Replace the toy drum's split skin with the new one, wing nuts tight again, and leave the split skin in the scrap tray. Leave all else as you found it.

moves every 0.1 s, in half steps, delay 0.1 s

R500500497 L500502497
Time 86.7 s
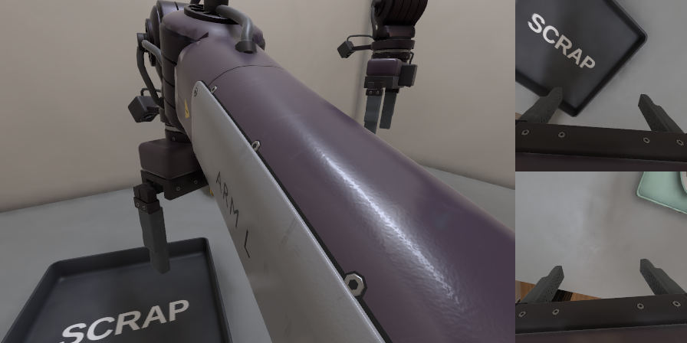C519 R558523379500600500561500579110e627430376 L482546320500600500561500579110e516519241

R500496497 L501498498
R501486498e500486500 L501486498e500486500
R501472498e500470500 L501472498e500470500
R501462496e500460500 L500460497e500460500
R501452496e501458498 L500452497e499458502
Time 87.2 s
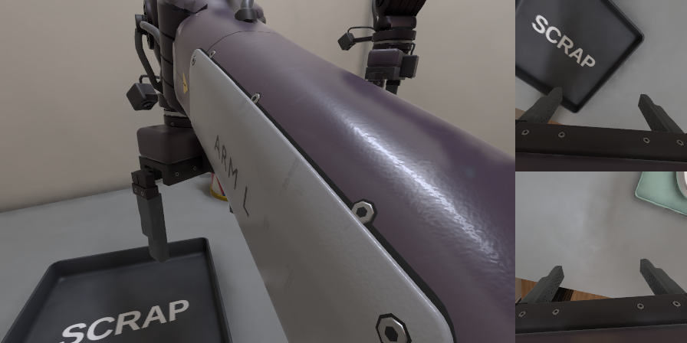C519 R558518379500600500561500579110e628427376 L482541320500600500561500579110e515516241

R500452497e501456498 L500452497e499458504
R501458498e500458500 L501460498e499460502
R501462498e500458500 L502464497e500460500
R501462498e500458500 L501462496e500460500
R501460496e500458500 L500460497e500460500
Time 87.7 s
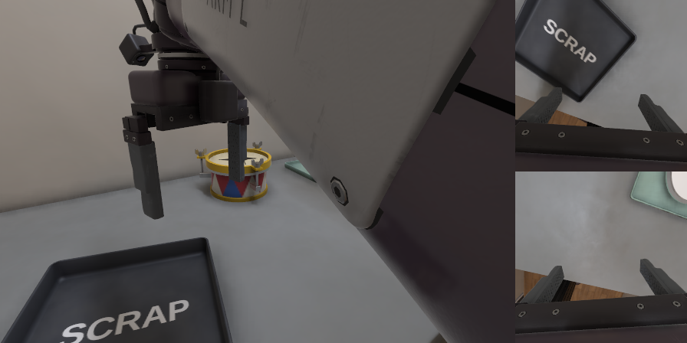C519 R558506379500600500561500579110e628416376 L482528320500600500561500579110e515505241

R501460496e500460500 L500460497e499460502
R500460497e500460500 L500462497e500460500
R501462498e497458500 L501464498e500460500
R501464498e497458500 L501464498e500460500
R500466497e497460500 L501466496e501460498
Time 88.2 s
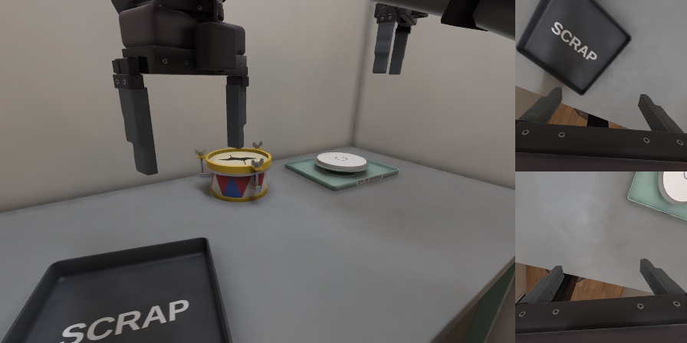C519 R558493379500600500561500579110e628402376 L482516320500600500561500579110e515491241

R500474497e496460502 L501474496e502460497
R501486496e496474502 L500488497e501476498
hold
hold
L501498498
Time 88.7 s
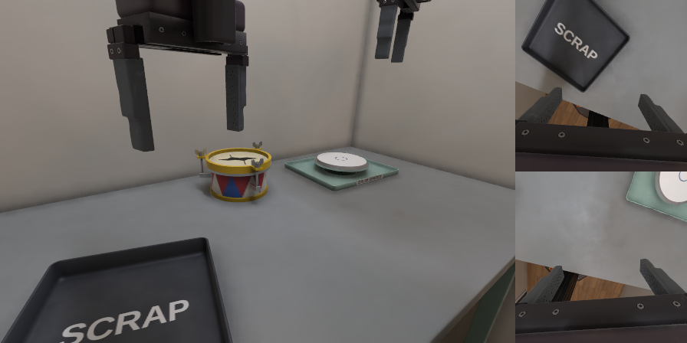C519 R558490379500600500561500579110e627397376 L482513320500600500561500579110e516486241

hold
hold
R500502497
R500504497499498502500
R498508493498494503500
R496514489496490505500
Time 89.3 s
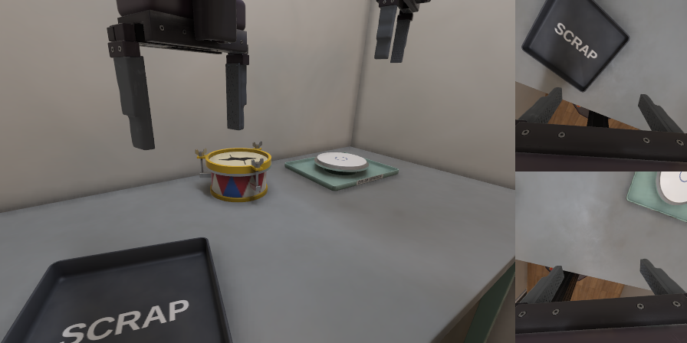C519 R558490379500600499561501579110e628397376 L482513320500600500561500579110e516486241

R495518486495488506500
R494522485494486508500
R490526480491482511500
R487532477492478514500
R485536476492476517500
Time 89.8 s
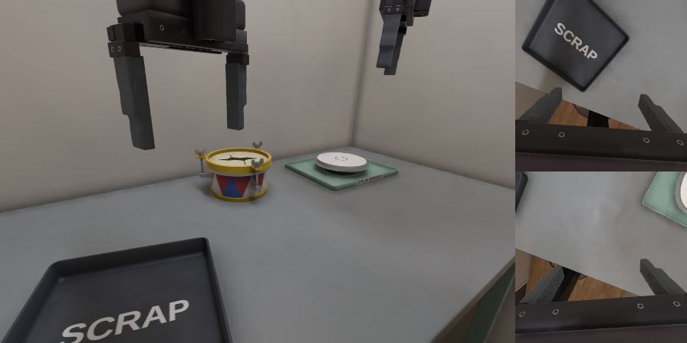C519 R556495376493600493550510586110e630403376 L482513320500600500561500579110e516486241

R485538471492474517500
R480538467493472520500
R477540465495470524500
R475544461495470526500
R473544456495468529500e517548485
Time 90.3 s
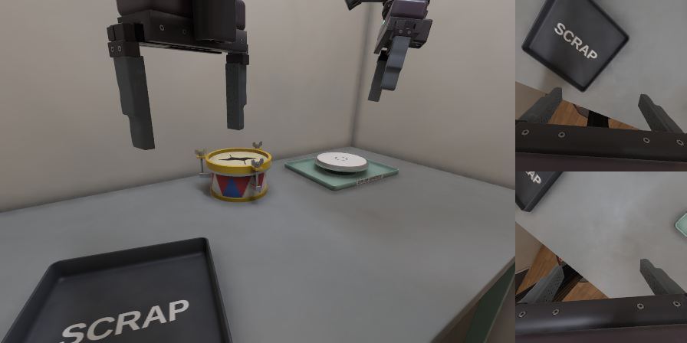C519 R551506368479596482523523595110e635413374 L482513320500600500561500579110e516486241

R471544452498468532500e520558480
R465542450502468534500e521564476
R465542448504468534500
R460540444508468536500
R459540441511470539500
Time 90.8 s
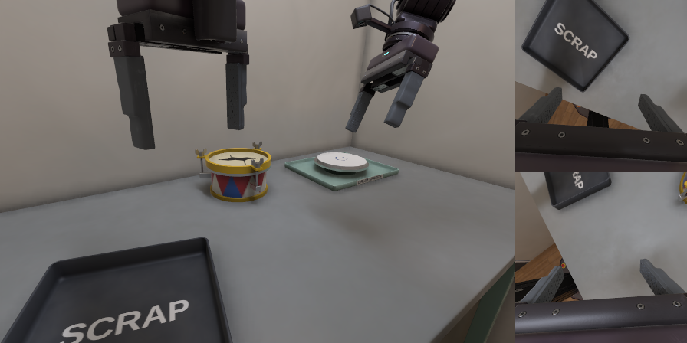C519 R542518356459586471485525596110e639429368 L482513320500600500561500579110e516486241

R461536440514472538500
R460532434516472538500
R457530434519474537500
R456528433522478537500e505564451
R455522430525480537500e504562445
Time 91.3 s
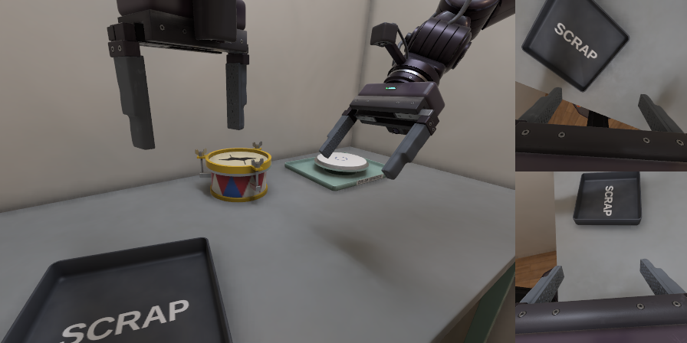C519 R529528337437570468452498588110e642450356 L482513320500600500561500579110e516486241

R456518429527482534500e500556447
R456514429530482533500e496552446
R456510429531484532500e493550444
R456506429532486527500e490548444
R458502430533488526500e487544445
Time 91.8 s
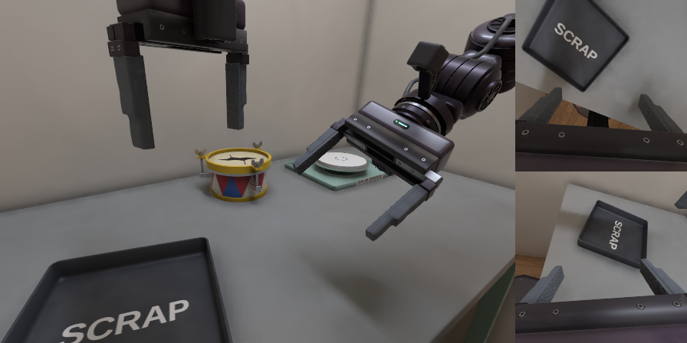C519 R518532320423557472445463575110e641462344 L482512320500600500561500579110e516486241

R457498432533488526500e485540443
R458496433533490523500e483538444
R459492436533492520500e481534445
R461488440534492518500e480530447
R463486444533492516500e479526449
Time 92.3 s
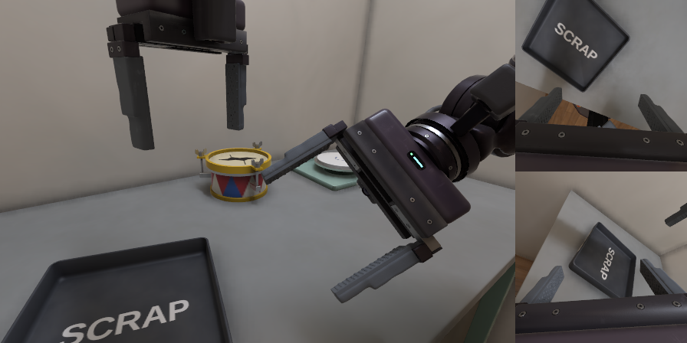C519 R506531302414546479450431552110e636473328 L482513320500600500561500579110e515486241

R464484445532492514500e478522450
R466482449530494513500e478520453
R470482454529496512500e478516456
R471482455527496511500e480514460
R473480459524496508500e480512464
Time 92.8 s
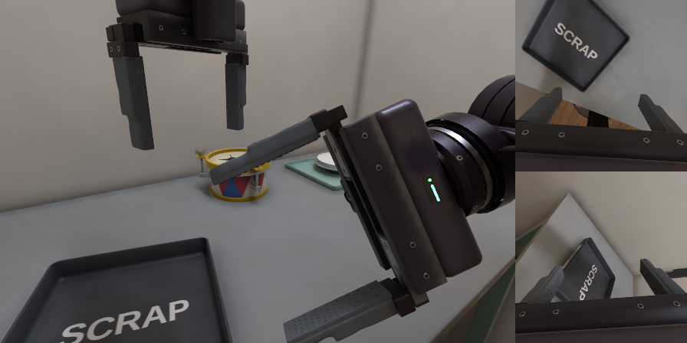C519 R496526287409539486458413526110e630479315 L482513320500600500561500579110e515486241

R477482465522496507500e483510467
R479482469521496506500e483506469
R482484471518496506500e485506473
R485486476515498504500
R490490480512498501500
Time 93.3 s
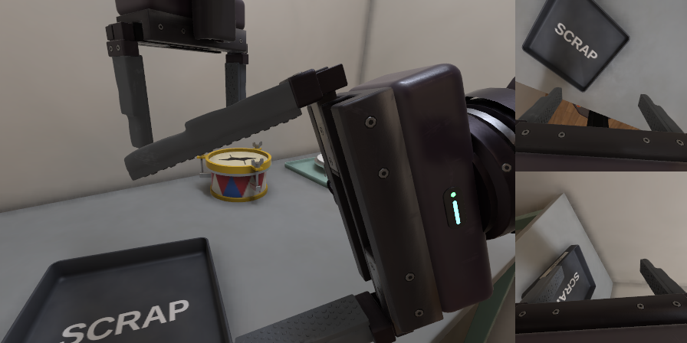C519 R489520277407535491464407504110e624482305 L482513320500600500561500579110e515486241

R491492485509498502500
R496494489506500502500
R498496493503500502500
R500500497
hold
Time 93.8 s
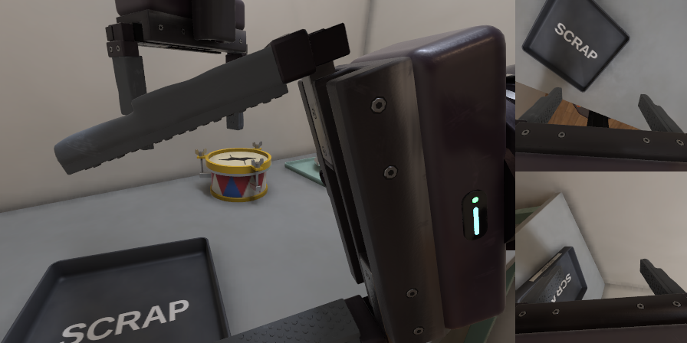C519 R487518274406534492466406498110e623483304 L482513320500600500561500579110e515486241

hold
hold
hold
R504502498
hold
R501502498
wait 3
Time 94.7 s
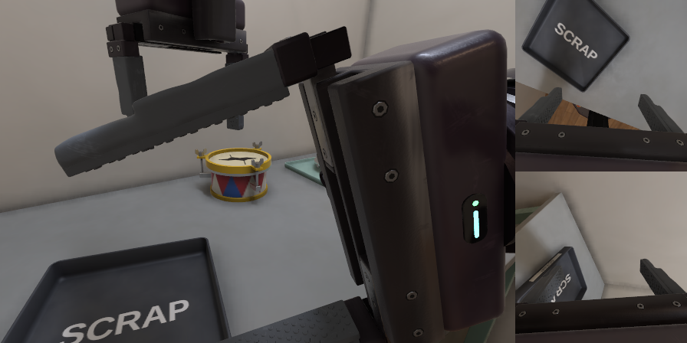C519 R487518274406534492466406498110e623483304 L482513320500600500561500579110e515486241

B503495496
B507485489
B511475480
B515465473
B519457467
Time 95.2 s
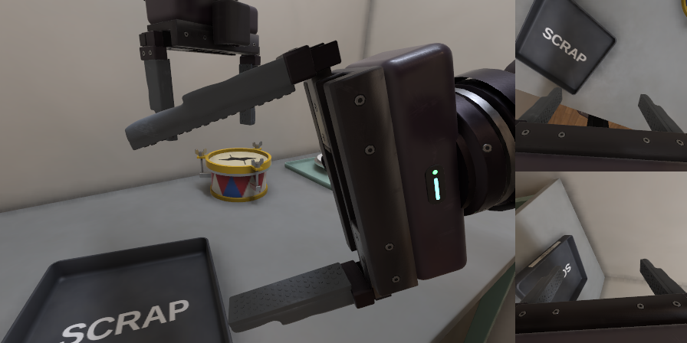C519 R490518286406534496466406499110e626483308 L487512331500600500565500576110e517486249

B522450462
B524445457
B525442455
B525441454
B525441454
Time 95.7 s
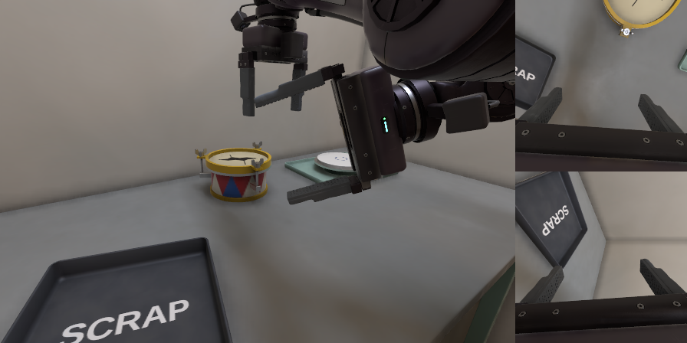C519 R505518330407534511466406504110e642483329 L509513376500600500576500565110e525486287

B524443457
B523448460
B520454464
B517462470
B513471477
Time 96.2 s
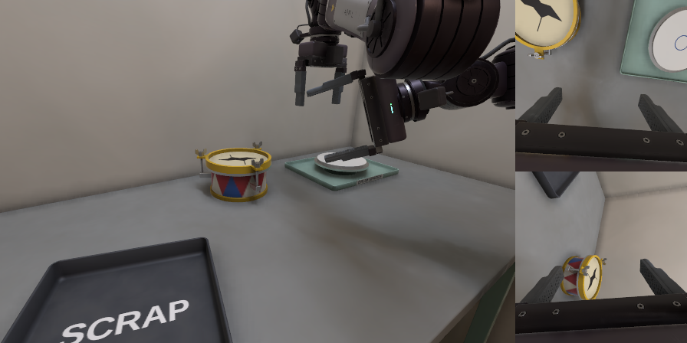C519 R527518370409534525467406510110e662483348 L538513414500600499585500552110e540486325

B509481485
B504490493
hold
hold
hold
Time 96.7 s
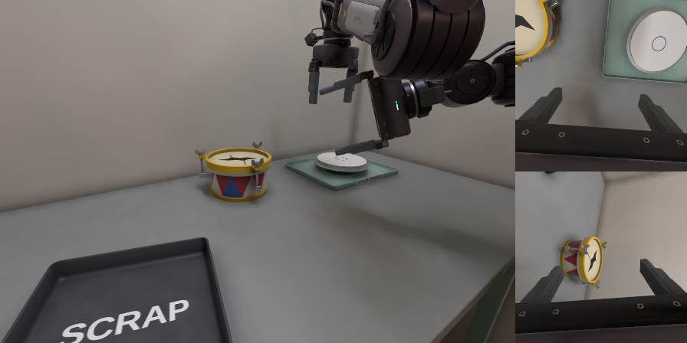C519 R533518378410534529468406511110e670483353 L546512422500600500587500549110e546486337

hold
hold
hold
hold
R493514510500500500493
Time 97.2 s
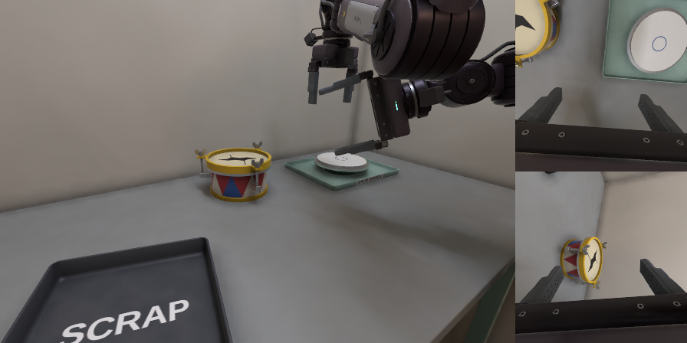C519 R533518379411534529468406511110e669483353 L546513423500600500587500549110e546486337

R482528527500500500476
R469548550
R458564564500500500460 L500502500500500500496
R454572573500500500460 L498502499
R456570570500500500467
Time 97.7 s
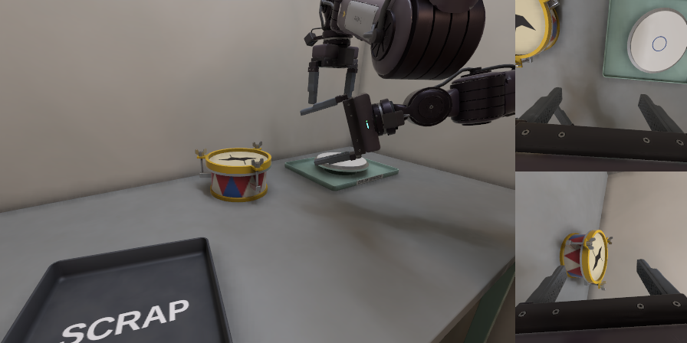C519 R525530391410534529468406511093e661486359 L546513423500600500587500549110e546486337

R473544542
R493514512 L502502497500502500500
hold
L502500497
hold
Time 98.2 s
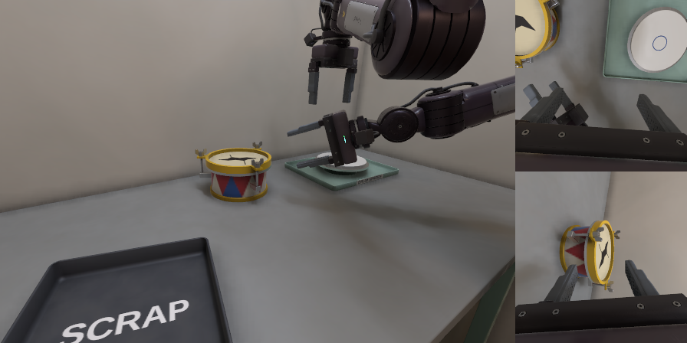C519 R520537399410534529468406511068e652488366 L546513422500600500587500548106e546486337

hold
hold
hold
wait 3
L501502496
hold
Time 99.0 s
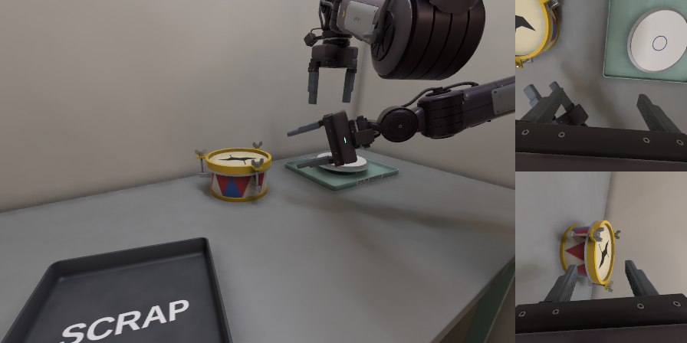C519 R520537399411534529468406511068e652488366 L545513422500600500587500548106e546486337

hold
hold
L500502500
R501502498501498498500
hold
hold
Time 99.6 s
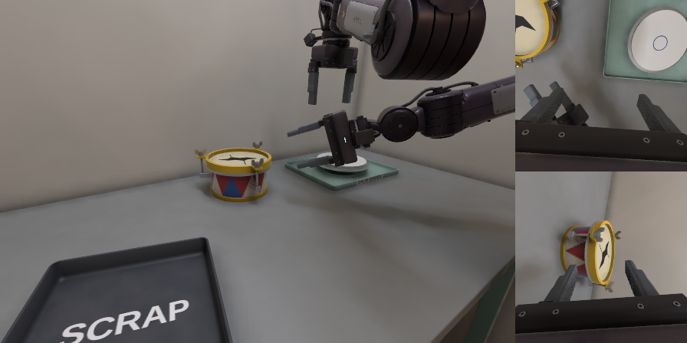C519 R520537399411535528467406510068e652488366 L545513422500600500587500548106e546486336

hold
R501502498
R501502498499502502500
hold
L500502497
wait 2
R494512508500500500495 L490504500509500502500
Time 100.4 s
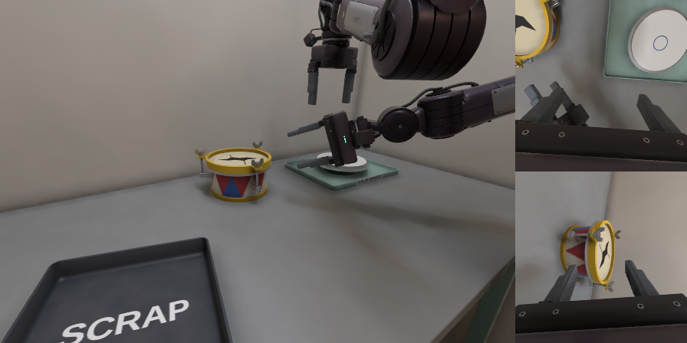C519 R520538399411534529468406511068e652488366 L545513422500600500587500548106e546486336

R484524521502500501482 L474508501519500502494
R475536536 L450514499528502504500
R469544547501498498477 L428520498534506506485
R472538539 L412524496528520509500
R485528526 L405524493519534512483
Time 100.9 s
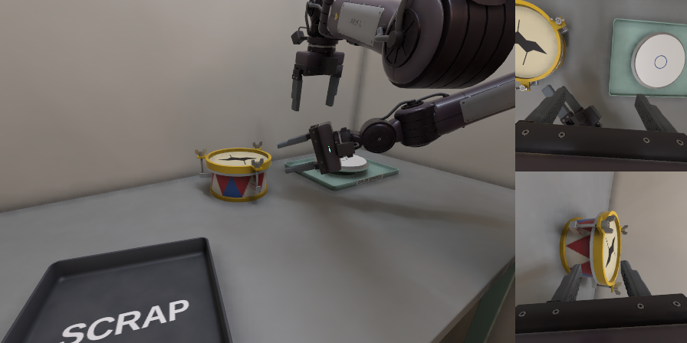C519 R514546407410534529468406510048e644489371 L532516422497598522590493544092e546488326

R496516512 L403526491507548513500
R500504503 L404528487498558516490
L403528486494564518500
L400530486489568517491
L399530483485570516500
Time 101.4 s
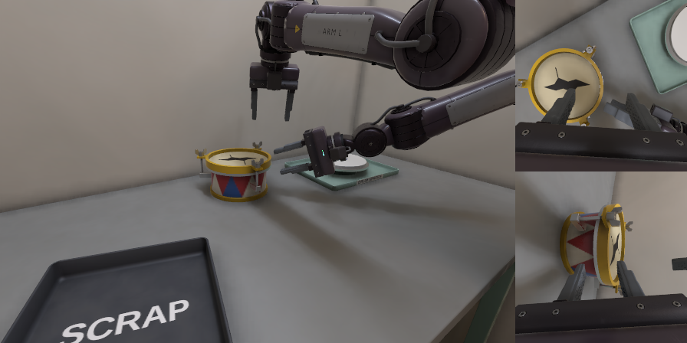C519 R512548410410534528467406510045e639489374 L502525419498597524599506486063e548488331

L402528483482568514491
L402526483481568511500
L402526483481568508492
L405526483481566505500
L413524486482562504497
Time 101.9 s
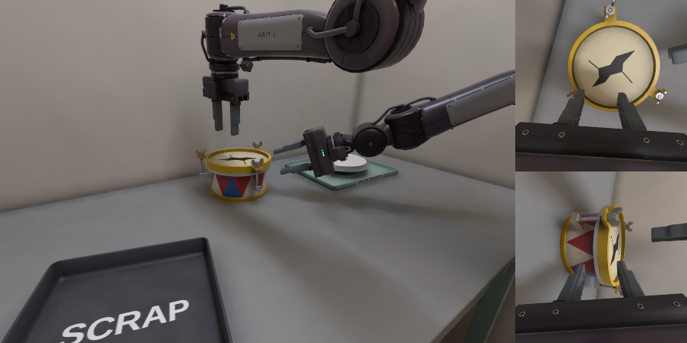C519 R512548410410534529467406510045e639489374 L477532415500600509573507432046e533484341

L436516488488546503500
L460510490492528501500
L484504495497514500500
hold
hold
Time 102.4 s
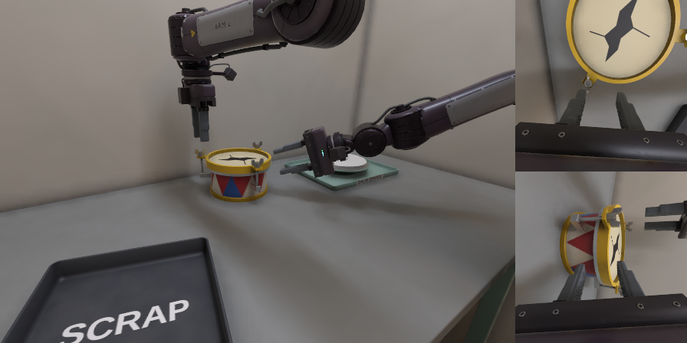C519 R512548410410534529467406510045e639489374 L464535413500600500547500412043e517476345

hold
hold
L503502500
L504502501
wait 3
R493504502
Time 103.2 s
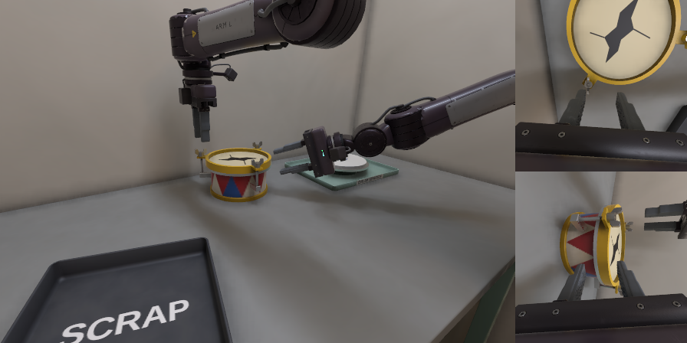C519 R512548410410534528467406510045e639489374 L464535413500600500548500412043e517476345

R482508507
R474512511
R471514511
R478508509
R489506504
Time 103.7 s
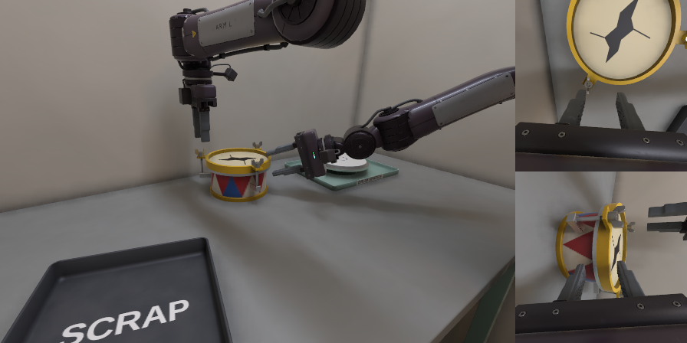C519 R507551412410534528467406510045e632488376 L464535413500600500548500412043e517476345

R497504500
hold
hold
R501500498500502500460
R501502498500502500460
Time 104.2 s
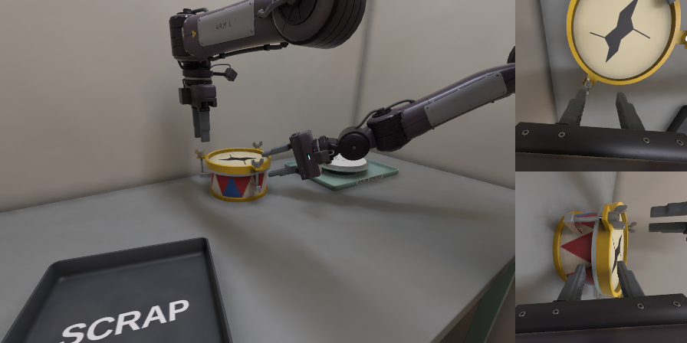C519 R505551413411534529467406510045e630487376 L464535413500600500548500412043e517476345

R501502498499500502460
R503500500500500500460
R503500500500500500472
hold
hold
hold
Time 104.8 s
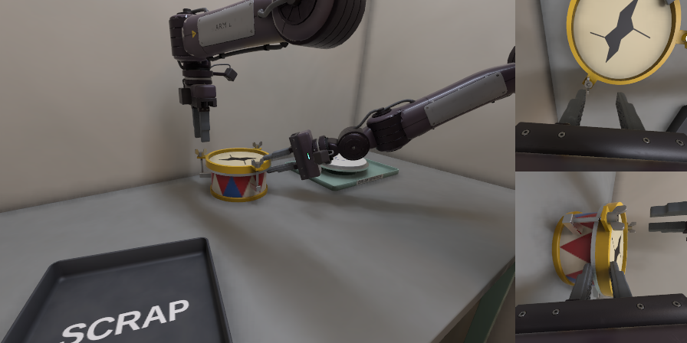C519 R505551413411534529468406510024e629487376 L464535413500600500548500412043e517476345

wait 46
R505502494
R507500488
R510500477
R512500471
R509502475
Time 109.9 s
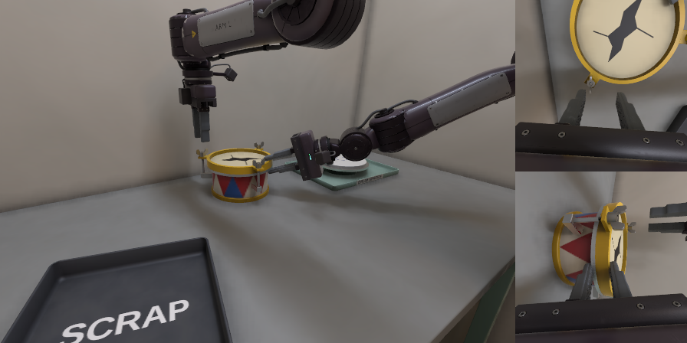C519 R506551411411534530468406511024e631488375 L464535414500600500548500412043e517476345

R505502484
R503502490
hold
hold
hold
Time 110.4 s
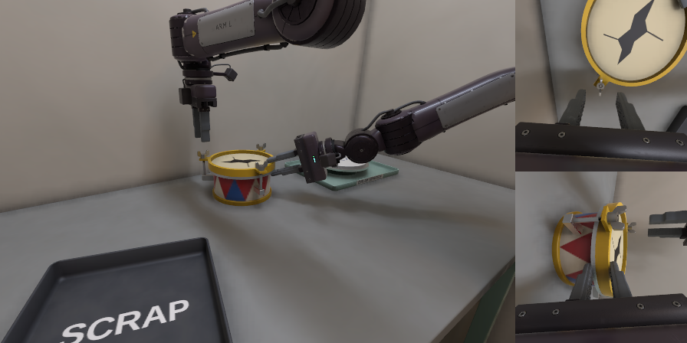C519 R507551407411534530468406510024e633488373 L464535413500600500548500412043e517476345

hold
hold
hold
R502502497500498500500
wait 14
L503514500
L503532502
L503544502500502500500
L502544501
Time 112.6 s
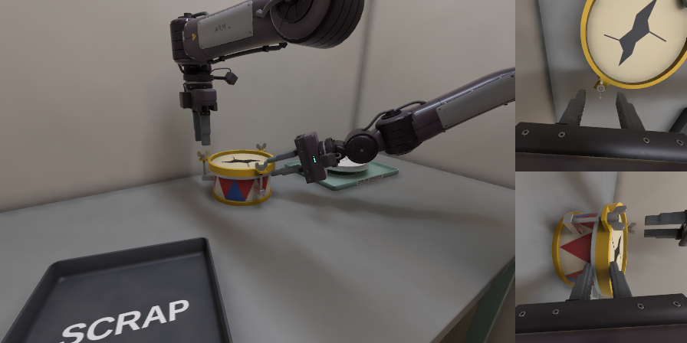C519 R507551407411534529468406510024e633488373 L464538414500600500548500412043e516476345

L503534500
L501520498
hold
L503502500
hold
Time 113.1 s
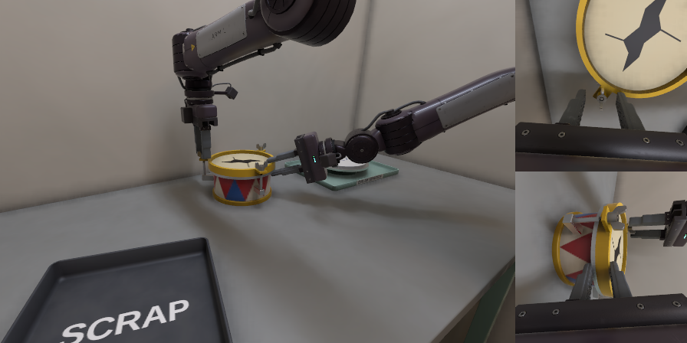C519 R507551407411534529468406510024e633488373 L464546414500600500547500412043e513475344

hold
hold
L501500498
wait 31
L502502497499500502460
L502502497499500502460
L501500498500500500460
hold
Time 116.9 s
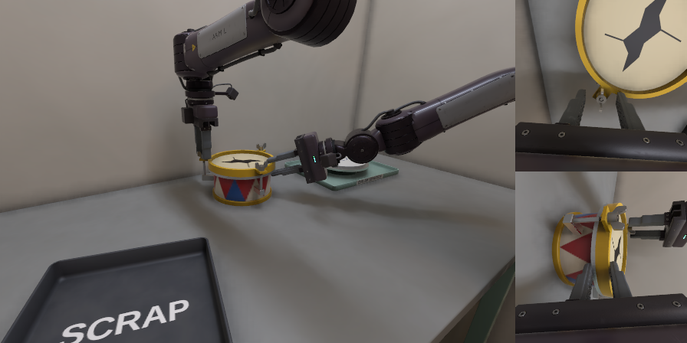C519 R507551407411534529468406510024e633488373 L464546414500600500547500412043e513475344

L503500500500500500460
hold
hold
hold
L503500500500492500500
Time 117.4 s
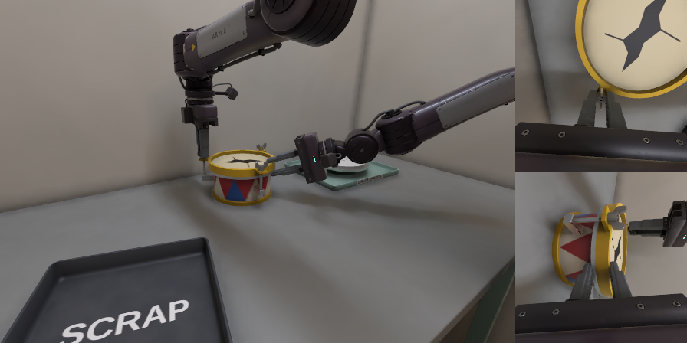C519 R507551407411534529468406510024e633488373 L464546414500600500547500412013e513475344

L503500500500452500500
L501500498502408501500
L501500498502388501500
L501500498500386500500
L503500500500384500500
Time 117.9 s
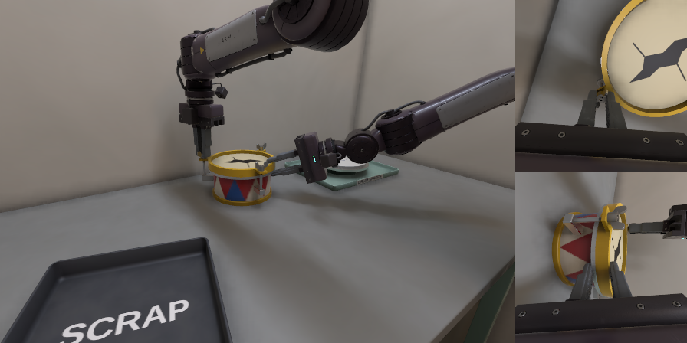C519 R507551407411534529468406510024e633488373 L464546414500600500587500451012e518477344

L503500500500384500500
L503500500500384500500
L503500500500386500500
L503500500500386500500
L503500500500386500500
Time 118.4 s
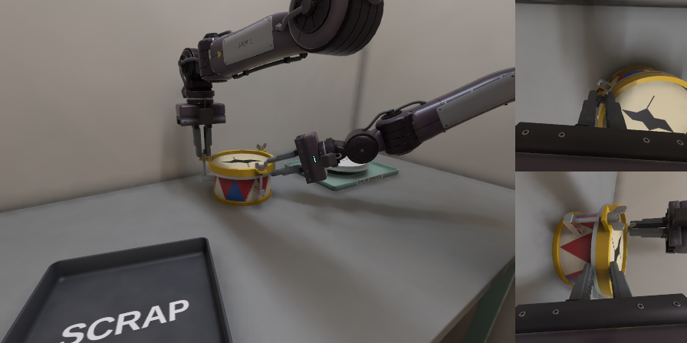C519 R507551407411534529468406510024e633488373 L464546414500600500576500565012e523478347

L503500500500386500500
L503500500500388500500
L503500500500386500500
L502500501500386500500
L502500501500386500500
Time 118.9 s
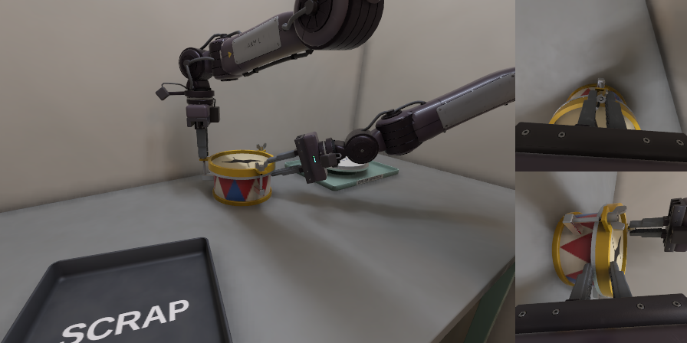C519 R507551407411534529468406510024e633488373 L464546414500600500487500599012e525476352

L502500501500386500500
L501500498500386500500
L501500498500386500500
L503500500499386502500
L502500501499386502500
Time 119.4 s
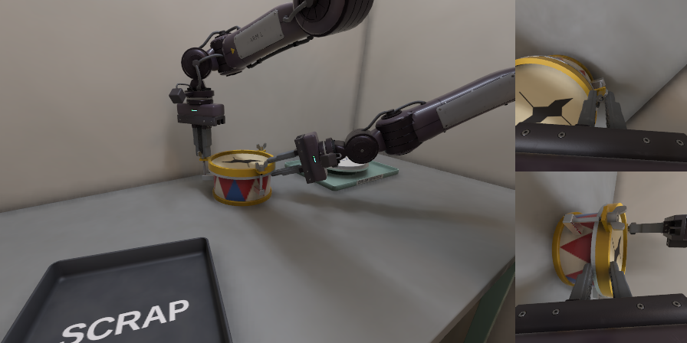C519 R507551407411534529468406510024e633488373 L464546414500600500403500522012e526468364

L502500501500388500500
L502500501502388501500
L501500498502386501500
L503500500500394500531
L503500500500434500500
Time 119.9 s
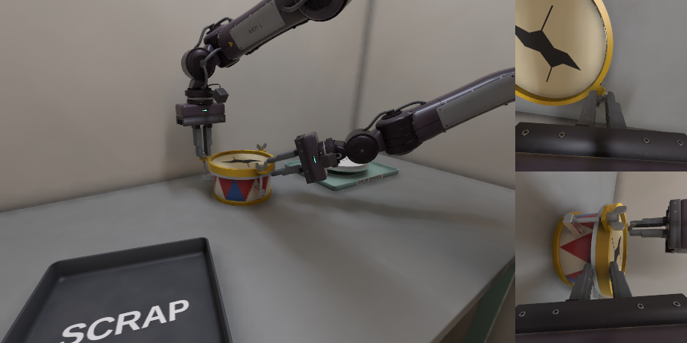C519 R507551407411534529468406510024e633488373 L464546414500600500427500431012e525462370

hold
hold
hold
hold
hold
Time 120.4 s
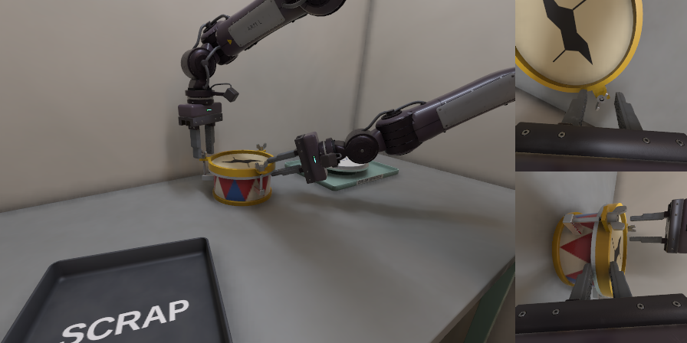C519 R507551407411534529468406510024e633488373 L465546414500600500450500413043e525460372

hold
hold
hold
L500502497
hold
L501500498
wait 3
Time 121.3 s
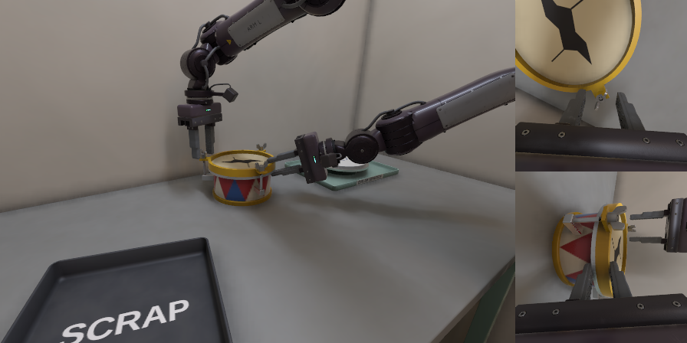C519 R507551407410534529468406510024e633488373 L464546414500600500450500414043e525460371

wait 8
L501500498500548500500
L501500498500598500500e502522481
L501502498500614500500
L501502498500616500500
L501500498500616500500
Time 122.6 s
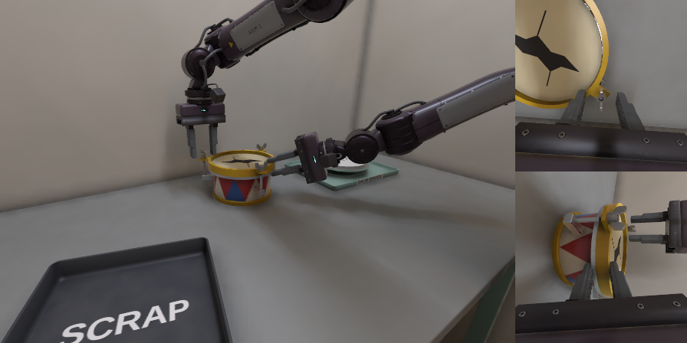C519 R507551407410534529468406510024e633488373 L464546414500600500410500456043e525463368

L501500498500616500500
L501500498500616500500e500532464
L501502498501614498500
L501502498501614498500
L501500498500616500500
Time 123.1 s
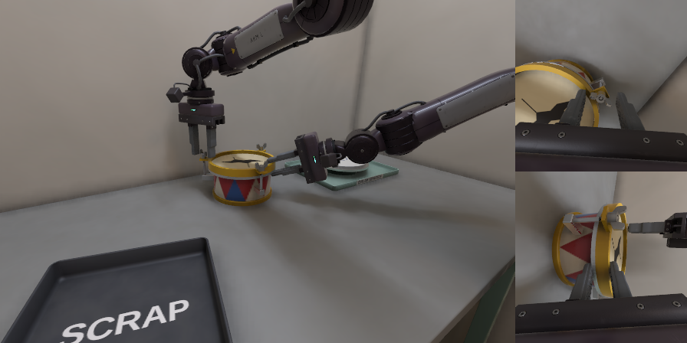C519 R507551407410534529468406510024e633488373 L464546414500600499421500561043e525471360

L501502498500614500500
L503502500501614498500
L501500498501616498500
L501500498502616501500
L500500500502614501500
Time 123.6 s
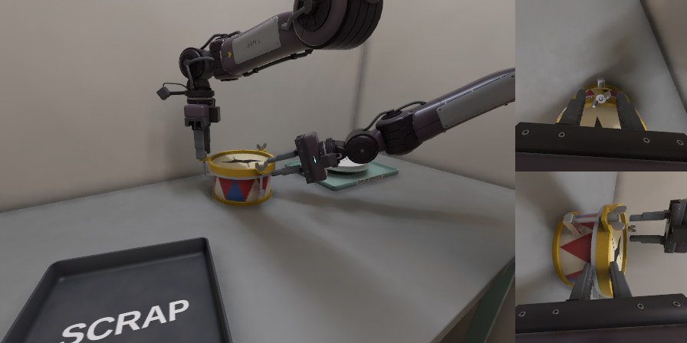C519 R507551407410534529468406510024e633488373 L464546414500600499520501598043e524477350

L503502500501614498500
L501500498500614500500
L501500498500614500500
L503500500500616500500
L503502500500616500500
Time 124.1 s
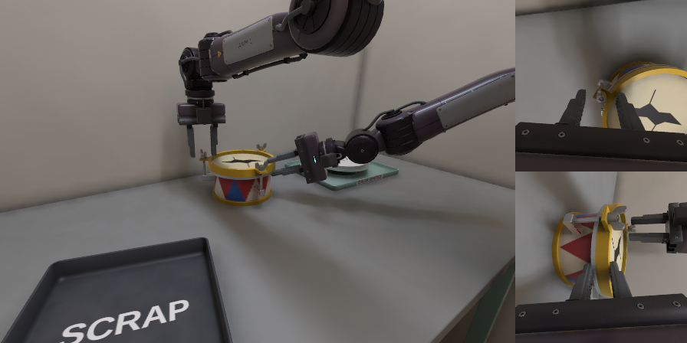C519 R507551407410534529468406510024e633488373 L464546414499600500597501526043e522479345

L503502500500614500500
L500500500501614498500
L500500500500614497500
L501500498500614500500
L503500500500616500500
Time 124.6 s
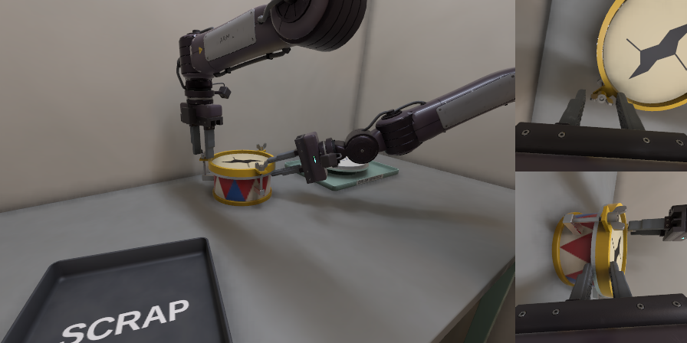C519 R507551407410534529468406510024e633488373 L464546414500600500557500418043e514476344

L503500500500616500500
L501500498500614500500
L502500497498614499500
L503500500498614499500
L503500500501606498460
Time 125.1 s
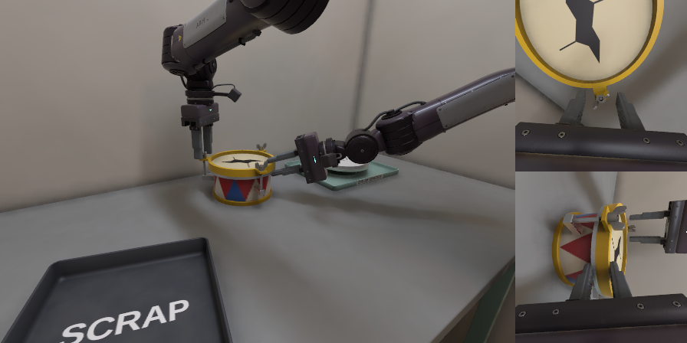C519 R507551407410534529468406510024e633488373 L464546414499600499461499408043e505470345

L501500498501564498460e488488503
L501500498500522500460
hold
hold
L503500500500500500468
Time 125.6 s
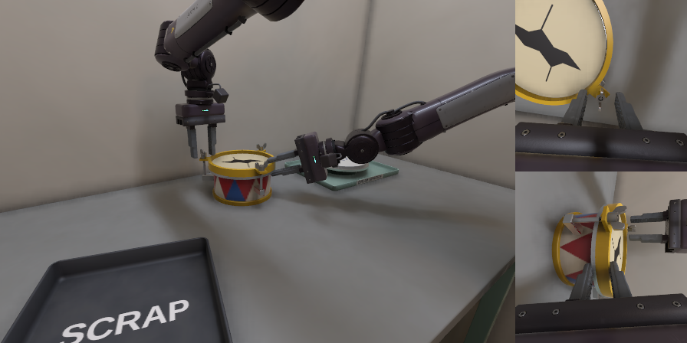C519 R507551407410534529468406510024e633488373 L464546414500600500421500439032e502467345

hold
hold
hold
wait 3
L501500498500450500500
L501500498500400500500
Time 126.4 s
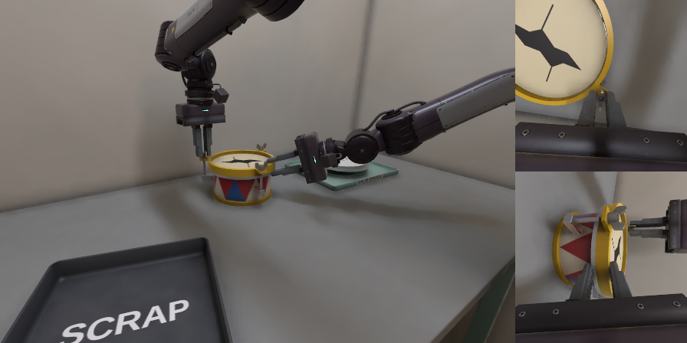C519 R507551407410534529468406510024e633488373 L464546414500600500431500428013e503467345

L502500501502384501500
L502500501502384501500e539528495
L503500500500384500500
L501500498500384500500
L501500498502384501500
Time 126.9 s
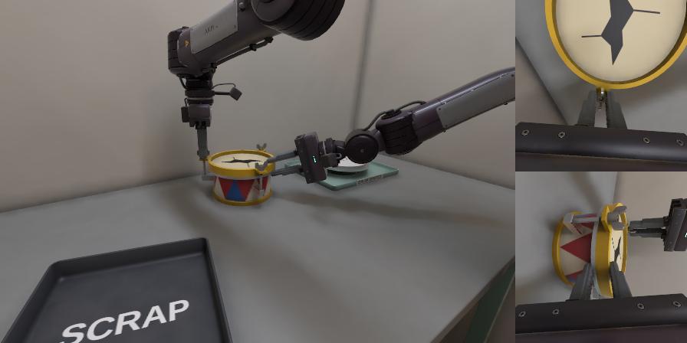C519 R507551407411534529468406510024e633488373 L464546414500600500524500403013e510473344

L501500498502384501500
L503500500500384500500
L503500500500386500500
L503500500502386501500
L501500498502384501500
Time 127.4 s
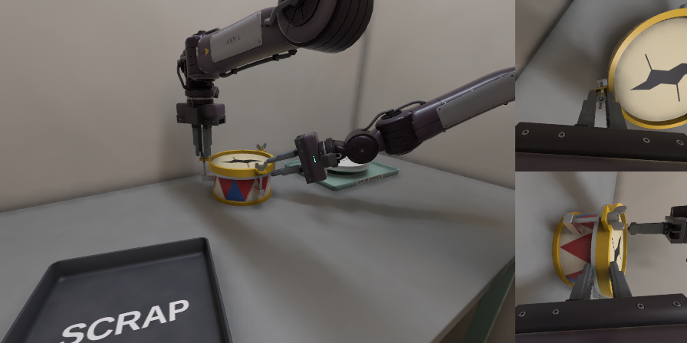C519 R507551407411534529468406510024e633488373 L464546414500600500598500478013e519478344

L502500501500384500500
L502500501500386500500
L502500501502386501500
L502500501502384501500
L502500501502384501500
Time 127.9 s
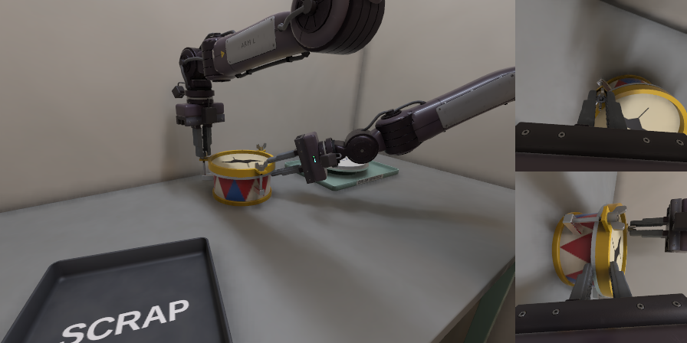C519 R507551407411534529468406510024e632488373 L464546414500600500553500585013e524478347

L500500500502386501500
L501500498500386500500
L500500500500384500500
L500500500502384501500
L500500500502386501500
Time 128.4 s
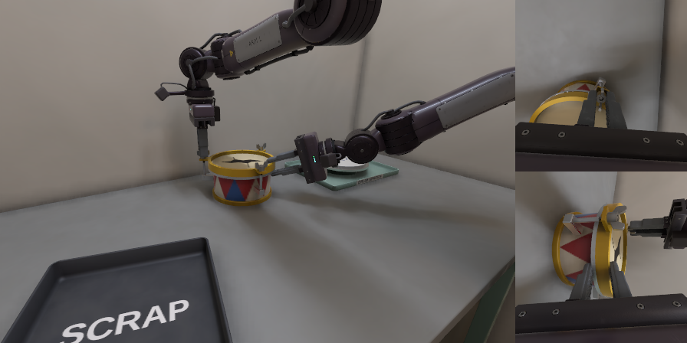C519 R507551407411534529468406510024e632488373 L464546414500600500457500590013e525475354

L500500500500386500500
L500500500500384500500
L500500500502384501500
L501500498502384501500
L501500498500386500500
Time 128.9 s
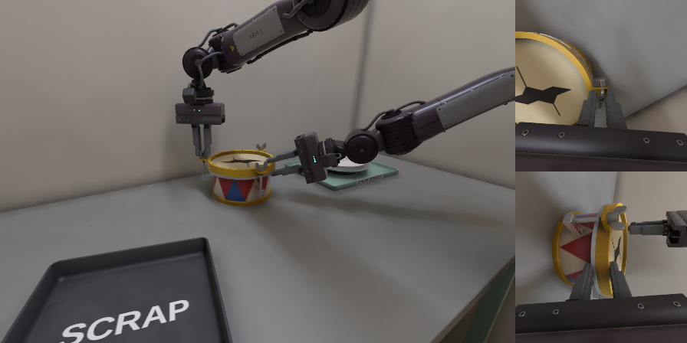C519 R507551407411534529468406510024e632488373 L464546414500600500400500502013e526468364

L503500500500386500500
L502500501500386500500
L502500501500392500530
L503500500500434500500
L503500500500478500500
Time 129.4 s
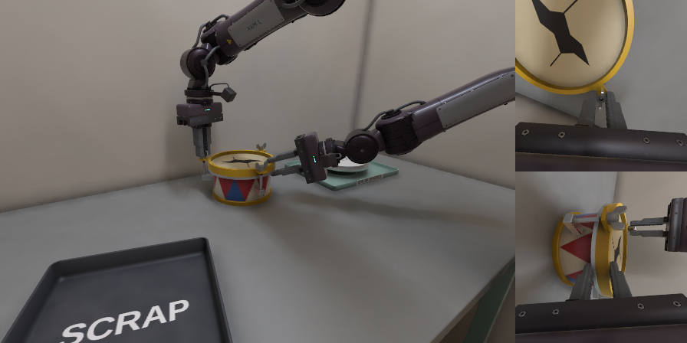C519 R507551407411534529468406510024e633488373 L464546414500600500449500414013e525460371

hold
hold
hold
hold
hold
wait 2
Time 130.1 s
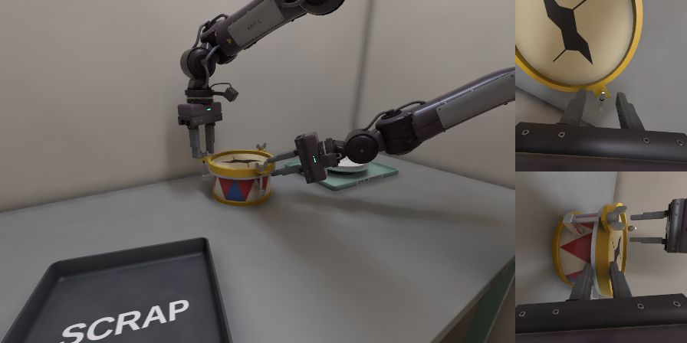C519 R507551407410534529468406510024e633488373 L464546414500600500451500413043e525459372

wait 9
L501500498500546500500e503516490
L501500498500594500500
L501502498500610500500
L500500500502608501500
L501502498500608500500
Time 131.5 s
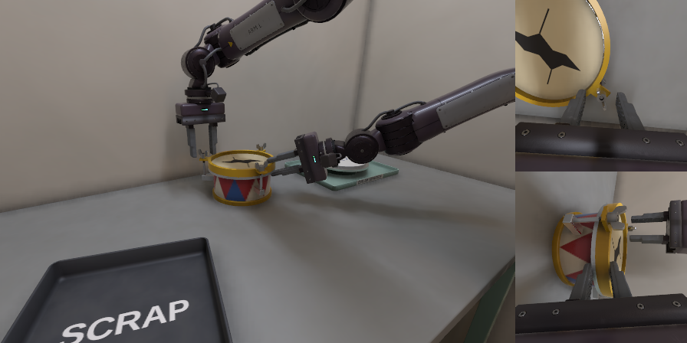C519 R507551407410534529468406510024e633488373 L464545414500600500412500453043e525463369

L502502497500610500500
L501500498500610500500e501530466
L503500500500608500500
L504502498500608500500
L501502498501608498500
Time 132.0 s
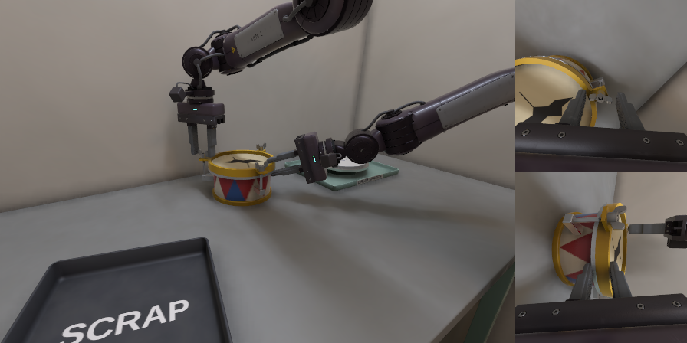C519 R507551407410534529468406510024e633488373 L464546414499600499421500562043e526472359

L501502498501608498500
L501500498500608500500
L501500498500610500500
L501500498500608500500
L501502498500608500500
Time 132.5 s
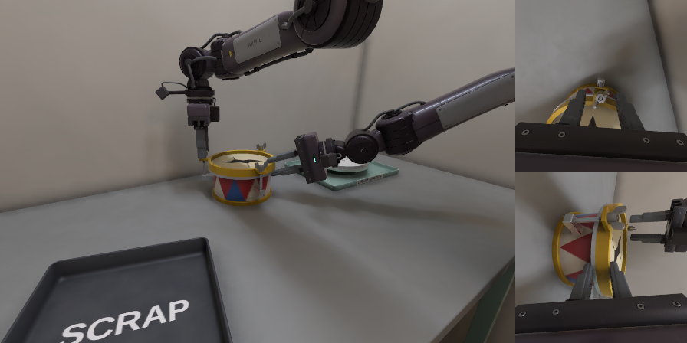C519 R507551407410534529468406510024e633488373 L464546414500600499515501599043e524477350

L503502500501608498500
L502500501501608498500
L501500498500608500500
L501500498500610500500
L501500498500608500500
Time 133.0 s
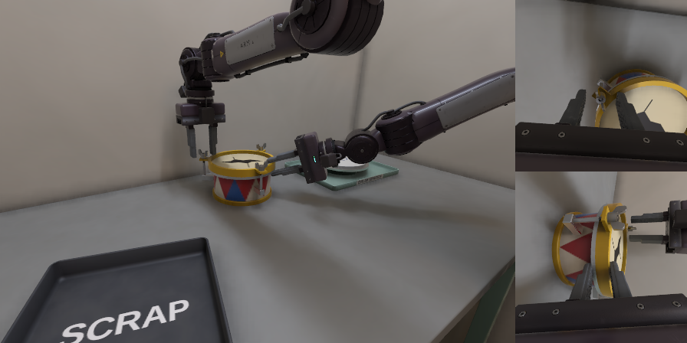C519 R507551407410534529468406510024e633488373 L464546414500600499589501546043e523479346

L501500498501608498500
L503502500501608498500
L502500501500608500500
L502500501500608500500
L501500498500608500500
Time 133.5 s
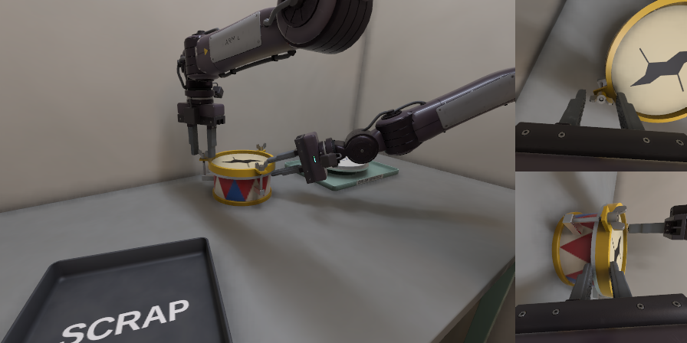C519 R507551407410534529468406510024e633488373 L464546414499600500584500445043e518478344

L502500497500608500500
L501500498500610500500
L503500500501608498500
L503500500501608498500
L503500500500600500460
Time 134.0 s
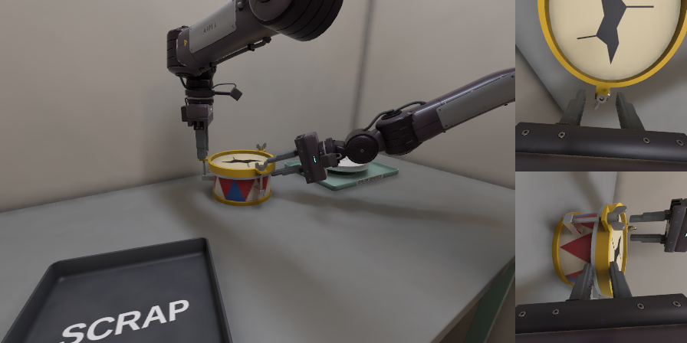C519 R507551407410534529468406510024e633488373 L464546414499600500484500401043e507471344

L501500498498562499460
L501500498500520500460
L503500500500502500464
hold
hold
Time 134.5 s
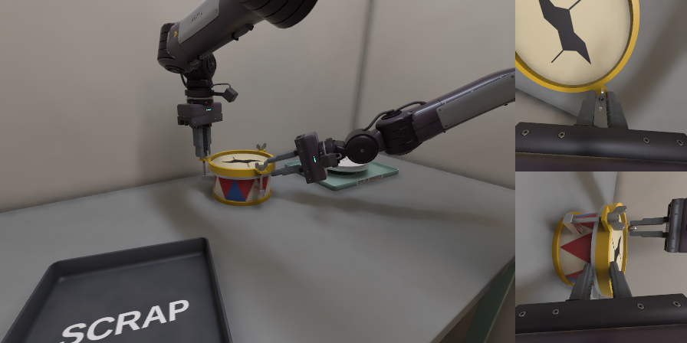C519 R507551407410534529468406510024e633488373 L464546414500600500448500415013e504469345

hold
hold
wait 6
L503500500502454501500e520514497
L503500500502406501500
L503500500500390500500
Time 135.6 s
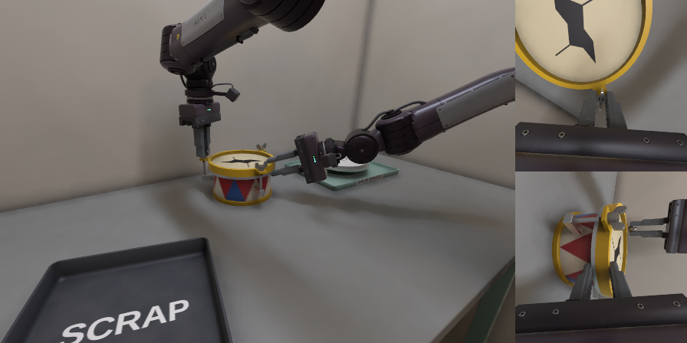C519 R507551407411534529468406510024e633488373 L464546414499600500470500405013e506470344

L503500500501390498500
L501500498503390500500
L501500498500390500500
L501500498500390500500
L501500498500390500500
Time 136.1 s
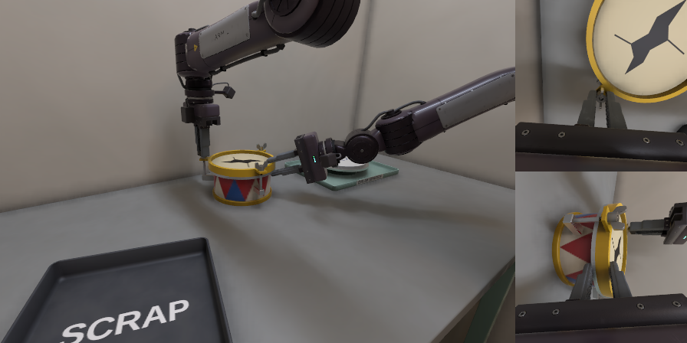C519 R507551407411534529468406510024e633488373 L464546414500600500568500427013e515476344

L501500498500390500500
L501500498502388501500
L501500498502390501500
L501500498500392500500
L500500500500392500500
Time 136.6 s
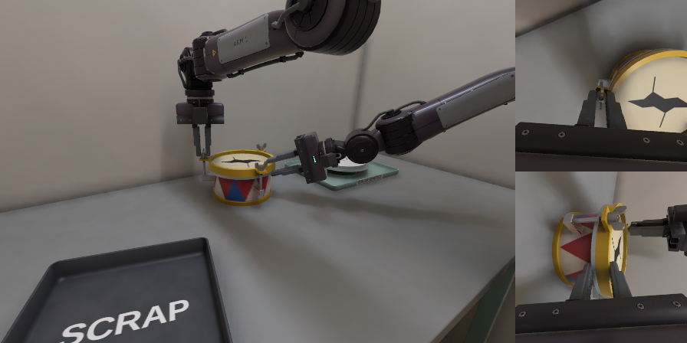C519 R507551407411534529468406510024e632488373 L464546414500600500597500523013e521478344

L500500500502390501500
L500500500502390501500
L500500500502390501500
L500500500502392501500
L500500500500392500500
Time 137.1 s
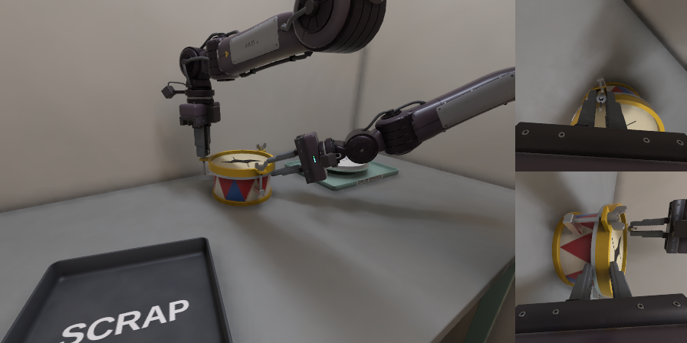C519 R507551407411534529468406510024e632488373 L464546414500600500528500596013e524478348

L500500500500392500500
L500500500502392501500
L500500500502392501500
L500500500502392501500
L501500498502390501500
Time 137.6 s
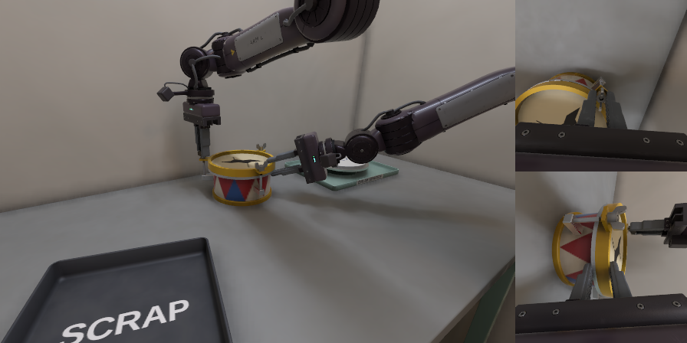C519 R507551407411534529468406510024e632488373 L464546414500600500431500572013e525474356

L501500498500390500500
L501500498500392500500
L501500498502392501500
L503500500502392501500
L503500500500390500500
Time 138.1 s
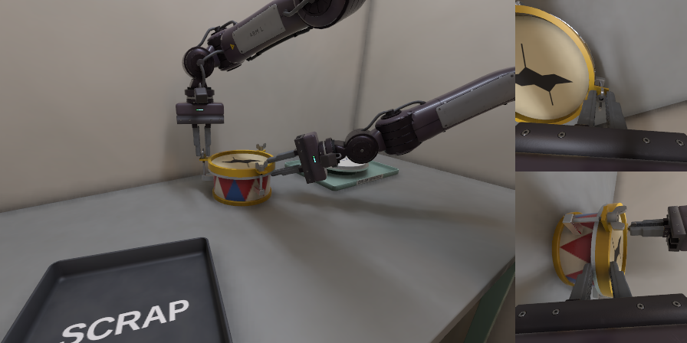C519 R507551407410534529468406510024e633488373 L464545414499600500403500476013e526466366

L503500500500390500500
L503500500500400500530
L503500500500438500500
hold
hold
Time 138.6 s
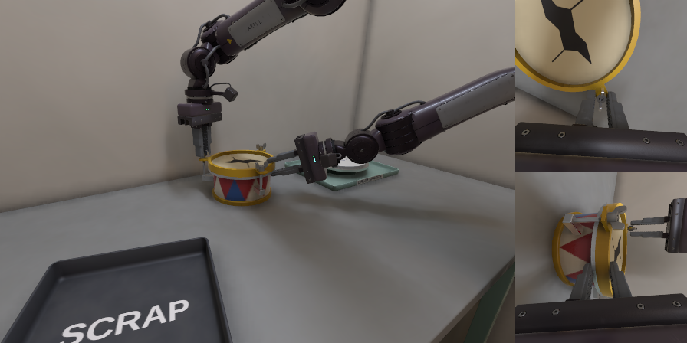C519 R507551407410534529468406510024e633488373 L464545414500600500450499413024e525460371

hold
hold
hold
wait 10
L501500498500546500500
L501500498500594500500
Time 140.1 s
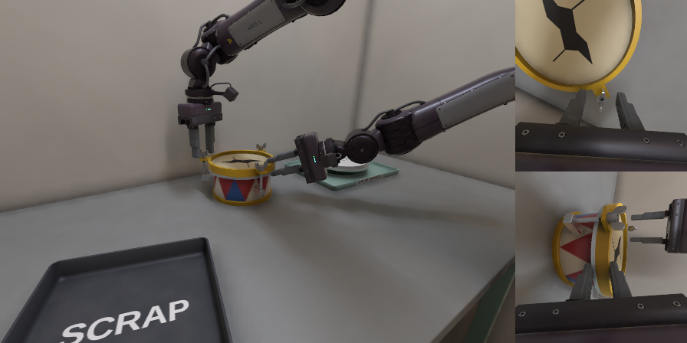C519 R507551407410534529468406510024e633488373 L464545414500600500450499413043e525460371

L501502498500610500500e501526478
L500500500500608500500
L501500498500610500500
L503500500500610500500
L502502497500610500500
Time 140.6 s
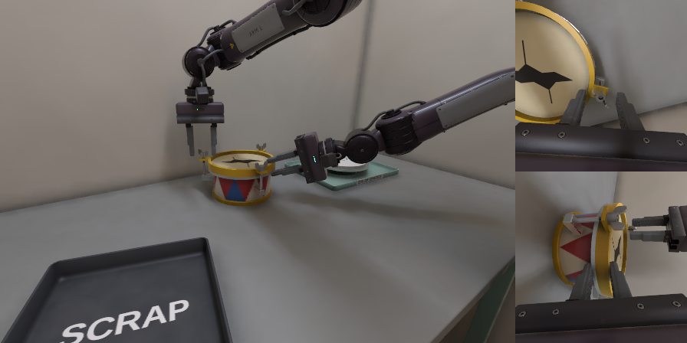C519 R507551407410534529468406510024e633488373 L464545414499600500400499494043e526466366

L501502498501610498500e498530463
L501502498501610498500
L501500498500608500500
L503500500500608500500
L503502500500610500500
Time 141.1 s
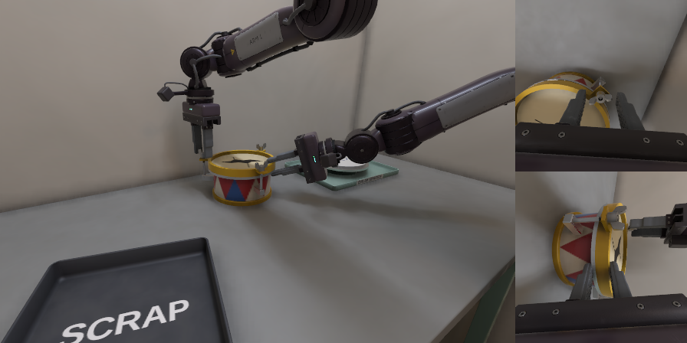C519 R507551407410534529468406510024e633488373 L464545414500600500446500584043e525473357

L501500498502610501500
L501500498501610498500
L501500498500608500500
L501500498500608500500
L501502498500608500500
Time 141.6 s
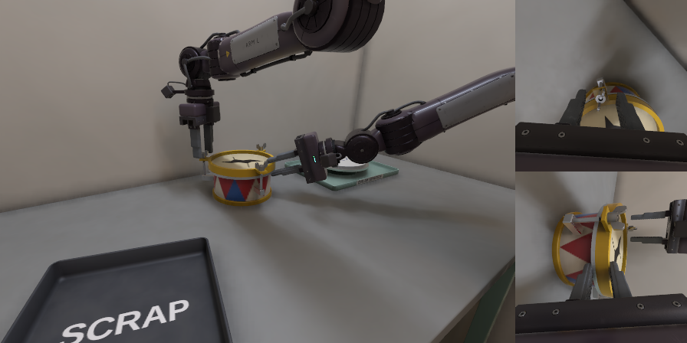C519 R507551407410534529468406510024e633488373 L464545414500600500547501588043e524478348

L501502498501608498500
L503500500501608498500
L500500500500610500500
L501500498500610500500
L503500500500608500500
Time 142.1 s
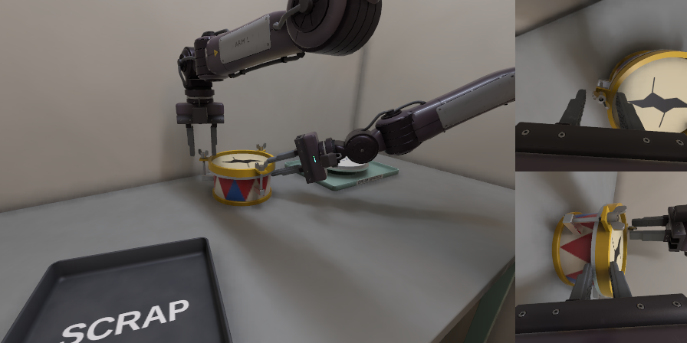C519 R507551407410534529468406510024e633488373 L464545414500600500600500503043e521478345

L501500498502608501500
L502500501501610498500
L503500500500610500500
L503500500500610500500
L501502498500608500500
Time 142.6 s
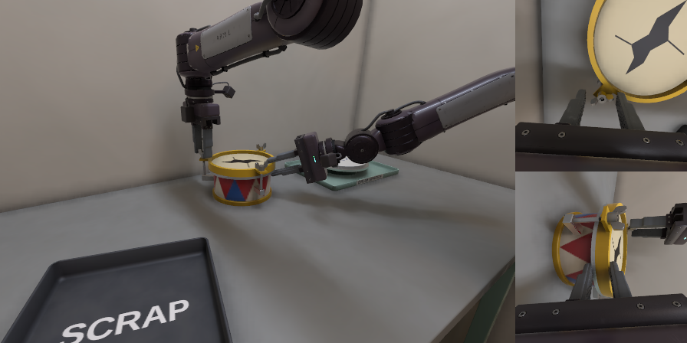C519 R507551407410534529468406510024e633488373 L464545414499600500551500414043e515476344

L501500498500608500500
L503500500500610500500
L503500500501602498460e471476508
L501500498500562497460
L501500498500520500460
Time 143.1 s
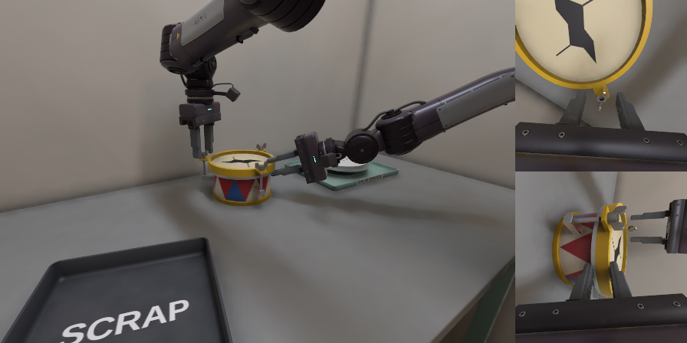C519 R507551407410534529468406510024e633488373 L464546414500600500447500415043e505469345

hold
L504500498500498500461
L503500500
hold
hold
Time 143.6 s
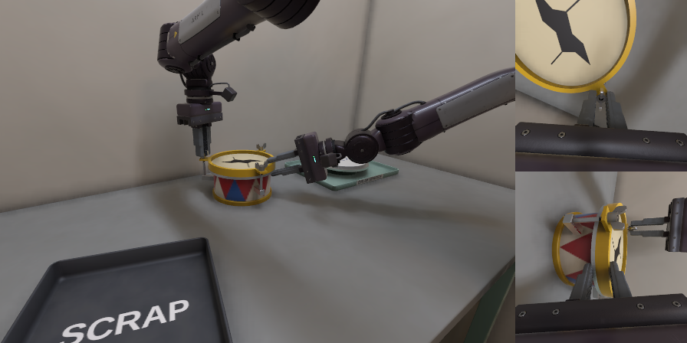C519 R507551407410534529468406510024e633488373 L464545414500600500445500417013e505469345

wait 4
L503502500500452500500
L503500500500404500500
L503500500500386500500
L503502500500384500500e540526498
L503502500500384500500
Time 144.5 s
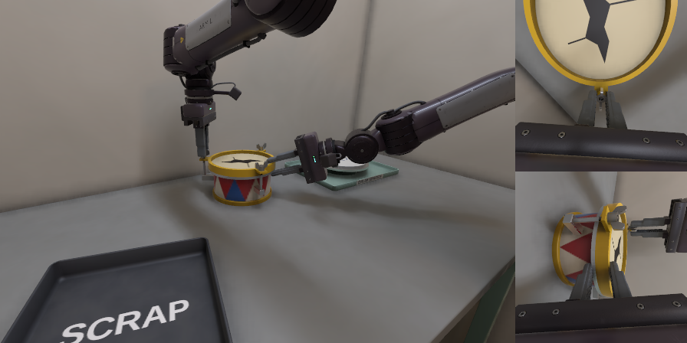C519 R507551407411534529468406510024e633488373 L464545414500600500499500400013e509473344

L501500498500384500500
L501500498500384500500
L501502498500384500500
L501502498501384498500
L501502498503384500500
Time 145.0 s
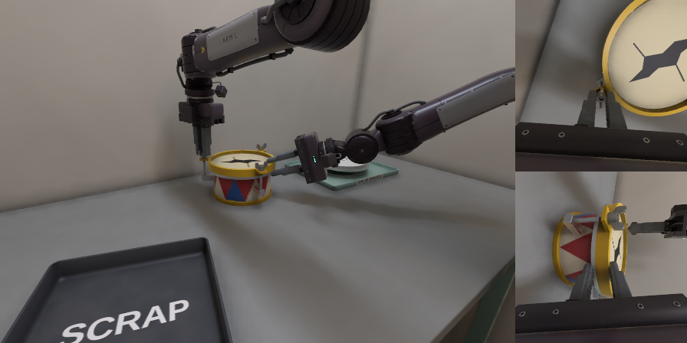C519 R507551407411534529468406510024e633488373 L464545414500600500593500463013e520478344

L501502498500384500500
L500502500500384500500
L500502500500386500500
L500502500500386500500
L500500500500386500500
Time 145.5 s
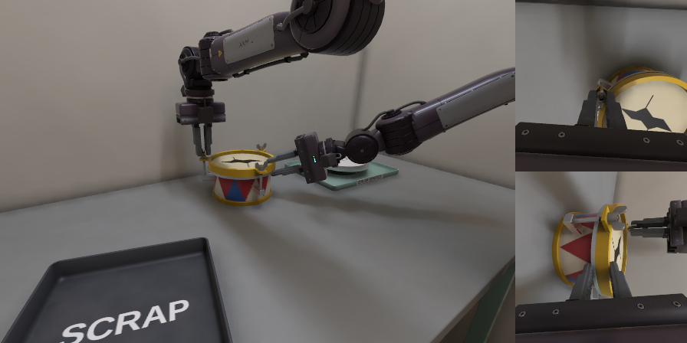C519 R507551407411534529468406510024e632488373 L464545414500600500582500558013e523479346

L500500500502386501500
L500502500502386501500
L500502500500386500500
L500502500500386500500
L500502500502386501500
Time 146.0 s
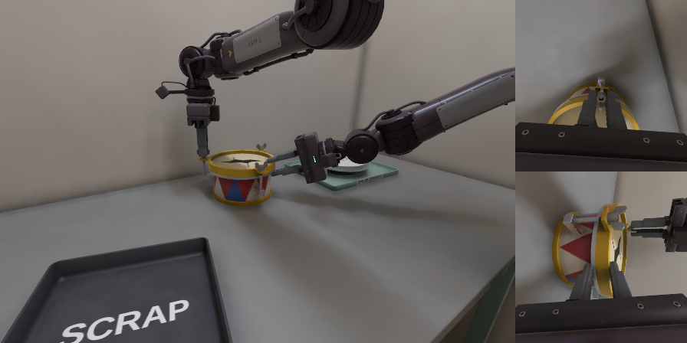C519 R507551407411534529468406510024e632488373 L464545414500600500485500599013e525476352

L501502498502386501500
L501500498500386500500
L501502498500388500500
L501502498502388501500
L501502498502386501500
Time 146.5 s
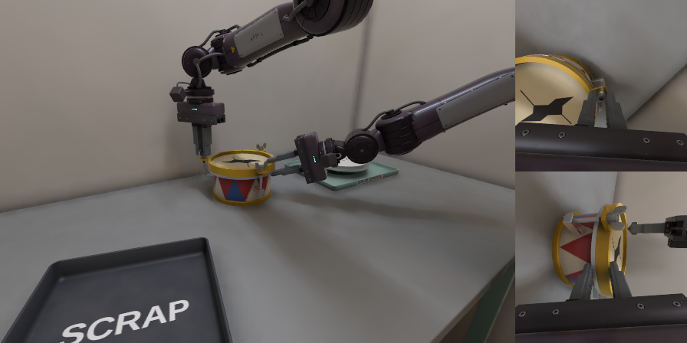C519 R507551407411534529468406510024e633488373 L464545414500600500405500533013e526469362

L501502498500386500500
L501500498501386498500
L501500498500394500530
L501502498500436500500
L503502500500478500500
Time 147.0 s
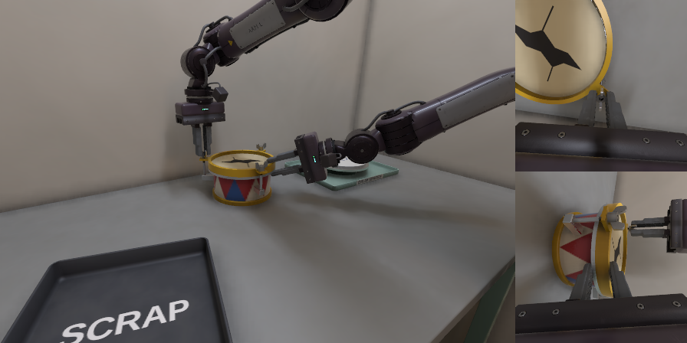C519 R507551407410534529468406510024e633488373 L464545414500600500426500433013e525462370

hold
hold
L500498500
hold
hold
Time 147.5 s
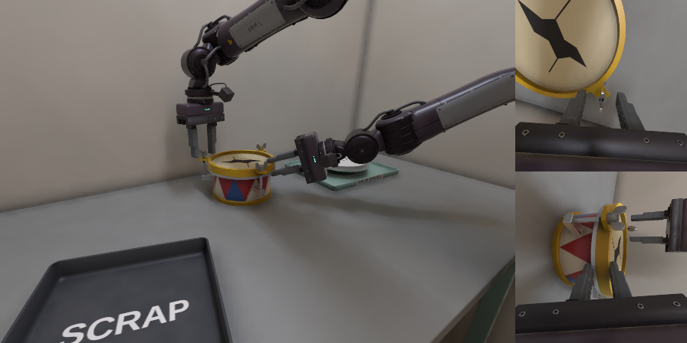C519 R507551407410534529468406510024e633488373 L464545414500600500433500426043e525461371

L501500498
hold
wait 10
L501500498500544500500
L501500498500588500500
L501502498500600500500e503526477
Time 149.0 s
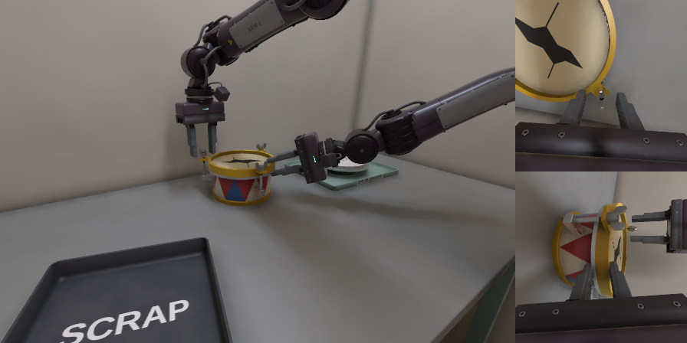C519 R507551407410534529468406510024e633488373 L464545414500600500418500443043e525462370

L501502498500602500500
L502502497500602500500
L501500498500602500500
L501500498500602500500
L503500500501602498500
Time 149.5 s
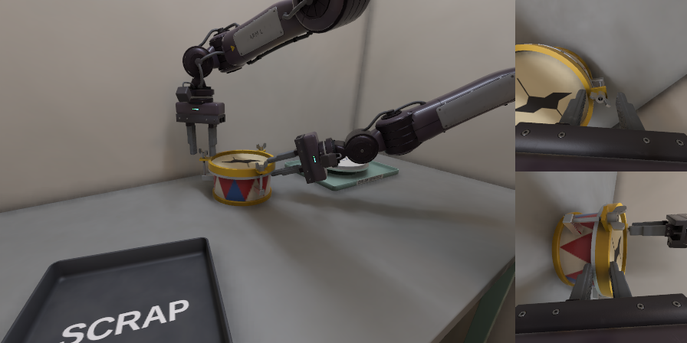C519 R507551407410534529468406510024e633488373 L464545414500600500407500537043e526468364

L502502497501602498500
L501502498502602501500
L501502498502602501500
L503500500500602500500
L503500500500600500500
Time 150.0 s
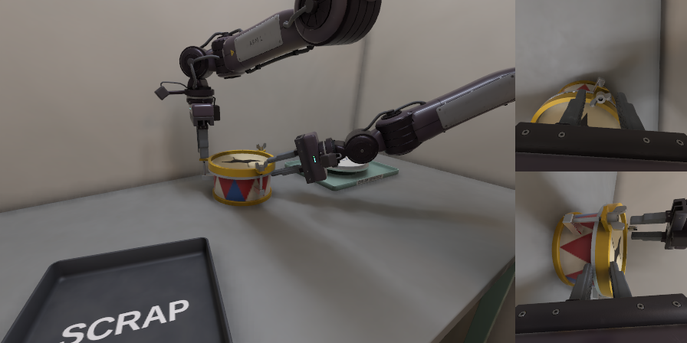C519 R507551407410534529468406510024e633488373 L464545414500600500480500598043e525475355

L501500498500600500500
L501500498500602500500
L501502498500594500500
L503500500503558500500
hold
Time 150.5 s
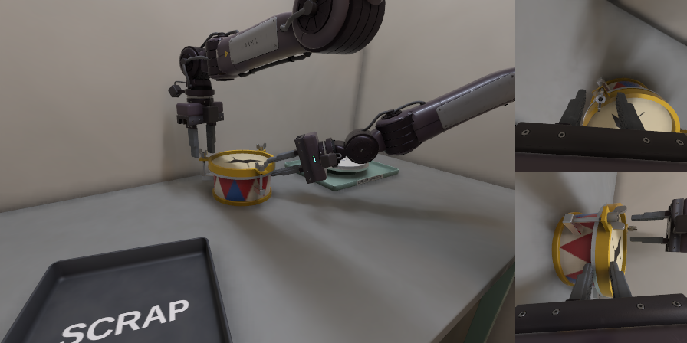C519 R507551407410534529468406510024e633488373 L464545414500600500567500574043e524478347

L501500498500502500500
L501502498500498500460
L501502498500498500460
L503500500500500500460
L501500498500500500461
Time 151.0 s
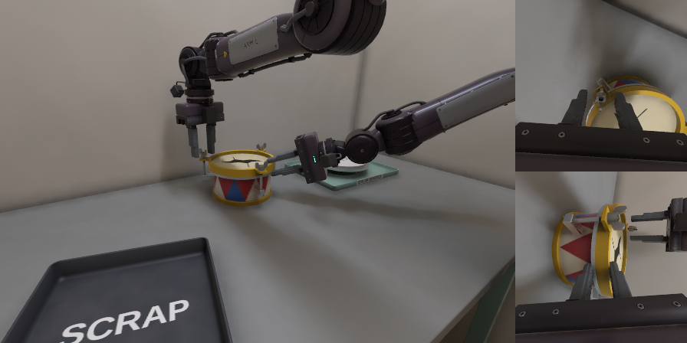C519 R507551407410534529468406510024e633488373 L464545414500600500568500574032e524478347

L501500498
hold
hold
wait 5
L501500498500456500500
L501500498500412500500
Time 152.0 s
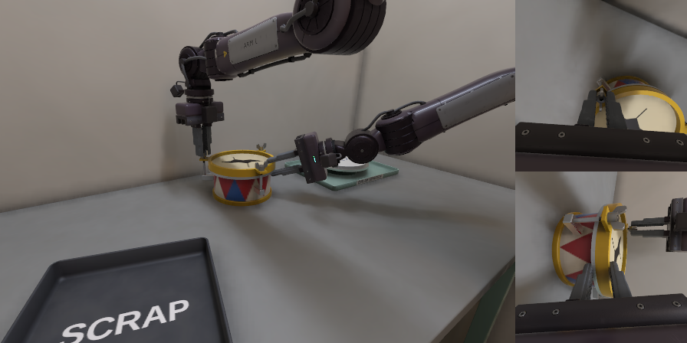C519 R507551407410534529468406510024e633488373 L464545414500600500564500576013e524478347

L503500500500398500500
L502500501500398500500
L502500501500398500500
L501500498500398500500
L501500498500398500500
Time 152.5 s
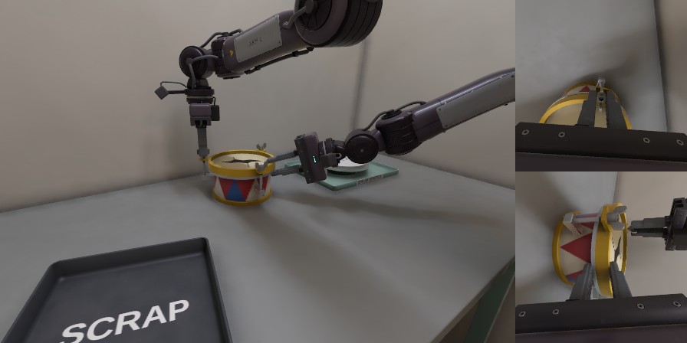C519 R507551407411534529468406510024e633488373 L464545414500600500463500593013e525475355

L503500500500404500500
L503494500500440500500
L501488498
L501484498
L501484498
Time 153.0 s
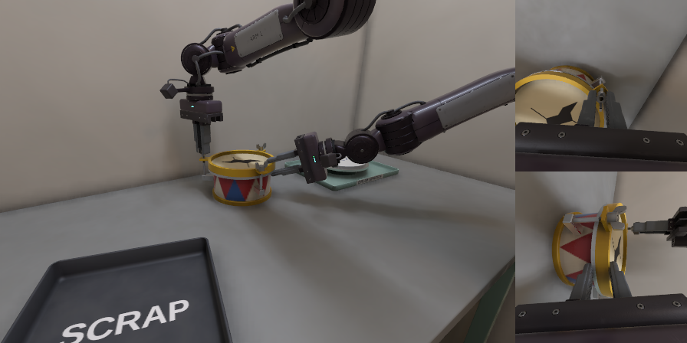C519 R507551407411534529468406510024e633488373 L464543414500600500426500567013e525472359

L501490498
hold
hold
hold
hold
L503500500
hold
hold
hold
L501500498
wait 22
Le499510484
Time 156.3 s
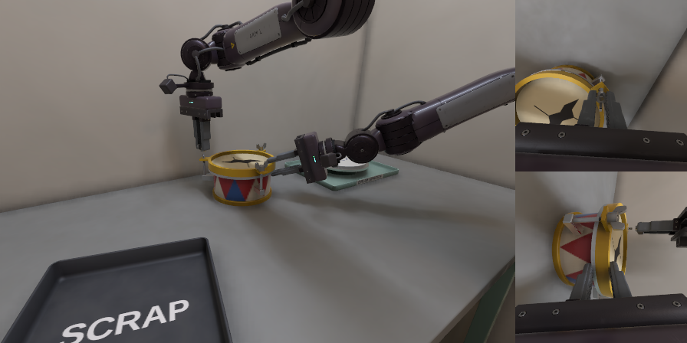C519 R507551407411534529468406510024e633488373 L464541414500600500426500567013e525472359

Le498518473
Le498516473
Le500514477
Le500514477
L504496498
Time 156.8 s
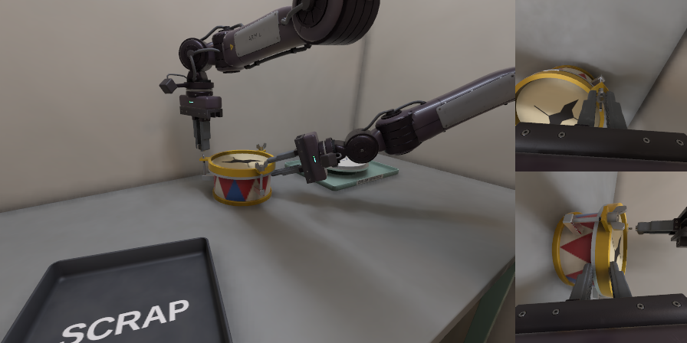C519 R507551407411534529468406510024e633488373 L464541414500600500426500567013e524475353

L506492492502502501500
L517488478502512501500
L531488456500524500500
L546492437498536499500
L557500423498544499500
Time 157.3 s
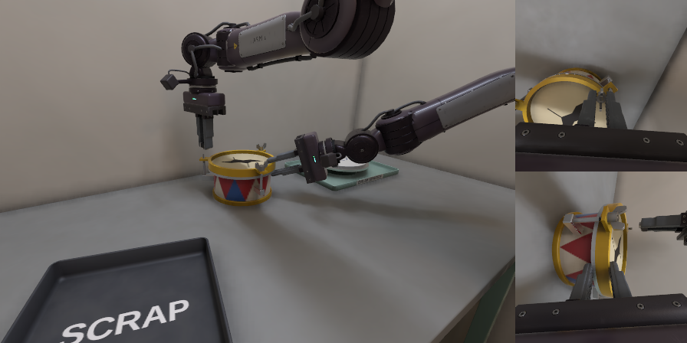C519 R507551407411534529468406510024e633488373 L468539409499600501433499574013e527481344

L561510418500548500500
L561520418500550500500
L556536424498550499500
L550554432498548499500
L545568438498548499500
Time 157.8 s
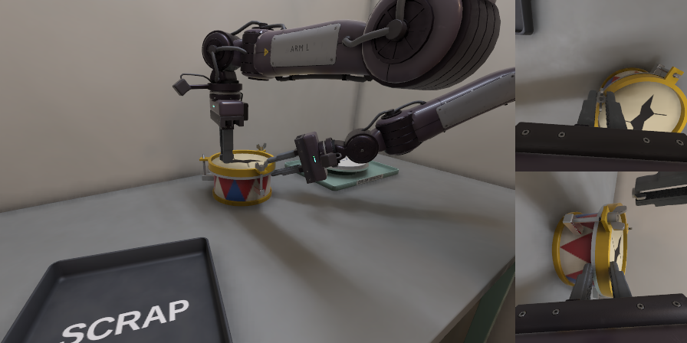C519 R507551407411534529468406510024e633488373 L483542388499600501472499596013e540489320

L542576442500548500500
L539578446502548501500
L539578449500544500500
L530564460500534500500
L521550473500522500500
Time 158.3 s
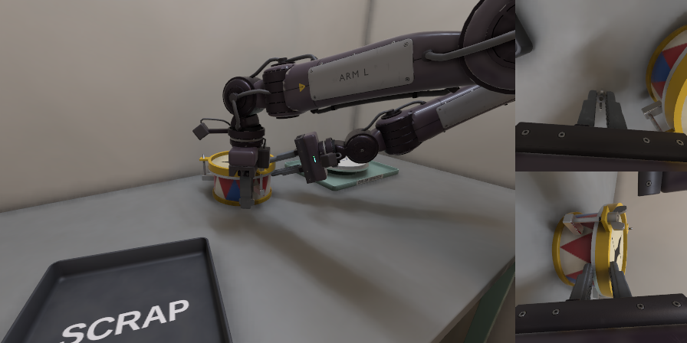C519 R507551407411534529467406510024e633488373 L496565371501600500520500598013e559488311

L511532486500512500500
L505518494500504500519
L501508498
hold
hold
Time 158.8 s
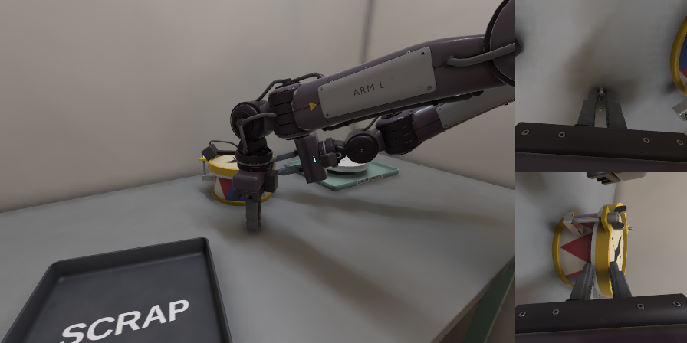C519 R507551407411534529467406510024e633488373 L497570368501600500528500596013e560488311

hold
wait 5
L501502498
hold
hold
hold
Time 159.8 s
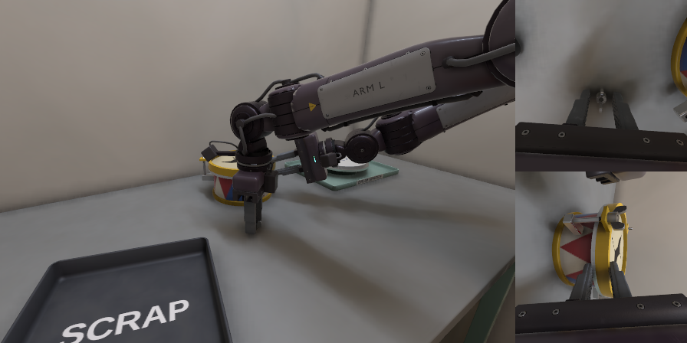C519 R507551407411534529467406510024e633488373 L497571368501600500528500596032e560488311

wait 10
L503492500
L502480501500504503503
L501462506500516503500
L502440514500532500506
L505420524498552499500
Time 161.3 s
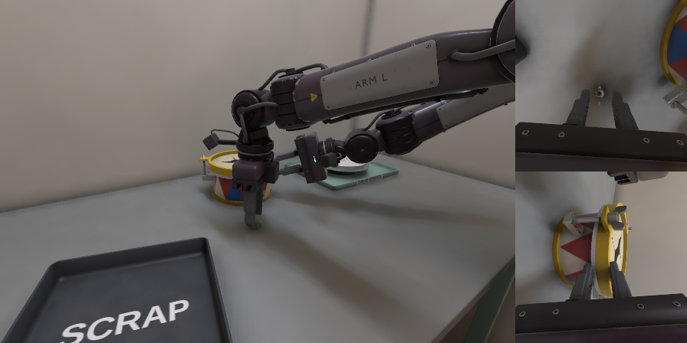C519 R507551407411534529467406510024e633488373 L497564370499600500536500593032e560488308

L504410531500568500510
L504410538500578500500
L505420546500580500500
L506444565500580500500
L508468584498580499500
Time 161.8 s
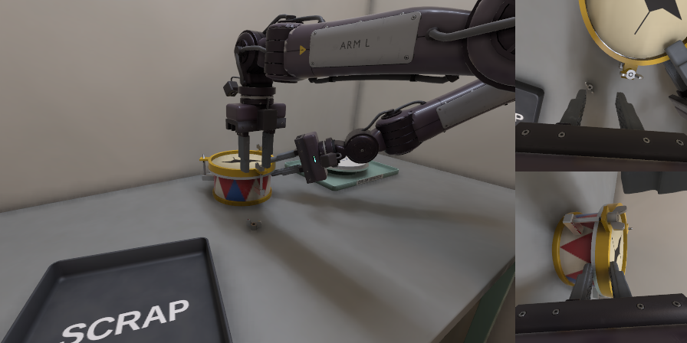C519 R507551407411534529467406510024e633488373 L498541380499600501587500549042e553488307

L510488596498580499500
L509498603500578500500
L510500606503578500500
L510500606503580500500
L512500605500580500500
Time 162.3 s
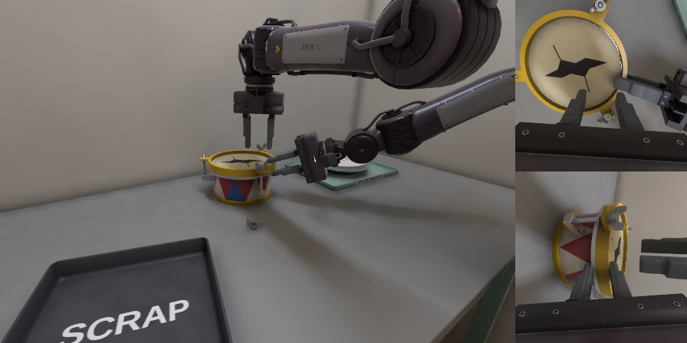C519 R507551407411534529467406510024e633488373 L500538411500600500594500466042e541487331

L512500603500578500500
L511510591503576500500
L508522574503568500500
L506532545502552501500
L503534520502534501500
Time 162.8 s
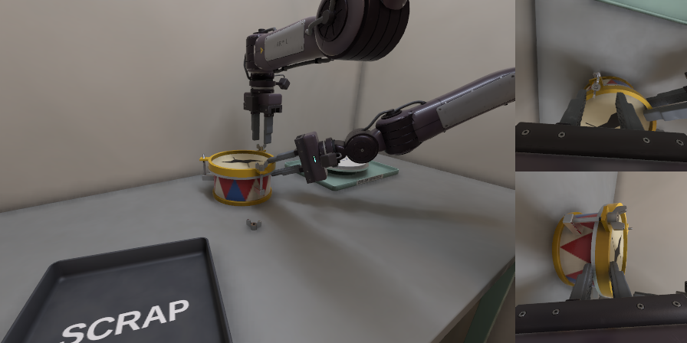C519 R507551407411534529467406510024e633488373 L502541433500600500556500417042e532480348

L502528504
L500516500501502498500
hold
hold
L501502498502500501500
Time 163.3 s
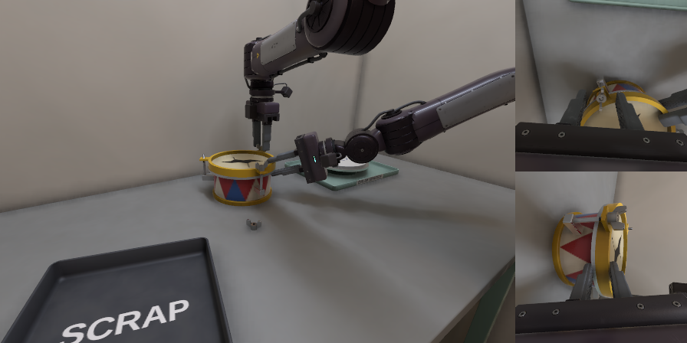C519 R507551407411534529467406510024e633488373 L502546435500600500547500412042e528478351

hold
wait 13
L503500500
L503500500500500500460
L503500500498500499460
L501500498500500500460
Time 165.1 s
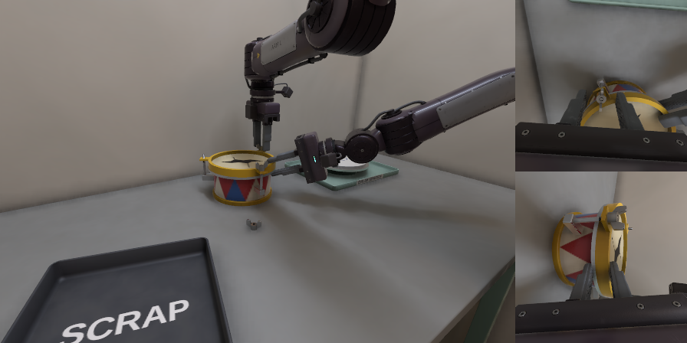C519 R507551407411534529467406510024e633488373 L502546435500600501547501412042e528478351

hold
L501502498499500502465
hold
hold
hold
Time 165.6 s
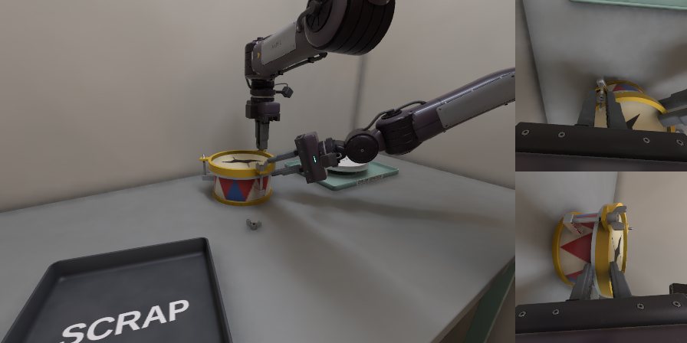C519 R507551407411534529467406510024e633488373 L502546435500600500547500412013e528478351

L501502498501492498500
L501502498501454498500
L501502498500412500500
L501502498499396502500
L503502500499394502500
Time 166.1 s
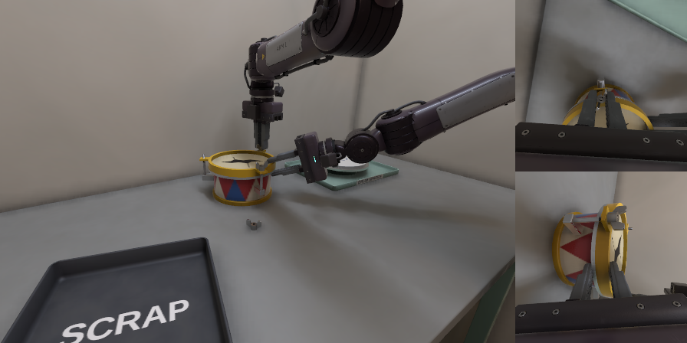C519 R507551407411534529467406510024e633488373 L502546435500600500581500441013e530479350

R501502498 L503502500500392500500
L503500500500392500500
L503500500500392500500
L503500500500392500500
L503500500500394500500
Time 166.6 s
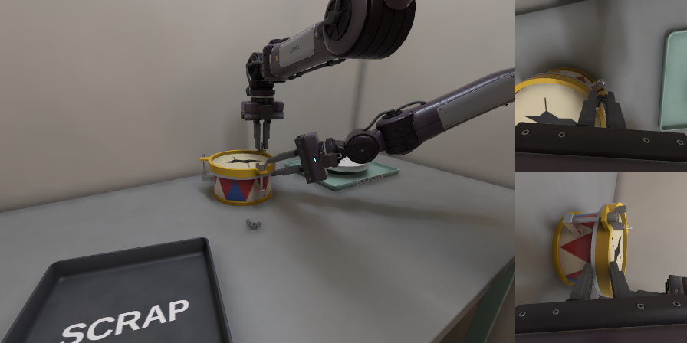C519 R507551407411534529468406510024e633488373 L502546435500600500588500548012e535479352

L503500500500394500500
L503500500500394500500
L503500500500394500500
L503500500500392500500
L503500500500392500500
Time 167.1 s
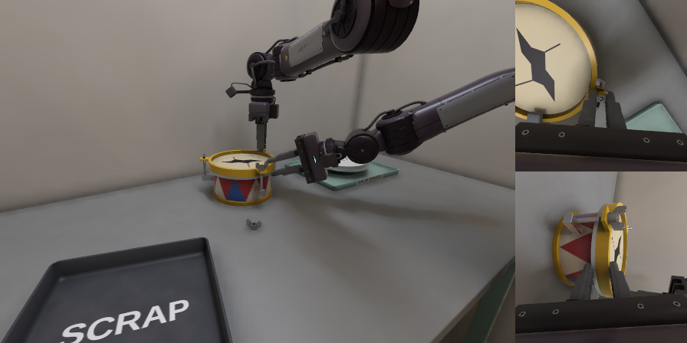C519 R507551407411534529468406510024e633488373 L502546435500600500515500599012e538477356

L503500500500394500500e508490516
L503502500500394500500e504496505
L501500498500394500500e500498503
L501500498500394500500e500500500
L501500498500392500500e500500500
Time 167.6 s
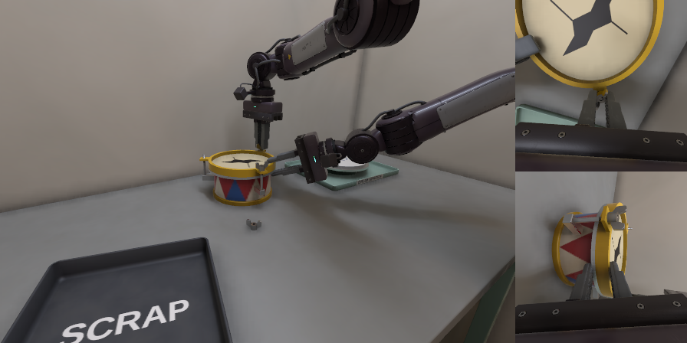C519 R507551407411534529468406510024e633488373 L502546434500600500423500564012e540475359

L501500498500392500500e500498503
L503500500500392500500e499498502
L503500500500394500500e498500499
L501500498500394500500e500498503
L500500500500400500531e500498503
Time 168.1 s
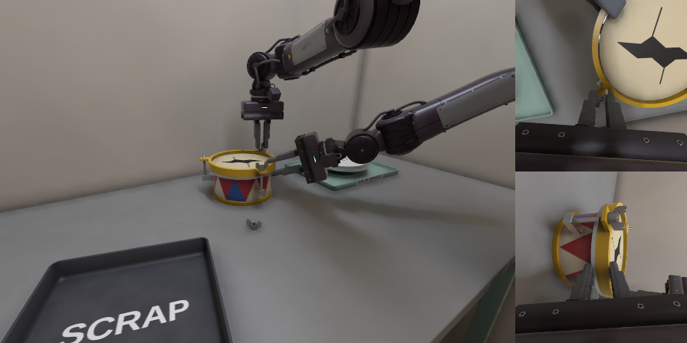C519 R507551407411534529468406510024e633488373 L503546434500600500409500458012e540475359

L500502500500438500500
L501502498499480502500
hold
L501502498500500500500
L500500500
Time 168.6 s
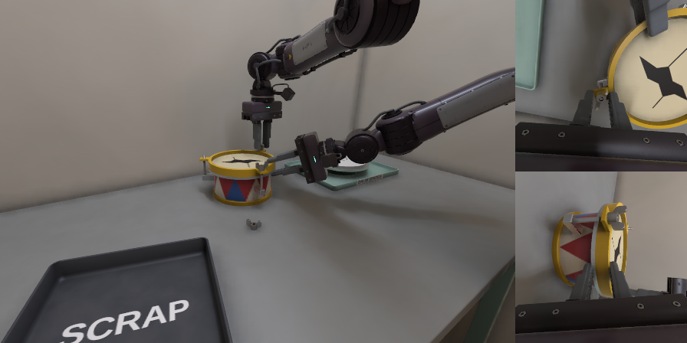C519 R507551407411534529468406510024e633488373 L503546435500600500424500435036e540475360

hold
L501500498
hold
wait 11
L501502498500550500500
L501502498500600500500
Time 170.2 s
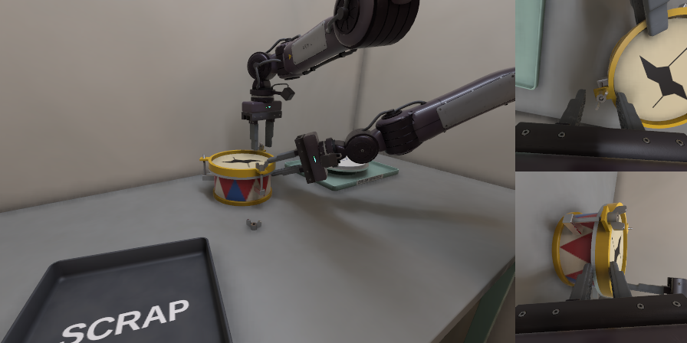C519 R507551407411534529468406510024e633488373 L503546435500600500421500439043e540475359

L500500497500614500500
L501500498501614498500
L501502498501616498500
L501502498500616500500
L503500500500614500500
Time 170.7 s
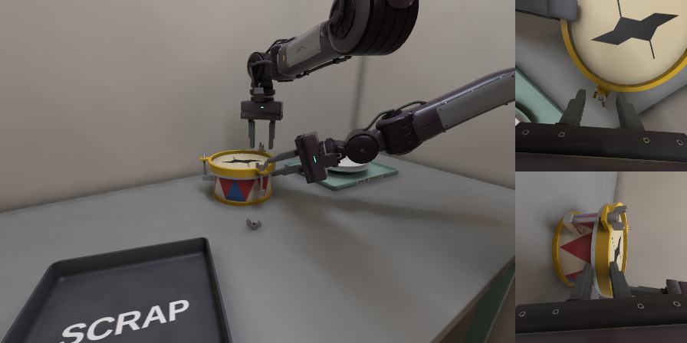C519 R507551407411534529468406510024e633488373 L502546435500600500406500533043e537478353

L501502498501614498500
L501502498501614498500
L501500498500614500500e476498495
L501500498500616500500
L500500497501616498500
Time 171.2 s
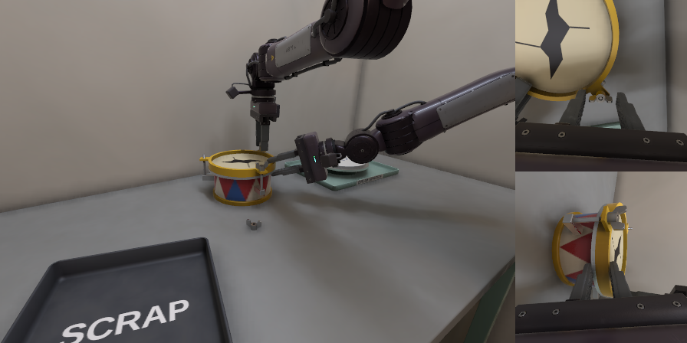C519 R507551407411534529468406510024e633488373 L503546435499600500488500599043e532479350

L501500498500614497500
L500500500500614500500
L500502500500616500500
L501502498500616500500
L501500498500614500500e461472521
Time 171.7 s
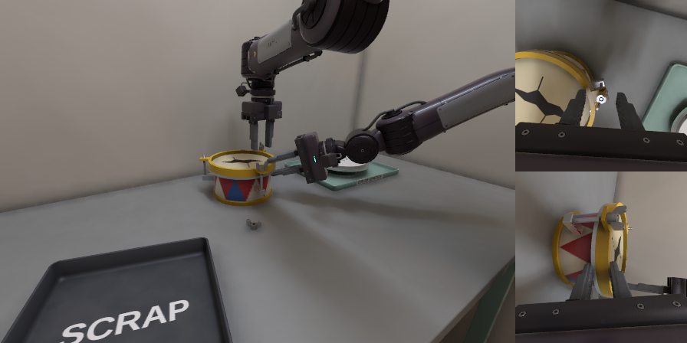C519 R507551407411534529468406510024e633488373 L502546435499600500584500555043e526476352

L503500500498614499500
L501500498498614499500
L501502498500614500500
L501500498500614500500
L501500498500616500500
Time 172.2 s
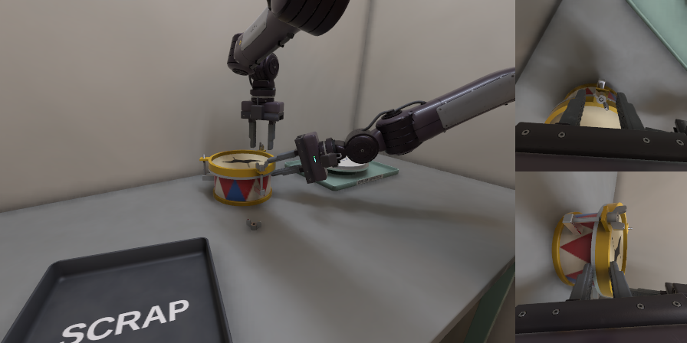C519 R507551407411534529468406510024e633488373 L503546435500600500586500449043e516469357

L501500498500616500500
L500500497500614500500
L501500498500614500500
L501502498500614500500
L503500500500616500500
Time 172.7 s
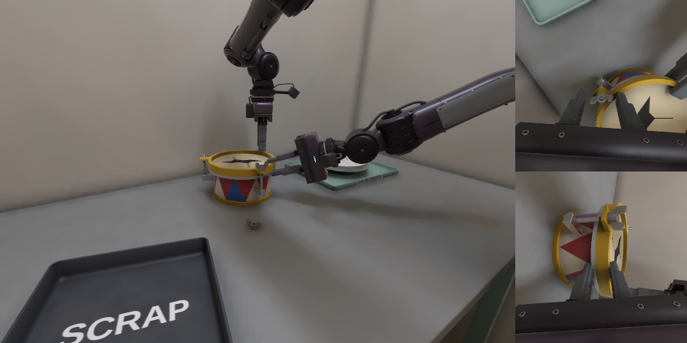C519 R507551407411534529468406510024e633488373 L502546434500600500493500400043e509462360

L501500498500616500500
L501500498500616500500
L501500498500608500460
L501500498500566500460
L501500498500522500460
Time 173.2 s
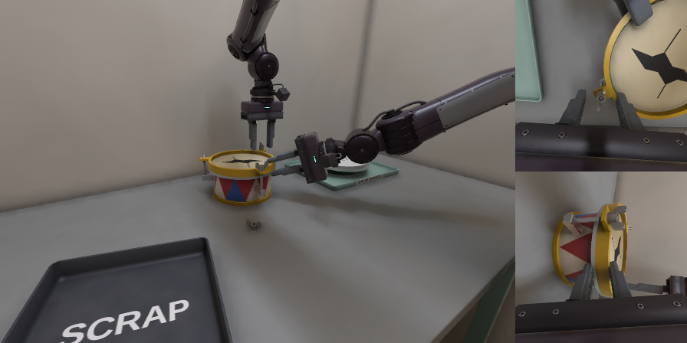C519 R507551407411534529468406510024e633488373 L502546435500600500408500460043e506456363

L501500498500502500460
hold
hold
hold
hold
hold
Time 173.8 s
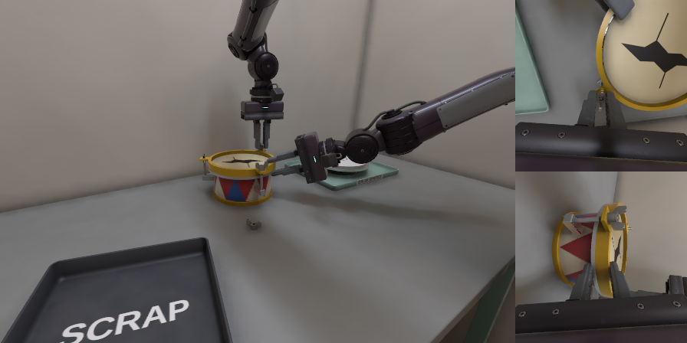C519 R507551407411534529468406510024e633488373 L502546435500600500405500469013e506455363

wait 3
L501502498500452500500e508512496
L501502498500402500500
L501502498500384500500
L503502500500382500500
L503502500500384500500
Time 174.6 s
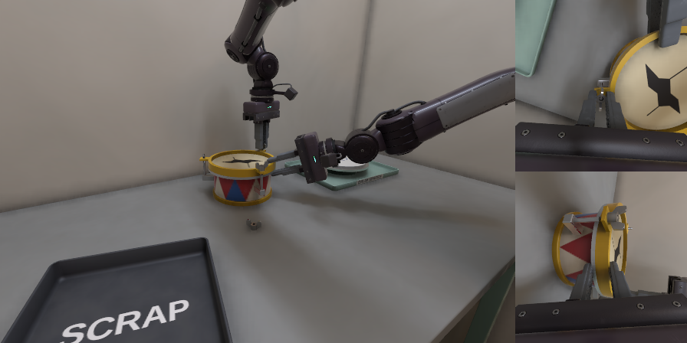C519 R507551407411534529468406510024e633488373 L502546435500600500447500415013e507459362

L503502500500384500500
L503500500500384500500
L503500500500384500500
L503500500500386500500e524528485
L503500500500386500500
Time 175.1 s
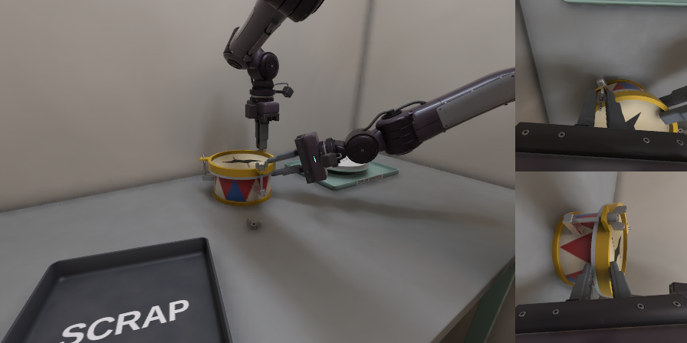C519 R507551407411534529468406510024e633488373 L502546434500600500553500415013e511464359

L503500500500384500500
L503502500500384500500
L503502500502384501500
L503502500502384501500
L503502500501384498500
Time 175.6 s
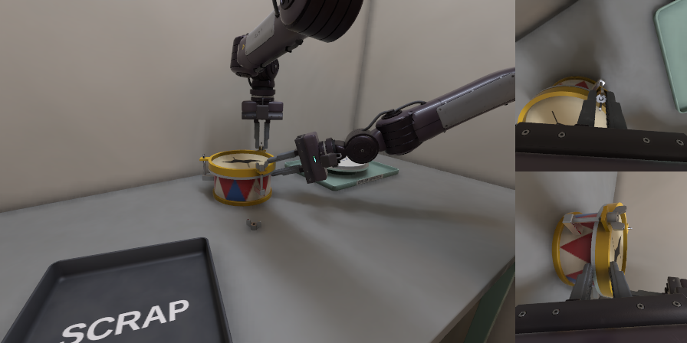C519 R507551407411534529468406510024e633488373 L502546434499600500599501510013e520472355

L503502500501386498500
L503502500500386500500
L503502500500384500500
L503502500502384501500
L503502500502384501500
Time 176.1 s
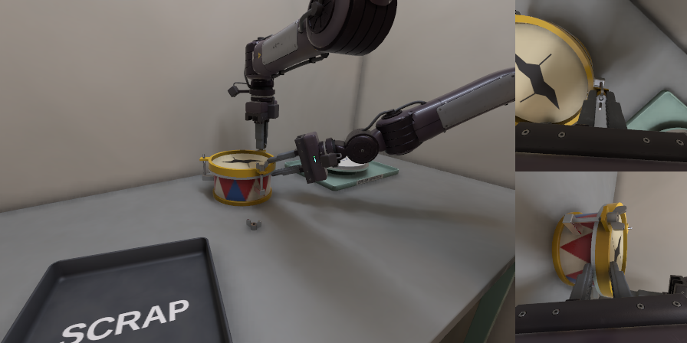C519 R507551407411534529468406510024e633488373 L502546434500600500535500594013e529478351

L501502498500384500500
L501502498500384500500
L503502500502386501500
L503502500500386500500
L503502500500384500500
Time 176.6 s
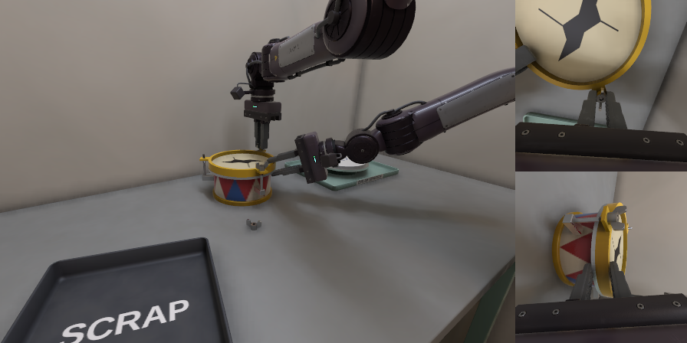C519 R507551407411534529468406510024e633488373 L502546435500600500431500573013e535479351

L501502498500384500500e511496511
L501502498500384500500
L501502498500384500500
L503502500500386500500
L503502500500394500530
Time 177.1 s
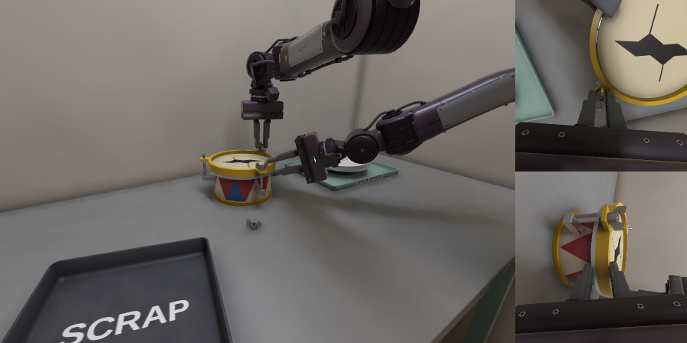C519 R507551407411534529468406510024e633488373 L502546435500600500404500470013e538478355

L503502500500434500500
L503502500500478500500
L500500500
hold
hold
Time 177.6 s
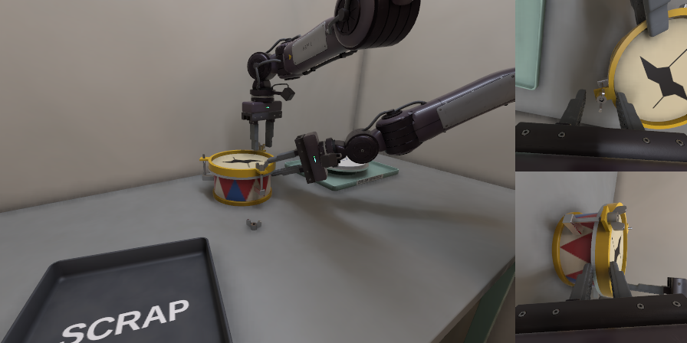C519 R507551407411534529468406510024e633488373 L503546435500600500424500435043e540475359

hold
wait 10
L501500498500546500500
L501500498500592500500e485516471
L500502497500608500500
L500502497500610500500
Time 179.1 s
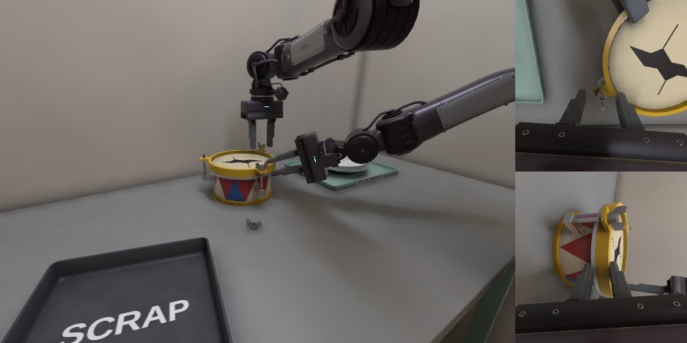C519 R507551407411534529468406510024e633488373 L502546435500600500403500475043e538478355

L503502500500610500500
L503502500500610500500
L501500498501610498500
L501500496501608498500
L501502498500608500500
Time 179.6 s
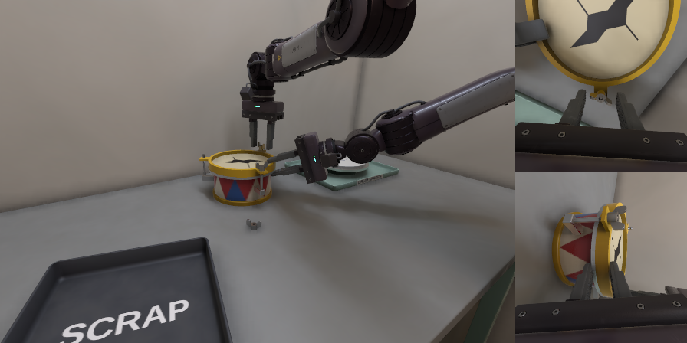C519 R507551407411534529468406510024e633488373 L502546435500600500424500565043e535479351

L501502498500608500500
L501500498501610498500
L501500498501610498500
L500500500500608500500e473488509
L500500500500608500500
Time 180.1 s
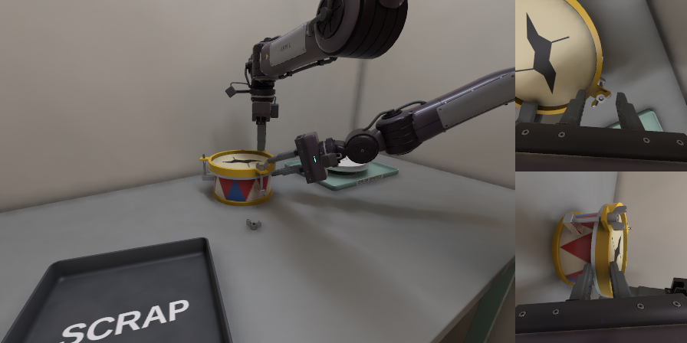C519 R507551407411534529468406510024e633488373 L502546434500600500519500598043e531479350

L501500498500608500500
L504502498498610499500
L502500501500610500500
L500500500500608500500
L501502498500608500500
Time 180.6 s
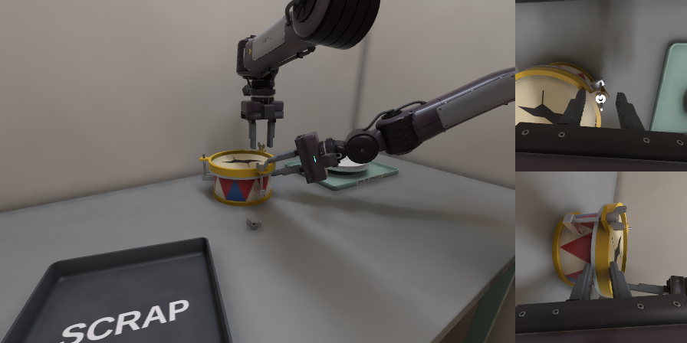C519 R507551407411534529468406510024e633488373 L502546435500600500595500532043e523475353

L501502498500610500500
L501500498498608499500
L501500498498608499500
L501500498500608500500
L501500498500610500500
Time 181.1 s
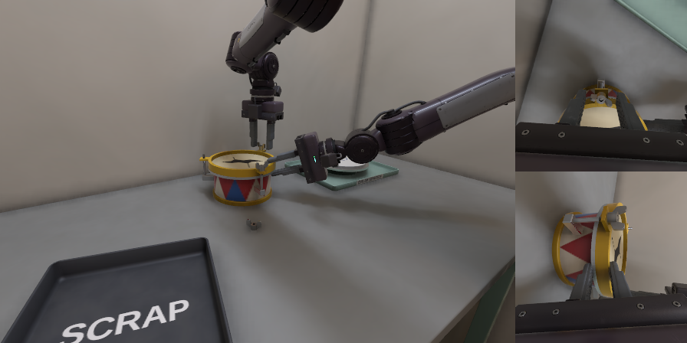C519 R507551407411534529468406510024e633488373 L502546435500600500575500434043e514467358

L501500498500610500500
L501500498500610500500
L501500498500608500500
L500500500500608500500
L501500498500610500500
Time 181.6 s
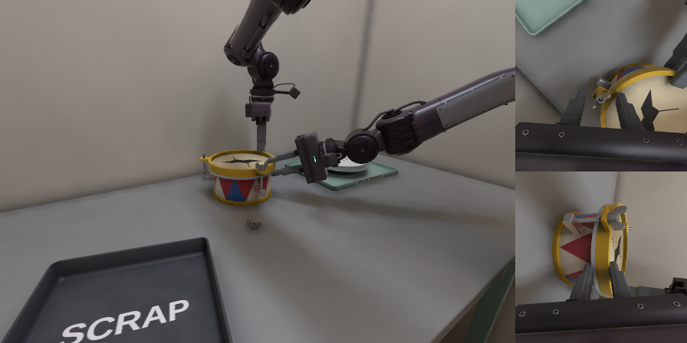C519 R507551407411534529468406510024e633488373 L502546435500600500479500402043e509461361

L501500498500602500460
L501500498500564500460
L501502498500520500460
hold
L501500498500500500471
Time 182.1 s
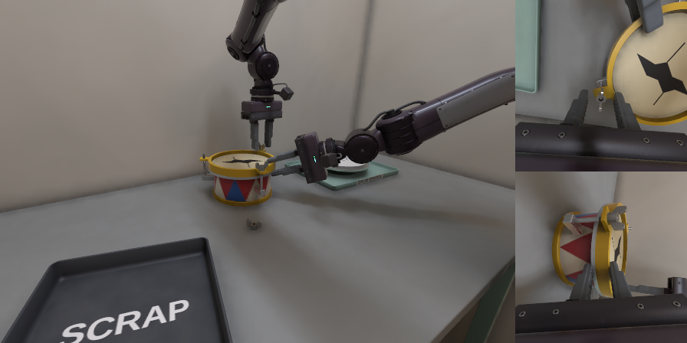C519 R507551407411534529468406510024e633488373 L502546434500600500421500439029e507457363

L501500498
hold
hold
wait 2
L501500498500452500500
L501500498500406500500
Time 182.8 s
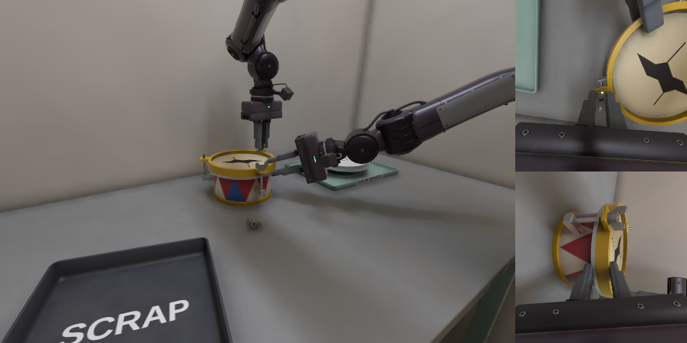C519 R507551407411534529468406510024e633488373 L502546435500600500424500435013e507457363

L503500500502392501500
L503500500502390501500
L503500500500390500500
L503500500501390498500e519524489
L503500500501390498500
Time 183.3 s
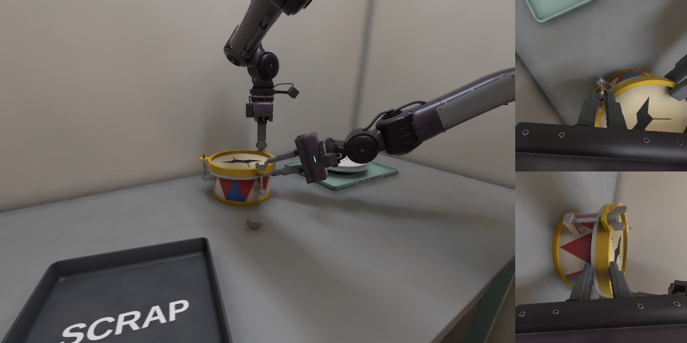C519 R507551407411534529468406510024e633488373 L502546434500600500517500402013e510462360

L503500500500390500500
L503500500500390500500
L503500500500390500500
L503500500502390501500
L503500500502392501500
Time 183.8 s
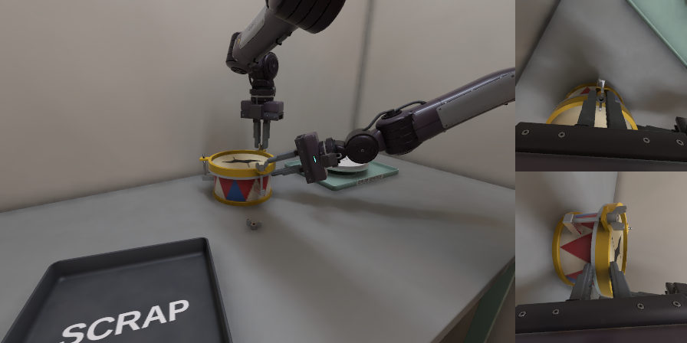C519 R507551407411534529468406510024e633488373 L502546434500600500594500467013e516469357

L503500500500390500500
L501500498500390500500
L501500498502392501500
L501500498502392501500
L503500500502390501500
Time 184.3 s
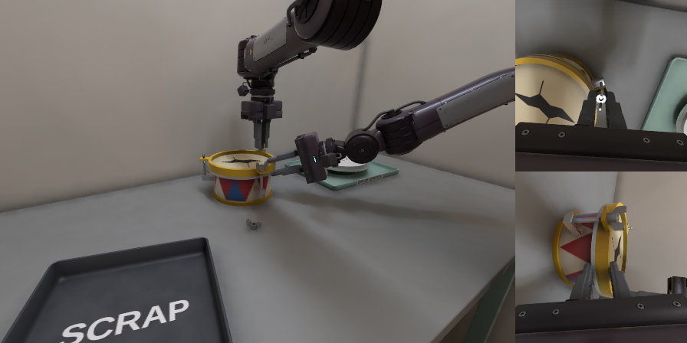C519 R507551407411534529468406510024e633488373 L502546435500600500576500566013e524476353

L503500500502390501500
L503500500500392500500
L501500498500390500500
L501500498502390501500
L501500498502392501500
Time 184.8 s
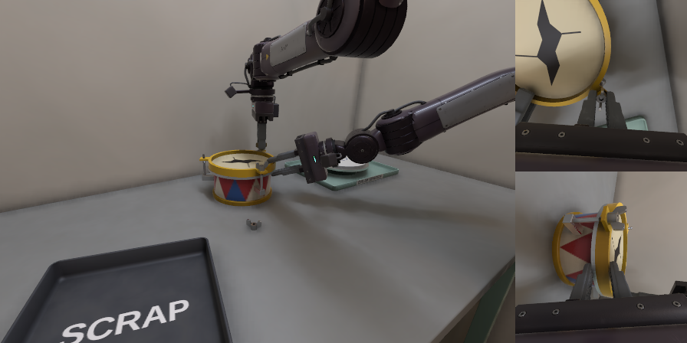C519 R507551407411534529468406510024e633488373 L502546435500600500479500598013e532479350

L501500498502392501500
L503500500500390500500
L501500498500390500500
L501500498499392502500e509496512
L501500498499392502500
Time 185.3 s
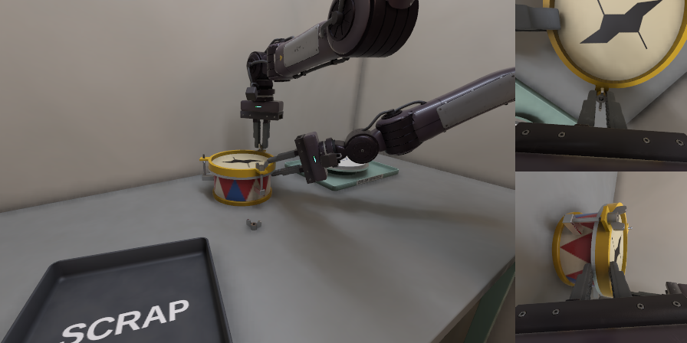C519 R507551407411534529468406510024e633488373 L502546435500600500405500530013e536479352

L501500498502392501500
L501500498502390501500
L501500498500398500530
L503500500500438500500
L503500500499480502500
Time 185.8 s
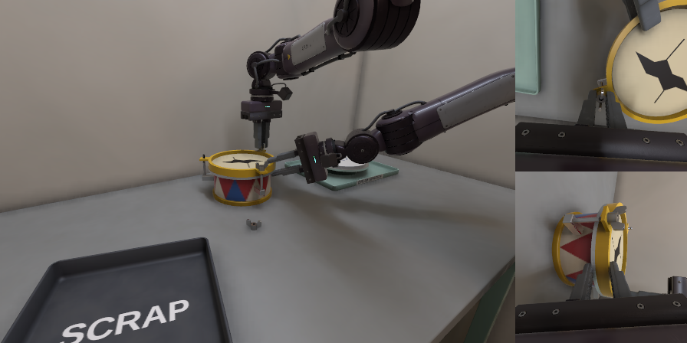C519 R507551407411534529468406510024e633488373 L502545434500600500422500438013e540476358

hold
hold
hold
hold
hold
hold
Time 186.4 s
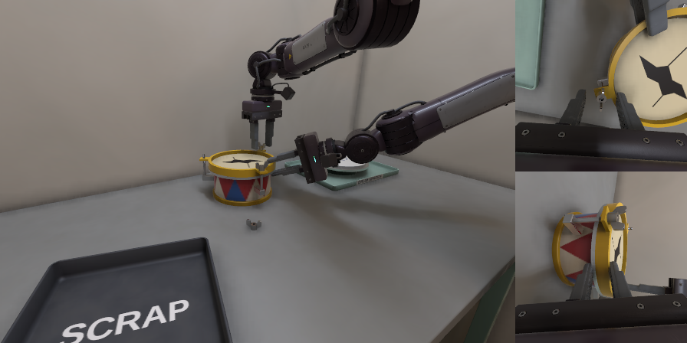C519 R507551407411534529468406510024e633488373 L502545435499600500424499435043e540475359

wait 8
L501502498500546500500
L501502498500594500500
L500502497500608500500
L498500499501608498500
L503500500500610497500
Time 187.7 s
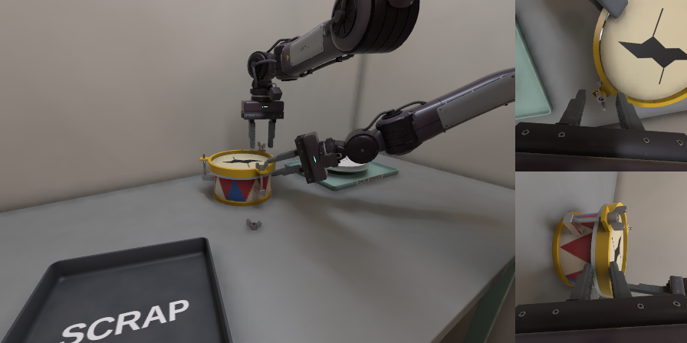C519 R507551407411534529468406510024e633488373 L502545435499600500401499485043e538478355

L501500498500610500500
L501500498500608500500
L501502498500608500500
L501502498501608498500
L501502498501608498500
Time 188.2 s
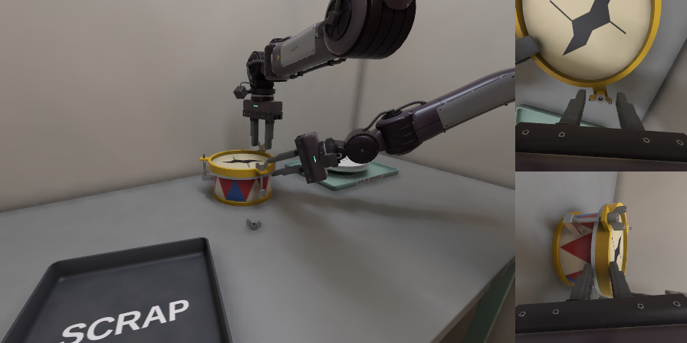C519 R507551407411534529468406510024e633488373 L502545435499600500447500585043e534480350

L501500498500608500500e478494499
L501500498500608500500
L501502498500610500500
L502502501500608500500
L500500500498608499500
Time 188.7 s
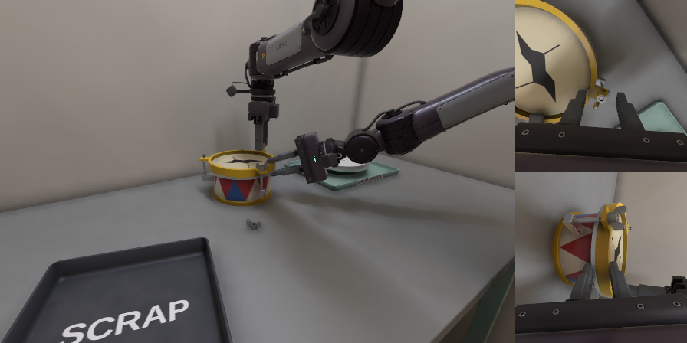C519 R507551407411534529468406510024e633488373 L502546434499600500538500592043e530478350

L501500498498608499500
L503500500501608498500
L501500498500608500500e464476518
L501500498500608500500
L500500497498608499500
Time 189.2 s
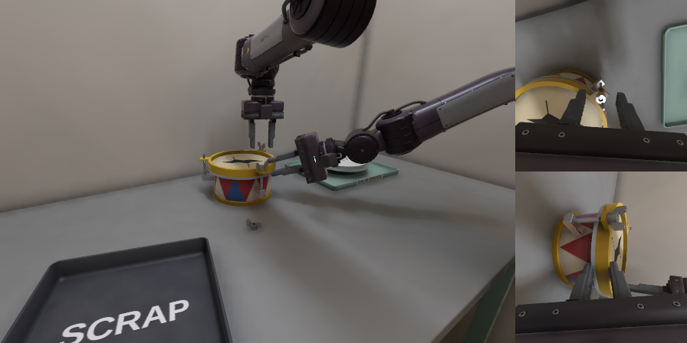C519 R507551407411534529468406510024e633488373 L502545435499600500600501502043e519472355

L501502498498608499500
L502500501500608500500
L501500498500608500500
L501500498500610500500
L501500498500608500500
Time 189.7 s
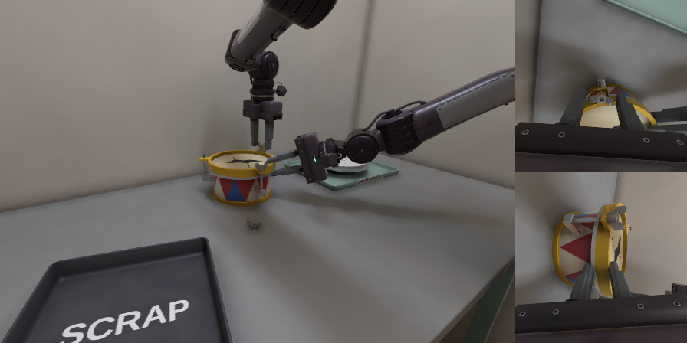C519 R507551407411534529468406510024e633488373 L502545435500600500561500420043e513466358

L501500498500608500500
L501500498500608500500
L501502498500608500500
L503502500500610500500
L500500500500602500460
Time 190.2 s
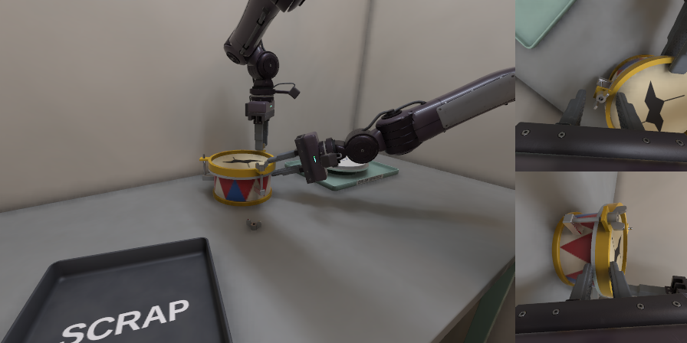C519 R507551407411534529468406510024e633488373 L502546434500600500452500412043e507459362

L501500498500562500460
L501500498501522498460
hold
L501500498500498500470
hold
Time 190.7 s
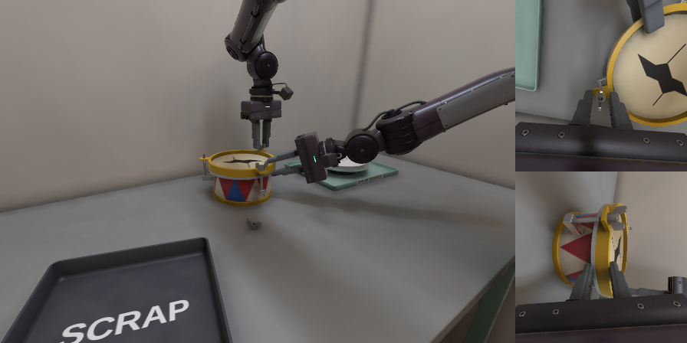C519 R507551407411534529468406510024e633488373 L502545434500600500422501437016e506457362

hold
hold
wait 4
L503502500500454500500
L503500500500408500500
L503500500500392500500
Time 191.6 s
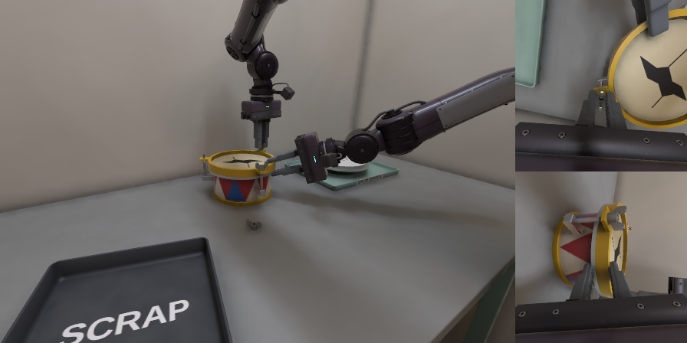C519 R507551407410534529468406510024e633488373 L502545434500600500440500420013e507459361

L503500500500390500500e518522493
L503500500500390500500
L503500500500390500500
L503500500500390500500
L503500500500390500500
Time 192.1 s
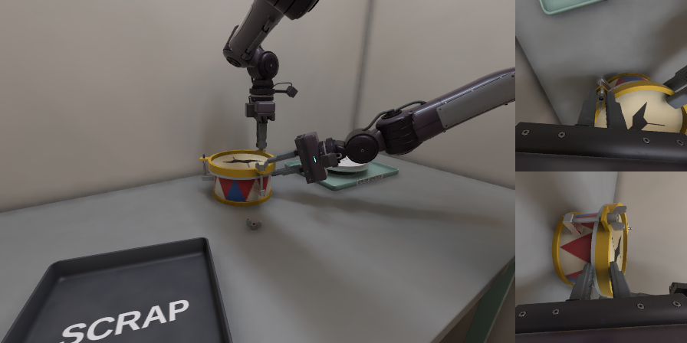C519 R507551407411534529468406510024e633488373 L502545434500600500530500405013e511464359

L503500500501392498500
L502500501501392498500
L502500501500390500500e533528487
L503500500500390500500
L503500500500390500500
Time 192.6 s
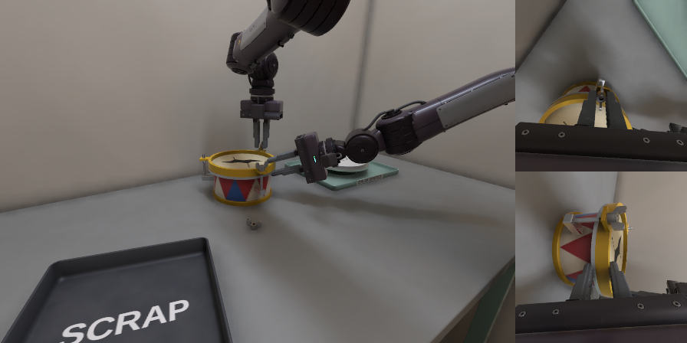C519 R507551407411534529468406510024e633488373 L502545434500600500598500478013e518471356

L503502500500390500500
L503502500500390500500
L503502500502392501500
L501502498502392501500
L501502498500392500500
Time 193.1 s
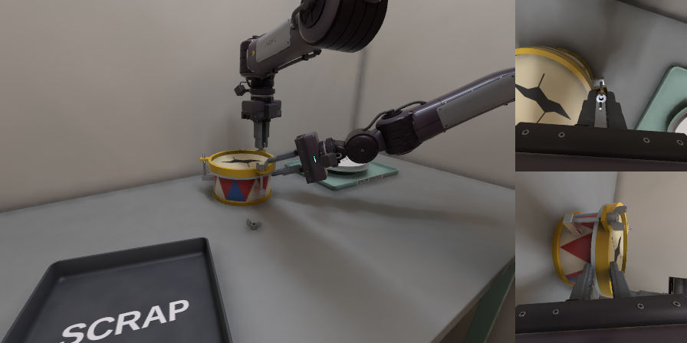C519 R507551407411534529468406510024e633488373 L502545434500600500559500581013e528478351

L501502498500390500500
L501502498500390500500
L501502498500392500500
L501502498500392500500
L501502498500392500500
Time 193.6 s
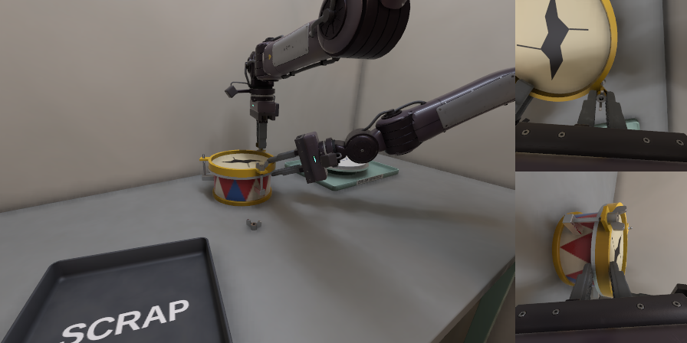C519 R507551407411534529468406510024e633488373 L502545435500600500469500595013e533479350

L501502498500392500500
L501502498500392500500
L502502497500392500500e510496510
L502502497500390500500
L502502497500390500500
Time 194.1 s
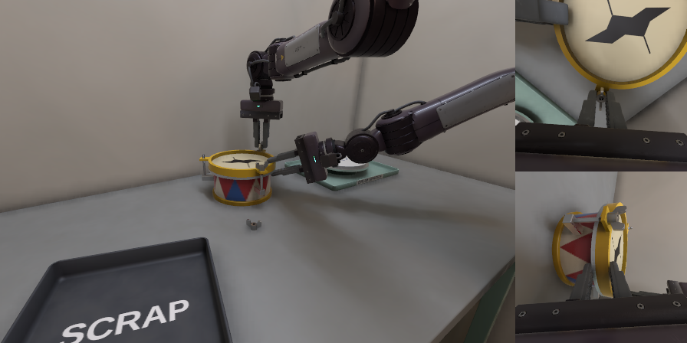C519 R507551407411534529468406510024e633488373 L502545435500600500402500520013e537479353

L501502498500392500500
L501502498500400500530
L501502498500438500500
hold
L502502497500498500500
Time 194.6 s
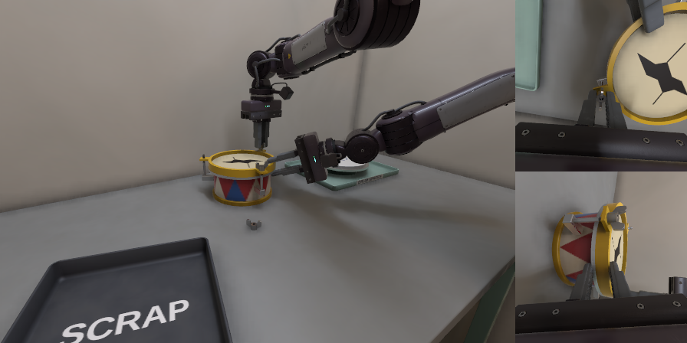C519 R507551407411534529468406510024e633488373 L502545435500600500423500436013e540475359

hold
L502500501
hold
hold
L500500497500500500500
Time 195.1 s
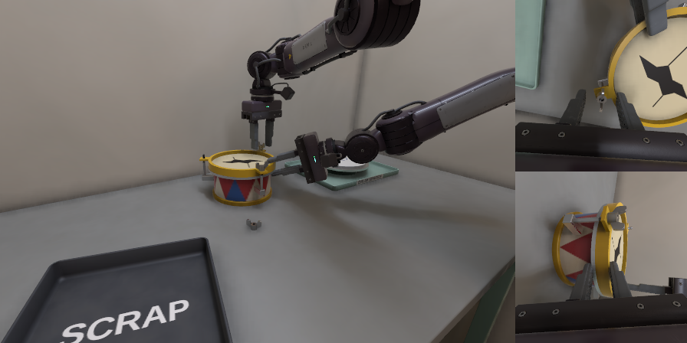C519 R507551407411534529468406510024e633488373 L502545435500600500424500435043e540475359

hold
hold
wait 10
L502500501500544500500
L502500501500588500500e485514473
L502502497500602500500
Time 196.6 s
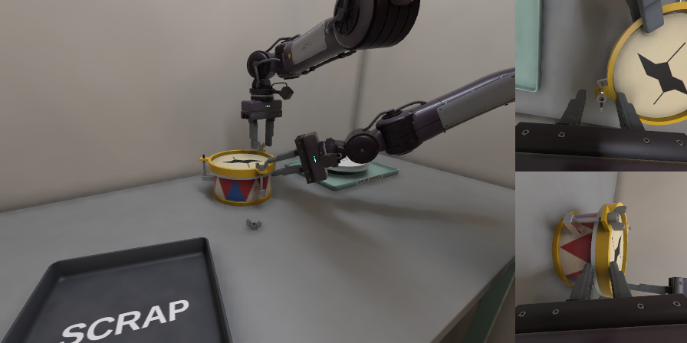C519 R507551407411534529468406510024e633488373 L502545435500600500416500446043e540476358

L501502496500602500500
L501502498500602500500
L500500500501602498500
L501500498501602498500
L501502498500602500500
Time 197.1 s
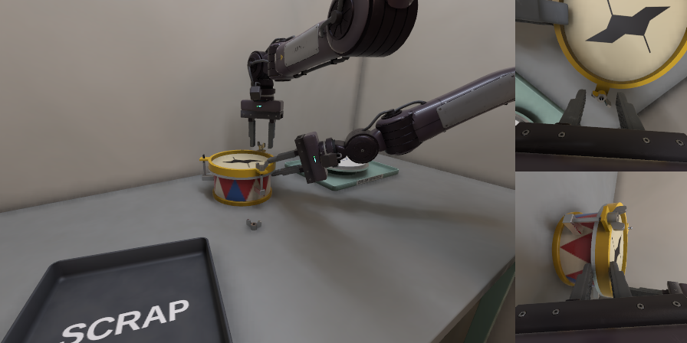C519 R507551407411534529468406510024e633488373 L502545435500600500413500549043e535479351

L501502498500602500500
L501500498501602498500
L501500498501602498500
L503502500500602500500
L501502498500602500500
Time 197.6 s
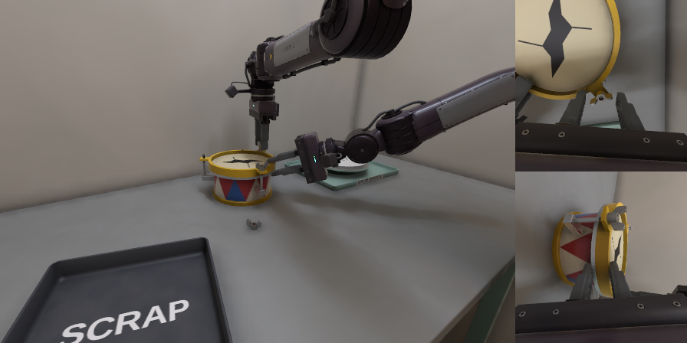C519 R507551407411534529468406510024e633488373 L502545435500600500493500600043e532479350

L501500498500602500500e474490508
L500500500500600500500
L500500500500594500500
L503500500500558497500
L501500498500520497500
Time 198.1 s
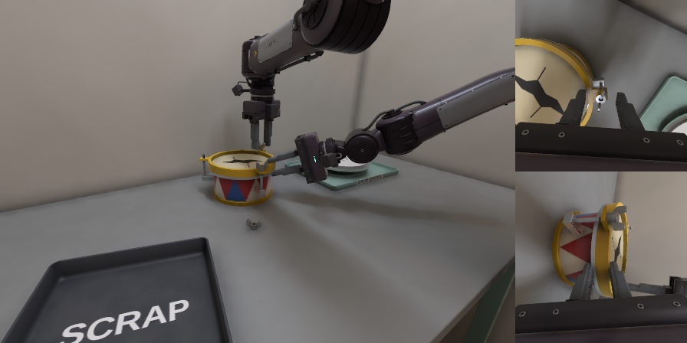C519 R507551407411534529468406510024e633488373 L502545435499600500572500570043e526477352

L501502498500502500500
L501500498500498500460
L501500498500498500460
L503500500500500500460
hold
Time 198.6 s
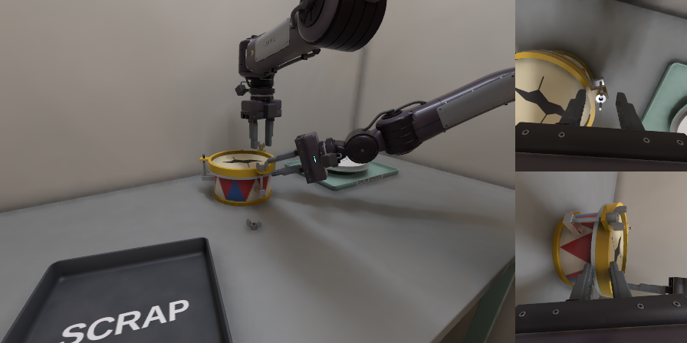C519 R507551407411534529468406510024e633488373 L502545435500600500577500563038e526476352

L501502498500500500470
hold
hold
hold
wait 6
L500502500502452501500
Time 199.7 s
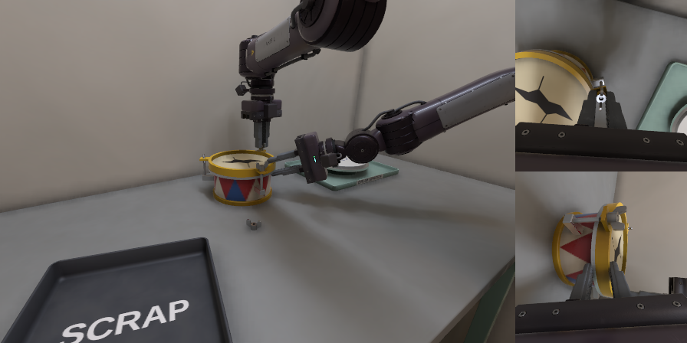C519 R507551407411534529468406510024e633488373 L502545434500600500578500563013e526476352

L500502500502404501500
L500502500500386500500
L501502498500386500500
L501502498500386500500
L503502500500388500500
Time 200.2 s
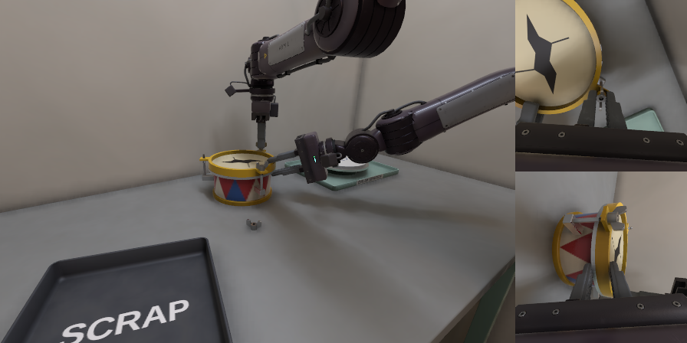C519 R507551407411534529468406510024e633488373 L502545435500600500498500600013e531479350

L501502498500388500500
L501500498500394500500
L503496500500436500500
L503490500502480501500
L501484498
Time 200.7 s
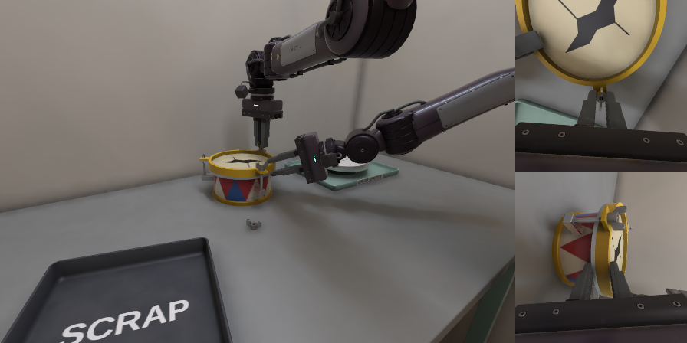C519 R507551407411534529468406510024e633488373 L502544435500600500425500567013e535479351

L501482498
L501488498
hold
hold
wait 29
L502496494500502500500
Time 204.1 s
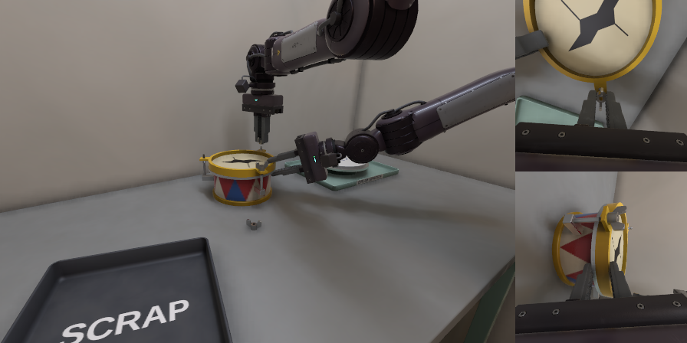C519 R507551407411534529468406510024e633488373 L502541435500600501425500567013e535480351

L502490484500506500500
L504488458499516502500
L510488432497528500500
L514494410498538499500
L520502399500546500500
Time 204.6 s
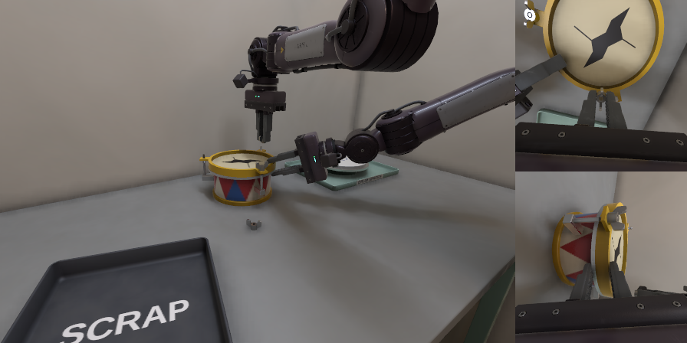C519 R507551407411534529468406510024e633488373 L504538421500600500441500580013e538486337

L533506402500548500500
L537508410498548499500
L527510409498548499500
L512510406498548499500e546500430
L497514405498548499500e548496441
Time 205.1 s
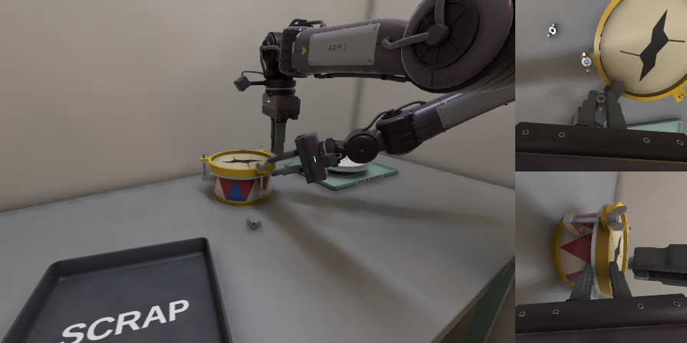C519 R507551407411534529468406510024e633488373 L511540395500600500483500599013e550489313

L488526410500546500500e540494448
L490554427500546500500
L497580445499548502500
L503594457499546502500
L504594465500542500500
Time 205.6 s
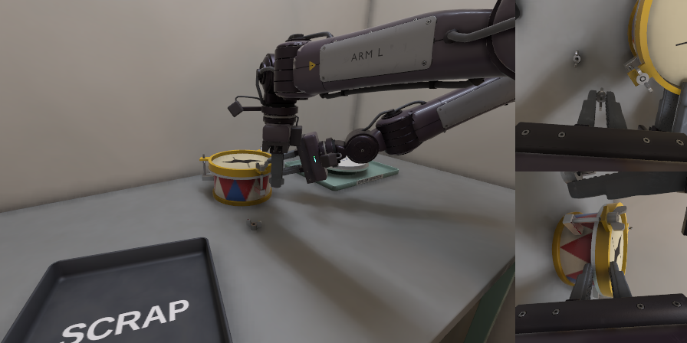C519 R507551407411534529467406510024e633488373 L509553378500600500524501597013e555487302

L504580475500532500500
L503560482500520500500
L502536491501510498500
L502516497501504498519
L503506500
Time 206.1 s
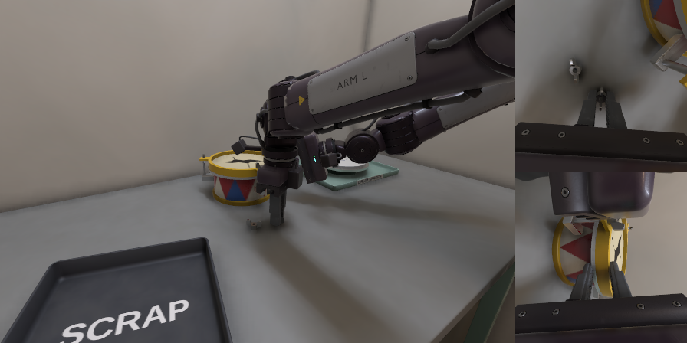C519 R507551407411534529468406510024e633488373 L510570373501600500545500589013e548487298

hold
hold
hold
hold
hold
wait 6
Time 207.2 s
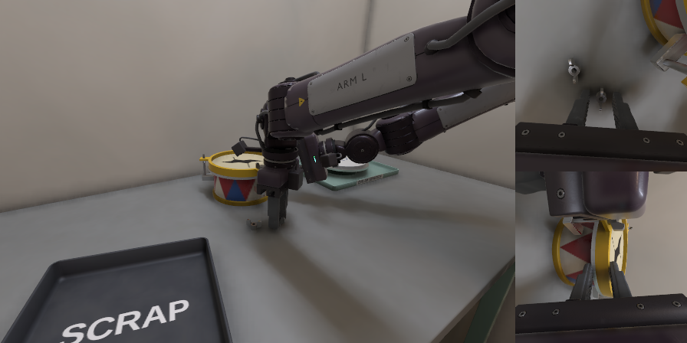C519 R507551407411534529467406510024e633488373 L510570373501600500545500589032e548487298

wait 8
L500492500
L500480500502504501503
L499460504502522501500
L496440512500546500507
L491420521498574499500
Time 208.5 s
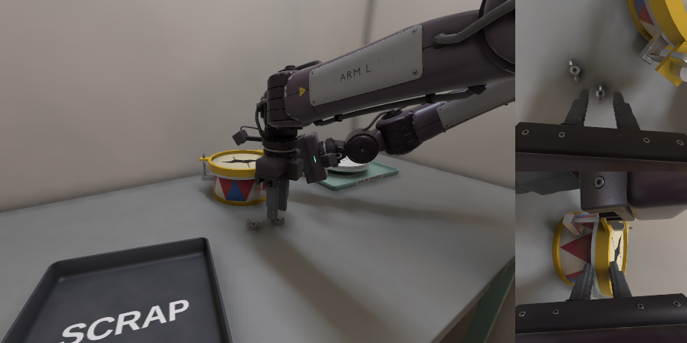C519 R507551407411534529468406510024e633488373 L509563373500600500556500583039e549487297

L490416523499588502500
L493448515499560502500
L499484504498522499500e513500515
L501500498e511498496
Le509498489
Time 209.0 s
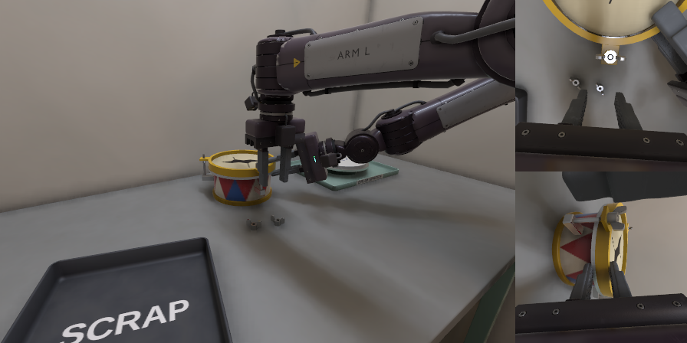C519 R507551407411534529468406510024e633488373 L508549377500600500588500547039e555488305

hold
Le504498488
L500496503502508501503
L496470512502548501500
L489446524500590500504
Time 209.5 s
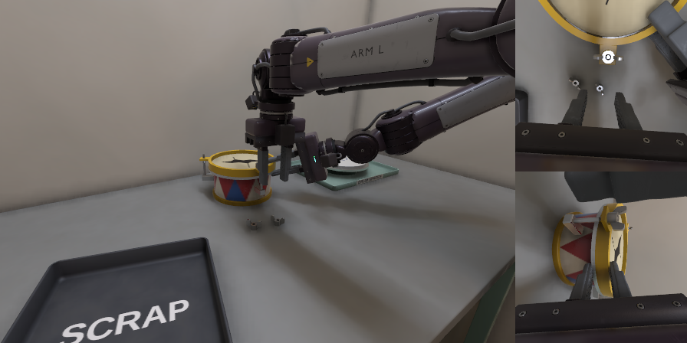C519 R507551407411534529467406510024e633488373 L507547379500600500595500532039e556488305

L484454533500608500500
L486478535500610500500
L484494533499610502500
L486500532500610500500
L489508527500606500500
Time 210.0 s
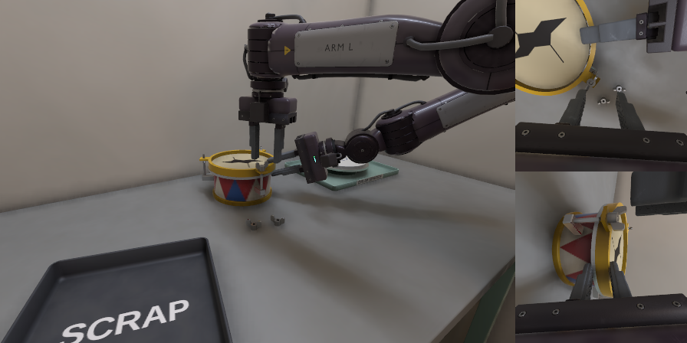C519 R507551407411534529467406510024e633488373 L503540387500600500582500442043e555489318

L493516520500600500500
L495524509500576500500
L499526504500548500500
L501520498500522500500
L501512498
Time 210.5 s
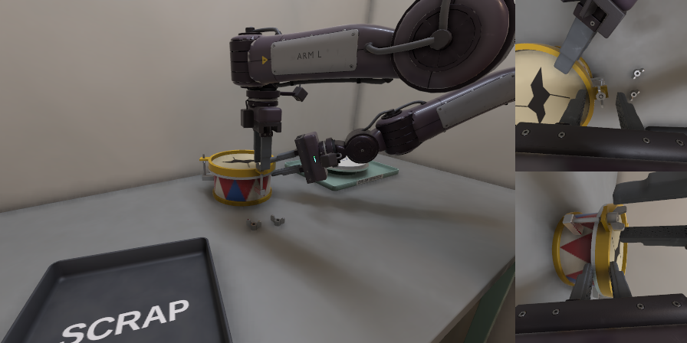C519 R507551407411534529467406510024e633488373 L501545391500600499524499403043e547489324

L503508500
L501504498500500500500
hold
hold
hold
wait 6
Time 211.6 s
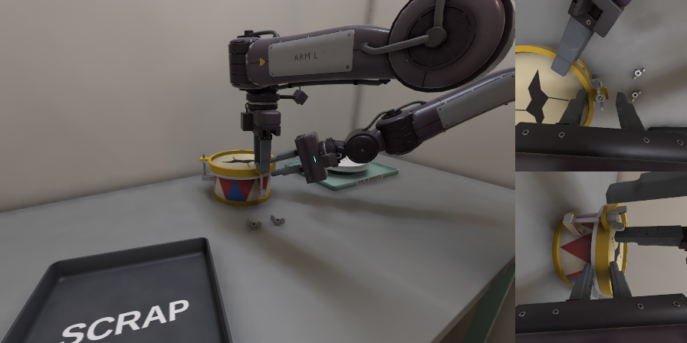C519 R507551407411534529467406510024e633488373 L501546391500600499523499403043e545489323

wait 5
L502500501502470501500
L502500501502444501460
L501502498500460500460
L503502500500486500460
hold
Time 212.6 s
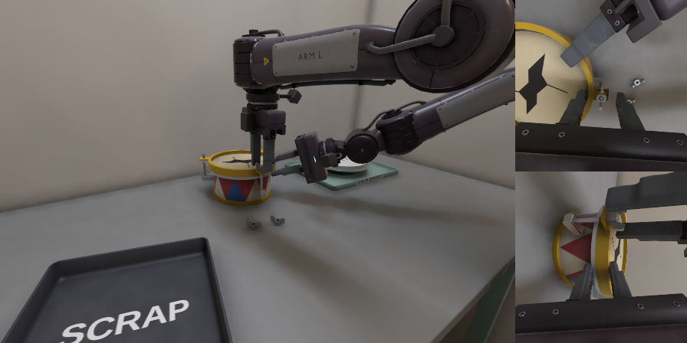C519 R507551407411534529467406510024e633488373 L502546391500600500549500413041e546489321

L501500498500500500460
hold
hold
hold
L500502500502494501500
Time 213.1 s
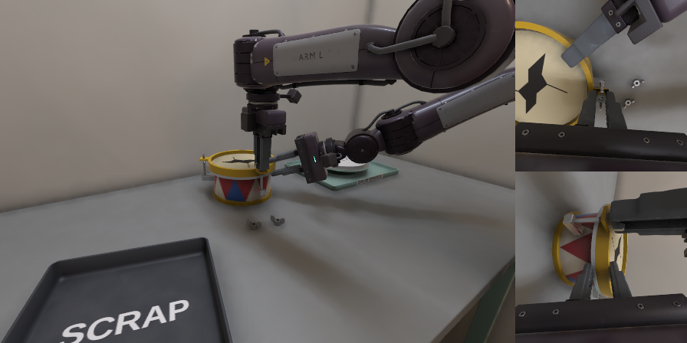C519 R507551407411534529467406510024e633488373 L502546391500600500549500413013e546489321

L500502500502454501500
L500502500500410500500
L502500501500392500500
L502500501502390501500
L502500501502388501500
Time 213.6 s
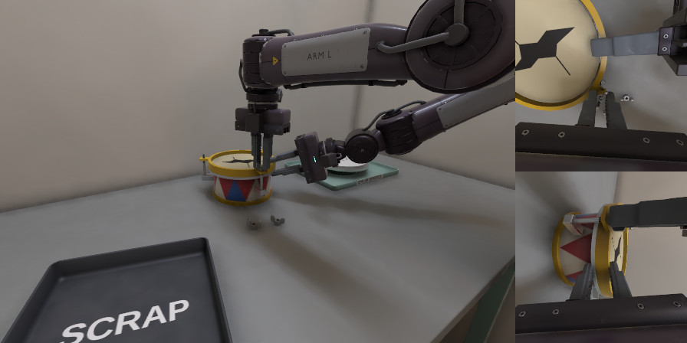C519 R507551407411534529467406510024e633488373 L501546391500600499592500461012e547489318

L502500501502388501500
L502500501502388501500
L500500500502390501500
L500500500502390501500
L500500500500388500500
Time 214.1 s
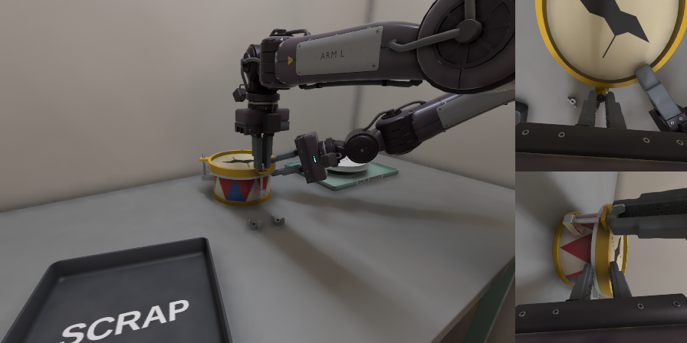C519 R507551407411534529467406510024e633488373 L502546391500600500571500570012e549489314

L500500500500390500500
L500500500502390501500
L500500500502390501500
L500500500500390500500
L500500500500390500500
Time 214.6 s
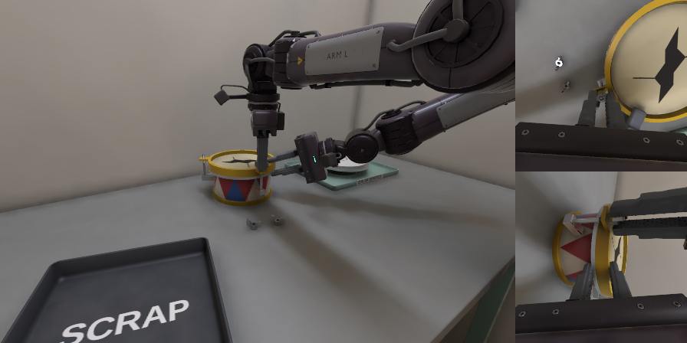C519 R507551407411534529467406510024e633488373 L502546391500600500484500599012e548489314

L500500500499390502500
L501500498500390500500
L501500498500390500500
L501500498500390500500
L501500498500392500500
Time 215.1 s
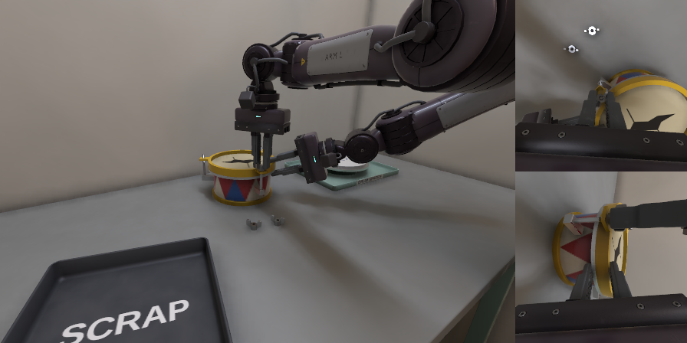C519 R507551407411534529467406510024e633488373 L501546391500600500406500534012e544489317

L501500498500390500500
L503500500500390500500
L503500500500390500500e487500510
L503500500500398500531
L503500500500438500500e495498504
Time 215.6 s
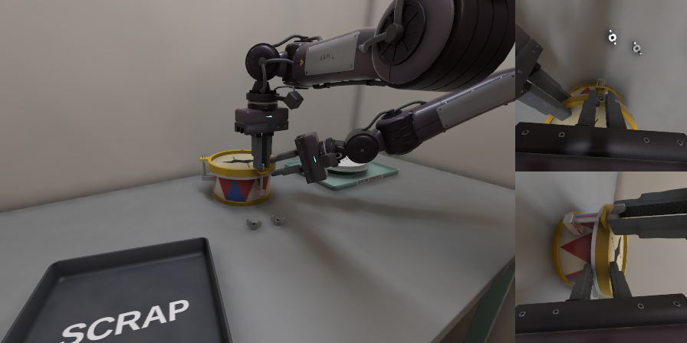C519 R507551407411534529467406510024e633488373 L501546391500600500424500435012e541489321

L501500498500478500500
hold
hold
L501502498
hold
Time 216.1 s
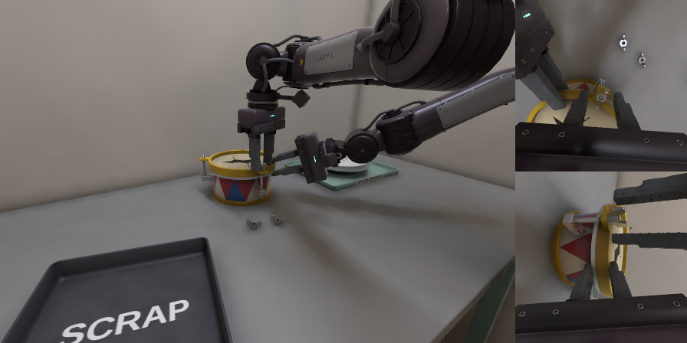C519 R507551407411534529467406510024e633488373 L501546391500600500438500422043e541489322

hold
hold
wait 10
L501502498500550500500
L501502498500600500500
L503500500500616500500
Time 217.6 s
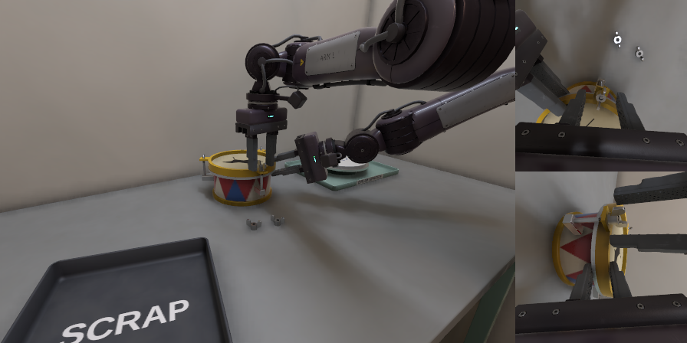C519 R507551407411534529467406510024e633488373 L501546391500600500419500441043e541489321

L502500501500614500500
L501502498500614500500
L501502498500616500500
L501500498501616498500
L501500498501614498500
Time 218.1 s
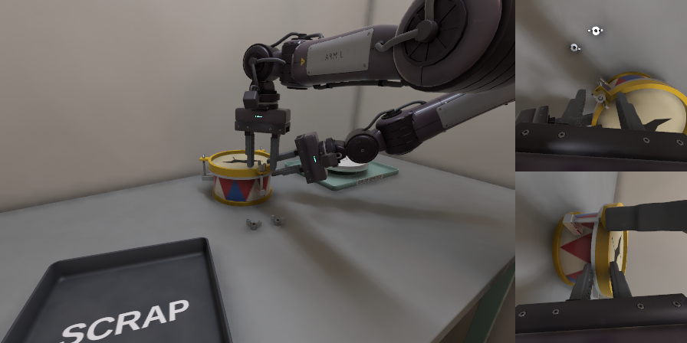C519 R507551407411534529467406510024e633488373 L501546391500600499412500547043e544489316

L503502500502614501500
L502500501502614501500
L501502498500616500500
L501502498500616500500
L501500498500614500500
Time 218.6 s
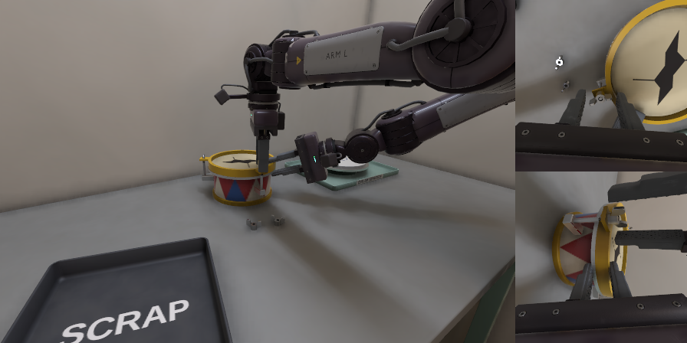C519 R507551407411534529467406510024e633488373 L502546391500600500514500599043e548489313

L501500498500614500500
L501502498500614500500
L502502501500614500500
L502500501500616500500
L501500498500616500500
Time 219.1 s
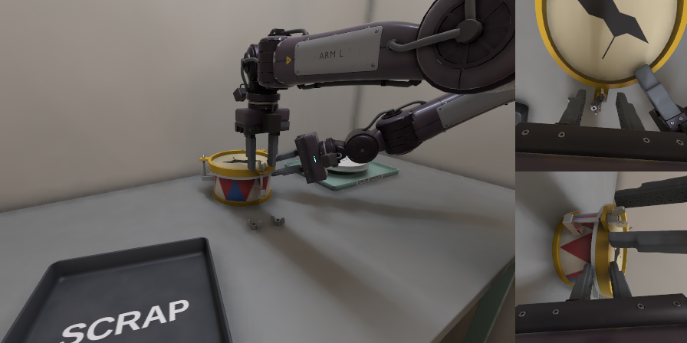C519 R507551407411534529467406510024e633488373 L502546391500600500591500542043e549489315

L501502498498614499500
L501502498500614500500
L503502500500616500500
L504502498500616500500e486500527
L500500500500614500500
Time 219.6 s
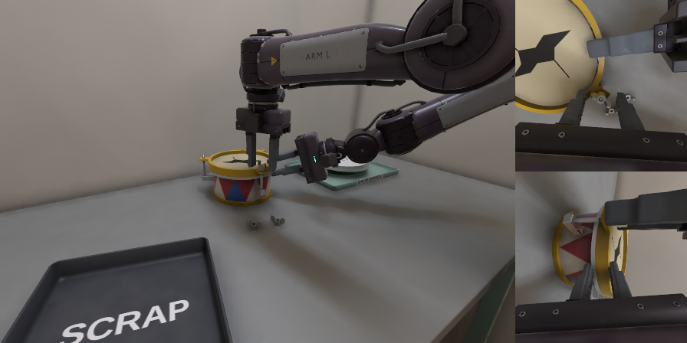C519 R507551407411534529467406510024e633488373 L502546391500600500578500437043e547489319

L501502498500614500500
L501502498500614500500e496500512
L501500498500614500500e500500503
L502502497500616500500e503500500
L501502498500616500500e501500498
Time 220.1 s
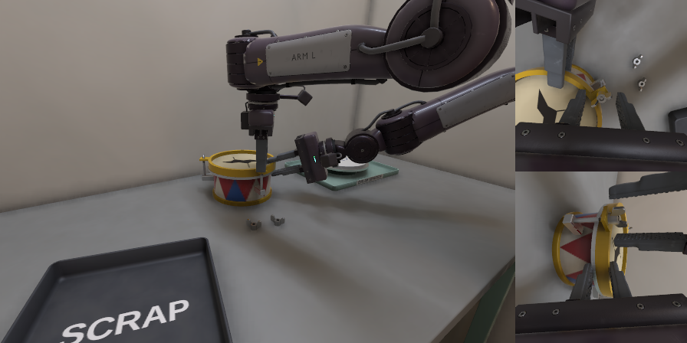C519 R507551407411534529467406510024e633488373 L502546391500600500468500405043e545489324

L501502498499616502500e502500501
L503500500500608500460e502502501
L500500500500566500460
L501500498500524500460
L501502498
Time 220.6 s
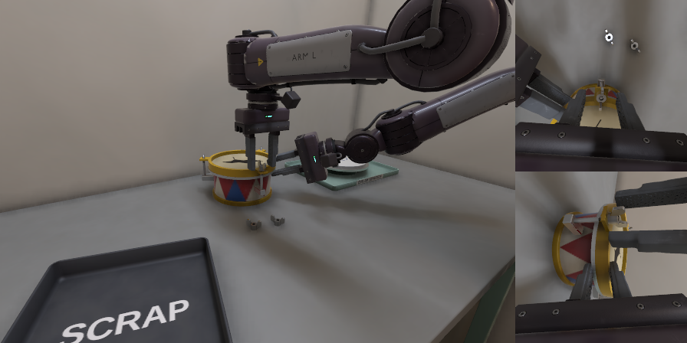C519 R507551407411534529467406510024e633488373 L501546391500600500413500451043e545489324

hold
L503502500500498500465
hold
hold
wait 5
L501500498502452501500
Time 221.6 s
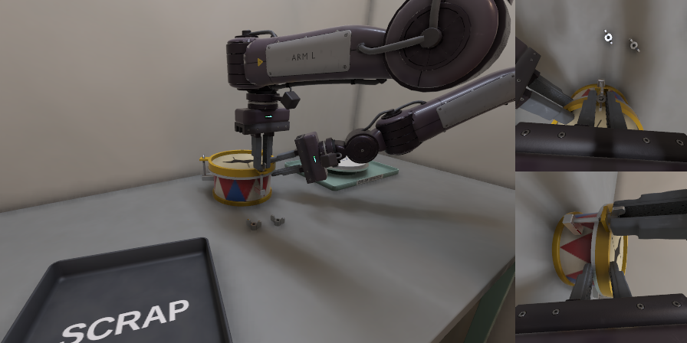C519 R507551407411534529467406510024e633488373 L502546391500600500413500452013e545489324

L501500498502402501500
L503500500500384500500
L503500500500384500500
L502500501500384500500
L502500501500382500500
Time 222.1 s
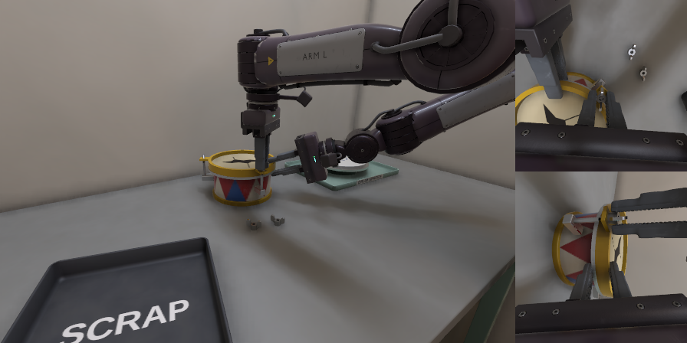C519 R507551407411534529467406510024e633488373 L502546391500600500474500403013e547489319

L502500501500382500500
L502500501500382500500
L502500501502384501500
L502500501502384501500
L502500501500384500500
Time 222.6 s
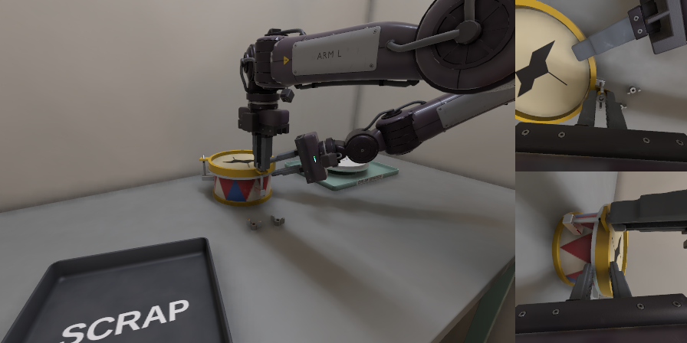C519 R507551407411534529467406510024e633488373 L502546391500600500575500434013e549489315

L502500501500382500500
L502500501502382501500
L500500503502384501500
L500500503500384500500
L499500502500382500500
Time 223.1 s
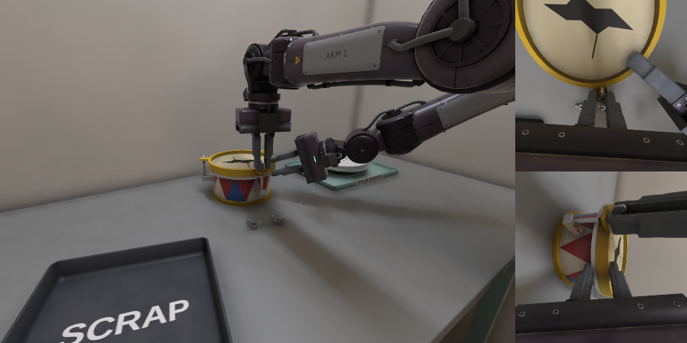C519 R507551407411534529467406510024e633488373 L502546391500600500588500548013e547489314

L499500502502384501500
L500500500502384501500
L500500500502382501500
L500500500500382500500
L500500500500384500500e482500524
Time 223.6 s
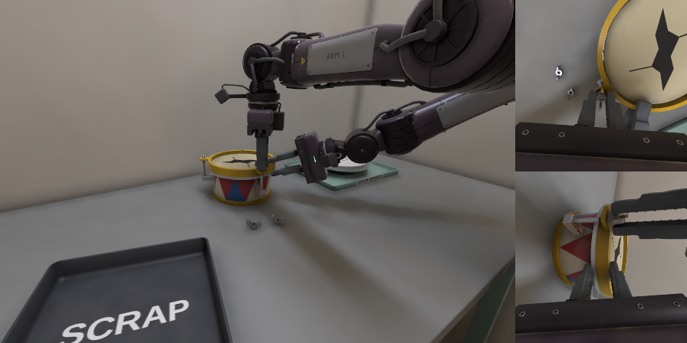C519 R507551407411534529467406510024e633488373 L502546391500600500506500600013e545489316

L500500500500386500500
L500500500500386500500
L500500500500384500500e488498516
L500500500500384500500e495500506
L500500500500386500500e497500500
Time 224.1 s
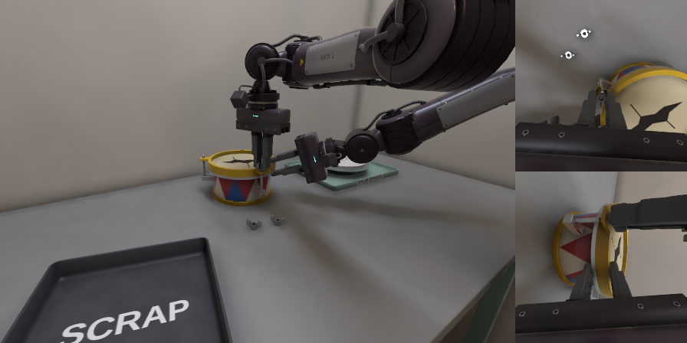C519 R507551407411534529467406510024e633488373 L502546391500600500413500549013e541489321

L501500498500384500500e497500500
L501500498499384502500e497500500
L503500500499384502500e497500500
L503500500500392500530e496500502
L503500500500434500500
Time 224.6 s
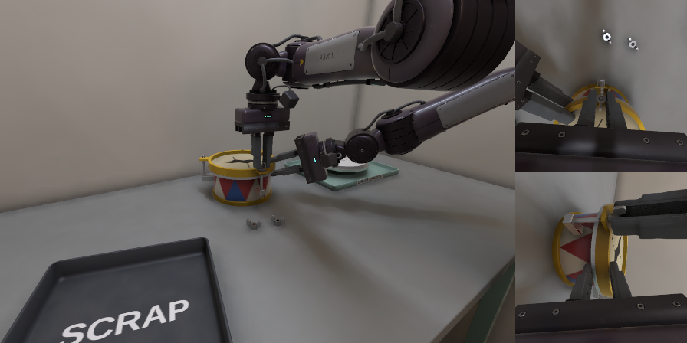C519 R507551407411534529467406510024e633488373 L501546391500600500417500444013e541488321

L501500498500476500500
hold
hold
L501502498
hold
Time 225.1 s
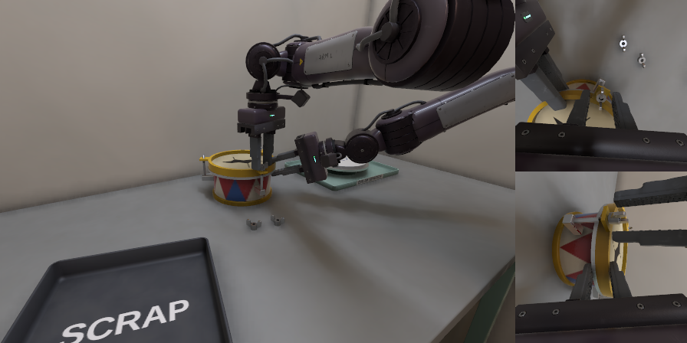C519 R507551407411534529467406510024e633488373 L502545391500600500437500422038e540489322

hold
hold
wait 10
L500502500500546500500
L500502500500594500500
L503500500502610501500
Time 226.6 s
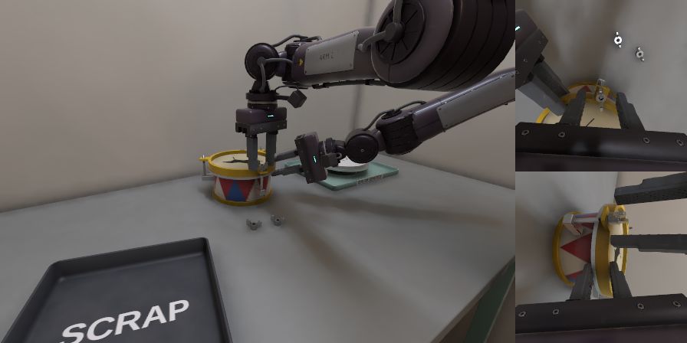C519 R507551407411534529467406510024e633488373 L501546391500600500420500440043e541489321

L503500500502608501500
L502502497500608500500
L501500498500608500500
L501500498500608500500
L501502498500608500500
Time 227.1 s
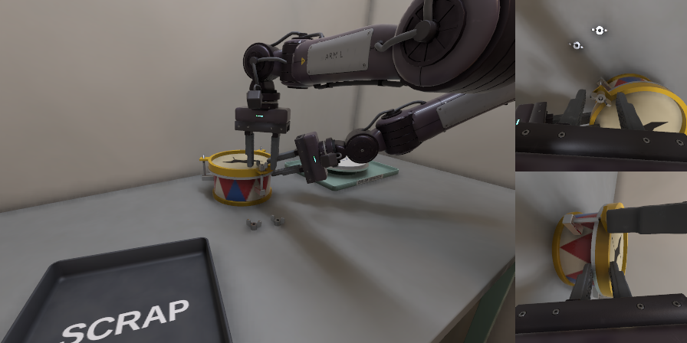C519 R507551407411534529467406510024e633488373 L502545391500600500408500540043e544489316

L501502498501608498500
L502500501501608498500
L503502500500608500500
L501502498500608500500
L501500498500608500500
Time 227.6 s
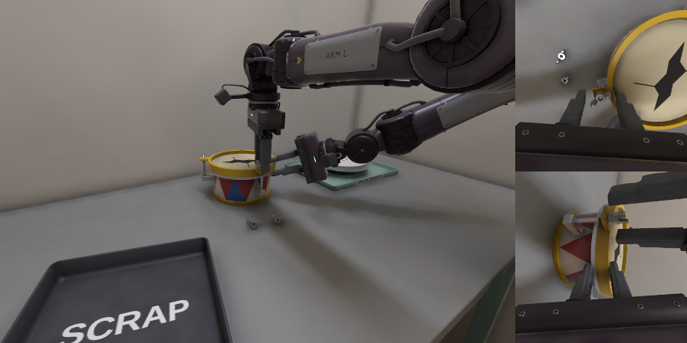C519 R507551407411534529467406510024e633488373 L502546391500600500489500599043e547489314

L500500500500608500500
L500502500500608500500
L503502500501608498500
L503500500501608498500
L501500498500608500500
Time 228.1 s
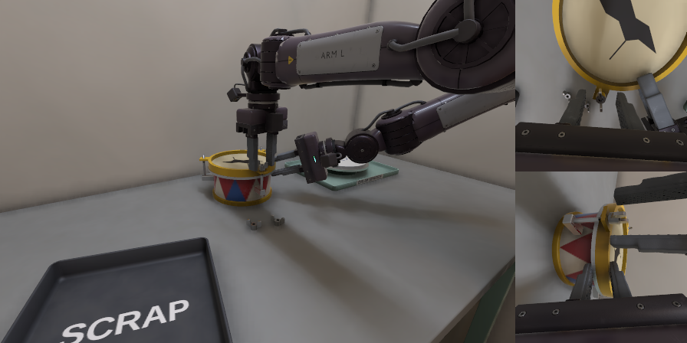C519 R507551407411534529467406510024e633488373 L502546391500600500580500560043e549489315

L501502498500608500500
L501502498500608500500
L501502498500608500500
L501500498500608500500e492500524
L501500498500608500500
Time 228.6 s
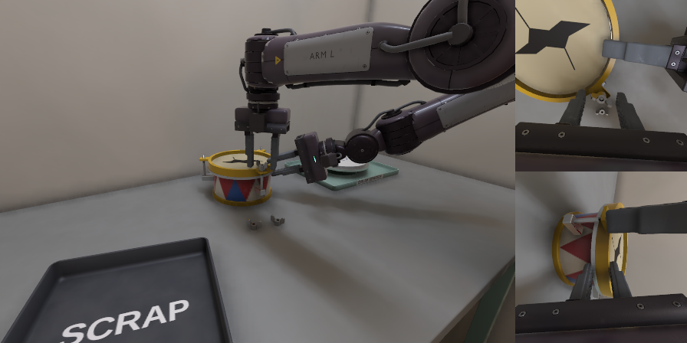C519 R507551407411534529467406510024e633488373 L502546391500600500592500461043e548489318

L500502500500608500500
L501502498500608500500
L501500498500608500500
L503502500500608500500e497500508
L503502500500608500500e501500498
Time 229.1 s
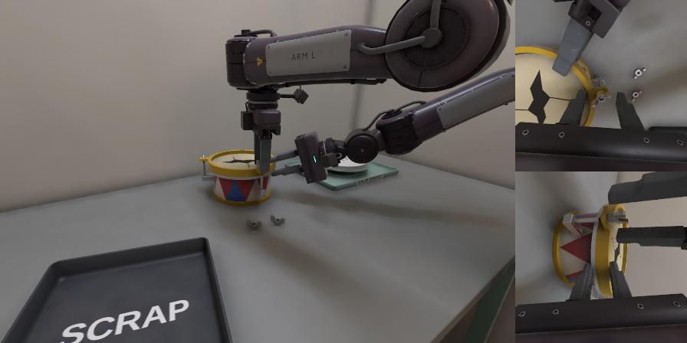C519 R507551407411534529467406510024e633488373 L501546391500600500512500401043e545489324

L502502497500608500500e501500498
L501500498500602500460e501500498
L501500498500562500460
L503502500500520500460
L502502501
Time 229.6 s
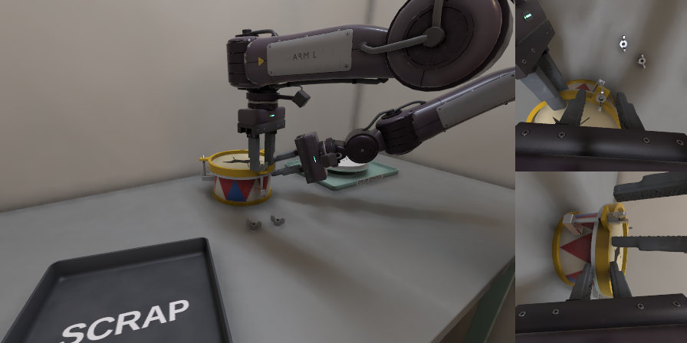C519 R507551407411534529467406510024e633488373 L502546391500600500438500422038e545488324

L500502500500500500470
hold
hold
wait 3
L501500498502454501500
L501500498502408501500
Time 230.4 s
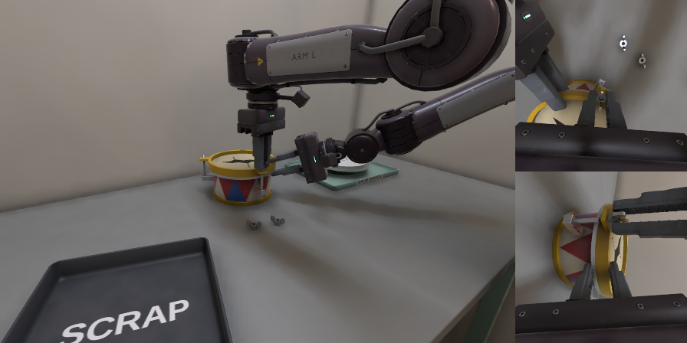C519 R507551407411534529467406510024e633488373 L502546391500600500437500422013e545488324

L501500498500392500500
L503500500500390500500
L503500500500390500500
L502500501500392500500
L502500501500392500500
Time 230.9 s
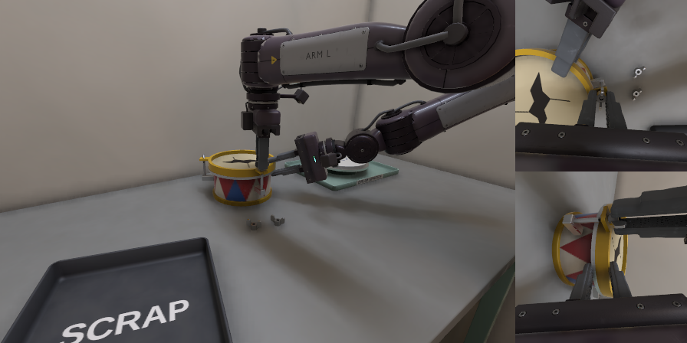C519 R507551407411534529467406510024e633488373 L502546391500600500530500404013e548489318

L502500501500392500500
L502500501500392500500
L502500501502392501500
L502500501502392501500
L502500501500390500500
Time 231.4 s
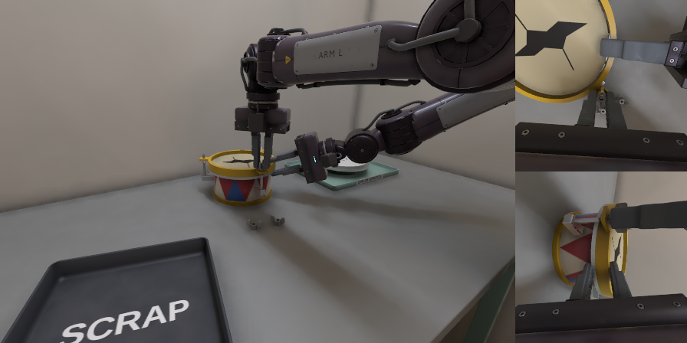C519 R507551407411534529467406510024e633488373 L502546391500600500597500477013e548489315

L502500501500390500500
L502500501502392501500
L502500501502392501500
L500500500502392501500
L500500500502392501500
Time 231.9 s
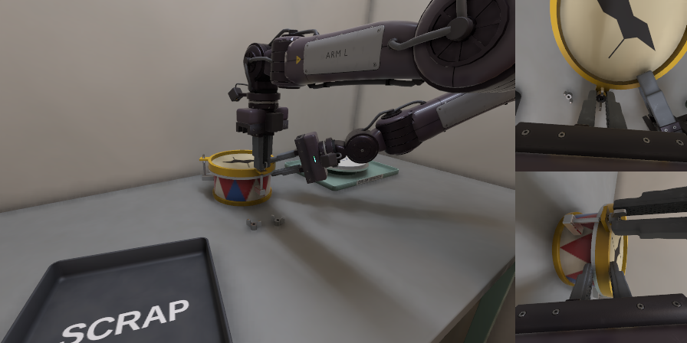C519 R507551407411534529467406510024e633488373 L502546391500600500568500573013e547489314

L500500500500392500500
L500500500500392500500
L500500500502392501500
L500500500502392501500
L500500500500392500500
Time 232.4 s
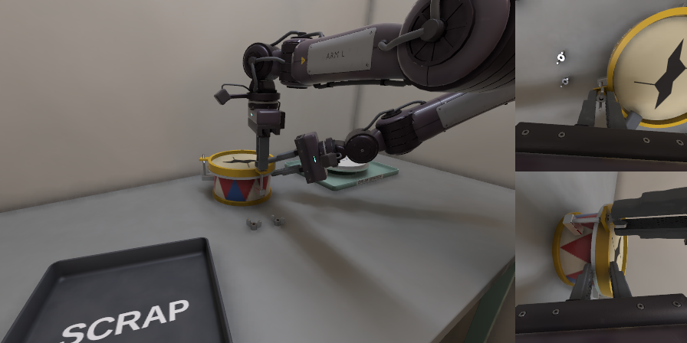C519 R507551407411534529467406510024e633488373 L502546391500600500461500592013e544489316

L501500498500392500500
L501500498500390500500
L501500498500390500500
L501500498500392500500e489500511
L503500500500392500500e496502502
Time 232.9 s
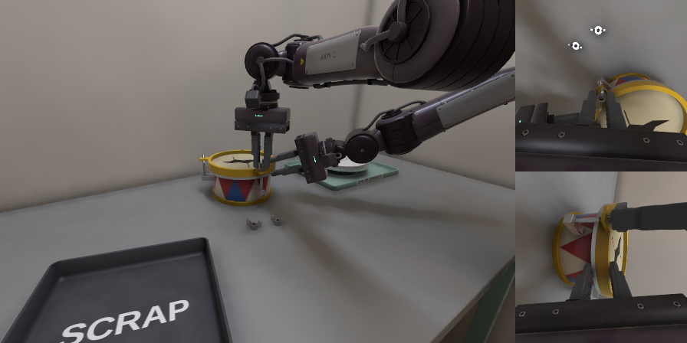C519 R507551407411534529467406510024e633488373 L501546391500600500402500522013e541488321

L503500500500392500500e498502499
L503500500500392500500e497500500
L503500500500398500530
L503500500500436500500e496500502
hold
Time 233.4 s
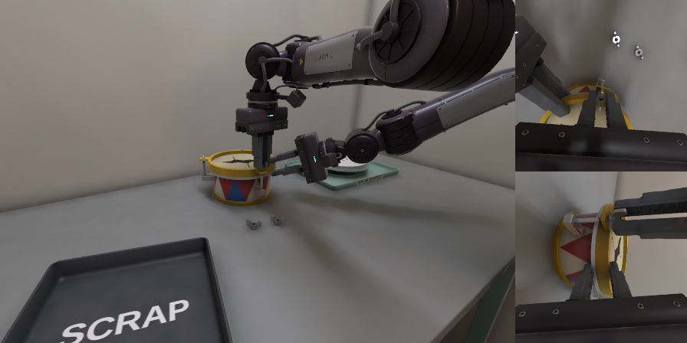C519 R507551407411534529467406510024e633488373 L502545391500600500430500429013e540489322

hold
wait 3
L501502498
hold
hold
hold
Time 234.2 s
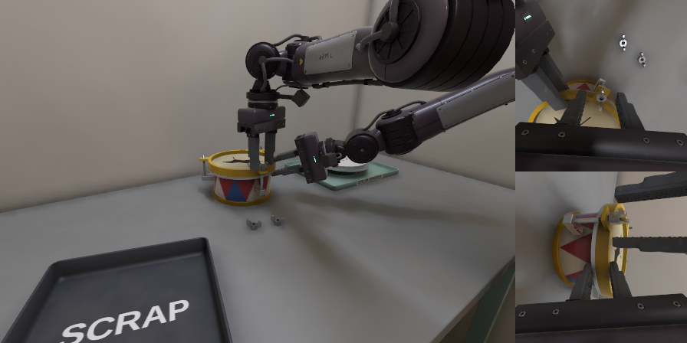C519 R507551407411534529467406510024e633488373 L502545391500600500437500423043e540489321

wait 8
L501502498500546500500
L501502498500592500500
L501500498502608501500
L501500498502610501500
L501502498500610500500
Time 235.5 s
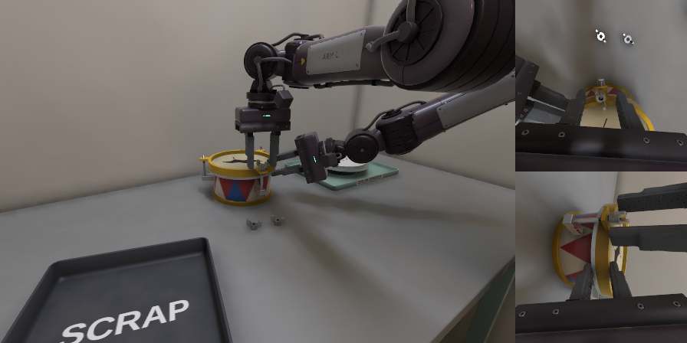C519 R507551407411534529467406510024e633488373 L502545391500600500402500478043e542489318

L501502498500608500500
L501500498500608500500
L501502498500608500500
L503502500500610500500
L503500500501610498500
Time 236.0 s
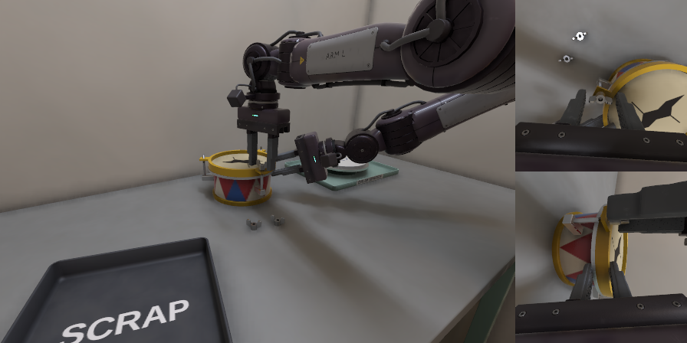C519 R507551407411534529467406510024e633488373 L502546391499600500441500581043e546489314

L501500498501608498500
L501502498500608500500
L500502500500610500500
L500500500500608500500
L503500500500608500500
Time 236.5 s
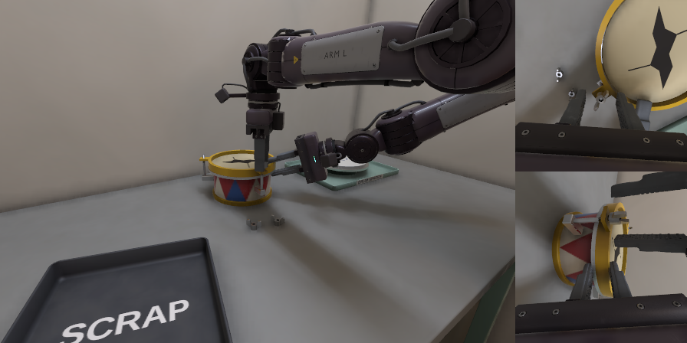C519 R507551407411534529467406510024e633488373 L501546391500600500532500595043e548489314

L503502500500610500500
L501502498500610500500
L501500498500608500500
L501500498500608500500
L501502498500608500500
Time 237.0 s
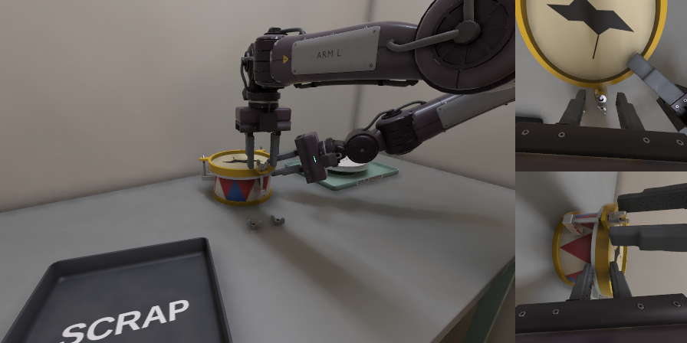C519 R507551407411534529467406510024e633488373 L502545391500600500598500520043e548489315

L501502498500610500500
L503502500500610500500
L501502498500608500500
L501500498500608500500e488498531
L501500498500608500500
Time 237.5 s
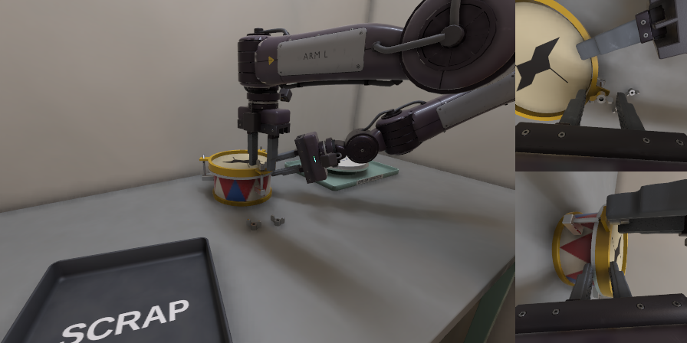C519 R507551407411534529467406510024e633488373 L502546391500600501566501425043e547489320

L501502498499610502500e492498517
L501502498497610500500e499500504
L501500498500608500500e503500502
L503500500500610500500e502500501
L502502501500602500460e499500502
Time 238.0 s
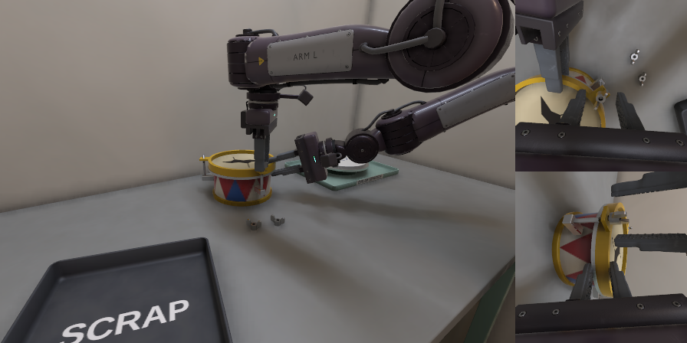C519 R507551407411534529467406510024e633488373 L502545391500600500467500406043e545489324

L500502500500562500460
L501500498500522500460
hold
hold
L501502498500500500472
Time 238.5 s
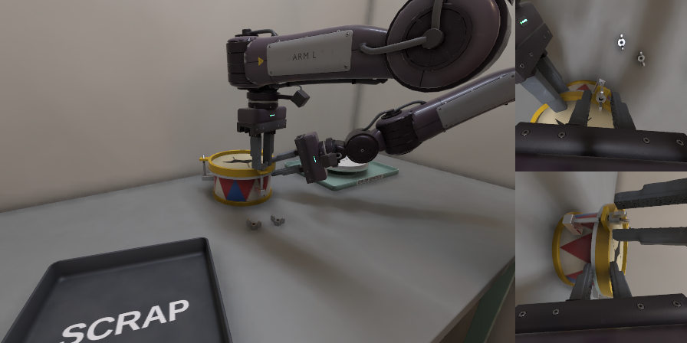C519 R507551407411534529467406510024e633488373 L502545391500600500434500425020e545489324

hold
hold
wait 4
L501502498500452500500
L501502498500406500500
L501502498500392500500
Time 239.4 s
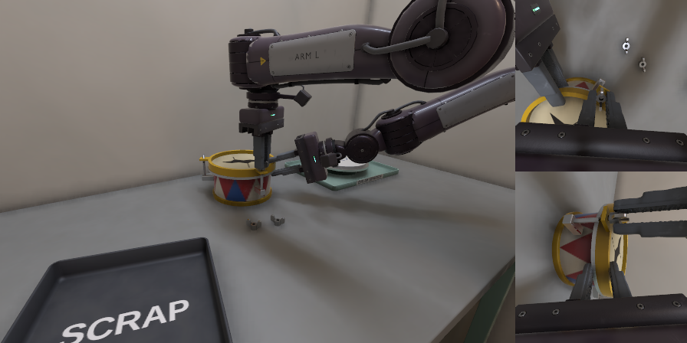C519 R507551407411534529467406510024e633488373 L502545391500600500464500407013e546489322

L501502498500392500500
L501502498500392500500
L501502498502392501500
L501502498500392500500
L500502500500392500500
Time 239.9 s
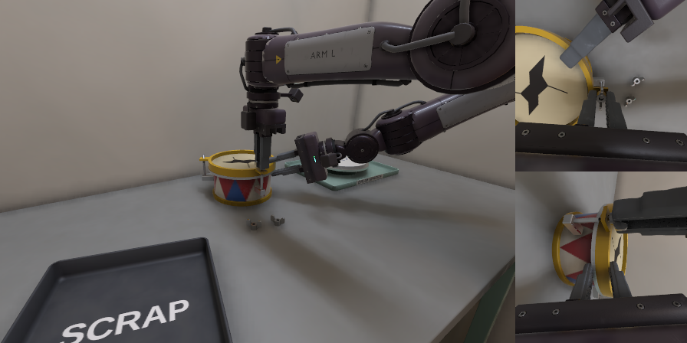C519 R507551407411534529467406510024e633488373 L502545391500600500554500416013e548489318

L502502501500390500500
L502502501500390500500
L500502500502392501500
L500502500502392501500
L500502500500392500500
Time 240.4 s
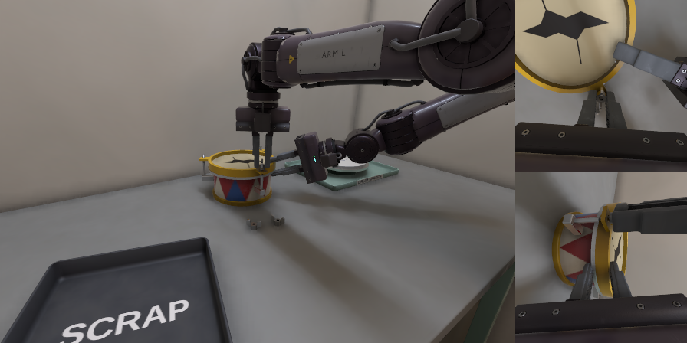C519 R507551407411534529467406510024e633488373 L502545391500600500600500505013e549489314

L500502500500392500500
L500502500502390501500
L500502500502392501500
L500502500500392500500
L500502500500392500500
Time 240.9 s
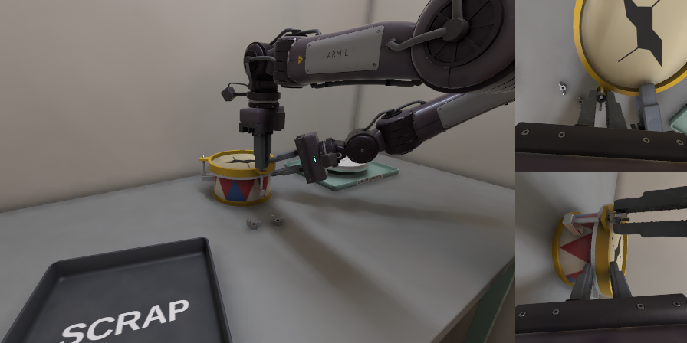C519 R507551407411534529467406510024e633488373 L502545391500600500546500589013e547489314

L500502500502392501500
L500502500502390501500
L500502500500392500500
L500502500500392500500
L500502500502390501500
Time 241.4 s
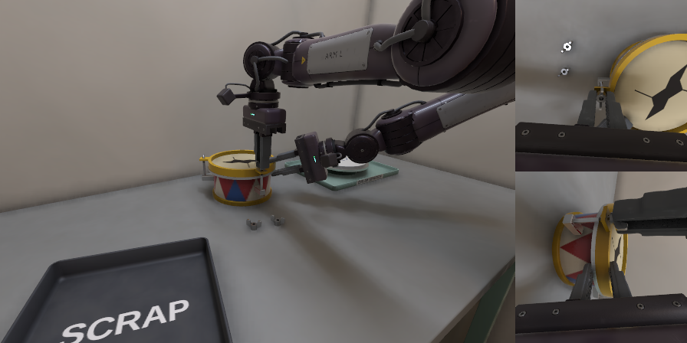C519 R507551407411534529467406510024e633488373 L502545391500600500446500584013e544489316

L501502498502392501500
L501502498500392500500
L501502498500392500500e489498514
L501502498500392500500e498500506
L501502498500390500500e500500503
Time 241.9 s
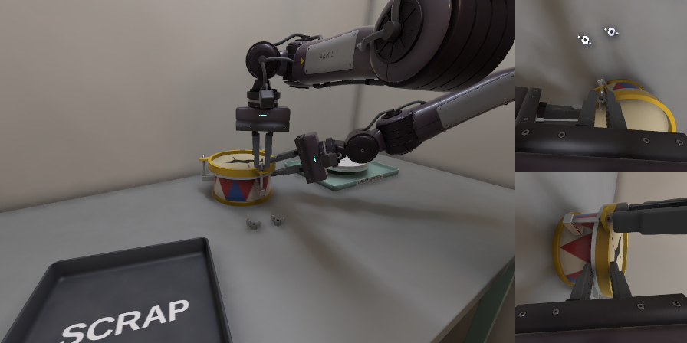C519 R507551407411534529467406510024e633488373 L502545391500600500400500495013e540489320

L501502498500392500500e500502500
L501502498502398501530
L501502498502436501500e499500502
hold
L501502498500498500500
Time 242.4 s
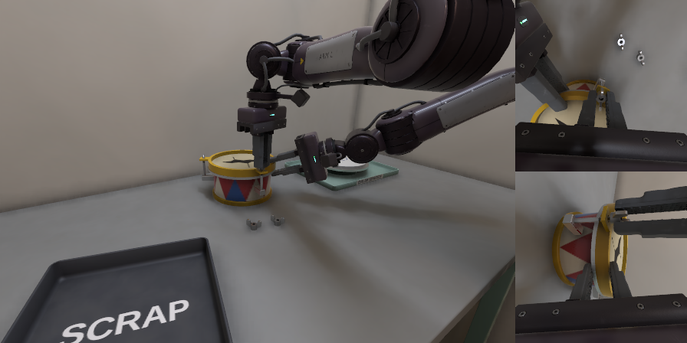C519 R507551407411534529467406510024e633488373 L502545391500600500434500424018e540489321

hold
hold
hold
hold
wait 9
L503502500500544500500
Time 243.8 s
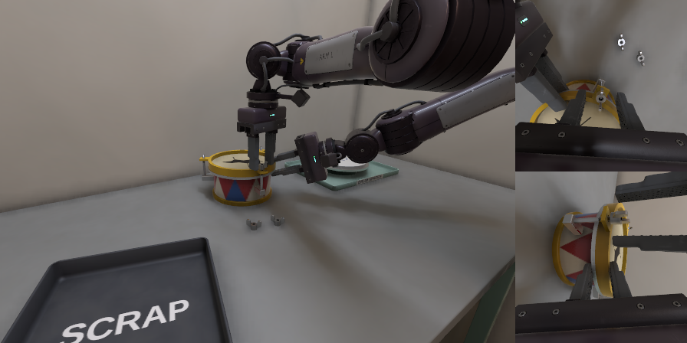C519 R507551407411534529467406510024e633488373 L502545391500600500434500425043e540489321

L503502500500588500500
L501500498500602500500
L501500498500602500500
L500502500500602500500
L501502498500602500500
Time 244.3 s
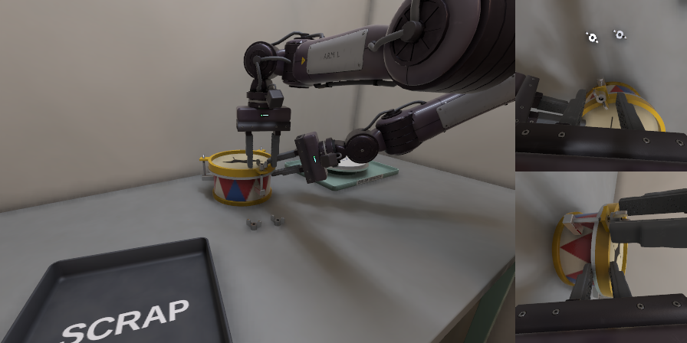C519 R507551407411534529467406510024e633488373 L502545391500600500400500507043e543489317

L501500498500602500500
L503500500500602500500
L501502498500602500500
L501502498501602498500
L503502500501602498500
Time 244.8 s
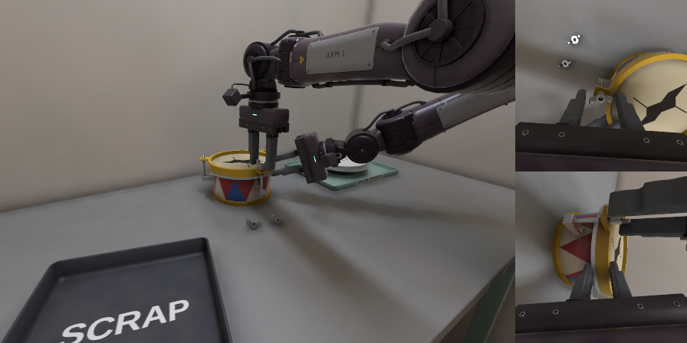C519 R507551407411534529467406510024e633488373 L501545391500600500443500582043e545489314

L503502500500602500500
L500500500500600500500
L500500500500602500500
L501500498500602500500
L501502498500594500500
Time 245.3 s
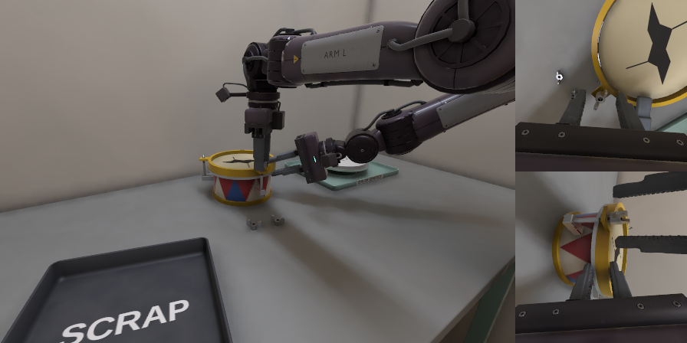C519 R507551407411534529467406510024e633488373 L502545391500600500537500593043e548489314

L503502500500558500500
hold
L501500498500502500500
L501500498500500500460
L501500498500500500460
L500502500500498500460
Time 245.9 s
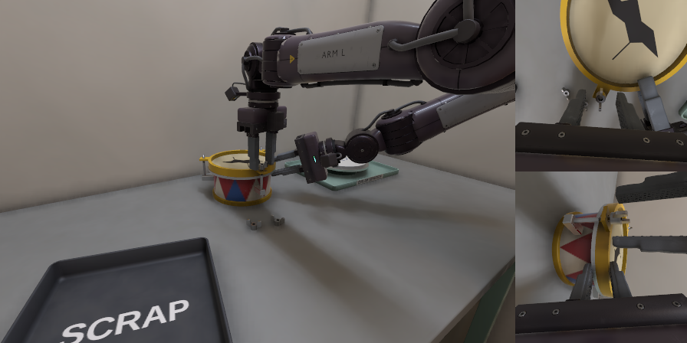C519 R507551407411534529467406510024e633488373 L502545391500600500568500574043e548489314

hold
L501502498500500500460
hold
hold
hold
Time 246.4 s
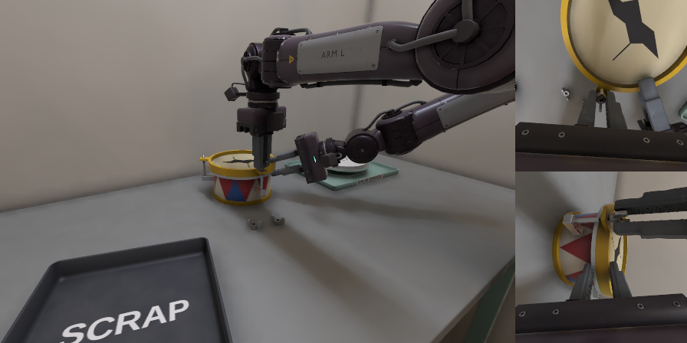C519 R507551407411534529467406510024e633488373 L502545391500600500567500574013e548489314

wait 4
L503500500500456500500
L503500500500412500500
L503500500502398501500
L503500500502396501500
L503500500500396500500
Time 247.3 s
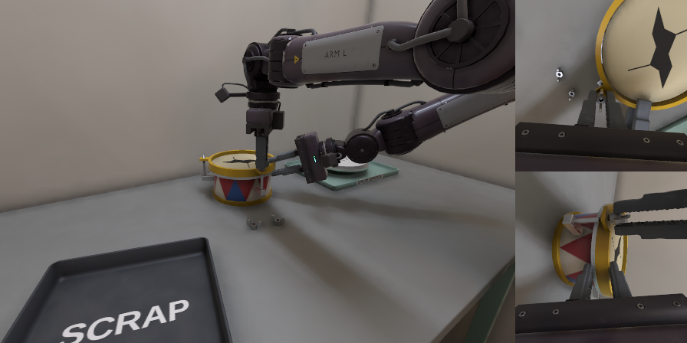C519 R507551407411534529467406510024e633488373 L502545391500600500511500599013e548489314

L502500501500396500500
L502500501502396501500
L502500501502404501500
L502496501500440500500
L502488501500480500500
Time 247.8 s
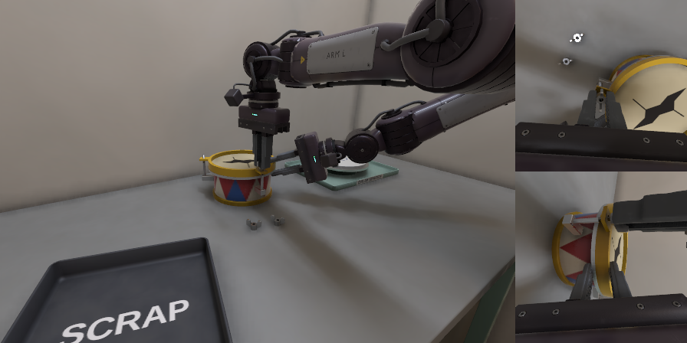C519 R507551407411534529467406510024e633488373 L502545391500600500427500569013e545489314

L502482501
L500482500e502500494
L501490498e505500496
hold
hold
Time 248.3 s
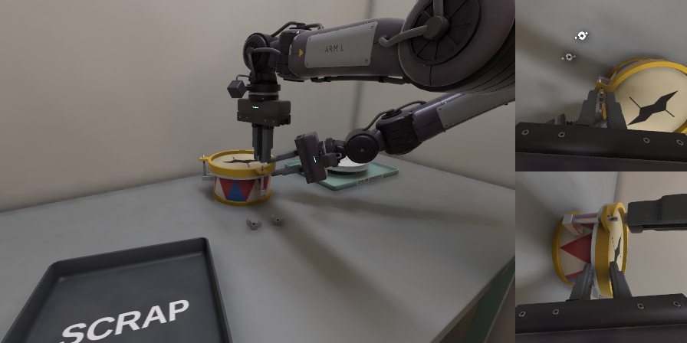C519 R507551407411534529467406510024e633488373 L502541391500600500425500566013e544489314

hold
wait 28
L498494496500502500500
L492488491500508500500
L474490475500522500500
L459496458500538500500
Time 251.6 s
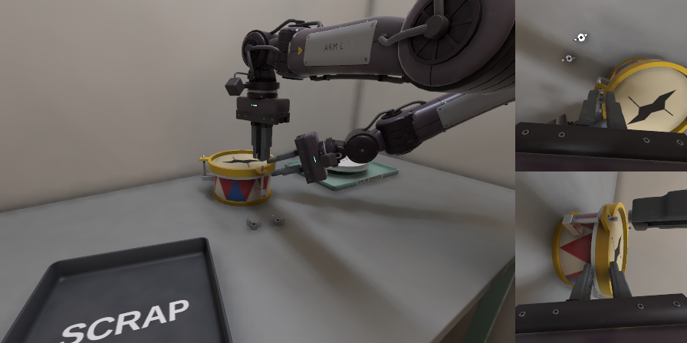C519 R507551407411534529467406510024e633488373 L501540391500600500427500568013e544489313

L449514448500552500500
L445538447500562500500
L453566453500566500500
L462584464502566501500
L469592468502564501500
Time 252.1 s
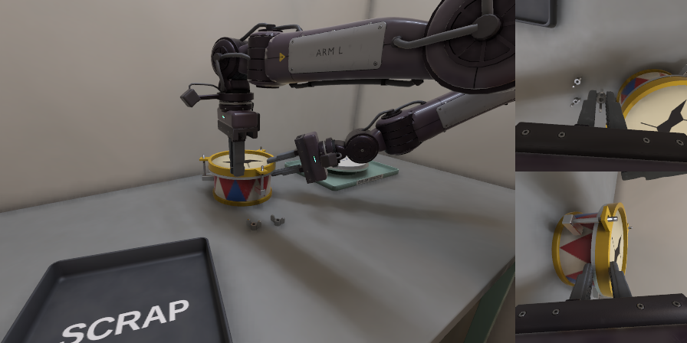C519 R507551407411534529467406510024e633488373 L487547378501600500469500595013e549489313

L474590472500558503500
L480572480500544503500
L488552486500528500500
L495532494500514500500
L498516499502504501519
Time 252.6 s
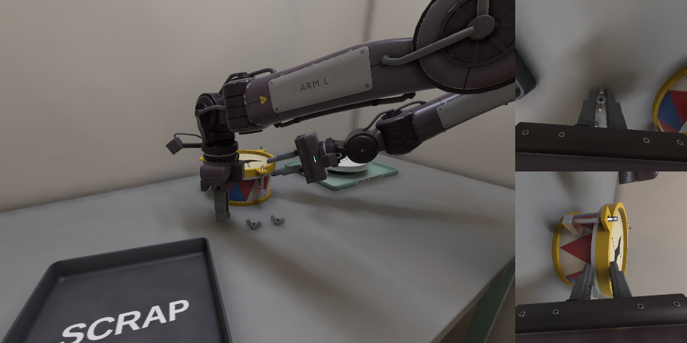C519 R507551407411534529467406510024e633488373 L481569372500600500516500599013e547489315

hold
hold
hold
hold
hold
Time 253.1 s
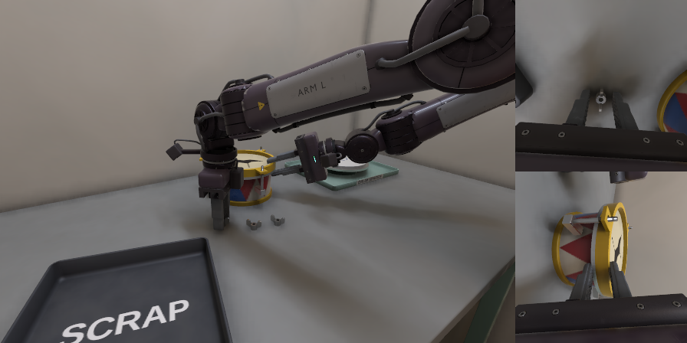C519 R507551407411534529467406510024e633488373 L480570372500600501517500598032e546489315

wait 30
R501502498500500500521 L501494498
L503482500500498500500
L502462507500494500500
L500440513500490500500
L501422521498484499500
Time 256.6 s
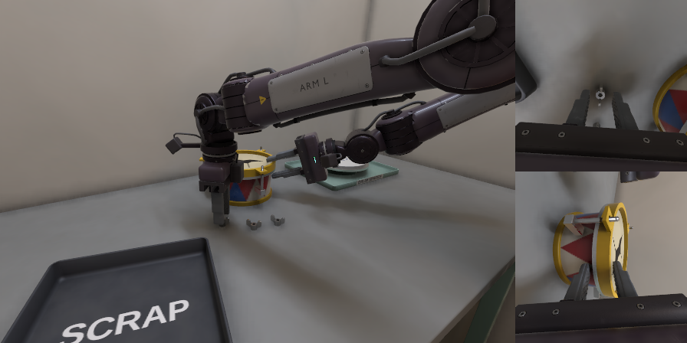C519 R507551407411534529467406510045e633488373 L480564373500600501514499599032e548489315

R503500500 L502412530498478499500
R510498497 L501414541500474500500
R519494495 L499426550500472500500
R538488499500504500500 L500452568500472500500
R558480507498508499497e561504473 L501476587500474500500
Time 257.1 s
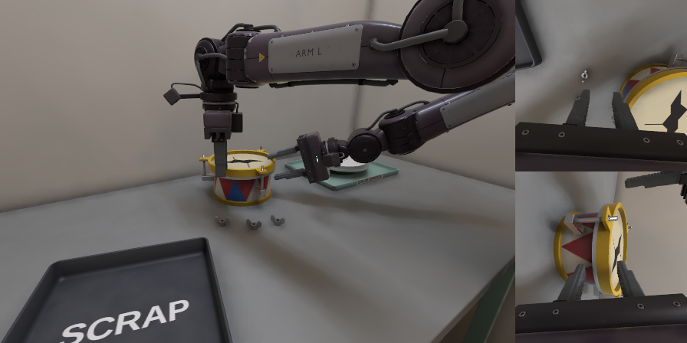C519 R510550406411534529467406510045e638489372 L480542384500600500491500600032e542489321

R580474521500514497500 L500490598500474500500
R593470533500520497500 L499496603500474500500
R598470543498524496500 L500498606500474500500
R600468544498524496496 L500500606502474501500
R602468545498524496500 L499500600502474501500
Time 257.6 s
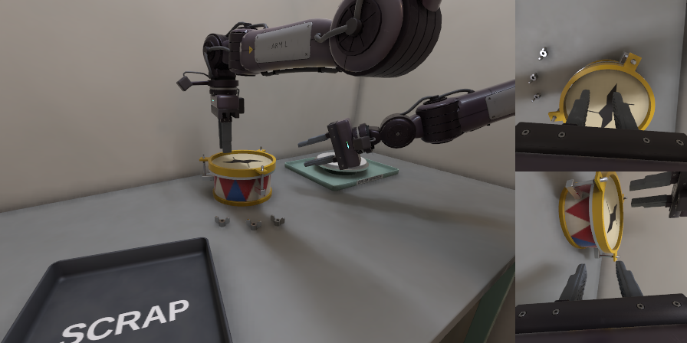C519 R531543413417538541466407517042e656488365 L479540409500600499469501595032e532485337

R604468545497526498500 L501502591502476501500
R604468542497526498500 L502508567502484501500
R604470542498524496495e559474472 L501514541503490500500
R605470540498524496500 L501514518
R605468538498524496500 L502510504
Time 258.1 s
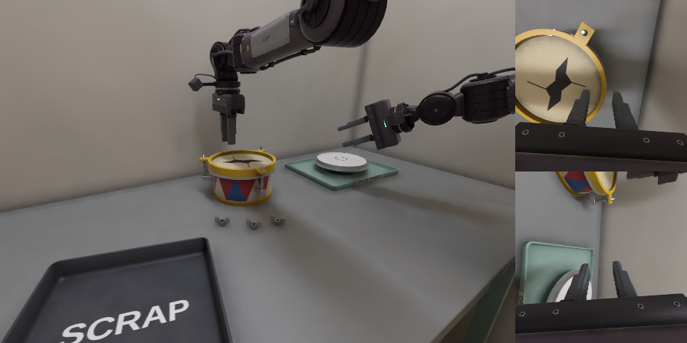C519 R562533427432543559468410528033e678480357 L479542431500600500451500587032e527474356

R600470537497524498500
R594472535497522498500 L501504498500500500500
R571480526497518498500 L501502498
R545488517498512499497
R521494506
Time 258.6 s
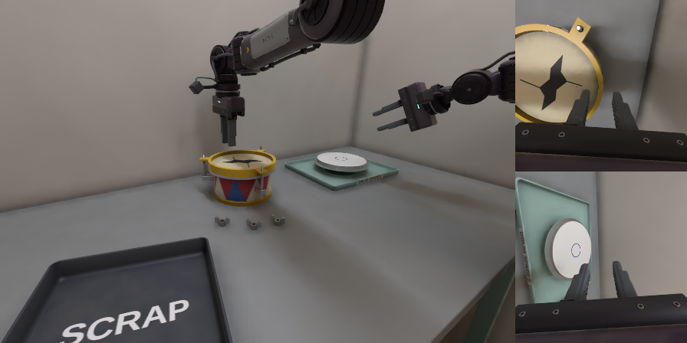C519 R585526435444547569471412537033e688473354 L479543431500600500451500587032e527474357

hold
R501502498
hold
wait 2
L501508498
L501514498
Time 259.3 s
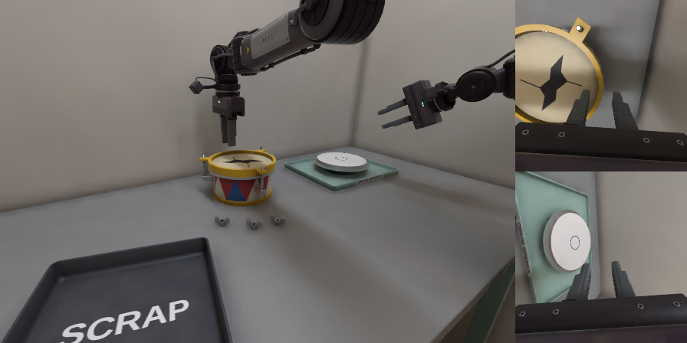C519 R587525436446547570472412537030e690472354 L479543431500600500451500587032e527474357

L501522498
L500528497
L501524496
L501516498
hold
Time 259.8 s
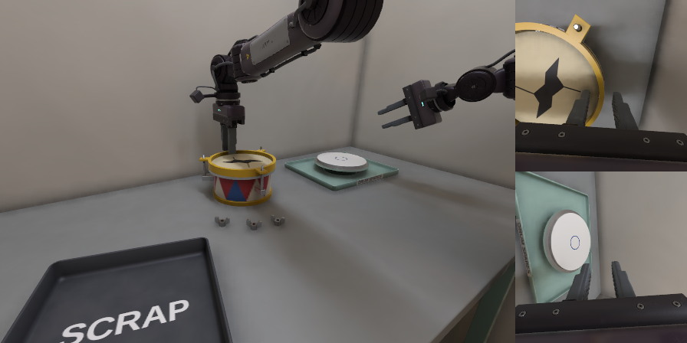C519 R587525437446547570472412537030e690472354 L479548431500600500451500587032e527473357

hold
hold
L500502497500500500468
hold
hold
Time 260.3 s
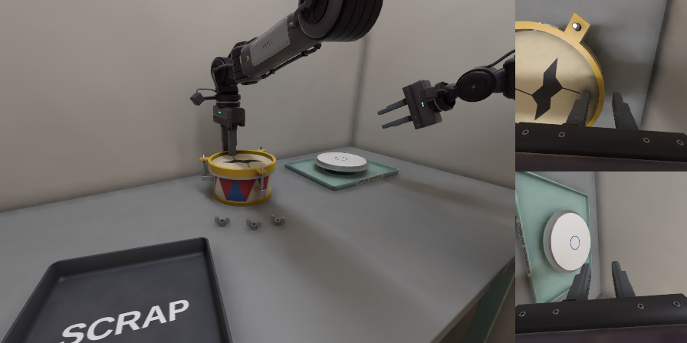C519 R587525436446547570472412537030e690472354 L479549431500600500451500587032e527473358

hold
hold
hold
hold
hold
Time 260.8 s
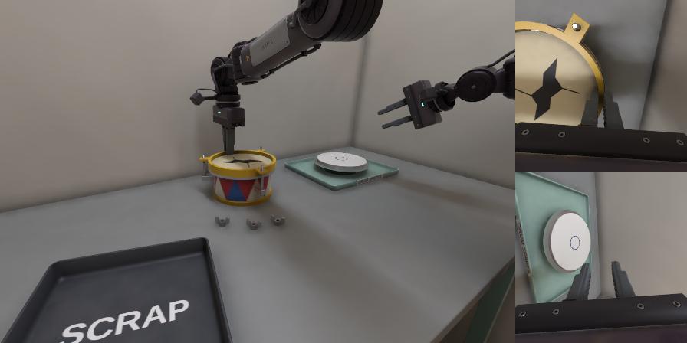C519 R587525436446547570472412537030e690472354 L479549431500600500451500587007e527473358

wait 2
L501496498
L501488498
L501478498
L498470496
L485466486
L469466471
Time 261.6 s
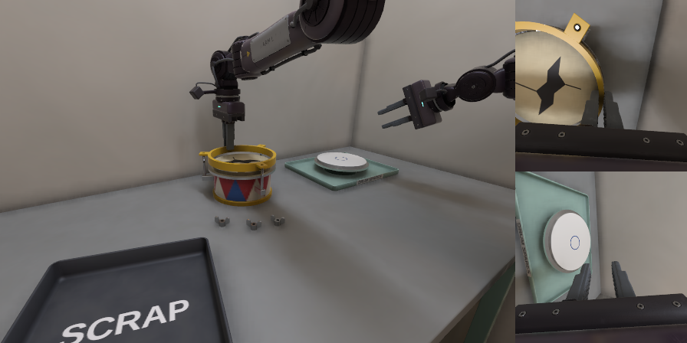C519 R587525437446547570472412537030e690472354 L479545431500600500451500587007e527474357

L447478454
L428488440
L418494432
L415494430
L415492430
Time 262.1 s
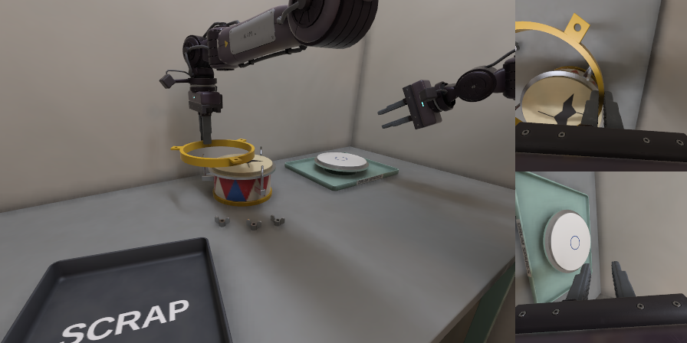C519 R587525436446547570472412537030e690472354 L461539416500600500451500587007e520476349

L416490428
L418494432
L426500438
L445502453499498502500
L466500472
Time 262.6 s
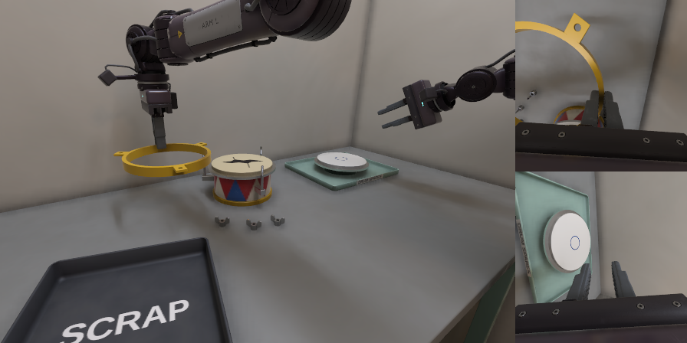C519 R587525436446547570472412537030e690472354 L440537399500600500451500587007e512474346

L485500486
hold
hold
hold
R501506498 L501504498
R501516498e496514495 L501514498e498514496
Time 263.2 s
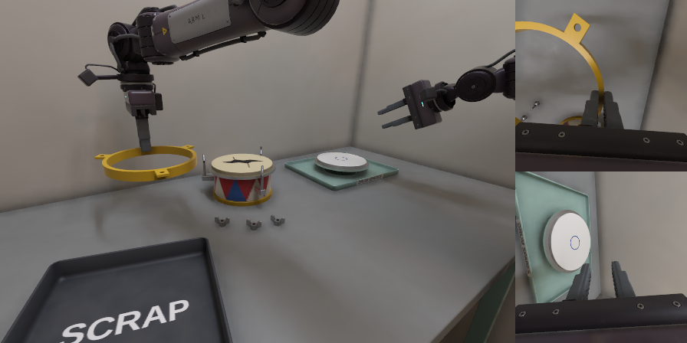C519 R587525436446547570472412537030e690472354 L435537396500600500450500587007e509472345

R501528498e496530495 L501528498e498530496
R501540498e498540499 L502540497e500540497
R501550498e496544502 L501550498e499540502
R501552498e496544502 L501550498e499540502
R501546498e497544500 L503544500e499540502
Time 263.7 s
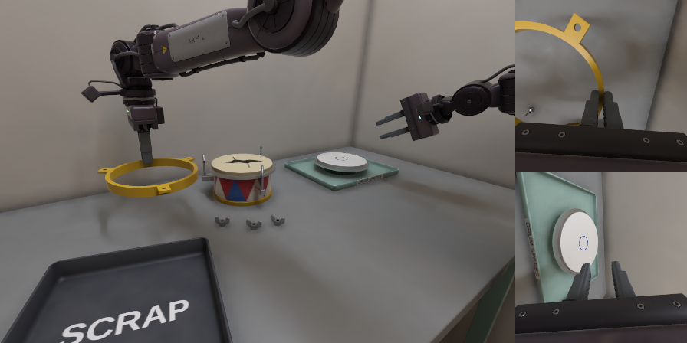C519 R587534436446547570472412537030e689480354 L435547396500600500450500587007e509480344

R501542498e499542502 L501540498e500540500
R501544498e499542502 L501542498e500540500
R501540498e500540500 L501540498e500540500
R501540498e500540500 L501538498e500540500
R503540500e500540500 L501538498e500540500
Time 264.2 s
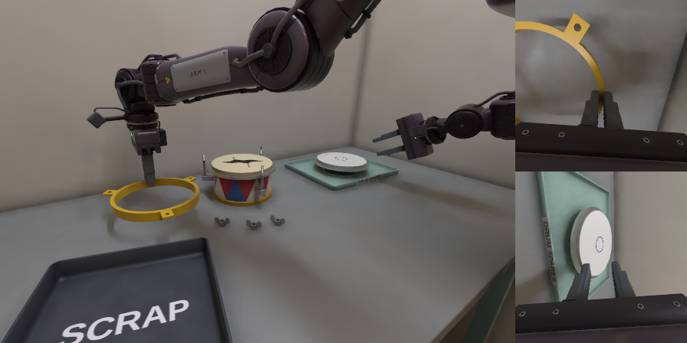C519 R587546436446547570472412537030e689491354 L435558396500600500450500587007e509492344

R501540498e500540500 L501538498e500540500
R501534498e502540501 L501532498e500540500
R501522498e503530500 L501520498e500532500
Re502512501
hold
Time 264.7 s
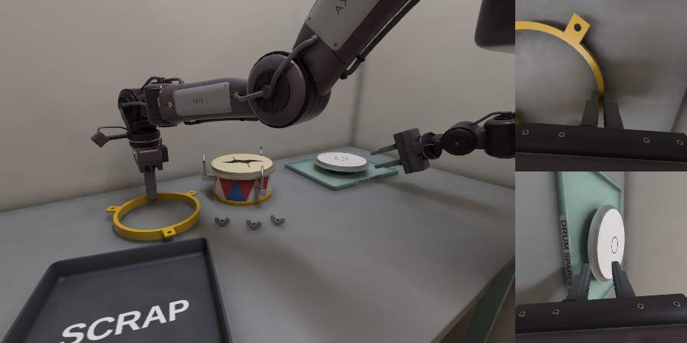C519 R587555436446547570472412537030e689502354 L435567396500600500450500587007e509503344

hold
hold
hold
L503504500
L503508500
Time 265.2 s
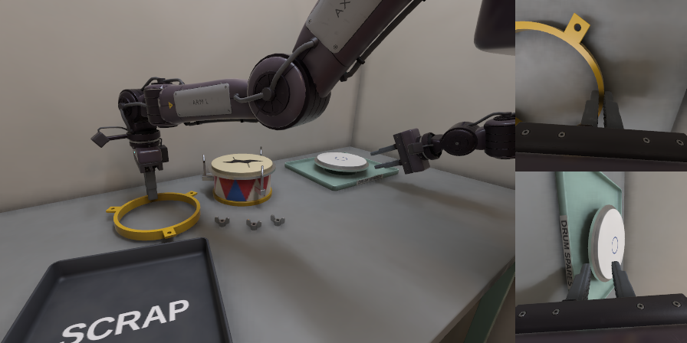C519 R587555436446547570472412537030e689502354 L435567396500600500450500587007e509502344

L503510500
L500508500501502498525
hold
L501502498500500500500
hold
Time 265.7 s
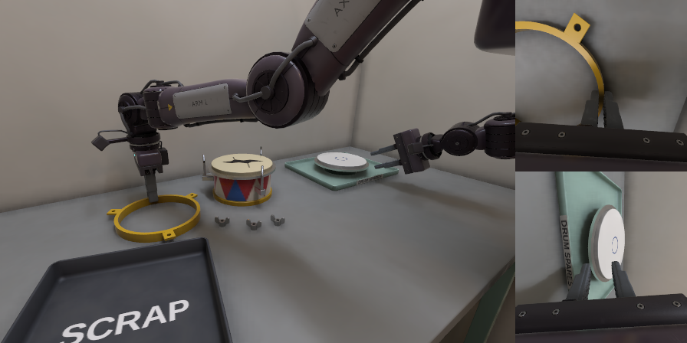C519 R587555436446547570472412537030e689502354 L435569396500600500451500587007e509502345

hold
hold
hold
hold
L502492497
L506480495500498503500
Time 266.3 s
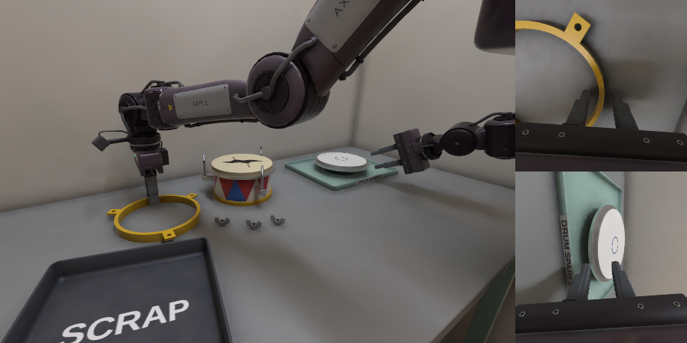C519 R587555436446547570472412537030e689502354 L436569396500600500451500587032e509502345

L519470489505496509500
L536464480512494517500
L554466469517492523500
L568472464519490527500
L576480463522488530500
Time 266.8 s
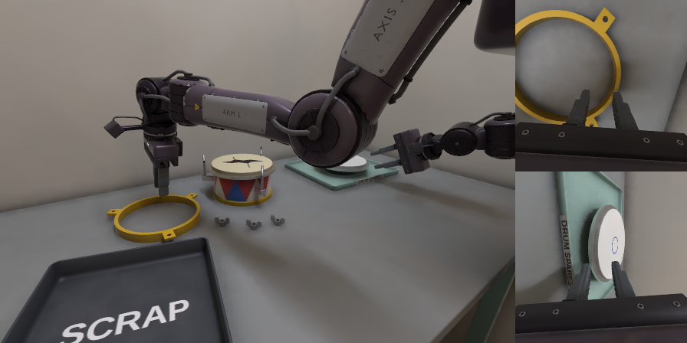C519 R587555436446547570472412537030e689502354 L447559390483598512447481583032e528515330

L586484463524486531497
L592486462524486531500
L594490466527488531500e616492388
L595494472530490530500e614474391
L598496477530490530500e611458398
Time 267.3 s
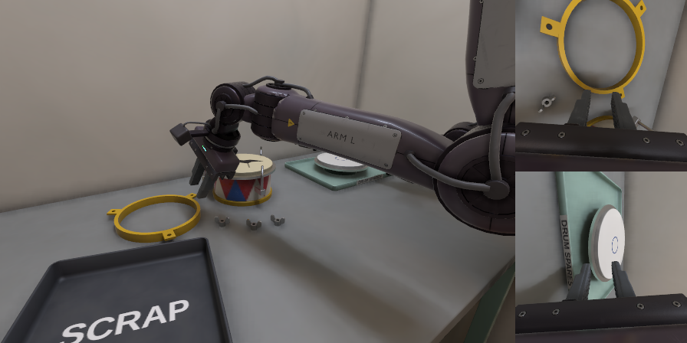C519 R587555436446547570472412537030e689502354 L471556381454583530449447567029e561516302

L599498483531488532500e595444406
L599500490533488533500e568438408
L599502503536490535500e547444425
L599502515539490535497e526460449
L593500533542490537500e512486484
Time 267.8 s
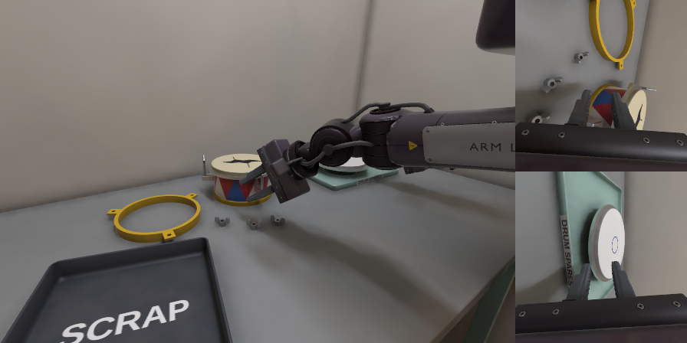C519 R587555436446547570472412537030e689502354 L496555379430556545462418544029e577504283

L581498552544492538500e492514517
L560494563540496536500e473536542
L538492565535498530500e468542558
L520494553525498519500e474534553
L510496536516500512500e482522539
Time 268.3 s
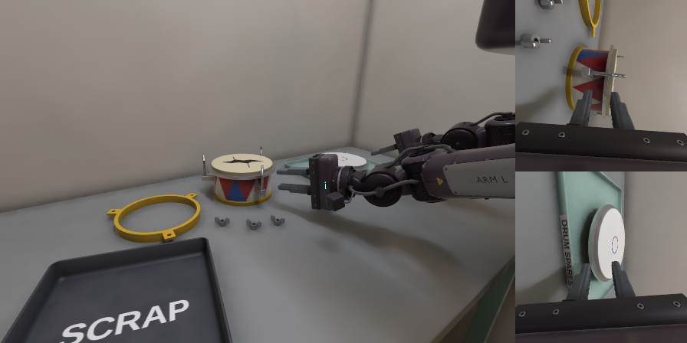C519 R587555436446547570472412537030e689502354 L512553394417513553490401508026e574508289

L505498516e491512518
L502500504502500501500
hold
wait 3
L498504499
L496504499
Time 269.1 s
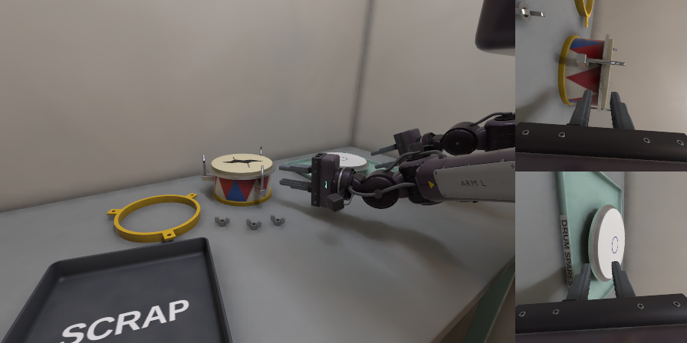C519 R587555436446547570472412537030e689502354 L513552397416507554494400504026e572511294

hold
hold
L492504504
L483504512
L475504516
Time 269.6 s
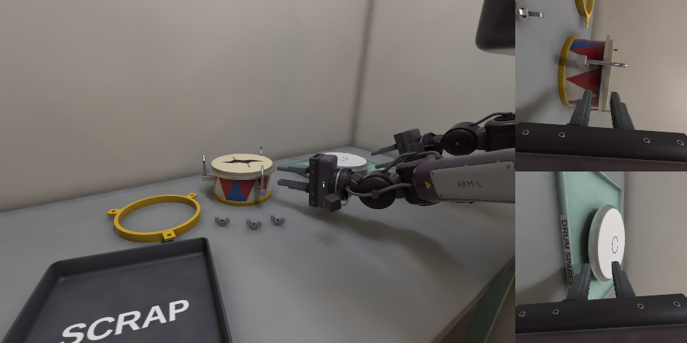C519 R587555436446547570472412537030e689502354 L512553398416507554494400504026e571512294

L475504516499500502500
L481504511
L488502506
hold
hold
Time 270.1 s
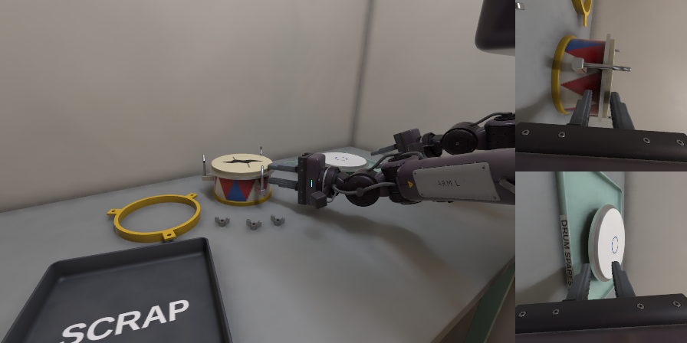C519 R587555436446547570472412537030e689502354 L507553402416507554494400504026e569514298

L500502500500500500474
hold
hold
hold
hold
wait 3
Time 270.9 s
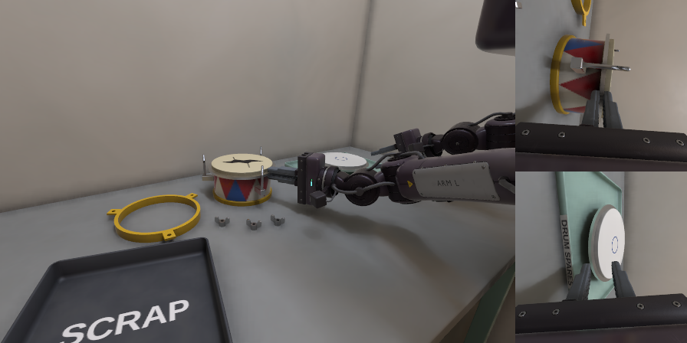C519 R587555436446547570472412537030e689502354 L507553402416507554495400504005e569514298

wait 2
L501500498
L501494498
L500482497
L500472497
L499462492501498498500
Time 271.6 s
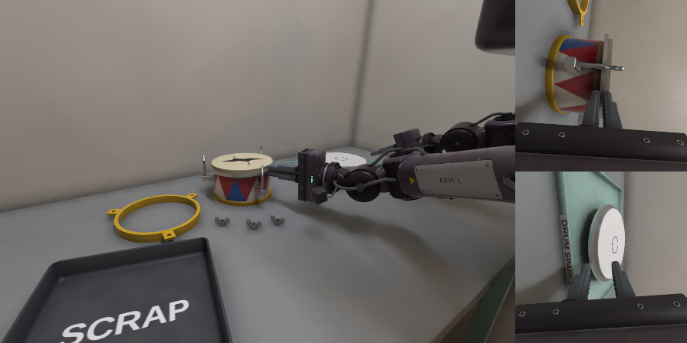C519 R587555436446547570472412537030e689502354 L507549401416507554494400504005e569513296

L499456482501496498500
L495462454498490496500
L488474423496484492500e514476455
L481486400494480488500e515470448
L472494388493476487500
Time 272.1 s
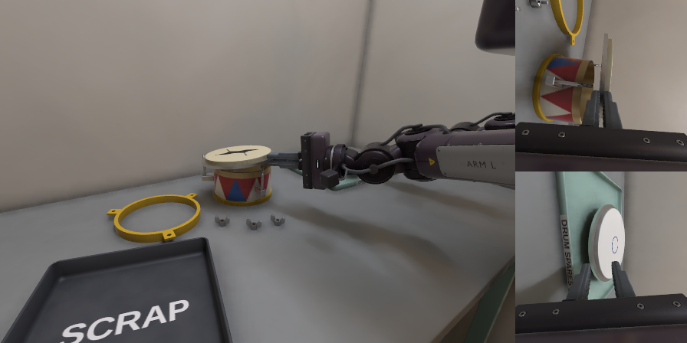C519 R587555436446547570472412537030e689502354 L505540389412514546488401506005e571509288

L462498388494472485500
L456498393495472484500
L448498394495472484500
L441498397495472484500
L437498401496472482500e500486480
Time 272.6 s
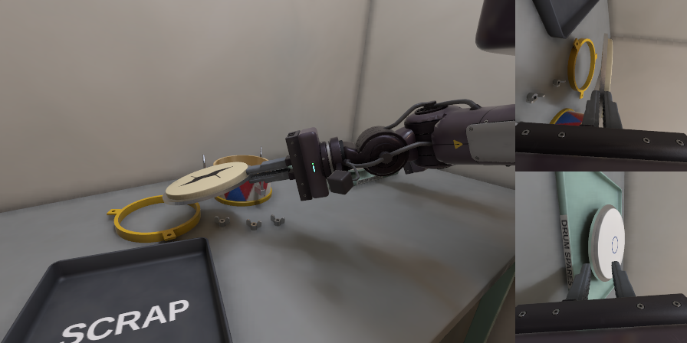C519 R587555436446547570472412537030e689502354 L493539359407530521470405506005e576500276

L436498403499472482500e494492485
L436498403499472482500e495494491
L437498401499472482500e494498495
L443498403499472482500e491500495
L449500408501472483500e488502496
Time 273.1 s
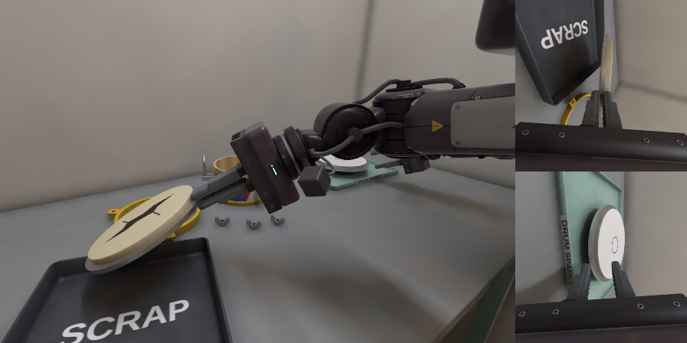C519 R587555436446547570472412537030e689502354 L474538329413549494451413496005e575498271

L462508425503478487500
L476520446502484491500
L489530471
L496534492498498499500
L501528498
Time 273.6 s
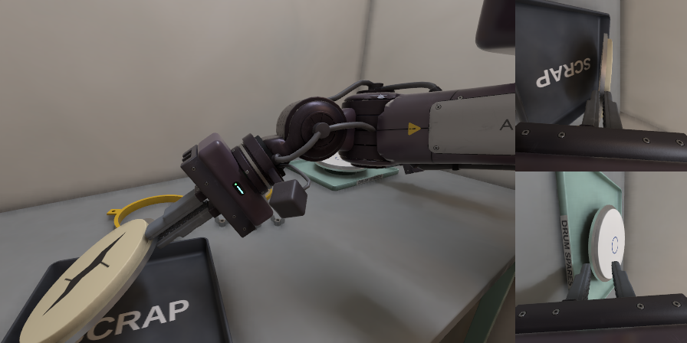C519 R587555436446547570472412537030e689502354 L468543317419556484445417489005e573498271

L502520501500500500530
hold
L500504500
hold
hold
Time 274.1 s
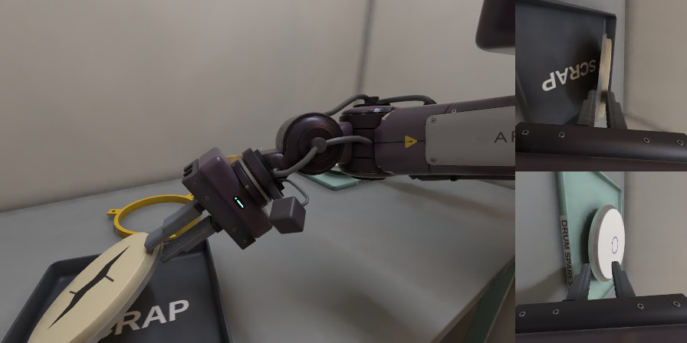C519 R587555436446547570472412537030e689502354 L468546317419556484445417489027e573498271

hold
hold
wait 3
L502500501
hold
hold
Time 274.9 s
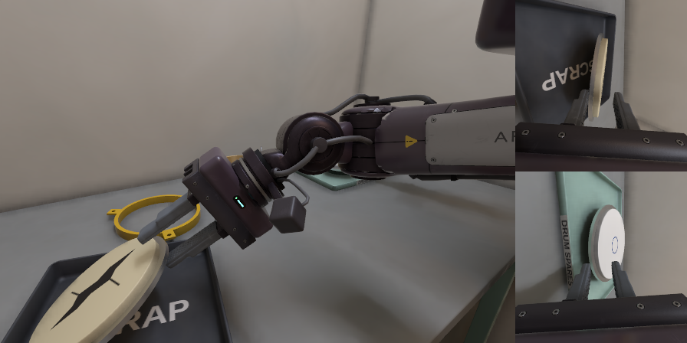C519 R587555436446547570472412537030e689502354 L468546317419556483445417489035e573498271

hold
L496506499501500498504
L490510500501500496514
L484518501500500490500
L482528501503500482526
L484538501507500475500
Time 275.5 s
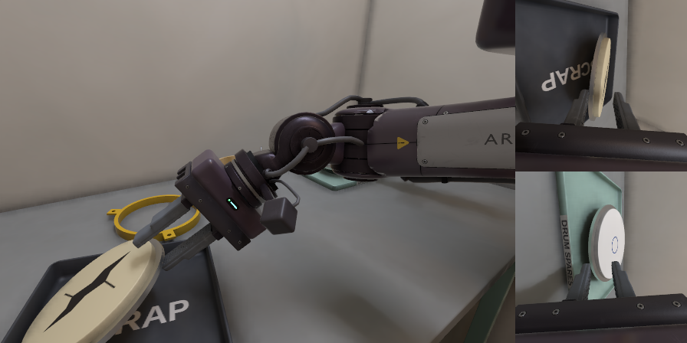C519 R587555436446547570472412537030e689502354 L466548317421559484442419488035e571500272

L489542501508500470530
L494544501507500468500
L500544500506500469507e501514518
L506536499504502475500e509514525
L512528501505502481500e515512527
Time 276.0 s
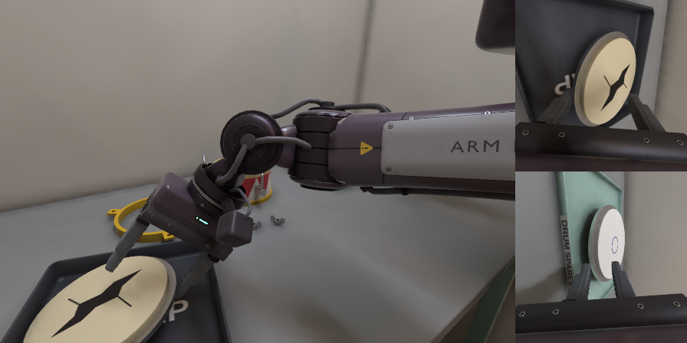C519 R587555436446547570472412537030e689502354 L463559317440579488423439484079e568503274

L513518503504500488500e514506518
L513510503501500496500e508502506
Le504500501
hold
hold
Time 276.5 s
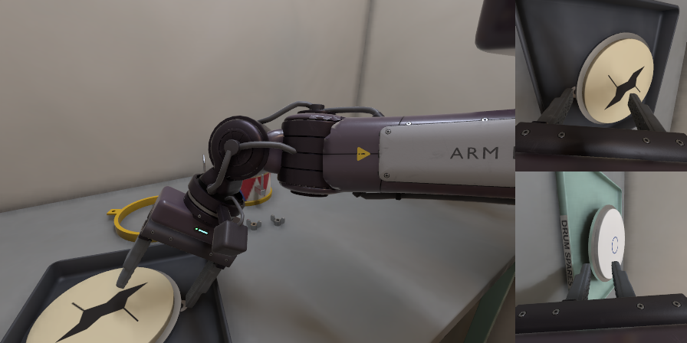C519 R587555436446547570472412537030e689502354 L466563318448585489417447483079e570504278

hold
R496508505 L504494501
R490518513 L508488503
R484526521500502500500 L507480513498504496500
R481532525 L504472528495510494494
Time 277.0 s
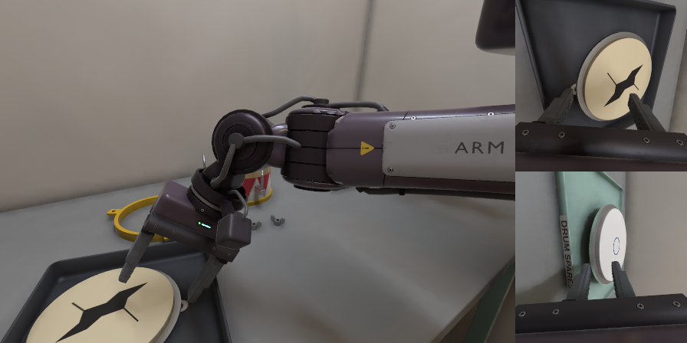C519 R586558438446547570472412537030e688503355 L467561318448585490417447484079e570504277

R482528524 L488472551491520488500
R487520520 L472478572486530482487
R491514515 L463484588484536478500
R493508510 L459488592485538476494
R498504503 L460490595487540477500
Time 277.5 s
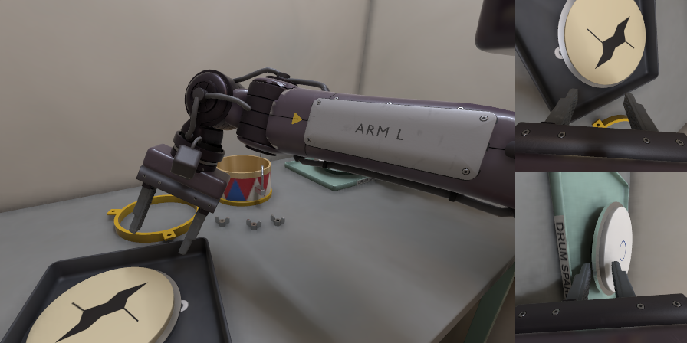C519 R582563444447547571472412537030e681508358 L461554337459591492409460511060e553510280

L461494594489542479493
R503500500505500504500 L461500594491542478500
R501496498510500507500 L460504595493542477493
R502494497516500512500 L460508595494544478500
R502492497525500517500 L461512594496544479494
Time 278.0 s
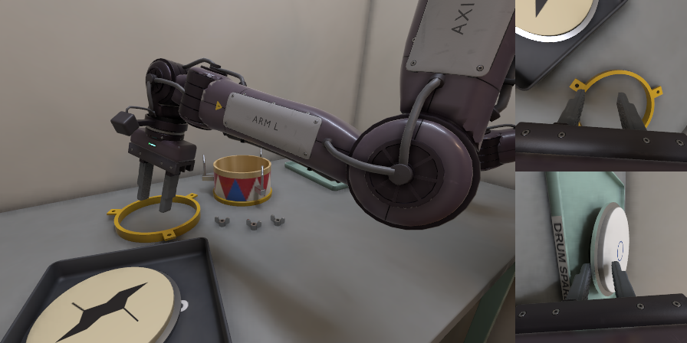C519 R581562444444539573477408531030e681508358 L448554366479598495417485554046e529517313

R504488495528500519500 L463516595497542480500
R505488494525500519500 L462520592499542482494
R505492494521500516500 L463524588501542483500
R504494495514500511471 L466524580502538484500
L477518560504528488500
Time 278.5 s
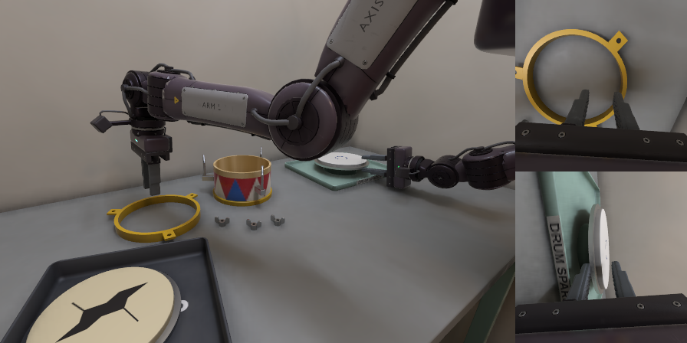C519 R582559443440515579491401512030e680509356 L439559389495600498441499581034e516510334

L486512537503518492500
L493506515
L498502503502502501497
L501502498502500501497
hold
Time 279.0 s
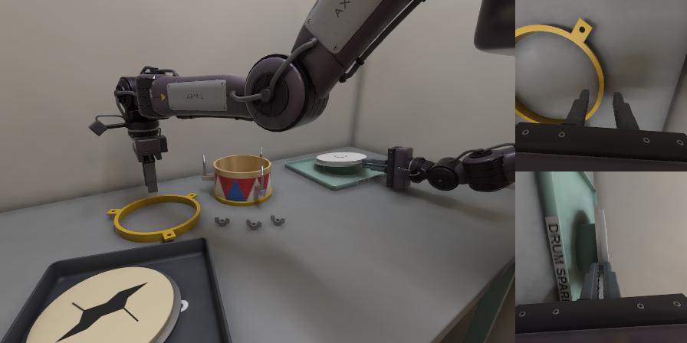C519 R582559443440513579492401510005e679509356 L436561396500600500451500587034e509503343

hold
hold
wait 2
R501494498
R500486500
R494476495502498501500
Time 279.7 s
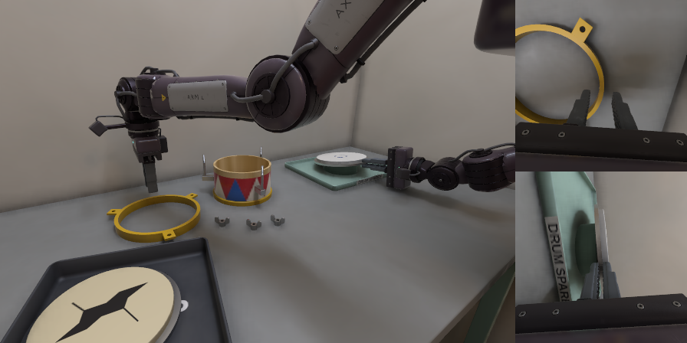C519 R582559443440513579492401511005e680509356 L436562396500600500451500587031e509503343

R481466488503494502500
R455462476503490502500
R430464464503484502500
R413464456504480505500
R405466453504478505500
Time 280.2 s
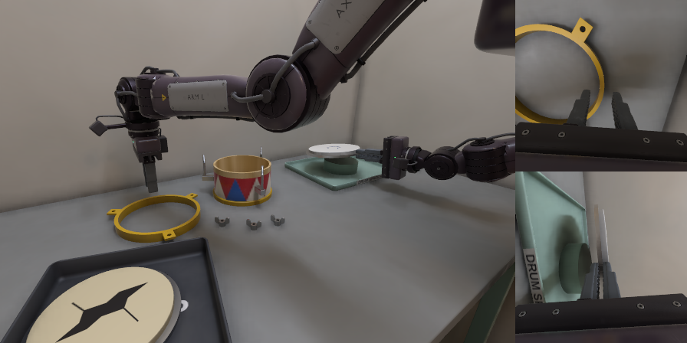C519 R572550438434511574492401508005e680509357 L436561396500600500451500587031e509503343

R401468452504478505500
R403470453505478504500
R402476450505480504500
R402482450504480505500
R401486449504480505500
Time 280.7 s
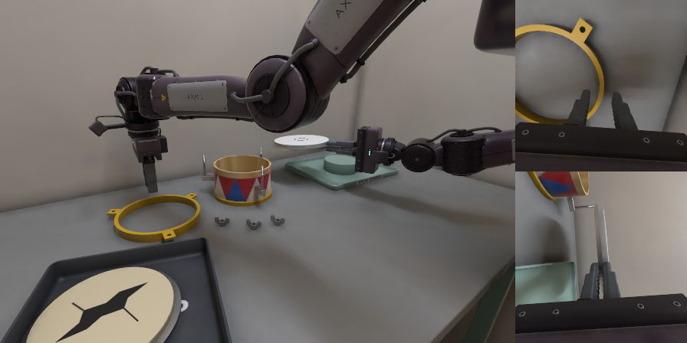C519 R542541424419506559495400503005e666515362 L436562396500600500451500587031e509503343

R402492447502482504500
R403498446502482504500e432512503
R409504445502484504500
R421512452502486504500
R436520461500490503500
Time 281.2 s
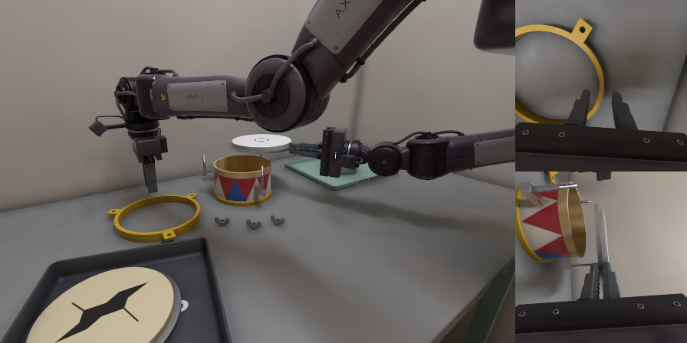C519 R515540409411501545499400500005e648519364 L435562396500600500451500587031e509503343

R463530476502494501500
R484534488
R499530494500498500500
R503518500
R503510500
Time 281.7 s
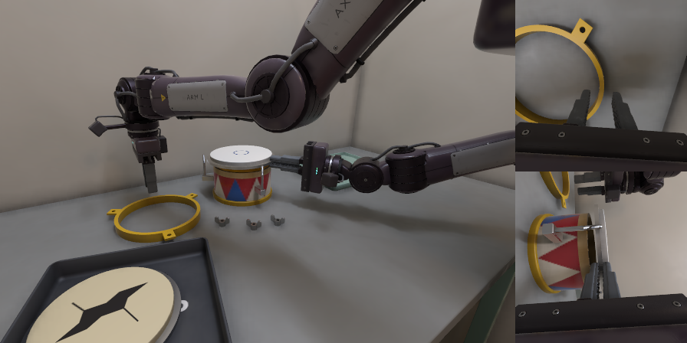C519 R508547405409500541500400500005e642519365 L435562396500600500451500587031e509503343

R503504500
hold
hold
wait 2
R501502498
R504504498500500503500
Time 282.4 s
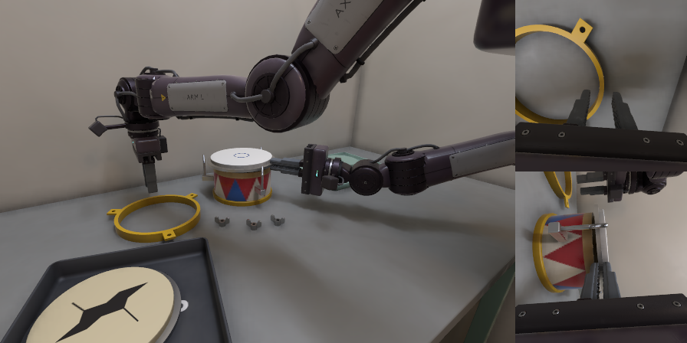C519 R508548405409500541500400500005e641519365 L435562396500600500451500587031e509503343

R504508498
R504510498502500504500
R504512498
R504516498500500503500
R504516498
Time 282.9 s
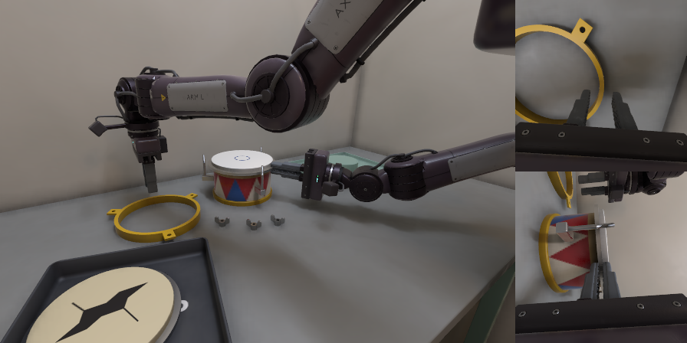C519 R508550404409498541502400499005e640519365 L435562396500600500451500587031e509503343

R503516500
R503512500
R503508500
R503510500
hold
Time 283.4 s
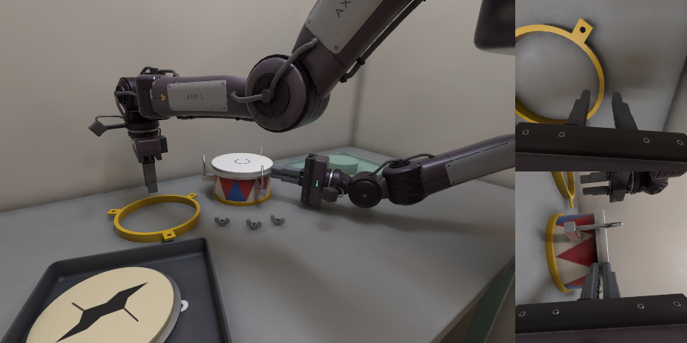C519 R508553404409496541504400498005e639518365 L436562396500600500451500587031e509503343

hold
R503504500
R503500500
R503490500
R503480500
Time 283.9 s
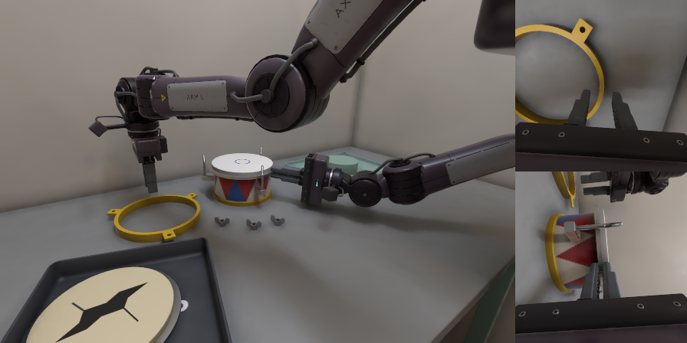C519 R508552404409498541502400499005e639519365 L435562396500600500451500587031e509503343

R504480498
R504488498
R501494498
hold
hold
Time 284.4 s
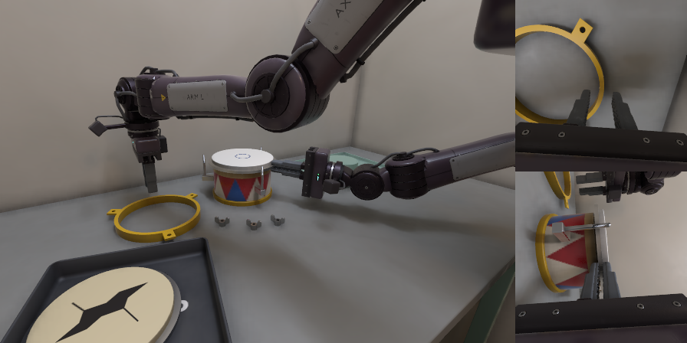C519 R508549404409498541502400499005e641519365 L435562396500600500451500587031e509503343

hold
R503502500
R503506500502500501500
R503510500
R501514498500500503500
R502516501
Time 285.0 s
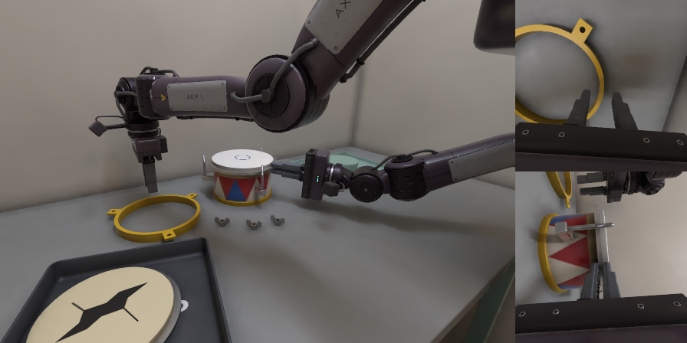C519 R508551404409496541503400499005e640519365 L436562396500600500451500587031e509503343

R502516501
R503514500
R503508500
R503508500
hold
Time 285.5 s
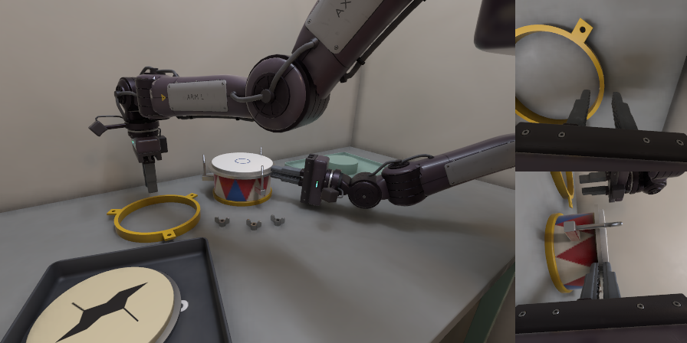C519 R508553405409495541505400498005e639518366 L436562396500600500451500587031e509503343

hold
R503504500
R503498500
R503490500
R502480497
R502480497
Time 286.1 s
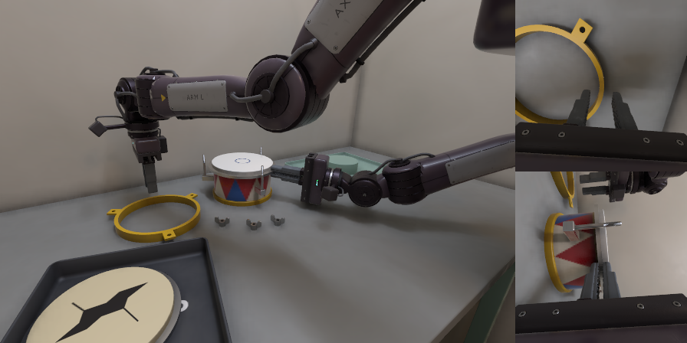C519 R508552405409496541503400499005e640519366 L435562396500600500451500587031e509503343

R503488500
R503494500
hold
hold
hold
R501502498
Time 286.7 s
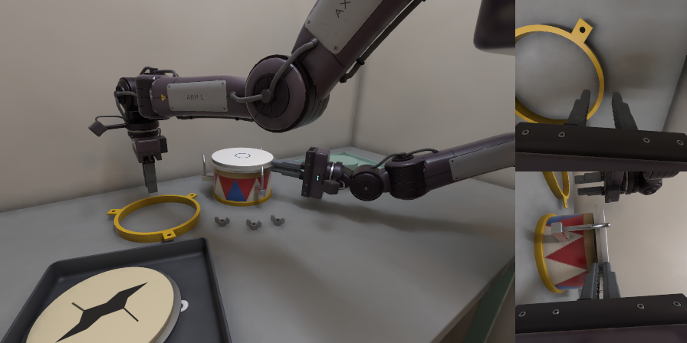C519 R508549404409496541503400499005e641519365 L435562396500600500451500587031e509503343

R501506498
R503510500502500501500
R503514500
R503518500
R502518501
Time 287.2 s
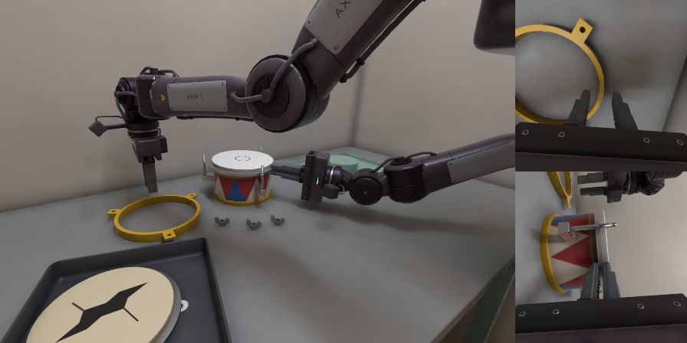C519 R508551404409496541504400498005e640519365 L435562396500600500451500587031e509503343

R502514501
R503510500
R503508500500500497500
hold
hold
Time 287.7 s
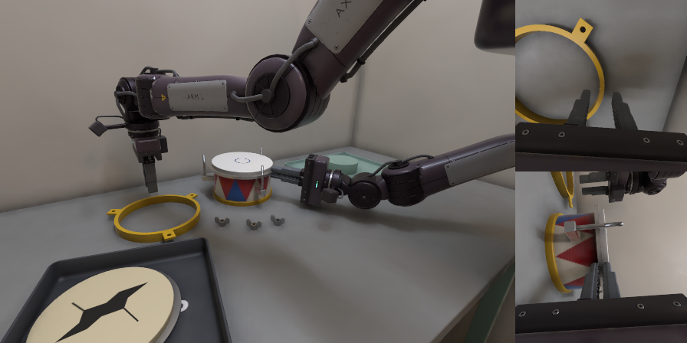C519 R508553405409495540504400498005e639518366 L436562396500600500451500587031e509503343

R503504500
R503500500
R503490500
R504480498
R502480497
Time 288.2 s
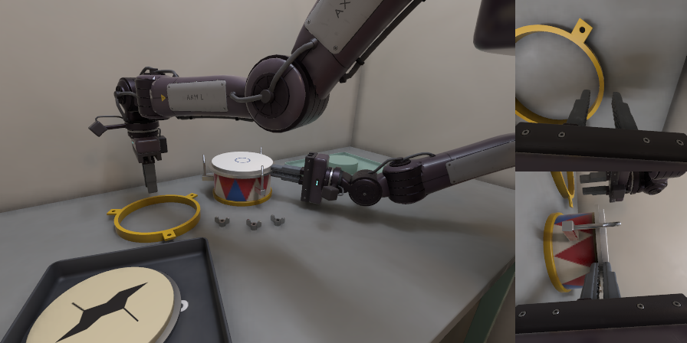C519 R508550405409497541503400498005e640519366 L435562396500600500451500587031e509503343

R501488498
R501494498
hold
hold
hold
R502504501500500500500
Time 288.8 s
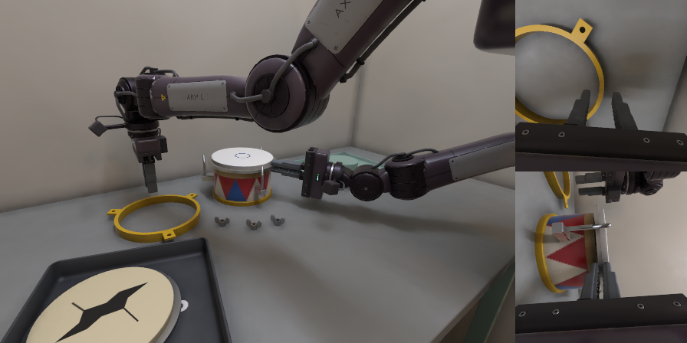C519 R508549404409497541503400498005e641519365 L435562396500600500451500587031e509503343

R502508501498500499500
R502512501497500498500
R503516500
R501514498
R501510498
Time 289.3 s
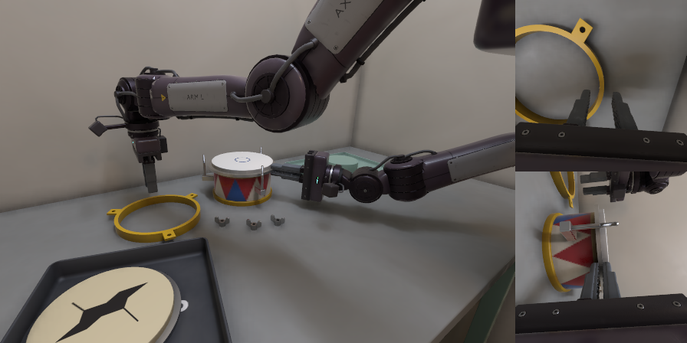C519 R508552405409499541501400500005e640519366 L436562396500600500451500587031e509503343

hold
hold
R503502500
hold
R503500500500500500521
hold
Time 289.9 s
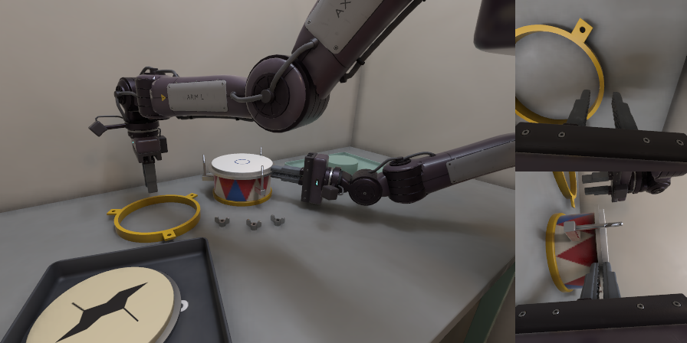C519 R508553405409499541501400500005e640519366 L435562396500600500451500587031e509503343

hold
hold
hold
hold
hold
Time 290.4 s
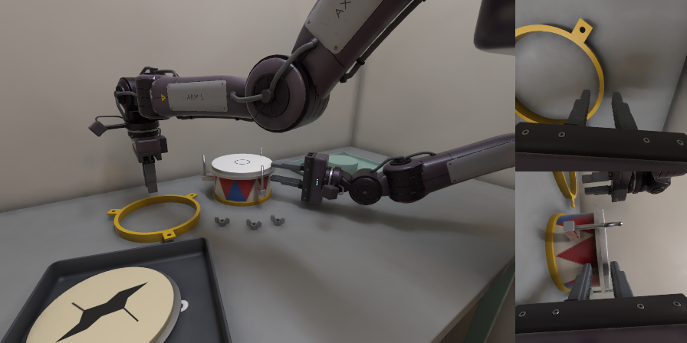C519 R508552405409499541501400500026e640519366 L435562396500600500451500587031e509503343

hold
R507502498 L503508500
R515502494 L502518501
R534498486 L500526500
R551492476 L501530498
R570490468 L503524500
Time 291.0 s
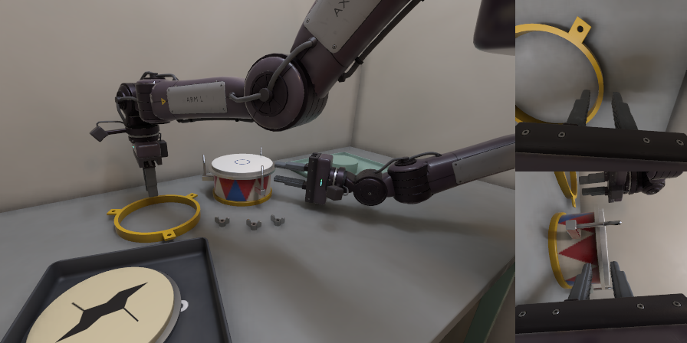C519 R513552403409499541501400500026e647519364 L435566396500600500451500587031e508502343

R577486466 L503514500
R563488470 L503506500
R542492482e537490481
R520496490e518494486 L501502498
R507500498 L501502498
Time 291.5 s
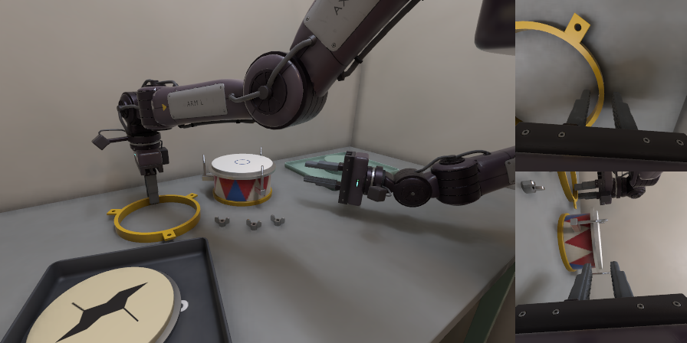C519 R528549396409499540501400500026e661516360 L435569396500600500451500587031e508502343

hold
L503500500500500500469
hold
L501500498
hold
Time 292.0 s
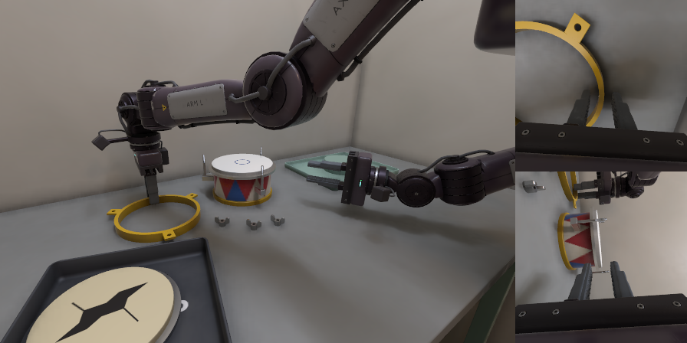C519 R529549396409499541501400500026e661516359 L435569396500600500451500587016e508502343

hold
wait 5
L503498500
hold
hold
L503500500
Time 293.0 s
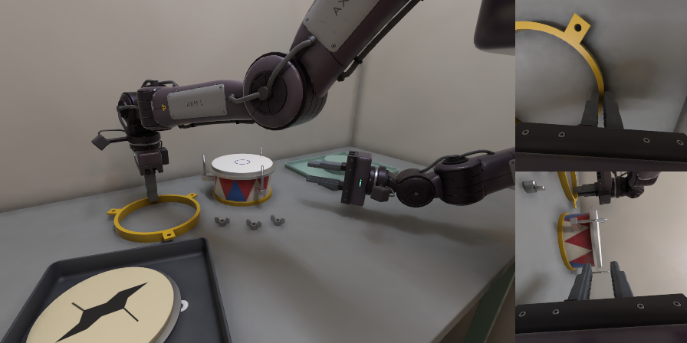C519 R529549396409499541501400500026e661516359 L436569396500600500451500587007e508502343

hold
R501500498
R501494498e500492500 L501492498e495492496
R501480498e500480500 L501478498e495480496
R503468500e500466500 L501466498e498466499
R504458498e503460500 L503454500e500460500
R503450500e504458501 L503448500e501460498
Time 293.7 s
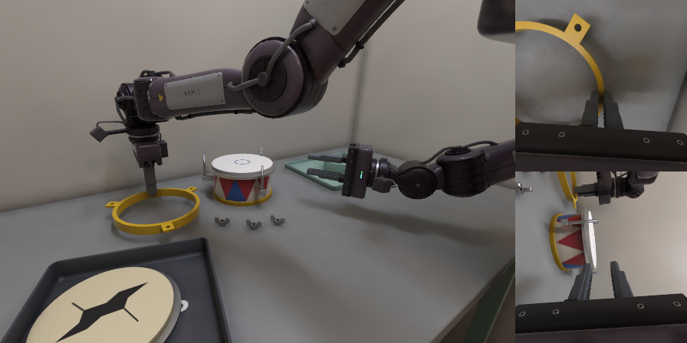C519 R529543396409499541501400500026e661512359 L435563396500600500451500587007e508498342

R501454498e502460501 L503454500e500460500
R501460498e500460500 L501460498e500460500
R503464500e500460500 L501462498e500460500
R503464500e500460500 L503462500e500460500
R503464500e500460500 L503464500e500460500
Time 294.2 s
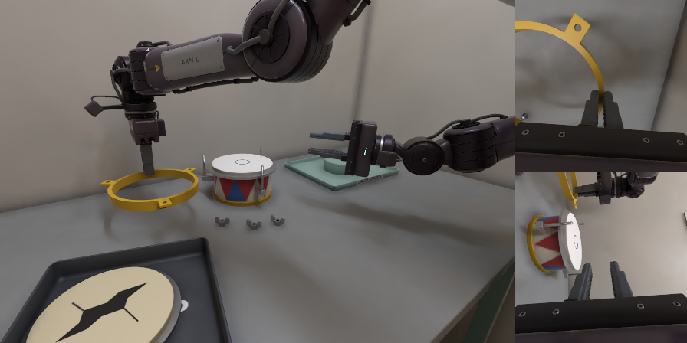C519 R529530395409499541501400500026e662499359 L435550396500600500451500587007e508485342

R503464500e500460500 L503462500e500460500
R501462498e500460500 L501460498e500460500
R501462498e500460500 L501460498e500460500
R501464498e499460502 L503464500e498460499
R503476500e496462502 L503474500e497458500
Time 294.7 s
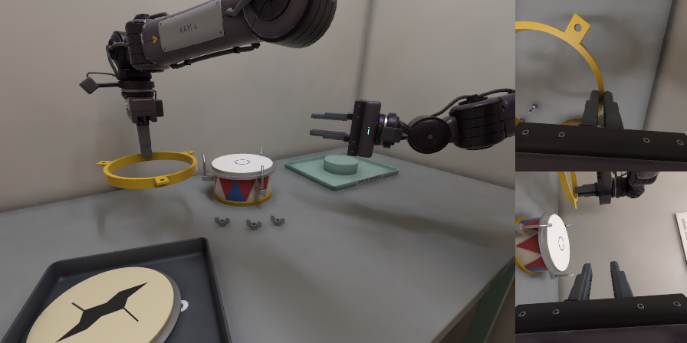C519 R529520396409499541501400500026e662490359 L436540396500600500451500587007e508476342

R503490500e497478500 Le497476500
Re498494499 L501498498
hold
hold
hold
L512498507
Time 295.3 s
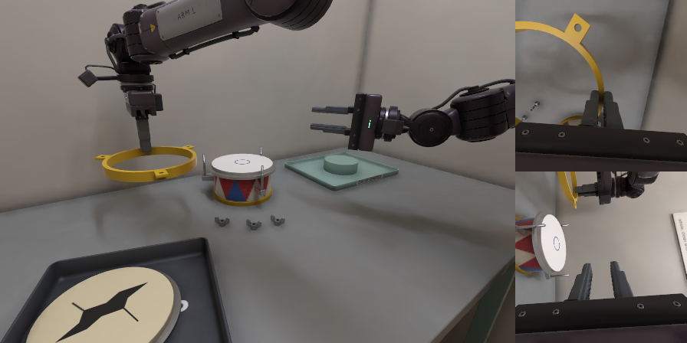C519 R529518396409499541501400500026e661485359 L435538396500600500451500587007e507471342

L527498518
L547498534
L565500547
L577502547
L584504539
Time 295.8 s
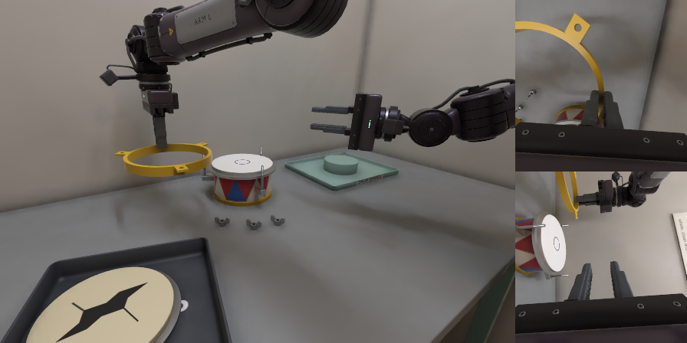C519 R529518396409499541501400500026e661485359 L445537403500600500451500587007e513474344

L584506532
L580508531
L573506546500498500500
L567504564
L560504573
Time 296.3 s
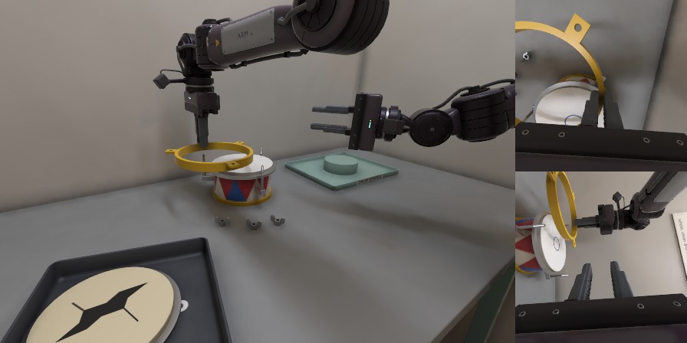C519 R529518395409499541501400500026e661485359 L466539414500600500450500587007e524478344

L553508569
L539514550
L526520532
L512518514
L505512504
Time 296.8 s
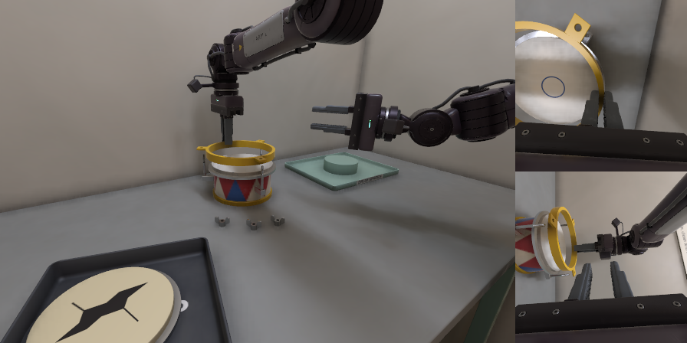C519 R529518396409499541501400500026e661485359 L479542430500600500450500587007e525474354

hold
hold
hold
L501502498
L501506498
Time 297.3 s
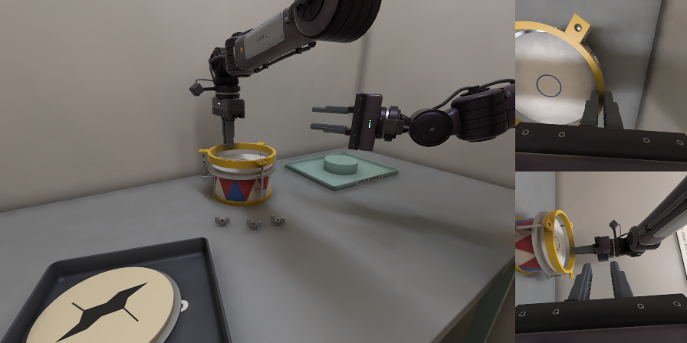C519 R529518396409499541501400500026e661485359 L479544431500600500450500587007e525474354

L501510498
L501514498500498500500
L501516498
L501518498
L501514498
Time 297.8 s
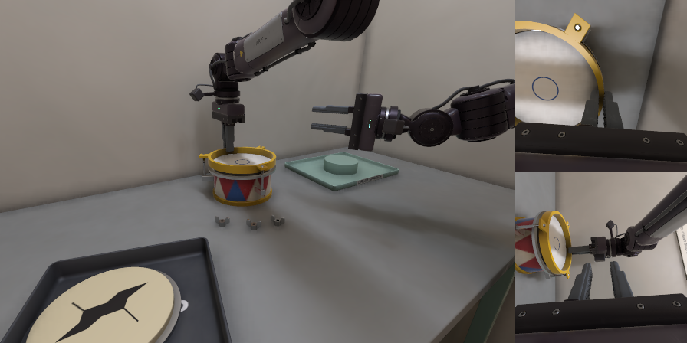C519 R529518396409499541501400500026e661485359 L479547431500600500449500586007e525473355

L501508498
hold
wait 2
L501502498500500500525
hold
hold
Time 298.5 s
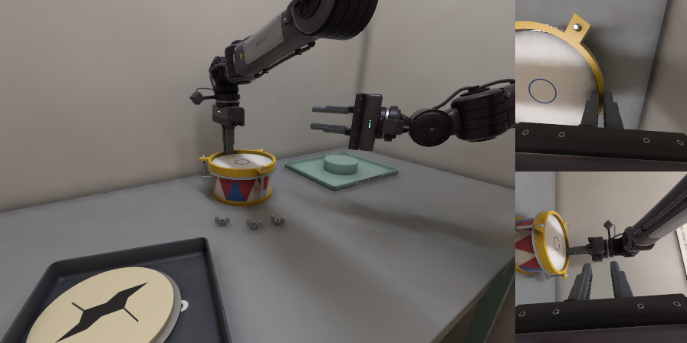C519 R529518396409499541501400500026e661485359 L479549431500600500449500586007e524473356

hold
hold
hold
hold
hold
R493518502499500494503 L502492497
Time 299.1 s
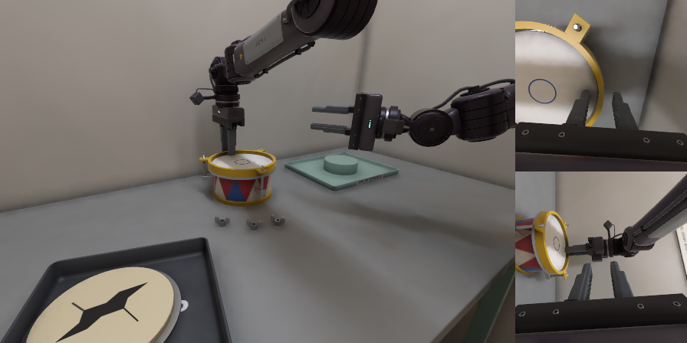C519 R529518396409499541501400500026e661485359 L479549431500600500449500586032e524472356

R484538508496496489509 L502482494500502500500
R471564518492494481500 L502476474500508500500
R462588526489492471515 L502474451500514500500
R459596527487490467500 L503476424500520500500
R462596526489490469506 L503480401498526499500
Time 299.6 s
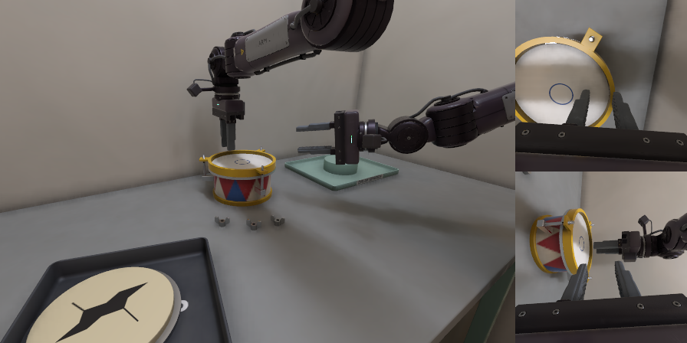C519 R520537401408521534481402507041e651487366 L479542421500600501459499591032e528480345

R473574519491492475500 L504486390498530499500
R486548512495494484500 L505492388500532500500
R496524505497496490500 L504502390500532500500
R500506500 L504516392497530500500
L505540405497530500500
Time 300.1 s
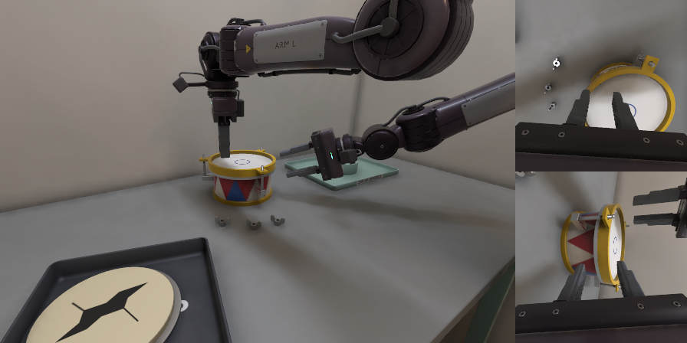C519 R516548404411534529467406510045e643488371 L480541395500600501484499599032e538486328

L503560417498532499500
L503574427500530500500
L503580437500528500500e502500458
L504568452500522500500
L502552468500512500500
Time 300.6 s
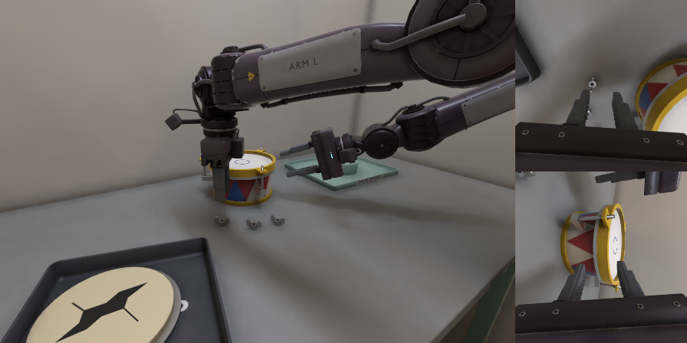C519 R516548404411535528467406510045e643488371 L481558374500600500512500599032e544488314

L502532484500506500500
L502516494
L501506498
hold
hold
R492506501 L502506501
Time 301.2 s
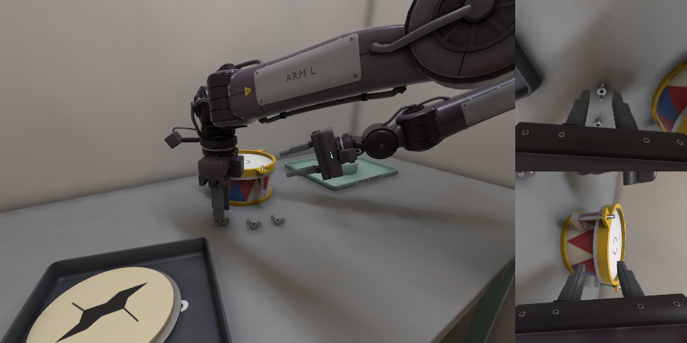C519 R516548404411535529467406510045e643488371 L481565371500600500516500599032e543488311

R481510505 L502514501
R471512508 L500522500
R467512510 L500524500
R477510507 L503520500
R489508504 L501514498
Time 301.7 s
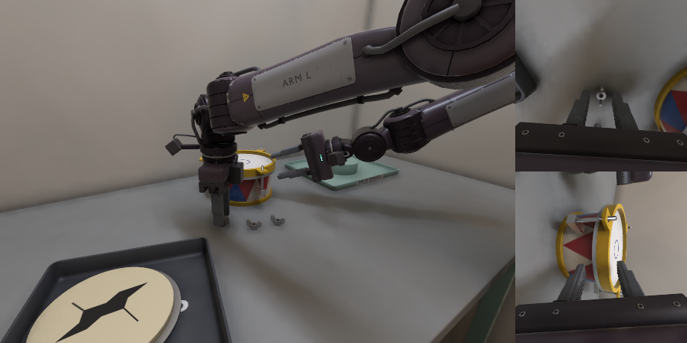C519 R509551406411534529467406510045e634487373 L480569372500600500516500599032e541487312

R496504502
hold
hold
L503502500500500500468
hold
hold
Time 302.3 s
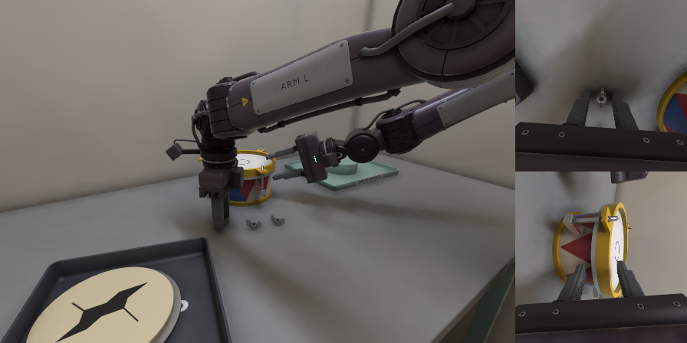C519 R507551407411535528467406510045e633487374 L481570371500600500516500599031e540487311

hold
hold
hold
R501502498499500502460
R501502498499500502460
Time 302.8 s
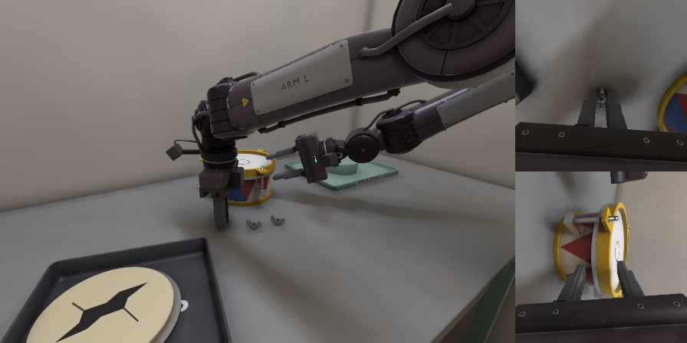C519 R507551407411535528467406510045e633487374 L481570371500600500516500599013e540487311

R503500500502500501460
hold
R501500498500500500469
hold
hold
R503502500
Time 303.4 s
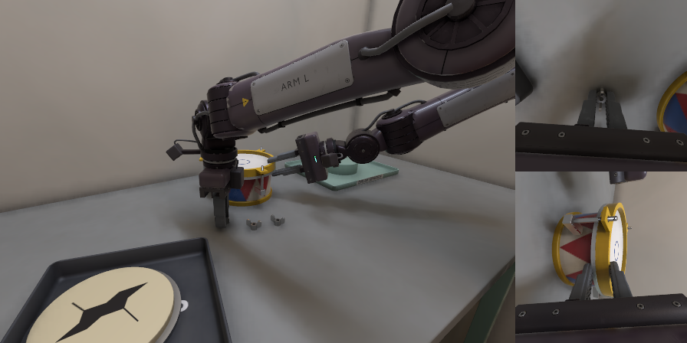C519 R507551407410534528468406510024e633487374 L481570371500600500516500599013e540487311

hold
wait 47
L503490500500494500500
L504480501500486500500
L511464506499460502500
L517450511499432502500
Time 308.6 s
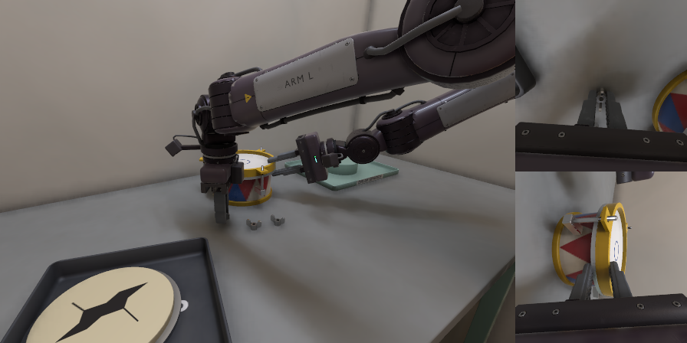C519 R507551407410533528468406510024e633487374 L481567372500600500507500600013e542488312

L522442514500408500500
L523438515500394500500
L525438517500388500500
R501502498 L525438517500386500500
L527440518500386500500
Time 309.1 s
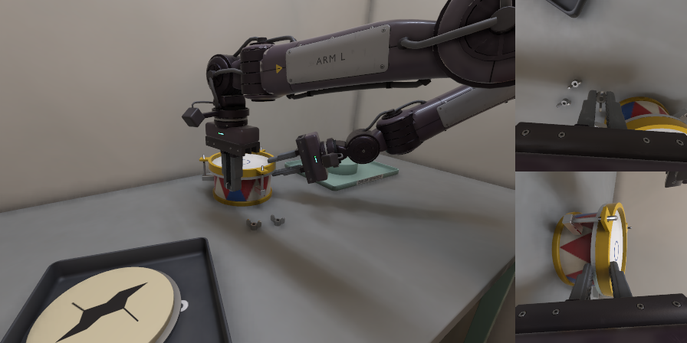C519 R508551407410533528468406510024e633487374 L487548377500600500416500555013e551488313

L529446522500386500500
L538460526500388500500
L544472531500386500500e465500493
L549484535498390499500e466500502
L549496535498398499500
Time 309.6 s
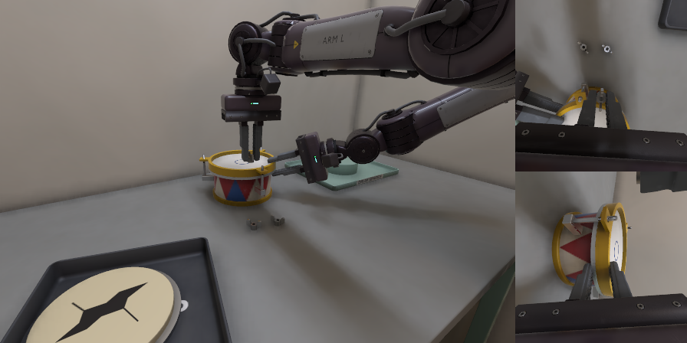C519 R508551407410533528468406510024e633487374 L497538384500600500408500461013e544488310

L539508528500420500500
L527514518500448500500e484500521
L514514508500474500500e490500520
L504510501500492500500e497500510
L503506500e501500506
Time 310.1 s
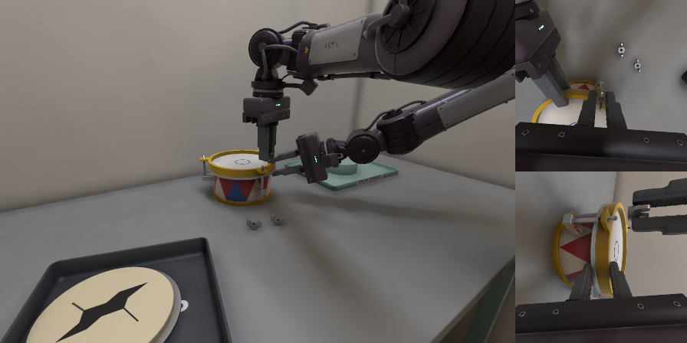C519 R508551407410533528468406511024e633487374 L504540389500600500441500419013e539487314

hold
hold
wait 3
L498502499
hold
hold
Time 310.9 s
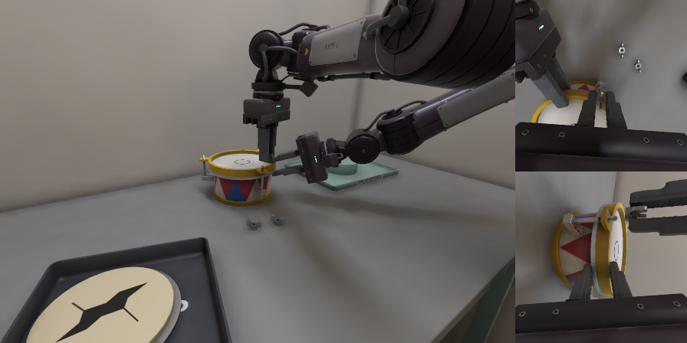C519 R508551407410533528468406510024e633487374 L504541389500600500441500419013e539487315

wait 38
L499504502
L495508504
L492512507
L492516507e509500522
L495516504502500501500e511500519
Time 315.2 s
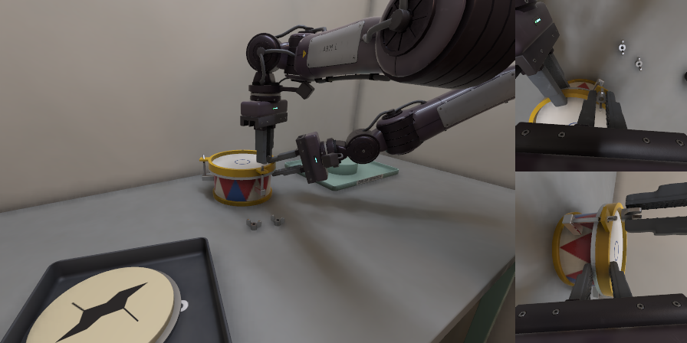C519 R508551407410533528468406510024e633487374 L503542390500600500441500419013e540488317

L500514500
L503512500
L501510498500508500500
L501504498500548500500
L501504498500590500500
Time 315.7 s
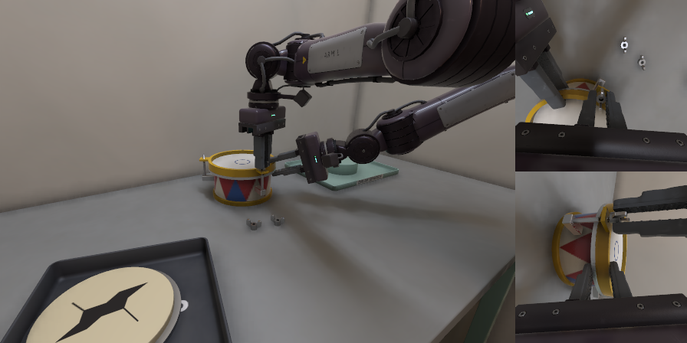C519 R508551407410533528468406510024e633487374 L502545391500600500439500421013e543488320

L501504498500608500500
L501504498500612500500
L501504498499614502500
L501504498499614502500
L501504498500614500500
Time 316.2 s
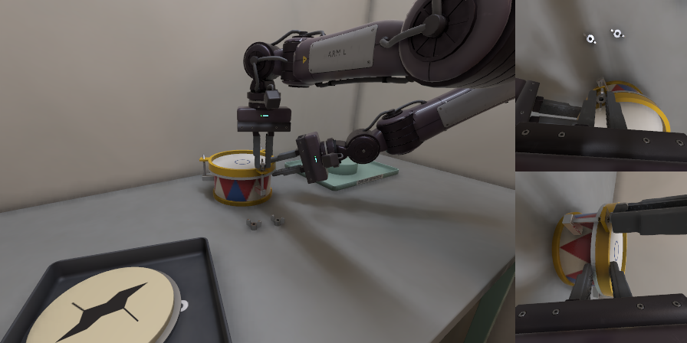C519 R508551407410533528468406510024e633487374 L502545391500600500401500516013e546488315

L501504498500614500500
L501504498500614500500
L501504498500614500500
L501504498500614500500
L501504498500612500500
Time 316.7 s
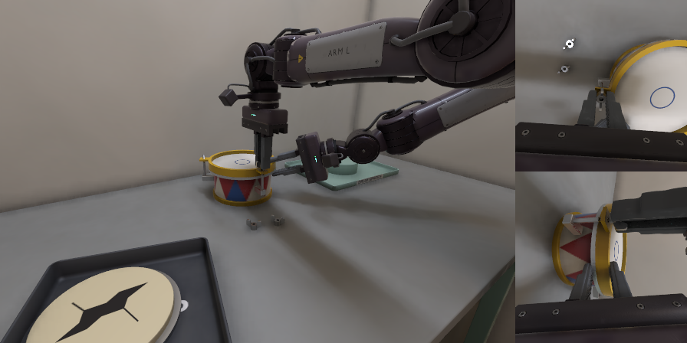C519 R508551407410533528468406510024e633487374 L502545391500600500458500591013e548488313

L500504500499614502500
L500504500499614502500
L500504500500612500500
L500504500500614500500
L500504500500614500500
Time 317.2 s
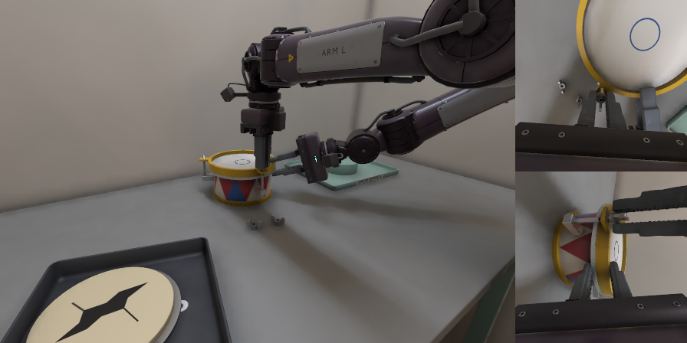C519 R508551407410533528468406510024e633487374 L502545391500600500560500580013e549488314

L500504500500614500500
L500504500499614502500e487500520
L500504500499614502500
L501504498500614500500
L501504498500612500500
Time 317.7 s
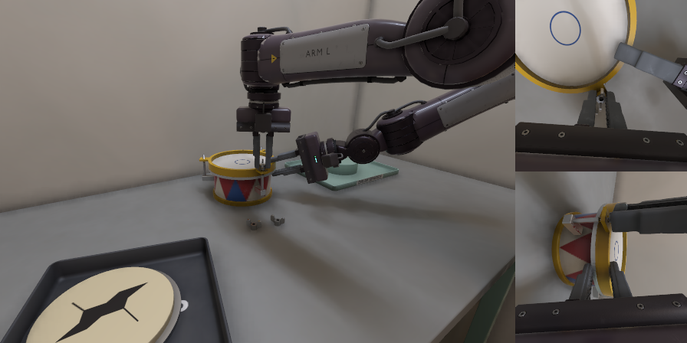C519 R508551407410533528468406510024e633487374 L502545391500600500599500485013e547488319

L501504498500612500500
L501504498500614500500e486498512
L501504498500614500500e493500500
L501504498500614500500e497500498
L501504498500614500500e497502498
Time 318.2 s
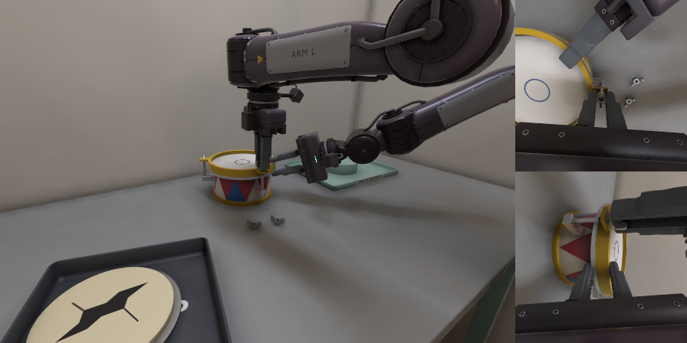C519 R508551407410533528468406510024e633487374 L502546391500600500524500403013e544487323

L501504498500614500500e497502498
L501504498500614500500e497502498
L501504498500612500500e497502498
L501504498500612500500e496500499
L501504498500606500500e497502498
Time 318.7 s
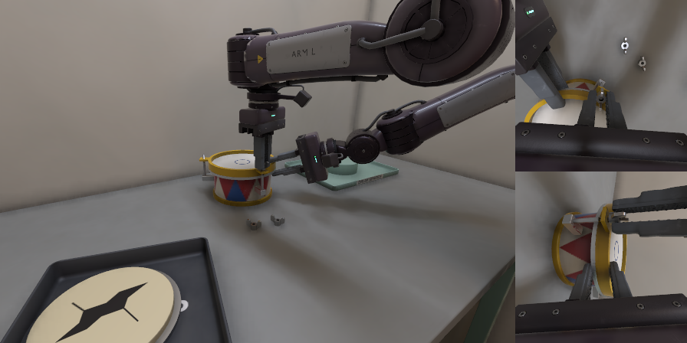C519 R508551407410533528468406510024e633487374 L502546391500600500433500425013e544487323

L501504498500566500500
L501504498500524500500
hold
hold
hold
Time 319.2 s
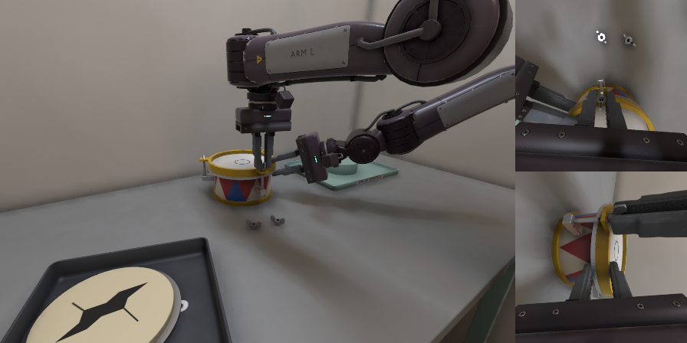C519 R508551407410533528468406510024e633487374 L502546391500600500405500468013e544487323

hold
L501504498500500500530
hold
hold
hold
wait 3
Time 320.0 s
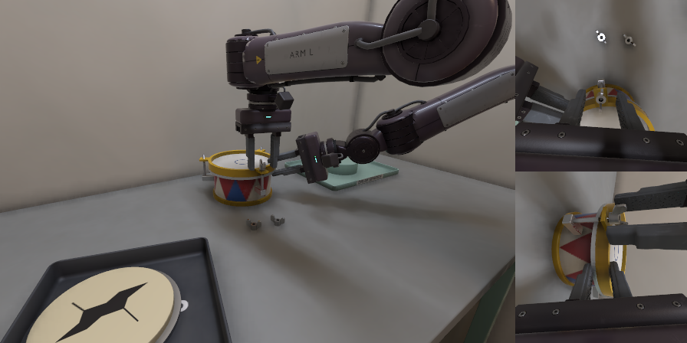C519 R508551407410533528468406510024e633487374 L502546391500600500405500468043e544488323

hold
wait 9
L501502498500452500500
L501502498500406500500
L503500500502392501500
L503500500502392501500
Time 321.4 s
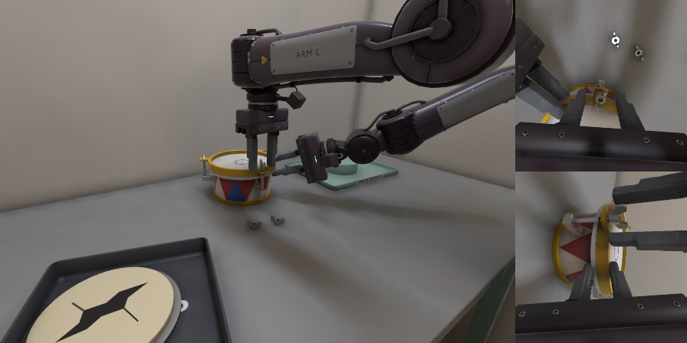C519 R507551407410533528468406510024e633487374 L502546391500600500430500429043e545488321

L501500498500392500500
L501502498500392500500
L500502500499392502500
L501500498499392502500
L501500498502392501500
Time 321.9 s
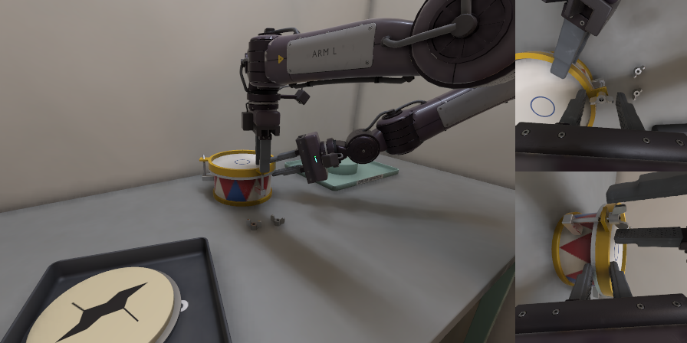C519 R507551407410533528468406510024e633487374 L502546391500600500527500404043e548488316

L501500498502394501500
L501502498500394500500
L501502498500392500500
L501500498500392500500
L503500500500392500500
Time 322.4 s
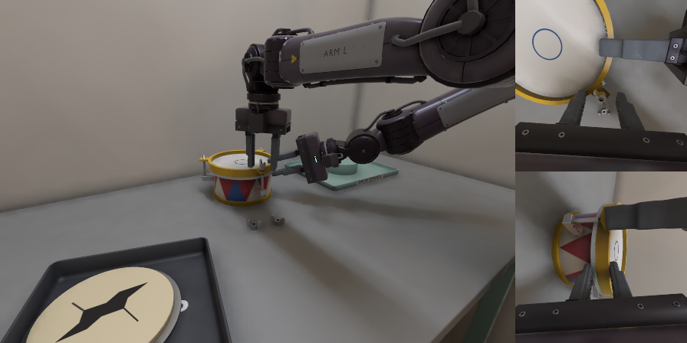C519 R507551407410533528468406510024e633487374 L502546391500600500599500484043e548488313

L503500500500392500500
L501500498500390500500
L501502498500392500500
L500502500500392500500
L500500500500392500500
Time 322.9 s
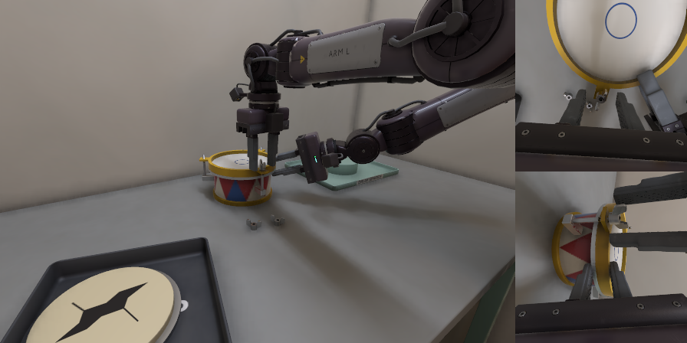C519 R507551407410533528468406510024e633487374 L502546391500600500571500571043e547488314

L501500498500392500500
L501502498500392500500e484500518
L501502498500392500500
L503500500500392500500
L501500498500392500500
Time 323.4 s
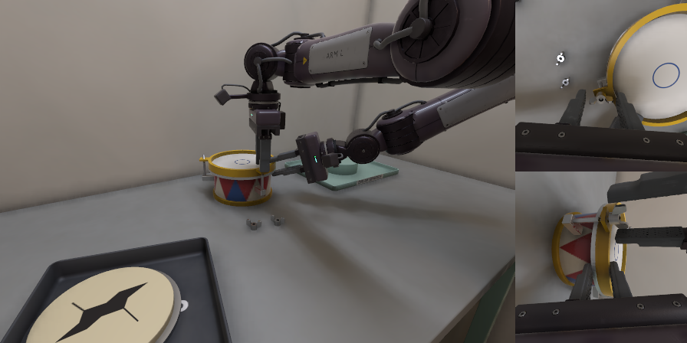C519 R507551407410533528468406510024e633487374 L502546391500600500474500596043e545488318

L501500498500392500500
L503502500500392500500e491498511
L501502498500392500500e496500499
L501502498500390500500e497500498
L501500498500390500500e497498500
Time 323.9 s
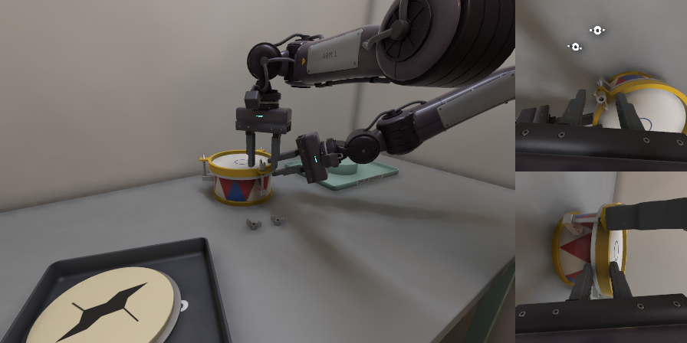C519 R507551407410533528468406510024e633487374 L502546391500600500403500526043e542488322

L501500498500400500460e498498499
L501500498500438500460
L501502498500478500460
L500502500500496500462
hold
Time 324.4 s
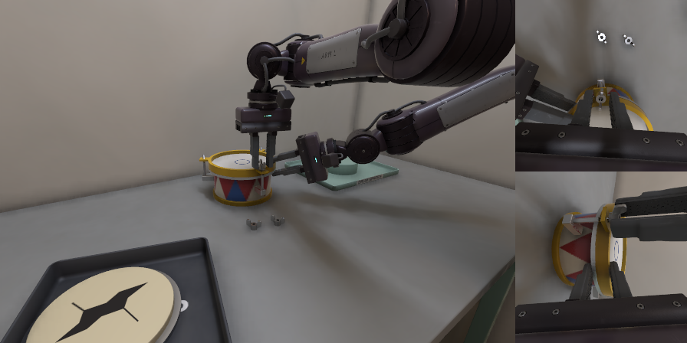C519 R508551407410533528468406510024e633487374 L502545391500600500406500467016e542488322

hold
hold
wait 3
L501500498500548500500
L501500498500594500500
L501500498500608500500
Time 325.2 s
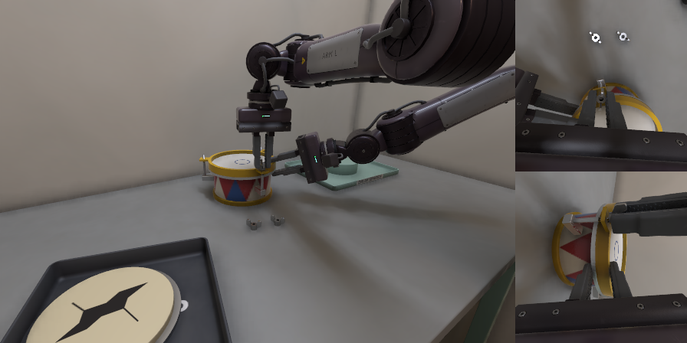C519 R507551407410533528468406510024e633487374 L502546391500600500400500491013e542488321

L503500500500610500500
L503500500500608500500
L501500498500608500500
L501500498500608500500
L501502498500608500500
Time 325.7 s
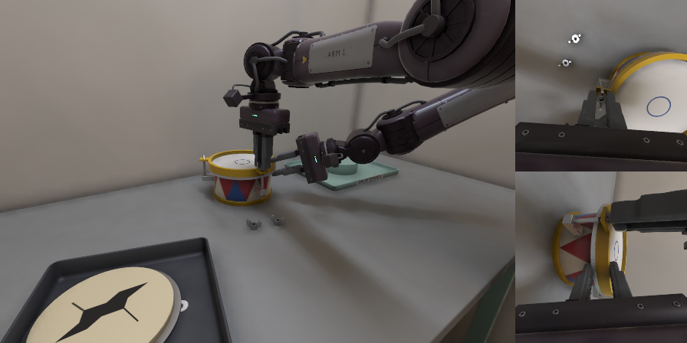C519 R507551407410533528468406510024e633487374 L502546391500600500443500582013e545488316

L501500498500608500500
L501500498500608500500
L501500498500608500500
L501500498500608500500
L501502498500610500500
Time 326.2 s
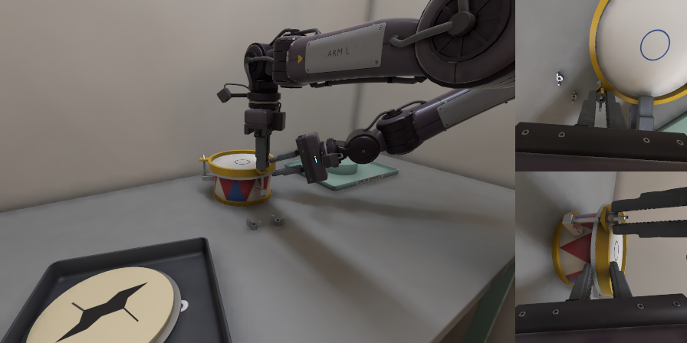C519 R507551407410533528468406510024e633487374 L502546391500600500542500591013e548488313

L501502498500608500500
L501500498500608500500
L501500498499608502500
L501500498499610502500
L501502498500610500500
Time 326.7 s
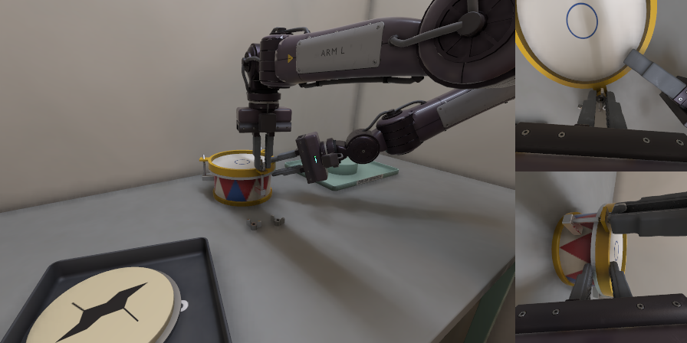C519 R507551407410533528468406510024e633487374 L502546391500600500600500509013e549488314

L501502498500608500500
L503502500500608500500
L501502498500608500500
L501500498500608500500
L501502498499608502500
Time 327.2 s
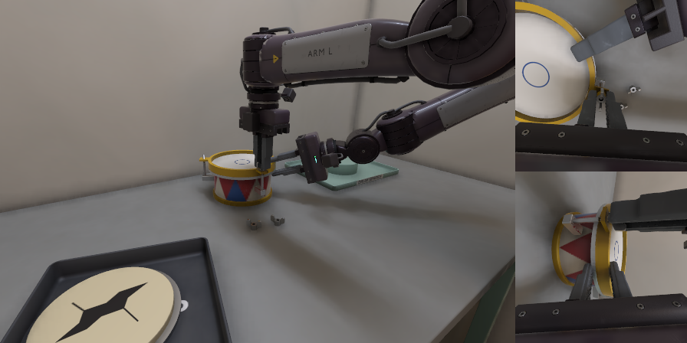C519 R507551407410533528468406510024e633487374 L502546391500600500558500418013e547488318

L501502498499608502500
L501502498500610500500
L500502500500608500500e491498515
L500502500500608500500e496500505
L500500500500608500500e498500503
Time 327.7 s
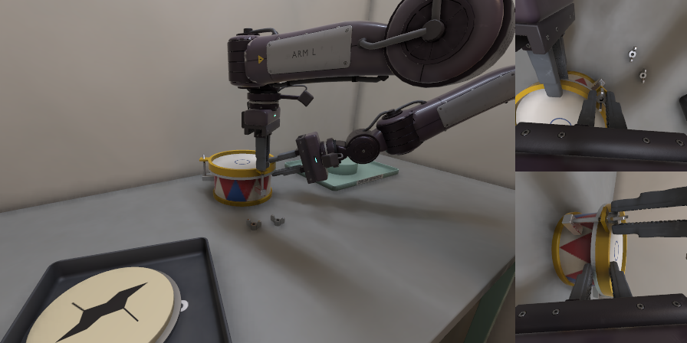C519 R508551407410533528468406510024e633487374 L502546391500600500458500409013e544488322

L500500500500608500500e499500502
L500502500500602500530
L503502500500562500500e498500503
L503500500502522501500
hold
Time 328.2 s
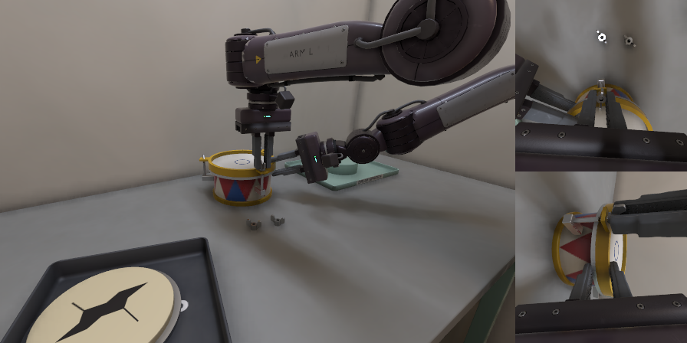C519 R507551407410533528468406511024e633487374 L502546391500600500406500467013e543487323

hold
L501502498
hold
hold
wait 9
L501502498500454500500
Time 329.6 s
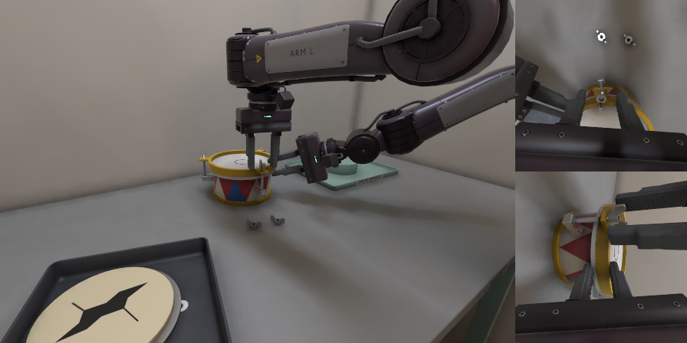C519 R507551407410533528468406511024e633487374 L502546391500600501405500468043e543487322

L501502498500406500500
L503500500500392500500
L503500500500392500500
L503500500500392500500
L501502498500392500500
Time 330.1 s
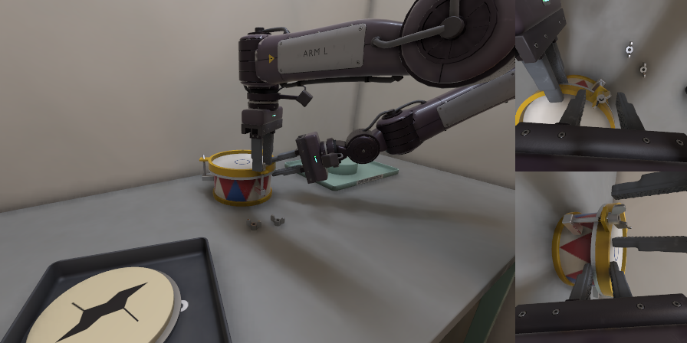C519 R507551407410533528468406511024e633487374 L502546391500600500464500407043e546488319

L501502498502392501500
L501502498502392501500
L501500498500392500500
L501500498500392500500
L501502498499392502500
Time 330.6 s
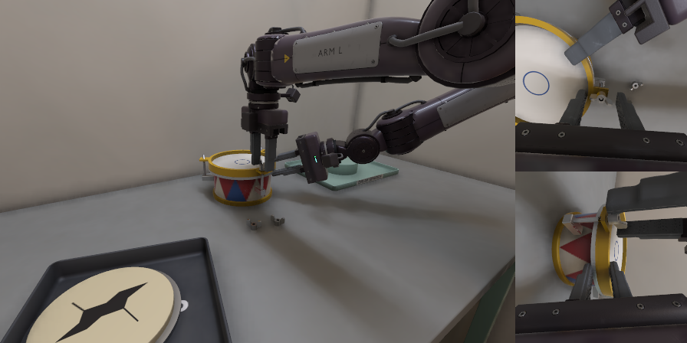C519 R507551407410533528468406511024e633487374 L502546391500600500571500429043e549488314

L501502498499392502500
L501500498500392500500
L501500498500392500500
L503502500500392500500
L500502500500392500500
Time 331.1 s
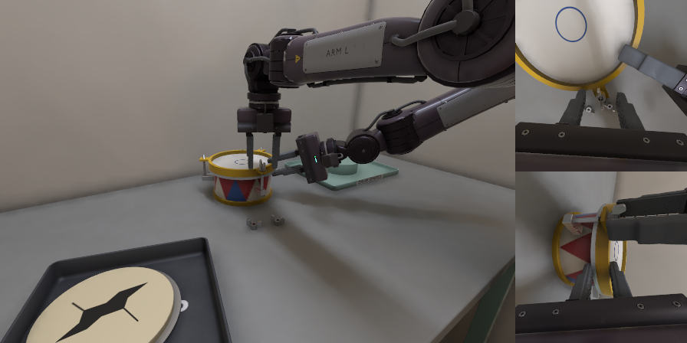C519 R507551407410533528468406510024e633487374 L502546391500600500599500516043e548488313

L500500500500392500500
L501500498500392500500
L501502498500392500500
L501502498500392500500
L501500498499392502500
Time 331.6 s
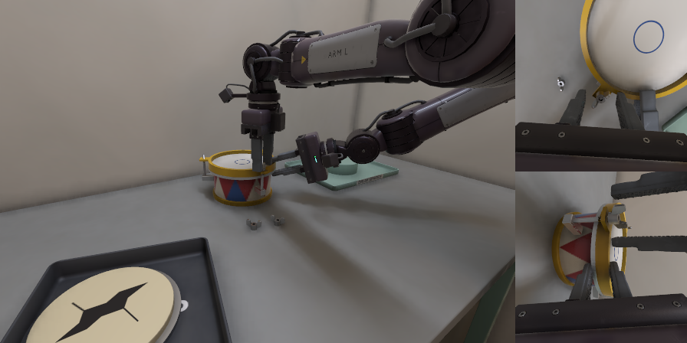C519 R507551407410533528468406510024e633487374 L502546391500600500536500593043e547488315

L503500500499392502500
L501502498500392500500
L501502498500392500500
L503502500500392500500
L500500500500392500500
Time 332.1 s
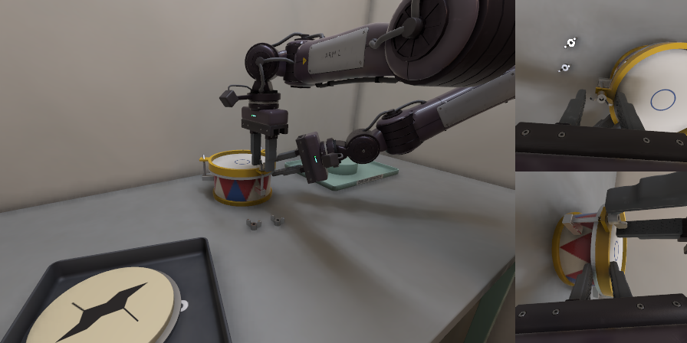C519 R508551407410533528468406510024e633487374 L502546391500600500437500578043e544488319

L501500498500392500500e492500507
L501502498499392502500e494502498
L502502497499392502500e497500498
L500500500500398500460e498500499
L500502500500438500460
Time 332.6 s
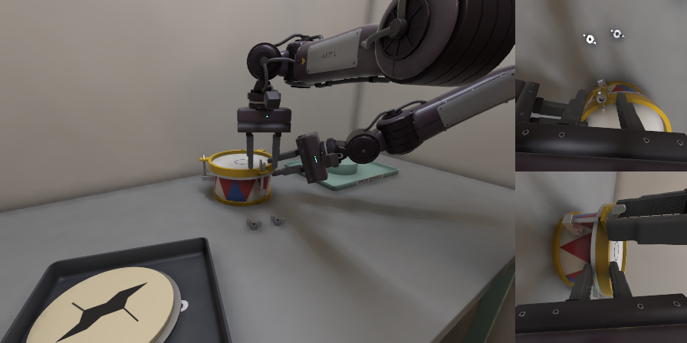C519 R508551407410533529468406511024e633487374 L502546391500600500401500486043e542488322

L503502500500478500460
hold
L501500498500502500464
hold
hold
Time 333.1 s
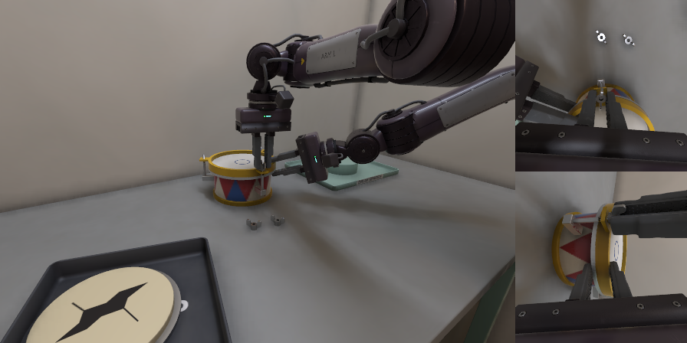C519 R507551407410533528468406511024e633487374 L502546391500600500405500468013e542488322

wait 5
L501502498500546500500
L501502498500592500500
L501502498500608500500
L501502498500608500500
L501502498500608500500
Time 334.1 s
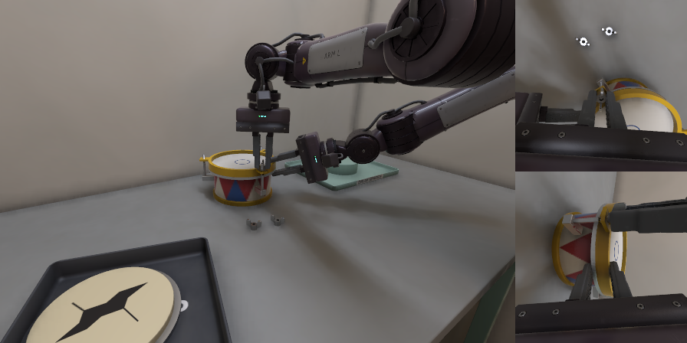C519 R508551407410533528468406510024e633487374 L502546391500600499403500523013e543488319

L501502498500608500500
L501502498500608500500
L501502498500608500500
L501502498500608500500
L501502498500608500500
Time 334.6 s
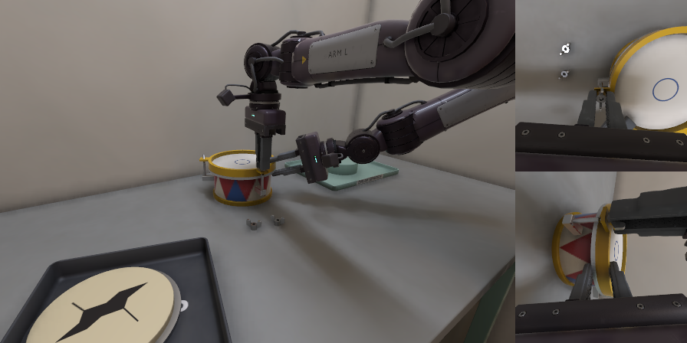C519 R508551407410533528468406510024e633487374 L502546391500600500481500598013e547488314

L501502498500610500500
L500502500498610499500
L500502500498608499500
L500502500500608500500
L500502500500608500500
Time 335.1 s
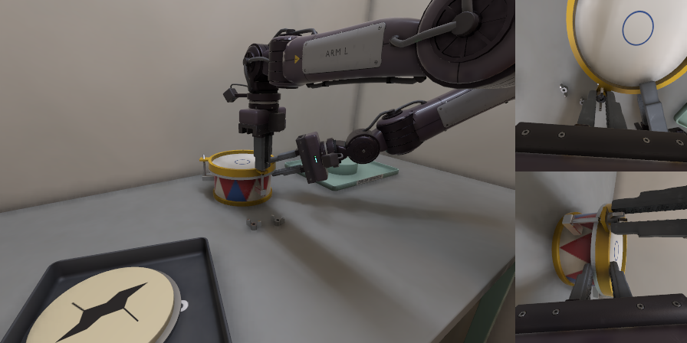C519 R508551407410533528468406510024e633487374 L502546391500600499569500573013e548488314

L500502500500608500500
L500502500500608500500
L500502500500608500500
L500502500500608500500
L501502498501608498500
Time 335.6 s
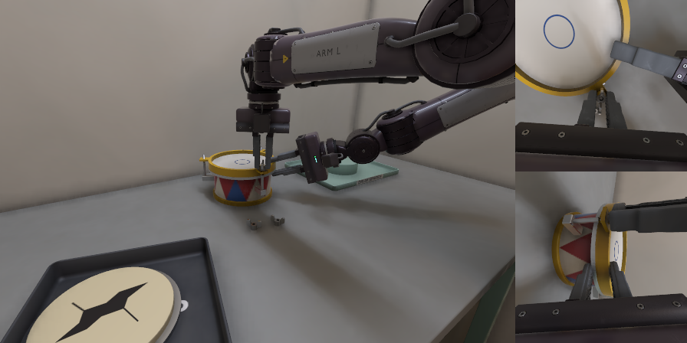C519 R508551407410533528468406510024e633487374 L502546391500600499597500477013e548488316

L503502500501608498500
L503502500500608500500
L503502500500608500500
L501502498500608500500
L501502498500608500500
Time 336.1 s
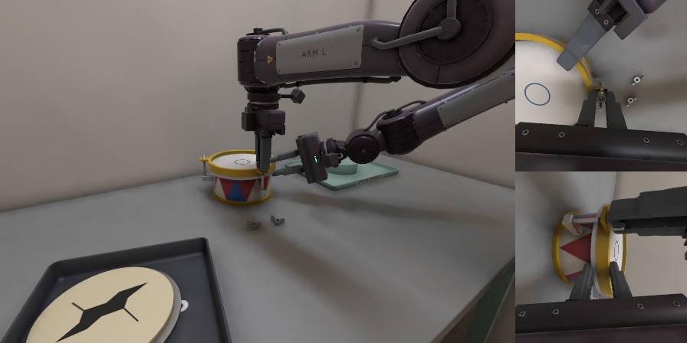C519 R507551407410533528468406510024e633487374 L502546391500600500529500404013e546488320

L501502498500610500500e489498514
L501502498500610500500e495500504
L501502498500608500500e499500502
L501502498500608500500e500500500
L501502498500600500530e499500502
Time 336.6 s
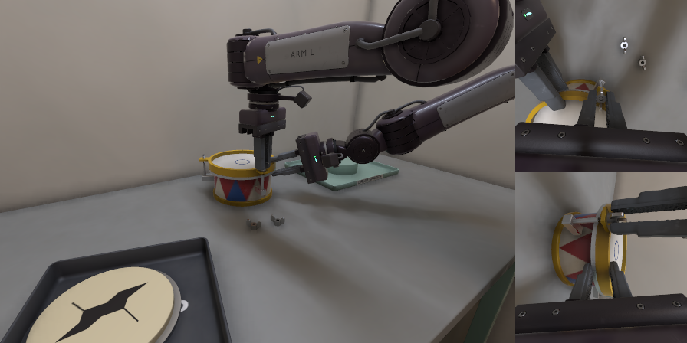C519 R507551407410533528468406510024e633487374 L502546391500600500425500434013e544488323

L501502498500562500500
L501502498500522500500
hold
hold
hold
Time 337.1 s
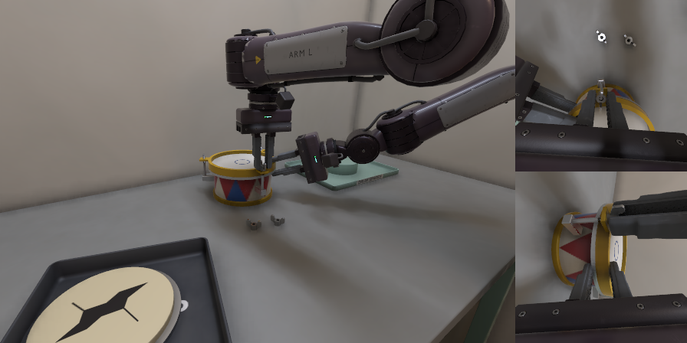C519 R507551407410533528468406510024e633487374 L502546391500600500405500468022e543488323

hold
hold
hold
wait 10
L501500498500454500500
L500500500500406500500
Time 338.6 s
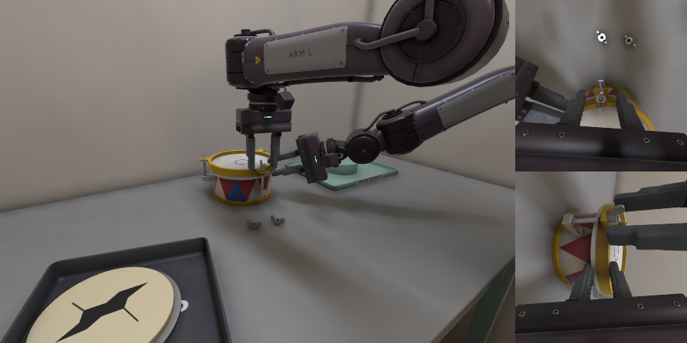C519 R507551407410533528468406510024e633487374 L502546391500600500411500454043e544488323

L503502500500392500500
L503502500502392501500
L501502498502392501500
L501500498499392502500
L501500498499390502500
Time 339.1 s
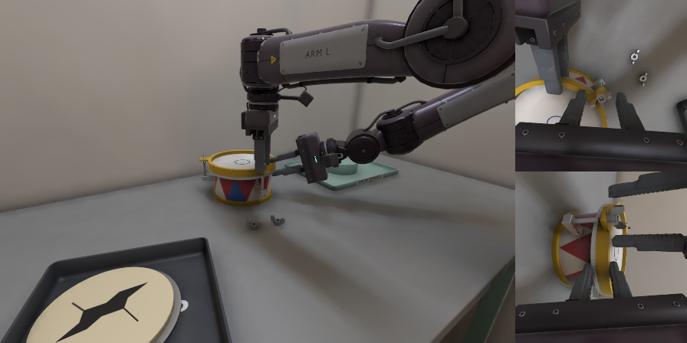C519 R507551407410533528468406510024e633487374 L502546391500600500485500401043e547488318

L501500498502392501500
L501502498502392501500
L501502498500392500500
L501502498500392500500
L503500500500392500500
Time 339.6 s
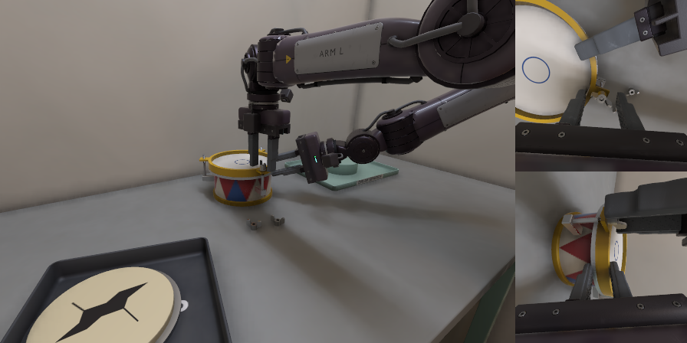C519 R507551407410533528468406510024e633487374 L502546391500600500578500438043e549488315

L501500498500392500500
L501502498500392500500
L500502500499392502500
L500500500499392502500
L501500498500390500500
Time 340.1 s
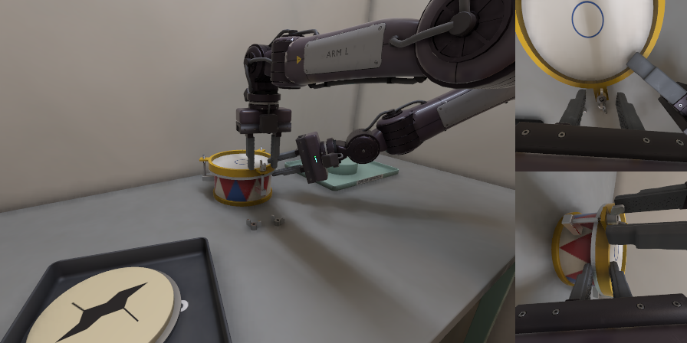C519 R507551407410533528468406510024e633487374 L502546391500600500589500546043e547488314

L503502500500392500500
L503502500500392500500
L501500498500392500500
L501500498500392500500
L501502498500390500500e486500522
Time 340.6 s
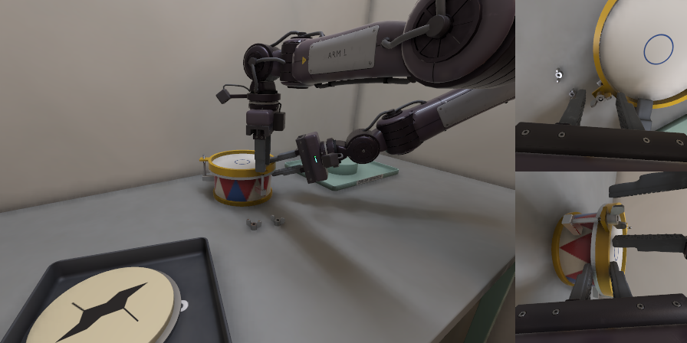C519 R508551407410533528468406510024e633487374 L502546391500600500515500599043e546488316

L501502498500392500500
L500500500499392502500
L501500498499392502500
L501502498500392500500e495498514
L503502500500392500500e501498506
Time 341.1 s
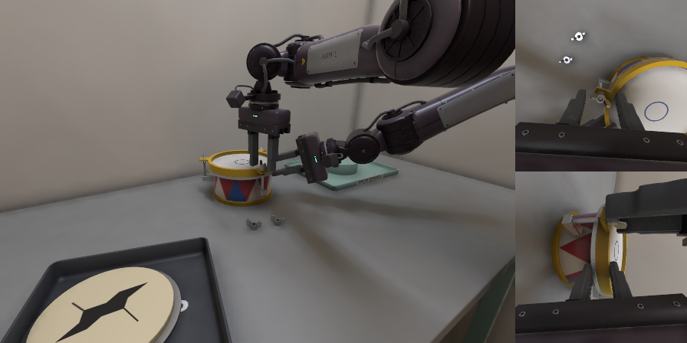C519 R508551407410533528468406510024e633487374 L502546391500600500415500553043e543488322

L501502498500390500500e500500500
L500500497500390500500e498500499
L501500498500398500460e498500499
L500500500500438500460
L501502498500480500460
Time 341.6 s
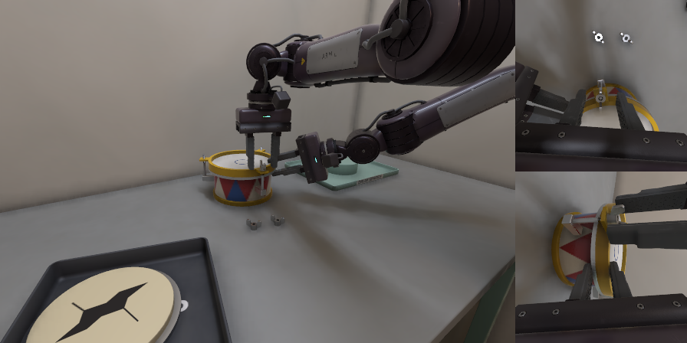C519 R508551407410533528468406510024e633487374 L502546391500600500405500469043e543488322

hold
hold
L501500498502500501467
hold
hold
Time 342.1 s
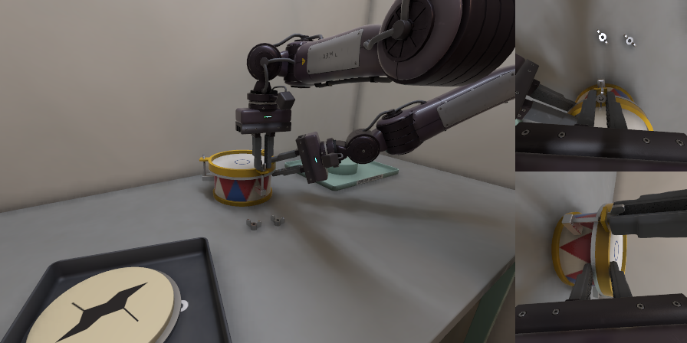C519 R508551407410533528468406511024e633487374 L502546391500600500406500466013e543488322

hold
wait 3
L500502500499546502500
L500502500499592502500
L501502498500608500500
L501502498500608500500
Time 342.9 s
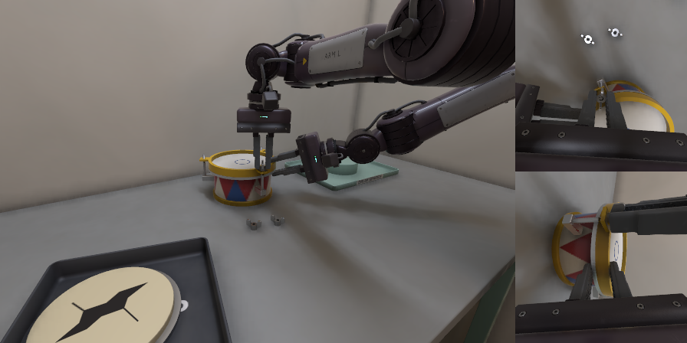C519 R508551407410533529468406510024e633487374 L502546391500600500401500510013e543488320

L501502498500608500500
L501502498500608500500
L501502498500608500500
L500502500500608500500
L500502500500606500500
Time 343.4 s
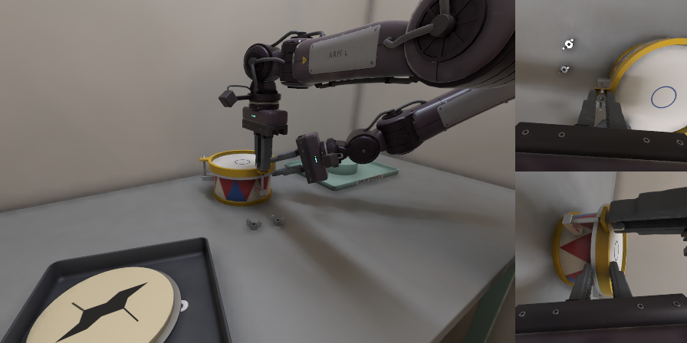C519 R508551407410533528468406510024e633487374 L502546391500600500469500595013e547488315

L500502500500608500500
L500502500500608500500
L500502500500608500500
L500502500500608500500
L500502500500606500500
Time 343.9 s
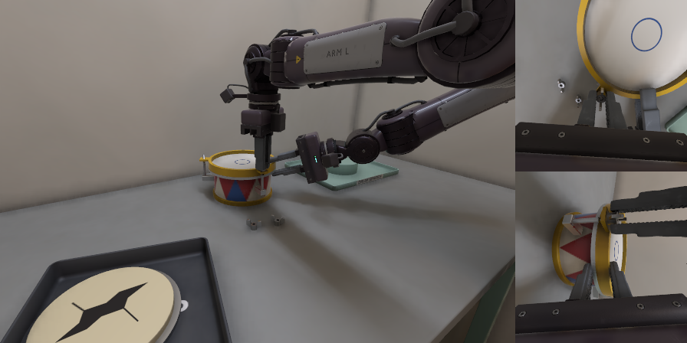C519 R508551407410533529468406510024e633487374 L502546391500600500558500581013e548488314

L500502500500608500500
L500502500500608500500
L500502500500606500500
L500502500500608500500
L500502500500608500500
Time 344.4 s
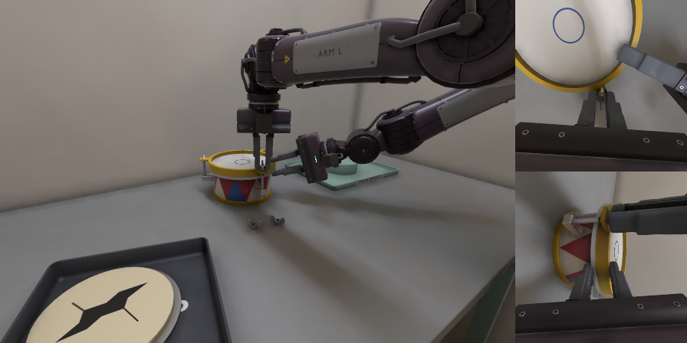C519 R508551407410533528468406510024e633487374 L502546391500600500600500492013e548488315

L502502501500608500500
L502502501500608500500
L503502500500608500500
L501502498500608500500
L501502498500608500500
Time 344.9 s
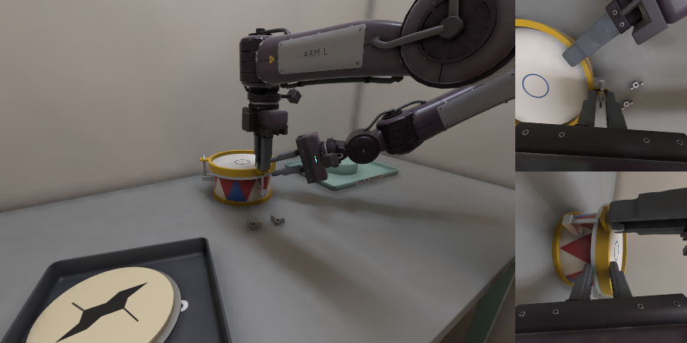C519 R507551407410533528468406511024e633487374 L502546391500600500543500410013e546488318

L501502498500606500500
L501502498500608500500e489498517
L501502498500608500500e497500508
L500502500500600500530e500500500
L501502498500562500500
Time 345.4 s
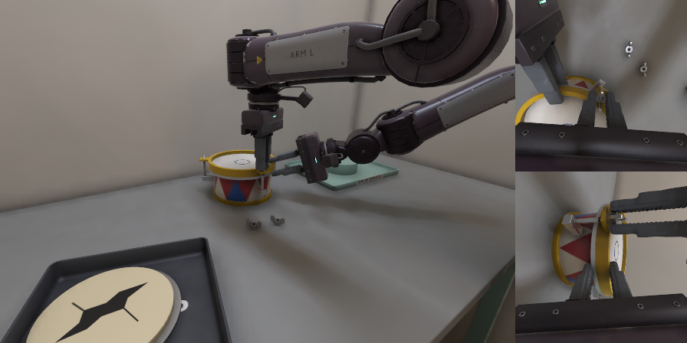C519 R507551407410533528468406510024e633487374 L502546391500600500445500417013e544488322

hold
L501502498500502500500
hold
hold
hold
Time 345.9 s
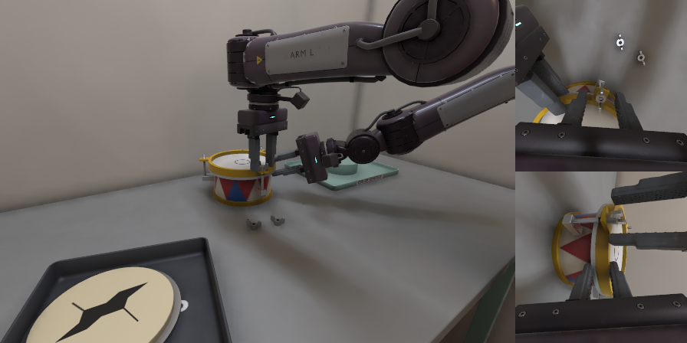C519 R508551407410533528468406510024e633487374 L502546391500600500431500428043e543488322

hold
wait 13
L500492500
L501482498500494500494
L506476492500474500500
L511476483500450500489
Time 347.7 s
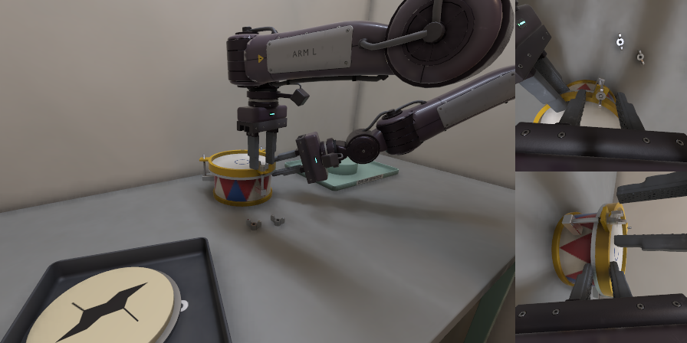C519 R507551407410533528468406510024e633487374 L502544391500600500432500427043e546488324

L514482473500422500500
L514490465500400500500
L515500464500388500500
L516506467500386500500
L512516471499386502500
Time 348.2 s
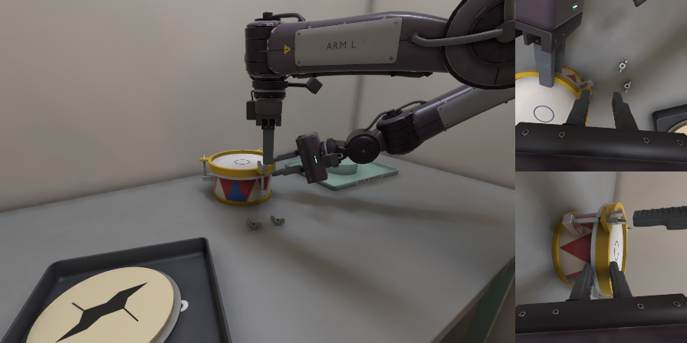C519 R507551407410533528468406510024e633487374 L505540384500600500504500400032e557487317

L511526476499384502500
L509532482500384500500
L508538483500386500500
L507540485500386500500
L507538485502386501500
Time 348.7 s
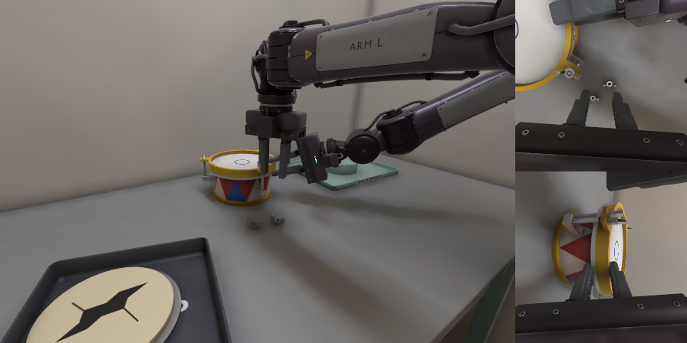C519 R507551407410533528468406510024e633487374 L508548377500600500595500469032e556486302

L508538486502386501500
L508540486500386500500
L507538485500388500500
L507536488500396500500
L506534489500420500500
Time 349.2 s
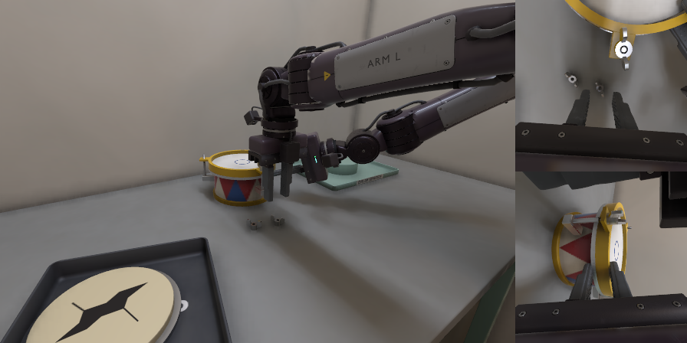C519 R507551407410533528468406510024e633487374 L509558374500600500578500563032e558485300

L503530492500446500500
L502522497500474500500
L501514498
L501508498500500503500
hold
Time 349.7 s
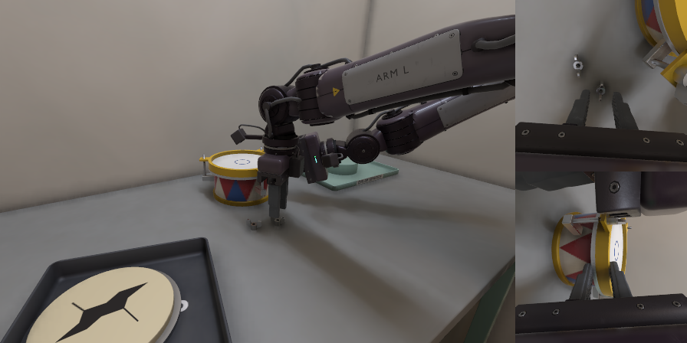C519 R507551407410533528468406510024e633487374 L510565373500600500543500590032e561485303

L501500498500500500500
hold
hold
hold
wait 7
L503508500
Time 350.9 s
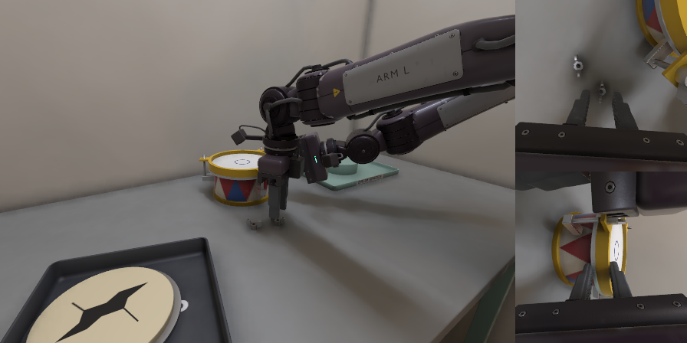C519 R507551407410533528468406510024e633487374 L510564373500600500543500590032e561485303

L503514500
L501520498
L501526498500502500500
L503522500
L503514500
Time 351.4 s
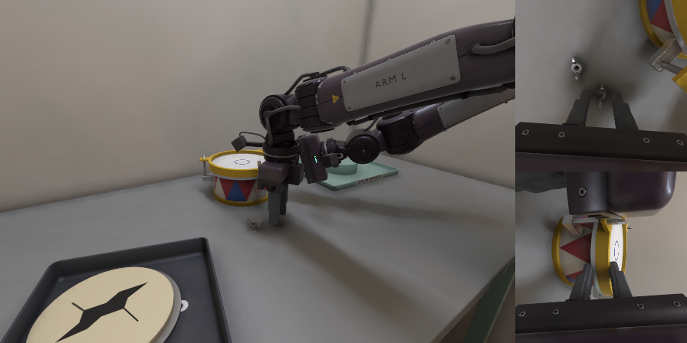C519 R507551407410533528468406510024e633487374 L510569373500600500544500590032e561486305

L501506498
hold
L501502498
L500502500500500500468
hold
hold
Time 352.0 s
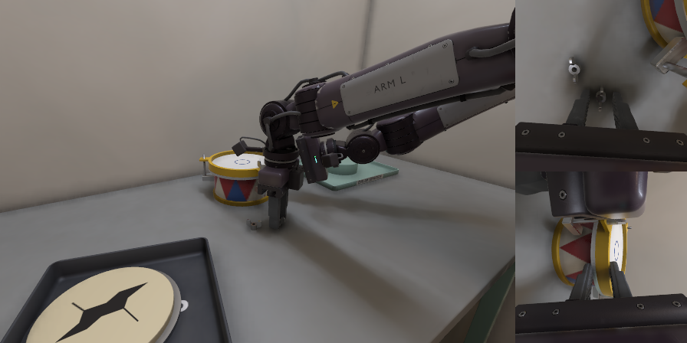C519 R507551407410533528468406510024e633487374 L510570373500600500544500590032e561486305

hold
hold
hold
hold
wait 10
Le490500490
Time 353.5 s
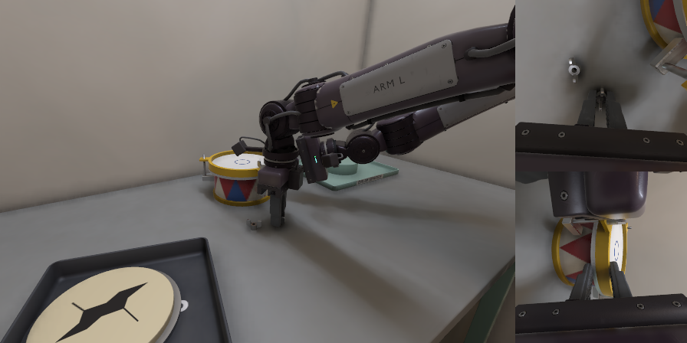C519 R507551407410533528468406510024e633487374 L510570373500600500544500590013e561486305

Le480500480
Le477500480
Le479500484
L503496500501498498500
L503486500501494498500e498498493
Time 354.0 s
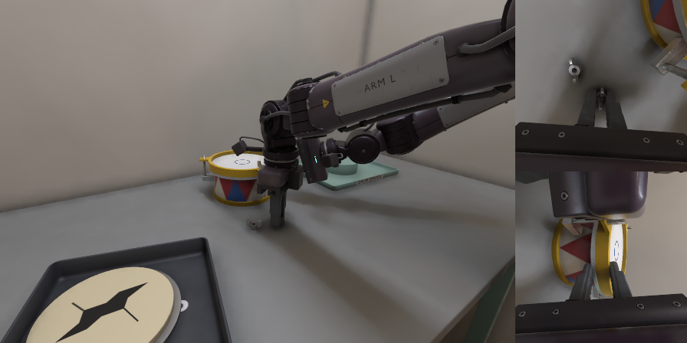C519 R507551407410533528468406510024e633487374 L510570373500600500544500590013e556486301

L501468506500478500500e502498497
L497442513499454502500
L500420523500432500500
L500406530500412500500
L500410540500400500500
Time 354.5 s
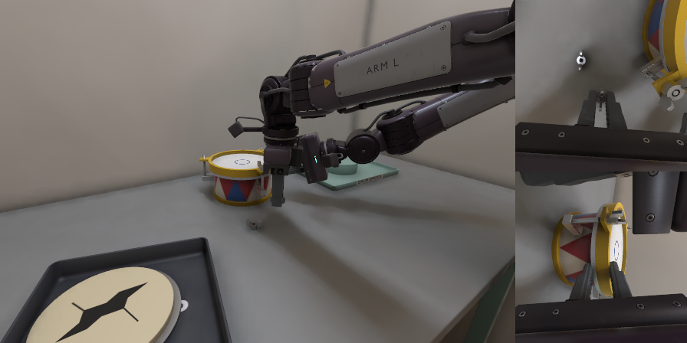C519 R507551407410533528468406510024e632487374 L510558376500600500512500599013e557486301

L505426552498398499500
L512450570498398499500
L517476586500398500500
L511490591500398500500
L491490587500398500500
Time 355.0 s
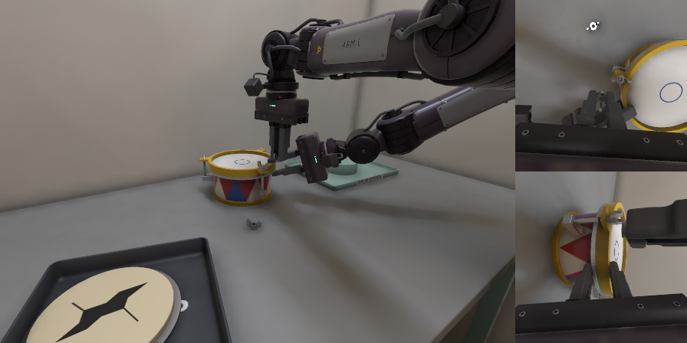C519 R507551407410533528468406510024e633487374 L511540393500600500424500565013e544488312

L475490585500398500500
L470492588502398501500
L472494592500400503500
L481498594499404502500
L490502585502416501500e515454605
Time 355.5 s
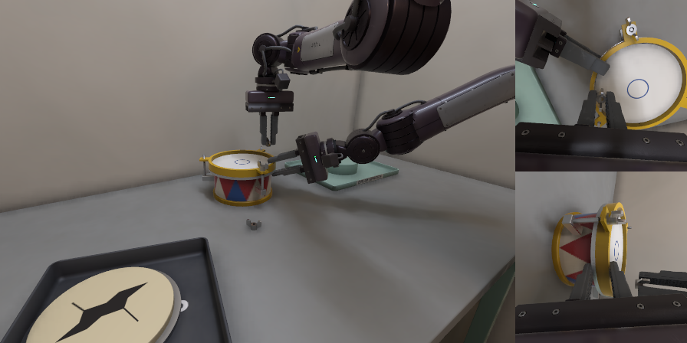C519 R507551407410533528468406510024e633487374 L506538418501600500404501473013e537483341

L497508563502440501500e518462575
L499514534502466501500
L500514513502486501500
L500510500
hold
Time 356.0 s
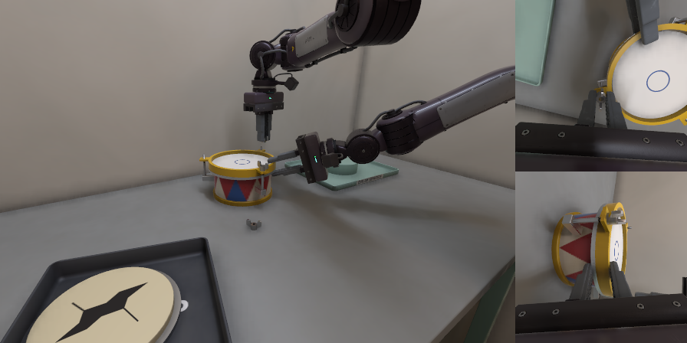C519 R508551407410533528468406510024e633487374 L504540433500600500428500431013e541474359

L502502497
hold
hold
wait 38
L499504502e496500499
L496508505e494498501
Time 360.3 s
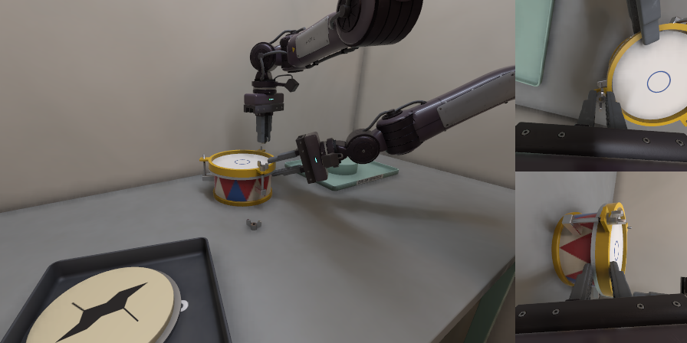C519 R508551407410533528468406510024e633487374 L504541433500600500428500431013e541474359

L494514505e496496505
L494516505e498496506
L498516503e498498503
L500514500
L501512498
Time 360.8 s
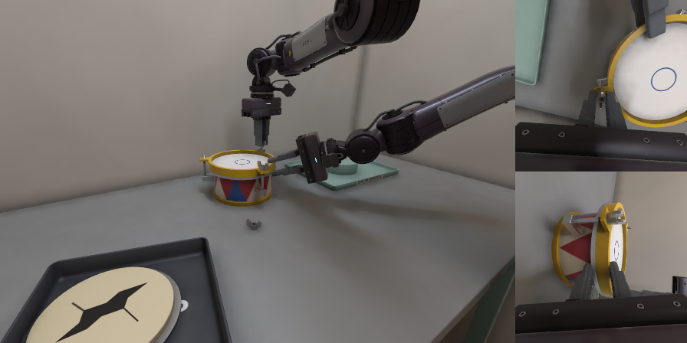C519 R508551407410533528468406510024e633487374 L502544434500600500428500431013e540474359

L501508498500508500500
L500504500500548500500
L500504500500590500500
L501504498500610500500
L501504498500614500500
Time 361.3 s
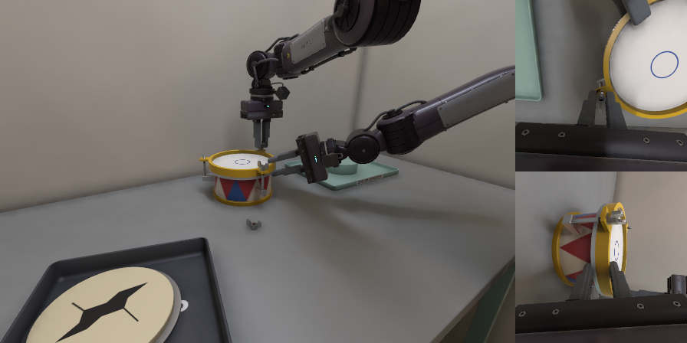C519 R508551407410533528468406510024e633487374 L502545434500600500408500460013e539475357

L501504498500614500500
L501504498500614500500
L501504498500614500500
L501504498500614500500
L501504498500614500500
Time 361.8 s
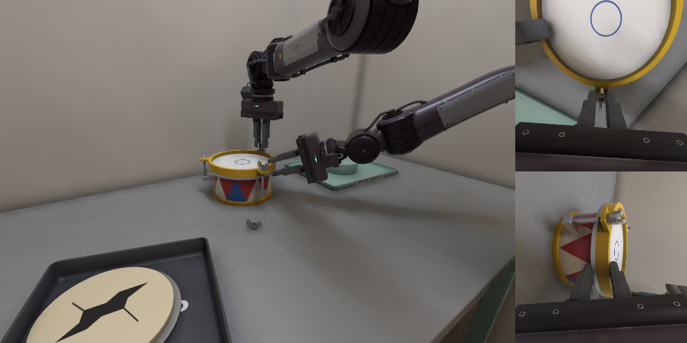C519 R508551407410534528468406510024e633487374 L502545434500600500421500562013e536478352

L501504498500614500500e478500493
L501504498500614500500
L501504498500614500500
L501504498500614500500
L501504498500614500500
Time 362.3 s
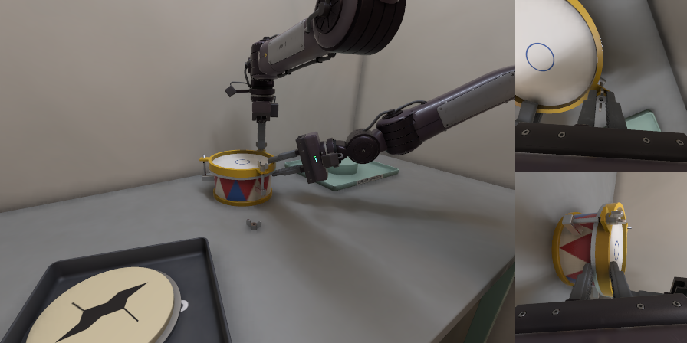C519 R508551407410534528468406511024e633487374 L502545434500600500517500599013e530478350

L501504498500614500500e465482513
L501504498500614500500
L501504498500614500500
L501504498500614500500
L501504498500614500500
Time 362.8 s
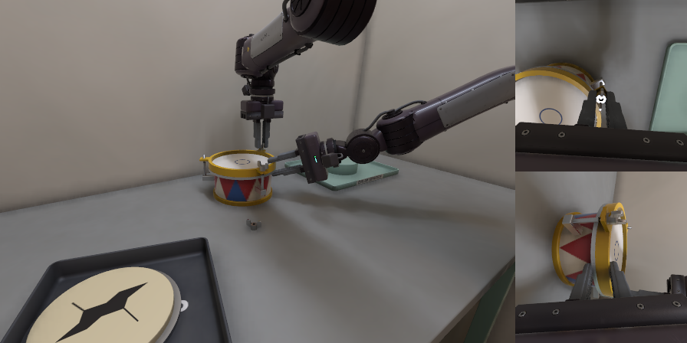C519 R508551407410534529468406511024e633487374 L502545435500600500595500532013e522473354

L501504498500614500500
L500504497500614500500
L500504497500614500500
L500504497500612500500
L500504497500612500500
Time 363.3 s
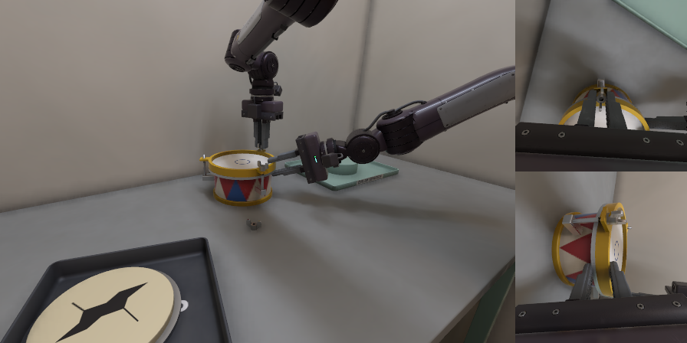C519 R508551407410534529468406511024e633487374 L502545434500600500572500431013e513466358

L500504497502614501500
L500504497502614501500
L500504497499612502500
L500504497499612502500
L500504497500612500500
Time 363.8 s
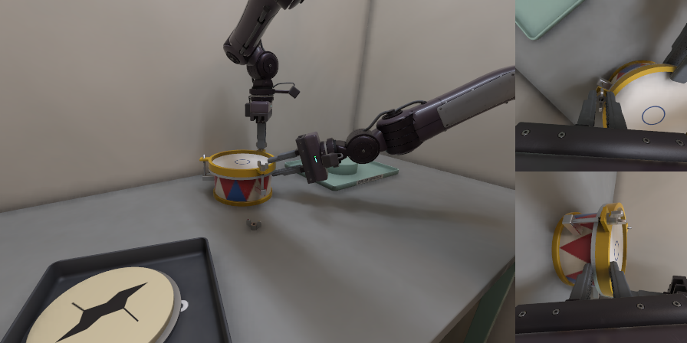C519 R508551407410534529468406511024e633487374 L502545434500600500473500404013e508459361

L500504497500612500500
L500504497502612501500
L500504497502604501500
L500504497500564500500
L500504497500522500500
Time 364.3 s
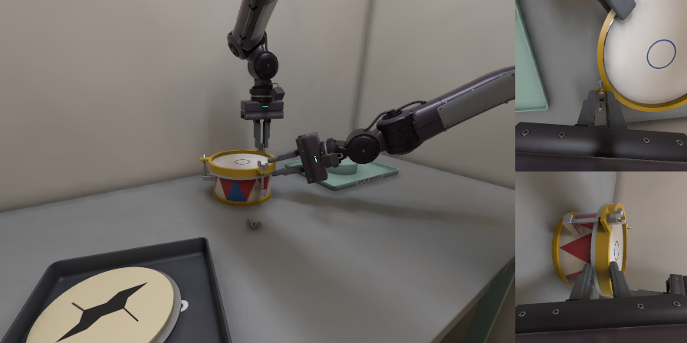C519 R508551407410534529468406511024e633487374 L502546434500600500403500475013e505454363

hold
hold
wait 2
L500504497499498502530
hold
hold
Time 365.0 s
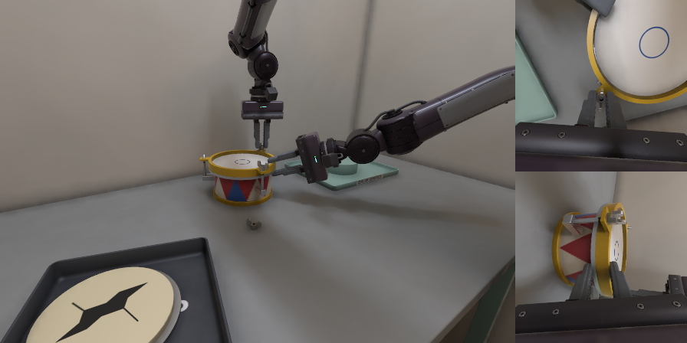C519 R508551407410534529468406511024e633487374 L502546434500600500401500485013e505453364

hold
hold
hold
hold
L503500500
hold
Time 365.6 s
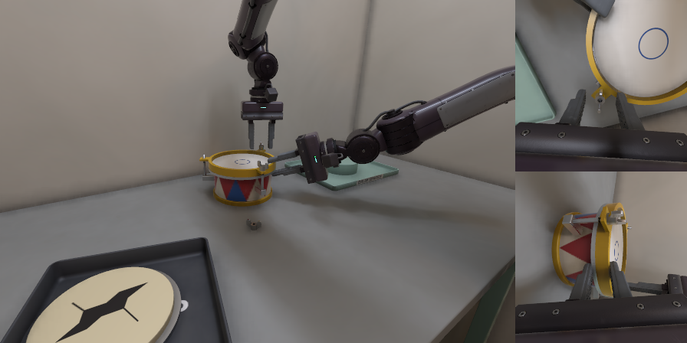C519 R508551407410534528468406511024e633487374 L502546434500600500401500485043e506453364

hold
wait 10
L501500498500454500500
L501500498500408500500
L501502498500394500500
L501502498502392501500
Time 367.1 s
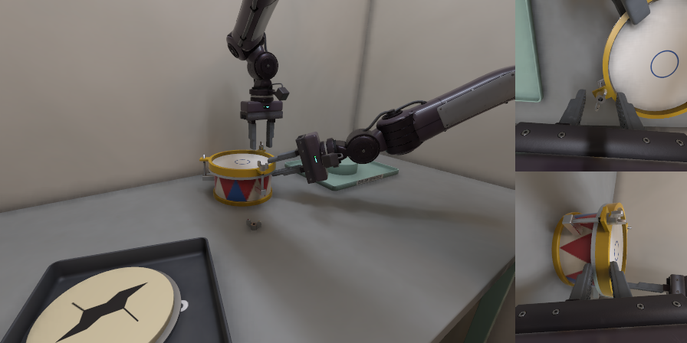C519 R508551407410533528468406511024e633487374 L502546434500600500418500443043e506455364

L501502498500390500500e513524487
L501500498500390500500
L502502497500390500500
L501500498500392500500
L501500498500392500500
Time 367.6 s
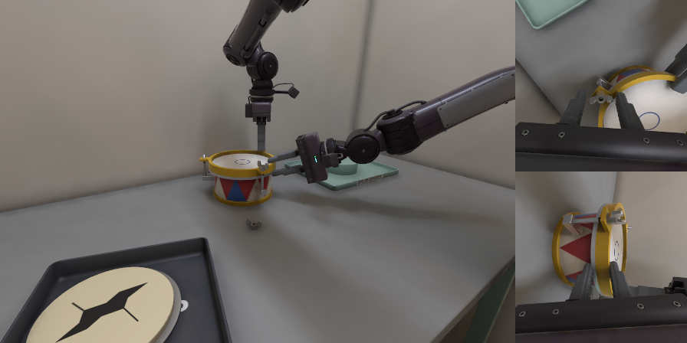C519 R508551407410533528468406511024e633487374 L502546434501600500518500402043e510462360

L503500500499392502500
L501502498499392502500
L501502498500392500500
L501500498500390500500
L501500498500390500500
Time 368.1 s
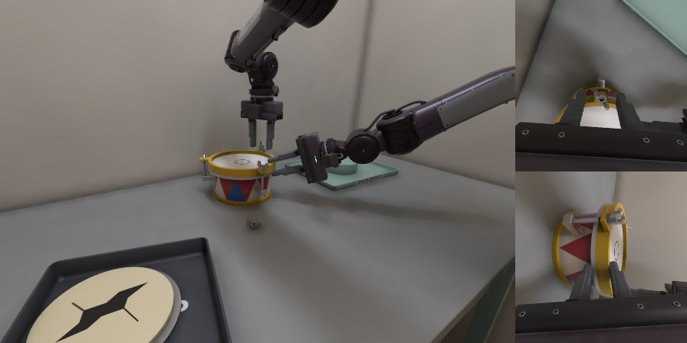C519 R508551407410533528468406511024e633487374 L502546434500600500594500467043e516468357

L503502500502392501500
L501502498499392502500
L503500500500392500500
L501500498500392500500
L501502498500394500500
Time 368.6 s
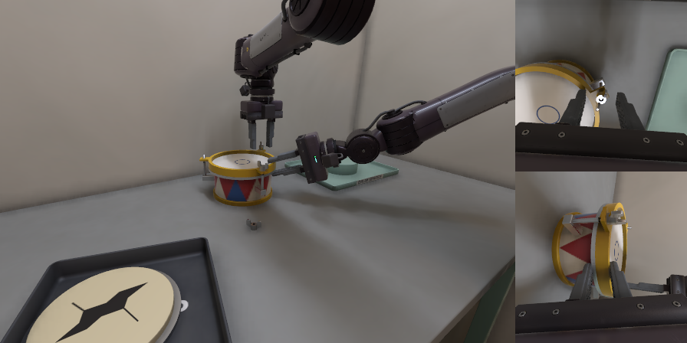C519 R508551407410533528468406511024e633487374 L502546435501600500582500557043e523474354

L503500500502394501500
L501500498500392503500
L501502498499392502500
L501502498500392500500
L503500500502392501500
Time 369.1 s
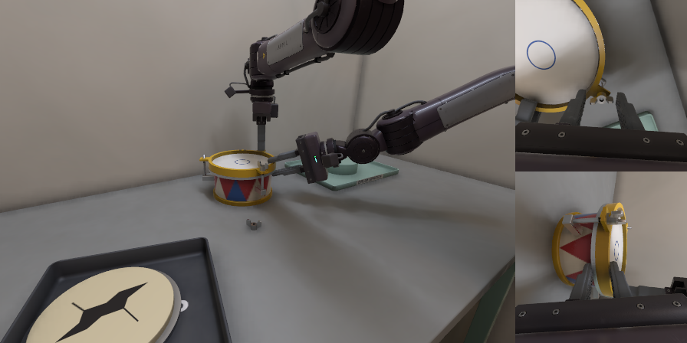C519 R508551407410533528468406511024e633487374 L502546434501600500492500600043e531478351

L501500498499392502500
L501500498499394502500
L500500500502392501500
L501502498502392501500
L501500498500392500500
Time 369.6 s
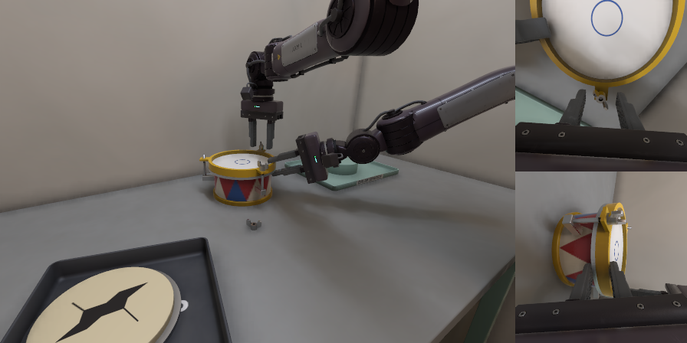C519 R508551407410533528468406511024e633487374 L502546434501600500406500534043e537478352

L500500500499400502460
L501502498499440502460
L501500498500480500460
hold
L501500498500500500468
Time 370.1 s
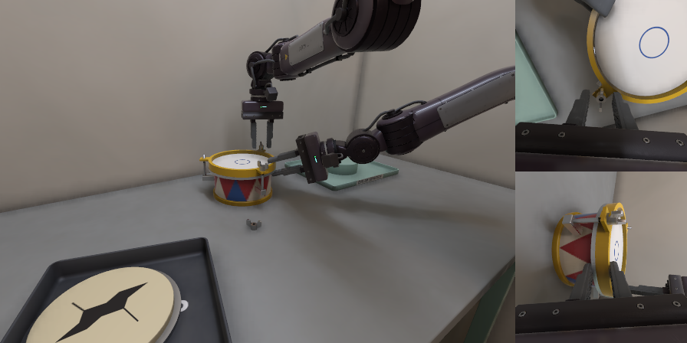C519 R508551407410533528468406511024e633487374 L502545434500600500401501485025e538477355

hold
hold
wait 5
L501502498500548500500
L501502498500594500500
L501502498500608500500
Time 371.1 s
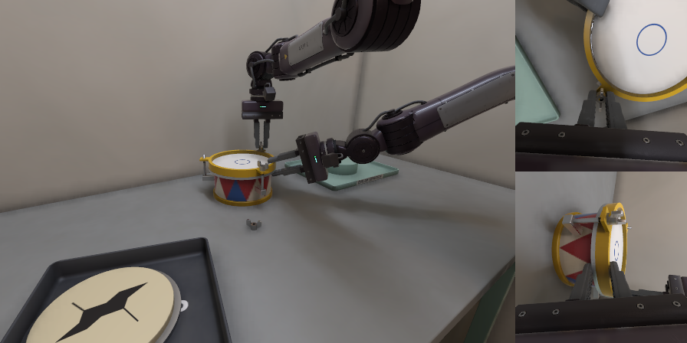C519 R508551407410533528468406511024e633487374 L502545434500600500400500500013e538477354

L501502498502608501500
L501502498502608501500
L501502498500608500500e477500490
L501502498500608500500
L500502497500608500500
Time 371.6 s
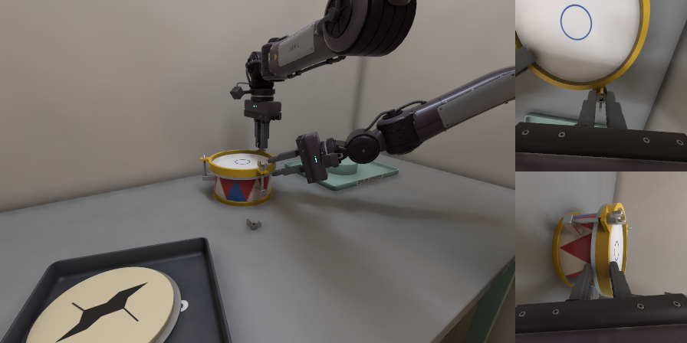C519 R508551407410534529468406511024e633487374 L502545434500600500450500586013e534479350

L501502498500608500500
L501502498500608500500
L501502498500608500500
L500502497502608501500
L500502497502608501500
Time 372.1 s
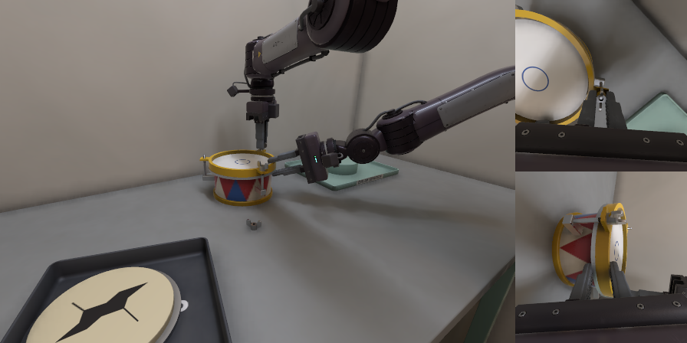C519 R508551407410534528468406511024e633487374 L502545435500600500550500587013e528477351

L500502497500608500500e464474518
L500502497499608502500
L500502497499608502500
L500502497500608500500
L500502497500608500500
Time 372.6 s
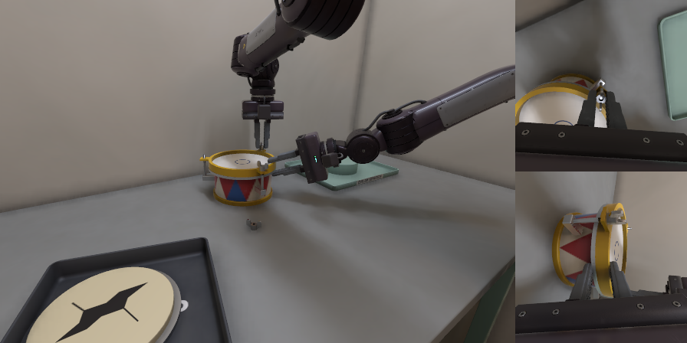C519 R508551407410534528468406511024e633487374 L503546435500600500600500490013e517469356

L500502497499608502500
L500502497499608502500
L498502499500608500500
L498502499500610500500
L498502499502610501500
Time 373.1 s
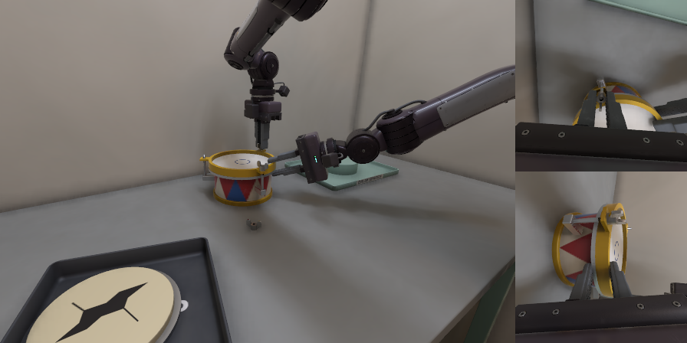C519 R508551407410534528468406511024e633487374 L503546434501600500551500414013e512463359

L500502497502608501500
L500502497502608501500
L501502498499608502500
L501500498499608502500
L501500498502608501500
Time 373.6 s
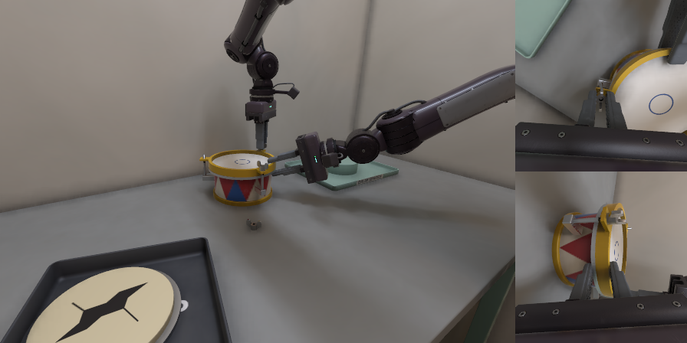C519 R508551407410534528468406510024e633487374 L502546434500600500451500413013e508457362

L501500498502608501500
L501500498500602500530
L501500498500564500500
hold
hold
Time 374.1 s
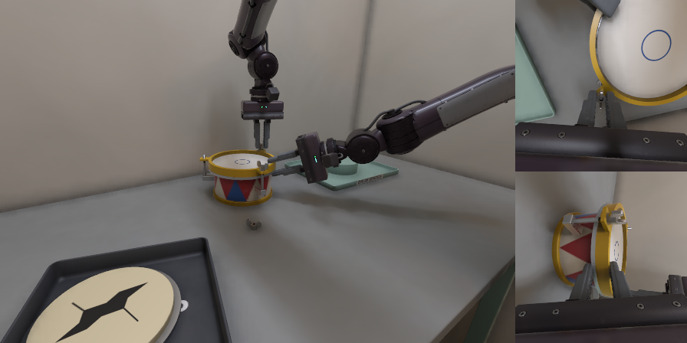C519 R507551407410534528468406511024e633487374 L502546434500600500401500484013e505453364

hold
L502500501500500500500
hold
hold
hold
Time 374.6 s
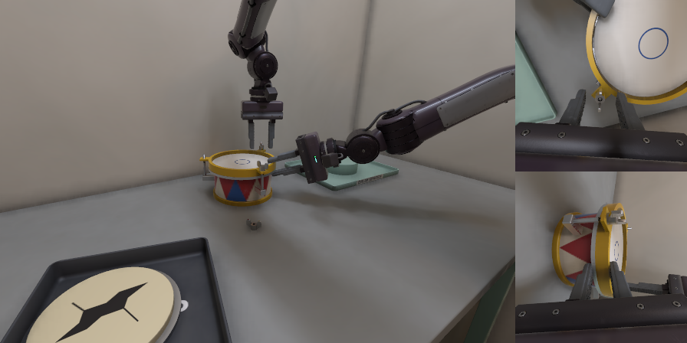C519 R507551407410534528468406511024e633487374 L502546434500600500401500485043e505453364

hold
hold
hold
L503500500
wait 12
L501502498500454500500
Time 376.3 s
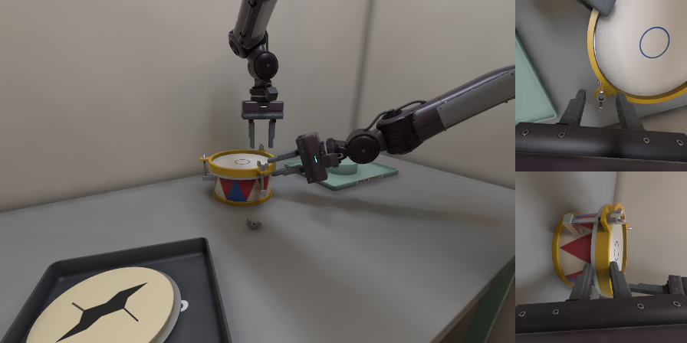C519 R508551407410533528468406511024e633487374 L502546435500600500401500485043e506453364

L501502498500406500500
L504502498500390500500e510524490
L504500498500390500500
L501500498500392500500
L498500499499392502500
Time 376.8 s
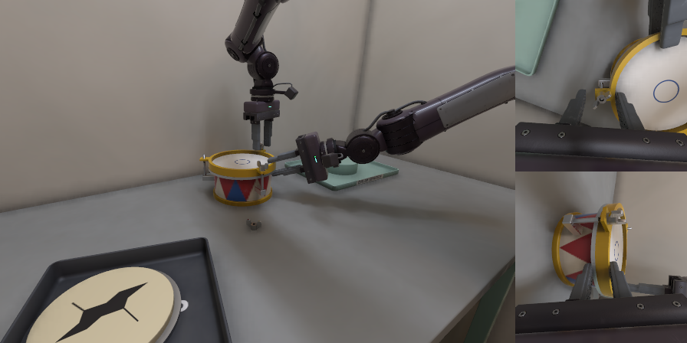C519 R508551407410533528468406511024e633487374 L503545435501600500448501414043e507457362

L500502497499390502500
L504502498500390500500
L503502500500392500500
L501502498500392500500
L501500498500392500500e522528484
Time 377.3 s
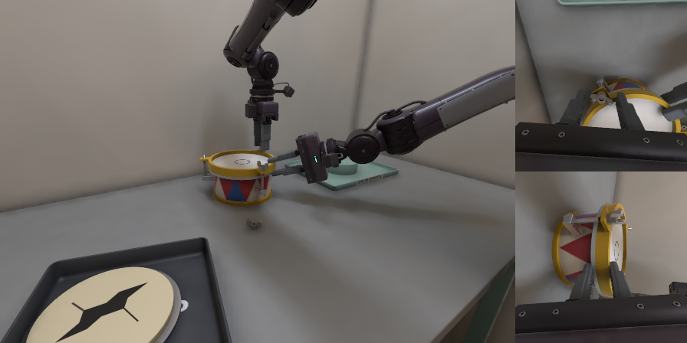C519 R508551407410533528468406511024e633487374 L502546435501600500557500418043e511463359

L501500498500390500500
L501502498499390502500
L501502498499392502500
L503502500502392501500
L501502498502390501500
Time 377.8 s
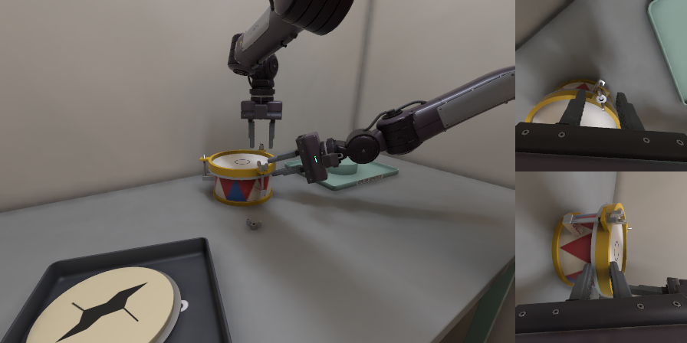C519 R508551407410533528468406511024e633487374 L502546434500600500600500499043e518470356

L501500498500392500500
L503500500500392500500
L501502498500392500500
L501502498500392500500
L501500498500392503500
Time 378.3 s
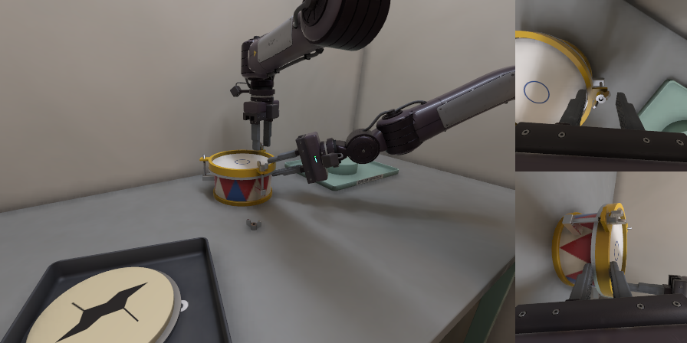C519 R508551407410533528468406511024e633487374 L502546434501600500551500586043e527476352

L503500500500392503500
L501502498500392500500
L500500500500392500500
L501502498502392501500
L503502500500392503500
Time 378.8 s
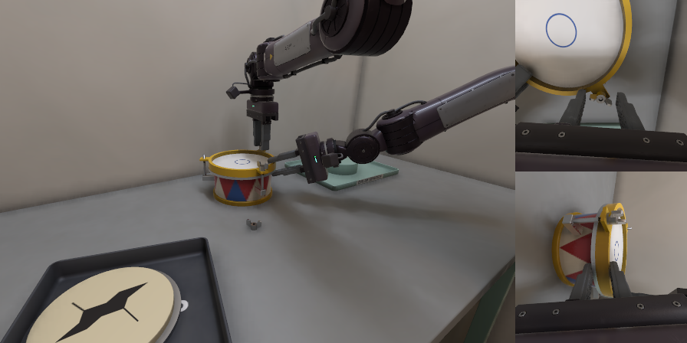C519 R508551407410533528468406511024e633487374 L502546434501600500450500587043e533478351

L501500498499392502500
L500500500500392500500
L501502498500392500500e510494513
L501500498499398502460
L501500498500438503460
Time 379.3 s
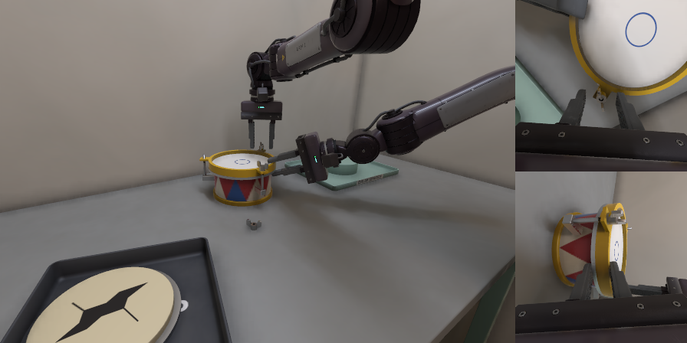C519 R508551407410533528468406511024e633487374 L502546434501600500400501501043e537478353

L501500498502480501460
L500502497500498500500
L500502500500500500461
hold
L501500498
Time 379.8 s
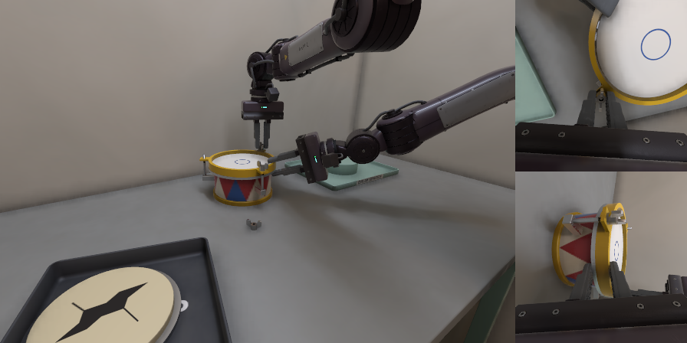C519 R508551407410533528468406511024e633487374 L502546434500600500402500482013e538477355

hold
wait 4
L501500498500548500500
L501500498500594500500
L501500498500608500500
L501500498500610500500
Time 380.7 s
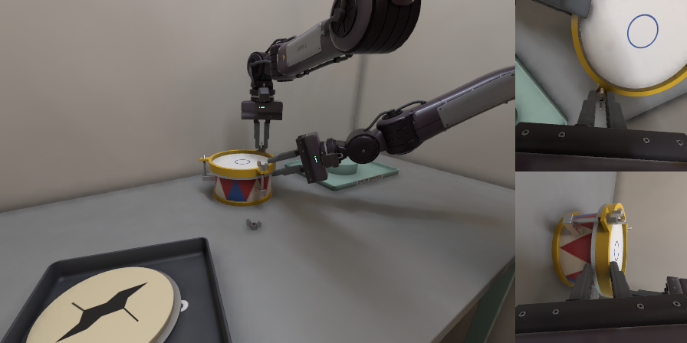C519 R508551407410534528468406511024e633487374 L502546434500600500404500527013e536478352

L501500498500610500500
L501500498500610500500
L501500498500610500500
L501500498502608501500e476494499
L501500498502608501500
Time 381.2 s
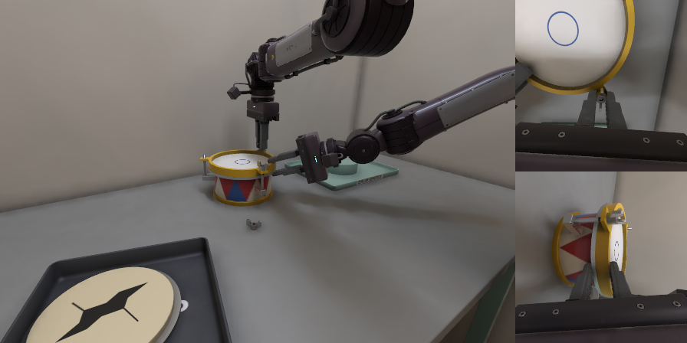C519 R508551407410534528468406511024e633487374 L503546434500600500467500594013e533479350

L500500500500608500500
L500500500499610502500
L501500498500608500500
L501500498500608500500
L501500498500608500500
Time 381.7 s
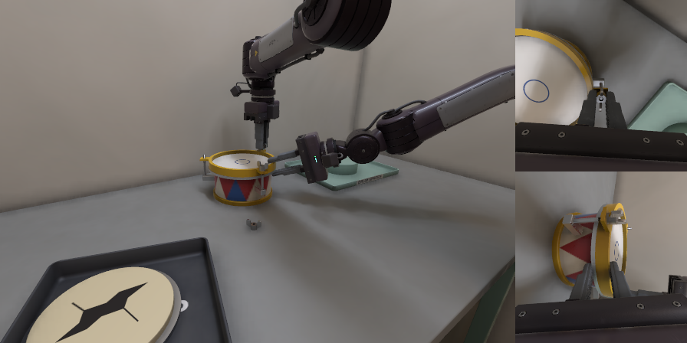C519 R508551407410534528468406511024e633487374 L503546435500600500565500576013e526476351

L501500498500608500500
L501500498499608502500
L500500500499610502500
L500500500500610500500
L501500498500608500500
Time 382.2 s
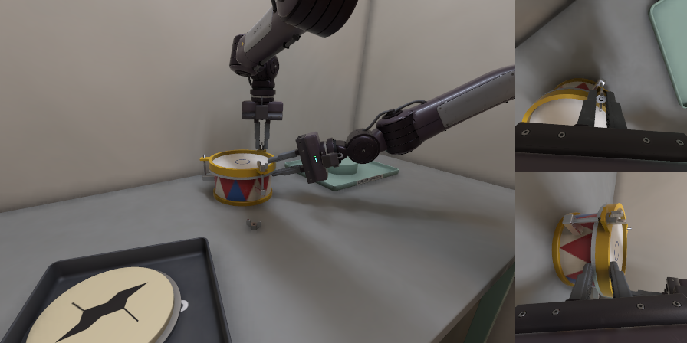C519 R508551407410534528468406511024e633487374 L503546435500600500598500481013e518469356

L501500498500608500500
L501500498500608500500
L501500498500608500500
L501500498502608501500
L501500498502610501500
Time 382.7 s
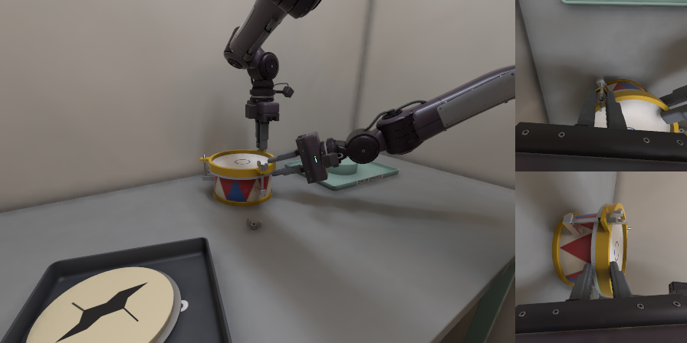C519 R508551407410534528468406511024e633487374 L503546434500600500533500406013e511462360

L501500498499610502500
L501500498499610502500
L501500498500610500500
L501500498500608500500
L501500498500608500500
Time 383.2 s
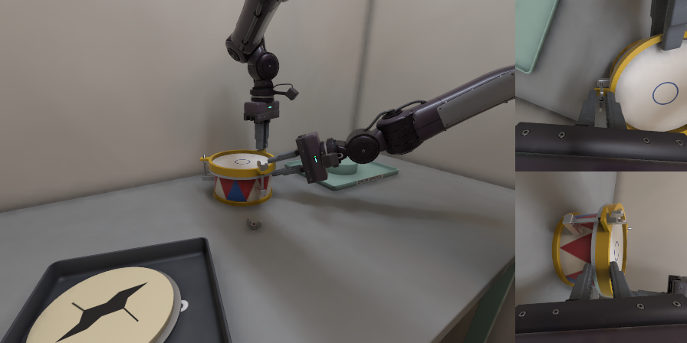C519 R508551407410534528468406511024e633487374 L503546434500600500427500432013e507455363

L501500498500602500530
L500500497500564500500
hold
hold
L503500500502500501500
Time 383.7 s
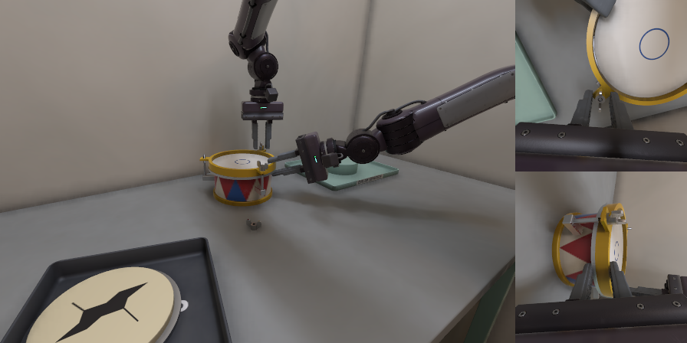C519 R508551407410534528468406511024e633487374 L502546434500600500401500485031e506453364

hold
hold
hold
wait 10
L501500498500454500500
L501500498500406500500
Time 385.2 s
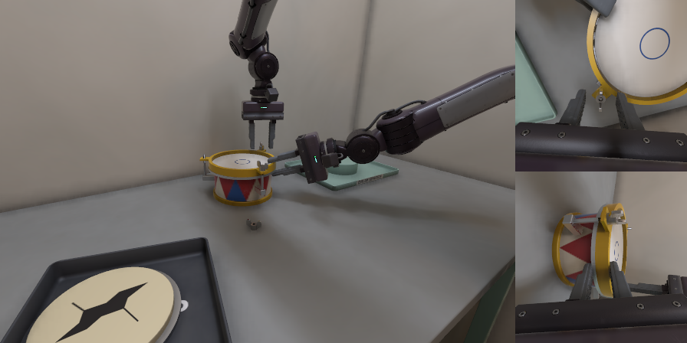C519 R508551407410534528468406511024e633487374 L502546434500600500401500485043e505453364

L501502498500392500500
L503502500500390500500
L503502500500390500500
L501500498500390500500
L500500497500390500500e514524488
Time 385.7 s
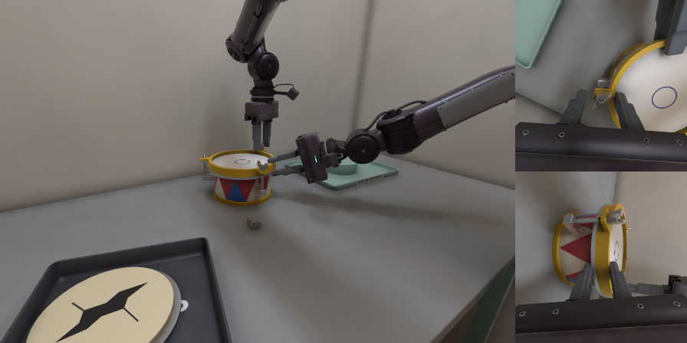C519 R508551407410534528468406511024e633487374 L503546435500600500458500409043e508457362

L501500498500390500500
L501502498500392500500
L503502500502392501500
L503502500500390500500
L501500498500390500500
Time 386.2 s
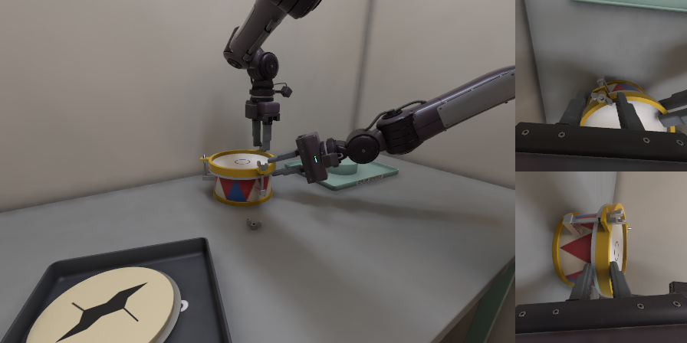C519 R508551407410534528468406511024e633487374 L502546434500600500566500425043e513465358

L501500498500392500500
L501502498500392500500
L503502500500390500500
L501502498500392500500
L501500498500392500500
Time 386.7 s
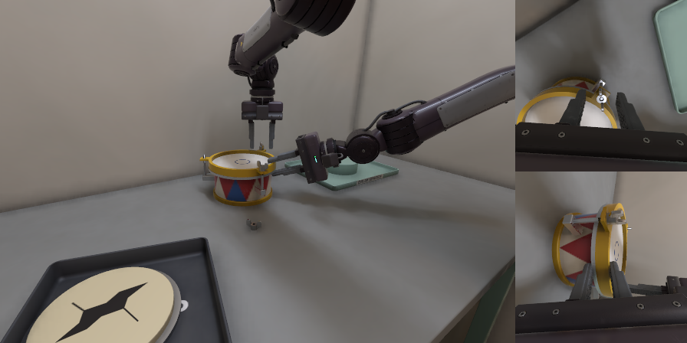C519 R508551407410534528468406511024e633487374 L502546435500600500599500510043e519471355

L501500498499390502500
L501502498499392502500
L501502498502392501500
L501500498502392501500
L503500500500392500500
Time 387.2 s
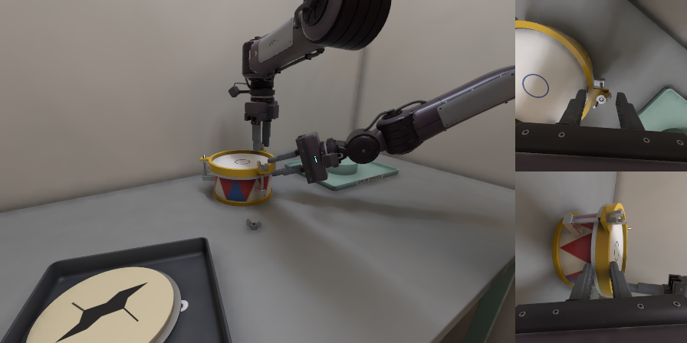C519 R508551407410534528468406511024e633487374 L502546434500600500540500592043e528476351

L501502498500392500500
L501502498500392503500
L501500498499392502500
L501500498500392500500
L500500500502392501500
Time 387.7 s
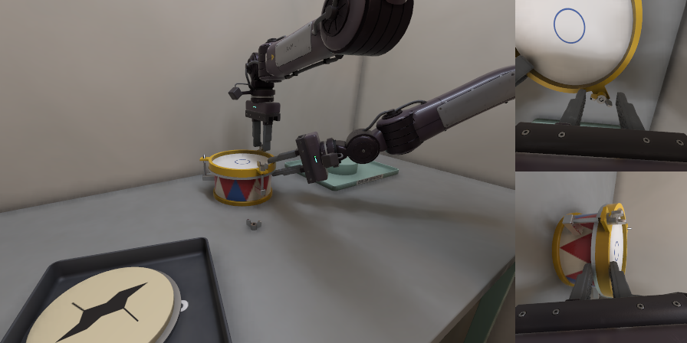C519 R508551407410534528468406511024e633487374 L502546434500600500441501580043e534478351

L501502498499390502500
L503502500499390502500e509494515
L500500500499400502460
L501500498500440500460
L501500498502480501460
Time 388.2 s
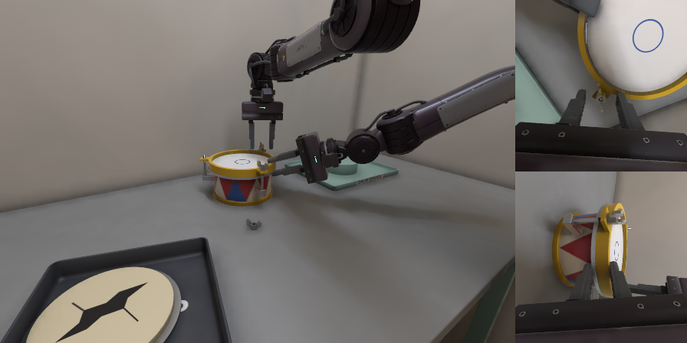C519 R508551407410534528468406511024e633487374 L502546434500600500400500490043e538477354

hold
hold
L501502498500500500465
hold
hold
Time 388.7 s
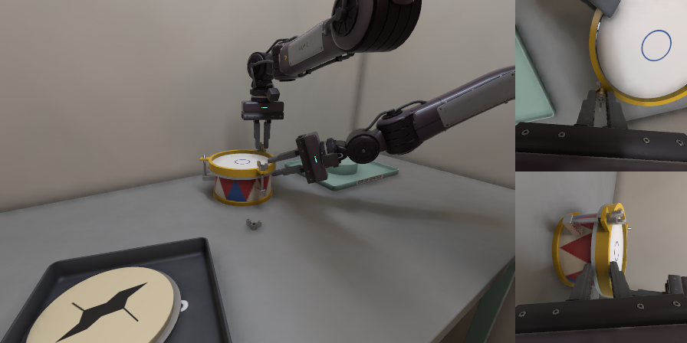C519 R508551407410534528468406511024e633487374 L503546434500600500402500481013e538477354

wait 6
L498502499
hold
L500502497500512500500
L501502498500552500500
L501502498500590500500
L501502498500606500500
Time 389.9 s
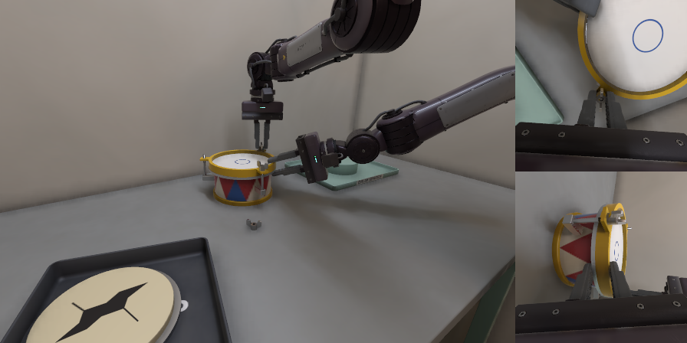C519 R508551407410534528468406511024e633487374 L502546434500600500400500508013e537477354

L501502498500610500500
L501502498500610500500
L501502498500612500500
L501502498500610500500
L501502498500610500500e474494501
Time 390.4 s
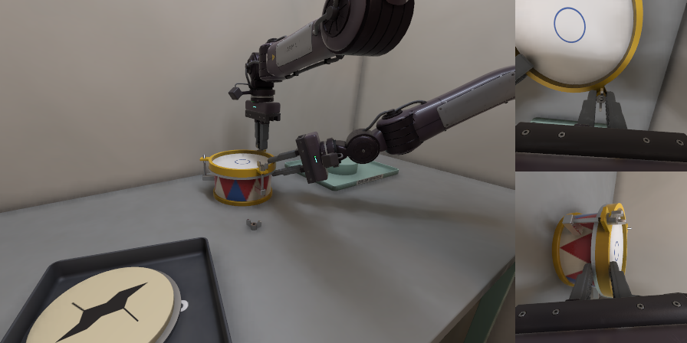C519 R508551407410534528468406511024e633487374 L502546434500600500457500591013e534478351

L501502498500610500500
L500502497500610500500
L500502497500610500500
L500502497500610500500
L501502498502610501500
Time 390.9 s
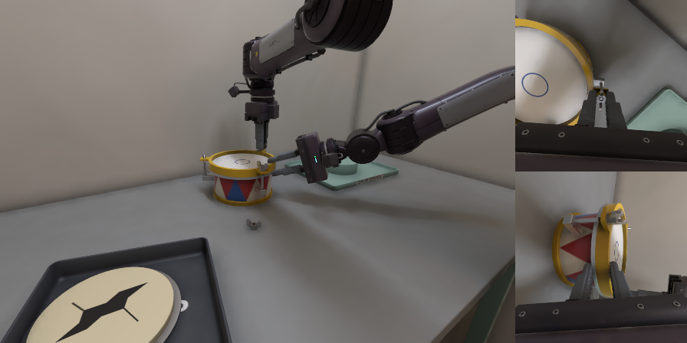C519 R508551407410534528468406511024e633487374 L502546435500600500557500582013e527476351

L501502498502610501500e462476516
L500502497500610500500
L500502497499610502500
L500502497499610502500
L500502497499610502500
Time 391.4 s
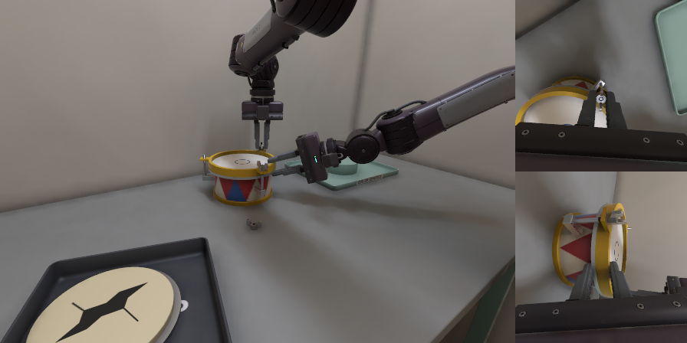C519 R507551407410534528468406511024e633487374 L502546435500600500600500491013e518470355

L500502497500610500500
L500502497500610500500
L500502497499610502500
L500502497499610502500
L500502497500610500500
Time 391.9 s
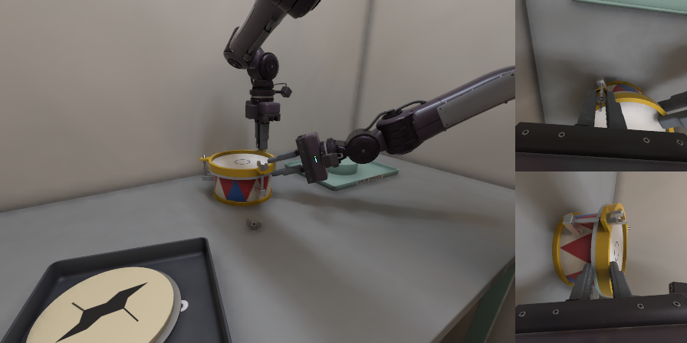C519 R507551407410534528468406511024e633487374 L502546435500600500531500405013e510462360

L500502497500610500500
L500502497502610501500
L501502498502610501500
L501502498500610500500
L501502498499610502500
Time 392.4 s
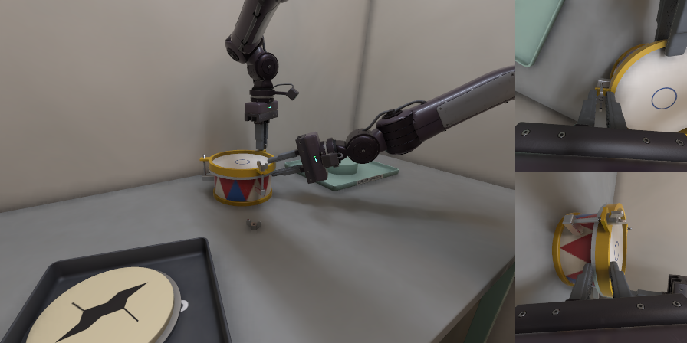C519 R507551407410534528468406511024e633487374 L502546434501600500441500419013e507457362

L501502498502610501500
L500502497500598500530
L500502497500558500500
hold
L501502498500502500500
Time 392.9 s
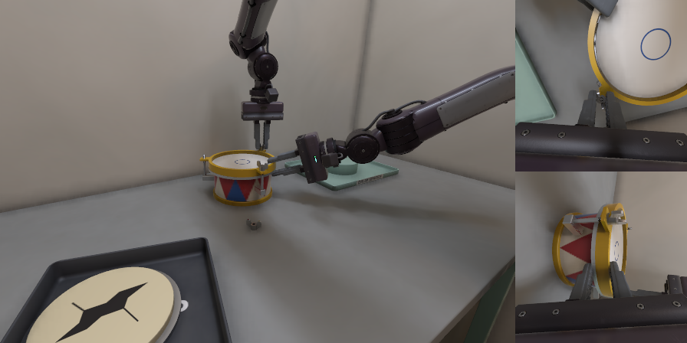C519 R507551407410534528468406511024e633487374 L502546434500600500401500484013e505453364

hold
hold
hold
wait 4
L503498500
hold
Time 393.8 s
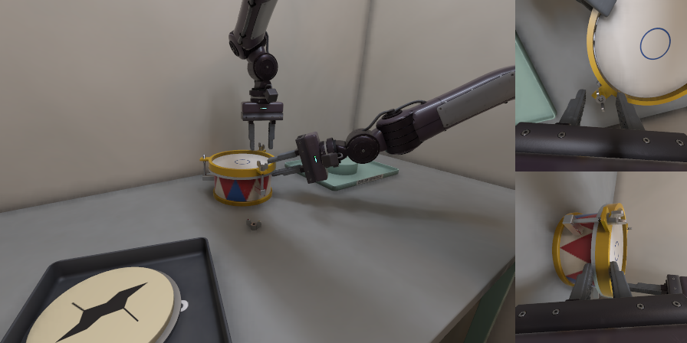C519 R507551407410534528468406511024e633487374 L502546434500600500401500484043e505453364

hold
hold
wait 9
L501502498500452500500
L501502498500402500500
L502502497499386502500
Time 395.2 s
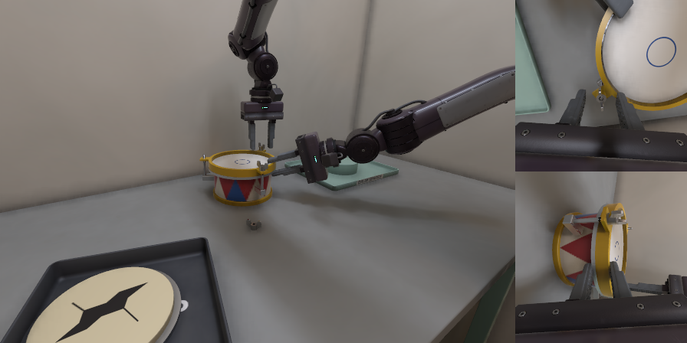C519 R507551407410534528468406511024e633487374 L502546435501600500408501460043e506453364

L502500497499386502500
L501500498502384501500e513524487
L501502498502384501500
L501502498500386500500
L501500498500386500500
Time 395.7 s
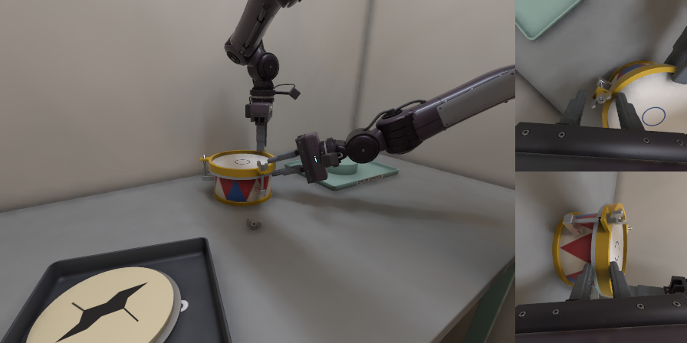C519 R507551407410534528468406511024e633487374 L502546434500600500495500400043e509459361

L501500498500384500500
L501502498500384500500
L501502498500386500500
L503502500500386500500
L503500500500384500500
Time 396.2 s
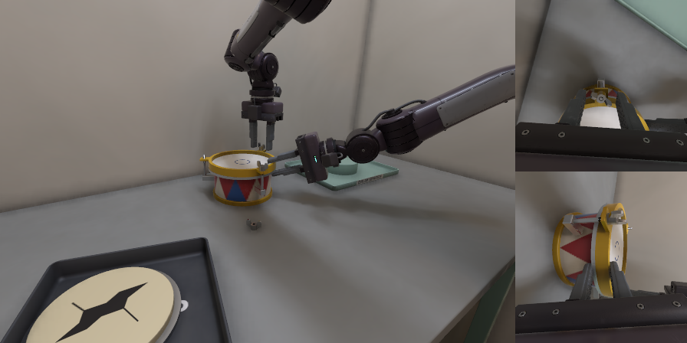C519 R507551407410534528468406511024e633487374 L502546435500600500592500460043e514466357

L501500498500386500500
L501502498500386500500
L501502498499386502500
L502500497499386502500
L501500498502386501500
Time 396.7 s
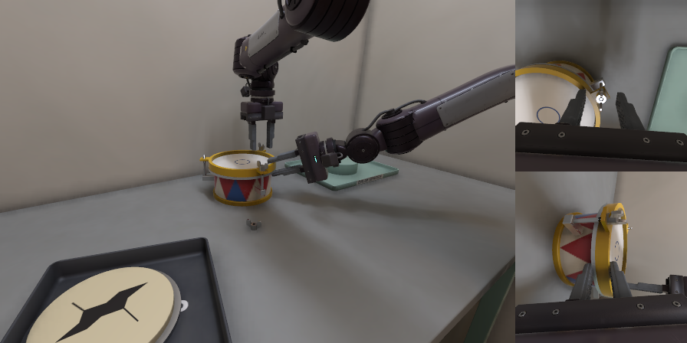C519 R507551407410534528468406511024e633487374 L502546434500600500583500556043e521472354

L501502498502386501500
L503502500500386500500
L501502498500388500500
L501500498500388503500
L501500498500386503500
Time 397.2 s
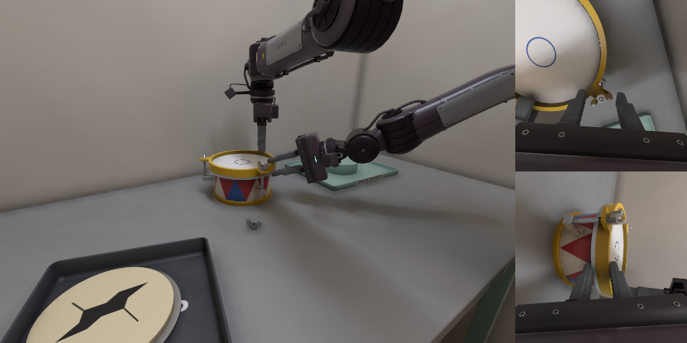C519 R507551407410534528468406511024e633487374 L502546434501600500488500599043e530477351

L502500501502386501500
L501502498500386500500
L501502498499386502500
L501500498500386503500
L503500500502386501500e510496513
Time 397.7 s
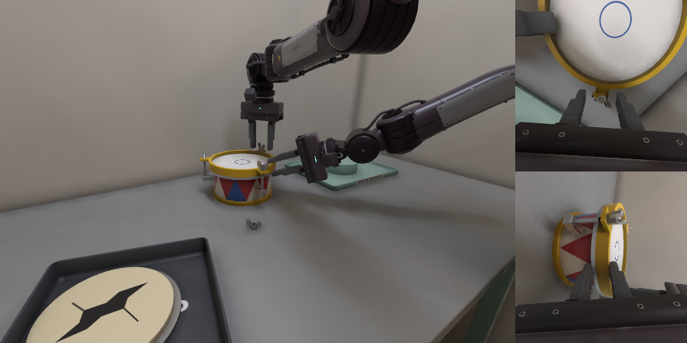C519 R507551407410534528468406511024e633487374 L502546434500600500406500534043e536478352

L501500498500386500500
L501500498500394500460
L501502498499434502460
L501502498499478502460
hold
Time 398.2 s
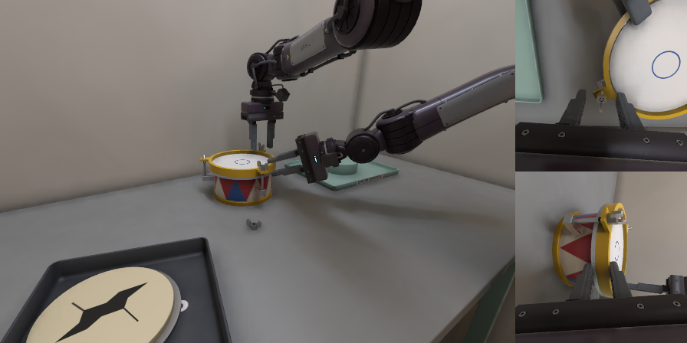C519 R507551407410534528468406511024e633487374 L503546434500600500412500452036e539476356

L501500498500502500471
L501500498
hold
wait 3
L500500500500548500500
L500500500500596500500
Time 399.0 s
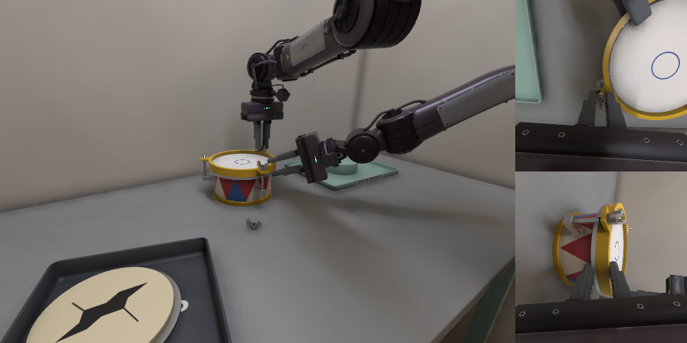C519 R508551407410534528468406511024e633487374 L503546434500600500410500457013e538476356

L501500498502612501500
L501500498502612501500
L501500498500612500500
L501500498498614499500
L501500498500614500500
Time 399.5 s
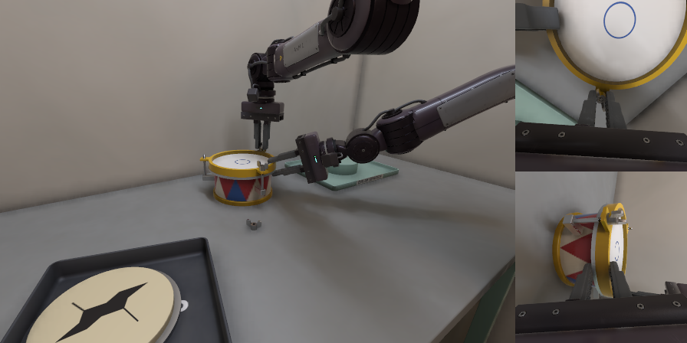C519 R508551407410534528468406511024e633487374 L502546434500600500413499549012e536478351

L501500498500612500500
L501500498500612500500e473496499
L501500498499614502500
L500500497499614502500
L500500497498612499500
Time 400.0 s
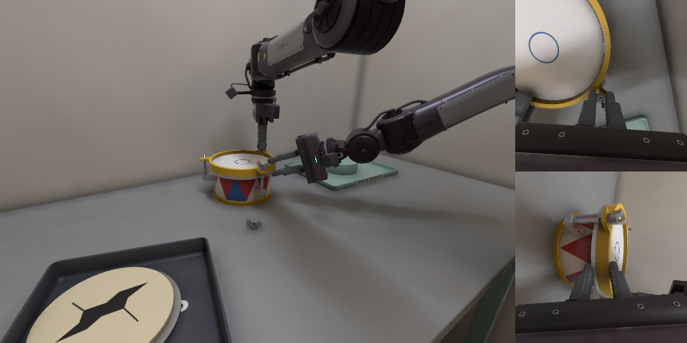C519 R508551407410534528468406511024e633487374 L503546434500600500503500600012e530478350

L500500497498612499500
L500500497499614502500
L500500497499614502500
L500500497499606502500
L500500497499566502500
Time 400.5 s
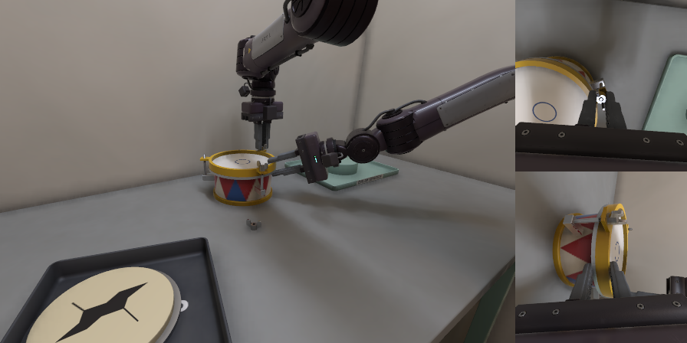C519 R508551407410534528468406511024e633487374 L503546435500600500589500545012e522474353

hold
L500500497500504500500
hold
hold
hold
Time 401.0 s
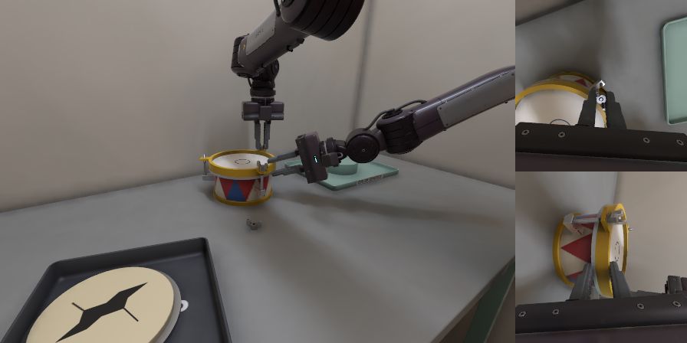C519 R507551407410534528467406511024e633487374 L503546434500600501599500517012e520472354

hold
L500502497499522502500
L500502497499542502500
L500500497499530502500
hold
L500500497500502500500
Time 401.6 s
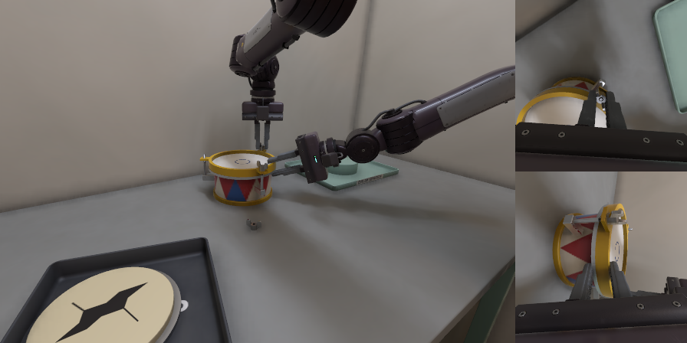C519 R507551407410534528468406511024e633487374 L503546435500600500600500497012e518470355

hold
hold
hold
L500500497499524502500
L500500497499542502500
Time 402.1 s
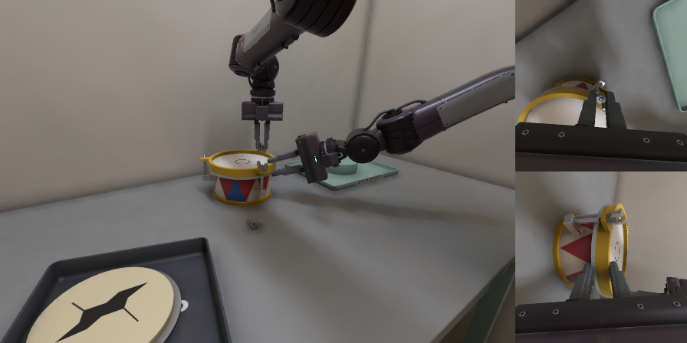C519 R507551407410534528468406511024e633487374 L503546434500600500599500489012e517470355

L500500497499530502500
hold
L500500497500504500500
hold
hold
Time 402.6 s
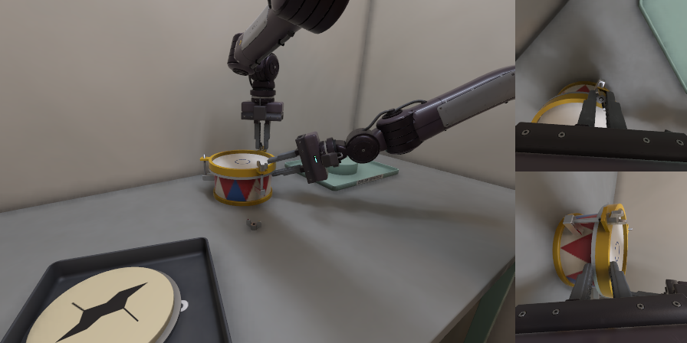C519 R507551407410534528468406511024e633487374 L503546434500600500597500476012e516469356

hold
hold
L500500497499502502531
hold
hold
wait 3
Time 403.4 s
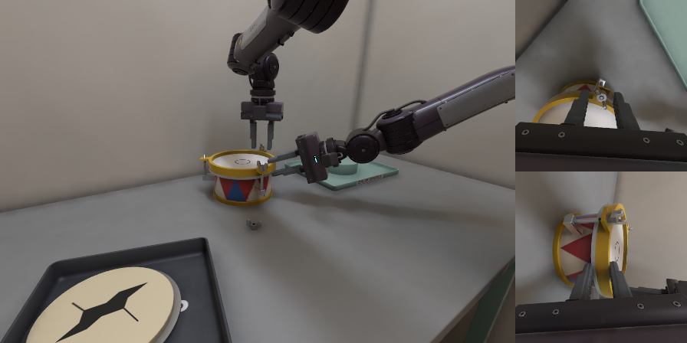C519 R508551407410534528468406511024e633487374 L502546434500600500597500476042e516469356

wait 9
L501502498
hold
hold
hold
L501492498
L502480494500496500494
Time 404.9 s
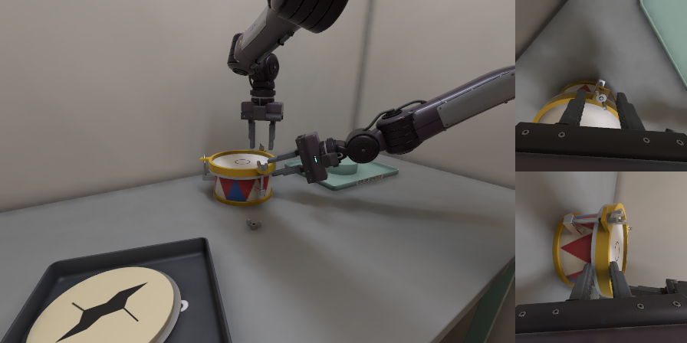C519 R507551407410534528468406511024e633487374 L502546434500600500597500476043e516469356

L503466477500486500500e505512486
L500456457501474498489e525528474
L496458434501462498500e566550463
L494472410500450500500e610560458
L491490390499442502500e621554444
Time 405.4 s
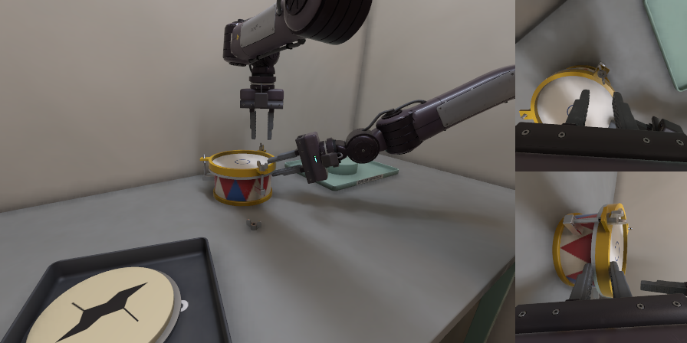C519 R507551407410534528468406511024e633487374 L502536423500600501600500499032e531479348

L490500381497440500500e604544426
L490502379497440500500e585530422
L492504383497440500500e570518425
L492508388498440499500e557512425
L493518394498440499500e544506423
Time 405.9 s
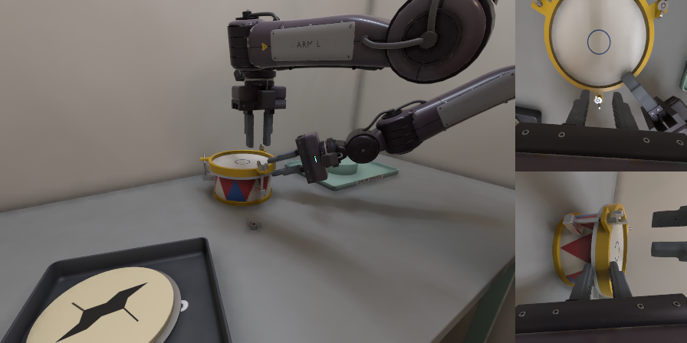C519 R507551407410534528468406511024e633487374 L499535395500600501588500548032e551486332

L496544414500442500500e517504415
L496570434499442502500e488504410
L496590449500442500500
L498598460500446500500
L499584469500458500500
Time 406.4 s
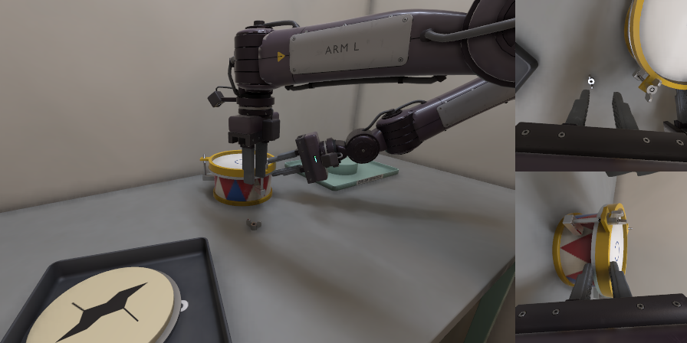C519 R507551407410534528468406511024e633487374 L497552372500600500543500590032e551487305

L501564478502470501500
L502540491502484501500
L502520497
L503508500
hold
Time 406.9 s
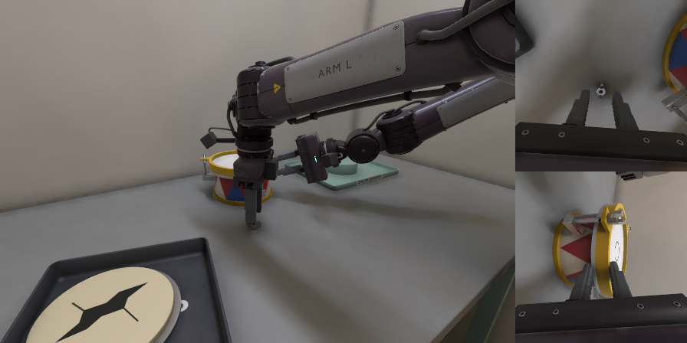C519 R507551407410534528468406511024e633487374 L497565369500600500525500597032e547486300

hold
hold
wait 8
L501506498
L501514498
L500520500
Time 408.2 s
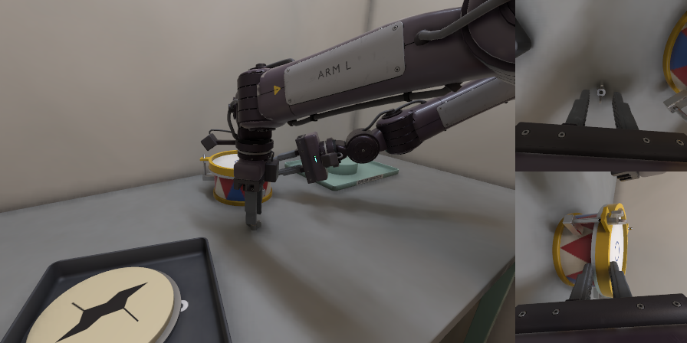C519 R507551407410534528468406511024e633487374 L497566368500600500525500597032e547486300

L503524500
L503520500
L501514498
hold
hold
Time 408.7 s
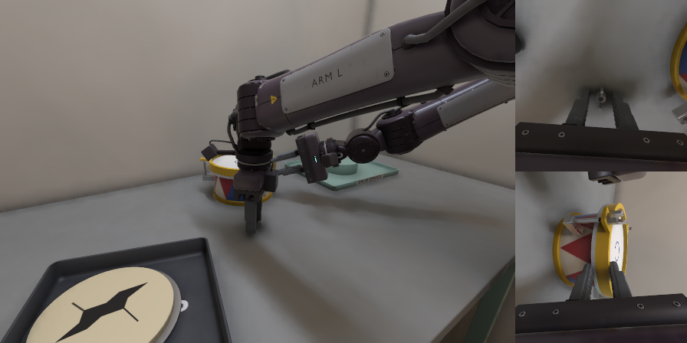C519 R507551407410534528468406511024e633487374 L497570369500600500525500597032e544486300

hold
L501500498500500500468
hold
hold
hold
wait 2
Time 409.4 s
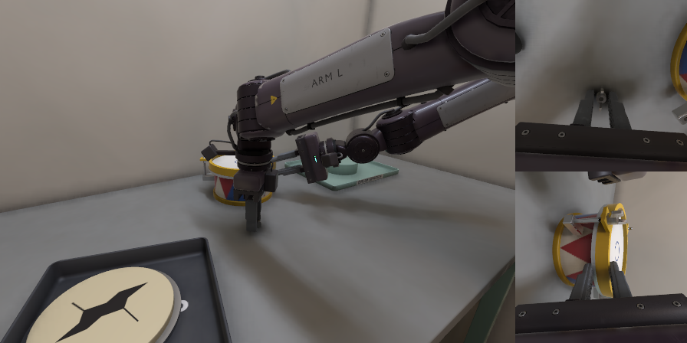C519 R507551407410534528468406511024e633487374 L497570369500600500525500597013e544486300

hold
hold
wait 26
L500494500500496500500
L499482504500488500500
L492466514500464500500
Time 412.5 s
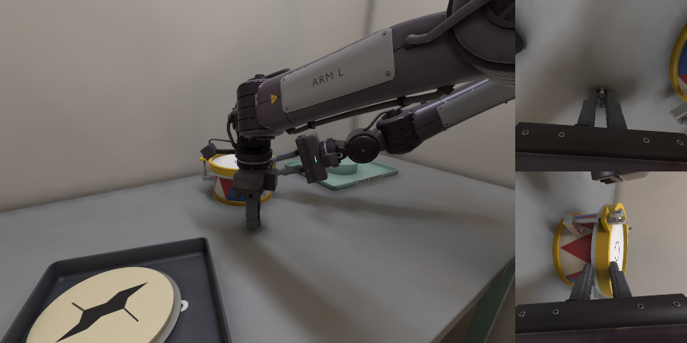C519 R507551407410534528468406511024e633487374 L497569369500600500523500597013e545486300

L483450525500438500500
L478440536500416500500
L473436542499398502500
L470434542499392502500
L470436542500392500500
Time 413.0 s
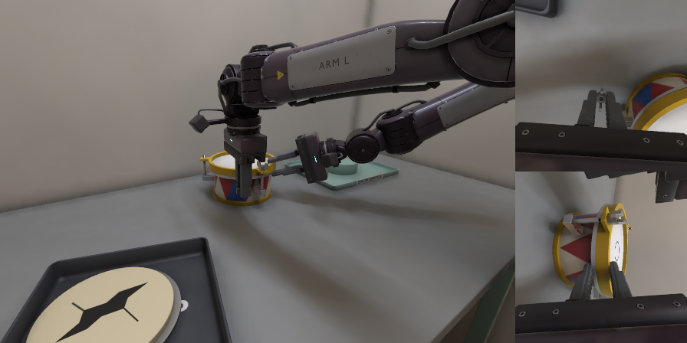C519 R507551407410534528468406511024e633487374 L491554378500600500451500587013e551488310

L469440547500392500500
L468446548500392500500
L463460555500392500500
L459472560499390502500
L456484564499392502500
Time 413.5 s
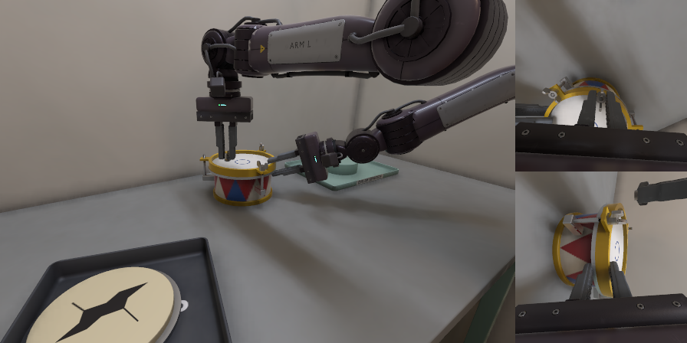C519 R507551407410534528468406511024e633487374 L481539392501600500400501501013e541488322

L455492569502392501500
L456498567502396501500
L459502560500406500500
L470506545499428502500e477458583
L482510529500454503500e490462568
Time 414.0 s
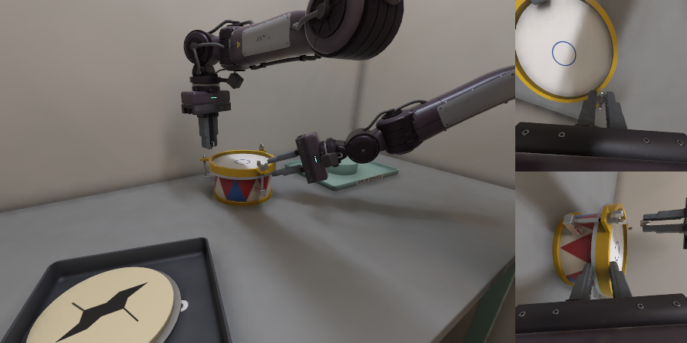C519 R507551407410534528468406511024e633487374 L469538410501600500442501418013e527480344

L493512512500478503500e500478540
L500510500e501492518
L502506497e501496506
Le499498502
hold
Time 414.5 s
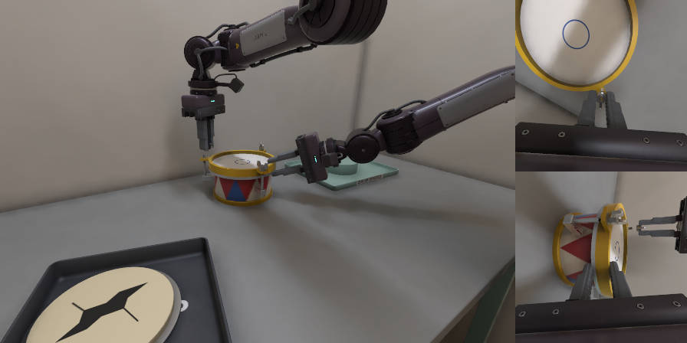C519 R507551407410534528468406511024e633487374 L467541412500600500455500411013e527475354

hold
hold
L501500498
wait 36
L497504500
L493508502
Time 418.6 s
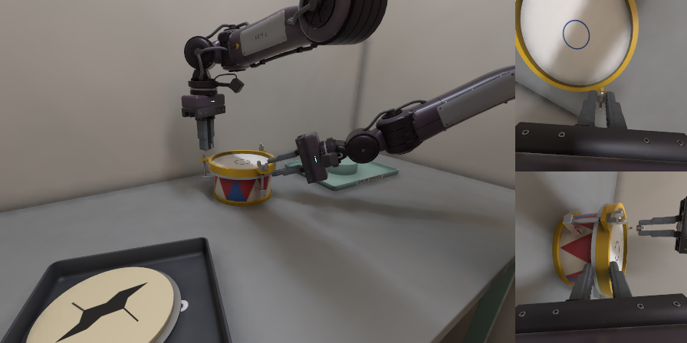C519 R507551407410534528468406511024e633487374 L467541412500600500455500411013e527475354

L492512504
L492514504500500500500e496484522
L496516502
L500516500
L502514497
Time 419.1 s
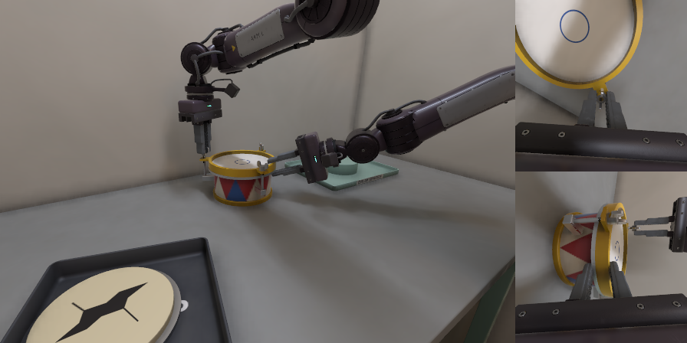C519 R507551407410534528468406511024e633487374 L465544413500600500455500411013e526472358

L501508498500508500500
L501504498500548500500
L501504498500590500500
L501504498500610500500
L501504498502614501500
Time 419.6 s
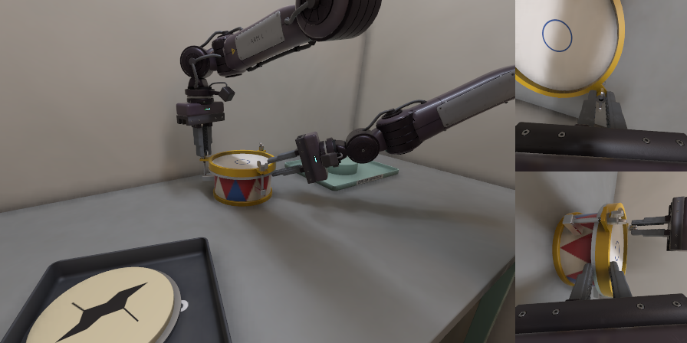C519 R507551407411534529468406511024e633487374 L465545413500600500427500432013e526474355

L501504498502614501500
L501504498500614500500
L501504498500614500500
L503504500500614500500
L503504500500612500500
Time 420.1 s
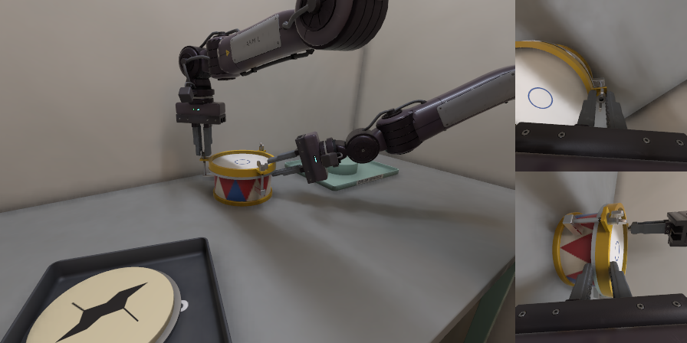C519 R507551407411534529468406511024e633487374 L465545413500600500409500542013e524478347

L504504498500614500500
L502504497500614500500
L502504497500614500500e477496487
L502504497502614501500
L502504497502614501500
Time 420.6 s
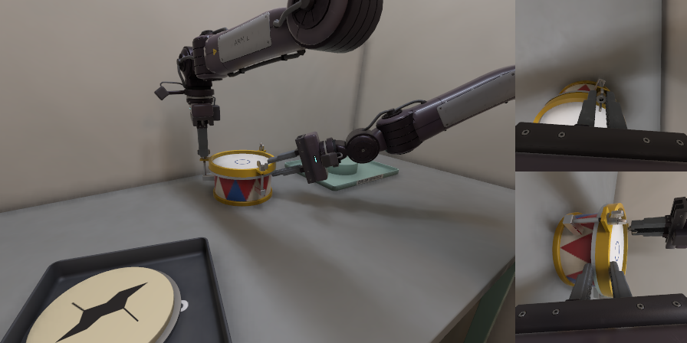C519 R507551407411534529467406511024e633487374 L465545413501600500483500599013e521478344

L504504498499614502500
L504504498499614502500
L504504498499614502500
L502504497499614502500
L502504497500614500500
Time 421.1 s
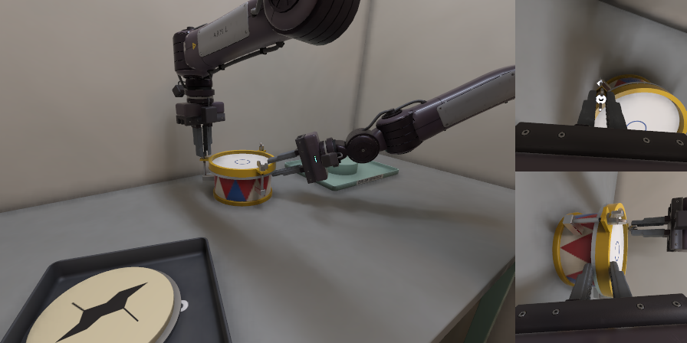C519 R507551407410534528467406511024e633487374 L465545413500600501579500561013e513474343

L502504497500612500500
L502504497499612502500
L502504497499612502500
L502504497499612502500
L502504497499612502500
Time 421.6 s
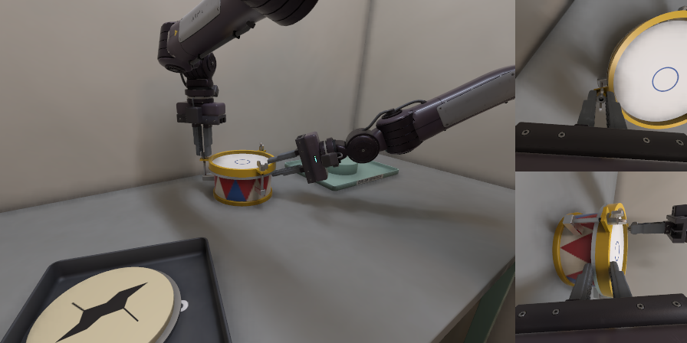C519 R507551407410534528468406511024e633487374 L465545413500600501591500459013e504467344

L502504497500612500500
L502504497500612500500
L502504497500612500500
L502504497500612500500
L502504497500614503500
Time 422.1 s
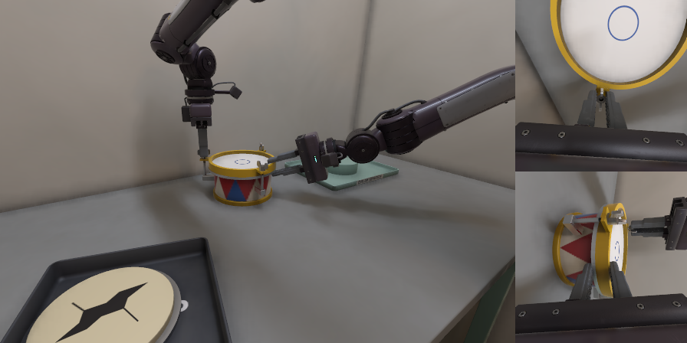C519 R507551407410534528468406511024e633487374 L465545413501600500508500400013e497460346

L501504498502614501500
L501504498500612500500
L501504498499604502500
L501504498500564500500
L501504498500522500500
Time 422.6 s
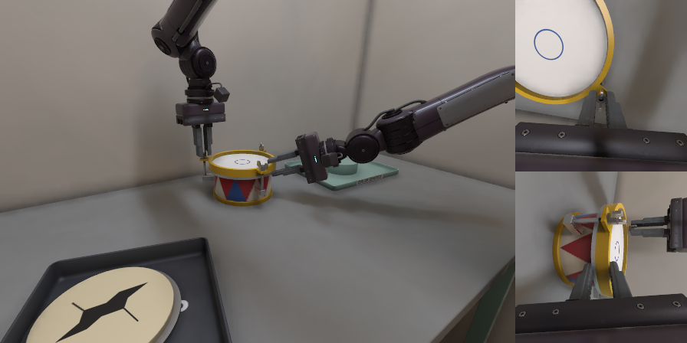C519 R507551407410534528468406511024e633487374 L465545413500600500417500445013e493455348

hold
hold
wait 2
L501504498502498501530
hold
hold
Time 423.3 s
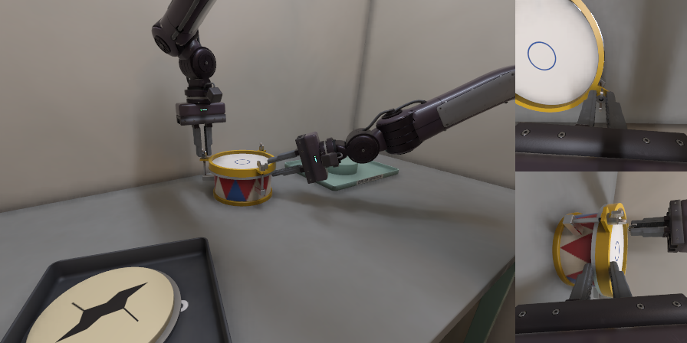C519 R507551407410534528468406511024e633487374 L465545413501600500412501453013e493455347

hold
hold
hold
hold
L503500500
hold
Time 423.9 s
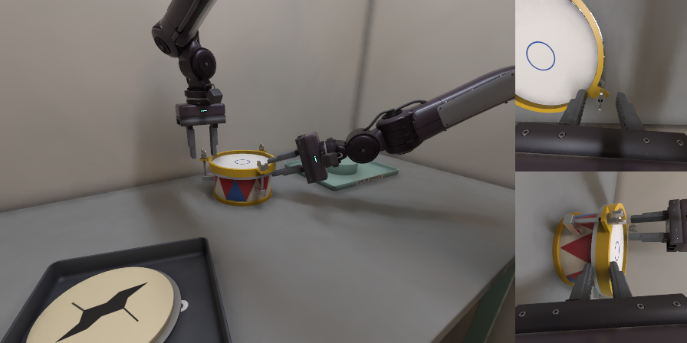C519 R507551407410534528468406511024e633487374 L465546413500600501412501453043e493455347

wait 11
L503500500500454500500
L503500500500406500500
L504500498498392499500
L502500497498392499500e516520499
L501500498499390502500
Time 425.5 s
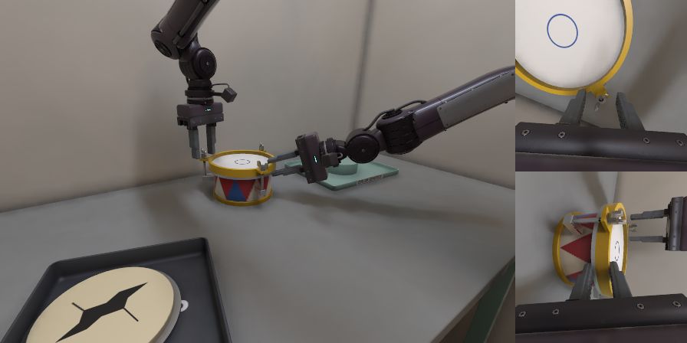C519 R507551407410534528468406511024e633487374 L465546413501600500450501413043e494457347

L501502498499390502500
L503500500500392500500
L503500500500392500500
L503500500500390500500
L501500498500390500500
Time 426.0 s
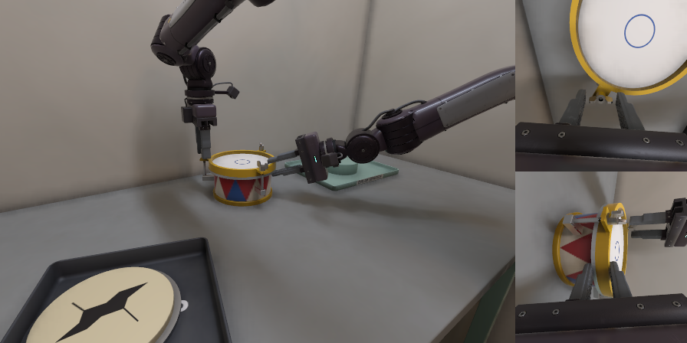C519 R507551407410534528468406511024e633487374 L465546413500600500551500414043e499463345

L503502500500392500500e529526495
L503502500499392502500
L504500498499392502500
L501500498500392500500
L501502498500390500500
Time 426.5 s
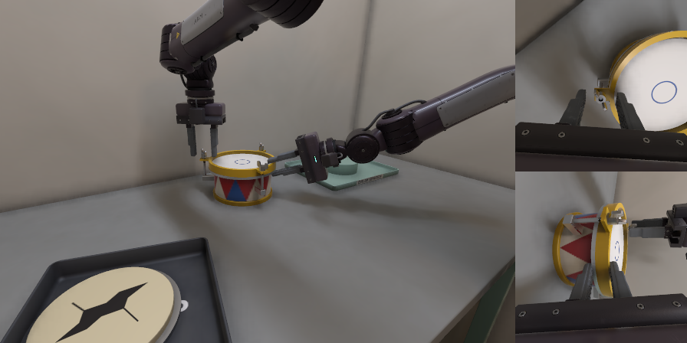C519 R507551407410534528468406511024e633487374 L465546413500600500600500501043e507470344

L503500500500390500500
L503500500499392502500
L501500498499392502500
L501500498502392501500
L503500500502392501500
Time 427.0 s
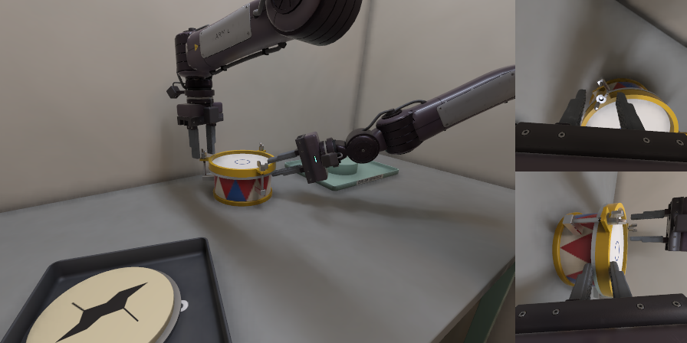C519 R507551407410534528468406511024e633487374 L465546413501600500539500592043e518476343

L503500500499392502500
L500500500499392502500
L501500498499392502500
L501500498500392500500
L503500500502392501500
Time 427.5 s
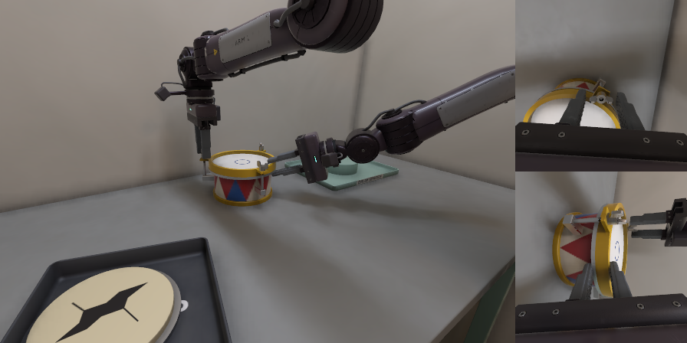C519 R507551407410534528468406511024e633487374 L465545413501600500439501579043e523478345

L501502498499392502500
L503502500499392502500
L500498500499392502500e503494515
L501500498499392502500
L501500498500400500460
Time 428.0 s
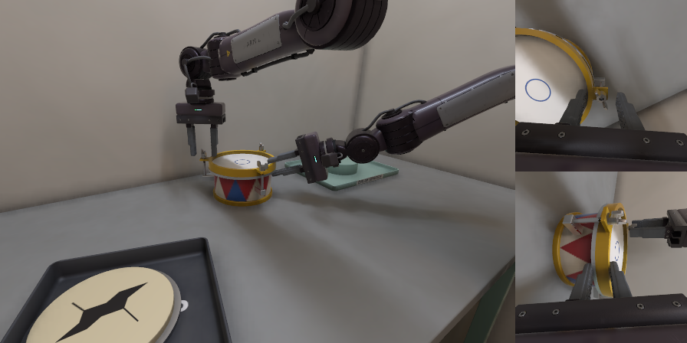C519 R507551407410534528468406511024e633487374 L465545413500600500400500497043e525477349

L503500500500438500460
L501500498499480502460
L501500498
hold
L503500500500500500471
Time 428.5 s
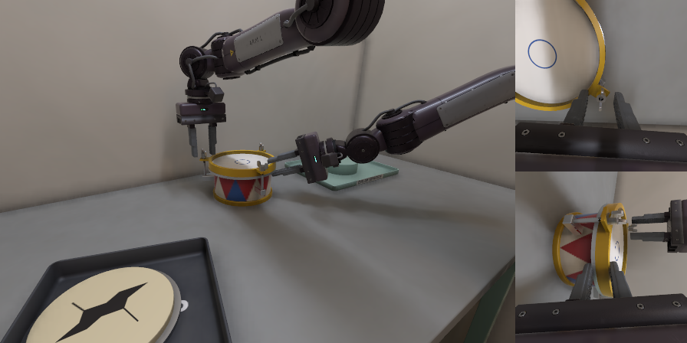C519 R507551407410534528468406511024e633487374 L465545413500600500413500451022e525475352

L503500500
hold
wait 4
L503500500500548500500
L503500500500594500500
L501500498501608498500
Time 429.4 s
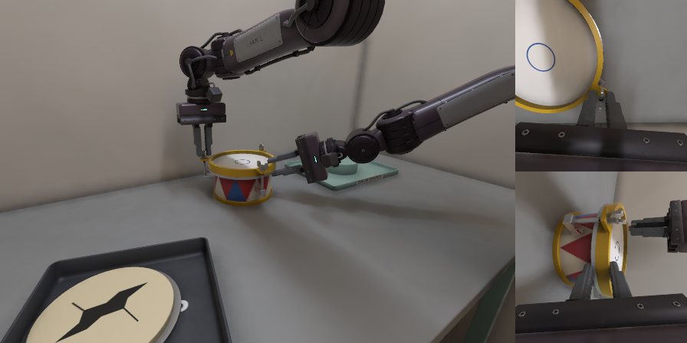C519 R507551407410534529468406511024e633487374 L465545413500600499403500474013e525476350

L502500497501610498500
L502500497500608500500
L501500498500608500500
L503502500500610500500
L503500500500610500500
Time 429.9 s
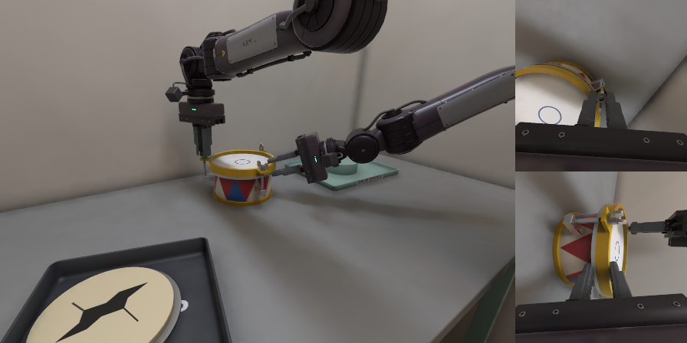C519 R507551407410534528468406511024e633487374 L465545413500600500422500563013e523478346

L502500497500608500500
L502500497500608500500e476492495
L504502498498608499500
L503502500498608499500
L504500498498608499500
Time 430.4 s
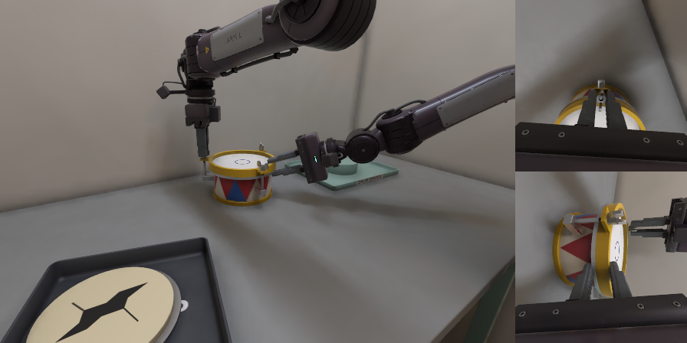C519 R507551407410534528468406511024e633487374 L465545413500600500516500599013e518477343

L504500498500610500500
L504500498500610500500
L503500500500608500500
L503500500500608500500
L501500498500608500500
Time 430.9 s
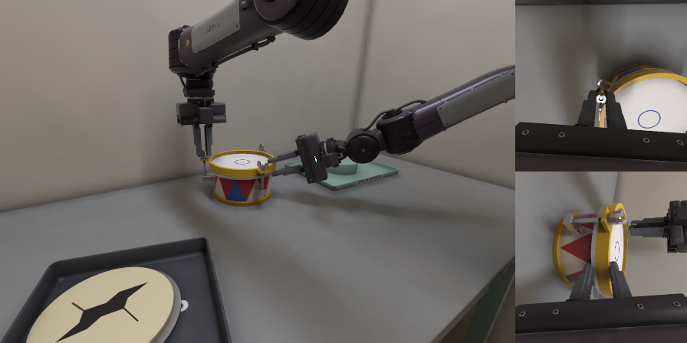C519 R507551407410534528468406511024e633487374 L465545413500600500594500535013e510472343

L501500498500608500500
L501500498500608500500
L501500498500610500500
L501500498499610502500
L501500498499608502500
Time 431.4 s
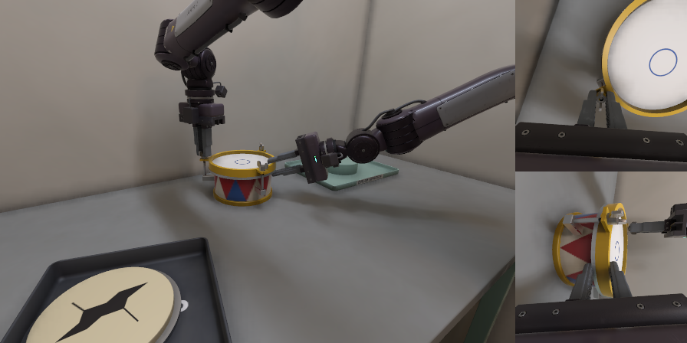C519 R507551407410534528468406511024e633487374 L465546413500600500577500436013e501465345

L501500498500608500500
L501500498500608500500
L501500498500608500500
L503500500500610500500
L503500500500610500500
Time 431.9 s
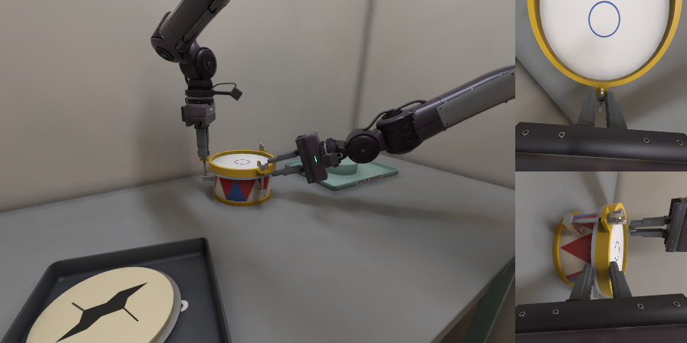C519 R507551407410534528468406511024e633487374 L465546413500600500473500404013e495458347

L503500500500608500500
L501500498500602500530
L501500498500564500500
hold
hold
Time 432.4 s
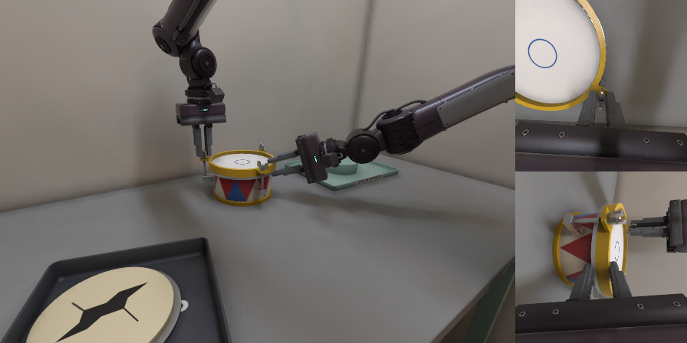C519 R507551407410534528468406511024e633487374 L465546413500600500412500453013e493454348

hold
hold
hold
hold
hold
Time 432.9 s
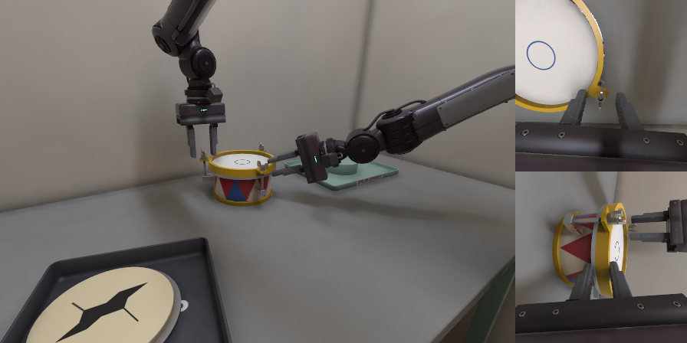C519 R507551407410534528468406511024e633487374 L465546413500600500412500453043e493454348

hold
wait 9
L503500500500454500500
L503500500500408500500
L504502498500394500500e513522493
L501500498500392503500
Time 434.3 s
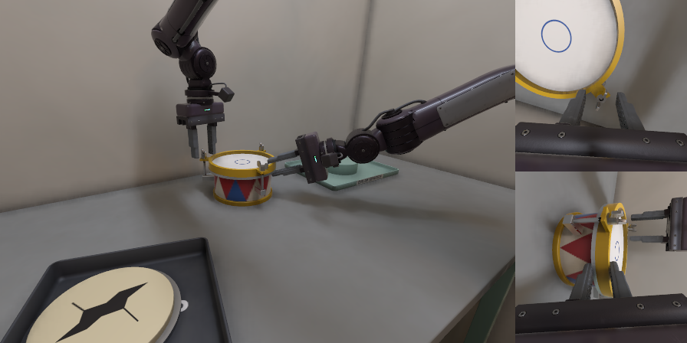C519 R507551407410534528468406511024e633487374 L465546413501600500441500419043e494456348

L501502498499390502500
L503500500500392500500
L503500500500392500500
L501502498500392500500
L503502500502390501500
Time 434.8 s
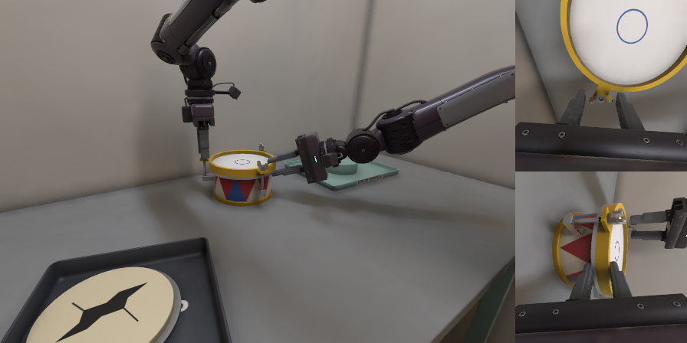C519 R507551407410534528468406511024e633487374 L465546413500600500540500409043e498461346

L504500498499392502500e525526494
L501500498499392502500
L503502500500392500500
L503500500500392500500
L501500498500392500500
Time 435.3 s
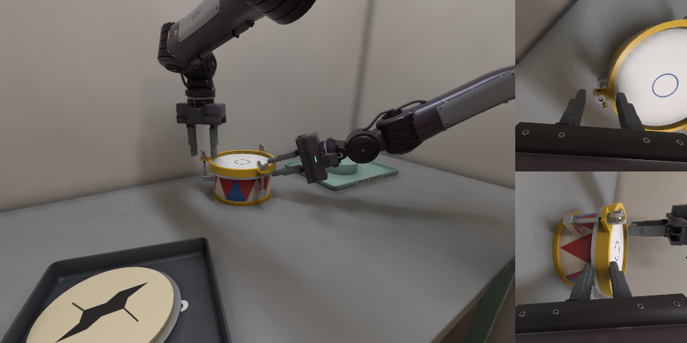C519 R507551407410534528468406511024e633487374 L465546413500600500600500499043e506469344

L501502498502392501500
L503502500500392503500
L503500500499392502500
L503500500500392500500
L501500498502392501500
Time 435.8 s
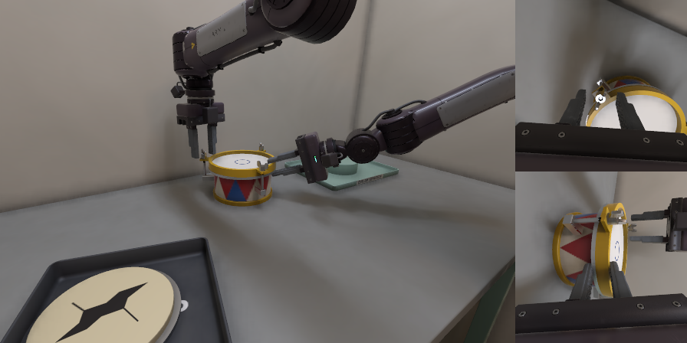C519 R507551407410534528468406511024e633487374 L465546413500600500559500581043e513474343

L501502498502394501500
L503502500500394500500
L503500500499392502500
L503500500499392502500
L501500498502394501500
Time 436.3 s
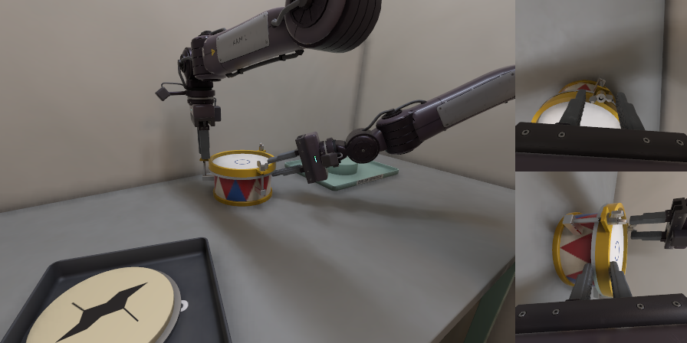C519 R507551407410534528468406511024e633487374 L465546413500600500460500592043e521478344

L501500498502394501500
L501502498499392502500
L503500500499392502500
L501500498500392500500
L500500500500392500500e503492520
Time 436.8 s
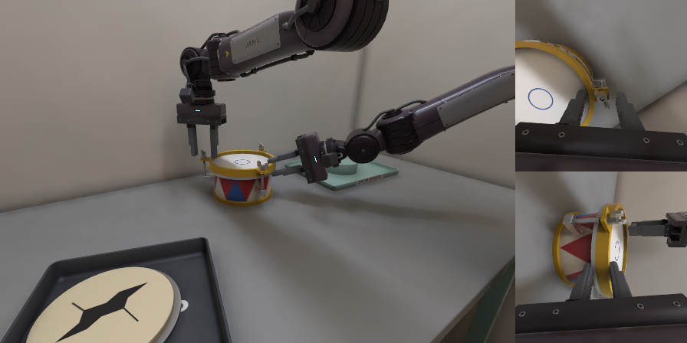C519 R507551407410534528468406511024e633487374 L465546413500600500401500512043e525477347

L503502500499400502500
L501500498499438502500
hold
L501500498500498500500
L501500498500500500460
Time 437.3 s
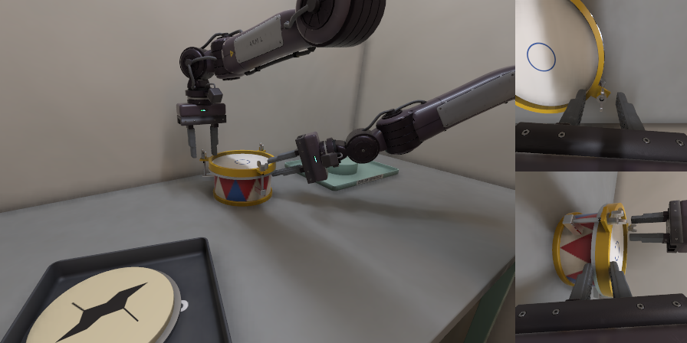C519 R507551407410534528468406511024e633487374 L465546413500600500411500454043e525476351

L501500498500502500460
L501500498500502500460
hold
hold
L503500500502500501468
hold
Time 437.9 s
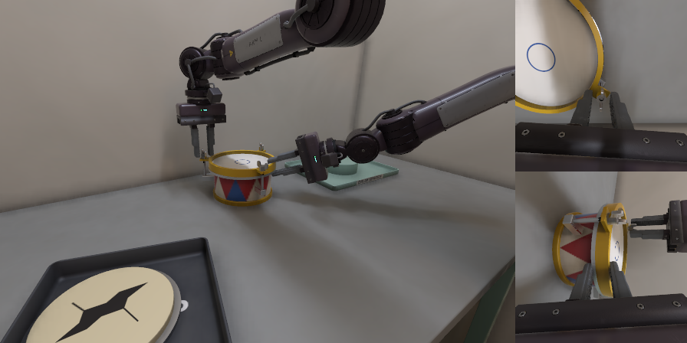C519 R507551407410534528468406511024e633487374 L465546413500600500411500455017e525476352

L503500500500500500500
hold
hold
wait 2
L503500500500546500500
L503500500500592500500
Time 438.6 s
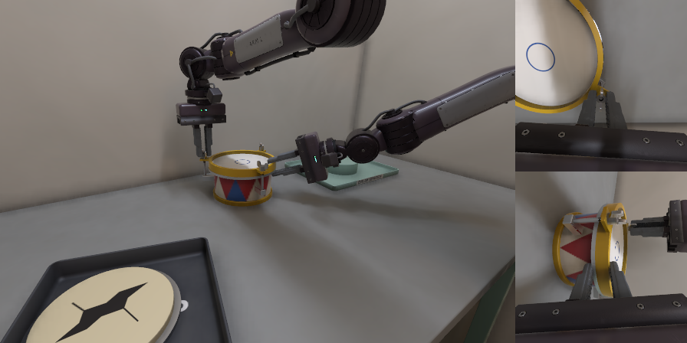C519 R507551407410534529468406511024e633487374 L465546413500600500411500455013e525476351

L502502497500608500500
L502500497500608500500
L504500498500608500500
L503502500500608500500
L503502500500608500500
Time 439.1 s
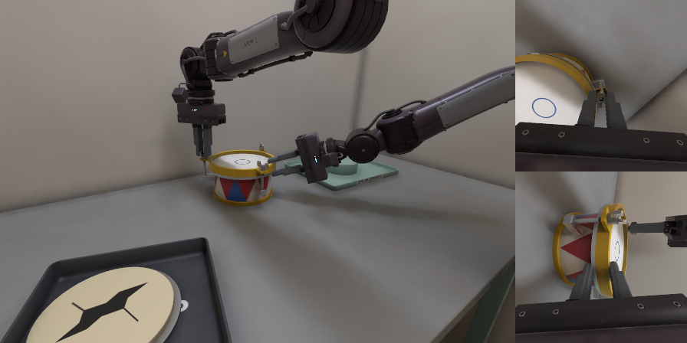C519 R508551407410534528468406511024e633487374 L465546413500600500413500548013e524478346

L504502498500608500500
L502502497500608500500
L502502497500610500500e475490493
L504502498500608500500
L504502498498608499500
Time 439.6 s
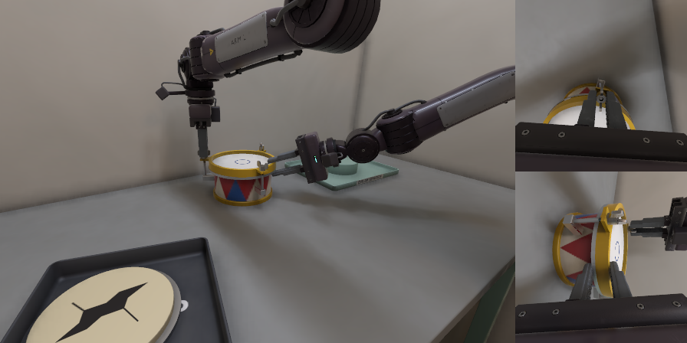C519 R508551407410534528468406511024e633487374 L465546413500600500498500600013e520477343

L504502498497608500500
L504502498499608502500
L504500498500608500500
L504500498498608499500
L503502500498608499500
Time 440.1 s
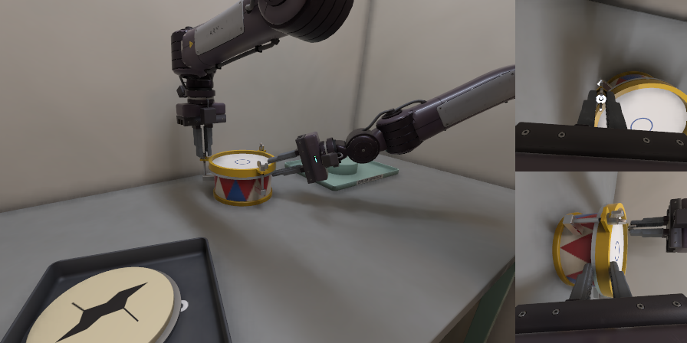C519 R508551407410534528468406511024e633487374 L465546413499600500585500552013e512473343

L503502500500608500500
L503500500500608500500
L503500500500608500500
L503500500500608500500
L503500500500608500500
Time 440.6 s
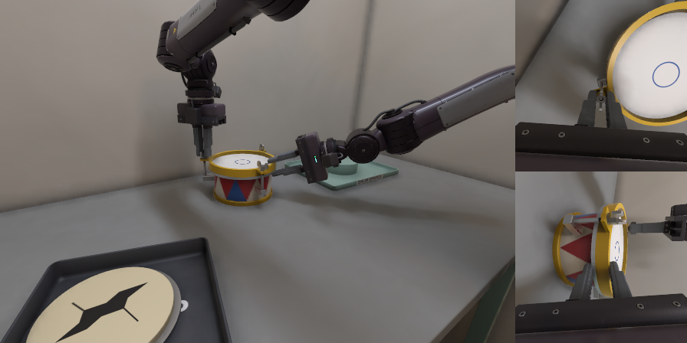C519 R508551407410534528468406511024e633487374 L465546413500600500588500452013e502466345

L501500498500608500500
L501500498500608500500
L501500498500608500500
L503500500499608502500
L503500500499608502500
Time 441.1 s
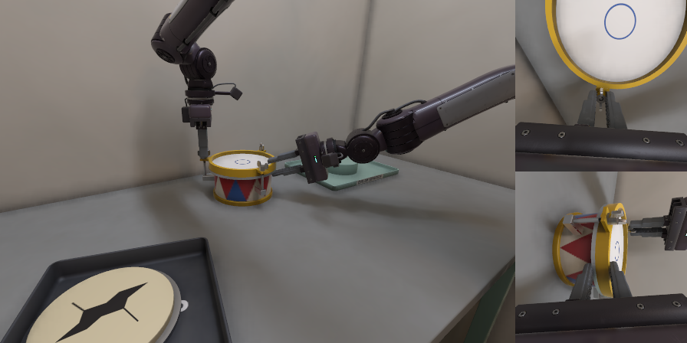C519 R508551407410534528468406511024e633487374 L465546413500600500503500400013e497460346

L503500500500608500500
L503500500500608500500
L503500500500602500530
L501500498500562500500
L501500498500522500500
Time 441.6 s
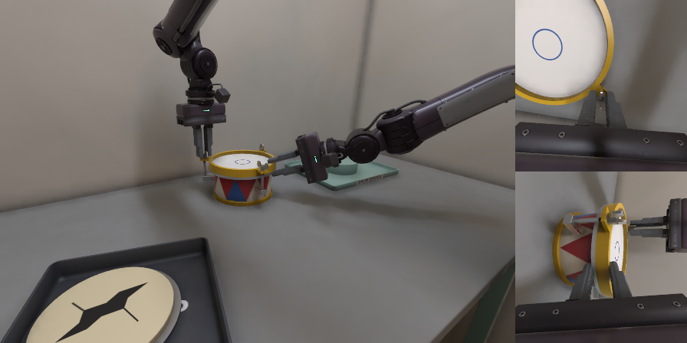C519 R508551407410534528468406511024e633487374 L465546413500600500417500445013e493455348

L503500500
hold
hold
hold
hold
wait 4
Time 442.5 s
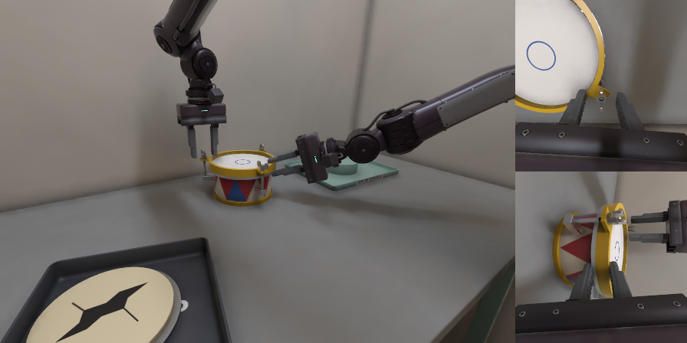C519 R508551407410534528468406511024e633487374 L465546413500600500412500453043e493454348

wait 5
L501500498500452500500
L501500498500406500500
L502502497500392500500e513522493
L501500498500390500500
L501502498500388500500
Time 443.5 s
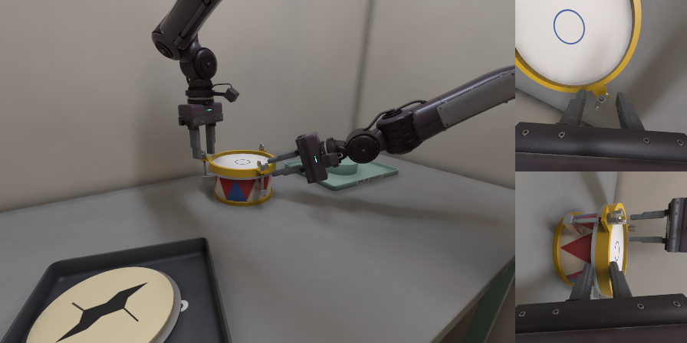C519 R508551407410534528468406511024e633487374 L465546413500600500460500408043e495457347

L503502500502390501500
L504500498500390500500
L501500498500390500500
L501502498499390502500
L503502500500390500500
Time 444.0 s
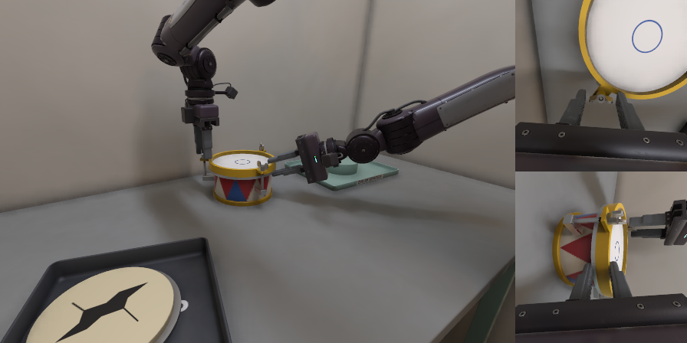C519 R508551407410534528468406511024e633487374 L465546413500600500560500420043e498462345

L503500500500390500500e528526496
L501500498500390500500
L501500498500390500500
L501500498500390500500
L503502500499392502500
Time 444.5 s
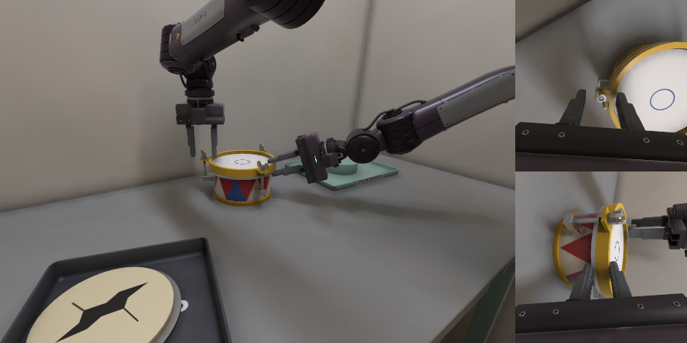C519 R508551407410534528468406511024e633487374 L465546413500600500599500514043e506469344

L503502500499392502500
L503500500502392501500
L501500498502390501500
L501500498500390500500
L503502500500390500500
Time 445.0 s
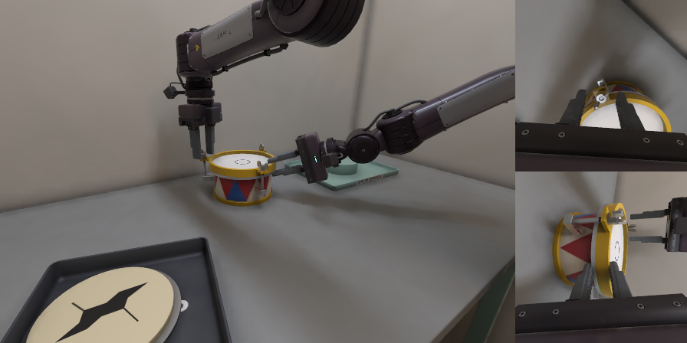C519 R508551407410534528468406511024e633487374 L465546413500600500536500593043e516476343

L503502500499392502500
L501500498499392502500
L501500498502392501500
L501500498502392501500
L501502498499390502500
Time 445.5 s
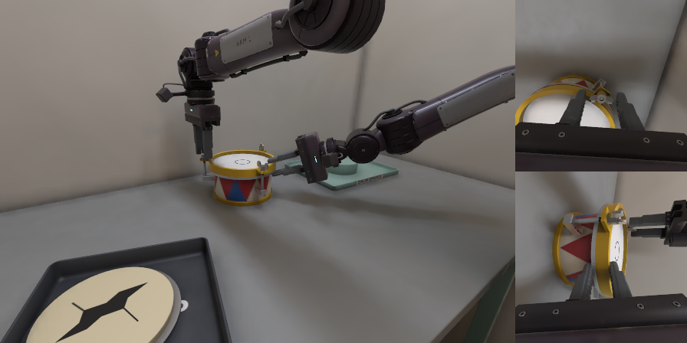C519 R508551407410534528468406511024e633487374 L465546413500600501437500578043e522478344

L500502500499390502500
L503500500500390500500
L501498498500392500500e505494516
L501500498499392502500
L501502498499398502460
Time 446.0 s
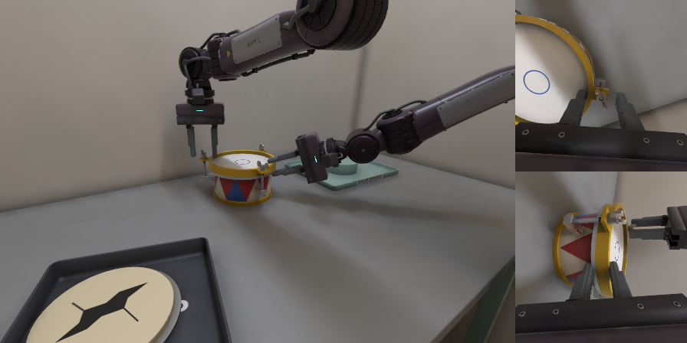C519 R508551407410534528468406511024e633487374 L465546413500600500404500473043e525476350

L502500501500438500460
L501500498500480500460
hold
hold
L503502500500500500470
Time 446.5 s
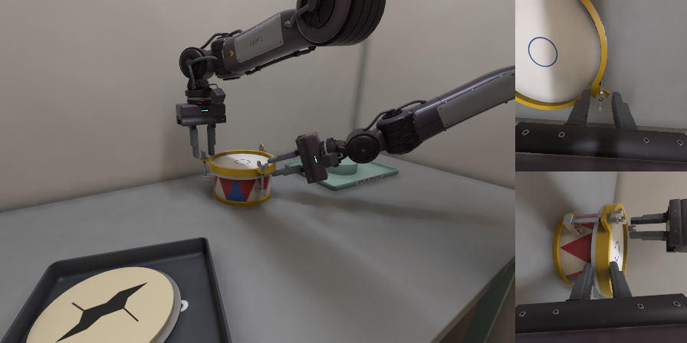C519 R508551407410534528468406511024e633487374 L465546413500600500415500447016e526475352

hold
hold
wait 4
L501502498500548500500
L501502498500594500500
L501502498500608500500
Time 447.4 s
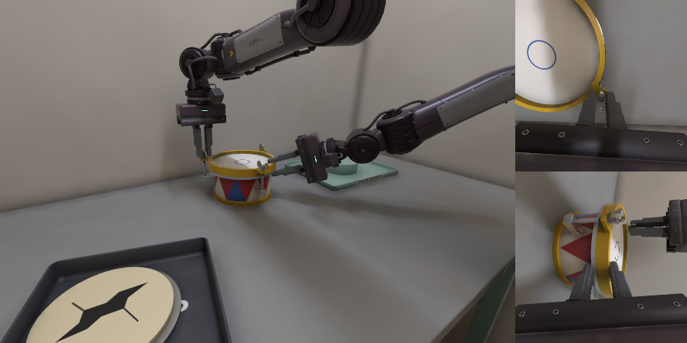C519 R508551407410534528468406511024e633487374 L465546413500600500408500460013e525476351

L501502498500610500500
L501502498500612500500
L501502498500610500500
L502502497500610500500
L504502498500610500500
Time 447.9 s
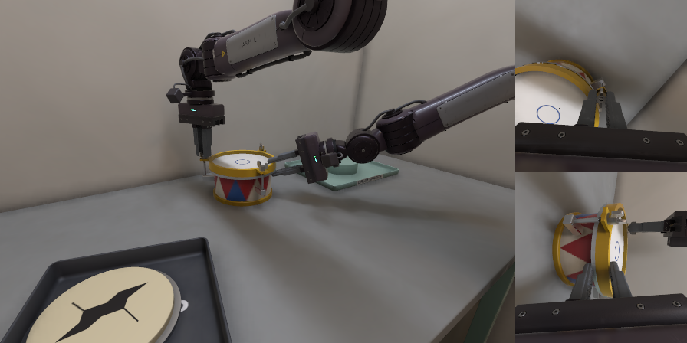C519 R508551407410534528468406511024e633487374 L465546413500600500420500560013e523478346

L504502498500608500500e479496489
L504502498500608500500
L504502498500610500500
L504502498500610500500
L504502498500610500500
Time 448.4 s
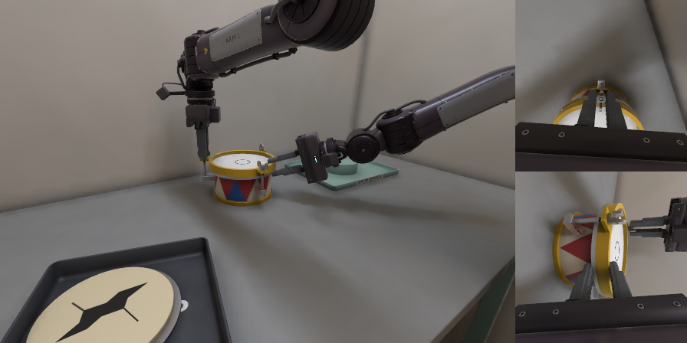C519 R508551407410534528468406511024e633487374 L465546413500600500513500599013e518477343

L504502498500608500500
L504502498500608500500
L504502498499610502500
L504502498499610502500
L501502498498610499500
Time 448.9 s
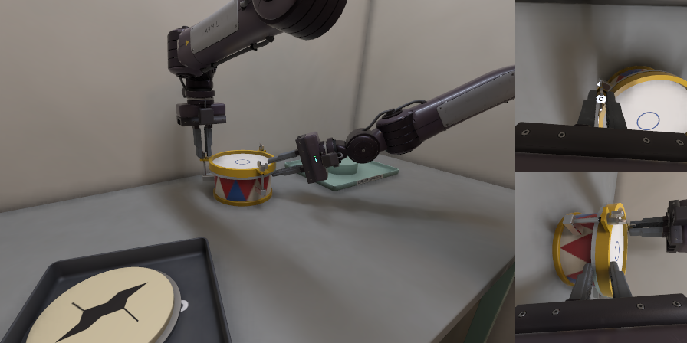C519 R508551407410534528468406511024e633487374 L465546413500600501593500538013e510472343

L501502498498610499500
L501502498500610500500
L501502498500610500500
L501502498499608502500
L501502498500610503500
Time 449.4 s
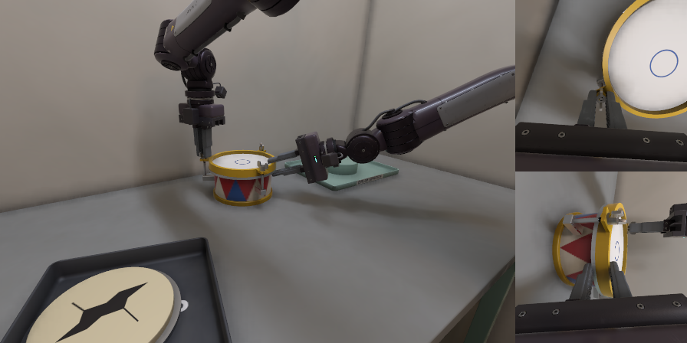C519 R508551407410534528468406511024e633487374 L465546413500600500578500437013e501465345

L501502498500610500500
L501500498500610500500
L503500500500610500500
L503500500500610500500
L503500500500610500500
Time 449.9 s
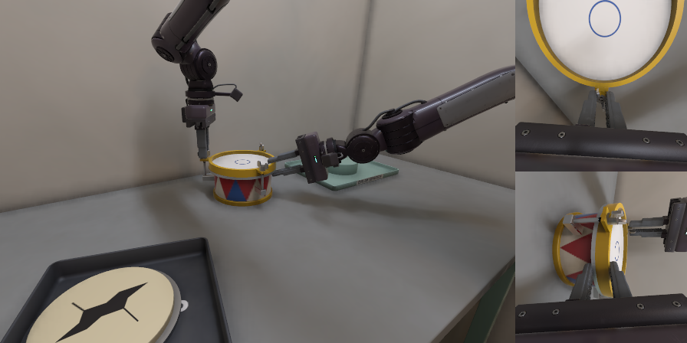C519 R508551407410534528468406511024e633487374 L465546413500600500484500401012e496459346

L501500498500610500500
L501500498500602500531
L501500498500564500500
L501500498500522500500
hold
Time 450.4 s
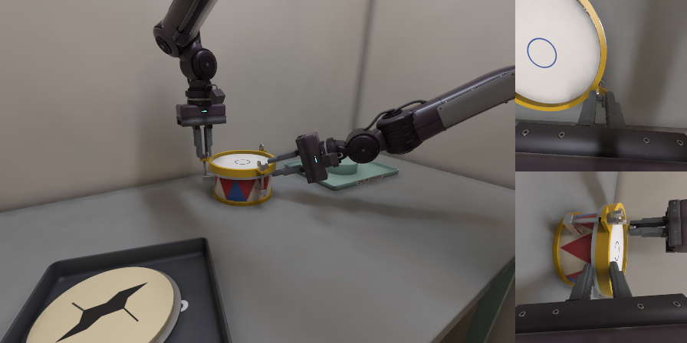C519 R508551407410534528468406511024e633487374 L465546413500600500413500451012e493455348

hold
L503500500
hold
hold
hold
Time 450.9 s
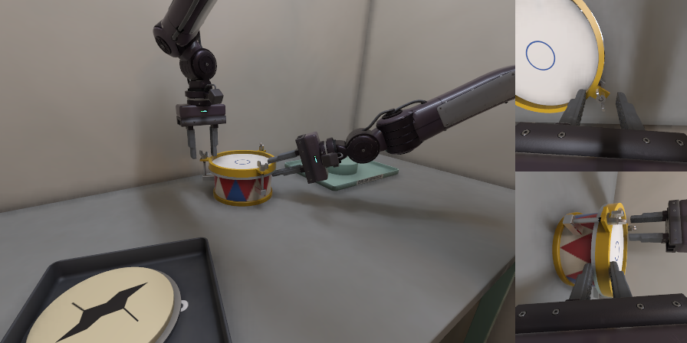C519 R508551407410534528468406511024e633487374 L465546413500600500412500452043e493454348

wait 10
L503500500500452500500
L503500500500402500500
L502502497500386500500
L501500498500386500500e516522492
L501500498500384500500
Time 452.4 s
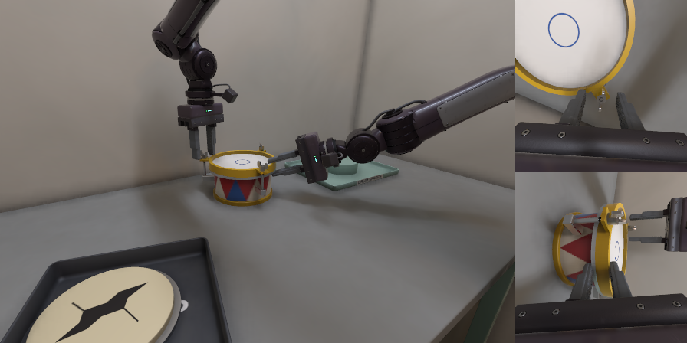C519 R508551407410534528468406511024e633487374 L465546413500600500463500407043e495458347

L501502498499384502500
L503502500499386502500
L503500500500386500500
L503500500502386501500
L501500498500386500500
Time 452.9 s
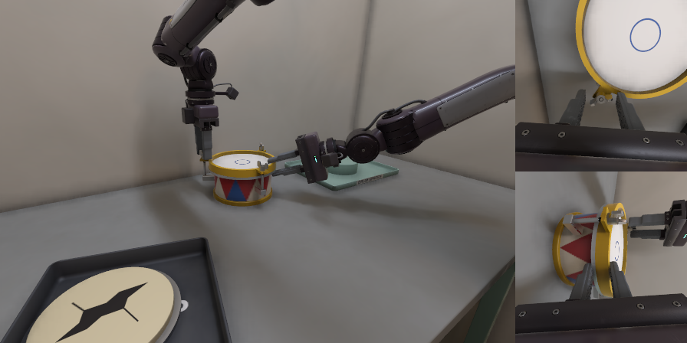C519 R508551407410534528468406511024e633487374 L465546413500600500558500418043e499463345

L503502500500386500500
L501502498500384500500
L503500500500384500500
L501500498500386500500
L501502498500386500500
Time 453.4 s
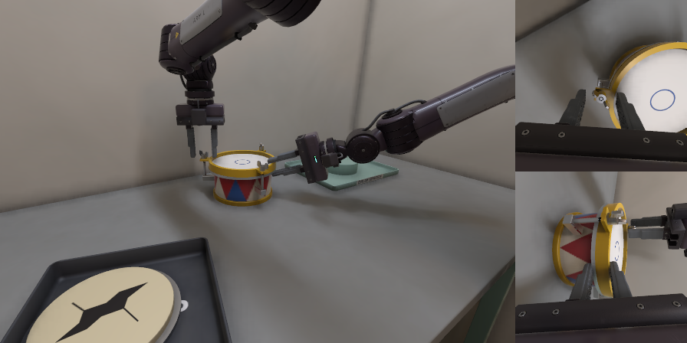C519 R508551407410534528468406511024e633487374 L465546413500600500599500515043e506469344

L501502498499394502460
L503500500499434502460
L503500500502480501460
L501500498502498501461
hold
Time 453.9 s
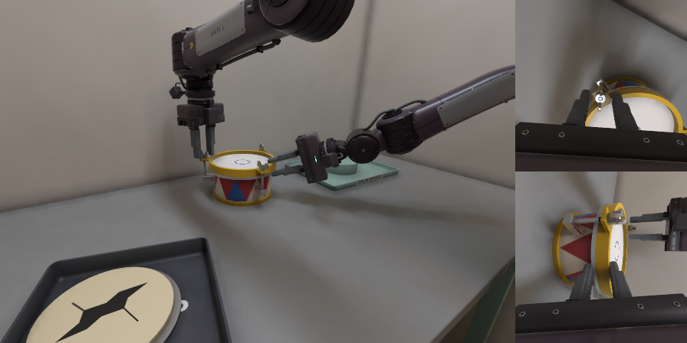C519 R508551407410534528468406511024e633487374 L465546413500600500563500578018e513474343

hold
hold
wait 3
L503502500500546500500
L503502500500590500500
L503500500500602500500
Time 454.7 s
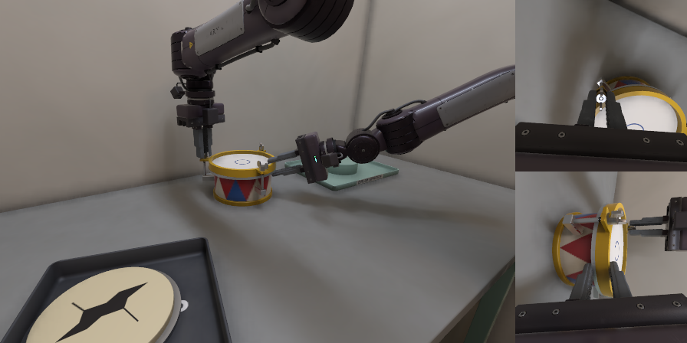C519 R508551407410534528468406511024e633487374 L465546413500600500580500561013e510472343

L503500500500602500500
L503500500500604500500
L503500500500604500500
L503500500500604500500
L503500500500604500500
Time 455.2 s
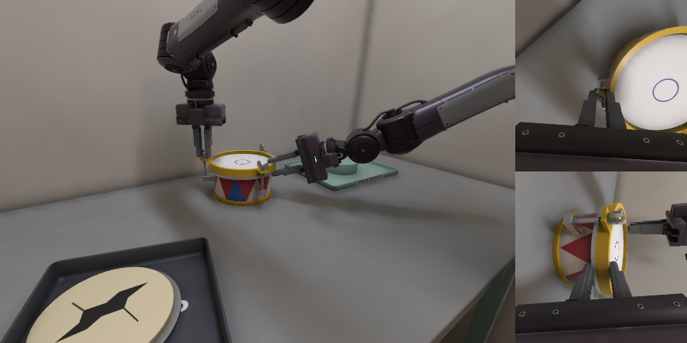C519 R508551407410534529468406511024e633487374 L465546413500600500597500477012e503467344

L503500500499604502500
L503500500499604502500
L504500498500604500500
L504500498500596500500
L504500498500560500500
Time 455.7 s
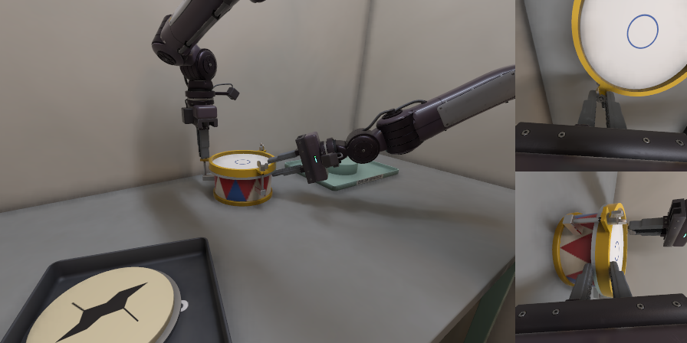C519 R508551407410534529468406511024e633487374 L465546413500600500526500403012e496460346

L504500498500522500500
hold
hold
hold
hold
L504500498500524500500
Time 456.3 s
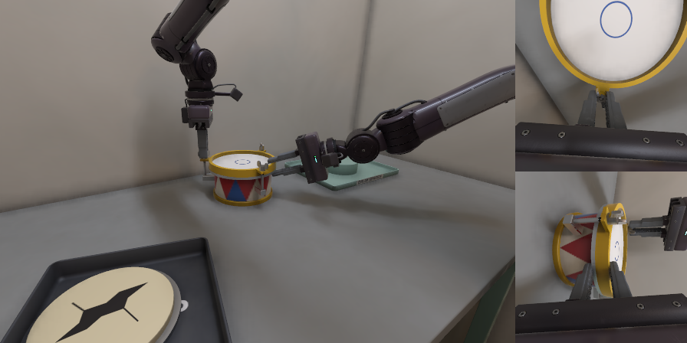C519 R508551407410534528468406511024e633487374 L465546413500600500508500400012e496459346

L504500498500542500500
L504500498500530500500
hold
L501500496499508502500
hold
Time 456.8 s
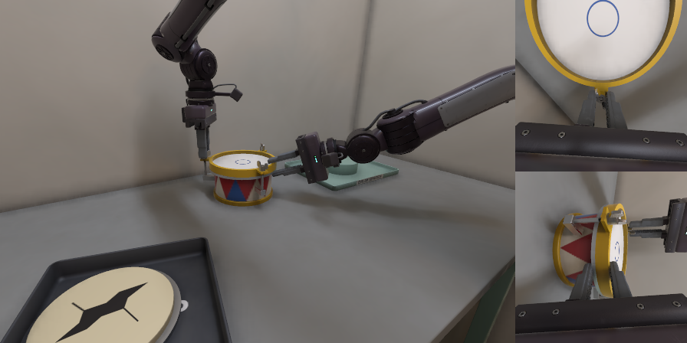C519 R508551407411534529467406511024e633487373 L465546414500600501491501400013e495458346

hold
hold
L501500496499508502530
hold
hold
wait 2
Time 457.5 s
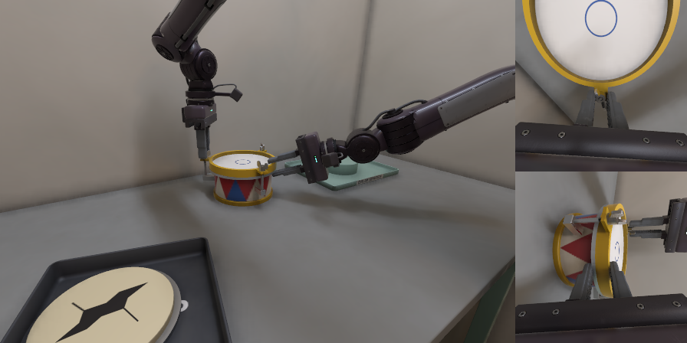C519 R508551407410534528467406511024e633487374 L465546413500600500488500401023e495458346

L502500501500502500500
hold
L503500500
hold
hold
hold
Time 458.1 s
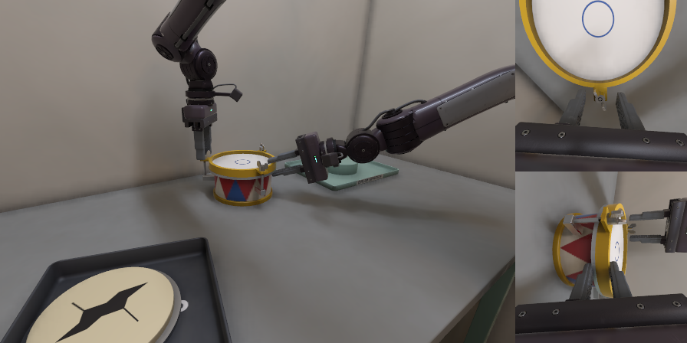C519 R508551407410534528468406511024e633487374 L465546413500600500487500401043e495458346

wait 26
L501492498500498500500
L501482498500494500500
L504476498500476500500
L509474495500452500500e506516489
L517480491500422500500
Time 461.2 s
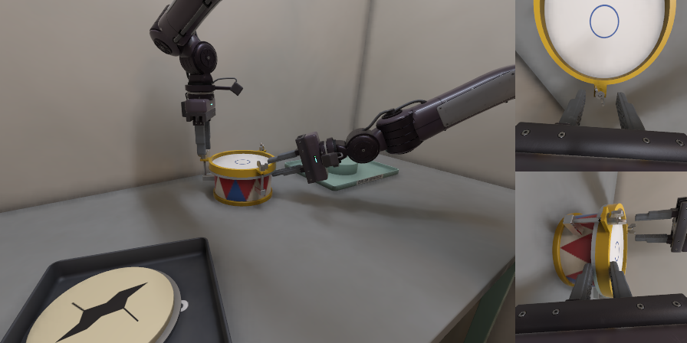C519 R508551407410534528468406511024e633487374 L465542413500600500500500400043e495458346

L524492485500398500500
L528498484500388500500
L531500483500386500500
L529502482500386500500
L531502483498386499500e545536494
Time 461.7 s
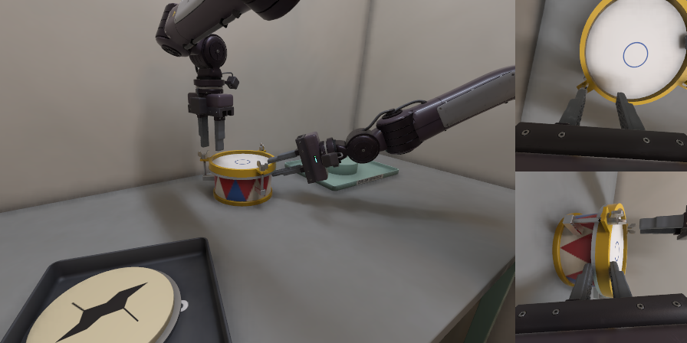C519 R508551407410534528468406511024e633487374 L472540409499600501584501446043e501467340

L529500485500386500500e567544501
L530502488500386500500e599554503
L529504482500384500500e612554495
L531502476498384499500e593542483
L530500478500384500500
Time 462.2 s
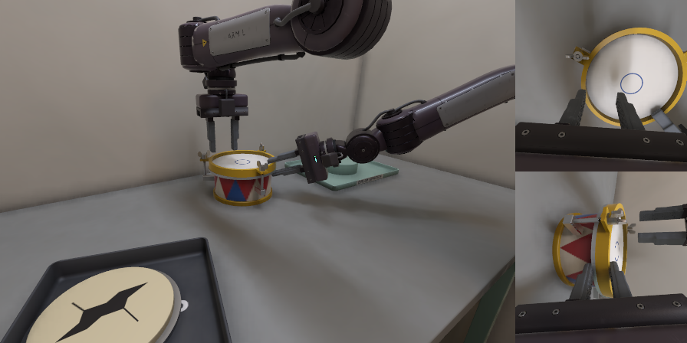C519 R507551407410534528468406511024e633487374 L480540404500600500580500560043e527482338

L529502485500386500500
L529502485500386500500
L529500485499386502500
L531502483499386502500
L529502482502388501500
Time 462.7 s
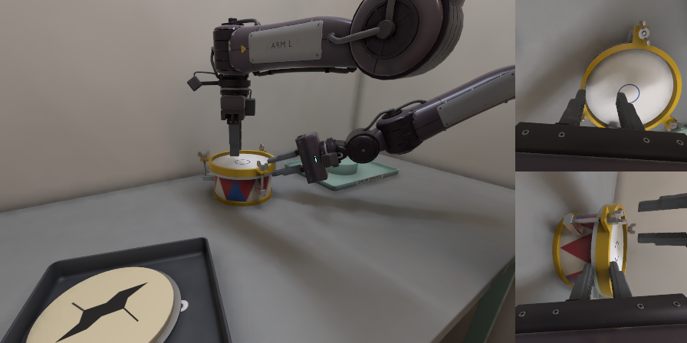C519 R507551407410534528468406511024e633487374 L487540400500600499493501600043e538486331

L529502482502388501500
L528500484500386500500
L528500484500386500500
L529502482500386500500
L529504482500386500500
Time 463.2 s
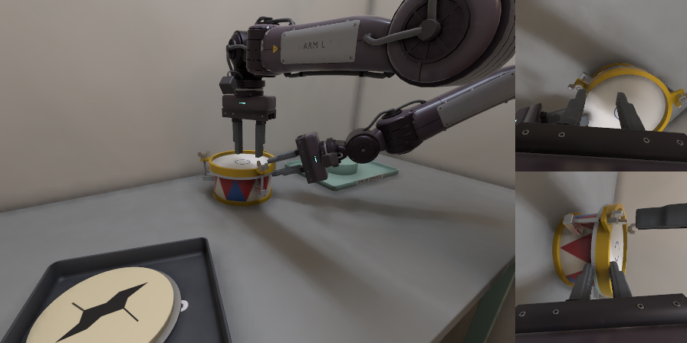C519 R507551407410534528468406511024e633487374 L495540395500600500408500540043e545488321

L528504484500386500500
L524510485499388502500
L520518487499396502500
L515524491500422500500e494500498
L509524495500450500500e497500510
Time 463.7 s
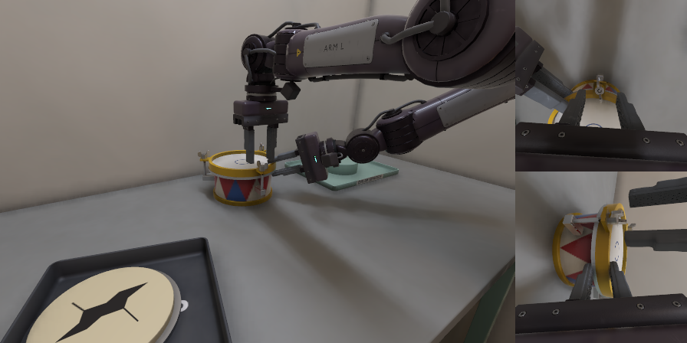C519 R507551407410534528468406511024e633487374 L501543391500600500419500441043e545488314

L505518496500474500500e499500512
L504512498
L501508498
hold
hold
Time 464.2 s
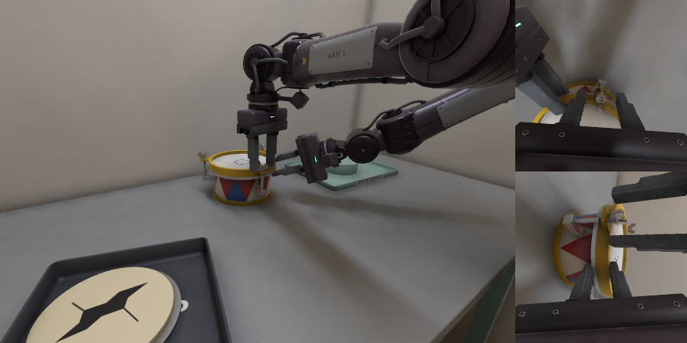C519 R507551407410534528468406511024e633487374 L502546391500600500430500429043e546488316

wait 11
L503500500
L503500500499502502460
L503500500499502502460
L503502500500500500460
hold
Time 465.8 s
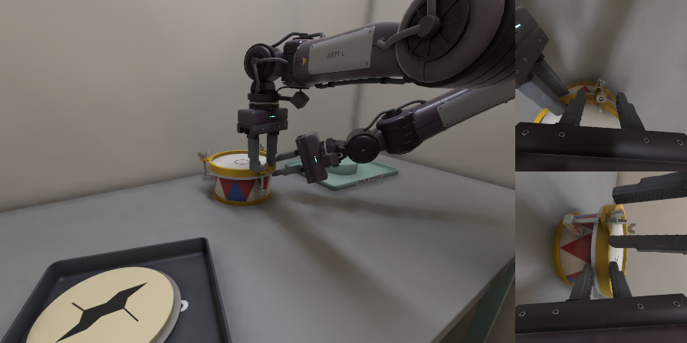C519 R507551407410534528468406511024e633487374 L502546391500600499429499429043e545488316

hold
L501500498502500501468
hold
hold
L501500498500508500500
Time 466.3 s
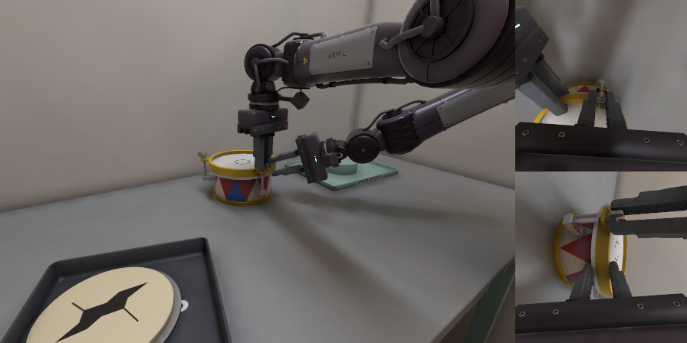C519 R508551407410534528468406511024e633487374 L502546391499600500429500429013e546488316

L501500498500550500500
L501500498500594500500
L501500498500612500500
L501500498500614500500
L503500500500614500500
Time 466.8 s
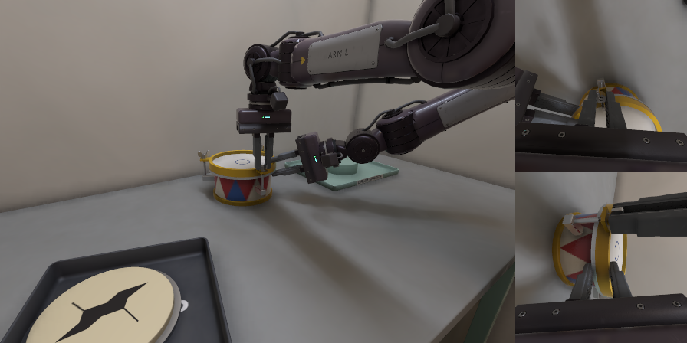C519 R508551407410534529468406511024e633487374 L502546391500600500400500503012e547488314

L503500500500614500500
L503500500500614500500
L503500500500616500500
L503500500500616500500
L503500500500616500500
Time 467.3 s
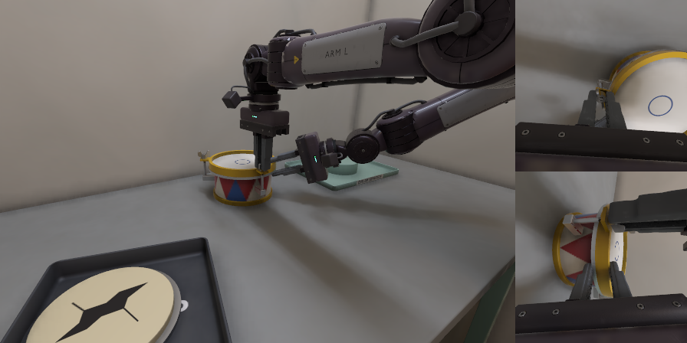C519 R508551407410534529468406511024e633487374 L502546391500600500456500590012e548488314

L503500500500616500500
L503500500500614500500
L501500498500616500500
L501500498499616502500
L503500500499616502500
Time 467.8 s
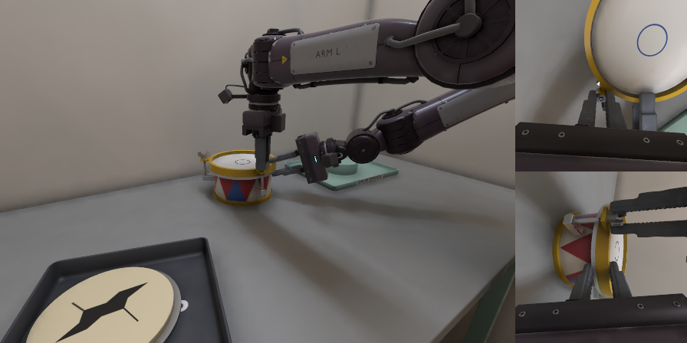C519 R508551407411534529468406511024e633487374 L502546391500600500551500586012e548488315

L503500500500616500500
L503500500500616500500
L503500500500610500500
L503500500500570500500
hold
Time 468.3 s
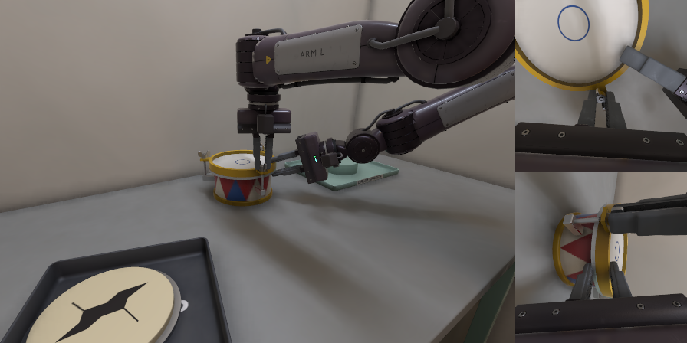C519 R508551407411534529467406511024e633487374 L502546391500600500600500499012e545488320

hold
hold
L503500500500502500500
hold
L503500500500512500500
L503500500500528500500
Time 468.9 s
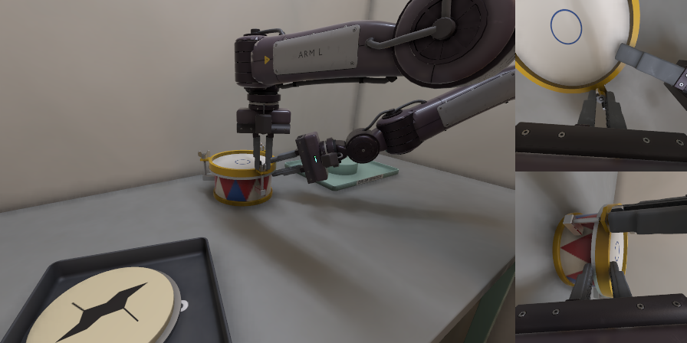C519 R508551407411534529467406511024e633487374 L502546391500600500600500497012e545488320

L503500500500526500500
hold
hold
hold
L503500500500502500500
L503500500500508500500
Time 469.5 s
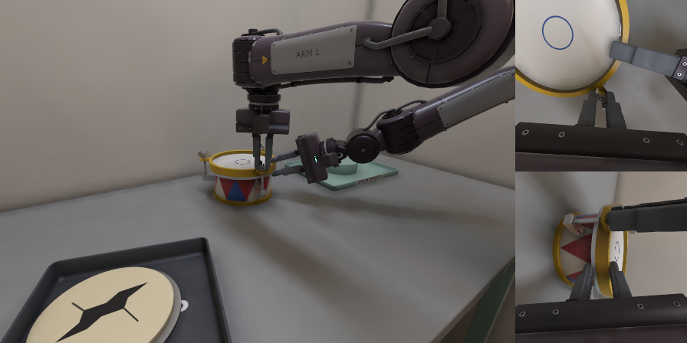C519 R508551407411534529467406511024e633487374 L502546391500600500599500484012e545488320

L503500500500528500500
L503500500500544500500
L505500496498534499500
L508500496
L508500496498508499500
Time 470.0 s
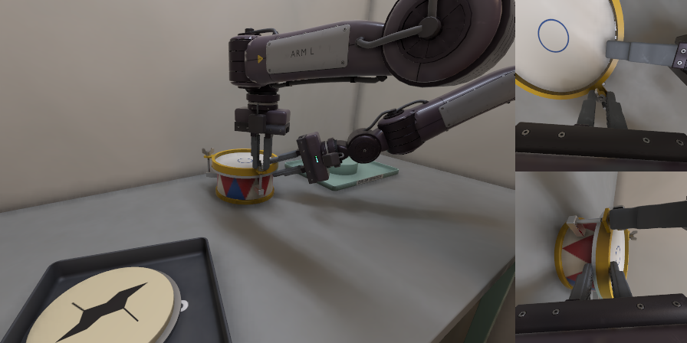C519 R508551406411535529468406512024e634487373 L501546391499600500594501466014e543488321

hold
hold
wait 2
L510500497498508499529
hold
hold
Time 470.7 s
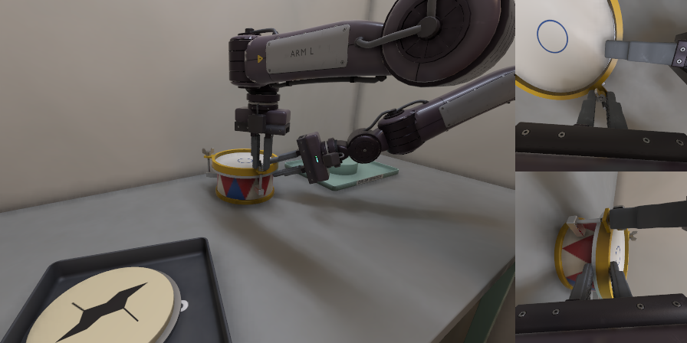C519 R508551406411534528468406512024e634487373 L501546391499600500594501465014e543488321

L505500496500504497500
hold
hold
hold
hold
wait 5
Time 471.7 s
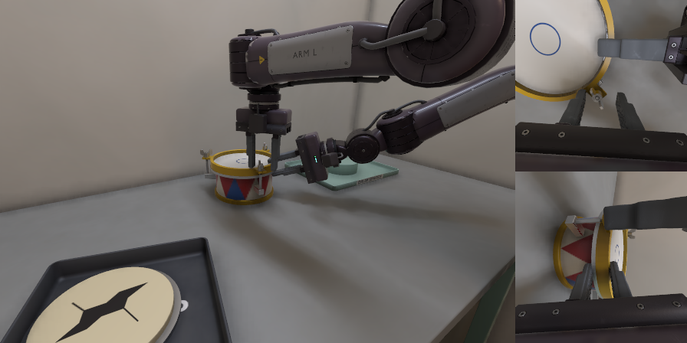C519 R508551407410534528468406511024e633487374 L502546391500600500593500463043e544488322

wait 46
Le505500491
Le511502483
Le512502481
Le511502483
hold
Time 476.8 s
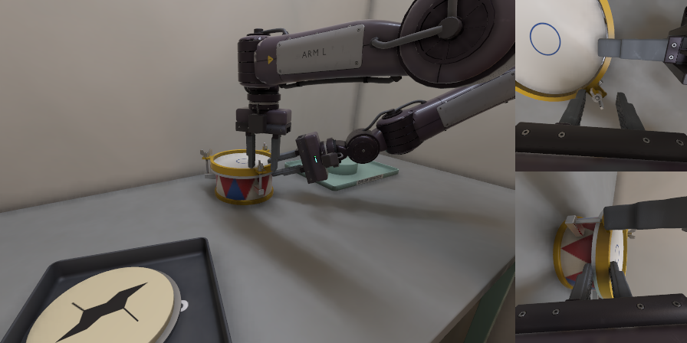C519 R508551407410534528468406511024e633487374 L502546391500600500593500463043e546488319

Le507500485
hold
L501502498e505500484
Le504502485
R501502498503500500520 L501500498
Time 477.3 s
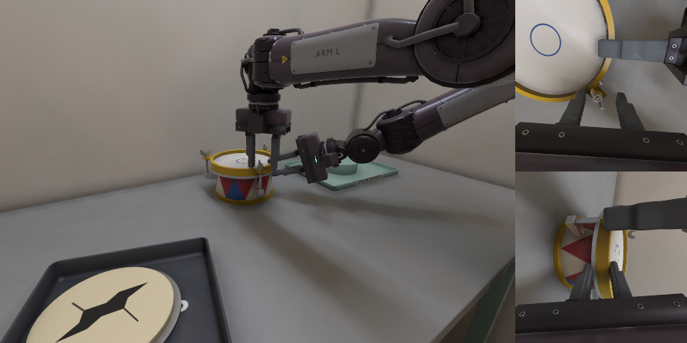C519 R508551407410534528468406511024e633487374 L502546391500600500593500463043e548488316

L501492498
L500484497
L487472490
L473460482
L452458471e501500508
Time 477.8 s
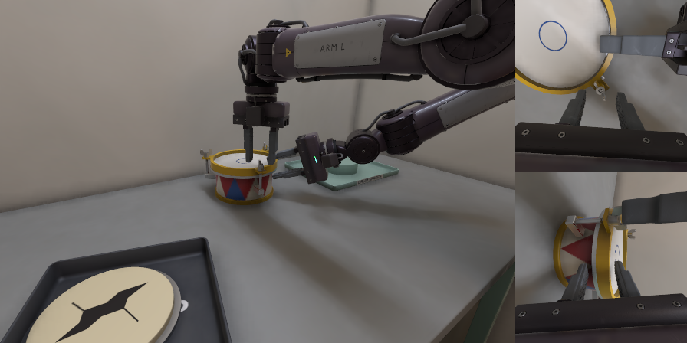C519 R507551407410534529468406510044e633487374 L499540389500600500593500463043e550488316

L432460460e495500514
R510498497 L426460456e491500521
R519494495 L429464458e488498526
R538484486 L444474467
R556470480 L466484479
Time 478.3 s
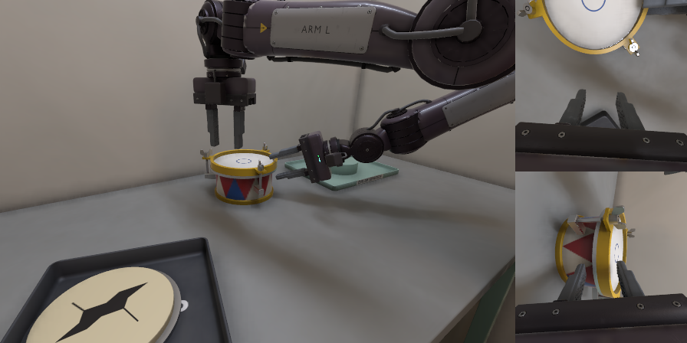C519 R512549406410534529467406510044e638488372 L480530379500600500593500463043e548488321

R574458476 L484492488
R581450474
R565458477
R544472486
R522486494
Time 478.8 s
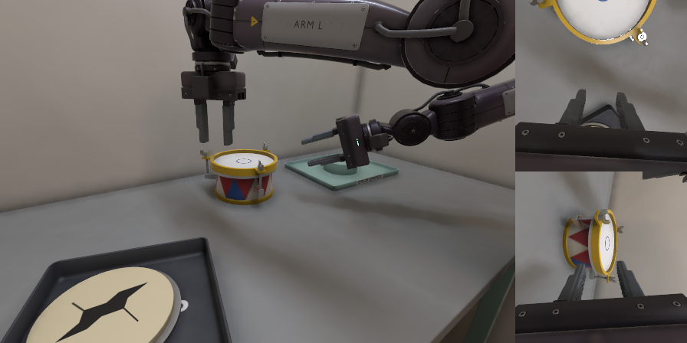C519 R528539400410534529467406510044e658487368 L478528378500600500593500463043e547488322

hold
hold
hold
hold
hold
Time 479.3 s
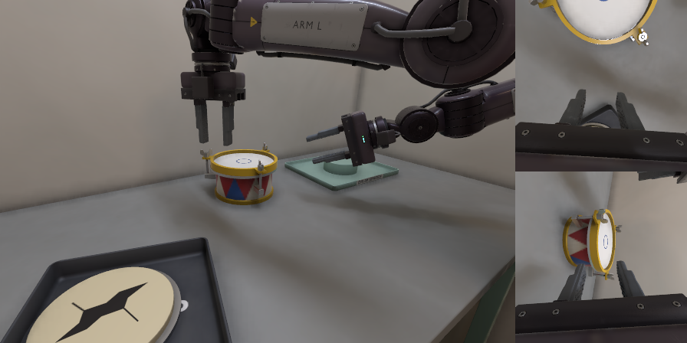C519 R530538400410534529468406510044e661486368 L478529378500600500593500463043e547488322

hold
hold
hold
hold
hold
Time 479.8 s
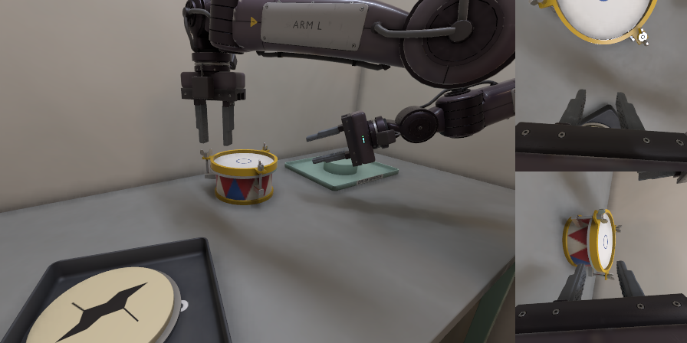C519 R530538400410534529468406510044e661486368 L478529378500600500593500463043e547488322

done
